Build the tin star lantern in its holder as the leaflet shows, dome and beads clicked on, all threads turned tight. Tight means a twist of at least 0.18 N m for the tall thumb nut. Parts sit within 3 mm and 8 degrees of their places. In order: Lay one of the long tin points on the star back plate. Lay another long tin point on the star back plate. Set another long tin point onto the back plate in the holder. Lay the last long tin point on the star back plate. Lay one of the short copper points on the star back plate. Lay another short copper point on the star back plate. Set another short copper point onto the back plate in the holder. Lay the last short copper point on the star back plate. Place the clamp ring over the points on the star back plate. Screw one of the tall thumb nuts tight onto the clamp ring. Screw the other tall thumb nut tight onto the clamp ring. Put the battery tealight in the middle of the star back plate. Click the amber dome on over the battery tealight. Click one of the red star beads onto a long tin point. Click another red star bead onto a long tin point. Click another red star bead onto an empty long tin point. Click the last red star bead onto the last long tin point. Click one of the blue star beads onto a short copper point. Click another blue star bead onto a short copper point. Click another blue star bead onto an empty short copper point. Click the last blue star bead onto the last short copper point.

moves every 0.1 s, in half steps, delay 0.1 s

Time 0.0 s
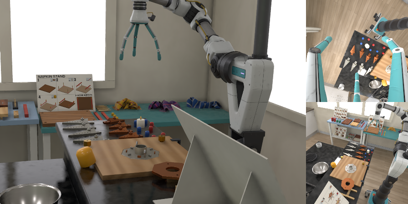C512 R483549720500600500524500403175t500404700i583548700m417548700e548499775

R504498498
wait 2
R507496501
R510494502498498501500
R513494505496498502500
R517492508494498502500e519520520
R517492510493496505500e523522523
R520492511493496505500e528524525
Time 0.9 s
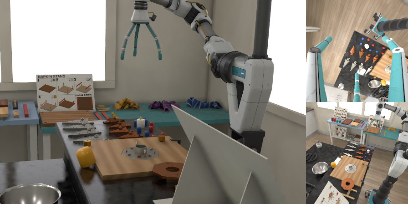C512 R484549721500600498525498403175t500404700i583548700m417548700e551501777

R524492511491494504500e527530528
R525492513491494504500e528536529
R528492514489492505500e529542533
R532494513489490505500e529546533
R533494512487488506500e530550535
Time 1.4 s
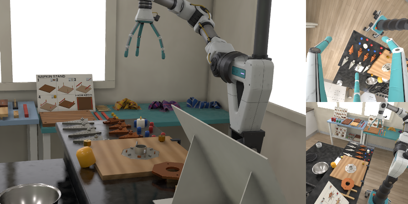C512 R488547723497600492529493404175t500404700i583548700m417548700e556506782

R534496509485486506500e528556536
R535496507486484508500e526562535
R536498502484482509500e523566534
R536500498484480509500e520570533
R536500493484478509500e513574531
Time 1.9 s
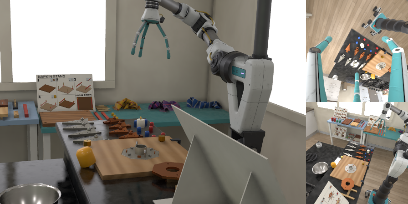C512 R494547725493598482538486409175t500404700i583548700m417548700e562516788

R536500487484474509500e505576528
R534500483483472512500e498582525
R534500477484470513500e492584523
R531500471484468513500e482586519
R529502466484466513500e473584514
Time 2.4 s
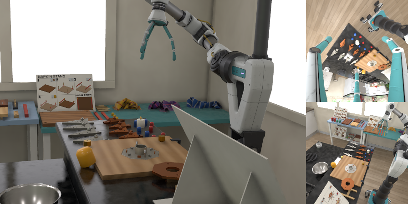C512 R500548722490595469555479419175t500404700i583548700m417548700e562529792

R523502457483466512500e460584508
R516504450482468510500e451580503
R508504442481470506500e440574497
R500504433480472504500e435562491
R491502423480474500500e430552484
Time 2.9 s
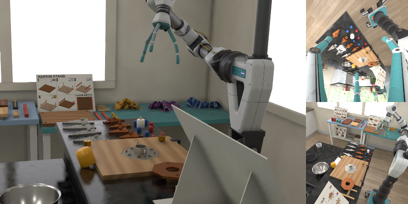C512 R503549713491590456572475435175t500404700i583548700m417548700e552545792

R487502414481478495500
R487500408483480492500
R486500402487480490500
R489498398490480491500
R495496396494480492500
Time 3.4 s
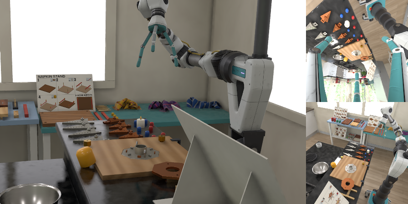C512 R501550697501584446579466449175t500404700i583548700m417548700e529556783

R502496397499482492500
R509494398501482493500
R511496399506484493500
R514496405509484496500
R515496409512486497500
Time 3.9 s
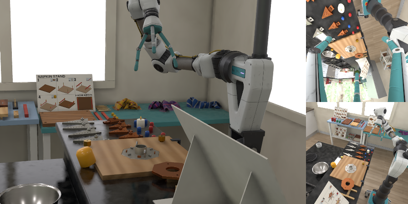C512 R502549678512584447583462459175t500404700i583548700m417548700e508557766

R517498417514490498500
R519500422517492499500
R518502431520494500500e515380511
R517504438520496502500e586290568
R515506448521500504500e614260578
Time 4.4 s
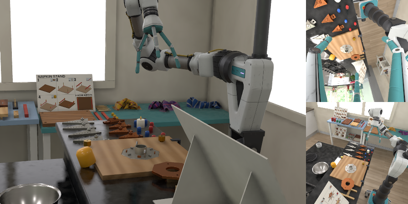C512 R505550663517589458585465461175t500404700i583548700m417548700e500545756

R514512457519504505500e605290553
R503506462519508505500e586318522
R498506466520512507500e567350500
R497508473521512508500e548386484
R498508481518512507500e531422480
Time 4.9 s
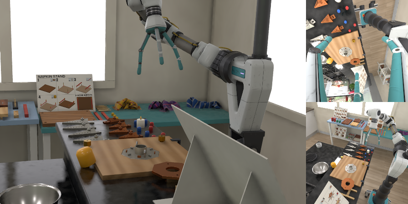C512 R506552656514594470586473456175t500404700i583548700m417548700e512513758

R496508486518510507500e526434480
R496506491516510506500e524442481
R498504494516510506500e523448483
R498502496514510507500e522456486
R497502497512508508500e521464489
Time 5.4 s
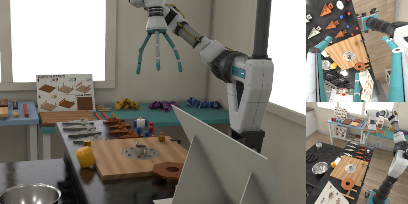C512 R505554655508598480584483448175t500404700i583548700m417548700e516501754

R497502497509506507500
R497502499507506506500e517478495
R499500498506506504500
R500500500
hold
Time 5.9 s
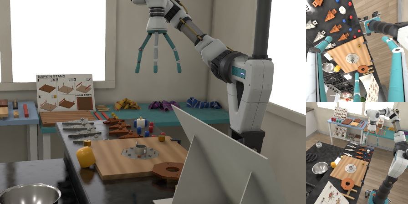C512 R503555655504599486582489443175t500404700i583548700m417548700e519496751

hold
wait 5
R506496498
R507496495
hold
hold
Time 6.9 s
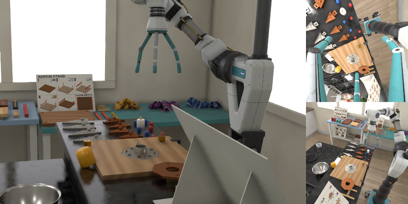C512 R503554655503599486581489443175t500404700i583548700m417548700e519496751

hold
R504498498
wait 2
R488506507t500505500i496498500m504498500
R470516517t500510500i491495500m509495500
R442532531504502498500t500512500i490494500m510494500e492530523
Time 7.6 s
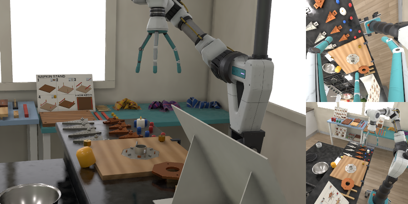C512 R502555656503599486581489443168t500410700i578545700m422545700e519496752

R419544544505504496500t500511500i491494500m509494500e488536523
R401554553507506495500t500511500i491495500m510495500
R392558557508508492500t500511500i490495500m510495500
R386562559510508493500t500511500i490495500m510495500
R384564560510508493500t500511500i491494500m509494500
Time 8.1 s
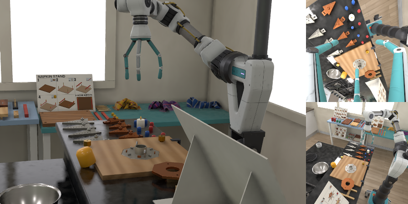C512 R484565666507599490579488440130t500429700i562536700m438536700e515503754

R385564562510508493500t500511500i491494500m509494500
R385564562510510493500t500511500i490494500m510494500e470532491
R385564562510510493500t500511500i490495500m510494500
R385562562510510493500t500511500i490495500m510494500
R384562560510508493500t500511500i490494500m510494500
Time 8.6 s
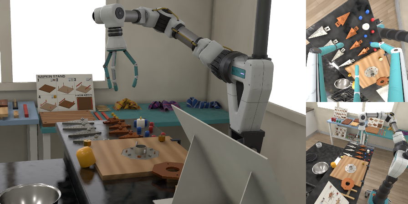C512 R462578679513599495574487434094t500447700i547527700m454527700e508510751

R384562560511508495500t500512500i490494500m510494500
R385562562513508494500t500512500i490494500m510494500
R387564561513508494500t500512500i490494500m511494500e447550453
R387566561511508495500t500505500i490494500m510495500e446556449
R390572558511508495500t500506500i495497500m505497500
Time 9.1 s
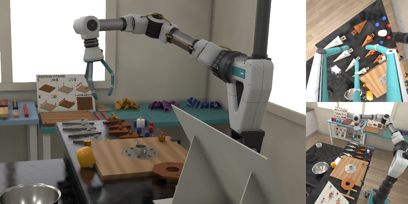C512 R440590691518598501570488430057t500465700i531518700m470517700e499517743

R405582552t500501500i499500500m501499500
R424590541506506499500t500507498i494497498m506496498
R455584526t500502500i498499500m502499500
R478570514503502501500t500505499i494496499m506497499
R493546505t500498501i501501501m498501501
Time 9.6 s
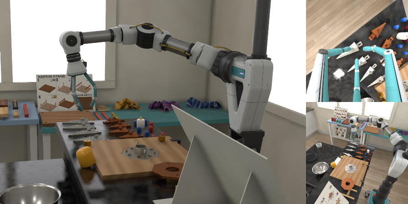C512 R425606699520598504567490427045t500471699i525515699m475514699e492527735

hold
hold
Ri501500500m499501500
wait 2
R504510498
R504522498
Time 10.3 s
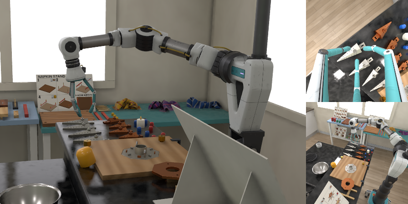C512 R425609699520598505567490427049t500469700i526515700m473515700e491529735

R504540498e493536503
R504548498e493540505
R503548497
R503538497
R503524497
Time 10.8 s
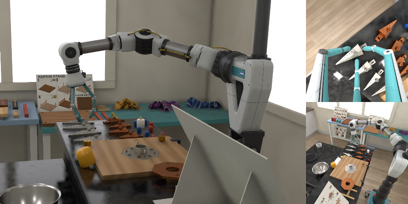C512 R425617699520598505567490427049t500469700i526515700m473515700e490534736

hold
hold
hold
Rt500503500i497499500m502499500
Rt500505500i495497500m504497500
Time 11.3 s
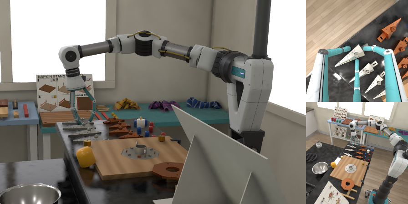C512 R425619699519598505567490427048t500469700i526515700m474516699e490535736

Rt500505500
Rt500505500i496497500m504497500
Rt500505500i495497500m504497500
Rt500501500
Ri499500500m499500500
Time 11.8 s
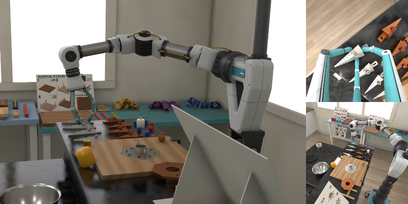C512 R425619699519598505567490427037t500474700i521512700m477513699e490535736

Rt500506498i493496498m507496498
Rt500512497i487493496m513493496
Rt500516496i482490494m519489494
Rt500515496
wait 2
R504478498
R506452498
R506414498
R508386492
R516376471500496500500
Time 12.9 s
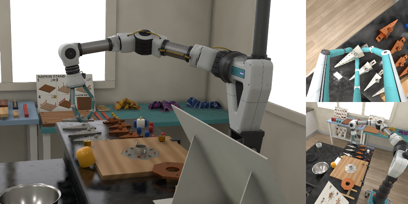C512 R425612699519598505567490427034t500476699i519512699m479513699e491531736

R528384443500492500500
R543414408500488500500
R554446383501484502500
R563472368500482500500m517488494
R565488361500482500500e490482450
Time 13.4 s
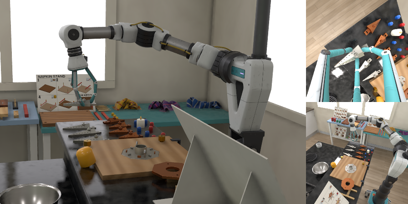C512 R431595686518598506572491431034t500476699i519512699m479513699e491523731

R566494359500482500500
R567498356500482500500
R567498356500482500500
R568498358500482500500
R566498359498482501500
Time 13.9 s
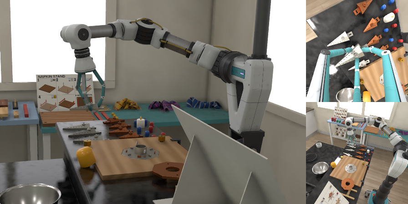C512 R442594660518598509580491440034t500476699i519512699m479513699e489520718

R568498358498482501500
R568498358498480501500e490496406
R568498358500480500500e494498398
R566498359500480500500e497498392
R565498357499482498500e502502388
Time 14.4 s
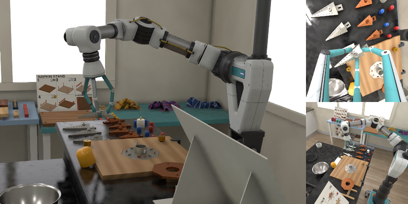C512 R454594633516598511587491451034t500476699i519512699m479513699e487519700

R565498357499482498500
R568498358499482498500m517487493
R568498358500482500500
R566500359500484500500
R565510361498486501500
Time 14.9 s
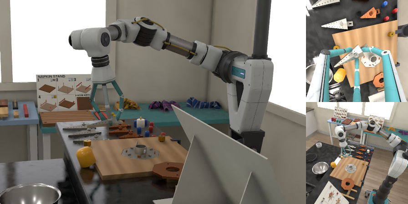C512 R466594606516598513592490462034t500476699i519512699m478512699e490520677

R562526369498490501500
R550558398
R534584431
R519592464
R509580485
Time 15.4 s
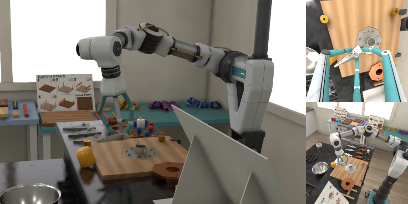C512 R475603585515598513594490467034t500476699i519512699m478512699e493528660

R505552496
hold
hold
hold
hold
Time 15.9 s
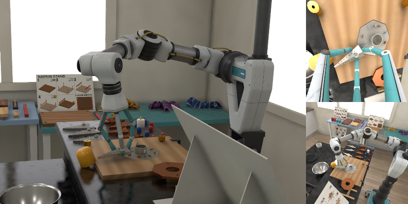C512 R475612584515598513594490467034t500476699i519512699m478512699e492531660

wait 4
R502500499502500499500
R502502499
R503506501
R503510501
R503512501
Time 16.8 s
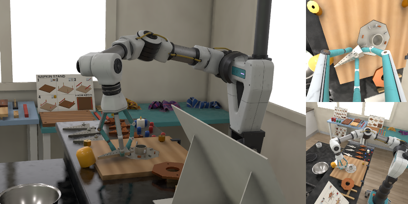C512 R475612585515598513594490467034t500476699i519512699m478512699e492532660

R502512499
R504510498
R504510498
R504508498i485489495m517488494
hold
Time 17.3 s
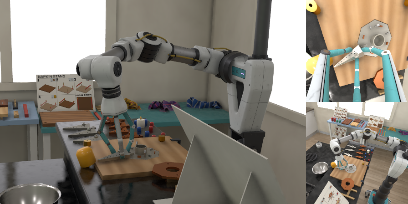C512 R475615585515598514594490467034t500476699i519512699m478512699e492533659

R502502499
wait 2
Rt500507498i492495497m509493497
R502500499t500499500i500500501m500499500
R502498499i501500500m499500500
R502494499t500499500i501501500m499501500
R502478499t500498500i502501500m498501500
R501458502t500497500i502501500m498501500
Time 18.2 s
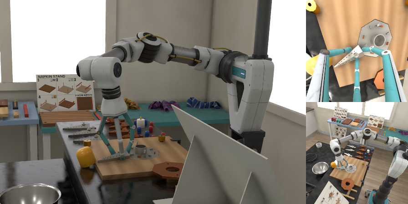C512 R475615585515598514594490467039t500474699i521513699m477514699e492533660

R494432518500498500500t500496500i505503500m496502500
R485418541499492498500m498501500
R468426572497478497500t500498500
R454446600493462494500
R445470621490446491500e471480610
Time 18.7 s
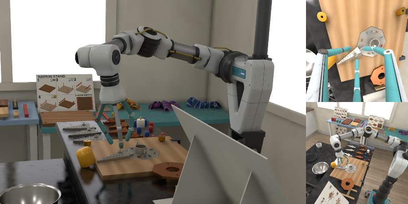C512 R472603591515598514596489473048t500469699i526515699m474515699e490526668

R440486630487434490500
R439494633486426488500
R439496633485424489500
R438496631485422489500
R438498631485422489500
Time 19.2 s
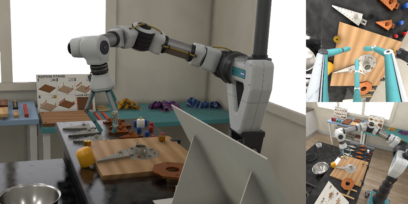C512 R460601616516598511597482517048t500469699i526516699m474515699e486525691

R439498633485422489500
R441498632485422489500
R439498633483422490500
R438496631483420492500
R439496633483420492500e508516584
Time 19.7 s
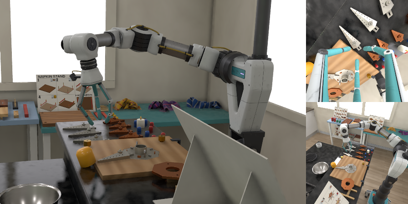C512 R448601641518598509575481564048t500469699i526516699m474515699e485529711

R438496631483420492500e511512576
R439498633483424492500
R440502630484430494500
R443516622488444497500
R451530608490460498500
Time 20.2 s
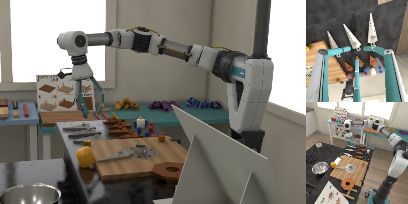C512 R436601666519598507534487593048t500469699i526516699m474515699e487531725

R466542578496476500500
R480546545
R494534518
R500520504
hold
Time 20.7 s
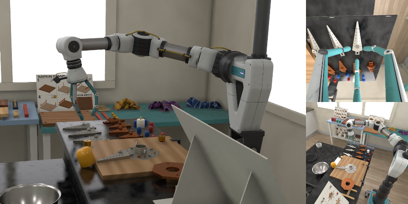C512 R430609679519598506520490597048t500469699i526516699m474515699e487536729

R504500498
hold
hold
R503510497
R503524497499500498500
R502540499
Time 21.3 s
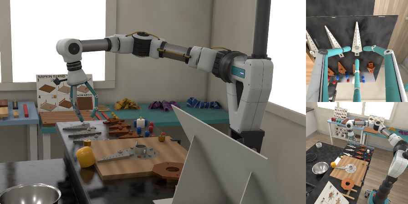C512 R430610679519598506520490597048t500469699i526516699m474515699e487536729

R502550499
R502548499
R504540498
R504526498
hold
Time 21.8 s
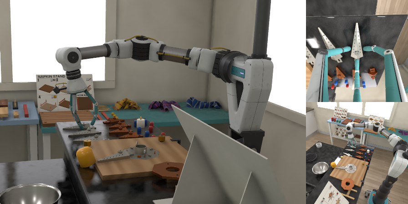C512 R430619679520598506520490597048t500469699i526516699m474515699e487541729

hold
hold
Rt500504500i497497500m504498500
hold
Rt500504500m504498500
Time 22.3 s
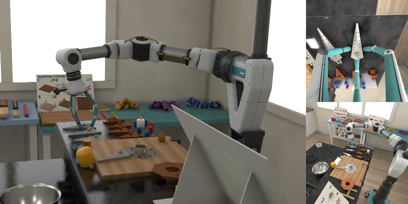C512 R429619679519598506520490597043t500472699i524515699m476514699e487541729

Rt500504500i497497500m504498500
Rt500504500m504498500
Rt500504500i497497500m504497500
Rt500499500i501500500
Rm504497500
Rt500505499i495497499m506496499
Rt500511497i487493497m512493496
Rt500515496i482490495m518489494
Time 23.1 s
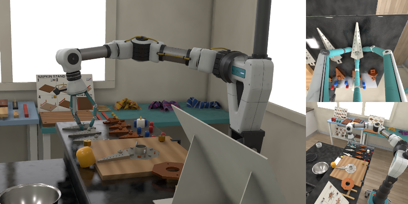C512 R430619679520598506520490597036t500476699i522513699m480512699e486541729

Ri483490495
Ri484489495m516490495
hold
Rm516491495
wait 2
R504478498
R505456496
R512422486501502502500
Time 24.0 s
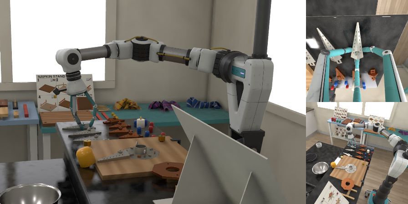C512 R430619679520598506520490597034t500476699i521513699m481511699e487540729

R524404470501508502500
R547412443501522502500e507458497
R566434415500540504500e506464498
R582462397500554504500e504476500
R589478388500562504500e504482498
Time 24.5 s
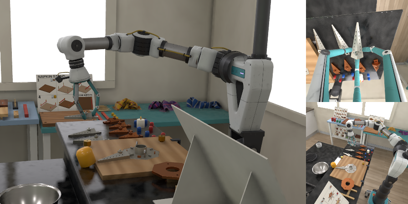C512 R436604670518598504532490594034t500476699i521513699m481511699e488533729

R592490385499566503500
R593494382499568503500i484488495m516491495
R593498382498570501500
R593498382497570499500
R593498382497570499500
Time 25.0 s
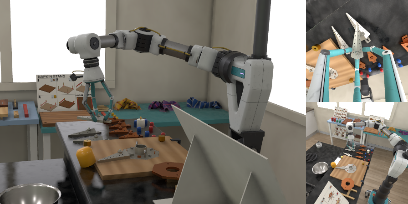C512 R452603648516599496569492572034t500476699i522513699m481512699e488530726

R593498382497570497500e494488466
R593498382497568497500e495480459
R593502382496566495500
R588518391496554495500
R576534402498540496500i482489494m515491495
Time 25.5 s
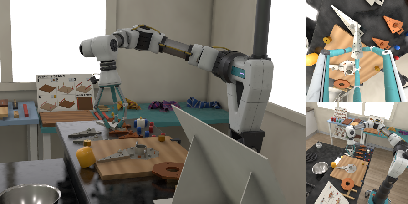C512 R469603625513598488593492535034t500476699i522512699m481512699e486527717

R555546431
R532550458499512498500
R516538482
hold
hold
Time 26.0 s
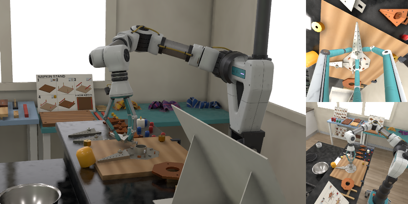C512 R477611614513598486597490522034t500476699i522513699m481512699e485529711

hold
hold
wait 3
R503500497500502500500
R503502497500506500500
R503506497500508500500
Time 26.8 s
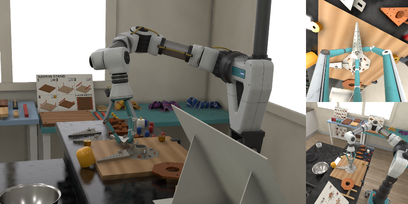C512 R477612614513598485597490522034t500476699i522513699m481512699e485529711

R504508498
R502510499
R502510499
R502510499
R504510498
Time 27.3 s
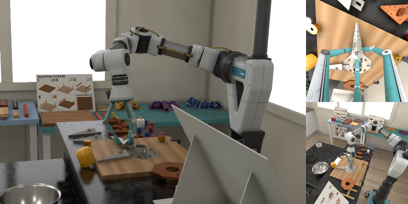C512 R477614614513598485598490519034t500476699i522513699m481512699e485530711

R504508498
hold
Rm514490496
hold
hold
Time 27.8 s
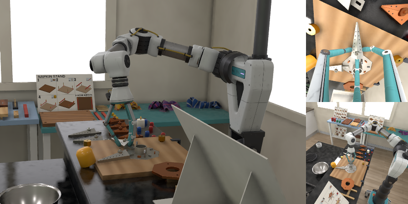C512 R477615614513598484598490519036t500475699i522513699m481512699e484531711

Rt500507498i491494497m507495498
Rt500501500i500500501m501500500
R501498497t500499500i501500500m499501500
R502494499t500499500i501501500m499501500
R502478499t500498500i502501500m499501500
R504460498t500497500i503501500m498501500
R504446498t500495500i504502500m494503500
R504446498
R504458498
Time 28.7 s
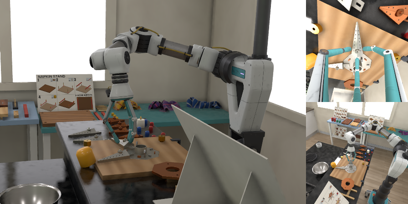C512 R477610614513598485598490519047t500470699i526515699m475515699e485528712

hold
Rm499500500
hold
hold
hold
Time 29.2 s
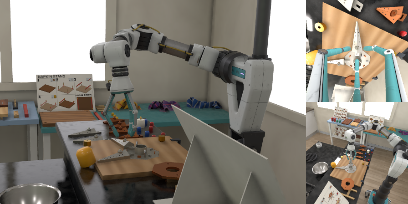C512 R477606614513598485598490519050t500469699i527516699m473516699e486527712

R494484507502502499500t500502500i497498499m503498499
R483470520504506498500t500506499i491495498m509495498
R459464546509518496500t500501500i497498500m503498500
R437470572517530495500t500498501i503502501m497502501e509482527
R416480594523542492500e509482527
R406490605527548493500
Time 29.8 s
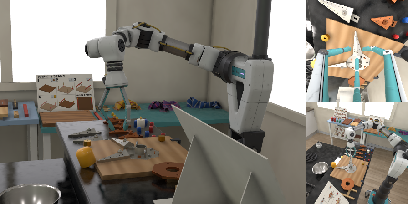C512 R469601623514598490599487506047t500470700i526515699m474515699e487524715

R404496611530552494500
R402496612531552496500
R402496612532554497500
R402500612532552499500
R407514607529546501500
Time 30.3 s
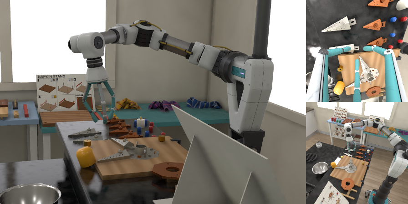C512 R450601646516599503594485469048t500469700i527516699m474516699e488523717

R417528596522536501500
R441544571515522500500
R466548543509512501500
R486538519
hold
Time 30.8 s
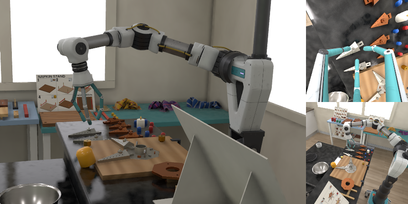C512 R438608660518598511587489453048t500469700i527516699m474516699e486527717

hold
hold
hold
hold
R502520499
R502540499499500503500
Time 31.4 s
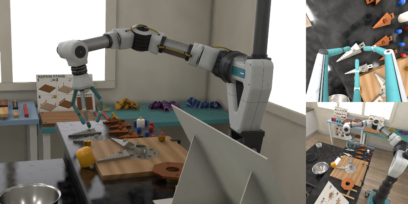C512 R438610660518598511587489453048t500469700i527516699m474516699e486528717

R502556499
R500556500
R502540499
hold
R504508498
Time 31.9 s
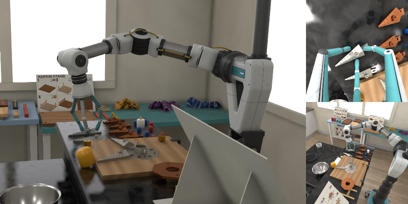C512 R438619660517598510587490453048t500470700i527516699m474516699e485532718

hold
hold
Rt500505500i496497500m504497500
hold
Rt500505500i496498500
Rt500505500i496498500m504498500
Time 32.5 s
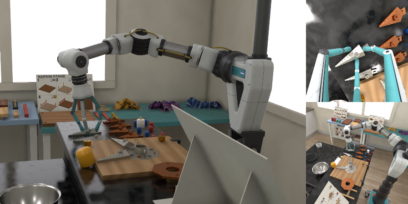C512 R437619660516598510588491453041t500473700i523513699m477514699e485532718

Rt500505500i496498500m504498500
Rt500501500i499500500m499500500
Rt500505498i493496498m506496498
Rt500510497i487492496m513492496
Rt500514496i482489494m518490494
hold
Ri484491495
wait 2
R504480498e501490497
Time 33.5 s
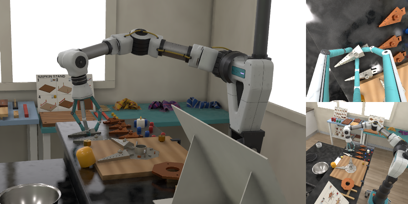C512 R438619660517598510587490453035t500476699i520512699m479513699e485532717

R506456498500496500500e506476499
R515422489498486501500
R533402480494472501500
R551412467489448500500
R565434459483426501500
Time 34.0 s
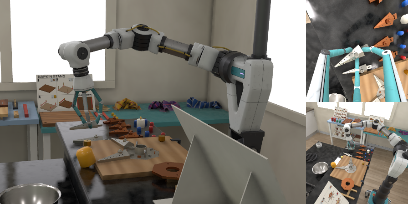C512 R441607658515598510592489464035t500476699i520512699m479513699e487525719

R574462455481408502500
R575478453481400502500
R575490453481396502500m516489495
R575496453482396503500e504502520
R575498453484396503500e504504520
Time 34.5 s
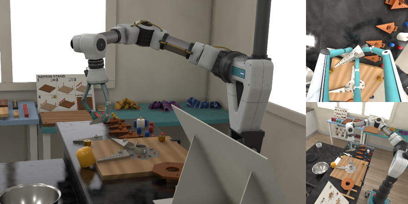C512 R454603649509599506596490527035t500476699i520512699m479513699e489523723

R574498453485396504500e504500515
R575496453485396506500e502504510
R575496453486394508500
R575498453489394509500
R575498453491394508500
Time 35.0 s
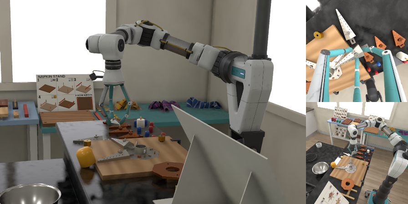C512 R467603640502600500556498583035t500476699i520512699m479513699e489523725

R574498453491394510500
R575498453494394511500
R574498453495394513500e496500486
R576498454496396515500
R575498453496396515500
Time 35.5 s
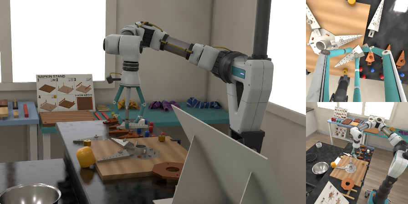C512 R480603631496600496490504599035t500476699i520512699m479513699e489524722

R575498453498396516500
R574500453501394517500
R575500453502394519500e494496466
R577500452504396520500e494492461
R581504450504398520500e495492452
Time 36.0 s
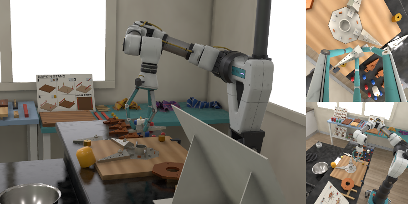C512 R493603622489599490429499570035t500476699i520512699m479513699e487523716

R586518446503412518500
R585534444504430514500
R566548456502456510500
R543550473
R521538489
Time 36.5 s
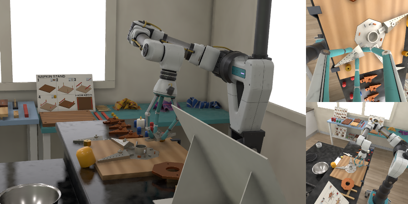C512 R506609613485598487406490533035t500476699i520512699m479513699e486524704

R509522496500498500500
hold
hold
hold
hold
hold
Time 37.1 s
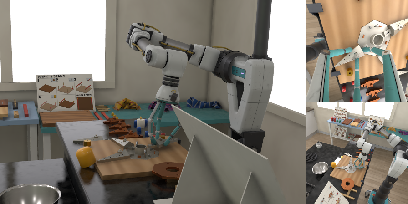C512 R507612613485598487406490532035t500476699i520512699m479513699e485525703

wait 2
Rm517489494
R503500497501502502500
R502502495
R502506495
R503508497
R503510497
R504510498
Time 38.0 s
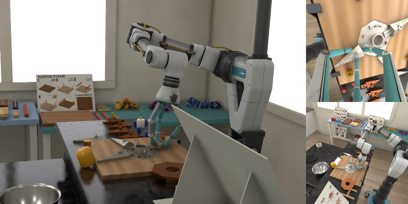C512 R507614612484598487406489533035t500476699i520512699m479513699e485526701

R504512498
R504510498
hold
hold
hold
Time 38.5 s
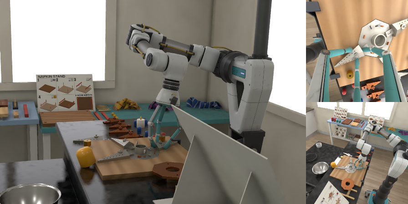C512 R507615612484598487406489533037t500475699i521512699m478513699e485527701

Rt500506499i492496498m509494498
R502498499t500499500i500499500m500499500
Ri501500500m499500500
R502494499t500498500i501501500m498501500
R504478498t500498500i501501500m498501500
R504460498t500497500i502501500m498501500
R504446498t500497500i503502500m497501500
R504444498t500497500i504502500
R503458497t500497500m498501500
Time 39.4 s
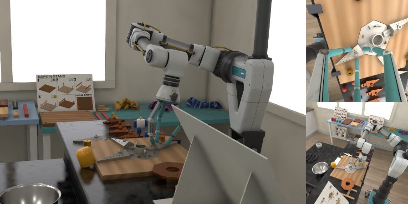C512 R507610612484598487406489533045t500471699i524514699m474515699e486524702

hold
hold
hold
hold
hold
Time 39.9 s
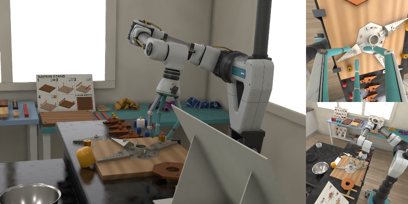C512 R507606612484598487406489533049t500469699i527515699m473515699e486522702

R503482488502500499500t500504500i497498500m503498500e504488494
R505470472503500497500t500503500i495497499m505497499e506484478
R509464435508496492500t500500501i499499500m501500500e506488437
R512470401512494488500t500501500i498499500m502499500e507496399
R515482372516490482500t500507498i492496498m508496498
R517494356518490481500t500502500i498499500m502499500
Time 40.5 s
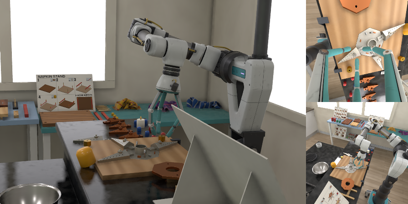C512 R508601603489599491405492531042t500472699i523513699m477514699e487520689

R517510358516490482500i503501501m498501501
R517526371512492486500i505503502
R515540407507496491500
R510546446502498495500
R505536476
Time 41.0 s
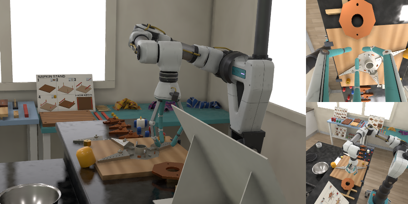C512 R511605580500600501403499525041t500473700i523514700m477513699e491527665

hold
hold
hold
hold
hold
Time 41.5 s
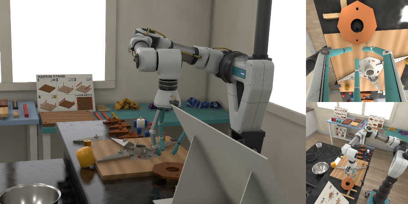C512 R512609578500600500403500525041t500473700i523514700m477513699e491529664

R502510499
R501522497
R501534497
R500536496
R503530488
R508520477
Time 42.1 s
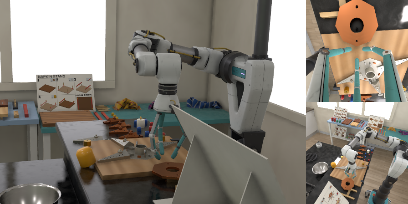C512 R511614578500600500403500525041t500473700i523514700m477513699e491532664

R513510468
R514504461
R513502460
R515500459
R515500459
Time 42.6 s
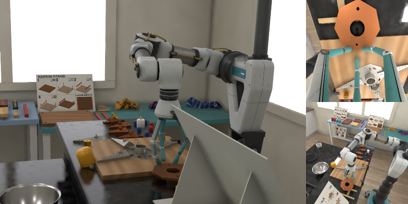C512 R513616572500600500403500525041t500473699i523514700m477513699e493534657

R515498459
R515498459
R516498461
R514498461
R514498466
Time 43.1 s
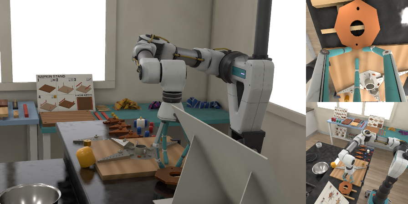C512 R515616565500600500403500525041t500473699i523514700m477513699e497535650

R511498474
hold
hold
hold
hold
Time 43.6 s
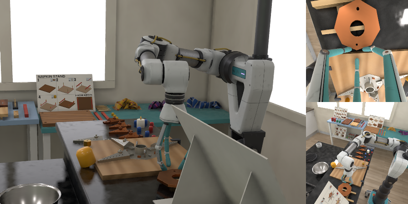C512 R516616561500600500403500525041t500473699i523514700m477513699e498535648

R502478499t500503500i498498500m502499500
R499454503t500505499i494496498m506497499
R484428520500496500500t500510497i487492496m513493496
R465418545500492500500t500500501i501500500m500500501e482454549
R440430573500486500500t500497502i505502502m496502502
R434452580500484500500
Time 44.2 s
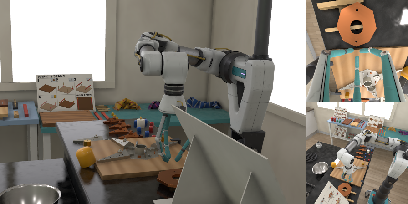C512 R513606564500600500403500523028t500478699i517510698m483510699e496529654

R451476562t500499500
hold
hold
hold
hold
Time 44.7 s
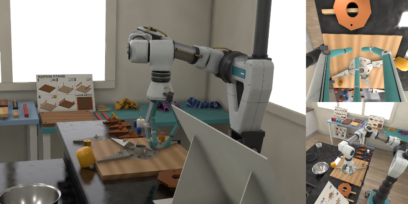C512 R506602573500600499401500517035t500476700i521512700m480512700e493527662

R488498514500504500500t500497500i502502500m497502500
R472496531500510500500t500493500i506504500m494504500
R445496560501528497500
R425496584502550495500i503502500
R408498600505574491500
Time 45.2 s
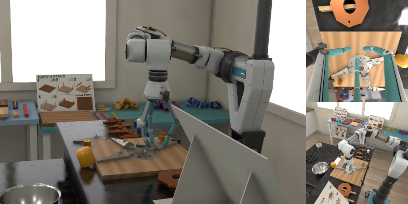C512 R501602578501600500403501524048t500469700i527515700m474515700e490527669

R399498610506588489500
R396498614509598490500
R396498614511600489500
R396498614511602491500
R396498614514602492500e491500586
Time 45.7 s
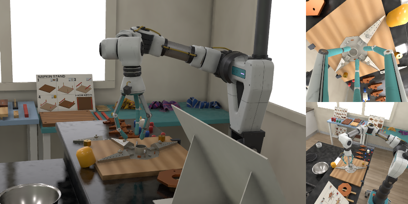C512 R482602600508600501433504574049t500469700i527516700m474516700e485529689

R396498614516602491500e496496578
R395498615518602492500e499496570
R396498612518602492500
R396502612519598494500
R402512607517582495500
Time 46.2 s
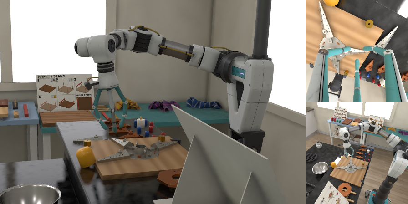C512 R462601622516599503494497600049t500469700i527516700m474516700e484528703

R412524599514560496500
R437538572508536499500
R462546544504518500500
R484536520
R496522506
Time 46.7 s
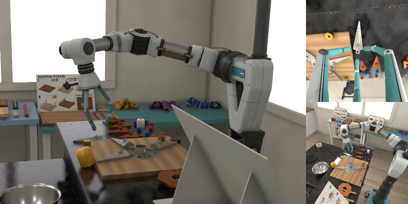C512 R448607637520598504527491596049t500469700i527516700m474516700e484533708

hold
hold
hold
hold
R507510495
R510522493500502500500
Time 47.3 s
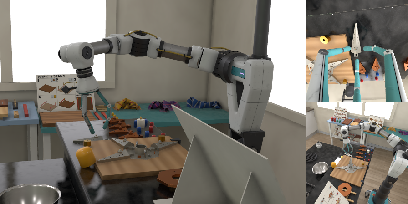C512 R447610638519598504527490596049t500469700i527516700m474516700e484533708

R510540493
R507548495
R505548496
R504540498
R504524498
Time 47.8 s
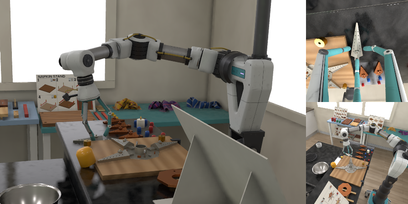C512 R448618637520598504528490595047t500472699i527516700m474516700e483537708

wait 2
Rt500497500
Rt500496500
hold
Rt500501501i499498501m503498500
Rt500503501i497497501m505497500
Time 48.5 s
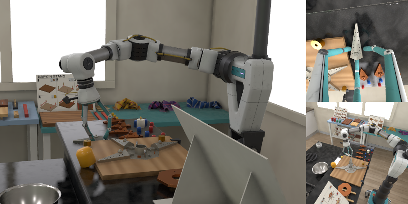C512 R448619637519598504528490595047t500471699i526516699m474515700e483538708

R505502496t500504500
Rt500506500i496497500m505497500
Rt500506500i495496500m505496500
Rt500499500
Ri500499500m505496500
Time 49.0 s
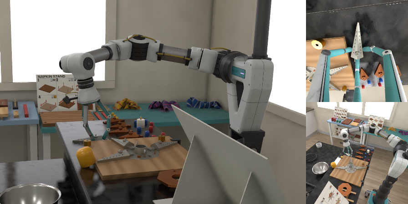C512 R448619637519598504528490595038t500474700i523514700m480513700e483538708

Rt500505499i496497499m504497499
Rt500512497i489493496m511493496
Rt500516496i482490494m517489494
Rt500516495i480488493m519488493
Rt500515496m517489494
hold
Ri482488494
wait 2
R502480499
R503456497
R514422487501498502500
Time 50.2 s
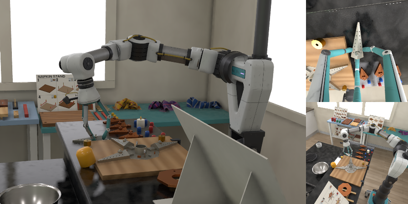C512 R448618637520598504528490595034t500477699i522514699m481512699e483537708

R529402472499490503500
R557412450497466503500e509452481
R577436430494440507500e507460471
R591462418492416508500i481487494m517490494e505470461
R594482414492402508500e503482457
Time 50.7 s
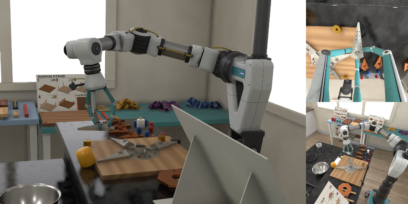C512 R457604628515599506505493600034t500477699i522514699m482512699e484529704

R596492413492396508500e502488449
R594496414494394507500e503490442
R594498414496394506500e506490437
R594498414499394507500
R594498414501394506500
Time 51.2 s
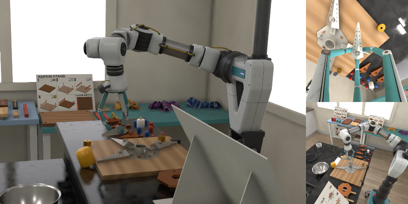C512 R474603612505599510440495580034t500477699i522513699m482512699e485526693

R594498414504394505500
R594498414506394504500
R595500416508394503500i482488494m518491494
R594500414510394502500
R594504414512398502500
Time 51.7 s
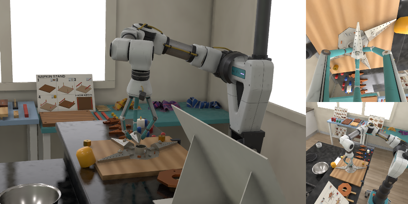C512 R490603597494599513403491522034t500477699i522513699m482512699e489525675

R592518415512414502500
R588534421512432502500
R566546441507458501500
R542550465
R519538483
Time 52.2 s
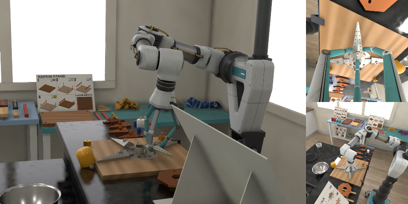C512 R504609583486598516403490479034t500477699i522513699m482513699e494528658

hold
hold
R504502500
hold
hold
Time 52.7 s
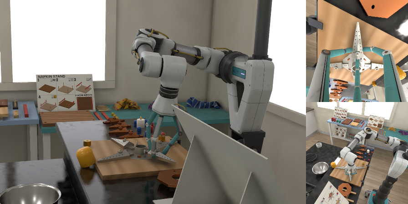C512 R505612583486598515403490478034t500477699i522513699m482513699e494529657

hold
R502498499
R502498499
R500498500
Ri481489494m517490495
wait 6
R504498500
R506500499501502502500
R508502499e505494491
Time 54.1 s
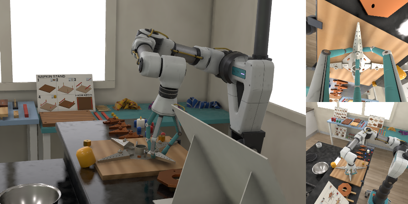C512 R505612583487598515403490478034t500477699i522514699m482512700e494529658

R508506499
R506508498501502502500
R504510498
R502510499
R502510499
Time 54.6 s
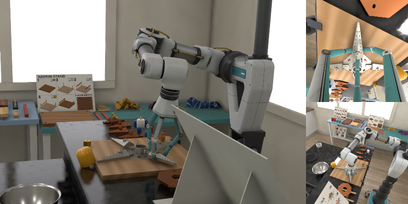C512 R505614583486598516403489479034t500478699i522514699m482512700e495529657

R502508499
hold
Ri481488493m517491494
hold
R504500498
hold
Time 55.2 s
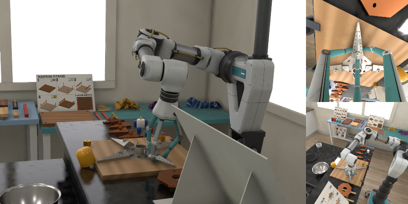C512 R505615583486598516403489479036t500477699i522514700m481513700e494529657

hold
Rt500507498i490494497m509496497
R502498499t500499500i500500501m500500501
Ri501500500m499500500
R502494499t500499500i501501500m499501500
R502480499t500498500i502501500m499501500
R502462499t500497500i502501500m498501500
R504448498t500495500i504502500m494503500
R504444500t500496500i503501499m494502499
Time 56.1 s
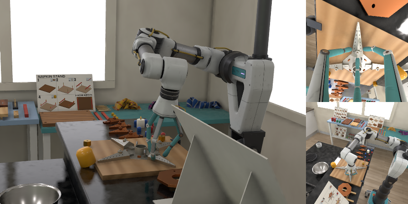C512 R505611583486598516403489479044t500472699i526516700m478515700e495527657

R504458500t500497500i501499499
Ri500499500
R502488499m499499500
hold
hold
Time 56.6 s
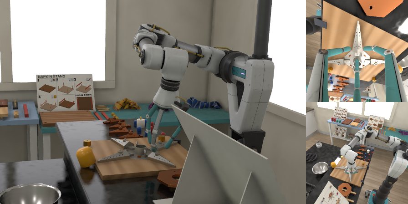C512 R505606583486598516403489479049t500469699i527516700m473515699e495525658

hold
R498484512t500502500i498498500m502499500
R491470530500502500500t500503499i495497499m505498499
R477466564498506501500t500501500i498499500m501500500
R465470597496510502500t500503499i495498499m504498499
R454482626493516503500t500500501i501501501m499500501
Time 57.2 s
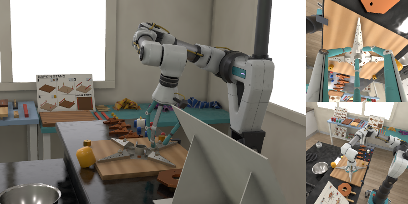C512 R503602588486598516402489481043t500471699i524514699m476514699e493522666

R448488642489522505500
R446494649487526506500m498501501e467492673
R447496651487526506500i501500500e479496679
R449498650486528504500e490502680
R449498650486528504500e502510682
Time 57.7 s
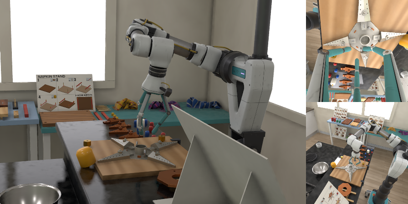C512 R493601615484598510401485496044t500472700i525514700m475514700e487521698

R448498648486528504500e513516684
R448498648486528504500e527520680
R448498648486528504500
R448498648486528504500
R448498648486528502500
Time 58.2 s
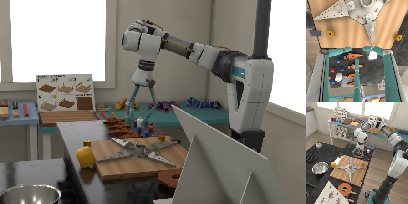C512 R482601643483599503403483516044t500472700i525514700m475514700e491524732

R448498648486528502500
R446498649486528502500e586544655
R448498648487528501500e593546647
R448498648487530501500e602542637
R447498646487528501500
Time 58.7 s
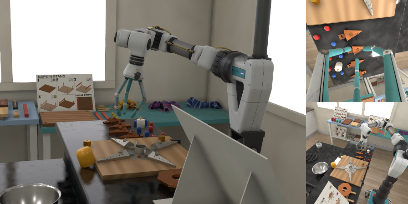C512 R471601671482598496408485535044t500472700i525514700m475514700e507533762

R445498647487528501500
R447500646487524501500
R449512641489520500500
R455528628494514501500
R468542594
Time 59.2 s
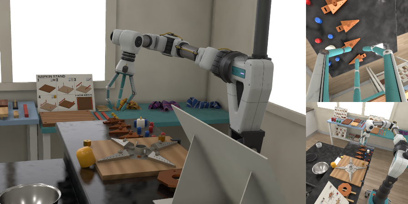C512 R461602699481598490415489551044t500472700i525514700m475514700e525542780

R482550555
R494538522
R501522506
R502508499
hold
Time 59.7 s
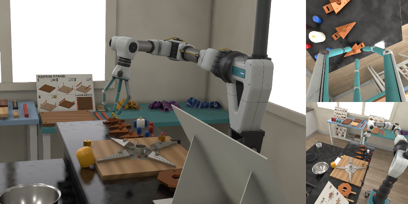C512 R457609709481598490416489553044t500472700i525514700m475514700e529545782

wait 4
R503496497
hold
hold
R505518496498502501500
R506540498
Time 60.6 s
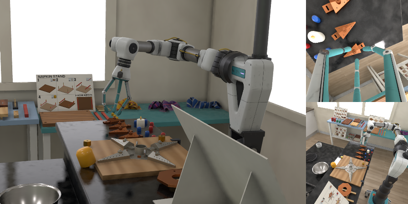C512 R457610708481598490416489553044t500472700i525514700m475514700e529545782

R506556498
R504556498
R504542498
hold
hold
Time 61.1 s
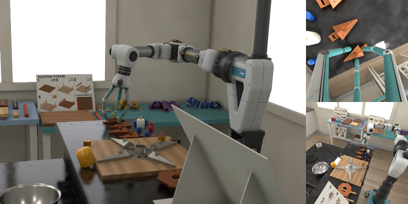C512 R457619708481598490416489554044t500472700i525514700m475514699e529547783

hold
hold
Rt500505500i495497500m504497500
hold
Rt500505500i495497500m504497500
Rt500505500i495497500m504497500
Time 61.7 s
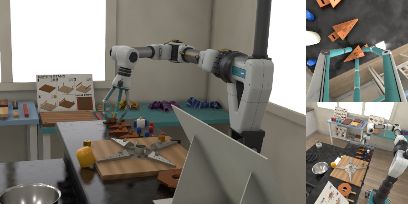C512 R458619708481598490416489554035t500476700i521512700m478513699e529547783

Rt500505500i495497500
Rt500502499i496498498m503498499
Rt500507497i490494496m509494497
Rt500512496i484491494m516491495
Rt500514496i482490494m518490494
hold
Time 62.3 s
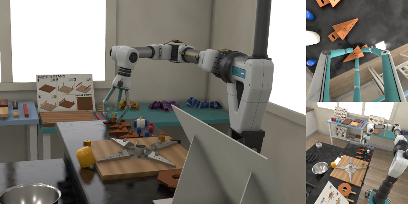C512 R457619708481598490416489554030t500479699i518510699m480512699e529548783

Rm517489494
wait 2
R502474499
R503448497e505486502
R509416481498502501500e498474496
R522398460500504500500e487470490
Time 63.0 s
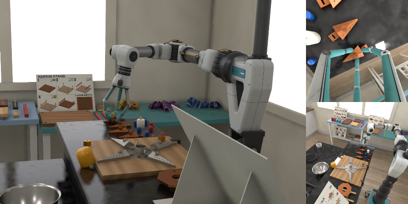C512 R457616708480597489416489554030t500479699i518510699m480512699e529546783

R539410424500508500500e467464475
R554434392502514499500
R564462370502518499500
R570482359500522500500
R573492356500522500500
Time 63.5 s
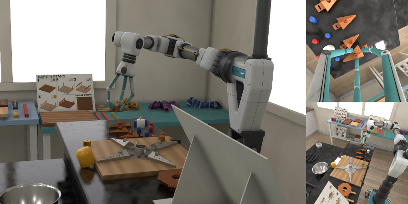C512 R465602692480598491421489560030t500479699i518510699m480512699e519538775

R575496355499522498500e417456412
R574496353499522498500
R574498353499524498500
R574498353498524501500
R574498353498524501500e424456363
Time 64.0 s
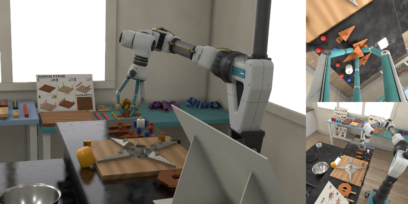C512 R478602665479598495430489571030t500479699i518510699m480512699e501529753

R575498355498522501500e433456354
R575498355498522501500e442458344
R575498355498522501500e453462335
R574498353498524501500e464466330
R574498353498524501500
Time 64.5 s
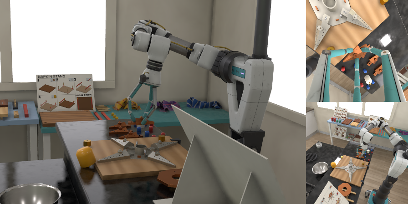C512 R491602638478597497442489581030t500479699i518510699m480512699e489520722

R575498355498522501500
R575498355498522501500
R576502357498520501500
R570518364
R563534377500510500500e518510360
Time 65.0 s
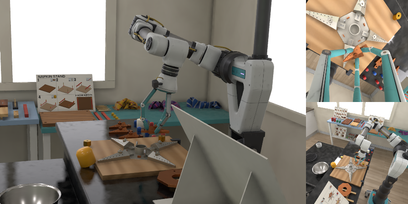C512 R505602610477597501455489588030t500479699i518510699m480512699e489517688

R546550413
R528554449
R514542477
R508524492
R504508498498500501500
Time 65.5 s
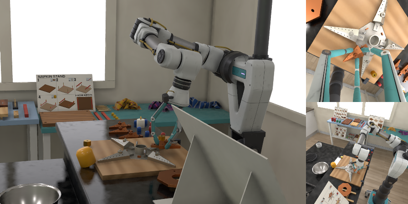C512 R511610596477597502457489590030t500479699i518510699m480512699e491520674

R504502498
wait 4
R504500498
hold
hold
hold
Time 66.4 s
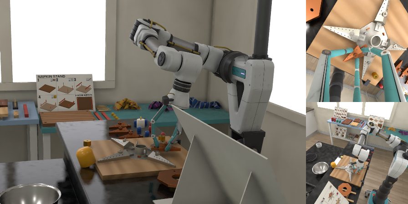C512 R511611596477597501457489590030t500479699i518510699m480512699e490521674

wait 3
Ri484491495m518489493
hold
hold
R504502498
R504506498500502500500
R504510498
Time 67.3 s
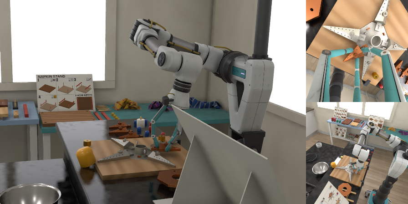C512 R511612596477597501457489590030t500479699i518510699m480512699e490521673

R503512497502502499500
R503512497
R503512497
R502510499
R502510499
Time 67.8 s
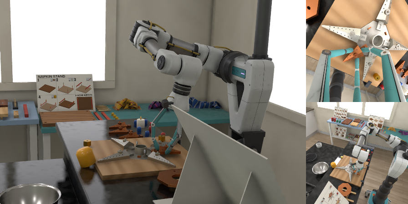C512 R512614596478597502458489590030t500479699i518511699m480512699e490522672

R502508499
hold
hold
R504502498
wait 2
R502500499t500507498i491495497m510494497
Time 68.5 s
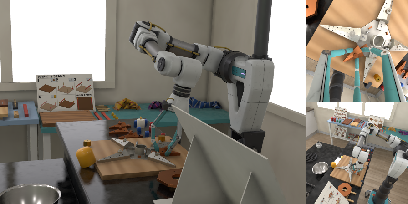C512 R511615596477597502458489590031t500479699i518511699m480512699e490523672

Rt500501500i499499500m501499500
R502498499t500499500i501500500m499500500
R502494499t500498500i501501500m499501500
R504480498t500498500i501501500m498501500
R504462498t500498500i502501500m498501500
R503448497t500495500i505503500m496502500
R504446498m497501500
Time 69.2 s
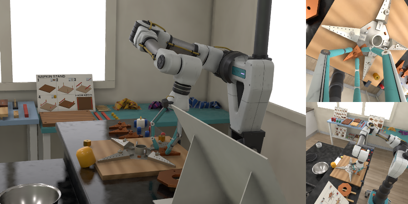C512 R512611597478597502458489590039t500474699i522513700m477514699e490521673

R504458498
Rt500499500
hold
hold
hold
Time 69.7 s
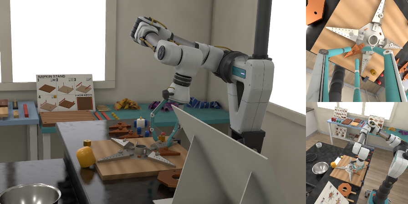C512 R512606597478597502458489590045t500471699i525514699m475515699e491518674

hold
R497484508
R489472524500502500500
R473466555500506496500
R458472585499508492500
R447480610501512487500
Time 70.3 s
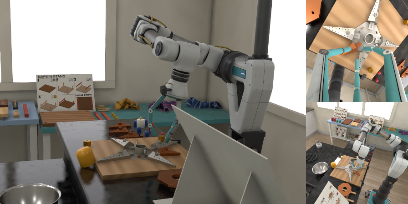C512 R508602603479598502460489591045t500471699i525514699m475515699e490517682

R438490624502516484500e480516648
R437494632504520483500
R435498632503520481500
R435498632503520481500
R435498632505520481500
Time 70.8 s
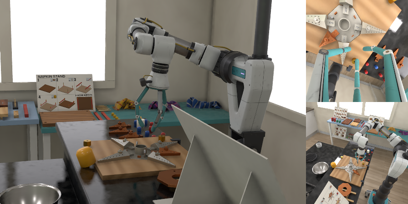C512 R496601627491599504470493595045t500471699i525514699m475515699e487521711

R435498632506520482500
R435498632506520482500e527530630
R435500632506520482500e533530623
R435498632507520482500e536524611
R435498632507520482500
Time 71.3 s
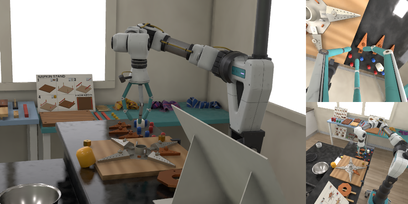C512 R484601653504600507482493598045t500471699i525514699m475515699e492527736

R435498632507520482500
R435500632508520483500
R435504632509520485500
R440516624508516488500
R447530610
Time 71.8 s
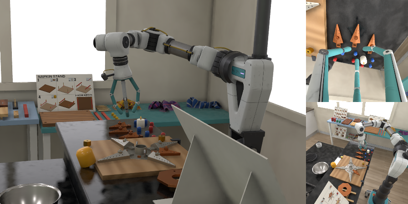C512 R472602679516598510494490599045t500471699i525514699m475515699e499533751

R464542578e521526539
R480548545e512522523
R493536518e508510514
Re502508506
R502506499500500500500
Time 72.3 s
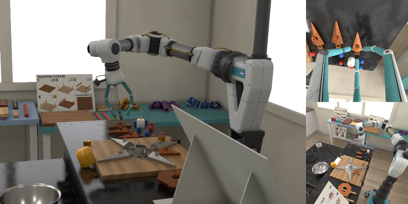C512 R467610689518598511495489599045t500471699i525514699m475515699e501536756

hold
hold
hold
R501520497
R501540497502502499500
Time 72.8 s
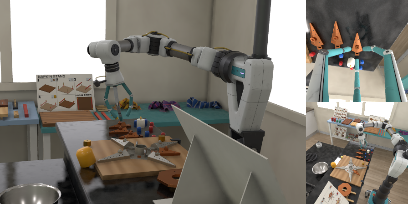C512 R467610689519598511495490599045t500471699i525514699m475515699e501537756

R502556499
R502556499
R502540499
hold
hold
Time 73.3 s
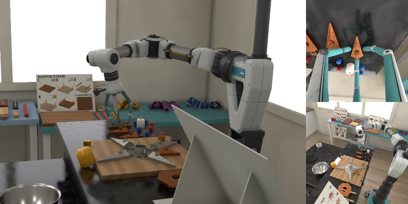C512 R467619689519597512496489599045t500471699i525515699m475515699e500540756

hold
Rt500502500i498498500m502499500
Rt500504500i497497500m504498500
hold
R504502498t500504500i497497500m504498500
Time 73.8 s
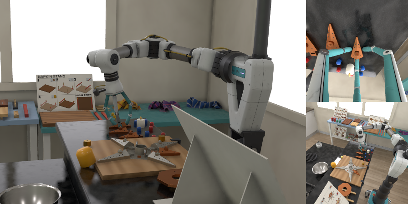C512 R467619689519598512496489599039t500475699i523514699m478513699e500540756

Rt500504500i497497500m504498500
Rm504498500
Rt500504500i497498500m504497500
Rt500502500m503497499
Rt500507498i491494497m510494497
Rt500512496i484490494m516490494
Rt500513496i483490494m517490494
hold
Ri484490495
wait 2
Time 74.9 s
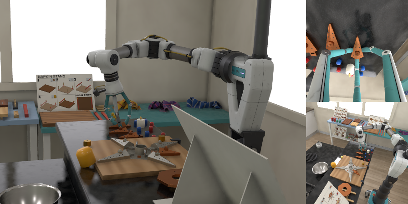C512 R467619689519597512496489599030t500479699i519512699m482511699e500540756

R504480498
R503456497
R505422487e502470495
R510402467501496502500e498456486
R519408433499490503500
R526430398499482503500
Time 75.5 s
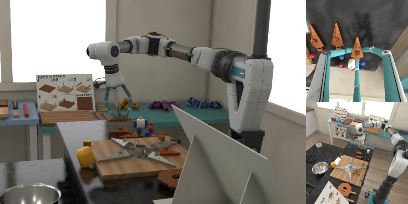C512 R468607686518598512495489599030t500479699i519512699m482511699e500535753

R532458371498474501500
R533478358498466501500
R535490352498462501500
R537496352499460503500e455486384
R537498352499458503500e461484378
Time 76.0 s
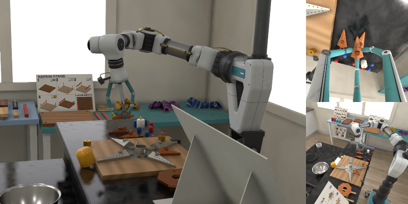C512 R473602661515598515474489596030t500479699i519512699m482511699e490531734

R537498352499458503500
R537498352498458501500
R536498350498458501500
R536498350498458501500
R537498352501458502500
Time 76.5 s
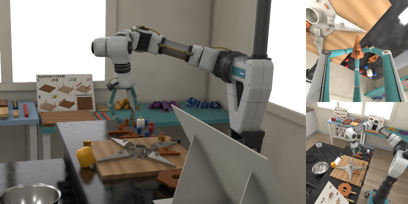C512 R478602633510598518449489585030t500479699i519512699m482511699e485529707

R538498351501458502500e503496355
R537498352501458502500e512496356
R537498352500460500500e521498352
R537498352502460499500i484489494m515492495
R537500352502462499500
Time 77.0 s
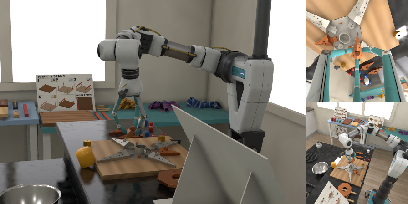C512 R484602605504598521428489568030t500479699i519512699m482511699e487528678

R536506354502464499500
R533522364501472502500
R530538381501482502500
R521550417
R514552452
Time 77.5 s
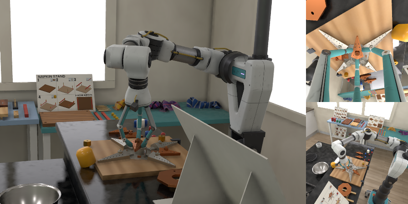C512 R490607580501597523417488555030t500479699i520512699m482511699e496533653

R507540480498498501500
hold
hold
hold
hold
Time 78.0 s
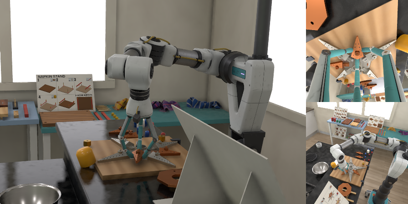C512 R490612578501597522417488554030t500479699i520512699m482511699e496536650

hold
hold
hold
R503498501
hold
hold
R503498501
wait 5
R502498499500502500500
R501500497500506500500
R499502498500508500500
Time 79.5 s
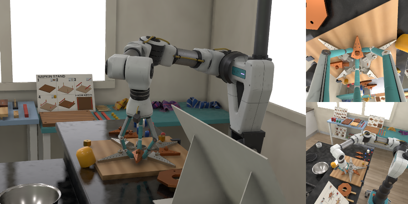C512 R490612578501597522417488554030t500479699i520512699m482511699e496536651

R502506499
R502510499
R502512499
R502512499
R502512499
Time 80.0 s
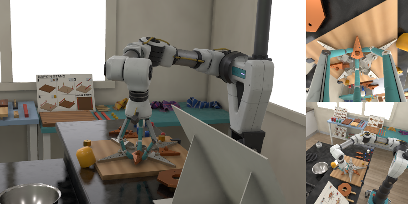C512 R490614578501597522419488557030t500479699i520512699m482511699e496537651

hold
hold
hold
R504500500
hold
hold
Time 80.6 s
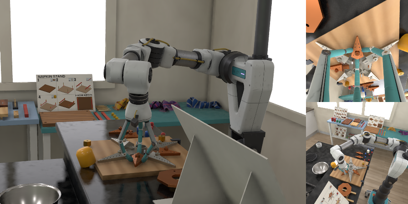C512 R490615578501597522419488557030t500479699i520512699m482511699e496538651

hold
R502498499t500506498i492495497m507495498
Rt500499500i499500500m500500501
R502496499i501500500m499500500
R502492499t500499500i501501500m499501500
R504478498t500498500i502501500m498501500
R504460500t500497500i502501500m498501500
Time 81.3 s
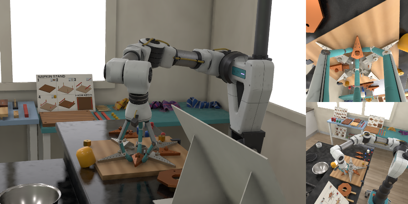C512 R490615578501597522419488557035t500477699i522513699m481512699e496537651

R504448500t500497500i503501500m497502500
R503446501t500497500i502501500m496502500
R502458499
Rt500498500m498501500
Ri501500500m499500500
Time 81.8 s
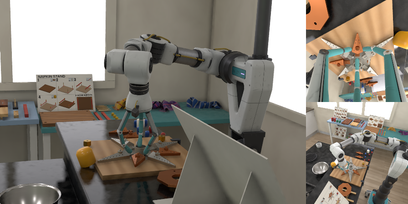C512 R490607578501598522419488557043t500472699i524515699m476515699e497533651

Rm499500500
hold
hold
R500484511500502500500t500501500i498499500m503498500
R498472527500506500500t500506499i492495498m509495498
R495466559498518501500t500501500i498499500m502498500
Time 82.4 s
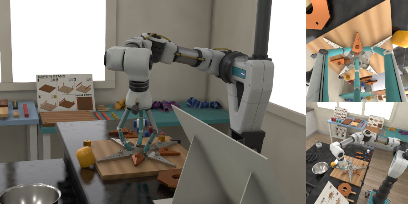C512 R490605579502597522419488558039t500473699i522513699m479513699e496532652

R491472591496530502500t500498501i502501501m497502501
R488480618496544500500
R484490635496552500500
R483494642497560499500e456492656
R484498646497562499500m499500500
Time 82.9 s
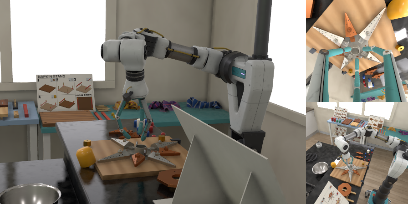C512 R487601599506598518437490577043t500471700i524514699m476514700e487529675

R486498645499564498500
R485498643499562498500
R485498643501562497500
R484498642503562497500
R484500642505562496500e514506649
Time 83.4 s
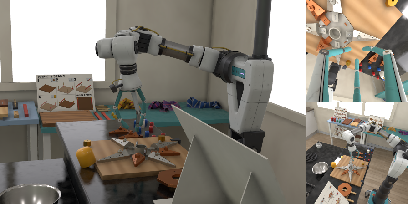C512 R484601627514598513474491596044t500471700i524514700m475514700e484529706

R485504639505560496500e522510647
R486516630505548496500e525512631
R490530615503536497500
R495544580
R498548546
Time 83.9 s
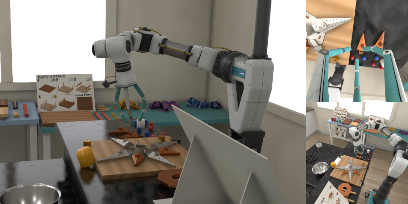C512 R481605651520598509504490599044t500471700i524514700m475514700e489532730

R501536517
hold
hold
hold
R504500498
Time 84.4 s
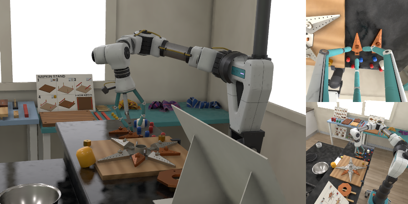C512 R481610653520598510505489599044t500471700i524514700m475514700e489534732

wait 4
R503498497
hold
hold
R501518497
R501538497
R501554497
R501554497
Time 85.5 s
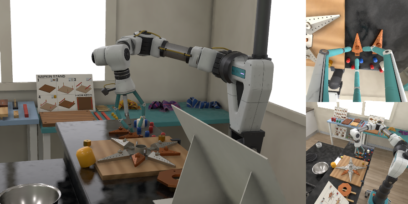C512 R481613653520597510505489599044t500471700i524514700m475514700e488536732

R501540497501502502500
hold
hold
R502502499500500500500
R502502499i501500500
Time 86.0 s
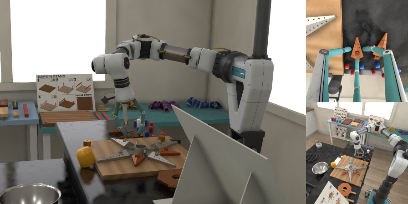C512 R481619653520598510506489599043t500472699i524514699m475514700e488538731

hold
Rt500502500i498499500m503498500
Rt500505500i496498500m505497500
hold
Rt500505500i497497500m505497500
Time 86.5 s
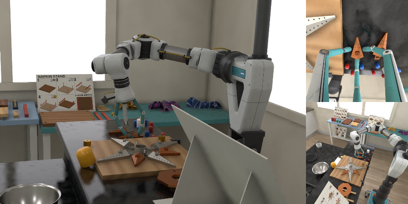C512 R481619653520598509505489599037t500475699i522513699m479512700e488539731

Rt500504500i497497500m505497499
Rt500500501
Rt500501500i499499500m502499500
Rt500507498i492495498m508496498
Rt500512496i486492495m515492495
Rt500514495i482490494m519489493
hold
Ri483489494m517490494
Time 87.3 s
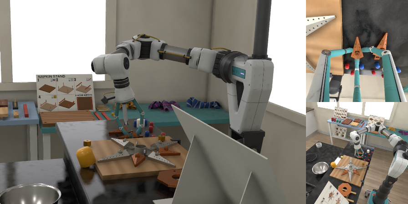C512 R481619653520597510505489599030t500479699i519512699m482510699e488539731

Rt500512497
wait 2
R504480498
R503456497
R501424487501506502500
R499404472501512502500e504452483
R493410438501522502500
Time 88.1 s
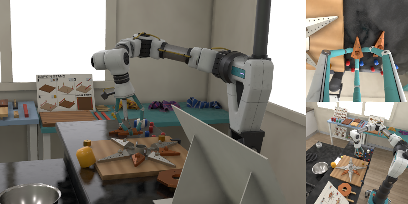C512 R480611652520598509508489599030t500479699i519512699m482510699e488535730

R486430406500530500500
R481456380500536500500
R477476364498540501500
R477490360498542501500
R476496358498542501500
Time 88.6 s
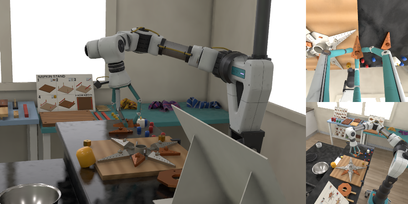C512 R476602631521598505530489595030t500479699i519512699m482510699e485530713

R476500358498542501500
R477504360500540500500i484488494
R479520370500532500500
R483536388500524500500e504520398
R489550422e502528429
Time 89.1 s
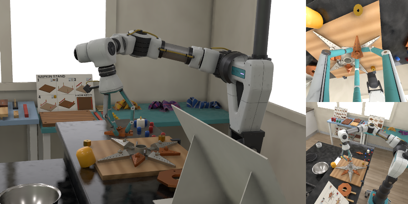C512 R472605605523597500551488585030t500478699i520511699m482510699e484533690

R494550455499508503500
R498538481
hold
R504508498
R504502498
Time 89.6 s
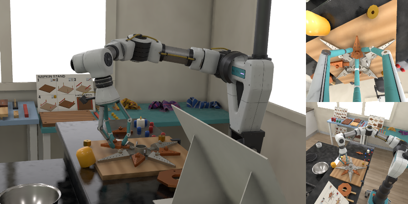C512 R470611599522598499554489583030t500478699i520511699m482510699e484536685

hold
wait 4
R504500498500502500500
R503504501500504500500
R503506501500506500500
R503510501
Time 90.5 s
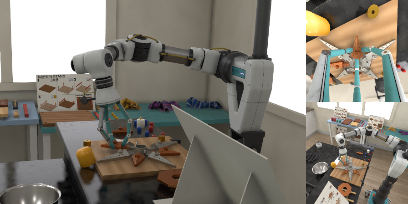C512 R470612599522598498555489583030t500478699i520511699m482510699e484537685

R504510500
R504510498i482489494m515490495
R504510498
R502510499
R502510499
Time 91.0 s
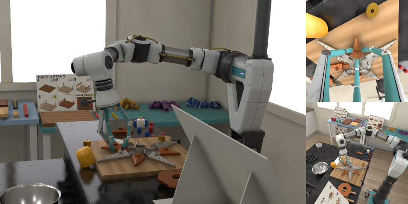C512 R471614600522598498556489582030t500478699i519511699m482510699e483538686

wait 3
Rt500507498i492494497m508495497
R504498498t500501500i500500501m501500500
Rt500499500i501500500m499501500
R504492498t500498500i501501500m499501500
R504478498t500498500i502501500m499501500
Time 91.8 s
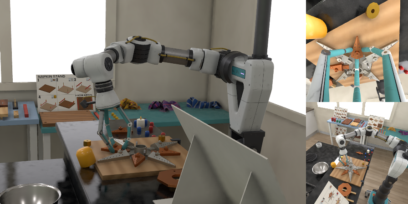C512 R471615600522598498556489582034t500476699i521512699m480511699e483538686

R503458501t500498500i502501500m498501500
R502434519t500497500i503502500m497501500
R503420542500496500500m496502500
R503428579500488500500t500498500i502501500
R503446608500480500500i501500500
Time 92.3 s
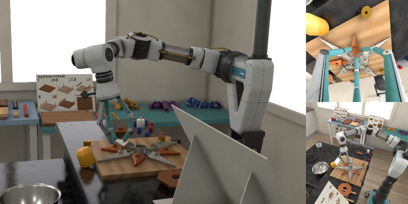C512 R470605605521598498555490583043t500473699i524515699m476513699e484533691

R503470629502472499500t500499500m500501500
R502484638502468499500m500501500
R501494641502464499500e510494615
R501496641502464499500
R501498641502464499500
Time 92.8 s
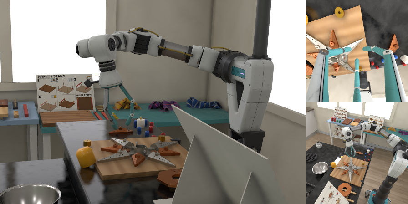C512 R470601631521598503537489592044t500472699i525514699m475514699e485530713

R503498640502464499500
R503500640502464499500
R503502640502466499500
R502514632502472499500
R502530617502480499500e533520592
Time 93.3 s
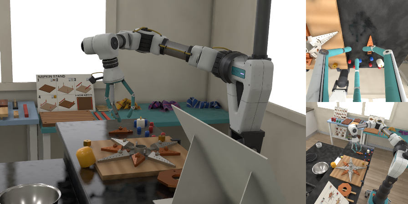C512 R470602658520598507516489598044t500472699i525514699m475514699e490532734

R502542582502488499500e524524566
R504548546e515518539
R503536518e505516517
hold
hold
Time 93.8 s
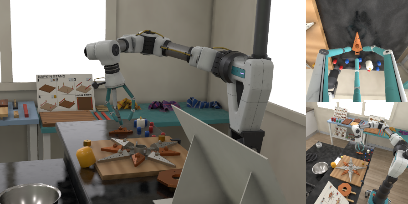C512 R470609669520597509510489599044t500472699i525514699m475514699e493535742

hold
hold
R502512499
R502524499
R502540499498498501500
R501548497
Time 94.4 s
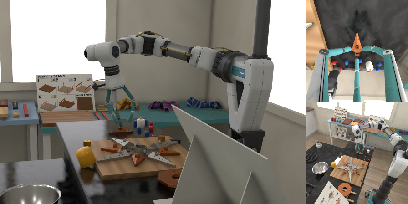C512 R470611669520597509510488599044t500472699i525514699m475514699e493536742

R499548498
R501538497
R502526499500500500500
hold
hold
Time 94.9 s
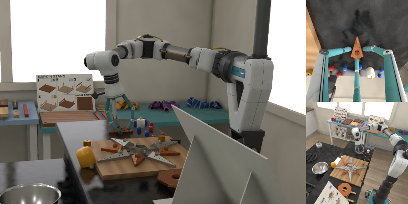C512 R469619669520598509510489599044t500472699i524514699m475514699e492540743

hold
Rt500502501i499499501m502499500
Rt500504501i497498501m504498500
hold
Rt500506500i496497500m504498500
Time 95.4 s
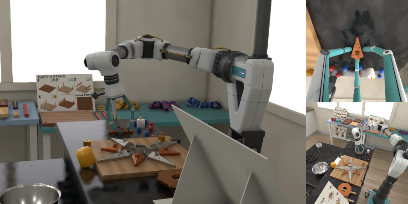C512 R469619669520598508510490599039t500474700i522514700m479513699e492540743

Rt500506500i496496500m504497500
Rt500506500i496496500m504497500
Rt500501500i500499500m501500500
Rt500506498i493495498m507496498
Rt500511496i487491495m514492495
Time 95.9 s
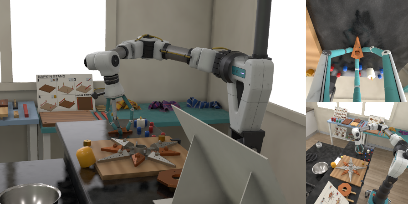C512 R469619669520598508510490599033t500478700i521513700m481511700e492540743

Rt500515495i482489494m518489494
R504502498m517490494
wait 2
R504480498
R504454498500504500500
R508422488502522504500
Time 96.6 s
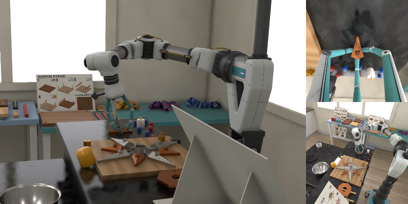C512 R469618669520598509510489599030t500479699i520513699m482511699e492539743

R514404477501544508500e511456506
R525412457503570512500e509456501
R533432440504588514500e507458495
R540458426501600513500e503464488
R542476419501604513500e500472485
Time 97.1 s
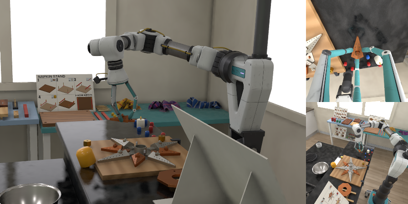C512 R473604661516599502550490586030t500479699i520513699m482511699e494531742

R544486416498608510500e498476481
R546494415497608508500
R546496413495610504500
R546498413493608503500
R546498413492608501500
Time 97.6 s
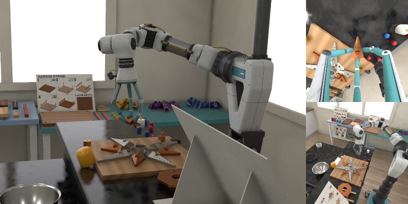C512 R480602644508599492594495533030t500479699i520513699m482511699e493526736

R546498415491608499500e496472469
R546500415488610497500e496472465
R546504413487606495500e497468462
R547520410486594493500
R546536413488576492500
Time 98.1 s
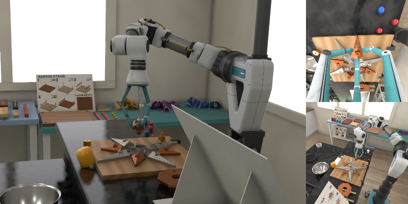C512 R488603628500598482594493465030t500479699i520513699m482511699e491520728

R534548431491550495500
R522552456
R513540479497512499500
hold
hold
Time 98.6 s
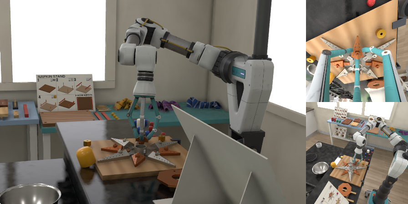C512 R492612619498598479583490446030t500479699i520513699m482511699e489521720

hold
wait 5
R504500498500502500500
R504502500t500513497i483488494
R504506500500504500500
R504508500
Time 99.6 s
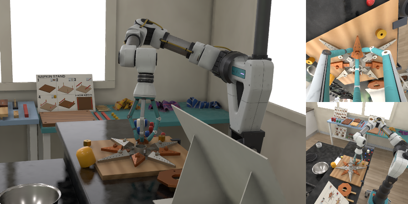C512 R492612619498598478583489445030t500479699i520512699m482511699e489521721

R504510498
R504510498
R504510498
R504510498
R504510498
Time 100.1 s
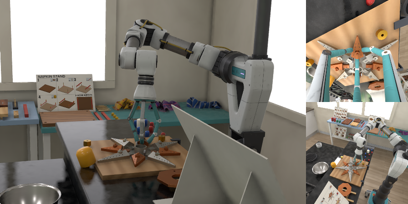C512 R492615619498598478582489444030t500479699i520512699m482511699e488522720

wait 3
R502498499t500507498i491494497m508495497
Rt500501500i500500501m501500500
R502496499t500499500i501500500m499500500
R504492498t500498500i502501500m499501500
R504476498t500498500m499501500
R503452497502500499500t500497500i502501500m498501500
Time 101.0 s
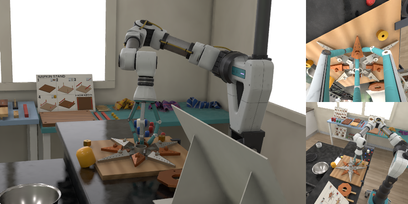C512 R492615619498598478582489444035t500477699i522514699m480512699e488522720

R502420495517500499500t500491500i507503500m493504500
R501396491532500497500t500486500i512506500m488506500
R503394488538500497500t500484500i515508500m485508500e516426419
R505408487533500497500t500484500i516509500m484509500
R505440491523500499500t500483500i516509500m484509500
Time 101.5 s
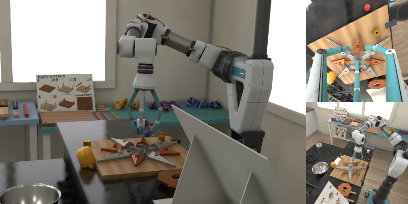C512 R492600619499600492582496443068t500459700i536521699m466520699e491512710

R506466498t500483500i515509500m484509500
Rt500483500i515508500m485509500
Rt500486500i512507500m487507500
Ri506503500
hold
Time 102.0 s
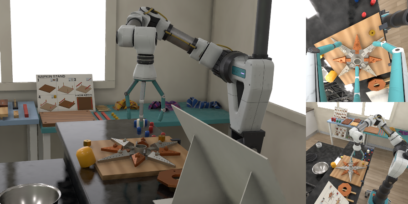C512 R492594619500600500582500443122t500433700i559534700m442533700e492509707

hold
B501507500
B502519500
B504533500
R506500482 B506546500
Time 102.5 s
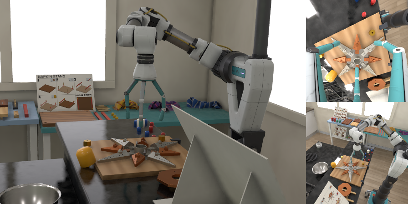C512 R492594617500600499582499443125t500431700i560534700m441534699e493509700

B507556500
B508563500
B508565500
B509564500
B508560500
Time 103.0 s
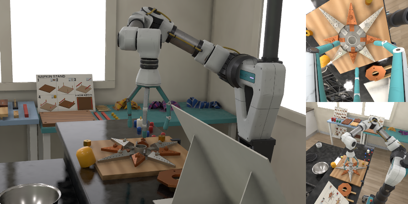C512 R497594583500600500582500443125t500431700i560534700m441534699e496509667

B507554500
B505545500
B504534500
B503521500
hold
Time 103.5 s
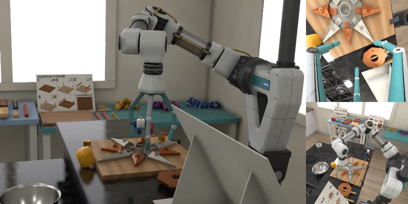C512 R499594559500600500582500443125t500431700i560534700m441534699e499509649

hold
hold
hold
hold
hold
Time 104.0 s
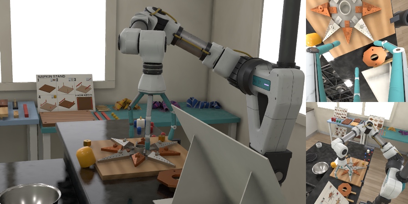C512 R499594561500600499582500443125t500431700i560534700m441534699e499509649

R504498494 B500500500
hold
hold
hold
hold
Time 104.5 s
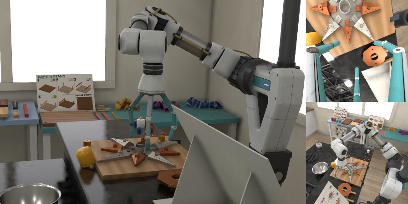C512 R499594560500600500582500443125t500431700i560534700m441534699e499509648

R510502493500472500500
R515506489500442500500
R517508488500414500500
R515508489500400500500
R514506492501394502500
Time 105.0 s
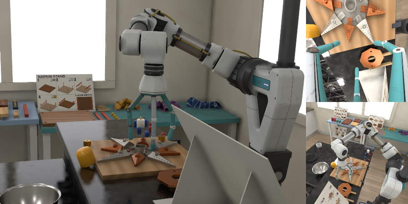C512 R500595559500600499595500468125t500431700i560534700m441534699e497512647

R512506493501392502500
R514504492501390502500e488526498
R512504493500390500500e490524498
R512504493500390500500
R512506493500390500500
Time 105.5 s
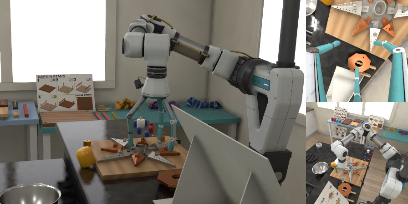C512 R502597558500600500592500538125t500431700i560534700m441534699e495517646

R512506493500390500500
R512506493501390502500
R512504493501390502500
R512504493501390502500
R514504492500390500500
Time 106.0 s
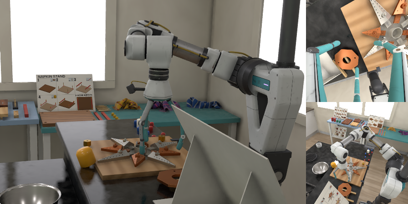C512 R504598557500600500544500590125t500431700i560534700m441534699e493522645

R512506493500390500500e492524497
R512506493500390500500e494522496
R512506493500390500500e494520496
R514506492500390500500
R514504492500390500500
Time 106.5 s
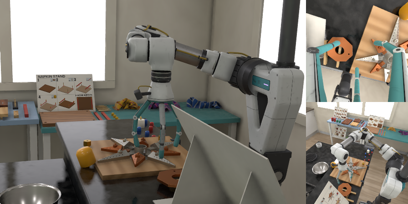C512 R506599556500600500473500596125t500431700i560534700m441534699e492526643

R512506493501390502500
R512506493501390502500
R512504493501390502500
R512506493500390500500
R512504493500390500500
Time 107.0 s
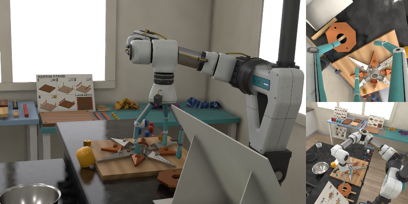C512 R507601555499600500416500555125t500431700i560534700m441534699e490531641

R514506492500392500500e497516497
R519510490500394500500
R526516480500402500500
R541532459500428500500
R553546440
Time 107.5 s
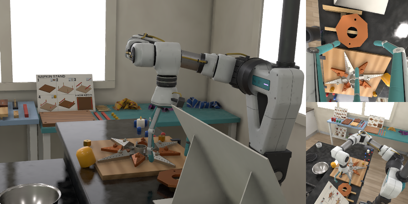C512 R510603553500600499401500489125t500431700i560534700m441534699e490534638

R552550432
R543542438501494502500
R530528459
R517514478
hold
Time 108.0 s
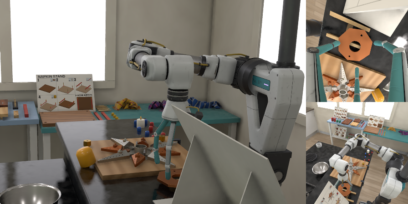C512 R518611542500600500403500476125t500431700i560534700m441534699e490538626

hold
hold
Rt500492500i501500500
Rt500493500
Rt500493500
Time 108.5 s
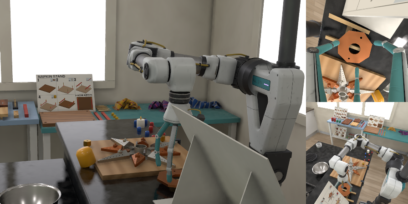C512 R518611542499600500403499476129t500425700i560534700m441534699e490538626

Rt500494500
hold
Rt500494500
Rt500494500
Rt500494500
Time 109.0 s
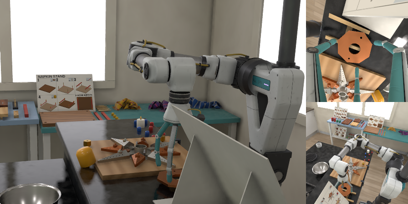C512 R518611542500600500403499476135t500415700i560534700m441534699e490538626

Rt500495500
hold
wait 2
R505510496
R506522493501500497500
R506530493
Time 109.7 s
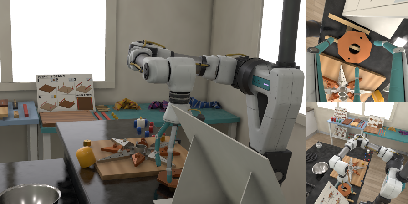C512 R518612542500600500403500476139t500410700i560534700m441534699e490539626

R504530494
R505522496500498500500
hold
hold
hold
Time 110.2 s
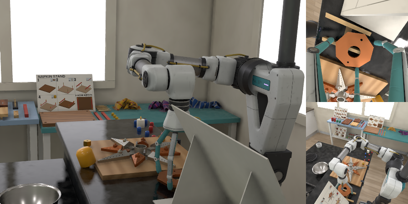C512 R519616541501600500403501476139t500410700i560534700m441534699e490541625

R502500499
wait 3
Rt500508501i485492501m515492501
Rt500513503
Rt500515503i485492501m515492501
Rt500517503i485493500m515492500
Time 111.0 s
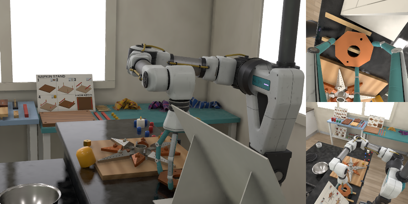C512 R519617541501600500403501476125t500417701i554530700m447530700e490541625

Rt500517503
Rt500515503i484492500
Ri484490500m516492500
Rt500513502
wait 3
R502476499
R501452502
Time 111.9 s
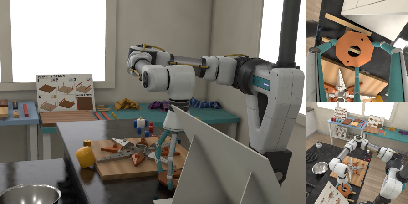C512 R519616541501600500403501476123t500419701i554532701m447531700e490541625

R493422518
R484406539500498500500
R464418574500496500500
R448440603500494500500
R436468625500494500500e500492643
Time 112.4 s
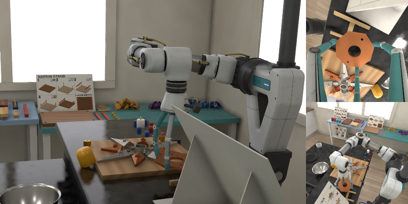C512 R514602550500600500403500474123t500419701i554532701m447531700e490535636

R432484636500492500500
R431492638
R431496638503492501500
R430498636503492501500
R429500635503492501500
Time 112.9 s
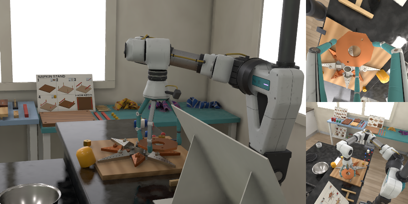C512 R500601576500600499405500470123t500419701i554532701m447531700e492537664

R434510630
R438524620500496500500e547526621
R457538588
R474546552
R490538522
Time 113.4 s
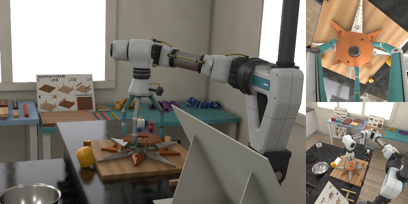C512 R489605597500600499406500467123t500419701i554532701m447531700e500541685

R498522505503500501500
R502508499
hold
hold
hold
hold
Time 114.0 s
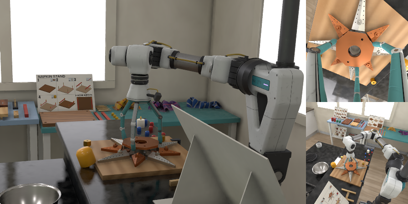C512 R488609599500600500406500467123t500419701i554532701m447531700e500543686

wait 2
R503498497
R501500493
R502502490
R503506492
R502510495
R504512498
R504510498
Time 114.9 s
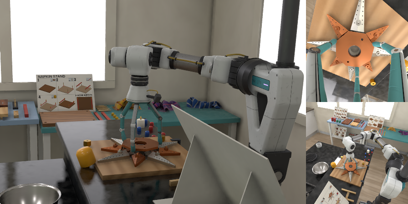C512 R488610598500600500406500467123t500419701i554532701m447531700e499544685

hold
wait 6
R502498499
hold
R502500499
R504502498
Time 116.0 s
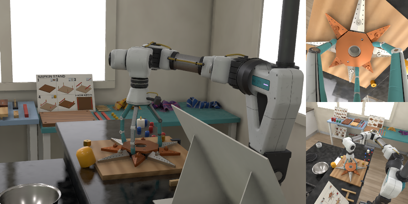C512 R488612598500600500406500467123t500419701i554532701m447531700e499544685

hold
hold
R504498498502500499500
hold
hold
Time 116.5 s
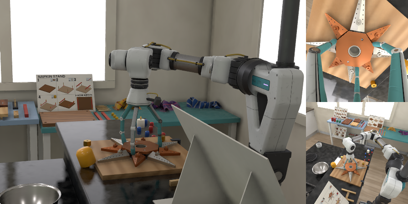C512 R488612598500600500406500467123t500420701i554532701m447531700e499544685

hold
Rt500509501i488492500m512493500
Rt500503500i496497500m504498500
R504496498t500499500i501500500m499500500
R504492498i501501500m499501500
R503484497t500498501i501501500m499501500
R503476497t500498500i502501500m498501500
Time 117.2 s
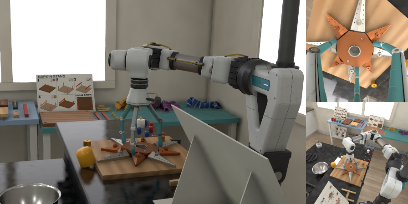C512 R489611598501600501406501467127t500418701i555533700m446532700e499544685

R501478497t500492500i510505500m490505500
Rt500493499i515508500m485508500
Ri513506499m486508499
R504496498t500500499i507503499
Rt500502499
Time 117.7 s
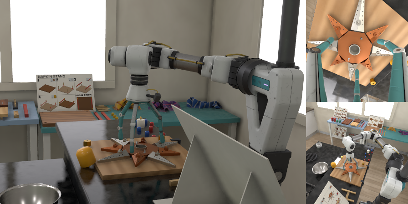C512 R488609598501600501406501467156t500410700i571541700m429541700e499543684

Rt500503499
Rt500504500
Rt500504500
R504496498t500502500i498499500m502499500
R502478499t500506500i493496500m507496500
R498458501t500511500i490495500m510494500
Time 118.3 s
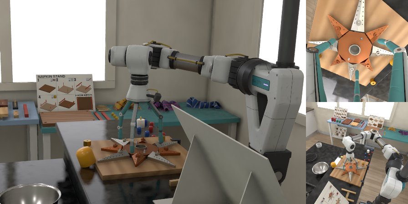C512 R489608598501600501406501467148t500417700i569540700m431540700e499543684

R476434506500504500500t500511500i490495500m510494500
R451424512500506500500t500511500i490494500m510494500
R415434521498508501500t500511500i490494500m510494500
R389454530498508501500t500511500i490494500m510494500e507486510
R372476535499508503500t500511500i490494500m510494500e504490505
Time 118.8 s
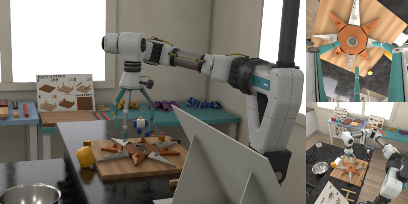C512 R478597600501600500405501470109t500437700i552530700m448530699e500539685

R362488539501508502500t500511500i490494500m510494500
R362498539501508502500t500511500i490494500m510494500
R364508538501508502500t500511500i490494500m510494500
R382532533501508502500t500511500i490494500m510494500
R404554526t500512500i490494500m510494500
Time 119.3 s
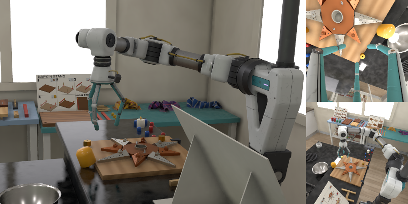C512 R452597608501600500403501475072t500455700i536521700m464521699e498539682

R438564518t500512500i489494500m510494500
R469560509t500513500i489494500m510494500
R490542502t500513500i491495500m509495500
Rt500505499i495497499m506497499
Rt500502500i498499500m501499500
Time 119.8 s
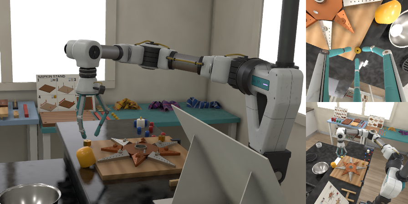C512 R444608610500600500403500476037t500474700i521513700m478512699e497543681

Rt500503499i497498499m502499499
Rt500509498i491495498m508495498
Rt500501500i499499500m501499500
R503500497t500498501i503501501m498501501
R501510497t500497501
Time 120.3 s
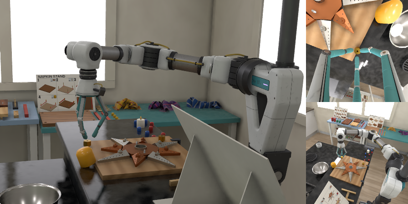C512 R444608610500600500403500476031t500477699i518510699m481511699e497544681

R500522496
R500530496
R501530497
R501520497
R502510499499500503500
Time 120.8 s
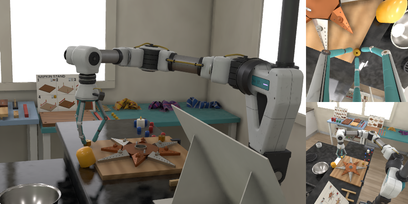C512 R443613610500600500403500476034t500477699i520511699m479511699e497546681

hold
hold
R504498498
hold
Rt500502500i497499500m502499500
Rt500505500i496498500m504498500
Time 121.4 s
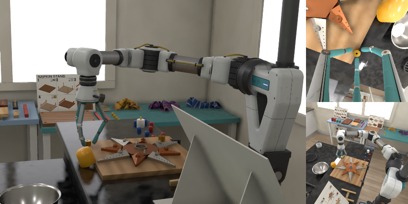C512 R443614610499600499403499476033t500477699i520511699m480511699e497546681

Ri496498500
Rt500505500i496498500m504498500
Rt500505500i496498500m504498500
Rt500501500i496498500m504498500
Rt500502499i497498499m503498499
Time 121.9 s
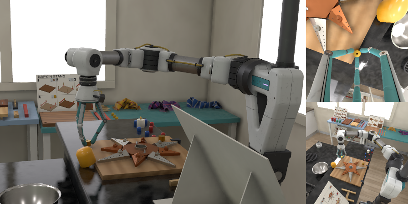C512 R443614610499600499403499476022t500483700i515509700m484509700e497546681

Rt500507498i491495497m508495497
Rt500512496i486492494m514492494
Rt500513496i484491494m515492494
hold
hold
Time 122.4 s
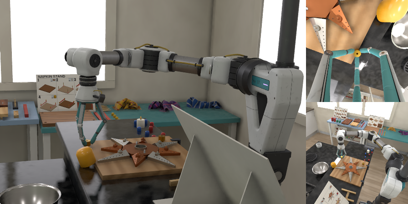C512 R443614610499600499403499476019t500484699i514509699m485508699e497546681

R503478497500498500500i485490494
R506458498500496500500
R516428497500486500500
R536412498502476499500
R570418496502466499500
R601436498502460499500e524474540
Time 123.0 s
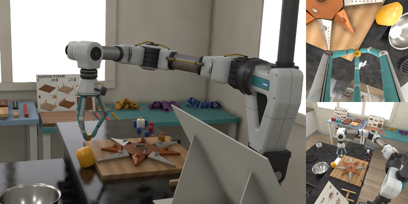C512 R445604610499600500405499469019t500484699i514508699m486508699e498542682

R627462498502456499500e528488551
R638480498502454499500e528494551
R644492497501454497500e528504551
R642500496501456497500e526506545
R634514497501462497500e524510542
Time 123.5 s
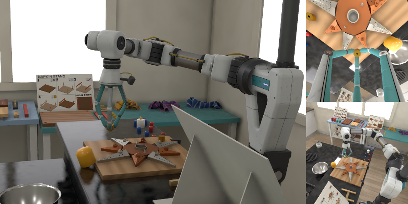C512 R469598610499600500418499443019t500484699i514508699m486508699e503540691

R620528496501470497500e519516535
R586540498e515516524
R551544498e510518518
R525534498e506520515
Re505516511
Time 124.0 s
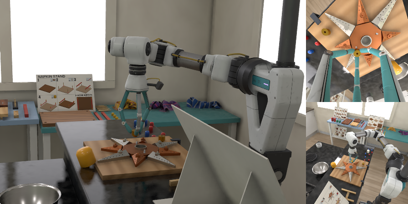C512 R487604609500600501428500431019t500484699i514508699m486508699e505542695

R506506498
hold
hold
hold
hold
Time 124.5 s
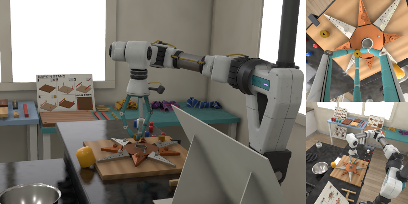C512 R487606609500600501428501431019t500484699i514508699m486508699e505543695

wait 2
R504498498498500501500t500514495i480488491m518491493
R503500501i479487491m519490493
R503504501
R503506501t500509497i485491493m513494495
R502508499
R504508498
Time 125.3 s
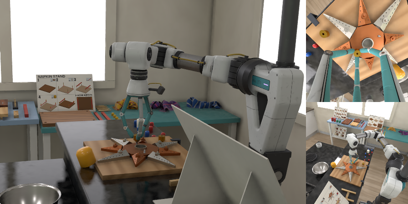C512 R487607610500600500428500431019t500484699i514508699m486509699e506544695

R504508498i485491494
R504508498
R503506497
R503504497
hold
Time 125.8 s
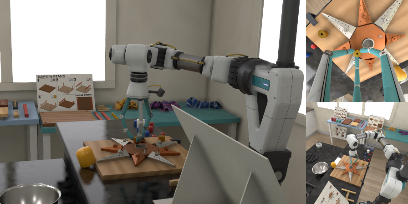C512 R487609610500600500428500431019t500484699i514508699m486509699e506545696

hold
R503500497500544500500
R502500499500588500500t500510497i484490494m514493495e507496510
R502500499500626500500t500512497i483490494m515492495
R504500498500642500500t500512496i482490493
R503500497500648500500t500510497i485493495m511493496
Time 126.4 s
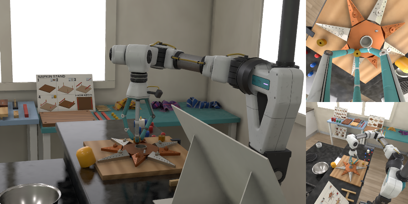C512 R487609610500600500406500466019t500484699i515507699m487509698e506544696

R503500497500650500500t500511497i483492494m513492496e506496508
R501500497500652500500
R501500497500652500500m514492495
R501500497500652500500e507494510
R501500497500652500500m513492495
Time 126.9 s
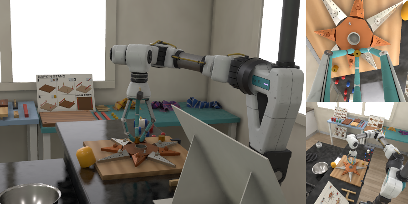C512 R488609610500600500420500560019t500484699i515508699m486508699e506543696

R501500497500652500500
R501500497500652500500e506492508
R502500499500652500500
R502500499500652500500
R502500499500652500500
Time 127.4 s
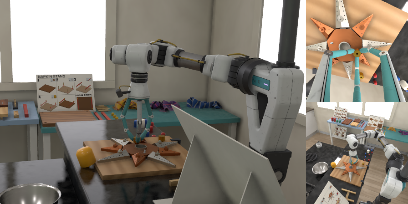C512 R487609609500600500506500600019t500484699i514508699m486508699e506541696

R502500499500652500500e506496508
R502500499500652500500
R502500499500652500500
R502500499500652500500e506494508
R502500499500652500500
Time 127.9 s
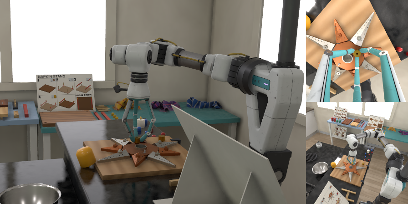C512 R487609609500600500587500550019t500484699i514508699m486508699e506540696

R502500499500652500500e507488506
R504500498500652500500
R504500498500652500500
R504500498500652500500
R504500498500652500500e505492507
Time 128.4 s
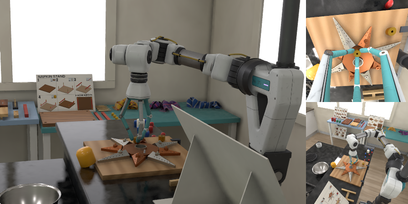C512 R487609609500600500589500454019t500484699i514508699m486508699e507538696

R504500498500650500500
R504500498498650501500
R504500498497644499500
R504500498499608498500
R503500497499566498500
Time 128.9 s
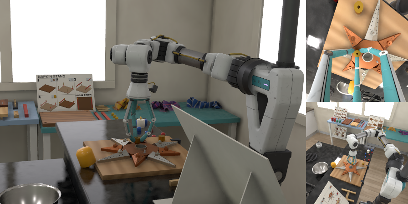C512 R487609610499600499513500401019t500484699i514508699m486508699e507537696

R503500497
hold
hold
hold
R503498497
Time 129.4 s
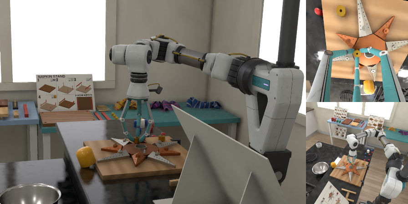C512 R487609610500600499492499400019t500484699i514508699m486508699e507537696

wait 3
Rt501510497i486494495m511494496
R504500498501490502500t500504499i494497499m505497499
R504500498501452502500t500499500i501500500m499500500
R504500498501408502500t500499500i501500500m499501500
R504500498500372500500t500498500i502501500m499501500
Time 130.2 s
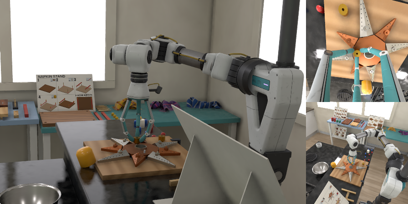C512 R487609609499600500511500401023t500482699i516509699m484508699e507537696

R502498499500352500500t500498500i502501500m499502500e504512509
R502496499501346502500t500497500i503501500m498502500
R503496497501342502500i502501500m498501500
R503498497501342502500t500498500m498501500
R503498497501340502500i501501500e502510504
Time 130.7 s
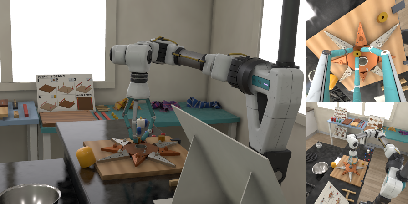C512 R487609609500600499589500454029t500479699i519510699m482511699e507540696

R502498499501340502500t500499500
R504498498501340502500t500499500m499500500
R504498498501342502500e504506505
R504498498501342502500
R503498497501342502500
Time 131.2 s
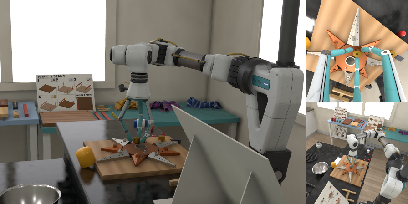C512 R487609609500600499584501554032t500477699i520511699m481511699e506541696

R504498498501340502500
R504498498503340501500e502506504
R504498498503340501500
R504498498502342499500
R504498498500342500500
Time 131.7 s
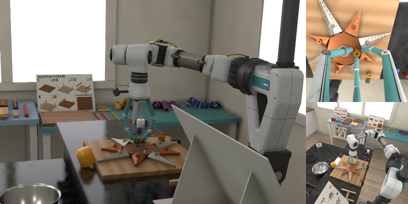C512 R487609609499600500496500600032t500477699i520511699m480511699e506542696

R502498499500342500500
R502498499500340500500e504506505
R501498497501340502500
R503496497501340502500
R503496497501340502500
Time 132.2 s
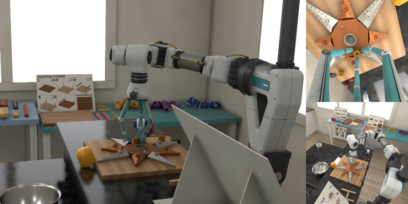C512 R487609609500600500412500547032t500477699i520511699m480511699e506544696

R504498498500340500500e503510507
R504498498500342500500
R502498499500342500500
R504500498501342502500
R504498498501348502500e504502505
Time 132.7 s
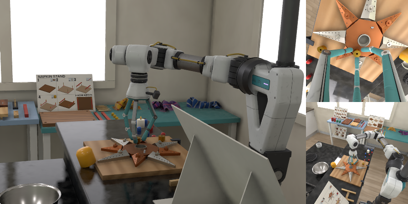C512 R487609609500600499414499448032t500477699i520511699m480511699e506545696

R504498498503386501500
hold
R503496497500470500500
hold
hold
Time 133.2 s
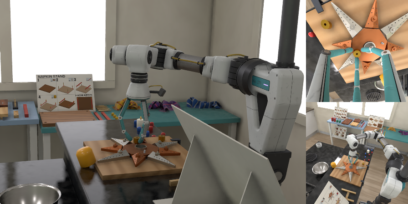C512 R487609609500600499450499414032t500477699i520511699m480511699e506545696

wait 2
Rt500502500i498499500m502499500
R502498499500502500500t500505500i496498500m504498500
Ri496498500
R504498498500510500500t500505500i496498500m504498500
R504498498500544500500t500505500i496498500m504498500
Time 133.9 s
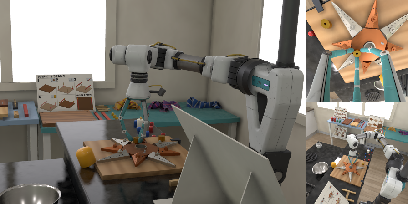C512 R487609609500600499449499414024t500482699i516509699m484509699e506545696

R503498497500584500500t500499500i499500500m504498500
R503498497500618500500t500503498i495497498m504497498
R503498497500636500500t500508497i489494496m509493496
R504498498500644500500t500511497m508492496e504496505
R504498498500646500500i491495497m508492497
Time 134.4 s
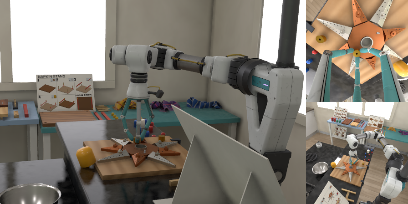C512 R487609609500600499410499457020t500483699i514508699m487509699e506545696

R504498498500648500500m508491497
R504498498499648498500i491494496m508490496e506496508
R504498498499648498500
R504498498499648498500
R504498498500650500500t500510497i491493497m509490496e506494508
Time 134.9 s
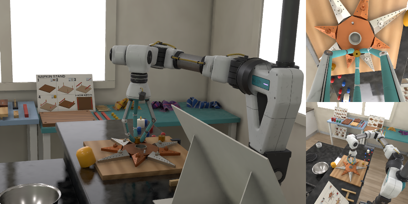C512 R487609610500600500413500550020t500483699i513509699m486509699e506544696

R503498497500650500500m509489496
R503498497500650500500t500511497
R503498497500648500500i490492496m510489495e506494508
R501498497500648500500m510488495
R501498497500648500500
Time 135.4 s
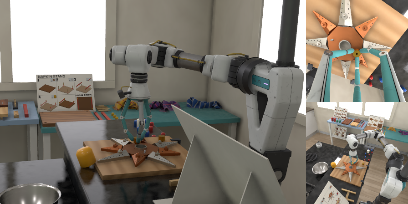C512 R487609610500600500493500600019t500483699i513508699m486509699e506543696

R501498497500648500500e506494508
R503498497500648500500
R503498497500648500500t500513496i489491496m512487495
R503498497500650500500i488491495m512487494e505494507
R501498497500650500500
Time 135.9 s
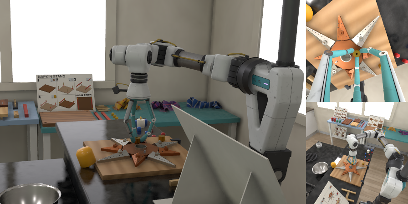C512 R487609609500600500578500563019t500483699i513508699m486508699e506541696

R502498499500650500500
R502498499500648500500e507490506
R502498499500648500500
R502498499500648500500
R502498499500648500500i490491496
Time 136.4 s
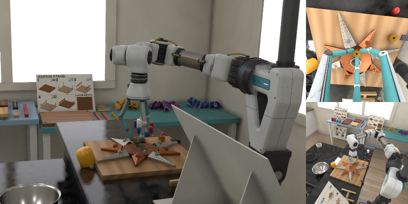C512 R487610609500600500596500471019t500483699i513508699m486508699e507539696

R502498499500650500500
R502498499500650500500e507492510
R502498499499650498500
R503498501499642498500m511486494
R503498501500606500500
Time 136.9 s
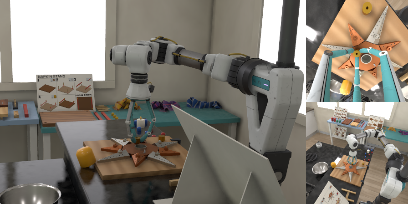C512 R487610609500600500530500404019t500483699i513508699m486508699e507538696

hold
hold
R504498500500510500500
hold
hold
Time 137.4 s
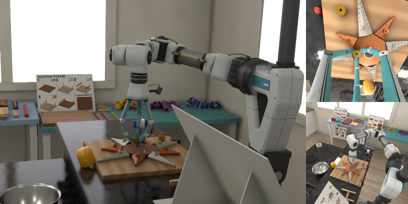C512 R487610609500600500493500400019t500483699i513508699m486508699e507538696

hold
R504496500500498500500t500510497i493493497m508489496
R504496500500490500500t500503499i498498499m503496499
R503496501500452500500t500499500i501500500m499500500
R503496501501408502500t500499500i501500500m499501500e504500505
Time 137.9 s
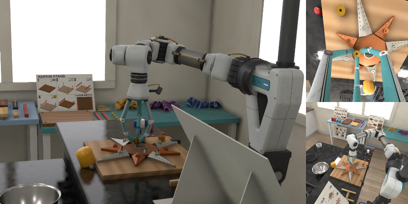C512 R487609609500600499498499400021t500482699i514509699m485509699e507538696

R502496499501370502500t500498500i502500500m499501500
R504496498501352502500t500497500i502500500m499501500
R503496497501344502500t500496500i502501500m498501500
R503498497501342502500t500498500
R503498497501342502500i502501500e502510504
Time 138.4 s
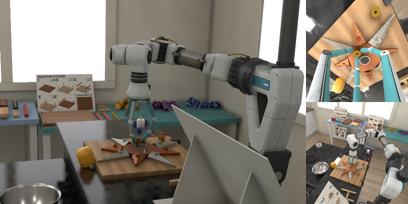C512 R487609610499600499578500437029t500478699i517511699m482510699e507539696

R504498498503342501500m499501500
R504498498503340501500t500499500i502500500m498501500
R504496498503340501500i501500500
R504498498500340500500e503510507
R504498498500342500500
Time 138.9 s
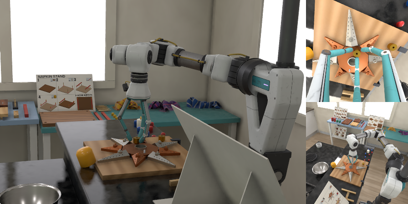C512 R487609610500600500594500535032t500477699i519511699m480511699e506541696

R504498498500342500500
R504498498501340502500
R504498498501340502500e503506503
R502498499501340502500
R502498499500340500500
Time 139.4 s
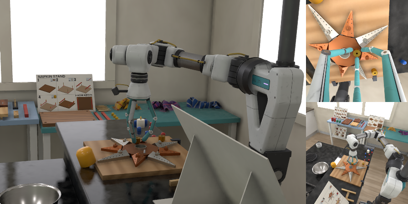C512 R487609610499600500517500599032t500477699i519511699m480511699e506542696

R504498498500340500500
R503498497500342500500e503510507
R503498497501342502500
R503496497501342502500
R504498498501340502500e504504505
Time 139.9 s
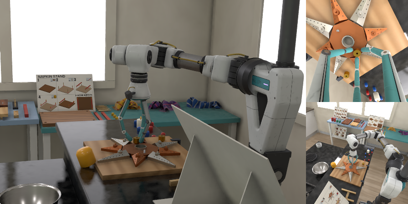C512 R487609610500600499424500564032t500477699i519511699m480511699e506544696

R502498499501340502500
R502498499501340502500
R502496499500340500500
R504498498502340499500e502506504
R504498498503342501500
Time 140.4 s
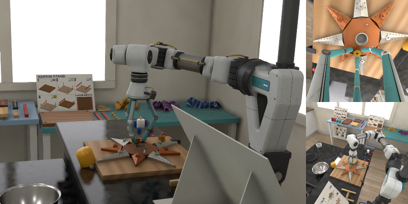C512 R487609610500600499406500466032t500477699i519511699m480511699e506545696

R504498498501348502500
R504498498501388502500
R504498498500432500500
hold
hold
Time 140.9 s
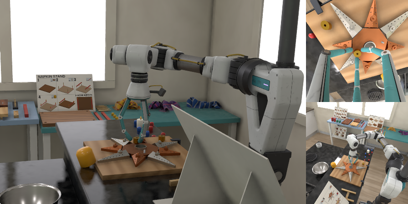C512 R487609610500600499449499414032t500477699i519511699m480511699e506546696

hold
hold
Rt500502500i498499500m502499500
R501498497500502500500t500505500i496498500m504498500
R501498497500504500500
R504498498500510500500t500505500i496498500m504497500
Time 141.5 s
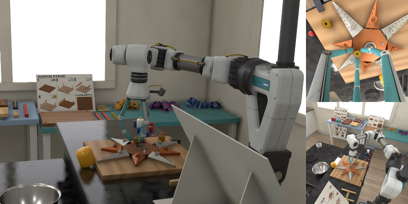C512 R487609610500600499450499413024t500482699i516509699m484510699e506546696

R504498498500544500500t500505500i496498500m504497500
R504498498500584500500t500501500i500501500m504497500
R504498498500618500500t500503499i494497498m506496498e506496508
R504498498500636500500t500508497i488494495m511493495
R504498498500644500500i487494495
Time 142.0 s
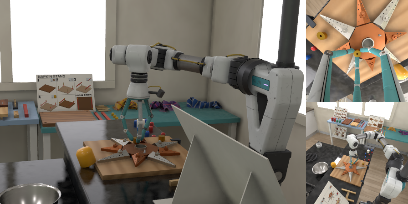C512 R487609610500600499414499449020t500484699i516508699m486509700e506545696

R504498498500646500500m510492496e505494507
R502496499500648500500i487496496
R502496499500648500500
R502496499500648500500t500509497i485495495m512491495e505492507
R502498499500648500500t500510497i483494495m513490495
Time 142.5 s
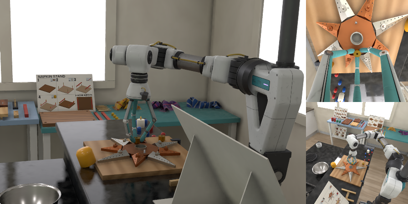C512 R487609610500600500409500541020t500484699i515507699m486509699e506544696

R502496499500650500500t500511496i482494494m514489494
R502496499500650500500
R504496498498650501500m514490494e507494510
R504496498498648501500i483495494
R504496498498648501500
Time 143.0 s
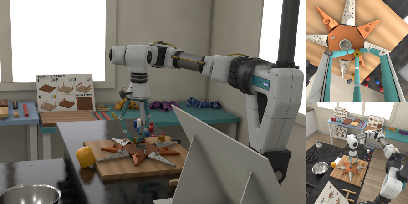C512 R487609609500600500483500599019t500484699i514508699m486508699e506543696

R504498498500648500500e505492507
R504498498499650498500
R504496498499650498500
R504496498499650498500
R504496498500648500500e505494507
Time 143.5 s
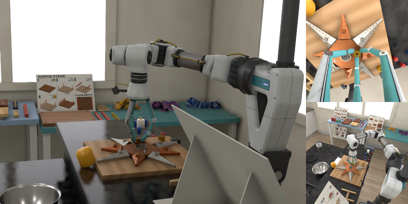C512 R487610610500600499572501570019t500485699i514508699m485508699e506542696

R504496498500648500500
R503496497500648500500
R503496497500648500500e504490505
R503496497500650500500
R503496497500650500500
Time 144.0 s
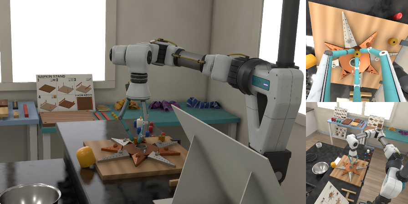C512 R487610610500600500598500480019t500485698i514508699m485508699e507540696

R503496497500650500500
R503496497500648500500t500510497m516491494e505494507
R503496497500648500500
R503496497500648500500
R503498497500642500500e506492508
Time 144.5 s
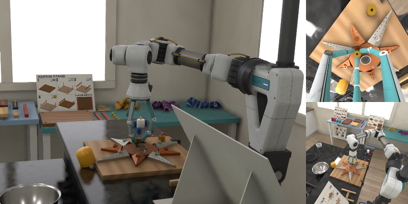C512 R487610610500600500539500408019t500485699i514508699m485509699e507539696

R502496499498606501500
R502496499498564501500
hold
hold
hold
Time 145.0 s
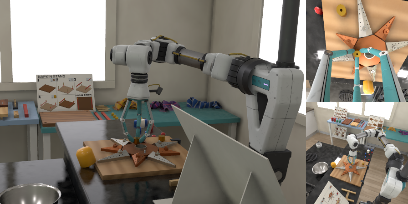C512 R487610610499600499493499400019t500485699i514508699m485509699e507538696

hold
Rt500507498i488496496m512493495
R503496497502490499500t500502500i496498499m504497499
R503496497502452499500t500499500i501500500m499500500
R503496497502408499500t500499500i501501500m499501500
R502496499500372500500t500499500i502501500m499501500e504510509
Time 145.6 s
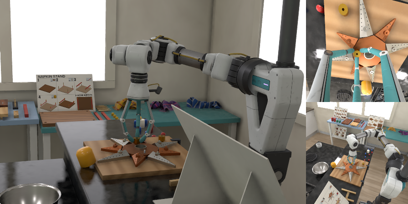C512 R487609609500600500511500401023t500482699i515509699m483509700e507538696

R502498499501354502500t500498500i502501500m499502500
R504498498501346502500t500497500i503502500m498502500
R506498498501342502500i502501500e503510507
R503498497500342500500t500498500m498501500
R503498497500342500500i501501500
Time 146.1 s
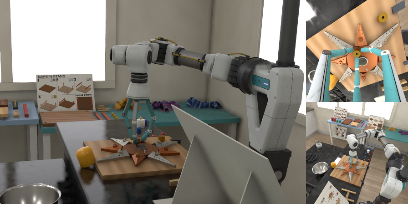C512 R487609609500600500589500454030t500479699i518511699m481511700e507540696

R502498499501342502500t500499500e504506505
R504498498501340502500t500499500
R504498498501340502500
R504498498501340502500
R504498498501342502500
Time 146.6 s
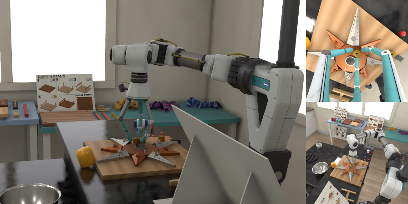C512 R487609609500600500584501554032t500478699i519512699m480512700e506541696

R501498497500342500500e503510507
R504496498500342500500
R504498498501340502500
R504498498501340502500e504504505
R504498498501340502500
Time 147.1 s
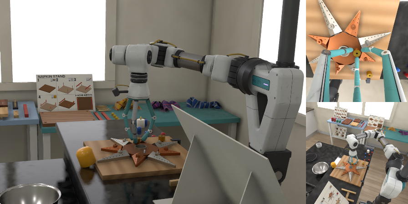C512 R487609609500600499496501600032t500478699i519512699m480512700e506543696

R501496497501340502500
R503496497501340502500
R501498497501342502500
R504498498503342501500e502506504
R502498499503342501500
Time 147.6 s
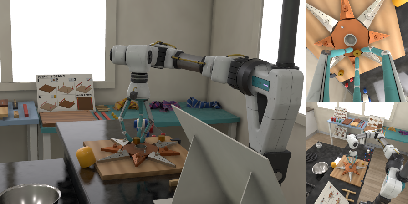C512 R487609609499600499412500548032t500478699i519512699m480512700e506544696

R504498498502340499500
R504500498500340500500
R504498498500340500500e504506505
R502498499501340502500
R503496497501348502500
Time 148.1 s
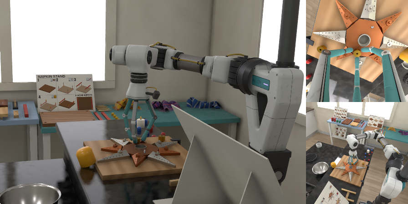C512 R487609610500600499415499448032t500478699i519512699m480512700e506545696

R503496497501388502500
R503498497500432500500
hold
hold
hold
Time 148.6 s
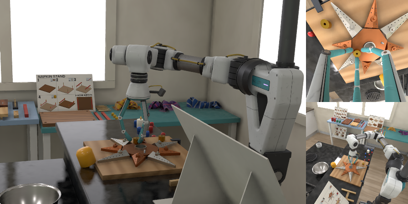C512 R487609609500600499450499413032t500478699i519512699m480512700e506546696

hold
R504498498500502500500t500502500i498499500m503498500
Rt500504500i496497500m505497500
R504498498500504500500t500504500
R504496498500510500500t500504500i496498500m505497500
R504496498500544500500t500504500i496498500m501499499
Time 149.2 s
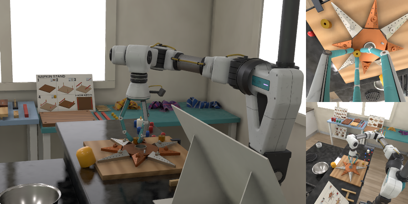C512 R487609609500600499449499414024t500482699i516509699m484509700e506546696

R504498498500584500500t500499500i496498500e505496507
R504498498500618500500t500503499i496498499m506496498
R501498497500636500500t500507497i491496496m512493496
R502498499500644500500t500505498i493498497m509494497e505496507
R502498499500646500500t500505499i491497497m509493497
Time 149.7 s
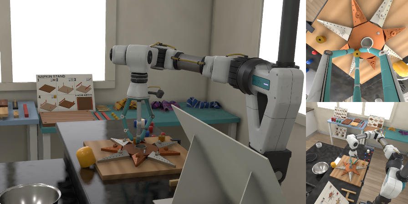C512 R487609609500600499409499457020t500484699i515506699m486510699e506545696

R502498499500648500500t500506499i489497497m510492497
R504498498499648498500t500507498i487497496m511492496e506494508
R502498499499648498500
R504498498499648498500
R504498498500648500500i487498496
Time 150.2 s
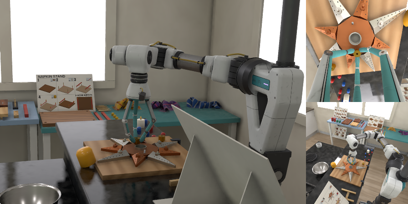C512 R487609609500600500413500550019t500484699i515506699m486509699e506544696

R504498498500650500500e506494508
R504498498500650500500
R504498498500650500500
R504498498500648500500e506494508
R504498498500648500500
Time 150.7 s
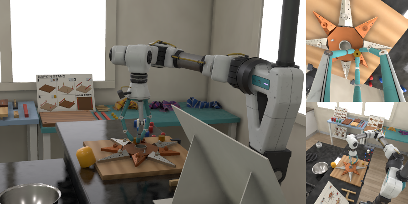C512 R487610609500600500493500600019t500484699i515506699m486510699e506543696

R504498498500648500500i487498496m511491495
R504498498500648500500e506494508
R504498498500648500500
R504498498500648500500
R504498498500650500500e505494507
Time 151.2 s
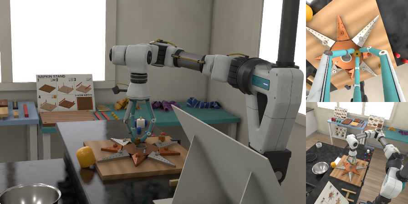C512 R487610610500600500578500562019t500484699i515506699m486509699e506541696

R504498498500650500500i488499497m511491496
R504496498500650500500
R503498497500648500500e505494507
R503498497500648500500
R503498497500648500500
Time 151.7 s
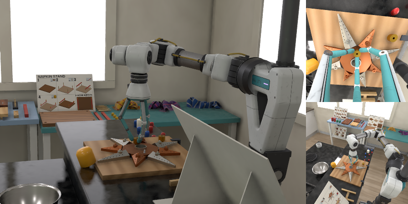C512 R487610610500600500596500471019t500484699i515506699m486509699e506540696

R503498497500648500500e506492508
R503498497498648501500
R503498497498650501500
R502498499500642500500e507490506
R502498499499606498500
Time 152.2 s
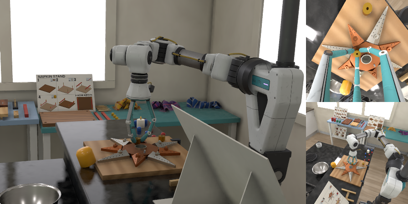C512 R487610610499600500530500405019t500484699i515506699m486509699e507538696

R502498499500564500500
hold
hold
hold
hold
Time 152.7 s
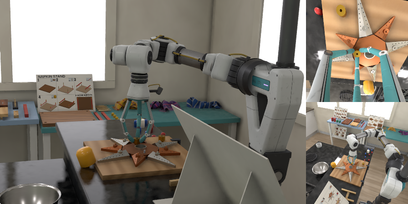C512 R487610610499600500493500400019t500484698i515507699m486509699e507537696

R501498497500498500500t500505499i491499498m509494497
R501496497500490500500t500502499i497500499m503498499
R501498497500452500500t500499500i501500500m499500500
R504498498500410500500t500499500i501501500m499500500
R504498498500372500500t500498500i501501500m498501500
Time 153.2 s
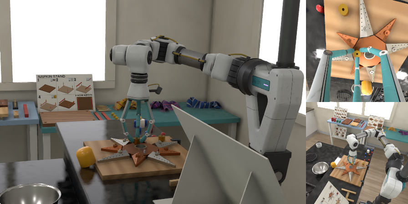C512 R487610610500600499511499401023t500482699i516508699m484509700e507538696

R504498498501354502500t500498500i502501500m498502500e502512506
R503498497501346502500t500497500i503501500m498502500
R503496497501342502500t500498500i503501500m498502500
R503498497501342502500t500498500i502502500m498501500e502510504
R502498499501340502500m499500500
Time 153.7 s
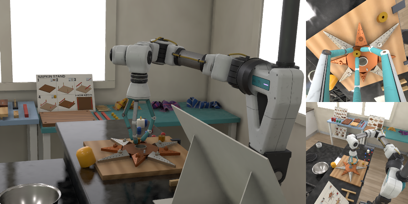C512 R487610609500600499589500454030t500479699i520509699m481512700e507540696

R502498499501340502500t500499501i500502500
R504498498503340501500t500499501e502504506
R504498498503342501500
R503498497501342502500
R503498497500342500500
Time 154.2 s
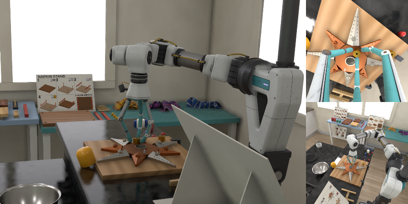C512 R487610610500600500585500553032t500478700i519511700m480512700e506541696

R504498498500340500500
R504496498500340500500e503510507
R504498498501340502500
R504498498501340502500
R502498499501342502500e503504503
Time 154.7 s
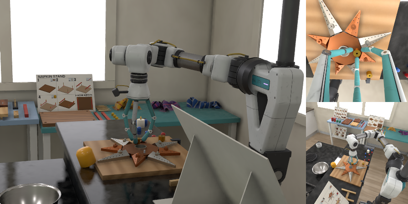C512 R487610609500600499496501600032t500478700i519511700m480512700e506543696

R502498499501342502500
R501498497501342502500
R503496497500340500500
R504498498500340500500
R503498497500340500500e503508507
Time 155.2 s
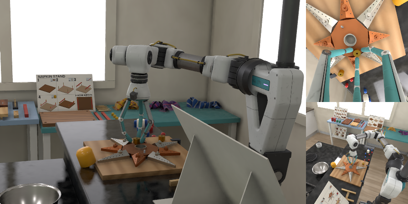C512 R487609609500600499412500547032t500478700i519511700m480512700e506544696

R504498498501340502500
R502498499501340502500
R504500498501342502500
R503500497503342501500e502506506
R501500497503350501500
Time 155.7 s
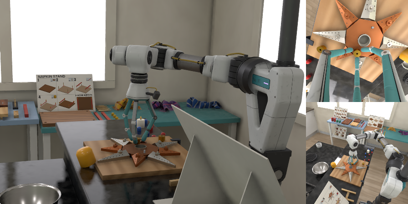C512 R487610610500600499414499448032t500478700i519511700m480512700e506546696

R503498497503386501500
R504498498500432500500
hold
hold
hold
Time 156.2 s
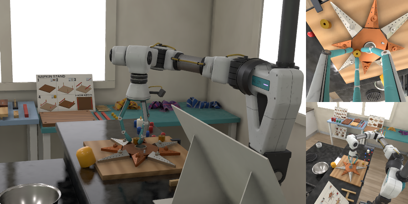C512 R487610610500600499450499414032t500478700i519511700m480512700e506546696

hold
Rt500503500i498499500m503498500
R503498497500502500500t500506500i496498500m505497500
Ri496498500
R503498497500512500500t500506500i496497500m505497500
R504498498500548500500t500501500i496497500m501499500
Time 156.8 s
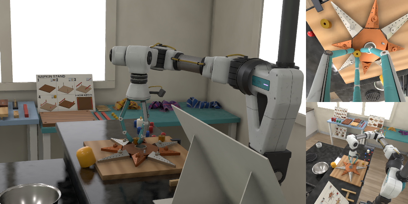C512 R487610609500600499449499414023t500482700i516509700m484509700e506546696

R504498498500592500500i495497500
R504498498500626500500t500510496i490495496m511493495e505496507
R501498497500644500500t500518493i481491492m520488491
R502498499500652500500t500516495i481493493
R501496497500654500500t500516495i478493492m521485491e504492505
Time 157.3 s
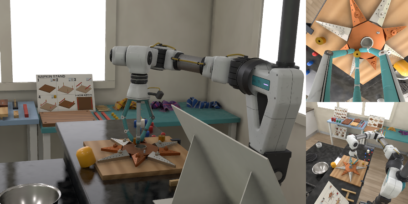C512 R487610609500600500408500461019t500485699i515506699m486510699e506546696

R501496497500656500500t500518494i475492490m523483490
R502496499500656500500t500520493i472490488m526481488
R502496499500656500500t500523491i469489486m529479486e506492508
R502496499500656500500
R502496499498656501500t500520493i471492489m526481488
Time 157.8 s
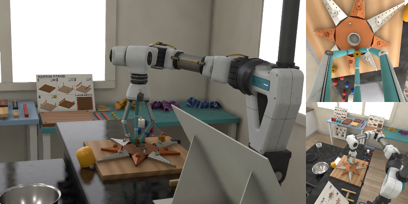C512 R487610609500600500419500558018t500486699i514505699m486509699e506544695

R503496501498656501500t500522492i469491487m528479486
R503496501498656501500e508490508
R504496500499656498500t500520493i472492488m526481487
R504496498499656498500t500522492i469490487m528480486
R504496498499652498500m529479486
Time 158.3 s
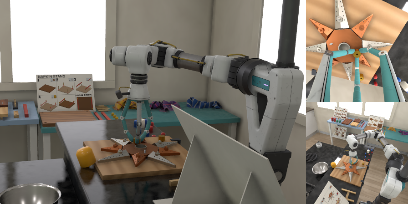C512 R487610609500600500507501600018t500486699i514506699m486509699e506543696

R504496498500638500500i469491487
R504496498500620500500t500515495i477496491m520484491
R506496498500606500500e504494505
R506496498500600500500m522483490
R505496496500598500500i476496491
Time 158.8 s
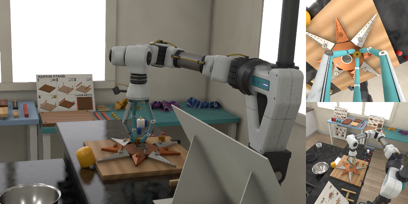C512 R487610610500600499579500561018t500486699i513507699m485509700e506542696

R505496496500592500500t500517494i473495489m524481488
R503496497500568500500t500519493i470493488m527479486
Rt500521492i467492486m529477485
hold
Rm528477485
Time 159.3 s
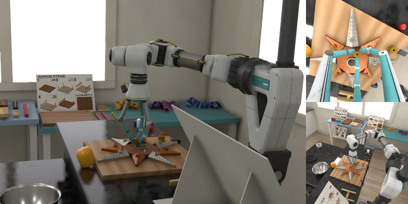C512 R487610610500600499598500518018t500486698i514507699m486510699e506541696

Ri466493486
hold
R503494497501504502500
R503496497500520500500
R503496497500538500500
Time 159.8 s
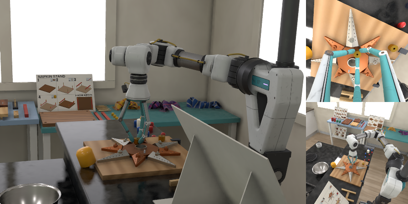C512 R487610610500600500599500517018t500487698i514507699m486510699e506541696

R503496497500554500500t500520493i466494486m527476485e506496508
R503496497500558500500
R505494496500544500500
R505496496500528500500i465495486m527475485
hold
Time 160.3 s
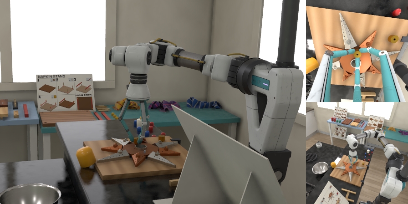C512 R487610610500600499599500487018t500487698i514506699m487511699e506541696

hold
Rt500519493i464497486m526473485
hold
R503498497500500500500
Ri464498486
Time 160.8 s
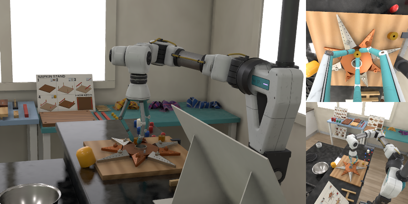C512 R487610610500600499599500484018t500487698i514506699m486510699e506541696

hold
Rm525472485
Rt500516494i469497488m523477487
R503496497501496502500t500507498i487498496m509490496
R503496497501488502500t500499500i500501500m500501500
R505494496501480502500t500499500i501501500m499500500
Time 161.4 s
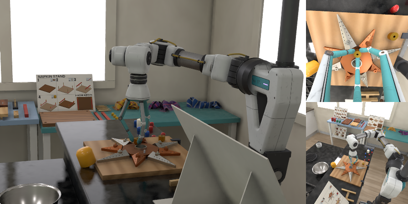C512 R487610610500600499599500487020t500486699i516507699m486511700e506541696

R503496497500474500500t500498500m498500500
R504496498500472500500t500498500i500501500m498500500
R504496498500474500500i501501500m498501500
R504488498500498500500
R504480498500530500500
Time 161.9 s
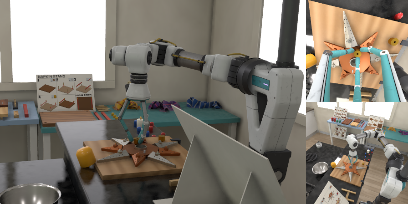C512 R487610609500600499600500502026t500483699i518508700m483512700e506541696

R504474498500540500500t500499500i500501500
R504470498500532500500m500499500
R502476499t500498500i500501500m499499500
Ri500501500
Rt500498501m500499500
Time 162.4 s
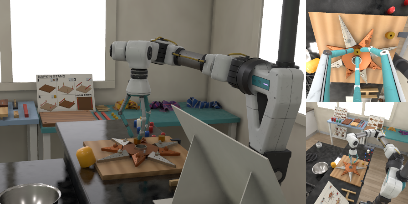C512 R487605609500600499599500484027t500481699i518509700m482511700e507539696

Rm500499500
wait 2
R514482507500490500500t500497500i503502500m497501500
R526468519501474502500
R549464542501446502500
R568470562501420502500e556502570
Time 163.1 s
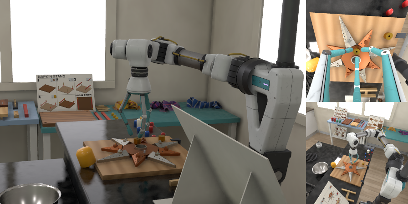C512 R489603611500600499600500490034t500477700i520511700m480512700e508539698

R581482578502402499500e570508583
R589492586502394499500
R592508587502396499500
R587522580502406499500
R565538561502434499500
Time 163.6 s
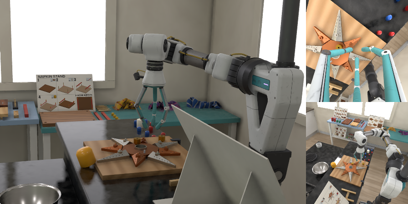C512 R504601626499600499586501551034t500476700i521512700m479512700e523542714

R542546537502462499500
R522538517
R511524504
hold
hold
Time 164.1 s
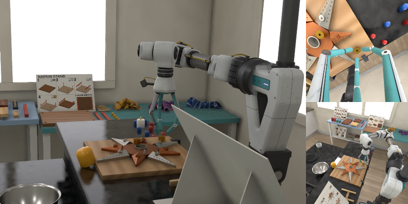C512 R510608633500600500573500569034t500476700i521512700m479512700e528545718

hold
hold
R501510497
R501520497500498500500
R502530499
R500530500
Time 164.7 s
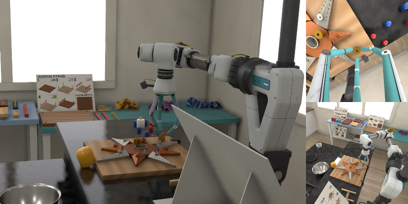C512 R510610633500600500572500569034t500476700i521512700m479512700e528546718

hold
hold
hold
R503500497
hold
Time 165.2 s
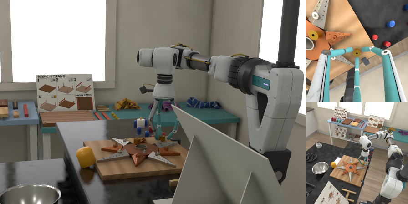C512 R510613633500600500572500569034t500476700i521512700m479512700e528547719

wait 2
Rt500504500i497499500m503498500
Rt500506500i495498500m505497500
Rt500506500i495497500m505497500
Rt500506500i495497500m505497500
Rt500506500i495497500m505497500
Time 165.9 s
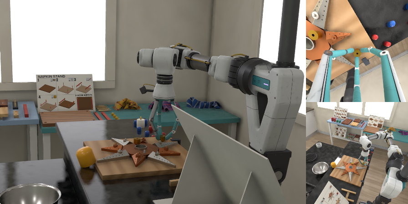C512 R510614633500600500572500569023t500483700i516509700m485509700e528547719

Rt500502499i499499499m502499499
Rt500506498i493495497m508496497
Rt500510496i487492495m513492495
Rt500513495i483490493m517490493
hold
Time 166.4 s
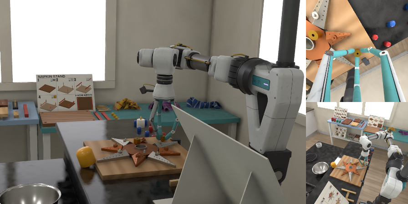C512 R510614633500600500572500569019t500485699i515509699m486508700e528547719

Rt500510497i486491495m514493495
Rt500507498i489492496m511495496
Ri488492496
Rt500508498
hold
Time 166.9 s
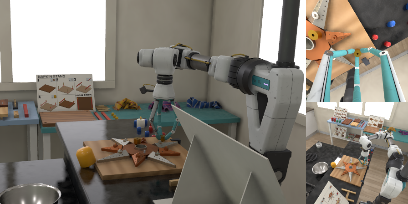C512 R510614633500600500572500569019t500485699i515509700m486508699e528547719

R504494498
R504476498
R503454497500496500500
R500434489500472500500
R497426482500442500500e489476489
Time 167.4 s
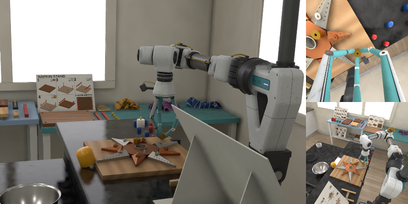C512 R510609633500600500570500571019t500485699i515509700m486508699e528546718

R495434472500416500500e479476481
R491448465500400500500t500509497i486491495m513494495e472480475
R491464458500394500500t500511497i484490494m515494495e468484470
R488474453500390500500t500512496i483490493m516493494
R488482451500390500500
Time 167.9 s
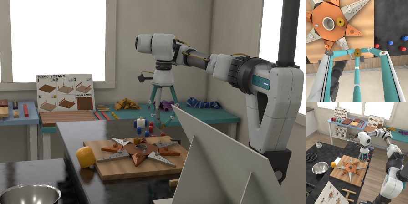C512 R508599627500600500516500599019t500485699i515509699m487508699e521541712

R488488451500390500500m516492494
R487492449501390502500
R487494449501390502500e465498463
R487496449501390502500e466498462
R487496449500390500500e469498463
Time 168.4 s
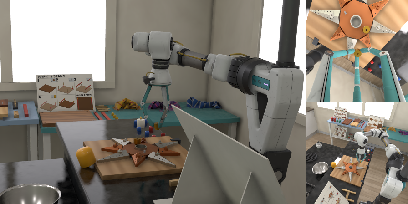C512 R505598618500600500447500585019t500485699i515509699m487508699e512540703

R487498449500388500500
R487498449500388500500
R487498449500388500500
R487498449500390500500
R487498449500390500500e473506462
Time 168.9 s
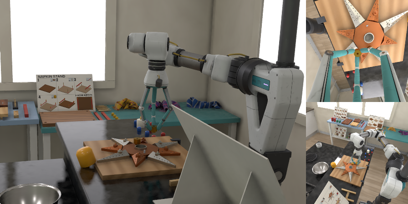C512 R502598608500600500404500527019t500485699i515509699m487508699e505541694

R487498449500390500500e475504461
R487496449498390501500
R487498449498390501500
R487500449500388500500
R484502448501390502500
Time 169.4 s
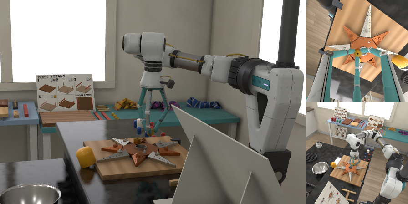C512 R499598599500600500410500457019t500485699i515509699m487508699e500542685

R483512440501396502500e474512450
R481522434501408502500t500511497m517493494e474516444
R486536443500434500500e480518458
R492546460
R496536480
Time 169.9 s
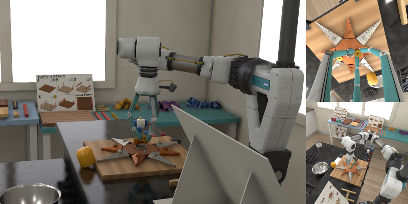C512 R495603588500600500446500416019t500485699i515509699m487508699e495545675

R501522493498494501500
hold
hold
hold
hold
hold
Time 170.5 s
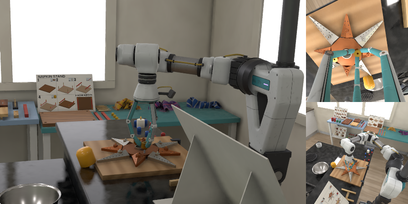C512 R495606588500600499448500415019t500485699i515509699m487508699e495546675

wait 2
Rt501514495i478488491m520491492
R503498497502500499500i477487490m521490491
R503502497i476487490m522490491
R503504497t501514495i477487490
R503508497
R504508498
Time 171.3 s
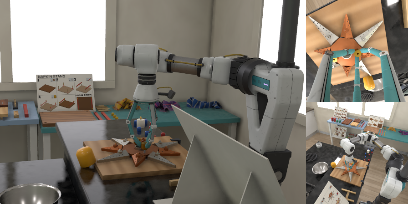C512 R495607587500600500448500415018t500486699i515509699m487508699e495547675

R504508498
R504508498
R504508498
hold
hold
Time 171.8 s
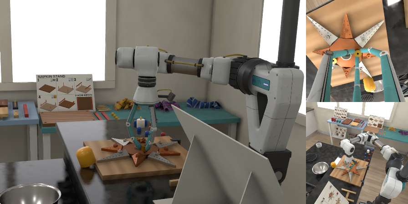C512 R495609588500600500448500415018t500486699i515509699m487508699e495548675

hold
R503498497501544502500t501513496i478488491m521491492
R503498497501588502500t501512496i479488491m520491492
R503500497501626502500t501511497i480489492m519492493
R503500497500644500500m518492493e503494507
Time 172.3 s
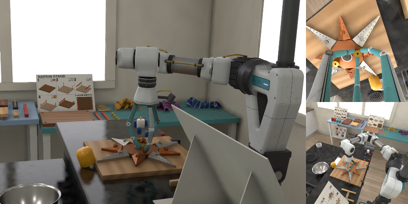C512 R495609588500600500423500436019t500485699i515509699m487508699e494548675

R501500497500650500500t501511497i481490493m517492494
R501500497500652500500t501511497i481491493m517493494
R502500499501652502500t501511497m516493494
R502500499501654502500e504490509
R500500500501654502500
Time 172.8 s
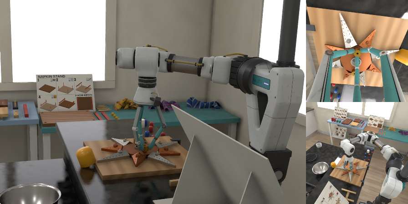C512 R495609587500600500404500529019t500485700i515508699m487508699e495546675

R500500500500654500500
R500500500500654500500
R500500500500652500500
R500500500501652502500
R501500502501652502500e504490509
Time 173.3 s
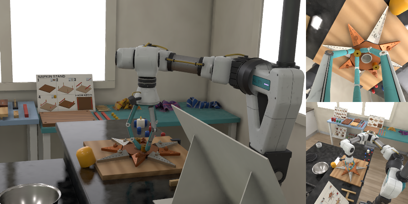C512 R495609587500600500472500596019t500484700i515508699m487508699e495545675

R501500502501654502500t501511496i481492493m515494494
R501500502501654502500
R503500501500654500500
R503500501500654500500e504486505
R503500501500654500500
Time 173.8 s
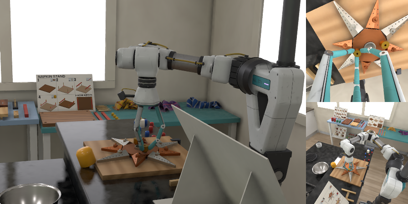C512 R495609587500600500566500575019t500484699i514509699m486507699e495543675

R503498501500652500500
R504498500500652500500
R504500500500652500500
R504500500500654500500
R504500500500654500500e503488503
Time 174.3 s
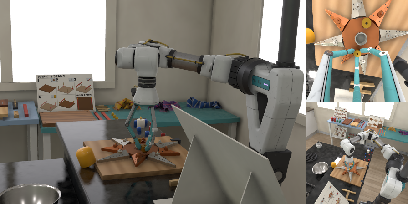C512 R494609587500600500599500485019t500485699i514509699m486507699e495541676

R504498500500654500500
R504498498500652500500
R506500498500652500500t501511497i483490493m516495495
R504500498500646500500
R504498498500610500500
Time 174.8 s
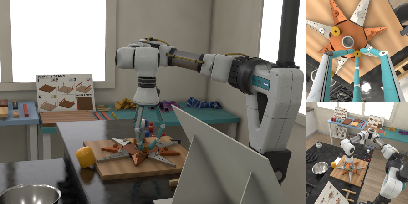C512 R495609587500600500542500409019t500485699i514509699m486508699e496538675

hold
hold
hold
R505500496
hold
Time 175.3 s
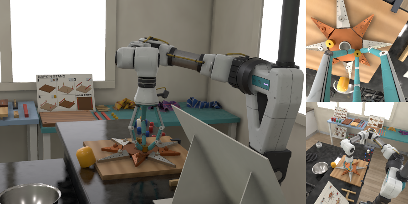C512 R495609587500600500514500401019t500485699i515509699m486508699e496538675

hold
Rt501508497i487493495m512496496
R503498497500490500500t500503499i495498499m504499499
R503498497500454500500t500499500i501500500m499500500e502502506
R503498497500410500500t500499500i501501500m499501500
R503498497500372500500t500498500i502501500m499502500
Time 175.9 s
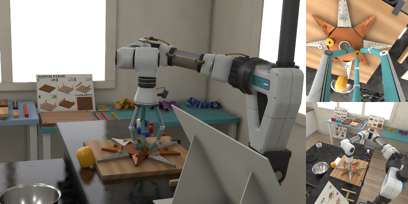C512 R495609587500600500531500405023t500483699i516510699m484508699e496538675

R503498497500352500500t500498500i502501500m499502500
R504498498500346500500t500496500i503502500m497502500e501514506
R504498498500342500500i502501500
R504498498500342500500i501500500
R504498498500340500500t500499500
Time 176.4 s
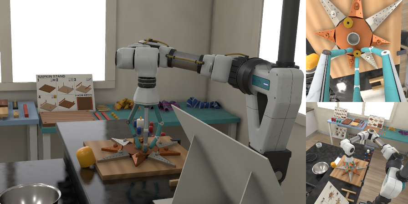C512 R495609587500600500597500474031t500478699i519511699m481511699e495540675

R503498497501342502500t500499500e501510506
R503498497501340502500i501500500
R503498497501340502500
R504498498502340499500
R504498498502342499500
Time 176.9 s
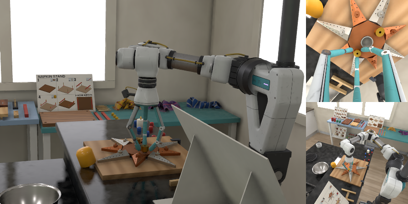C512 R495609587500600500571500570032t500478699i520511699m481511699e495543675

R502498499500342500500e502512504
R503498497500342500500
R504498498500340500500m499501500
R504498498500340500500e502510504
R504498498500340500500
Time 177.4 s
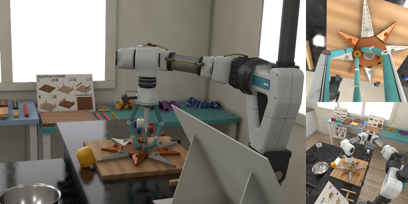C512 R495609587500600500476500597032t500478699i520511699m480511699e495545674

R504498498500342500500
R504498498500342500500
R503498497502342499500e501506506
R501498497502340499500
R501498497502340499500
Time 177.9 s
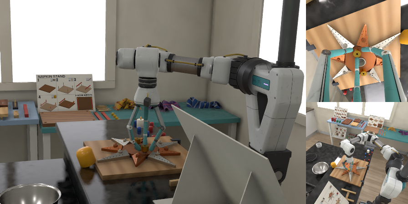C512 R495609587500600500404500528033t500478699i520511699m480512700e494546674

R504498498500340500500
R504498498500342500500
R504498498500342500500e502506506
R503498497502342499500
R503498497502348499500
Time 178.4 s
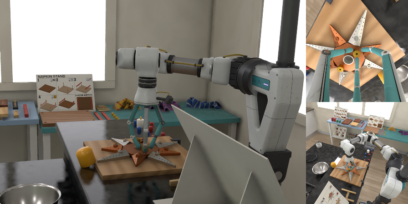C512 R495609587500600500427500432033t500478699i520511699m480512700e494548674

R503498497502386499500
R502498499500432500500
hold
hold
R504498498
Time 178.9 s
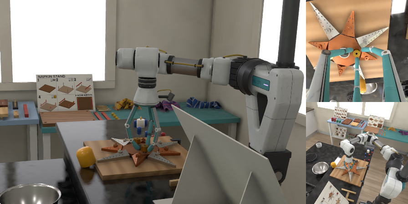C512 R495609587500600500468500405033t500478699i520511699m480512700e494548674

hold
Rt500502500i498499500m502499500
Rt500505500i496498500m504497500
R503498497500502500500i496498500
Rt500505500i496498500m504498500
R503498497500510500500t500499500i496498500m504498500
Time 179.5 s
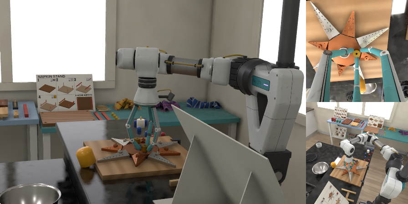C512 R495609587500600500468500405024t500482700i516509699m484509700e494548674

R504498498500544500500t500499500i496498500m505498500
R504498498500584500500i496498500m501500500
R504498498500616500500t500507498i496498498m505497498e503496507
R504498498501636502500t500512496i491495496m510492495
R504498498501642502500t500515495i486492494m516487493
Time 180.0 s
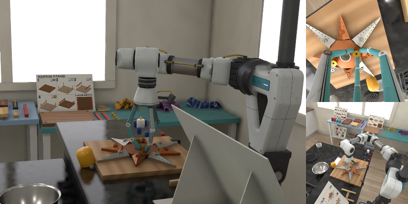C512 R495609587500600500426500432021t500482699i513507699m486510700e494548674

R504498498501646502500t500513496m515486493e503488507
R504498498500648500500
R504498498498648501500
R504498498498650501500m514486494
R504498498500648500500
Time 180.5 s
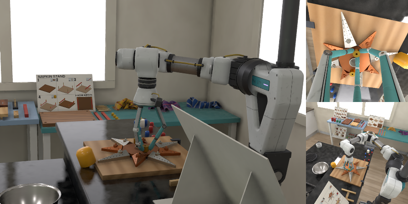C512 R495609587500600500402500522019t500483699i512508699m486510699e494546674

R504498498500648500500
R506498498500648500500e504488509
R505498496500648500500m513485494
R505498496501648502500
R505498496501648502500
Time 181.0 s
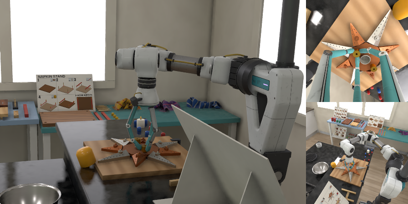C512 R495609587500600500463500593019t500483699i512508699m486510699e495544674

R505498496501648502500
R505498496498648501500
R503498497498648501500
R502498495498650501500e505492511
R502498495501650502500
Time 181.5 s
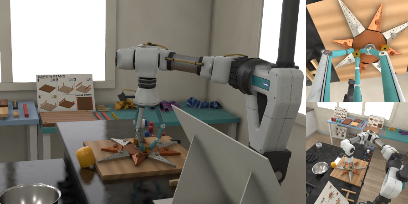C512 R495609587500600500555500583019t500483699i512508699m486509699e495543675

R502498495501650502500i487492495m513484494
R502498495501648502500
R502498495500648500500e504492509
R502498495498648501500
R500498496500648500500
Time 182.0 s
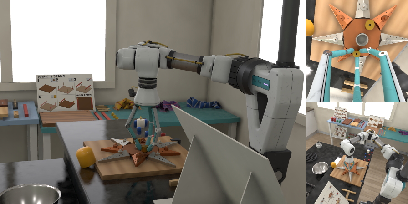C512 R495609587500600500600500501019t500483699i512508699m486509699e495541675

R500498496501648502500
R500498496501648502500e504484505
R498498496501648502500
R498498496499650503500
R499498498501642502500
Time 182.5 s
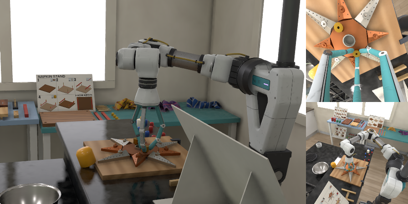C512 R495610587500600501558500419019t500483699i512508699m486509699e495539674

R499498498500606500500
R500498500500564500500t500512497i488492495m513484493
R500498500
hold
hold
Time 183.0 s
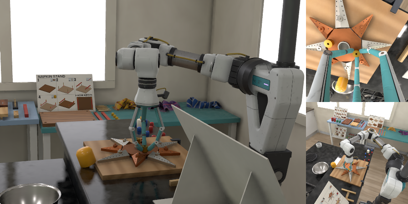C512 R495609587500600500515500401019t500482699i512508699m486508699e495538675

hold
Rt500509497i492494497m510488495
R502498499500490500500t500503499i497498499m503496499
R502496499500452500500t500499500i501500500m499500500
R502496499500408500500t500499500i501501500m499501500
R502496499500372500500t500498500i502500500m499501500e501510506
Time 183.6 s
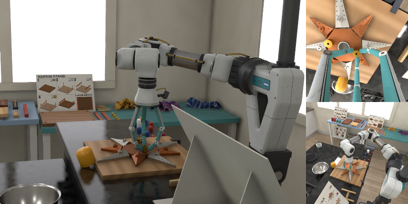C512 R495609587500600500525500403022t500481699i513509699m484509700e496538675

R502496499500352500500t500497500i502500500m498501500
R502498499500344500500t500497500i503500500m497502500
R502498499500342500500
R502498499500342500500i503502500m498501500e501510502
R504498498500342500500i503501500
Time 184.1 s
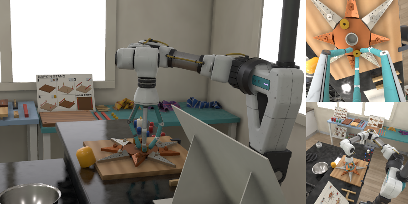C512 R495609587500600500594500465029t500477699i517510699m481511700e495541675

R504498498500340500500i502501500
R504498498500340500500
R503498497500340500500
R504498498500342500500i501500500e501512506
R504498498500342500500
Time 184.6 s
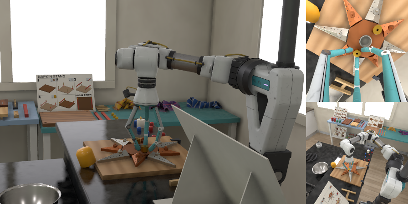C512 R495609587500600500578500563032t500477699i519511699m481511700e495543675

R502498499500342500500
R502498499500340500500
R501498497500340500500e502506504
R504498498500340500500
R504498498500342500500
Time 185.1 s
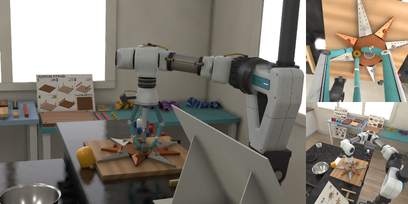C512 R495609587500600500485500599032t500477699i520511699m481511700e495544675

R504498498500342500500
R502498499500342500500
R501498497500340500500
R501498497500340500500e502510504
R504498498502340499500
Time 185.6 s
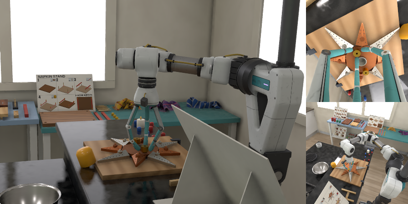C512 R495609587500600500407500538032t500477699i520511699m481511700e495547675

R504498498502342499500
R504498498502342499500
R502498499500342500500e503504507
R502498499500340500500
R502498499500348500500
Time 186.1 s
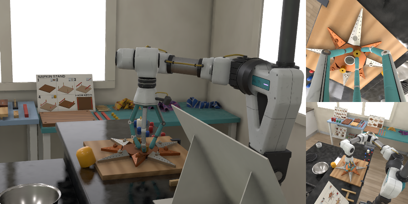C512 R495609587500600500421500439032t500477699i520511699m481511700e494548674

R504496498500386500500
hold
R503498497500470500500
hold
hold
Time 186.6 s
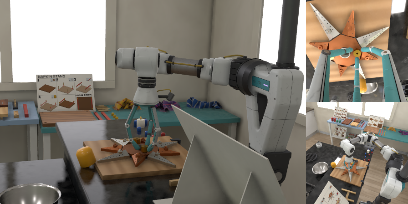C512 R495609587500600500469500405032t500477699i520511699m481511700e494548674

hold
Rt500502500i498499500m503499500
R504498498500502500500t500505500i496498500m505497500
R504498498500504500500i496498500
R504498498500510500500t500504500i496498500m505497500
R502498499500544500500t500505500i496498500m505497500
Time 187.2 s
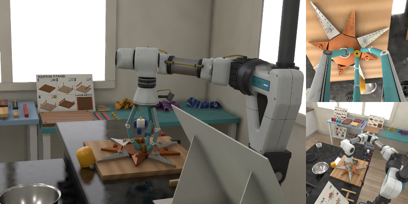C512 R495609587500600500468500405024t500482699i517509699m485509700e494548674

R502498499500582500500t500501500i498499500m502499499
R502498499500618500500t500505498i492496497m508495496
R504498498500636500500t500509496i486493494m513491494e503494507
R504498498501644502500t500512496i483492494m515488494
R504498498501646502500m513489494
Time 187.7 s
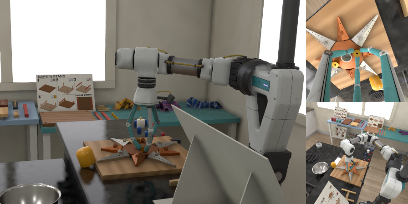C512 R494609587500600500421500439020t500483699i515508699m488509699e494548675

R504498498501648502500m513488494
R504498498500648500500e504488509
R504496498500648500500
R504496498500650500500
R503498497500650500500
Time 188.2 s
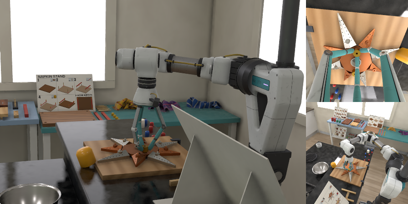C512 R495609587500600501405500531019t500483699i514508699m487508699e495546675

R503498497500650500500
R503498497499648503500
R503496497499648503500
R503498497501648502500e503488507
R503498497500648500500i486493494m513487494
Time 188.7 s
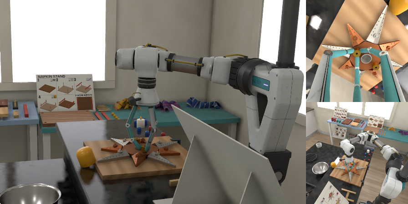C512 R495609587500600500472500596019t500483699i514508699m487508699e495545675

R503498497500648500500
R503498497500648500500
R503496497501650502500
R503496497501650502500
R503498497501650502500i487492495e504486509
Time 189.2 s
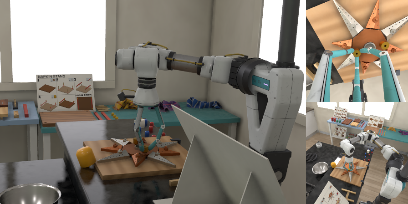C512 R495609587500600500563500577019t500483699i514509699m487508699e495543675

R501498497501648502500
R502498499500648500500
R502498499500648500500
R502498499500650500500
R502498499501650502500
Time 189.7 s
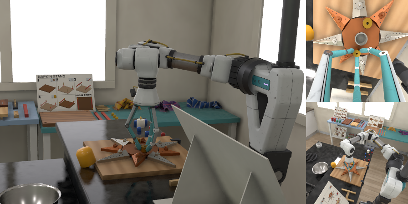C512 R495610587500600500600500492019t500483699i514508699m487508699e495541675

R502498499501650502500
R502498499501648502500e504486505
R502498499500648500500
R502498499500642500500
R502498499500606500500
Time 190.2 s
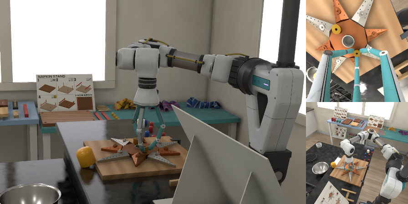C512 R495610587500600500549500413019t500483699i514508699m487508699e495539675

hold
R504496498500528500500
hold
Ri487491495m513487494
hold
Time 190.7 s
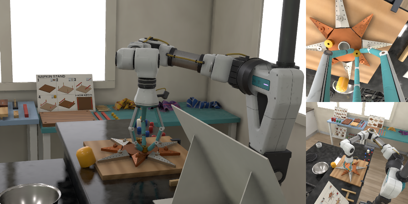C512 R495610587500600500514500401019t500483699i514508699m487508699e496538675

Rt500509497i490493496m510490496
R504498500500498500500t500503499i497498499m503497499
R504498500500490500500t500499500i500501500m500501500
R503498501500452500500t500499500i501501500m499501500
R502498499500410500500t500498500i502501500m499501500
R502498499500372500500t500498500m498500500e501508502
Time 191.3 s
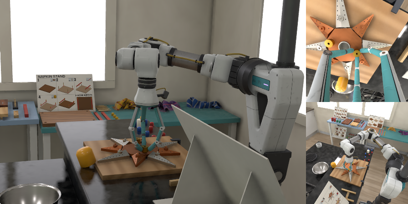C512 R495609587500600500525500403023t500482699i515510699m485509700e496539675

R503496497500354500500t500497500i503501500m498501500
R504498498500346500500i502501500
R504498498500342500500i502501500m497502500
R504498498500342500500t500499500
R504498498500342500500e501510506
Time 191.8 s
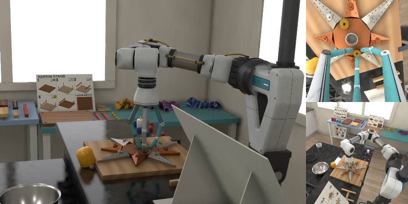C512 R495609587500600500593500464030t500478699i519511699m481511700e495541675

R503498497500342500500i501500500
R504498498500340500500
R504498498500340500500
R504498498500340500500
R502498499500340500500
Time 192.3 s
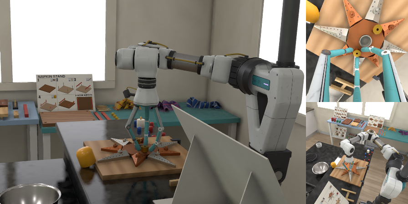C512 R495609587500600500578499562032t500478699i520511699m480511700e495543675

R503498497500340500500e501506502
R503498497500342500500
R504498498500342500500
R504498498500342500500
R502498499500340500500
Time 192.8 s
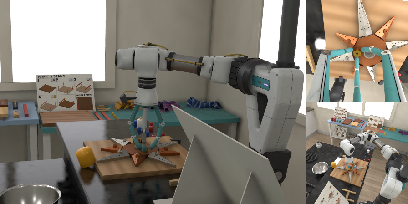C512 R495609587500600500486500599032t500478699i520511699m480511700e495545675

R502498499500340500500
R504498498500340500500e502508510
R504498498500342500500
R504498498500342500500
R504498498500342500500
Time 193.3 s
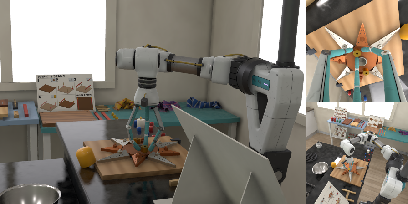C512 R495609587500600500407500538032t500478699i520511699m480511700e495546675

R502498499502340499500
R502498499502340499500
R504498498502340499500
R503498497500342500500
R503498497500348500500
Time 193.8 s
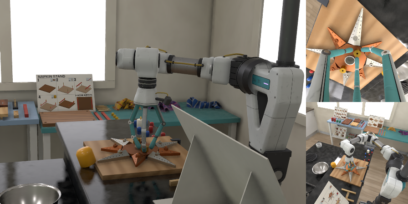C512 R495609587500600501421500439032t500478699i520511699m480511700e494549674

R504496498500388500500
R504498498500432500500
R504498498
hold
hold
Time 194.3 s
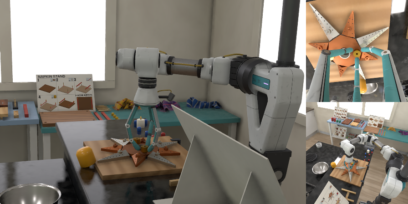C512 R495609587500600500468500405032t500478699i520511699m480511700e494550674

hold
Rt500502500i498499500m503498499
R502498499500502500500t500504500i496498500m505497499
R502498499500504500500m505498500
R502498499500510500500t500504500i496498500m504498500
R504498498500544500500t500504500i496498500m504498500
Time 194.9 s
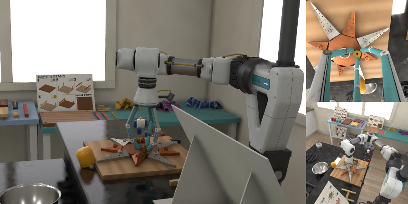C512 R495609587500600500468500405024t500482699i516509699m484509699e494550674

R503498497500582500500i500501500m499500500
R503498497500618500500t500503499i495497498m505496498
R503498497500636500500t500507498i488495496m511492496
R503498497500644500500m512492496
R504498498501646502500
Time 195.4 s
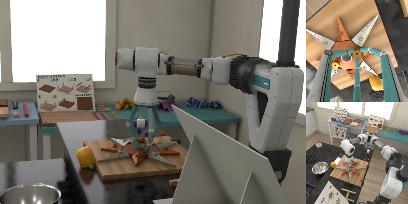C512 R495609587500600500420500439020t500484699i515508699m486509699e494550674

R504498498501648502500t500507497m510493496
R504498498500648500500i488496496m510492496
R504498498500648500500
R502498499500648500500
R504498498500648500500
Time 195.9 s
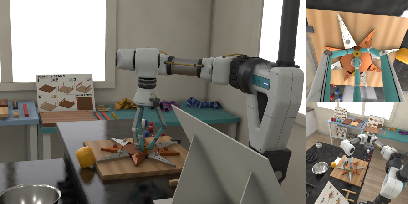C512 R495610587500600500405500531020t500484698i515508699m486509699e494550674

R504498498500648500500
R504498498501648502500
R504498498501650502500i487497496m511492496
R504498498501650502500
R504498498500650500500
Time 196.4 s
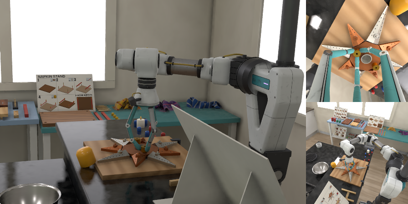C512 R495610587500600501472499596020t500484698i515508699m486509699e494550674

R504498498498648501500
R504498498498648501500i487496496
R504498498501648502500m512492495
R504498498500648500500t500508498i486496495
R503498497500648500500
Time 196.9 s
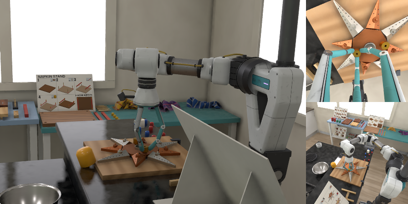C512 R495610587500600500563500577020t500484698i515508699m486509699e494550674

R503498497500648500500i486495495m512491495
R503498497500648500500m513491495
R503498497501648502500t500509497i485495495
R503498497501650502500
R503498497501650502500
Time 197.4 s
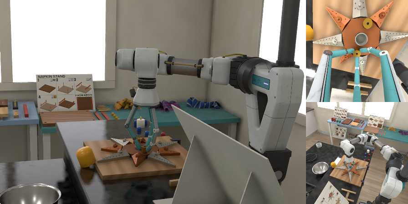C512 R495610587500600500600500492020t500484698i514508699m486508699e494549674

R503498497500650500500m514491494
R503498497500648500500t500510497i484494494m514490494
R501498497500648500500
R502498499500640500500
R502496499500606500500
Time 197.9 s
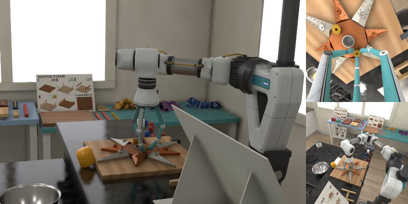C512 R495610587500600500549500413019t500484698i514508699m486508699e494549674

hold
hold
hold
hold
R504498498501502502500
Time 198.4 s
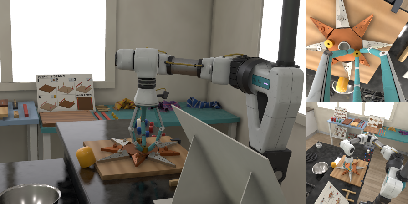C512 R495610587500600500515500401019t500484698i514509699m486508699e494549674

hold
Ri485492495e513412514
R504498498500500500500
R502496499
hold
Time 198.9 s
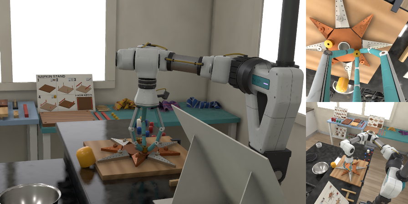C512 R495610587500600501515501401019t500484698i514509699m486508699e495539675

hold
hold
hold
Rt500508498i489494496m511493496
R502496499500490500500t500503499i496498499m504498499
R504496498500452500500t500499500i501500500m499500500
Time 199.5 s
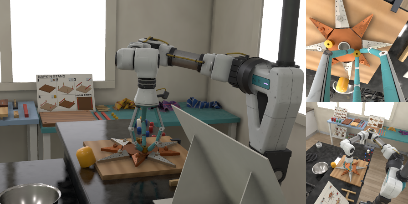C512 R495610587500600500515500401020t500484699i514509699m486508699e496538675

R504496498500408500500t500499500i501501500m499500500
R503498497500372500500t500498500i501501500m499501500
R503498497500354500500t500498500i502501500m499501500
R504498498500346500500t500498500m498502500e502508504
R504498498500344500500t500499500
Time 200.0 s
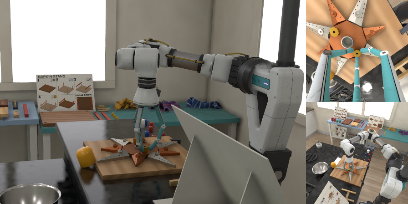C512 R495610587500600500571500430026t500481699i517510699m483510699e495540675

R504498498500342500500t500499500i502501500m498501500
R504498498500342500500t500498500
R501498497500340500500
R501498497500340500500t500499501i501500500m499500500
R504498498500340500500e501510502
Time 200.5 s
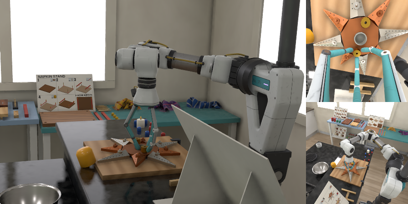C512 R495610587500600500597500526031t500478699i519512699m481511699e495543675

R504498498500342500500
R504498498500342500500
R504498498500342500500t500499500
R504498498500342500500
R504498498500340500500e502506504
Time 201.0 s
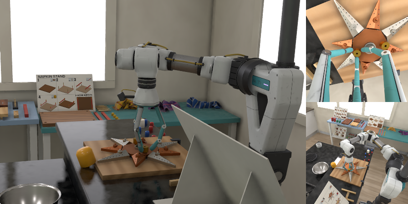C512 R495609587500600500527500596032t500477700i519511699m481511700e495545675

R504498498500340500500
R504498498500340500500
R502498499500342500500
R502498499500342500500
R501498497500342500500
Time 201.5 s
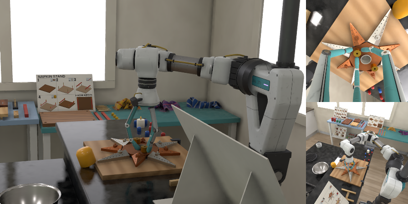C512 R495610587500600501431500572032t500477700i519511699m481511700e495546675

R503498497500342500500e502506504
R503498497500340500500
R504498498500340500500
R504498498502340499500
R502500499502342499500
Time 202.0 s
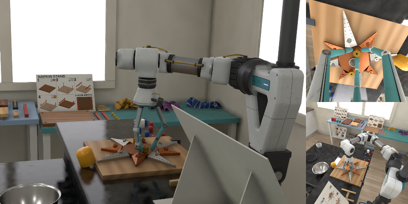C512 R495610587500600500403500477032t500477700i519511699m481511700e494548675

R502500499502342499500e501508502
R503500497500350500500
R504500498500388500500
R504500498500432500500
hold
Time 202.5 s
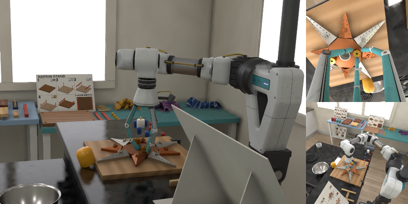C512 R495610587500600500461500408032t500477700i519511699m481511700e494549674

hold
hold
hold
Rt500504500i498498500m503499500
R504498498500502500500t500506500i496497500m504498500
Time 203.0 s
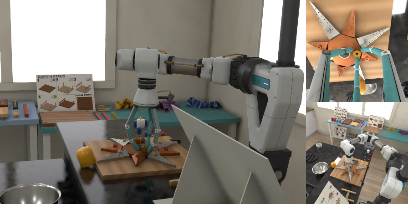C512 R495610587500600500469500405031t500478700i519511699m481511699e494549674

R504498498500504500500t500506500m504498500
R504498498500512500500t500506500i496498500m504497500
R503498497500548500500t500501500i496498500m504497500
R503498497500590500500t500502499i499500500m501499500
R503498497500626500500t500511496i489494496m511493496e504492505
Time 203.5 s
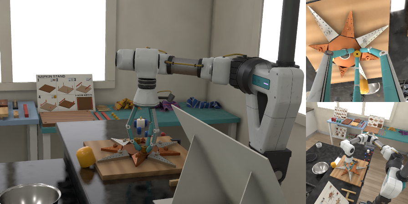C512 R495610587500600500451500413022t500482700i516508700m485509700e494549674

R502498499501644502500t500520492i478489490m521487490
R502496499501652502500t500525490i470485486m529482485
R502496499501654502500m528481486
R501496497500654500500t500523492i470487487m527480486
R501496497498654501500e505490511
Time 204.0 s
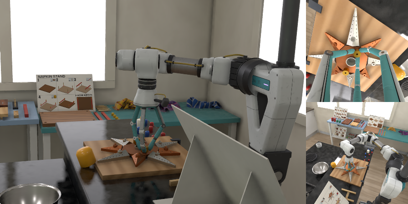C512 R495610587500600501400500490018t500485699i514506699m487510699e494548674

R502496499499656503500i470488487m527479486
R502496499501656502500
R504496498501656502500
R504496498500656500500
R504496498500654500500
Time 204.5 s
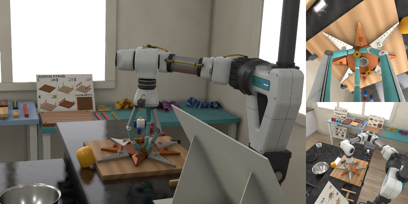C512 R495610587500600501439499579018t500485699i514507699m486509699e494546674

R504496498500654500500
R504496498501654502500t500522492i470488487m527479486e503486507
R504496498501652502500
R504494498501638502500
R504496498500622500500i469489487
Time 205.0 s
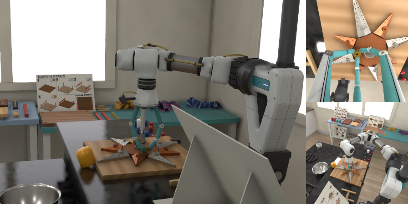C512 R495610587500600501533499594018t500485699i514507699m486509699e495544675

R504496498498608501500
R504496498498600501500
R504496498501598502500i469490487m526477486
R503494497501592502500
R503494497500568500500i468491487
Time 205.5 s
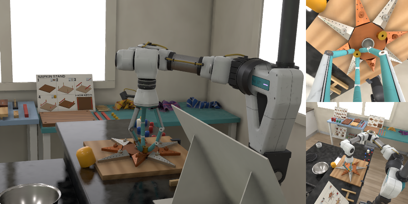C512 R495610587500600500585500553018t500485699i514506699m487510699e495543675

R503496497500542500500
R506496498i467493486m525475485
hold
hold
Ri466494486m524474485
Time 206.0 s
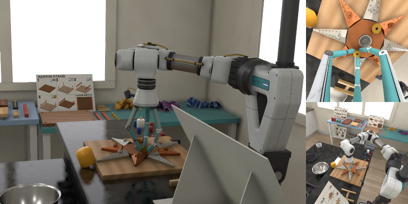C512 R494610587500600500593500537018t500485699i515506699m487510699e495543675

R506494498500502500500
R506494498500518500500
R506494498500534500500i465495486
R506496498500534500500m523473486e503492503
hold
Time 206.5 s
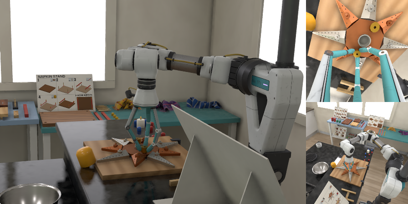C512 R494610587500600500597500526018t500485699i515506699m487510699e495543675

Ri465496486
hold
hold
R505494496500502500500
Ri473487488m524473485
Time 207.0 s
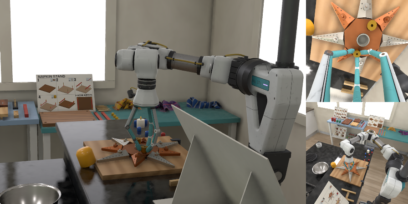C512 R495610587500600500598500522018t500485699i507514698m487508699e495542675

R503496497500504500500t500525490i475482487m526473483
R503496497500522500500t500526490i474480486m528472482
R503496497500544500500t500527490i474479486m529472482
R503494497500562500500
R501496497501566502500
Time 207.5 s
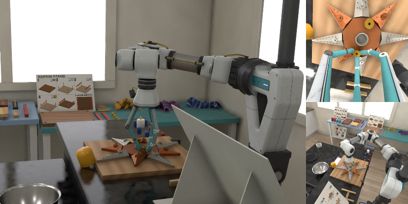C512 R495610587500600500600500506017t500484699i510511698m489508699e495542675

R502496499501552502500i471480485m525471483
hold
hold
Ri469481485m522470484
hold
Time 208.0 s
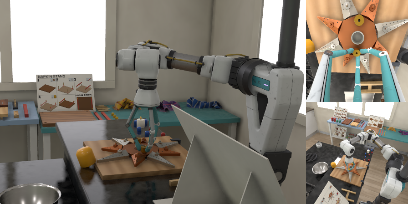C512 R495610587500600501599500484017t500483700i512509699m491509698e495542674

hold
R501496502500492500500t500522492i477486489m520483489
R501496502500480500500t500507498i492495497m506492497
R501496502500470500500t500499500i501500500m499500500
R501496502500464500500t500498500i501500500m498500500
R501496502500462500500t500498500i501500500m498500500
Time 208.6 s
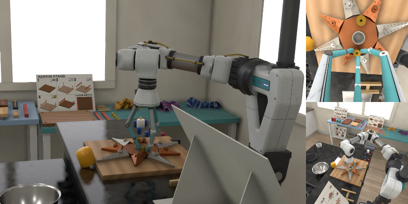C512 R495610587500600500600500493021t500482700i513511699m489511699e495542675

R502494499500470500500t500498500i502500500
R502488499500506500500m499500499
R504480498500544500500
R504472498500552500500
R504470498
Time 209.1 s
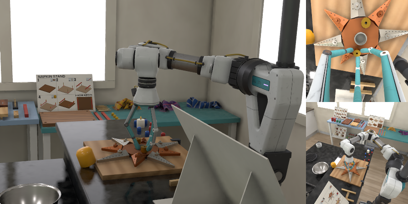C512 R495608587500600500600500495025t500479700i515511699m486512699e495541675

R503478497500518500500
R503486497i501500500m497500501
Ri502500500m496499501
hold
Ri501499500
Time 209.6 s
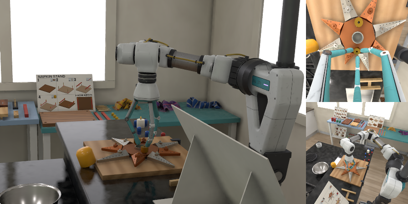C512 R495605587500600500599500483027t500479700i517511699m484511699e495540675

hold
R503496501t500497500i503501500m497501500
R503480507t500493500i506503500m493504500
R501464522i506503500m494503500e514482527
R500456556e529482557
R498460592500498500500e546490593
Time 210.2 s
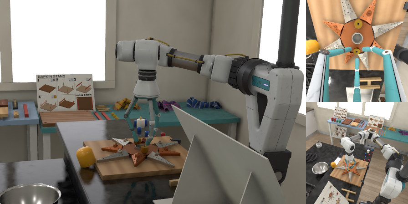C512 R494602590500600500599500483041t500472700i523513699m477514699e497538677

R495472626500496500500e565502622
R494482644500494500500
R495490652502492499500
R496494654502492499500
R495496652502492499500
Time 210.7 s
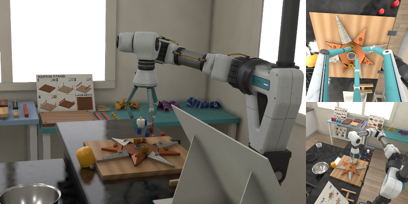C512 R493598616500600500599500487042t500472700i524514699m476514699e511540701

R495498652
R495498652503494501500
R496498654503494501500
R494498655503492501500
R494498655500492500500
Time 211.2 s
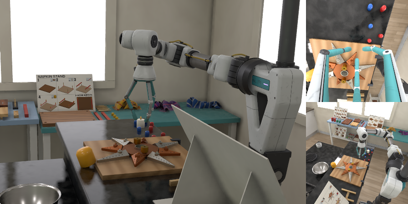C512 R491598645500600500600500491042t500472700i524514699m476514699e532545721

R494498655500492500500
R494496655500494500500
R494496655503494501500
R495500652503494501500
R497510645
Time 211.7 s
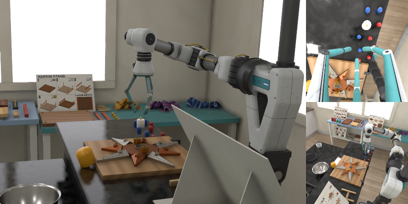C512 R490598675500600499600500496042t500472700i524514699m476514699e554550732

R496524632502496499500
R499538598e564516516
R499546559
R500536526
hold
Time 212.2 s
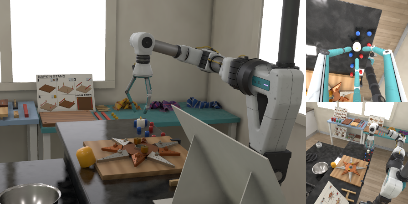C512 R489605694501600500600499498042t500472700i524514699m476514699e565552735

hold
R504500498501500502500
hold
hold
hold
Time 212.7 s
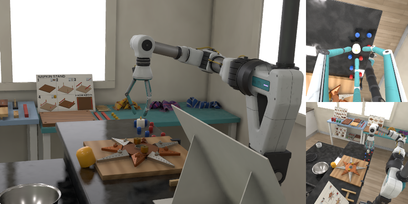C512 R489606694500600500600500498042t500472700i524514699m476514699e565552735

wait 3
R501516497
R500534496
R500546496
R498546496
R501532497
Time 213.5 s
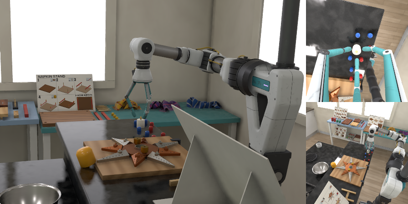C512 R488611694500600500600500498042t500472700i524514699m476514699e566552735

R501518497
hold
hold
hold
hold
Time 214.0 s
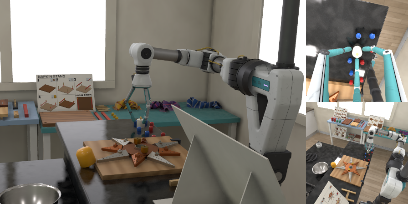C512 R488614694500600500600500498042t500472700i524514699m476514699e566552735

Rt500506500i496498500m504498500
hold
Rt500506500i496498500m504498500
Rt500506500i496498500m504498500
Rt500506500m504498500
Rt500503499i497498499m503498499
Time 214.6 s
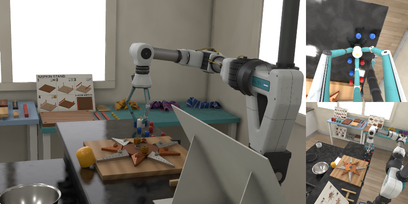C512 R488614694500600500600500498031t500480700i520512700m481512700e566552735

Rt500507497i490494497m510494497
Rt500512495i483490494m516490494
Rt500514495i482489493m517489493
hold
hold
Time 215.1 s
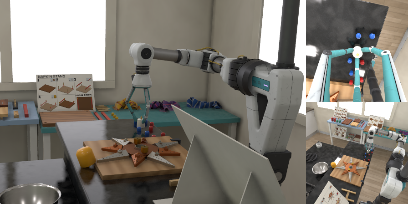C512 R488614694500600500600500498028t500481699i519511699m482511699e566552735

R504476498
R503452497
R503416488500498500500
R503394471500496500500
R505400435500492500500
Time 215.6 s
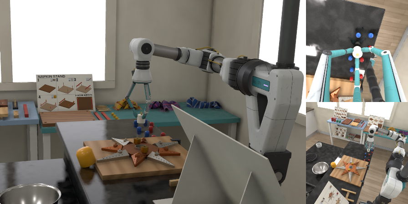C512 R488605693500600500600500498028t500481699i519511699m482511699e564552735

R505422400499490498500
R507452369499488498500e419482474
R506474352499488498500e412480468
R508488345499486498500
R509496342499486498500e404476454
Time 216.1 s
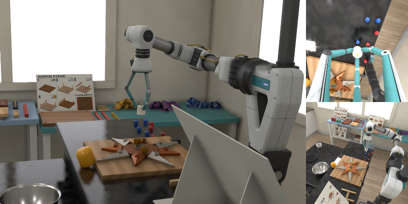C512 R489595670500600500600500505028t500481699i519511699m482511699e548549730

R509496342499486498500e400476449
R509496342499488498500e399470441
R509496344499488498500
R509498344499488498500
R509498344499486498500
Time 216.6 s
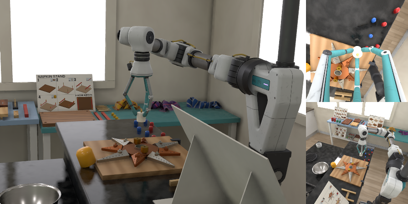C512 R489595641502600500599498514028t500481699i519511699m482511699e526543717

R509498342497486499500t500512497i482491494
R509498342497486499500
R509500344497488499500t500510497i485492495m514491495e411482393
R510510350498490501500t500508498i488494496m511493496e419488391
R509524363e433492398
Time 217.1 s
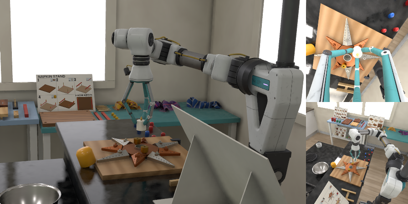C512 R490595611503600500597497522029t500481699i519511699m482511699e507539696

R507538399498496501500
R505546439i488493496m512493496
R503536472
R505522491
hold
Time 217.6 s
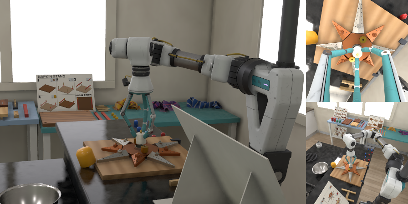C512 R491603598503600499597498524029t500481699i519511699m482511699e500540686

hold
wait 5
R501498497t500510497i486492495m514492495
R501500497i485492495
R501504497
R501508497
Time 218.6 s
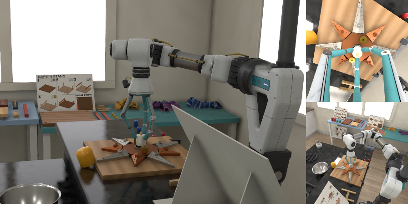C512 R491603598503600499597498524029t500481699i519511699m482511699e500541686

R502510499
R502512499
R504512498
R504512498
R504510498
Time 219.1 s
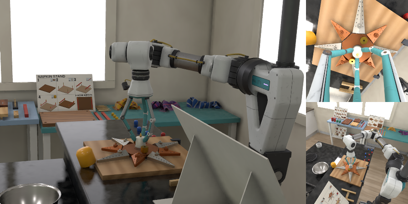C512 R490606598502600499597498524029t500481699i519511699m482511699e500542686

R504510498
R504512498
R504512498
R501512497
R501512497
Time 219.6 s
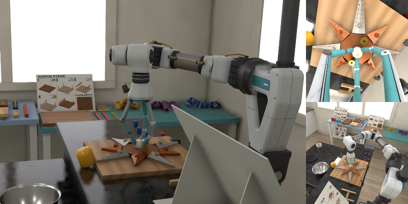C512 R491608598503600499597498524029t500481699i519511699m482511699e500543686

R501510497
hold
hold
hold
R504498498
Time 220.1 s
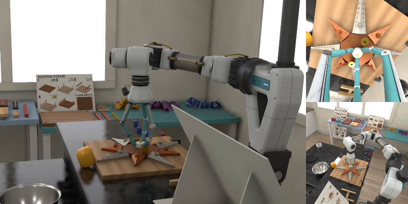C512 R490610598503600499597498524029t500481699i519511699m482511699e500544686

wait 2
R504496498t500505499i492496498m507496498
Rt500501500i500500501m500500501
R504494498t500499500i501500500m499500500
R502492499t500498500i501501500m499501500
R502478499t500498500i501501499m499501499
R501458497t500497500i502501500m498501500
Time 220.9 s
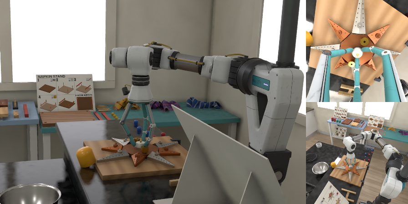C512 R490609598503600499597498524033t500478699i521513700m480512699e500544686

R494430492501500497500t500491500i507504500m493504500
R480410484502500495500t500486500i512506500m488506500
R451414467506500489500t500488500i510505500m490505500
R420430449508500483500e468466416
R394458435510500478500
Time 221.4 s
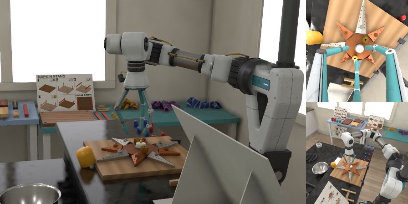C512 R485595595507600501597493524061t500463699i532519700m468519699e497538679

R382478427509500476500e461472373
R376490425509500476500e465476363
R377496426510500478500e472472349
R381498429509500481500e481474338
R385502434509500481500e492480323
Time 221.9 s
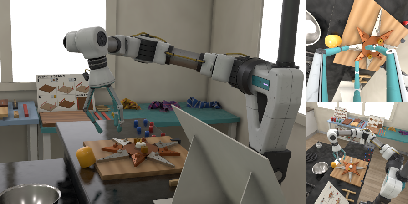C512 R462593582524597508594475523062t500463699i533519700m468519699e491533652

R396508440507500486500e499498324
R410516447506500489500e510516326
R424524454504500494500e517536332
R447534468
R467538479
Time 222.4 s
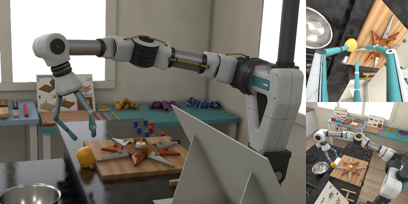C512 R445596572533594512591465522062t500463699i533519700m468519699e492535620

R487530490
R497520499
hold
hold
hold
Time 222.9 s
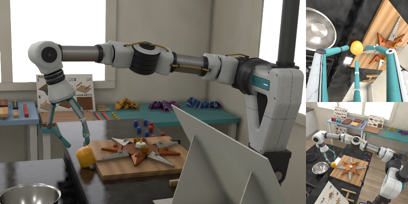C512 R443601571533594512591466522062t500463699i533519700m468519699e492538616

hold
hold
hold
hold
R508496499
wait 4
R509514501
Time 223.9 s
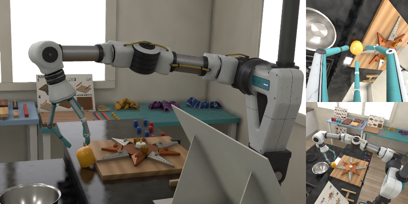C512 R443600571532594512591466522062t500463699i533519700m468519699e492538616

R514530503
R520548507
R523556508498502501500
R522554506
R521544504
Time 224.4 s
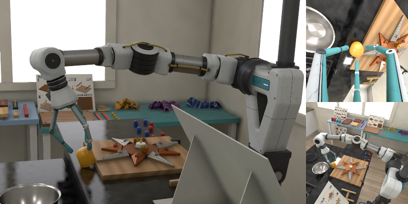C512 R446608572532594512591466522062t500463699i533519700m468519699e490540623

R516530502
hold
hold
hold
hold
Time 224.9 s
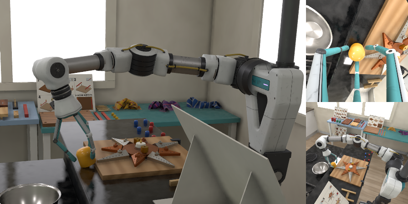C512 R447613572532594511592466522062t500463699i533519700m468519699e490541626

hold
hold
R502498499
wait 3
Rt500503500i498499500m502499500
Rt500505500i496497500m504498500
Rt500505500
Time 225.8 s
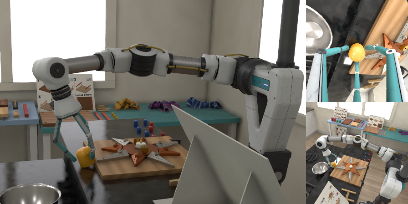C512 R447613573532594511592466522057t500466699i531518700m469518699e490541626

Rt500505500i496497500m504498500
Rt500505500i495498500m504497500
Rt500500499i499500500m504497500
Rt500505499i494496499m506496499
Rt500513496i484490495m516491495
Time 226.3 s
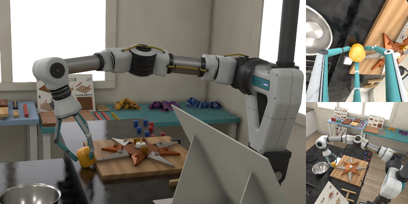C512 R447613573532594511592466522051t500468699i528516700m473516700e490541626

Rt500521494i474485491m525486491
Rt500521494i473485491m526485491
Ri473485491
hold
Rt500519495
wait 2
R504476498
R504454500
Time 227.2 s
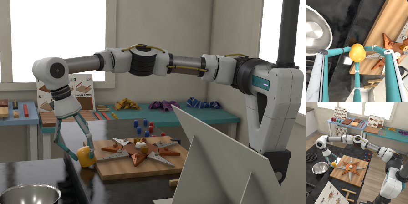C512 R447613573532594511592466522047t500471698i527515699m474516699e490541626

R507418501499500503500
R515398504498500505500
R538398518496500511500
R562410534495500513500
R589436551493498518500
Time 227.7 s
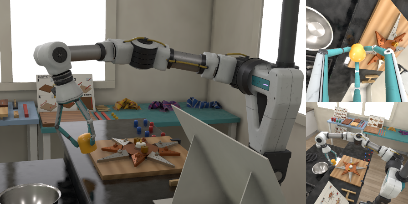C512 R449598574529595510593469522047t500471698i527515699m474516699e491531634

R613460565492500521500e524444673
R628478571491500524500
R636488574489500524500
R639496576488498523500
R639502576488498523500
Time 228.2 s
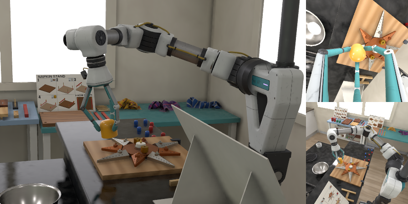C512 R469592586514599504596485523047t500471698i527515699m474516699e497522667

R628522569491500519500
R609544558495500513500
R580560540
R548564521e511524537
R523552508
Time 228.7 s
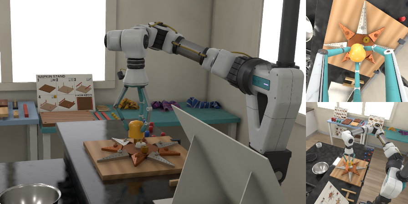C512 R489598598503600499597497524047t500471698i527515699m474516699e504525685

hold
R506514499500500500500
hold
Rt500518496i472485491
R502498499
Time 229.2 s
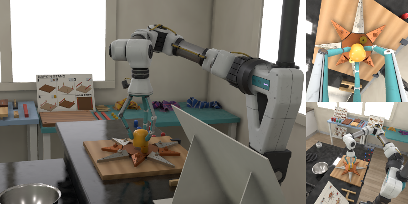C512 R491604599503600499597497524047t500471698i527515699m474516699e504526686

hold
hold
hold
R501496497
hold
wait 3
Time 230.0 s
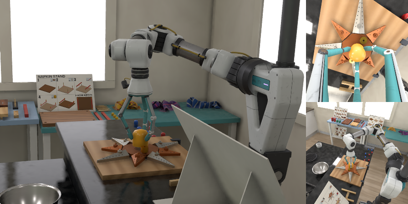C512 R490604599503600499597497524047t500471698i527516699m474516699e504526686

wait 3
R506500498501500502500t500528492i462478484m537479485
R507502495502500504500t500530491i459477482m540477483
R507506495502500506500t500530490i458476481m540476482
R507508495
R506510498
R504512498t500530491
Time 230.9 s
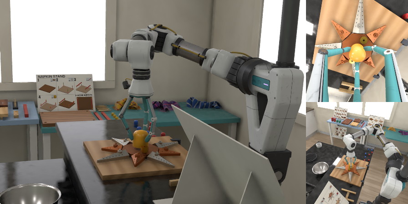C512 R491605598501600500597499524046t500472698i526516699m474516699e503525685

R504510498m541476482
hold
hold
hold
hold
hold
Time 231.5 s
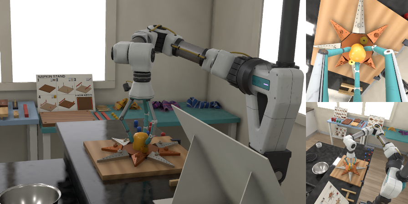C512 R491606598501600500597499524046t500472698i527515699m474516699e503526685

R501508497i457475481m542475481
R504516498
R504524498
R502530499
R502530499t500533489i458476482m541476483
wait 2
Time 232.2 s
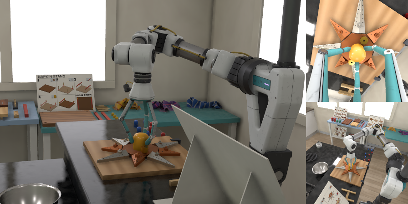C512 R491607598500600500597500524046t500472698i527515698m475516698e503527685

hold
R502518499t500530490i460477484m538476484
R502510499t500529491i461478485m536477485
R502500499t500528492i462478486m535478486
R502494499i463479486
R504494498t500527492i464479486m534479487
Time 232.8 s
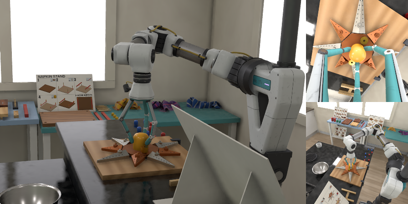C512 R491607598501600500597499524046t500472698i527516699m475516698e503527685

R504494498
Rt500526492i465479487
hold
hold
R504496498500498500500t500513497i482489495m517489495
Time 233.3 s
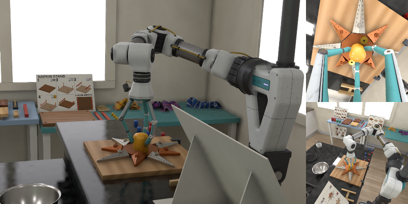C512 R491607598501600500597499524047t500472698i527516699m474516699e503527685

R504496498500496500500t500501500i499500500m500500501
R504496498500494500500t500499500i501500500m499500500
Rt500499500i501501500m499501500
R504498498500494500500t500499499i501501499m499501499
R504494498t500498500i502501500m499501500
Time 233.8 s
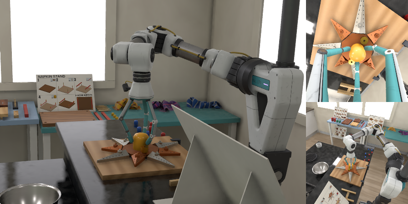C512 R491607598501600500596499527052t500469698i529517699m472517699e503527685

R504480498500500500500t500497500i503501500m498502500
R502462499500506500500i502501500m498501500
R501448497500508500500t500498500m498501500
R501444497t500497501m498500500
R503458497i501500500m498500500
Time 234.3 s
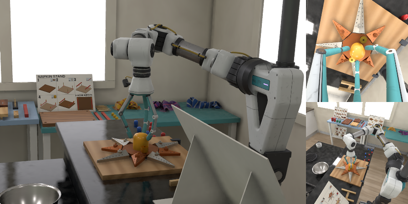C512 R491600598502600500597499525059t500465698i532518699m469519699e504524685

Rt500498501
R504488498t500499501
hold
hold
R504498498
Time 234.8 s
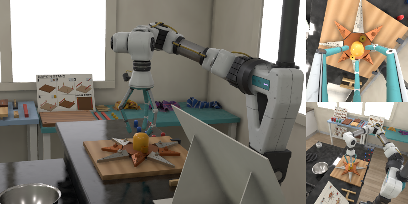C512 R491598598502600500597498525061t500463700i532518699m468519699e504523685

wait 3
R504500498
hold
hold
R508484509t500506500i496498501m504497501e512494517
R513472525t500512500i491495501m509494501e522490532
R524466557501500502500t500513500i490494500m510494500
R534472590t500511500i489494500m511494500
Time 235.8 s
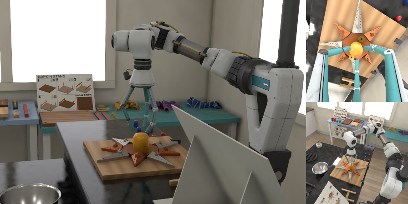C512 R492595601502600500597498525042t500474700i524514700m476514700e506522688

R542482615i495497500m505497500
R547490630i496498500m504498500
R549496636t500505498i495497498m505497498
R551498639t500501500i498499500m502499500
R553498638501500502500t500499500
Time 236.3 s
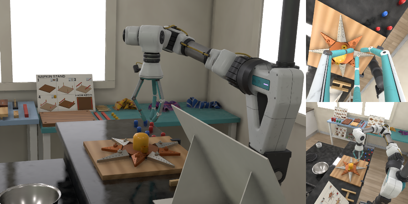C512 R500593625501600500597499525023t500483699i516509699m484509699e522529710

R552498637
R552500637
R551506635
R547526626502502499500
R541552611
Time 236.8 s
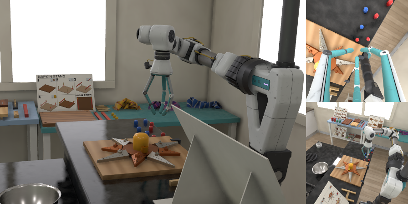C512 R509594652499600499597501524026t500480699i517510700m483510700e546544729

R530582576
R518602542
R509598516
R503580503e535528507
R504550498e524522505
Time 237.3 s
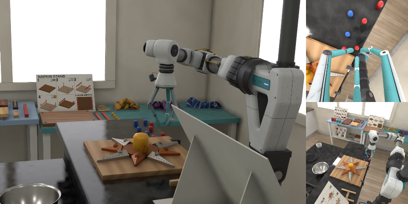C512 R512611662500600500597500524026t500480699i517510700m483510700e560554734

R504524498501500502500
hold
hold
hold
hold
hold
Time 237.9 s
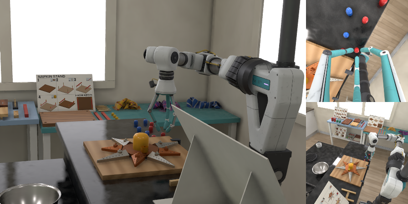C512 R512614662500600500597500524026t500480699i517510700m483510700e561555734

hold
hold
hold
R501496497
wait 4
R503510497
R501522497
R501530497
R501530497
R501520497
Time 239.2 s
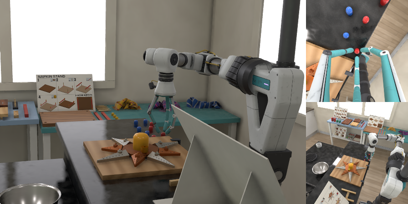C512 R512617662500600500597500524026t500480699i517510700m483510700e561555734

hold
hold
R504500498
hold
hold
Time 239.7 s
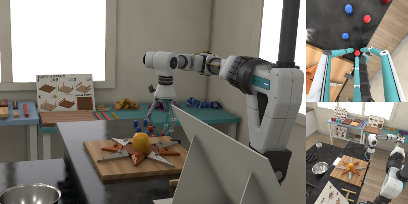C512 R512619662500600500597500524026t500480699i517510700m483510700e562555734

R503498497t500502500i497499500m503498500
Rt500505500i495497500m505497500
Rm505497500
Rt500505500i496497500m505497500
Rt500505500i495497500m505497500
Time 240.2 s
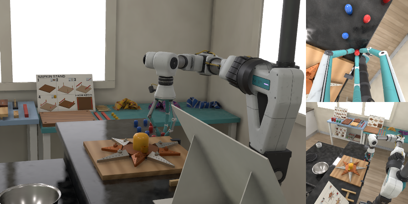C512 R512620662500600500597500524016t500485699i513507700m488507700e562555734

Rt500501500i498499499m503499499
Rt500504498i493496497m508496497
Rt500508497i488494495m512493495
Rt500508497i489494496m511493495
hold
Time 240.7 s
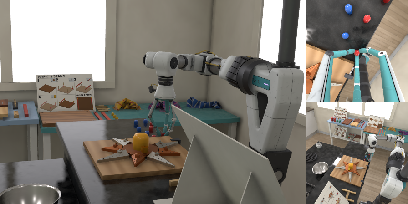C512 R512620662500600500597500524013t500486699i512506699m490506700e562555734

hold
R504476498i489495496m510494496
R504450498
R501414497
R499386492
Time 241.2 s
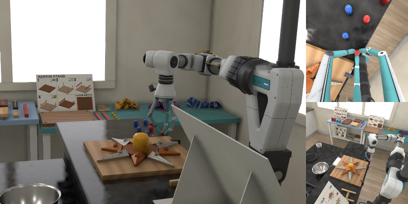C512 R512616662500600500597500524013t500487699i512506699m490506700e561555734

R488378468
R476388439500502500500
R457418405
R446450379500504500500e376416438
R440474365e374412423
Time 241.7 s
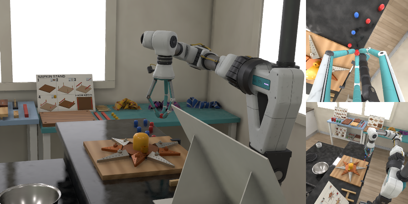C512 R508596653499600500597501523013t500487699i512506699m490506700e544543727

R438488359500504500500
R437494357500504500500
R437498357
R436498355498504501500
R437498357498504501500
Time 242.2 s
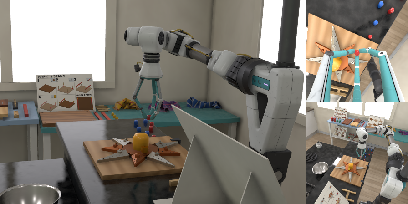C512 R495594627500600501598500521013t500487699i512506699m490506700e519528707

R437498357e414462380
R437498357498504501500
R435502358
R438508359
R445532376499502503500
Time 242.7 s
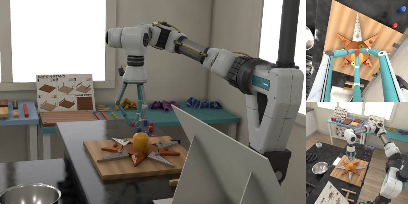C512 R482595600501600501598499518013t500487699i512506699m490506700e503522682

R456554397
R471568432499502503500
R487566464
R496546486
hold
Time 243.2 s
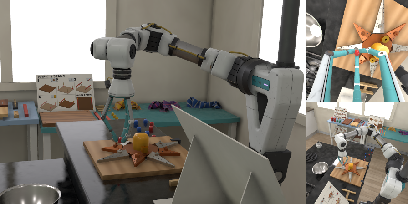C512 R474605584500600501599500517013t500487699i512506699m490506700e496526670

hold
R504502498
hold
hold
Ri488495496m509493496
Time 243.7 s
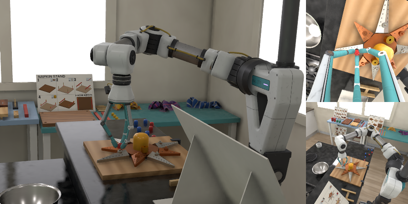C512 R474607584500600500599500517013t500487699i512506699m490506700e496526670

hold
hold
R503500497t500514495i480489491m520488491
R501502497503500501500t500525489i468481482m533481482
R500504496503500503500t500530486i461478477m540477476
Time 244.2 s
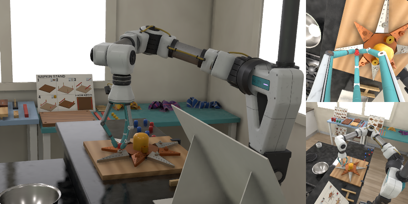C512 R474607584500600500599500517011t500488698i510507699m489506699e496526669

R501508497
R503510497t500528488i462477478
R504512498m541477476
R504510498i463476478
hold
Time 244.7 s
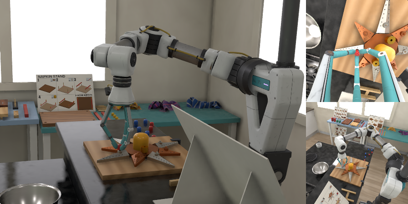C512 R474608584498600501599501517010t500489697i510507699m489506699e496527669

hold
hold
R502504499501500497500
R500500500
R501496502
R501496502501500497500e502498504
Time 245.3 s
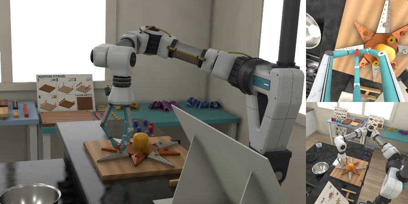C512 R474608584499600502599500517010t500489697i510507699m489506699e496527668

R503500501e502498504
R503504501
R504508498
hold
R501506497t500527489m541478476
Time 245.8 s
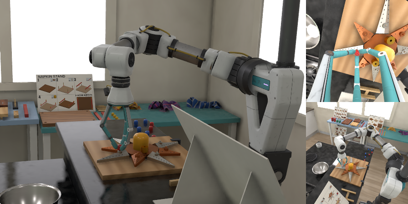C512 R474609584500600502599499517010t500489697i510507699m489506699e496527668

hold
hold
R502508499t500529487i459475475m544476473
R502514499t500531486i457474473m546475471
R502516499i456473472
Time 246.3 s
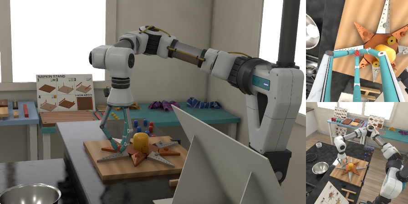C512 R474610584500600502599499517010t500489697i510507699m490506699e496527668

Ri456474473
hold
hold
R502516499t500534484i453473469m549473468
R502520499t500536483i451472467m551472466
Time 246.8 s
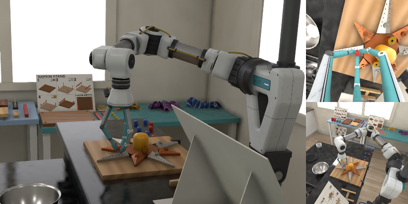C512 R474610584500600502599500517010t500489697i510506698m490507699e496527668

Ri450472467m551471465
hold
hold
Ri448475466m548469466
hold
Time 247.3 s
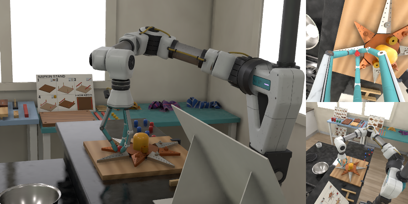C512 R474611584500600502599500517010t500490697i512504698m492508698e495528668

hold
R503504501t500531486i451481472m542470472
R503494501t500528488i454484475m538471475
Rt500521492i461489481m530475482
R503494501t500520493i462490482m529475483
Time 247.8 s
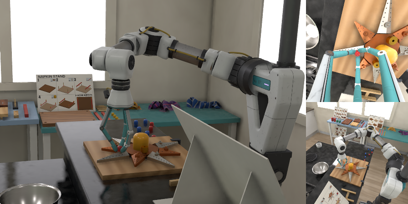C512 R474611584500600502599499517010t500489697i512503699m492508698e496527668

hold
Rt500521492i462490482
hold
hold
R502496499500498500500t500511496i481493492m517488492
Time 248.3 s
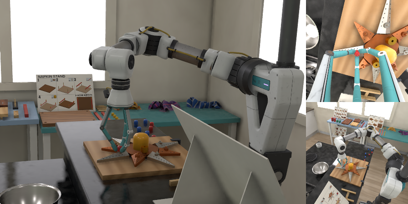C512 R474611584500600502598499517011t500488698i510506699m489506699e496527668

Rt500499500i501499500m501501500
R503496497500496500500i502499500m500501500
R503498497500496500500t500499500i502499500m500501500
R504498498500494500500t500498500i501500500m500501500
R504494498t500498500i502500500m499501500
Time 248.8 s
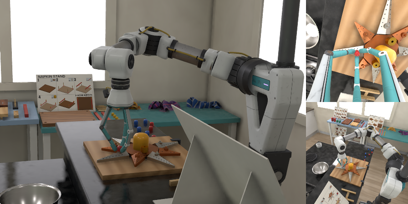C512 R474610584501600502598499519016t500486698i513507699m487507699e496527668

R504478498500500500500t500497500i502501500m498502500
R503456501501506502500t500499500
R507428517t500499500i502501500m498501500
R512410538t500499501i502501500m498501500
R521420574500502500500t500498501i502501500e539472575
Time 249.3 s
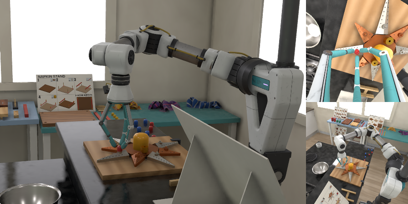C512 R474604585500600502598500518022t500483698i516508699m485509699e497524671

R529440607t500498501i501501500e549488605
R532466632e560504625
R537484643500498500500t500499500i500501500e568520634
R536494646e576528633
R538498645e584536630
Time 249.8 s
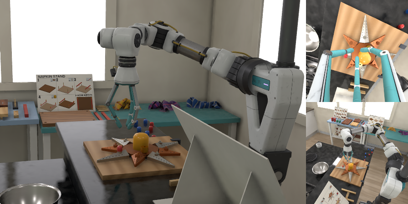C512 R479595607500600501598500518025t500481699i517509699m484510699e508524693

R538498645502496499500e590542625
R538498645e597548620
R536496646e603554613
R536498646500498500500e610560605
R538498645500498500500
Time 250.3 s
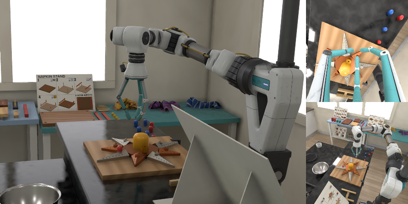C512 R485595635500600501598500520026t500481699i517510699m484510699e527532715

R538498645500498500500
R538498645
R536498646502496499500
R536498646
R536498646
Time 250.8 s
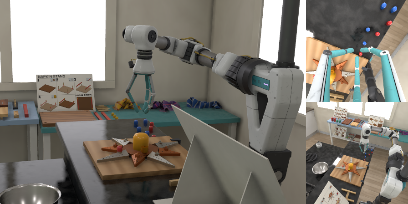C512 R492595663499600500598500521026t500481699i517510699m484510699e549546730

R538498645500498500500
R538502645500498500500e610576529
R536516641
R533536629500498500500e602556515
R526568596502498499500e594530512
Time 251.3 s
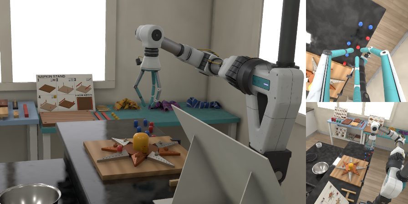C512 R498596691499600499597501523026t500481699i517510699m484510699e569559735

R518592558e582510508
R509594527
R504580509
R503552501
hold
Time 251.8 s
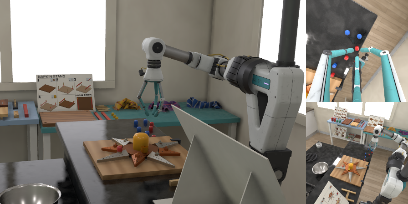C512 R500612701500600500597500524026t500481699i517510699m484510699e579560736

hold
R503502497
hold
hold
R501510497
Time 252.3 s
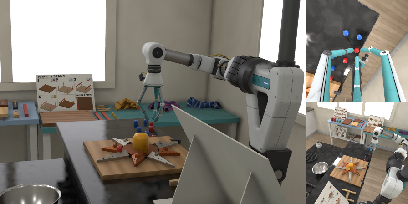C512 R500614701500600500597500524026t500481699i517510699m484510699e580560736

R501520497
R501530497
R501530497
hold
R503510497
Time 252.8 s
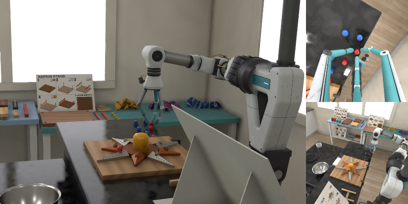C512 R500618701500600500597500524026t500481699i517510699m484510699e581560736

hold
hold
hold
Rt500502500i498499500m502498500
Rt500504500i496498500m504497500
Rt500504500i496498500m504497500
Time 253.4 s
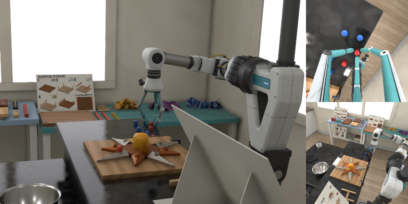C512 R500620701500600500597500524023t500482699i516509699m485509699e581560736

Rt500504500i496498500m504498500
Rt500504500i496498500m504498500
Rt500504500i496497500m504498500
Rt500502499i497498498m504498498
Rt500506497i492495496m509495496
Rt500508497i490494496m511494496
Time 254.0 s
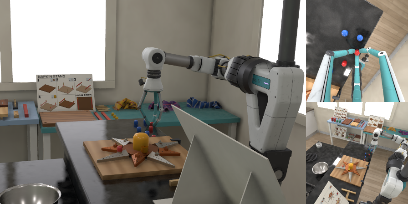C512 R500619701500600500597500524014t500486699i512507699m489507700e581560736

Rm510494496
Rt500507498
hold
hold
R502476499
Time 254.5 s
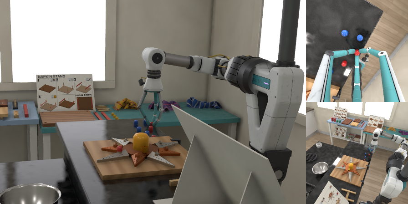C512 R500620701500600500597500524013t500487699i512507699m490506699e581560736

R502452499
R501416497e485498500
R501390493e474488500
R503380466500502500500e461476499
R505386435
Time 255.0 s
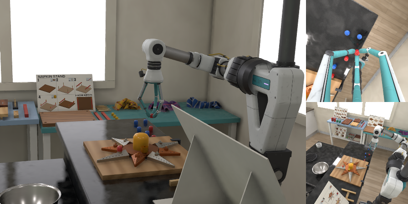C512 R500605700499600500597501523013t500487699i512507699m490506699e577559736

R506416397
R508446371499502498500
R510474355
R510488346
R509494344500502500500
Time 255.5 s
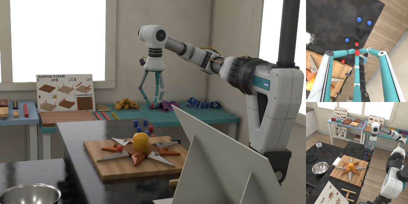C512 R501595678500600500598500522013t500487699i512507699m490506699e562552734

R509496344500504500500
R511498343e394458456
R511498343
R511496343497502499500
R512496345498502501500
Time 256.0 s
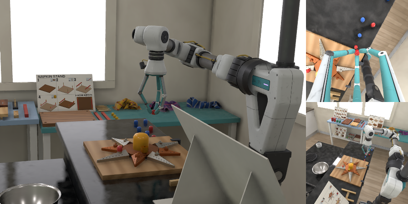C512 R502594648500600501598500521013t500487699i512507699m489506699e539543725

R512498345
R512498345498504501500
R511498343e391460397
R511498343e397458385
R509498344e404460378
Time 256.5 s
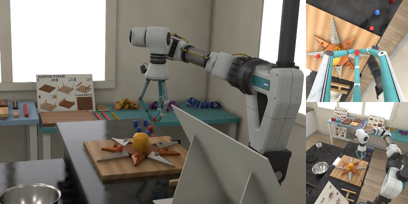C512 R503594619500600500598500519013t500487699i512507699m489506699e515534705

R511498343498502501500e412466370
R512500345e421472366
R512508349498504501500e432478366
R510530365e444494380
R509554389
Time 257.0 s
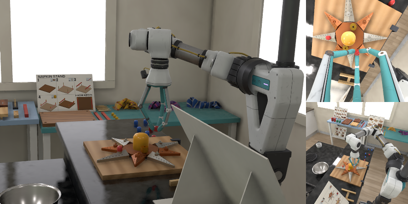C512 R504596590500600500599500517013t500487699i512507699m489506699e499528678

R508566427e467538438
R505566461
R504546485
R503526497
Rt500506498i489495496m509494496
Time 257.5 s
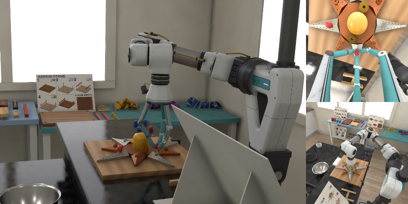C512 R505606581500600500599500517013t500487699i512507699m489506699e494533669

hold
hold
hold
hold
hold
Ri491494496m510495496
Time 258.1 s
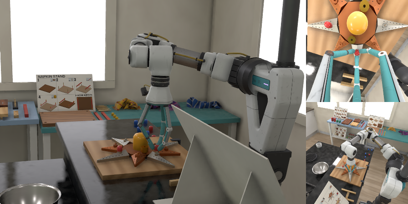C512 R505607581499600500599501517013t500487699i511507699m489506699e494534669

hold
hold
R503500497t500513496i484490493m517491493
R505504496t500520492i474485487m526485487
R506508498t500522491i472484486m528484486
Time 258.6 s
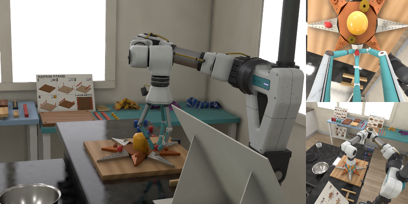C512 R505607581499600500599501517012t500488698i511507699m490506699e494534669

R506510498t500521492
R504512498
R504512498
R504510498
hold
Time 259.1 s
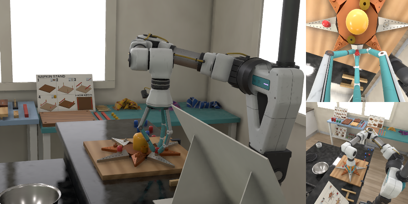C512 R505609581499600500599501517011t500488698i510507698m490506699e494535669

hold
R504500498500498500500t500515495i479487491m521488491
R504500498502496499500t500505498i493496497m507496497
R504498498502494499500t500499500i500501500m499500500
Rt500499500i501501500m499501500
R503496497500494500500t500499500i501501500m499501500
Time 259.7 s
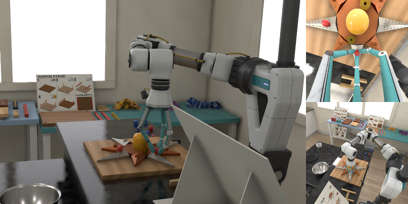C512 R505609581500600500598500519014t500486698i512508699m488506699e494535668

R503494497t500499500i501501500m499501500
R501486497500500500500
R502478499500506500500
R502472499500508500500
R504472498t500499500i501500500m498501500
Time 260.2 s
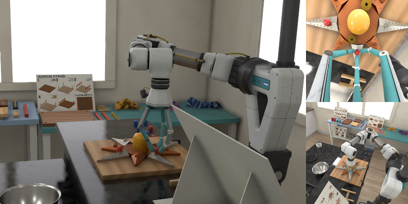C512 R505608581500600500598500519017t500485698i513509699m487507699e494534669

Rt500498500i502500500
Rt500498501
Ri502500501m499501501
Rt500499501
R504496498
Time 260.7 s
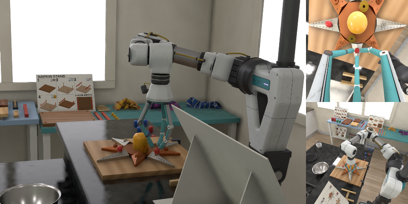C512 R505605581500600500599500517023t500482700i516509700m485509700e494533669

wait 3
Rt500506500i495497500m505497500
R502498499
Rt500506500i495497500m505497500
Rt500506500i495497500m505497500
Rt500506500i495497500m505497500
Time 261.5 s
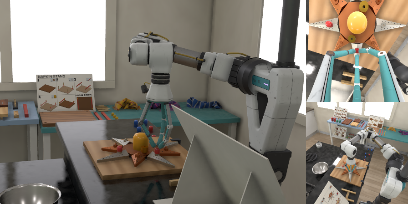C512 R505605581500600500599500517010t500489700i511506700m490506700e494533669

Rt500506500i495497500m505497500
Rt500505500i495497500m505497500
Rt500504499i495497498m505497498
Rt500506498i492496497m508495497
R504500498t500507498
hold
R502500499t500506498
R502500499
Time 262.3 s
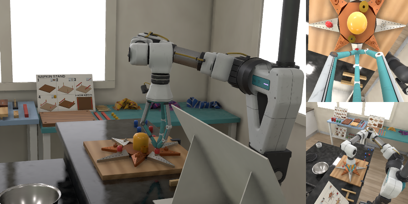C512 R505605581500600500599500517000t500496700i505503700m495504700e494533669

hold
R502504499
R504508498
R504514498
R504518498
R502524499t500510496i488493495m512492495
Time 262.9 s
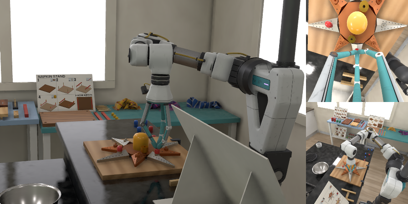C512 R505606581500600500599500517000t500495700i505503700m496503700e494533669

R502530499t500520491i475486487m524485487
R502532499t500529486i465479479m535479479
hold
Ri466480481
hold
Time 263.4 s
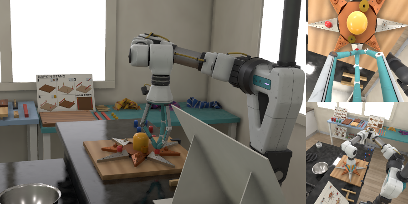C512 R505606581499600499599501517000t500497699i504503699m496503699e494534669

hold
R502522499502498499500t500524489i470482484m531481483
R502514499t500508495i486492493m514491492
R502506499502496499500t500490500i506503499m494502499
R502498499502494499500t500484501i513507501m487507501
R502494499500494500500i514509503
R504486498i510506502m489506503
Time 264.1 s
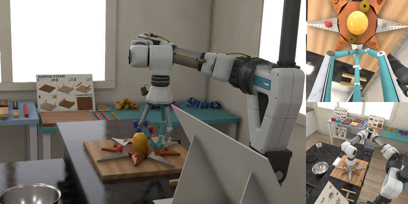C512 R505607581500600500598500519016t500484699i513507698m488507698e494534669

R504472500500500500500i502502500m497502500
R503454507500506500500m499500500
R500440537i499499500
R499434570
R498446607e552492617
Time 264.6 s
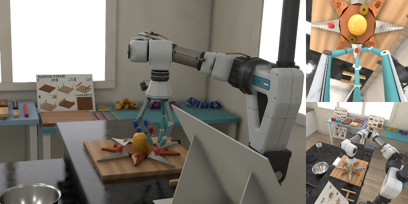C512 R505600584500600500598500518027t500480699i517510699m482510700e496531674

R496464632500500500500e567506637
R495482646502498499500e578520647
R495492650502496499500e589530647
R495496652
R495496652502496499500
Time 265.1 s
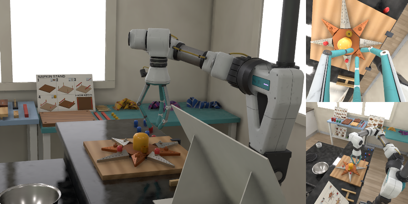C512 R503594609500600499598500519027t500480699i517510700m482510700e511534700

R497498651
R496498649
R496498649502496499500
R495496650
R495496652
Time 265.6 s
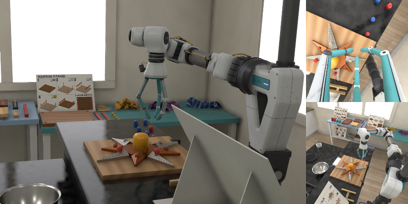C512 R502594639500600499598500521027t500480699i517510700m482510700e533542721

R495498652503498501500
R495498652503496501500
R497502651
R496514648
R495532637502498499500
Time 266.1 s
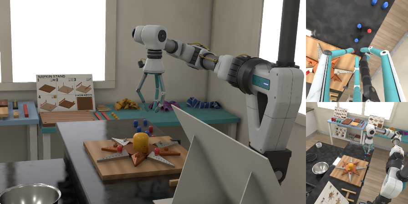C512 R500594668500600499597500523027t500480699i517510700m482510700e557550733

R498566603
R502592565
R502596530503498501500
R502582510
R503552501
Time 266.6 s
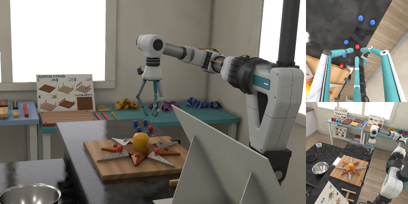C512 R500608684501600500597499524027t500480699i517510700m482510700e569553736

Re509518501
R504510498e508520499
hold
hold
hold
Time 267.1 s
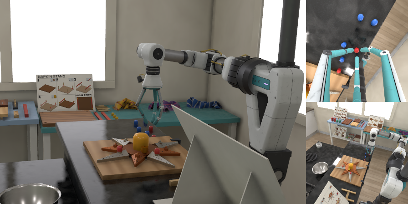C512 R500613685501600500597499524027t500480699i517510700m482510700e570555736

hold
hold
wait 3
R503510497
R503522497
R503532497
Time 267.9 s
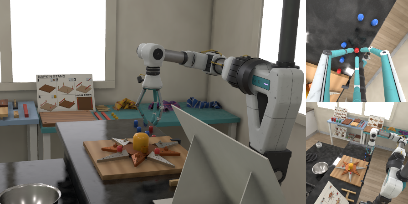C512 R500615685501600500597499524027t500480699i517510700m482510700e570555736

R503532497
R503524497
hold
hold
hold
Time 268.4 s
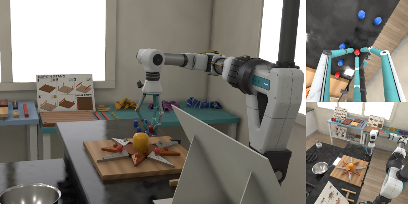C512 R500619684501600500597499524027t500480699i517510700m482510700e571555736

hold
Rt500502500i497499500m503499500
Rt500505500i496498500m505498500
Ri496498500m505497500
Rt500505500i496497500m504497500
Rt500505500i496497500m504497500
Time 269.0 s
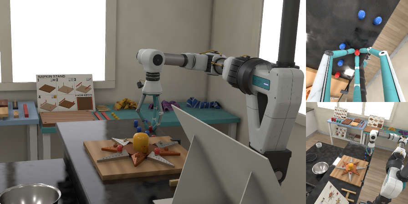C512 R500619684501600500597499524015t500486700i513507700m488507700e571555736

Rt500501500i495497500m505497500
Rt500503499i496498498m504498498
Rt500507497i491495496m509495496
Rt500509497i489494495m511494495
Rm510494496
hold
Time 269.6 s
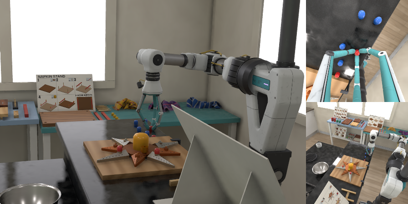C512 R500619684501600500597499524013t500487699i511507699m489506699e571555736

hold
R502476499
R503450497501502502500
R502414490
R505390476
R509394440500504500500
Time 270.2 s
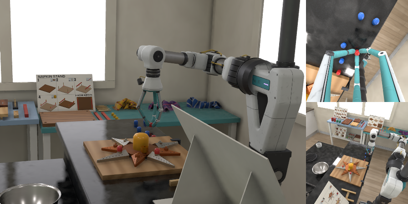C512 R500612684500600501597500523013t500487699i511507699m489506699e569554736

R514416400500504500500
R518448368500504500500
R521472350500504500500
R522488343500504500500
R521496341500504500500e383464450
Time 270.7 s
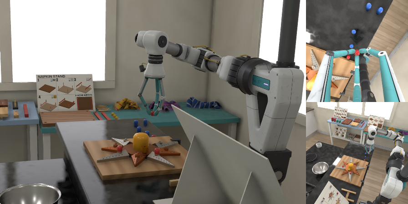C512 R502599664499600501598501521013t500487699i511507699m489506699e551549731

R521498341500504500500e378458439
R521498341500506500500e375456427
R523496340e374456413
R524500342498506501500e378458398
R522510347e386466392
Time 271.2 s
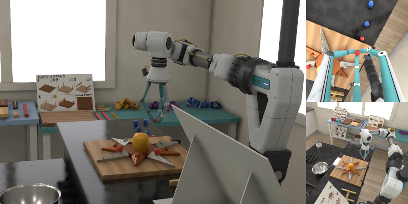C512 R505599634499600502598500518013t500487699i511507699m489506699e524540715

R521524361e401478396
R517538397498502501500e431496425
R512546436e461508454
R507538471
hold
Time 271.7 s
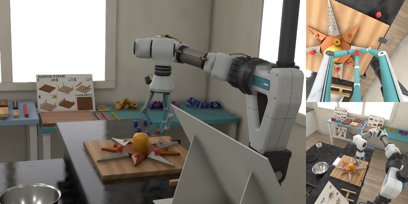C512 R507605613499600502599501516013t500487699i511507699m489506699e510537699

hold
hold
hold
Ri490493496
hold
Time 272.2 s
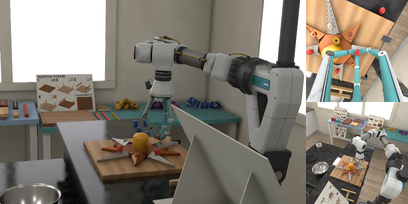C512 R507607612499600501599501516013t500487699i511507699m489506699e510538699

hold
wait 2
R506500498t500513495i483489492m517490492
R507502497t500521492i474484487m527485487
R507506497t500522491i472483486m528484486
R506508498
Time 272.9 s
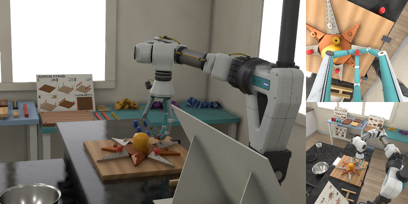C512 R508607612499600501599501516011t500488699i511506699m490506699e509538699

R504510498
R504512498i471483486
R504510498
hold
hold
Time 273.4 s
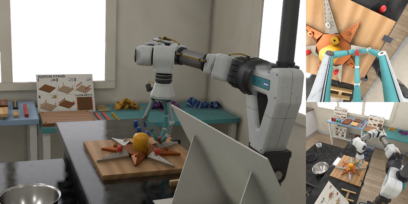C512 R508609612499600501599501516011t500489698i511506699m490506699e509539699

hold
R504498498
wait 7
R504500498500498500500t500515495i479488491m520488491
R504500498500496500500t500504499i494496498m506496498
R504500498500494500500t500499500i501500500m499500500
R504498498t500499500i501501500m499501500
R502498499500494500500t500499500i501501500m499501500
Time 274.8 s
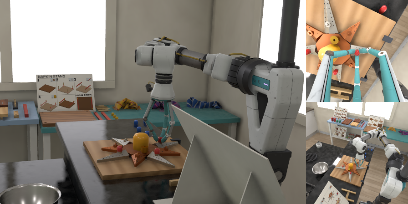C512 R508609612499600501598501518015t500486699i513507699m489507699e509539699

R501494497t500498500i502501500m498501500
R504488498500500500500
R503480497501506502500
R503474497501508502500t500499500i501501500m498501500
R503472497t500498500
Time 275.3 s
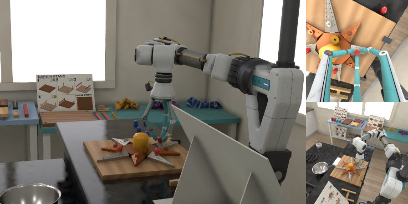C512 R508608612499600501598501518019t500484699i515508699m486508699e509538699

R503476497
Rt500499501
R504492498
hold
hold
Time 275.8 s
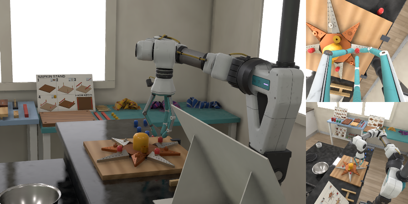C512 R508605612498600501599502516022t500482700i515509699m485509699e509537699

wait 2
Rt500506500i496497500m504498500
hold
R502500499t500506500i496498500m504498500
Rt500506500i496498500m504498500
Rt500506500i496498500m504498500
Rt500506500i496498500m504497500
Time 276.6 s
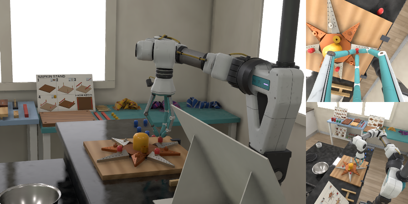C512 R508605612498600501599502516007t500492700i510506699m490506699e510537699

Rt500505500i496498500m504497500
Ri496498500m504497500
Ri496497500m504497500
Rt500504499i497498499m503498499
Rt500507497i494496497m506496497
hold
R504500498i494496497m506496497
hold
R504504498
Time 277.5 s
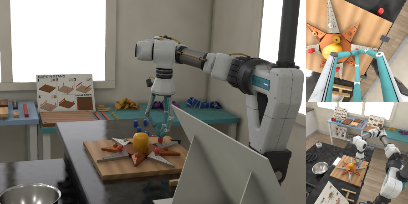C512 R508605612498600501599502516000t500497700i505504700m495504700e510537699

R504508498
R504514498
R504518498t500505498
R504524498t500514494i483489492m517489492
R502528499t500524489i471482484m529482484
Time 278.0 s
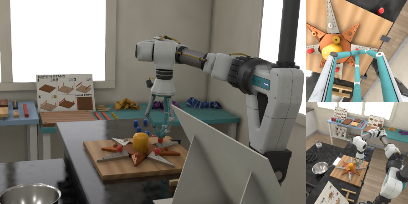C512 R508606612498600501599502516000t500497699i505504699m495504699e510538699

R502530499t500528487i466480481m534480481
hold
R504528498501500497500
hold
hold
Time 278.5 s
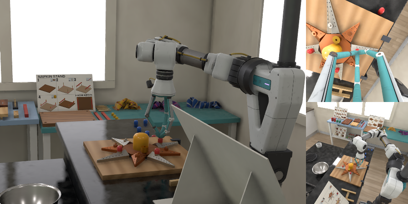C512 R508606612498600501599502516000t500497698i504504698m496503698e510538700

hold
R504522498502498499500t500524489i471482484m529482484
R504514498502496499500t500508495i487492493m512492493
R504506498t500489500i506503500m493503500
R504498498502494499500t500483502i513507502m487507502
R502494499500494500500i514508503m487508503
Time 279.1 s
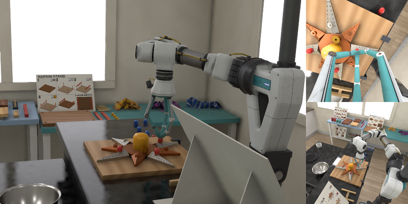C512 R508607612498600501598501518002t500491698i505503696m494503696e509538699

R504488498i511506502m490506502
R504470498500500500500t500498500i503502501m497502501
R503452503500506500500
R498432527500502500500i499499500
R494422557500490500500e554488560
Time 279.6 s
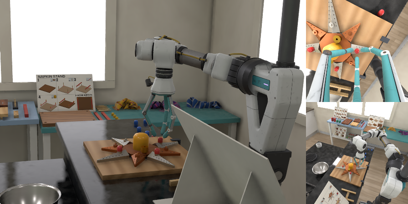C512 R508602613499600501598501518029t500479700i518511700m482511700e510536700

R489434596499470498500e584504590
R486456626501454497500e605522608
R483478642501442497500
R481494649501436497500
R483518644501434497500
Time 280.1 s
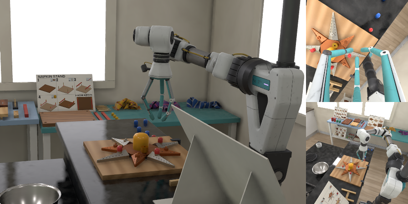C512 R505593632499600500592500540029t500479700i518510700m482511700e528540718

R486544630501434497500
R492578593501440497500
R497602554502450499500
R501602522
R502586506
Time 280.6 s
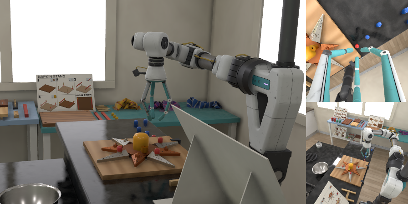C512 R502605653501600500569499572029t500479700i518510700m482511700e544548728

R502554499501492502500
R504528498
hold
R503502497500500500500
hold
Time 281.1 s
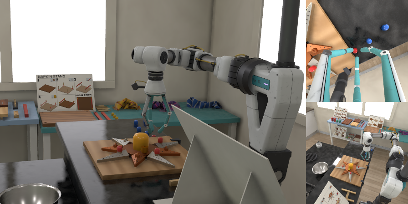C512 R502614653501600501565499576029t500479700i518510700m482511700e546550729

hold
R501510497
R500520496
R500530496
R500530496
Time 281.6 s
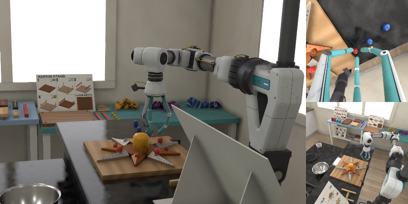C512 R502616653501600501566499575029t500479700i518510700m482511700e545550729

R503522497
hold
hold
hold
hold
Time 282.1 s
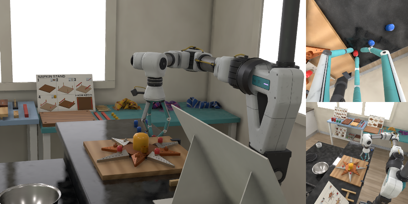C512 R502619653501600501566499575029t500479700i518510700m482511700e545551729

Rt500503500i497499500m503498500
Rt500505500i495497500m505497500
Rt500505500m505497500
Rt500503499i496498499m505497498
Rt500508497i491495496m510494496
Ri492495497
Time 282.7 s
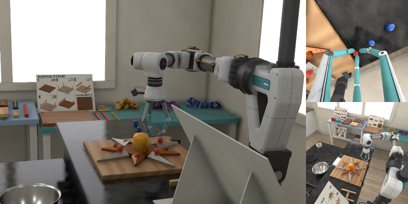C512 R502619653501600501566499575017t500484699i512507699m487508699e545551729

Rt500505499i496498499m504495499
Rt500505499m505494498
Rt500506499i497498499m506493498
Rm506493497
Rt500506498
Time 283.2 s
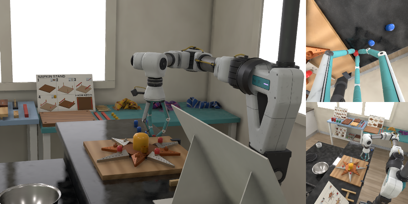C512 R502619653501600501566499575013t500486699i509506698m488508699e545551729

R502498499
R500498504
R498498512
R498496512
Rm505492497
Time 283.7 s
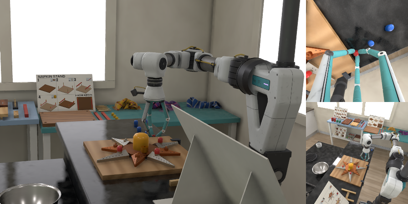C512 R502620654501600501566499575013t500486699i509505698m488508699e546551729

hold
hold
R502498499
hold
Rt500505499m504494498
R503498497t500502500i499499500m501498500
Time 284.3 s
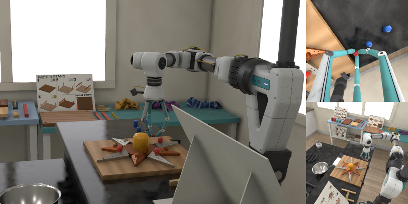C512 R501619655501600501566499575013t500485699i509505698m488507699e547551729

Rt500499500i501500500m499500500
Rt500499500i502501500m499501500
Rt500498500i502501500m499501500
R503498497t500498500i503502500m498501500
R504498494t500497500m498501500
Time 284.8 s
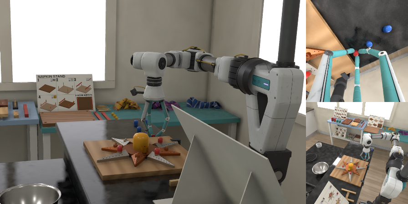C512 R501619655501600501566499575018t500483699i511507698m486509700e547551729

R505498491i504502501m498501500
R506498489i504502501m498501500
Ri504502501
hold
hold
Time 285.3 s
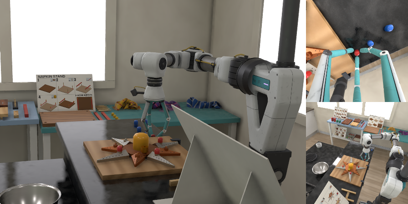C512 R502620653501600501566499575026t500480699i516510699m483510700e546551729

R503496497i501501500
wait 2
Rt500505500i497498500m504497500
hold
Rt500505500i497498500m504497500
Rt500505500i497498500m504497500
Rt500505500i497498500m504497500
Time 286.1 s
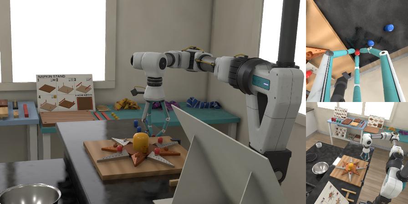C512 R502619653501600501566499575017t500486699i514508699m487507700e546551729

Rt500501500i501500500m501500500
Rt500504498i495497498m506497497
Rt500508497i489494496m511494496
Rt500507497i490494496m509494496
Rt500505498i492496497m506496497
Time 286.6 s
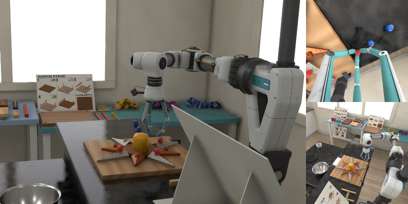C512 R502619653501600501566499575013t500488699i513508699m489507699e546551729

Rm506496498
Ri493496498
hold
hold
R504478498i492495497m508495497
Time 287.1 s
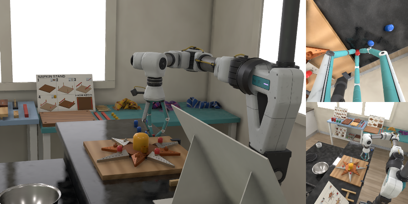C512 R502619653501600501566499575014t500488699i513508699m489507699e546551729

R503452497
R499418494500502500500
R493394483498506501500t500506498
R474396455498510501500i491495497e448466470
R456414423498512501500m508495497
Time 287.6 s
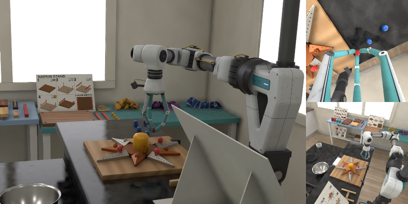C512 R501608652501600500567499574013t500488699i513508699m489506699e542548727

R437442394500512500500
R426468377500514500500m509494496
R421486371501514502500
R423496370499514503500t500507498i490494496
R425510375499512503500m509495497e408480407
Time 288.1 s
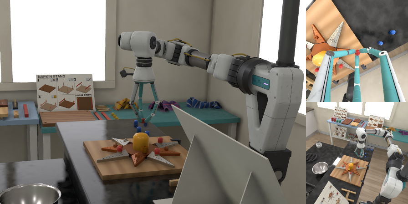C512 R488599633501600500573499568013t500488699i513508699m489506699e519541710

R432524388499510503500e421492412
R452538418e448500440
R472546449
R490536476
R499522492
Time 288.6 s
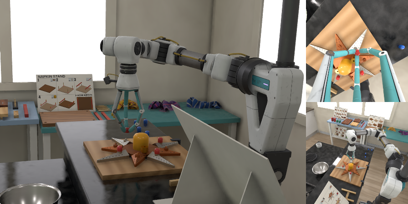C512 R477605615500600500576500564013t500488699i513507699m489506699e508540698

hold
hold
hold
hold
hold
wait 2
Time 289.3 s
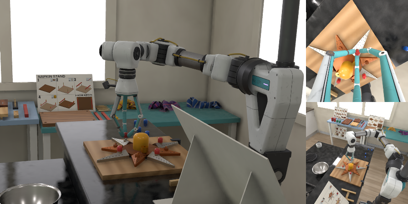C512 R477607615500600500577500564013t500488699i513507699m489506699e508541698

Rt500513496i483490493m517490493
R505500496t500521492i473485487m526485487
R505502496t500522491i472484486m527484486
R505506496i472483486
R503510497
R504512498t500517494i476484489m523487490
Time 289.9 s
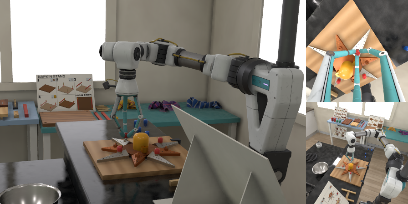C512 R477608615500600500577500564011t500490698i512508699m490505698e508541698

R504510498t500513495i480486491m519490492
hold
hold
hold
Rt500507498i490493496m510495497
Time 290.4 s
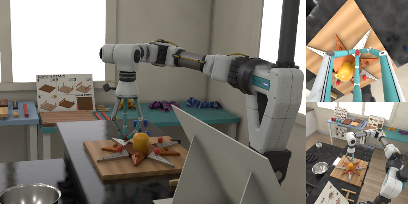C512 R477609615500600500577500564012t500489698i512508699m490505699e508542698

R501498497t500501500i499500500m500500501
R501496497t500499500i501501500m499500500
R501494497t500499500i501501500m499501500
R504488498t500498500i502501500m499501499
R504478498
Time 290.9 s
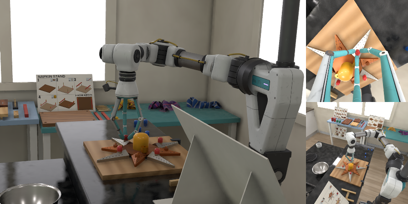C512 R477609615500600500577500564016t500487699i514509699m488507699e508542698

R504472498
R504472498t500498500m498501500
R504478498t500497500i500499500m497501500
hold
Rm498501501
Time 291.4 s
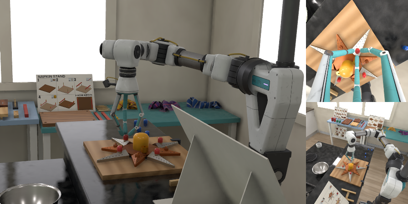C512 R477605615500600500577501564021t500483699i516509699m486508699e508540698

hold
hold
Rt500501501i498499501m502499500
Rt500504501i497498501m505498500
Ri496498500m505498500
R502500499t500506500i495497500m505498500
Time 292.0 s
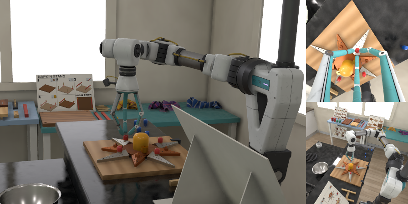C512 R477605615500600500577500564015t500486700i513507700m488507700e508540698

Rt500506500i495497500m505497500
Rt500506500i495497500m504497500
Rt500506500i495497500m504497500
Rt500506500i495497500m505497500
Ri495498500m505497500
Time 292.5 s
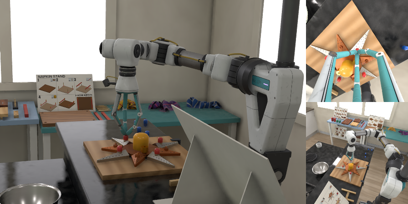C512 R477605615500600500577500564000t500495701i506504701m494504700e508540698

Rt500506497i493496497m507496497
Rt500506497i493496497m506496497
R504498498t500506498i493495497m507496497
Rt500507498i492495497m507495497
R504500498
hold
R504506498
R504510498
R504516498
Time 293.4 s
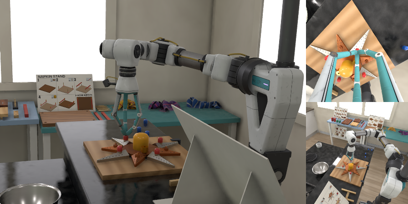C512 R477605615500600500577501564000t500495700i505503700m495503700e508540698

R504522498
R502526499t500506498i493496498m507496498
R502530499t500516494i482489492m519489492
Rt500525488i470482484m530482483
R502530499t500529486i465479480m535479480
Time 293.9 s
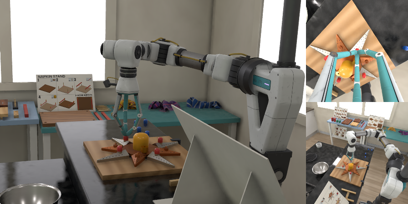C512 R477606615499600499577501564000t500496699i505503699m495503699e508541698

hold
hold
R502522499501498497500t500524488i469482483m531482483
R502514499501496497500t500508494i486491492m514492492
R502506499t500490499i505503499m495503499
R501498497500494500500t500484501i512507501m488508501
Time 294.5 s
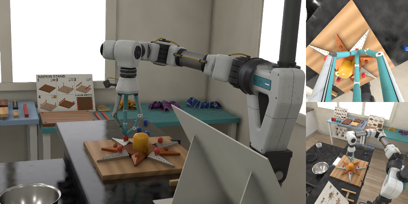C512 R477606615500600500576500565000t500494697i505502697m495502697e508541698

R501492497500494500500i515509503m486509503
R504488500m486509503
R506474508500502500500i503502501m496502501
R507464525500506500500m501499500
R508460560i498499500
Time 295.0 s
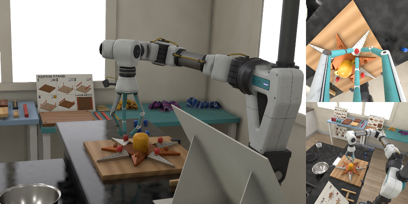C512 R477604616500600499575500566029t500480699i518511700m481511700e509541699

R509466598
R511476628e588506595
R513486647500498500500
R513494653
R513496653502496499500
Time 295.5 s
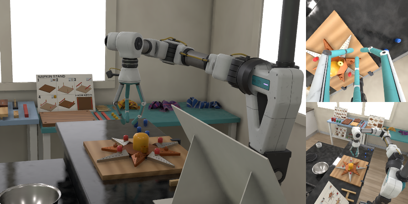C512 R478600639500600499576501565027t500480699i517510700m483510700e524542715

R514498655
R514496655502496499500
R514498655
R514498655502496499500
R514498655
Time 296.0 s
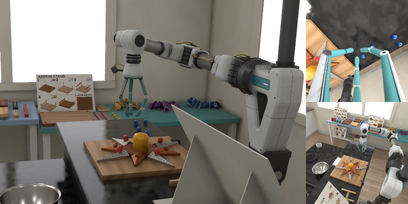C512 R480600669500600499574500567027t500480699i517510700m483510700e544547728

R512498656502496499500
R514502655
R514510650502496499500
R512536630
R511562602e561520515
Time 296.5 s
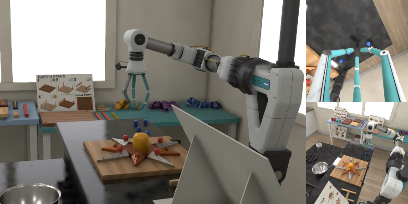C512 R482602698501600499573500569027t500480699i517510700m483510700e560551734

R508576564e543518510
R505572533
R503548512
hold
hold
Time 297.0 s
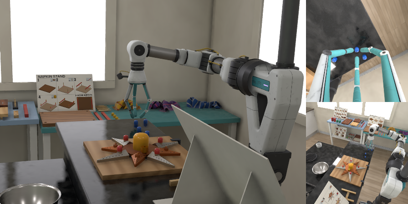C512 R483614707501600500572499569026t500480699i517510700m483510700e566553735

R503500497
hold
hold
R503510497501500502500
R503520497
R501530497
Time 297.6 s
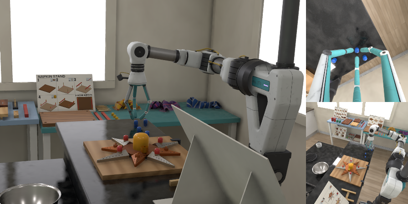C512 R483615706500600500572500569026t500480699i517510700m483510700e566554735

R501530497
hold
hold
hold
hold
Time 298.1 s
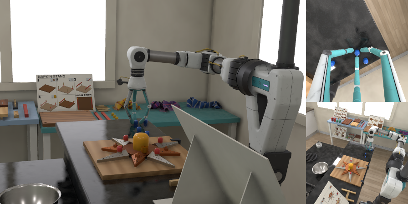C512 R483619706500600500572500569026t500480699i517510700m483510700e567554735

hold
Rt500504501i495497500m505497500
hold
R504498498t500505500i495497500m505497500
Rt500506500i495497500m505497500
Rt500506500i495497500m505497500
Rt500503499i495497498m504498498
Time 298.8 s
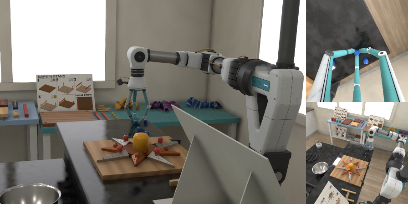C512 R483619706500600500572500569015t500486700i512507700m488507700e567554735

Rt500507496i490494495m510495495
Rt500508496i488493495m512494495
Ri489494496
Rm511494496
hold
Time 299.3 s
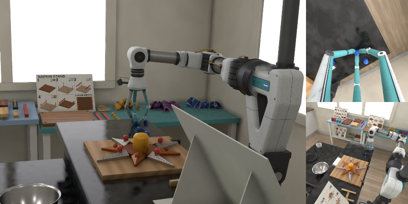C512 R483620706500600500572500569013t500487699i511507700m489506699e567554735

hold
R503476497
R503452497
R503416497
R503390492
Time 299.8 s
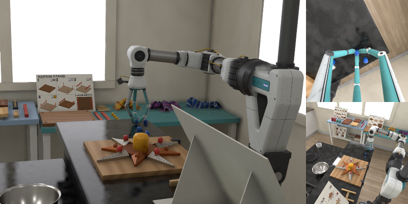C512 R483616706500600500572500569013t500487699i511507700m488506699e566553735

R504378470500498500500
R506384439500496500500
R508414401500494500500
R509446374500494500500
R510474356500492500500t500507498i490493496m512495496e440482482
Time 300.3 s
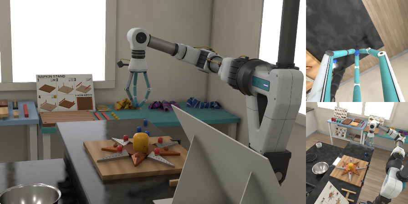C512 R483596697500600500571500570013t500487699i511507700m488506699e558551733

R512488349500492500500e433480476
R512494345500492500500
R512496345500494500500
R512498345500494500500
R512498345499494498500e415468454
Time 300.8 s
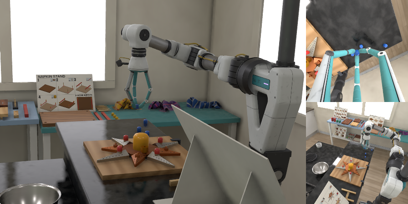C512 R484594669499600501568500574013t500487699i511506700m489507699e543547727

R512498345497494499500
R512496345498494501500
R512496345498494501500
R512498345500492500500
R510498346i489494495m511494496e407470414
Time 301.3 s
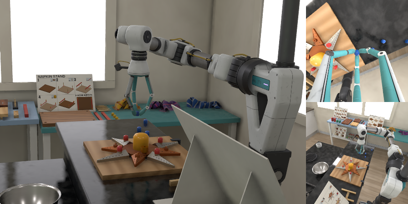C512 R486594640499600501564500576013t500487699i511506700m489507699e523541714

R512498345500492500500
R513496347498494501500
R513496347498492501500
R512498345
R512498345498494501500
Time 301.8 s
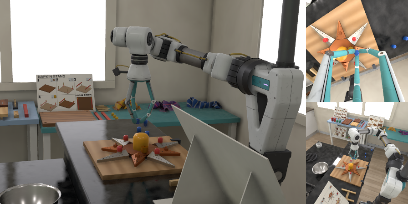C512 R487594611500600501561500579013t500487699i511506699m489506699e505535693

R512502345498494501500e437482373
R512508349498494501500e446486373
R511532367e456500386
R510554391500496500500e465516408
R507568430
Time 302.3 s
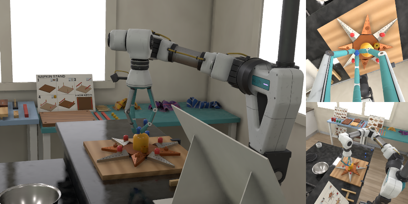C512 R489597583500600501558500582013t500487699i511506699m489506699e494533668

R506566463
R504546485498500501500
hold
hold
hold
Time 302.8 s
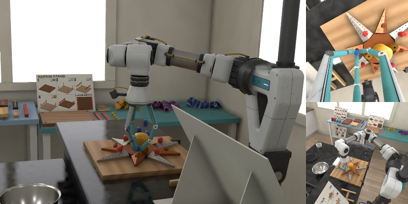C512 R489607576500600500557500582013t500487699i511506699m489506699e492537664

hold
hold
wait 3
R502500499t500513496i482490493m519491492
R502502499t500520492i473484487m528486486
R502506499t500521491i471483485m530484485
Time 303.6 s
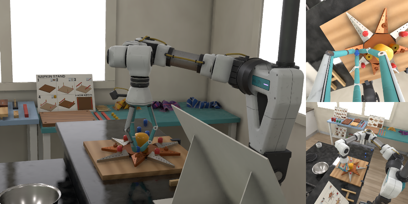C512 R489607576500600500557500582012t500488699i510506699m489506699e492537664

R504508498t500521492
R504510498
R503512497
hold
R501506497
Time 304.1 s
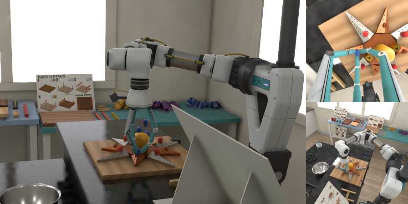C512 R489609576500600500557500582011t500488698i510507699m490507699e492538664

hold
hold
R504500498500498500500t500510497i485491494m515492494
R504498498500496500500t500501500i500500501m500500501
Rt500499500i501500500m499500500
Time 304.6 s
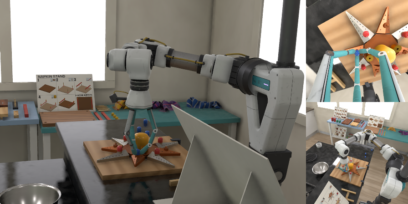C512 R489609576500600500557500582013t500487699i511507699m489507699e492538664

R504498498500494500500t500499500i501501500m499501500
R502498499500494500500t500498499i501501499m499501499
R502494499i501501500m499501500
R502486499500502500500m499501500
R504478498500506500500t500499500i502501500m498501500
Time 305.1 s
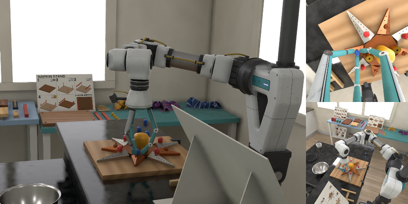C512 R489609576500600500554500584018t500485698i513508699m487508699e492538665

R504474498500508500500t500499501
R504472498t500498501
R504478498t500498501i501500500
Rm499500500
hold
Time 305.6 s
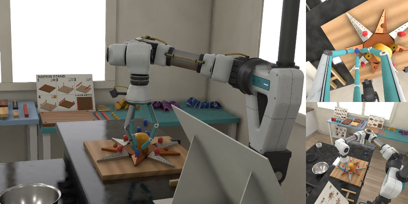C512 R489605576500600500557500582022t500482699i515509699m485509699e492536665

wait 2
Rt500502500i498499500m502499500
Rt500504500i496498500m503498500
Rm503498500
Rt500504500i496498500m503498500
Rt500504500i496497500m503498500
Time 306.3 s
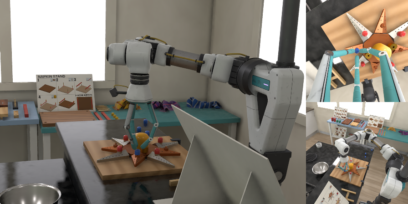C512 R489605576500600500557500582015t500486699i512507699m487507699e492536665

Rt500504500m503498500
Rt500504500i496497500m503498500
Rt500504500i496498500m503498500
Rt500504500i496498500m503498500
Rt500504500i496498500m504498500
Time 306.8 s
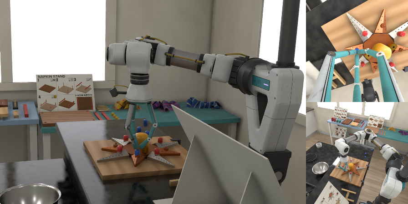C512 R489605576500600500557500582002t500493699i506503699m492504699e492536665

Rt500504500
R503500497t500504500m504498500
Rt500502499m502499499
Rt500505498i492495497m506496498
R504500498t500506498m506496497
hold
R504500498
R502506499
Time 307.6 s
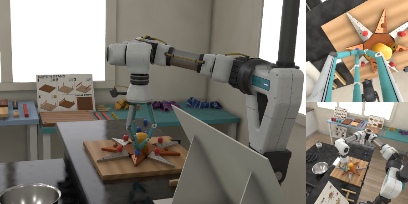C512 R489605576500600500557500582000t500495700i504503700m494503699e492537664

R502512499
R502516499
R504522498
R504526498t500509496i488492495m511494495
R504532498t500519491i476485488m524487488
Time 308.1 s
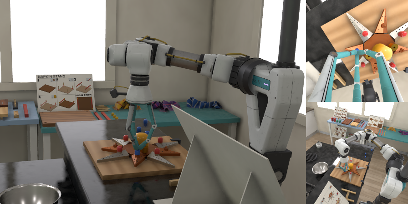C512 R489606576500600500557501582000t500495699i504503699m494503699e492537665

Rt500528486i466479480m534480480
Rm534481481
R501528497502500499500t500527488i466479481
hold
hold
R504522498502498499500t500526488m532481482
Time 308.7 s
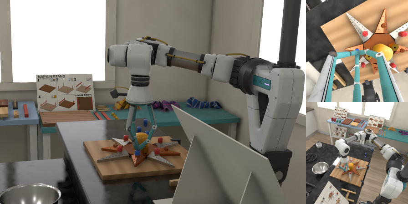C512 R489606576499600500557501582000t500497698i503503698m495503698e492537664

R504514498502496499500t500516492i477485488m522487488
R504506498t500498498i497497497m503498497
R503498497502494499500t500485501i512505501m489506501
R503496497500494500500t500485502i515507502m488508502
R504488498i516509503
R505472502500500500500i506504501
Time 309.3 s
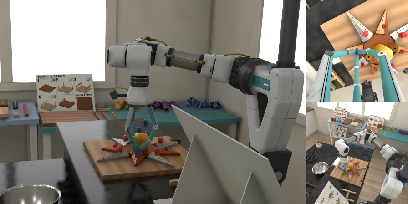C512 R489607576500600500555500584022t500482699i515508699m485508699e492537664

R504454509500506500500i500501500
R502438536i498499500
R500434572
R501446608e542482608
R501464634
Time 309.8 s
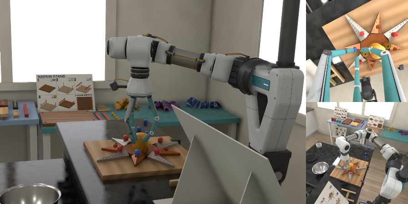C512 R489598582500600500557500582026t500480699i517510699m483510699e495534672

R500482648500498500500
R499490650
R502496652502496499500
R502496652
R502498652502496499500
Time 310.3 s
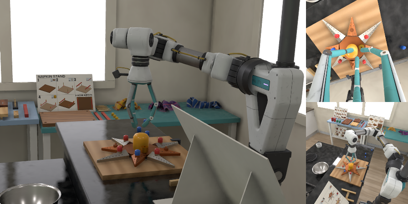C512 R488594610500600500556501583026t500480699i517510699m483510699e509537698

R502498652
R500498652502496499500e611528611
R500496652
R500496652
R502496652502498499500
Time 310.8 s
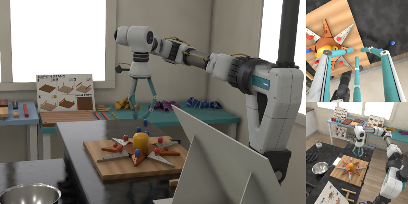C512 R488594640500600500554500584026t500480699i517510699m483510699e529542718

R502498652502498499500
R502500652502496499500
R500514648
R501532639
R501566604
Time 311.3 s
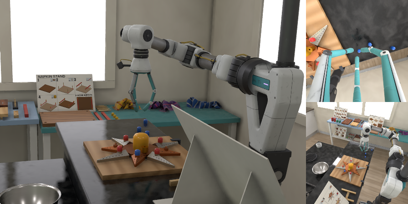C512 R487595669501600500552500585026t500480699i517510699m483510699e549548730

R503592564503498501500
R504596529
R504582509
R503552501
hold
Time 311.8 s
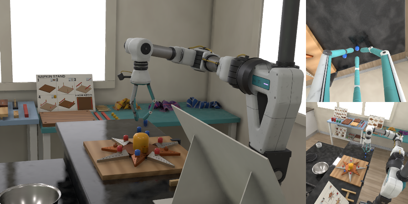C512 R487611680501600501551499586026t500480699i517510699m483510699e557551733

hold
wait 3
R504498498
hold
hold
R504510498498500501500
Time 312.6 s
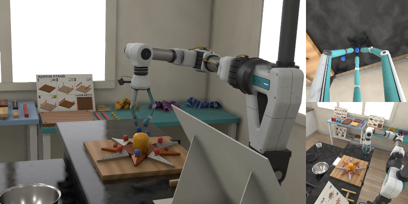C512 R487613680500600501551499586026t500480699i517510699m483510699e557551733

R504524498
R504534498498502501500
R504532498
R503524497
hold
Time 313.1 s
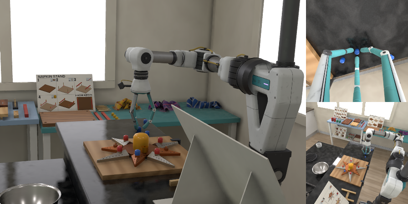C512 R487619680500600500552500585026t500480699i517510699m483510699e558552733

hold
R502498499
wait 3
Rt500503500i498499500m502499500
Rt500505500i496497500m504498500
Rt500505500
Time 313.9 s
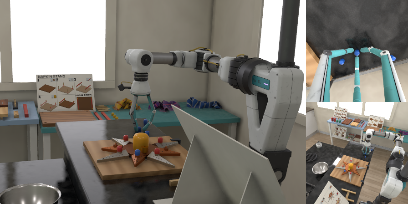C512 R487620680500600500552500585024t500482699i516510699m484509699e558552733

Rt500505500i496498500m504498500
Rt500505500i496498500m504497500
Rt500505500i496498500
Rt500502499i496498499m503498499
Rt500506497i491494496m508495496
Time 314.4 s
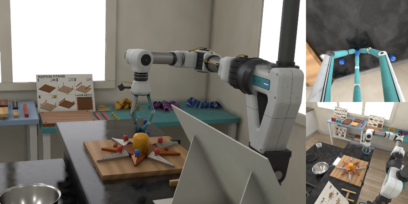C512 R487619680500600500552500585014t500488700i512507700m488508700e558552733

Rt500508496i489493495m511494495
Rt500508497i490494496m510494496
hold
Rt500507498
hold
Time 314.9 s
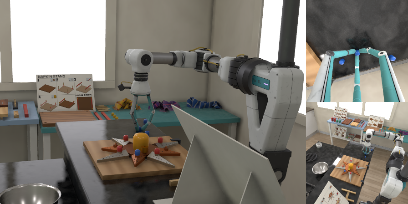C512 R487620680500600500552500585013t500488699i512507699m489507699e558552733

hold
R504476498
R504450498
R503412497
R505386491
R513378464500502500500
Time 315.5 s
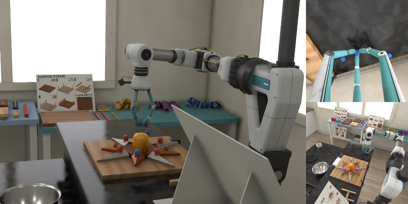C512 R487610680500600500552500585013t500488699i512507699m489507699e557551733

R523388431
R534418396
R543450371500502500500
R547476356500504500500
R551490350499504498500e422470459
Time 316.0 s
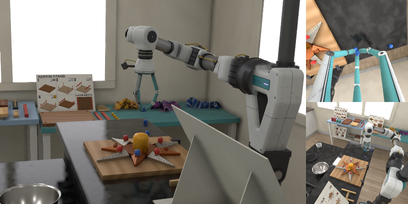C512 R492595662499600500554500584013t500488699i512507699m489507699e545548728

R550496348e413464450
R550496348499502498500e408462442
R552496347499504498500e403460431
R552498347
R552498347
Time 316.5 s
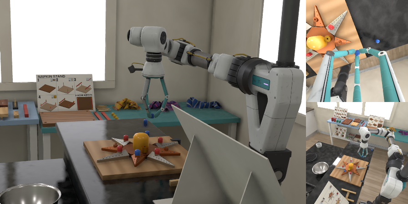C512 R501594634500600500555500583013t500488699i512507699m489507699e525540716

R552498347498502501500
R550500348498504501500
R549508351e409472378
R545530366e423482385
R539554388
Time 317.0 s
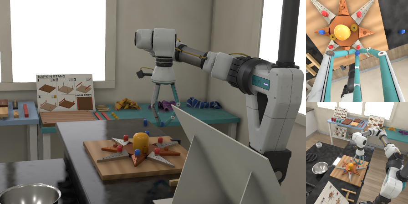C512 R510596605500600500557500582013t500488699i512507699m489507699e505533692

R527568425
R518566460
R509548485
hold
hold
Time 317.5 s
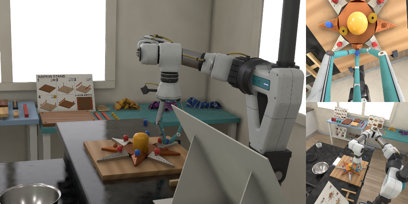C512 R513607596500600500557500582013t500488699i512507699m489507699e500536683

hold
hold
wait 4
Rt500512496i483490492m517491493
R501502497t500520492i473484486m526485487
R500504496t500521491i472484485m528484486
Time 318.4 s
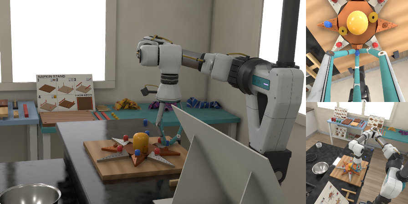C512 R513607596500600499557501582012t500488699i511506699m489507699e500537683

R500508496i472484486
R501510497
R504512498
R504510498
hold
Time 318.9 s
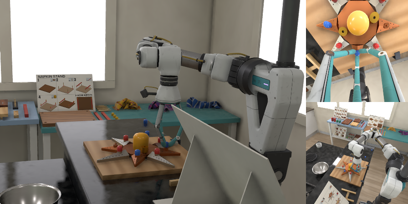C512 R513609596500600499557501582011t500489698i511506699m489507699e499538683

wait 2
Rt500510497i485491494m514492494
R504500498500498500500t500499500i500500501m500500501
R504498498500496500500i501500500m499500500
R502498499500494500500t500499500i501501500m499501500
R502496499500494500500t500499499i501501499m499501499
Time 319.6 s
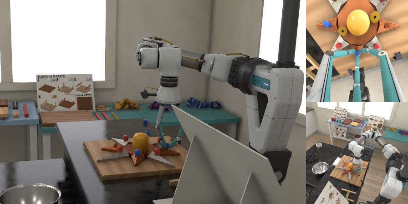C512 R513609596500600499556501583015t500487698i513508699m487508699e499538683

R502494499t500499500m499501500
R504486498500500500500t500499500
R503480497500506500500
R503474497500508500500t500498500i501500500m499500500
R503472497t500497501i502501501
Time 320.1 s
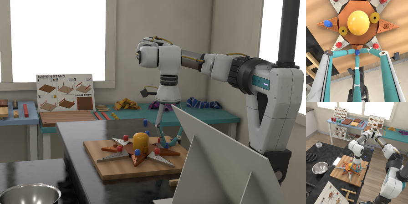C512 R513607596500600499556501583018t500486698i514508699m486509699e499537683

R503478497t500497501m498500500
hold
hold
hold
hold
Rt500504501i496497500m503498501
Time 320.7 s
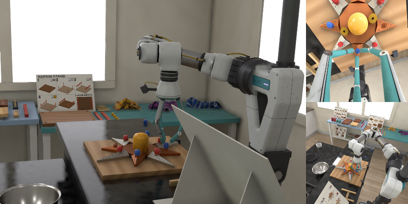C512 R513605596500600499557501582022t500483699i515509700m485509699e500536683

R504498500
Rt500505500i496497500m504498500
Rt500506500i495498500m505497500
Rt500506500i495498500m505497500
Rt500505500i495498500m505497500
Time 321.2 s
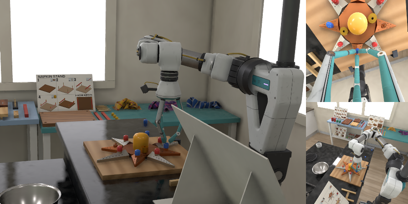C512 R513605596500600499557501582006t500491700i508505700m491505700e500536683

Rt500506500i496497500m505497500
Ri496497500m505497500
Rt500503499i496497499m504498499
Rt500506497i493495497m507496497
R504500498t500507498i492495497m508495497
Rt500507498m507496497
R504500500
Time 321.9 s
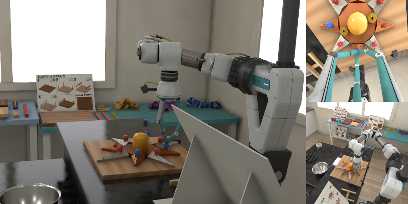C512 R513605596500600499557501582000t500495700i505503700m495503700e500536684

hold
R504502500
R504508498
R502514499
R502518499
R502524499t500515493i482489491m518489491
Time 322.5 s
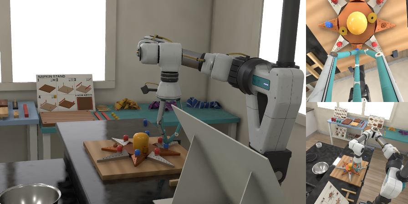C512 R513606596500600499557501582000t500496700i505504700m495504700e500537684

R502528499t500525488i470482483m530482483
R502530499502500499500t500529486i465479479m535479479
Rt500528487i465479480
Rm533480481
hold
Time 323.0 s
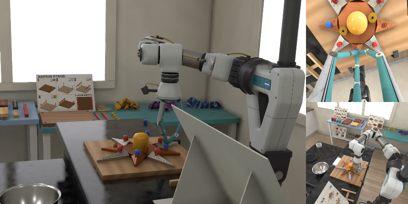C512 R513606596499600499558501582000t500497698i504503698m496503698e500537684

hold
R502520499502498499500t500524489i470482484m529482484
R502512499502496499500t500508495i487491493m513491493e503500507
R502504499502494499500t500490500i506502500m494502500
R502498499t500484501i513507501m487507501
R504492498500494500500
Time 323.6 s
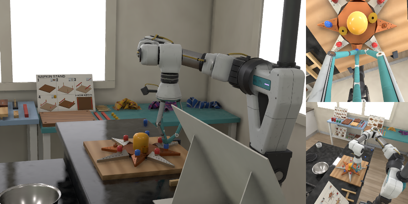C512 R513607596500600500556500583008t500488698i509505698m493504697e500536684

R506488498t500493501m488507503
R504470500500500500500m496502501
R501454508500506500500m499500500
R492438538m501499500
R484434574
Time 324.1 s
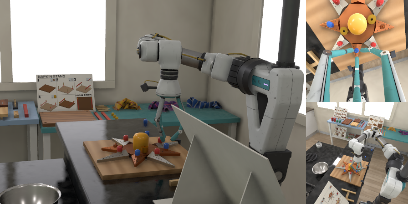C512 R512601598500600500556500583026t500481699i517510699m482510699e501534685

R475448611500500500500m501500500
R471466636
R468484649502496499500e609532638
R465492652502496499500
R465496652
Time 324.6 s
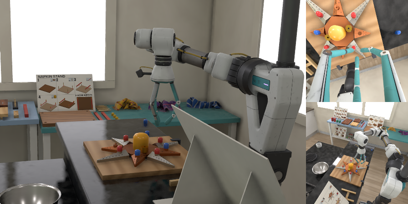C512 R506595622500600499556500583026t500481699i517510699m483510700e518538709

R465496652503496501500
R465498652503496501500
R467500651503494501500
R468512649
R469530642502496499500
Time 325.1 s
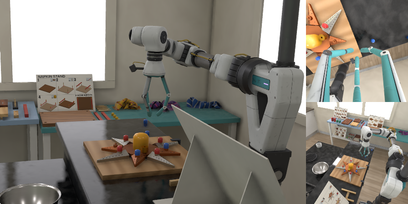C512 R499595651500600499553500585026t500481699i517510699m483510700e540545726

R477564608502496499500
R486592569
R494600533503498501500
R500586511
R503556501
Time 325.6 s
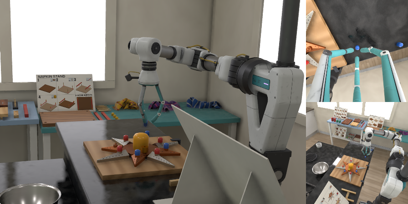C512 R496610666501600500552499586026t500481699i517510699m483510700e553550731

hold
R504510498
hold
hold
hold
R504510498
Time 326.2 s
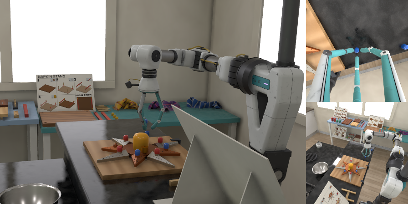C512 R496614666500600500552499586026t500481699i517510699m483510700e553551732

R503522497
R503532497498500501500
R503532497
hold
R504510498
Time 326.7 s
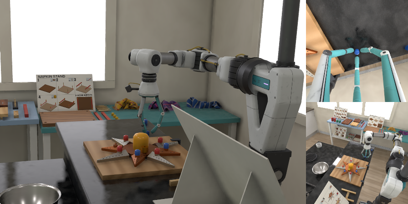C512 R496619666500600500552500586026t500481699i517510699m483510700e554551732

hold
hold
hold
Rt500502500i499499500m502498500
Rt500504500i497498500m504497500
R501498497t500504500m504498500
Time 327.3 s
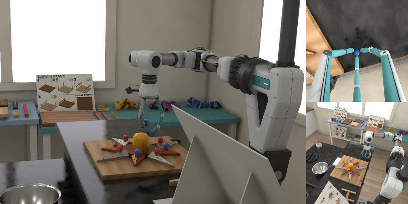C512 R496619666500600500552500586022t500483699i516509699m485508700e555551732

Rt500504500i497498500m505498500
Rt500504500i497498500m504498500
Rt500504500i497498500m504497500
Rt500501500i500499500m502499499
R504498498t500504498i495497498m507496497
Rt500508497i490494496m511493495
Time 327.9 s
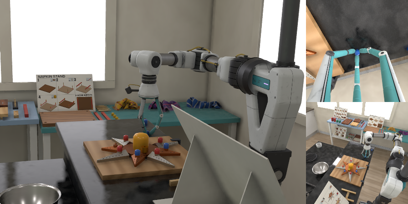C512 R496619666500600500552500586015t500486700i513507700m489507700e554551732

hold
Rm510494496
hold
hold
R503476497
R503452497
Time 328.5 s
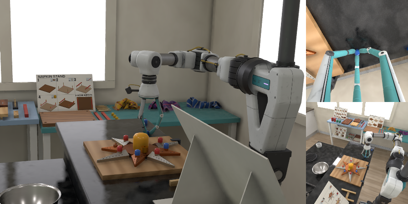C512 R496619666500600500552500586013t500487699i512507699m490506699e555551732

R501416491501496502500
R495392478501492502500
R481396445501484502500
R468416409500478500500e405470456
R455446380500474500500e380462438
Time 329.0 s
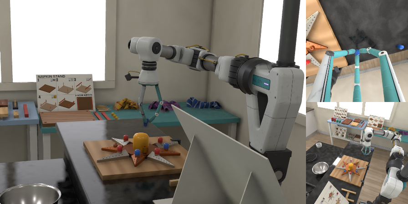C512 R494603660499600499546501589013t500487699i512507699m490506699e546549729

R448470363500472500500
R448486357501470502500
R447494355501470502500
R446496353499470503500
R446498353498472501500
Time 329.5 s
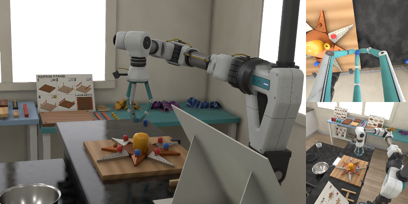C512 R483599634499600500528500596013t500487699i512507699m490506699e521542712

R445498352498472501500e402482392
R447502355499472503500e411484388
R449512361499476503500e422486390
R455524374499482503500i490495497m509494497
R467538408
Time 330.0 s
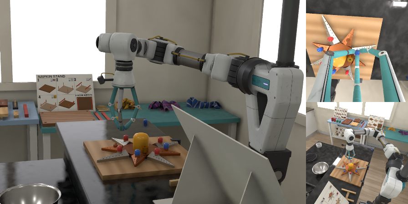C512 R472601607499600500512500599013t500487699i512507699m490506699e503538690

R482546442
R493538475
R501522491
hold
hold
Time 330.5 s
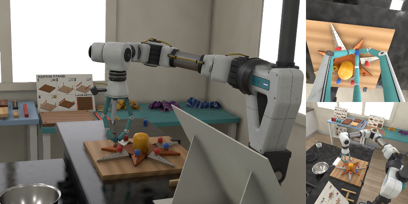C512 R469607600499600499510501600013t500487699i512507699m489506699e499541684

hold
hold
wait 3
Rt500513496i484490493m518491493
R506500498t500520492i474485487m527485487
R506502498t500522491i472484486m528484486
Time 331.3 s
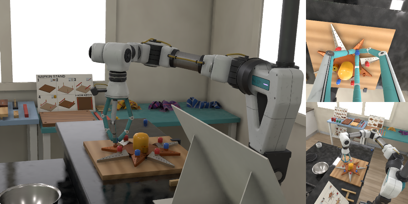C512 R469607600499600499510501600012t500488699i511507699m490506699e499541684

R506506498t500518493i476486489m524486489
R504510498t500513495i481488491m520488491
R504512498
R504510498
Rt500514495i481489492m520489491
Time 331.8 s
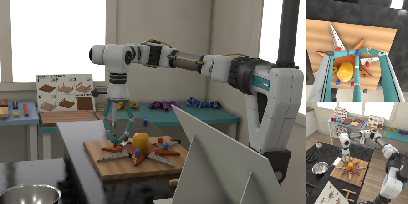C512 R470609600499600499510501600012t500488698i511507699m490506699e499542684

Rt500515495i480488491m521488491
Rt500518494i477486489m524487489
Rt500520492i474485487m527485487
Rt500521492i472484486m528484486
hold
R502498499t500520492
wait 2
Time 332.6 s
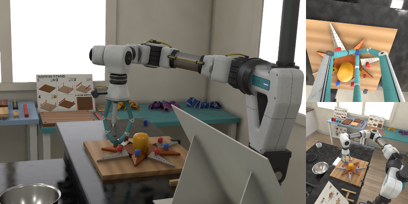C512 R470609600499600499510501600011t500489698i511507698m490506699e499542684

hold
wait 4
R504500498500498500500t500514495i480488491m520489491
R503500497500496500500t500504499i494496498m506497498
R503500497500494500500t500499500i501500500m499500500
R503498497500494500500t500499500i501501500m499501500
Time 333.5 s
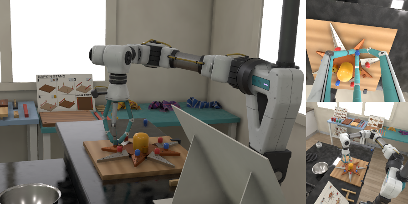C512 R470609600499600499508501600014t500487698i512508699m489507699e499542684

R503496497500494500500t500498500i501501500m499501500
R504494498t500498500i501501500m499501500
R504486498500502500500
R504478498500506500500t500500499
R502472499501508502500t500499500m497501500
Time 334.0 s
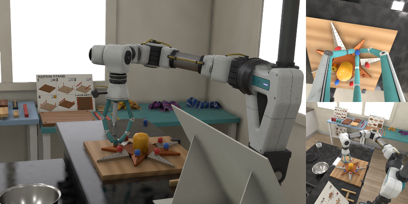C512 R470608600499600499507501600018t500485698i514509699m487508699e499541684

R501472497t500498501i501500500
R504478498
Rt500498501
hold
Ri501500500
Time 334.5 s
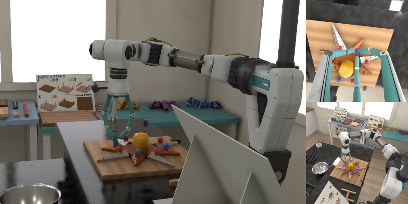C512 R470605600498600499509501600022t500482699i515509699m485509699e499540684

hold
R501498497
Rt500502500i498499500m502499500
Rt500505500i497498500m504497500
Ri497498500
Rt500505500i497498500m504498500
Rt500505500i497498500m504498500
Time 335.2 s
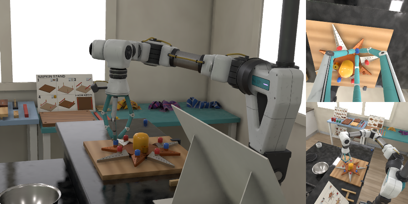C512 R469605600498600499509501600013t500488699i512507699m489506699e499540684

Rt500505500i497498500m504498500
Rt500505500i497498500m504498500
Rt500505500i497498500m504498500
Rt500505500i497498500m504498500
Ri497498501m504497500
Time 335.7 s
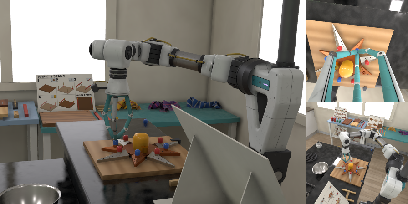C512 R469605600498600499509501600001t500495700i507504699m494504700e499540684

Ri496498501
Ri495498500
R502500499t500505498i495498497m506496497
Rt500507498i494496497m508495497
Rm508495497
Rt500506498
R502500499
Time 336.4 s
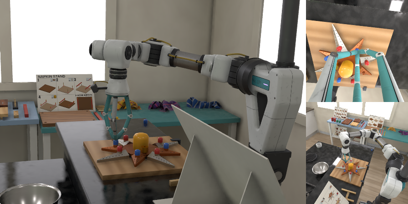C512 R469605600498600499509501600000t500496700i506504700m496504700e499540684

R502506499
R502510499
R502516499
R502522499
R501528497t500515494i482490492m518488492
R502532499t500524489i471483484m530481484
R500532500t500528486i466480480m535478480
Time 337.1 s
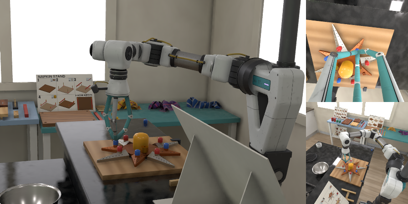C512 R469606600498600499509501600000t500497699i506504700m496504699e499541684

Rm534478480
hold
R500530500501500497500
hold
hold
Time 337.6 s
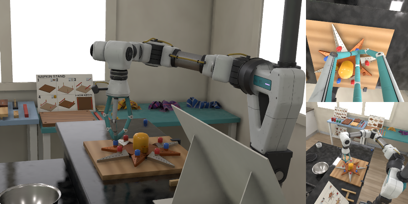C512 R470606600498600499509502600000t500498698i505503699m497504699e499541684

R500522500502498499500t500526488m533478481
R500514500502496499500t500516492i477487488m523484487
R499506498t500497498i496498496m503496496
R499498498502494499500t500484501i510506501m488505501
R501494497500494500500t500484502i512507502m486507502
R504488498m484508503
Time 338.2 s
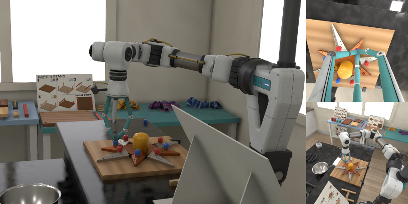C512 R469606600499600499507501600009t500487698i510505698m492505698e499541684

R507472501500502500500m493503501
R508456509500508500500m499500500
R512440534500510500500m502499500
R518434568500512500500
R525446605500512500500
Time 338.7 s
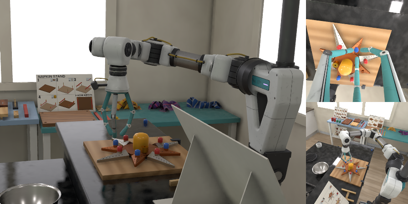C512 R469600603499600499509501600027t500480700i517509700m482510700e501538687

R531464628500514500500e575498609
R532482641501516497500
R534492646501516497500
R534494646501518497500
R536496646502518499500
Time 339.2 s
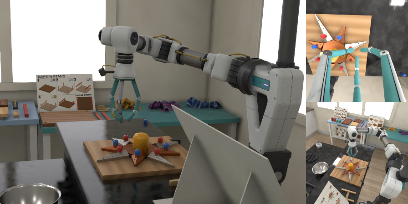C512 R475595628499600499519501598026t500480700i517509700m482510700e517540708

R536496646502518499500
R537496647502518499500
R535496648501518497500
R535498648501518497500
R534498646502518499500
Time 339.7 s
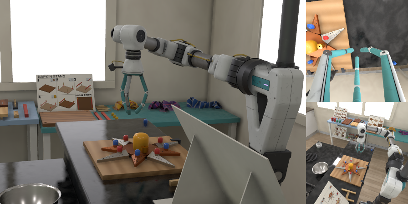C512 R481594656499600499530501595026t500480700i517509700m483510700e537545724

R534498646504518498500
R536496646504518498500
R537496647502518499500
R535496648502518499500
R535500648502518499500
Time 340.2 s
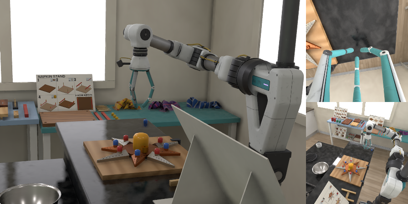C512 R487594685500600500542500591026t500480700i517509700m483510700e558551733

R535514642502516499500
R532534632502516499500
R526566597502512499500
R518592562
R510594528502504499500
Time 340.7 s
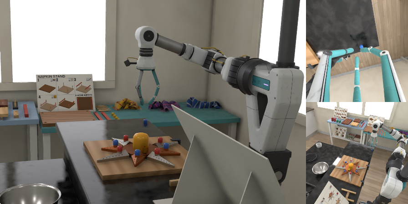C512 R492600709501600500551500586026t500480700i517510700m483510700e574554736

R506582508
R504552500
hold
hold
hold
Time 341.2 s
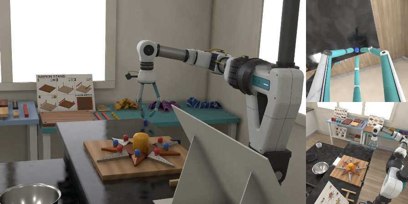C512 R493613712501600500552499586026t500480700i517510700m483510700e577554737

hold
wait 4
R501512497501500502500
R501524497499500503500
R503534497
R503532497499500503500
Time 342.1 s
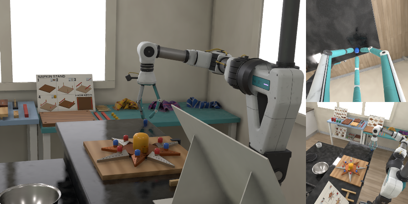C512 R493615712500600500552500586026t500480700i517510700m483510700e578554737

R503524497
hold
hold
hold
hold
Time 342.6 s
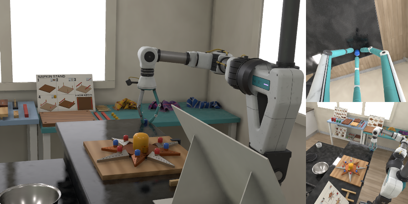C512 R493620712500600500552500586026t500480700i517510700m483510700e579554737

Rt500503500i497498500m503498500
Rt500506500i495497500m505497500
Ri495497500m505497500
Rt500506500i495497500m505497500
Rt500506500i495497500m505497500
Rt500503499i496498498m504498498
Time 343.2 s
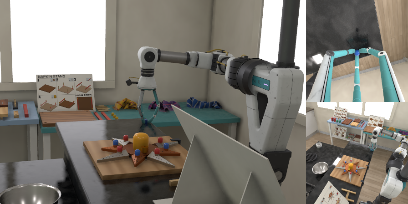C512 R493619712500600500552500586014t500487700i512507701m488507700e579554737

Rt500506497i491495496m509495496
Rt500508496i488493495m512493495
Ri489494496m511494496
hold
hold
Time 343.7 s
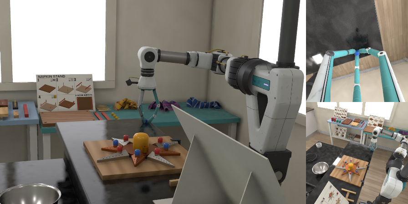C512 R493620712500600500552500586013t500488699i511506700m488507700e579554737

R503476497m511493496
R503452497
R502418490
R502396480500502500500
R501396447
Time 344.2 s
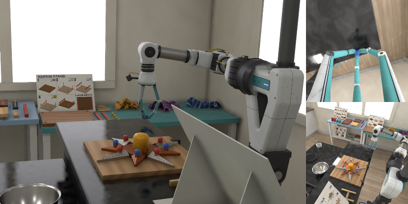C512 R493610711499600500552501585013t500488699i511506700m488507700e578553737

R501414410500504500500
R501444376
R502468358
R503486349502504499500
R504494346
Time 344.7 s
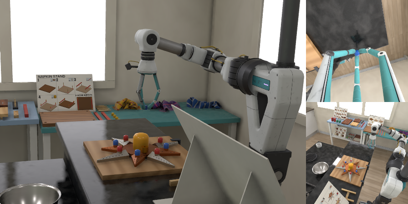C512 R493599690499600500554500584013t500488699i511506700m488507700e566551735

R503498344499504498500
R503498344
R503498344497504499500e398488461
R504498346e395484453
R504498346e392482446
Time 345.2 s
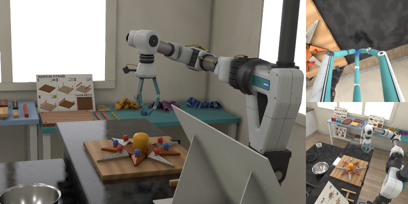C512 R493599661500600500556500583013t500488699i511506700m488507700e545549728

R504498346500502500500e389480439
R504498346500504500500
R502500347
R503512353
R504526368
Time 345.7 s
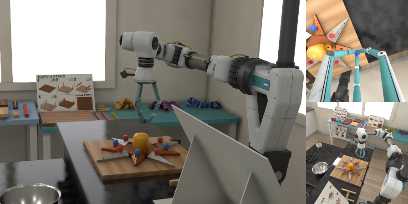C512 R492600632500600501557499582013t500488699i511506700m488507700e521545713

R505538404
R505544441
R504536474
hold
hold
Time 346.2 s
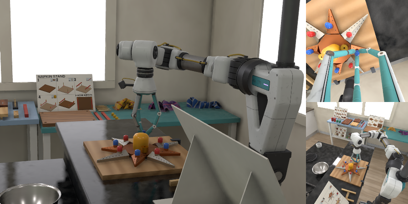C512 R493607620500600501557499582013t500488699i511506700m488507700e513547705

hold
Rt500506498i489494495m512494495
hold
hold
hold
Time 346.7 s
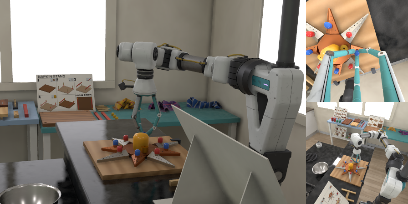C512 R492607620500600500557500582013t500487699i511506699m489507699e513547705

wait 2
R506498498499500503500t500513496i482491493m518490493
R507500497t500521492i473485487m527485487
R508502499500500504500t500522492i471484486m529484486
R507506497m529483485
R506510498
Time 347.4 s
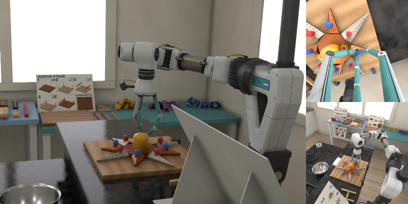C512 R493608620498600500557501582011t500489699i510506699m489507699e513547705

R504512498
R504510498
hold
hold
hold
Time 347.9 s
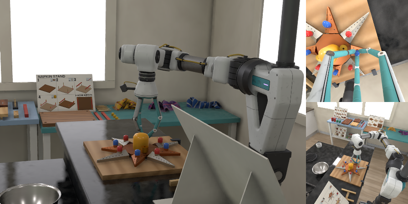C512 R493610620498600500557501582011t500489699i510506699m489507699e513548705

Rt500510496i485492494m515491494
R504500498500498500500t500499500i500500501m500500501
R504498498500496500500i501500500m499500500
R503498497500494500500t500499500i501501500m499501500
R503496497500494500500t500499500i501501499m499501499e507492506
R503494497t500498500i502501500m498501500e507492506
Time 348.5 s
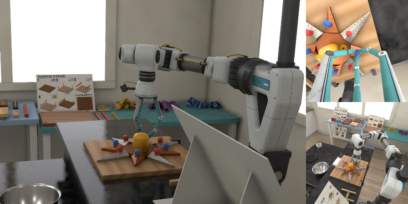C512 R493610620498600500555501583016t500486699i513507699m487508699e513548705

R504486498500500500500t500497500i502501500m498501500
R504478498500506500500t500498500
R502472499500508500500t500498500
R502472499i501501500m499500500
R504478498
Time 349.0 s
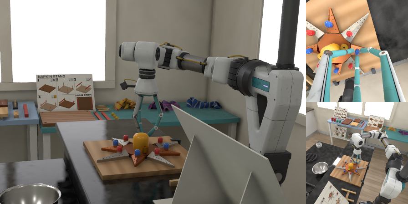C512 R493606620498600500557501582022t500483699i515508699m485509699e514546705

hold
hold
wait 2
Rt500501500i498499500m502499500
Rt500503500i496498500m504498500
Ri496498500
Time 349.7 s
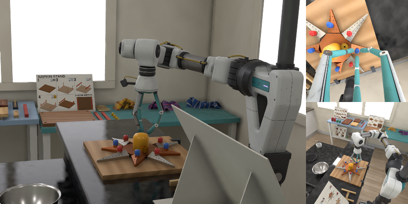C512 R493605620498600500558501582021t500483699i514508699m486508699e514545705

Rt500503501i496497500m504498500
Rt500503501i496497500m504498500
Rt500504500i496497500m504498500
Rt500506500i496498500m504497500
Rt500505500i496498500m504497500
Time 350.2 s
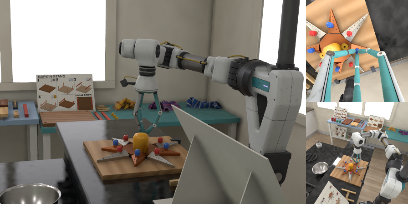C512 R493605620498600500558501582007t500489700i508504699m492505699e514545705

Rt500505500i496498500m504497500
Rt500505500i496498500m504498500
Rt500505498i494497498m505497498
Rt500507498i492495497m508496497
R503500497t500506498i493496497m507496497
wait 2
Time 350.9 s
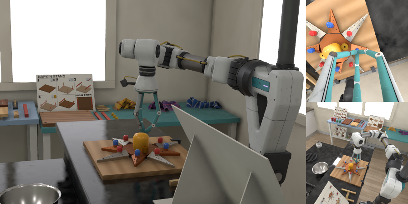C512 R493605620498600500558501582000t500495700i505503700m495503700e513545705

hold
R504500498
R504504498
R504510498
R504516498
R504520498
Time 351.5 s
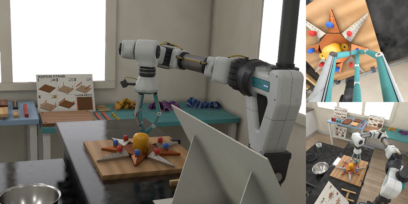C512 R493606620498600500558501582000t500495700i505503699m495503699e514545705

R502526499i493496498
R501530497t500509497i488493496m512493496
Rt500519492i476486489m524486489
Rt500528486i465480480m534480480
R501530497
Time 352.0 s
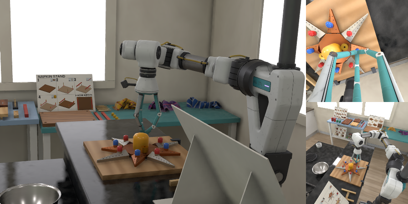C512 R493606620497600499558502582000t500496699i505503699m496503698e514546705

Ri465480481m534480481
Rm533480482
hold
R501526497t500525488m532480482
R501520497501498497500t500518492i474485487m524485488
R501514497501496497500t500503498i491495497m507495497
R501506497t500493501i504502501m495502501
R503498497500494500500t500493501i506504501m493503502
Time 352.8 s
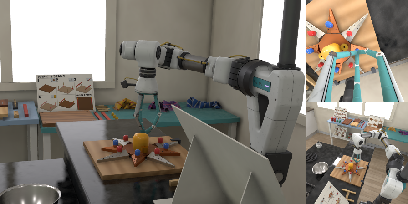C512 R493606620498600500557501582000t500495698i505503698m496503697e513546705

R503494497500494500500i507504502m493504502
R504492498i506504502m493504503
R506484499500500500500i501501501
R506476499500506500500i499499500m500500501
R506478498500508500500m502499499
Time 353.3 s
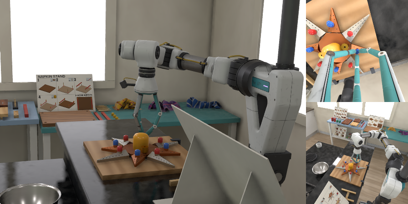C512 R493605620498600500555501584013t500489699i512507700m488507700e513545705

R503484497
hold
hold
hold
hold
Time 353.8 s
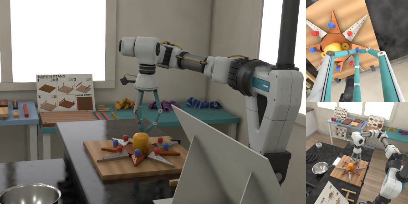C512 R493603620498600500558501582010t500489699i511506700m490506699e513545705

R502478499t500494500i505503500m495503500
R504454498t500488500i509506500m490506500
R503418492t500484500i513508500m486508500
R507394480499500498500t500483500i515509500m485508500e490458482
R513382455t500483500i515509500m485508500e475446456
R520386429t500483500i515509500m485509500e464436435
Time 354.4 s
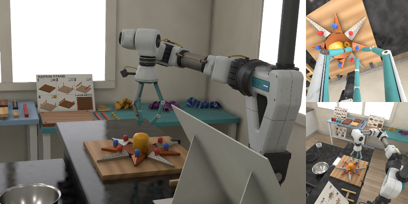C512 R493592619499600499558501582050t500468699i527516700m473515699e511539702

R526400404501500497500t500484500i515508500m485509500e460420417
R527416395t500484500i515508500m485509500e463422414
R526436404t500484500i515509500m485509500
R522454425t500483500i515509500m485509500
R515472454t500483500i515509500m485509500
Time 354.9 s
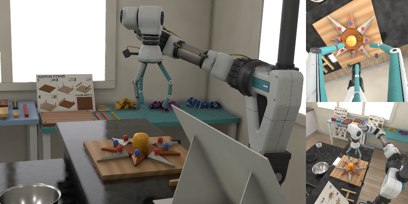C512 R497575602500600500558500582105t500441699i551530700m449530700e504525685

R509484476t500483500i515509500m485508500
Rt500484500i515508499m485508500
Rt500484500i515508499m485508500
Rt500484500i515508500m486509500
Rt500489500i510506500m490506500
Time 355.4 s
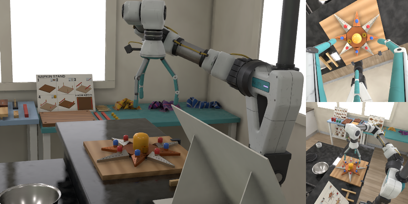C512 R498572598500600500558500582163t500412700i576544699m423544700e503524683

hold
hold
hold
hold
hold
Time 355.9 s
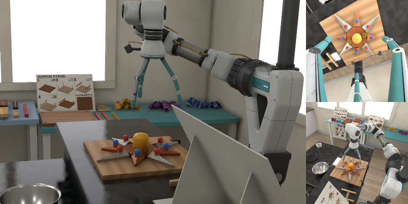C512 R498572598500600500558500582175t500404700i583548700m416549700e503524683

hold
hold
hold
hold
hold
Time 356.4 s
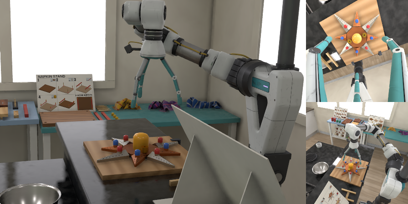C512 R498572598500600500558500582175t500404700i583548700m416549700e503524683

done
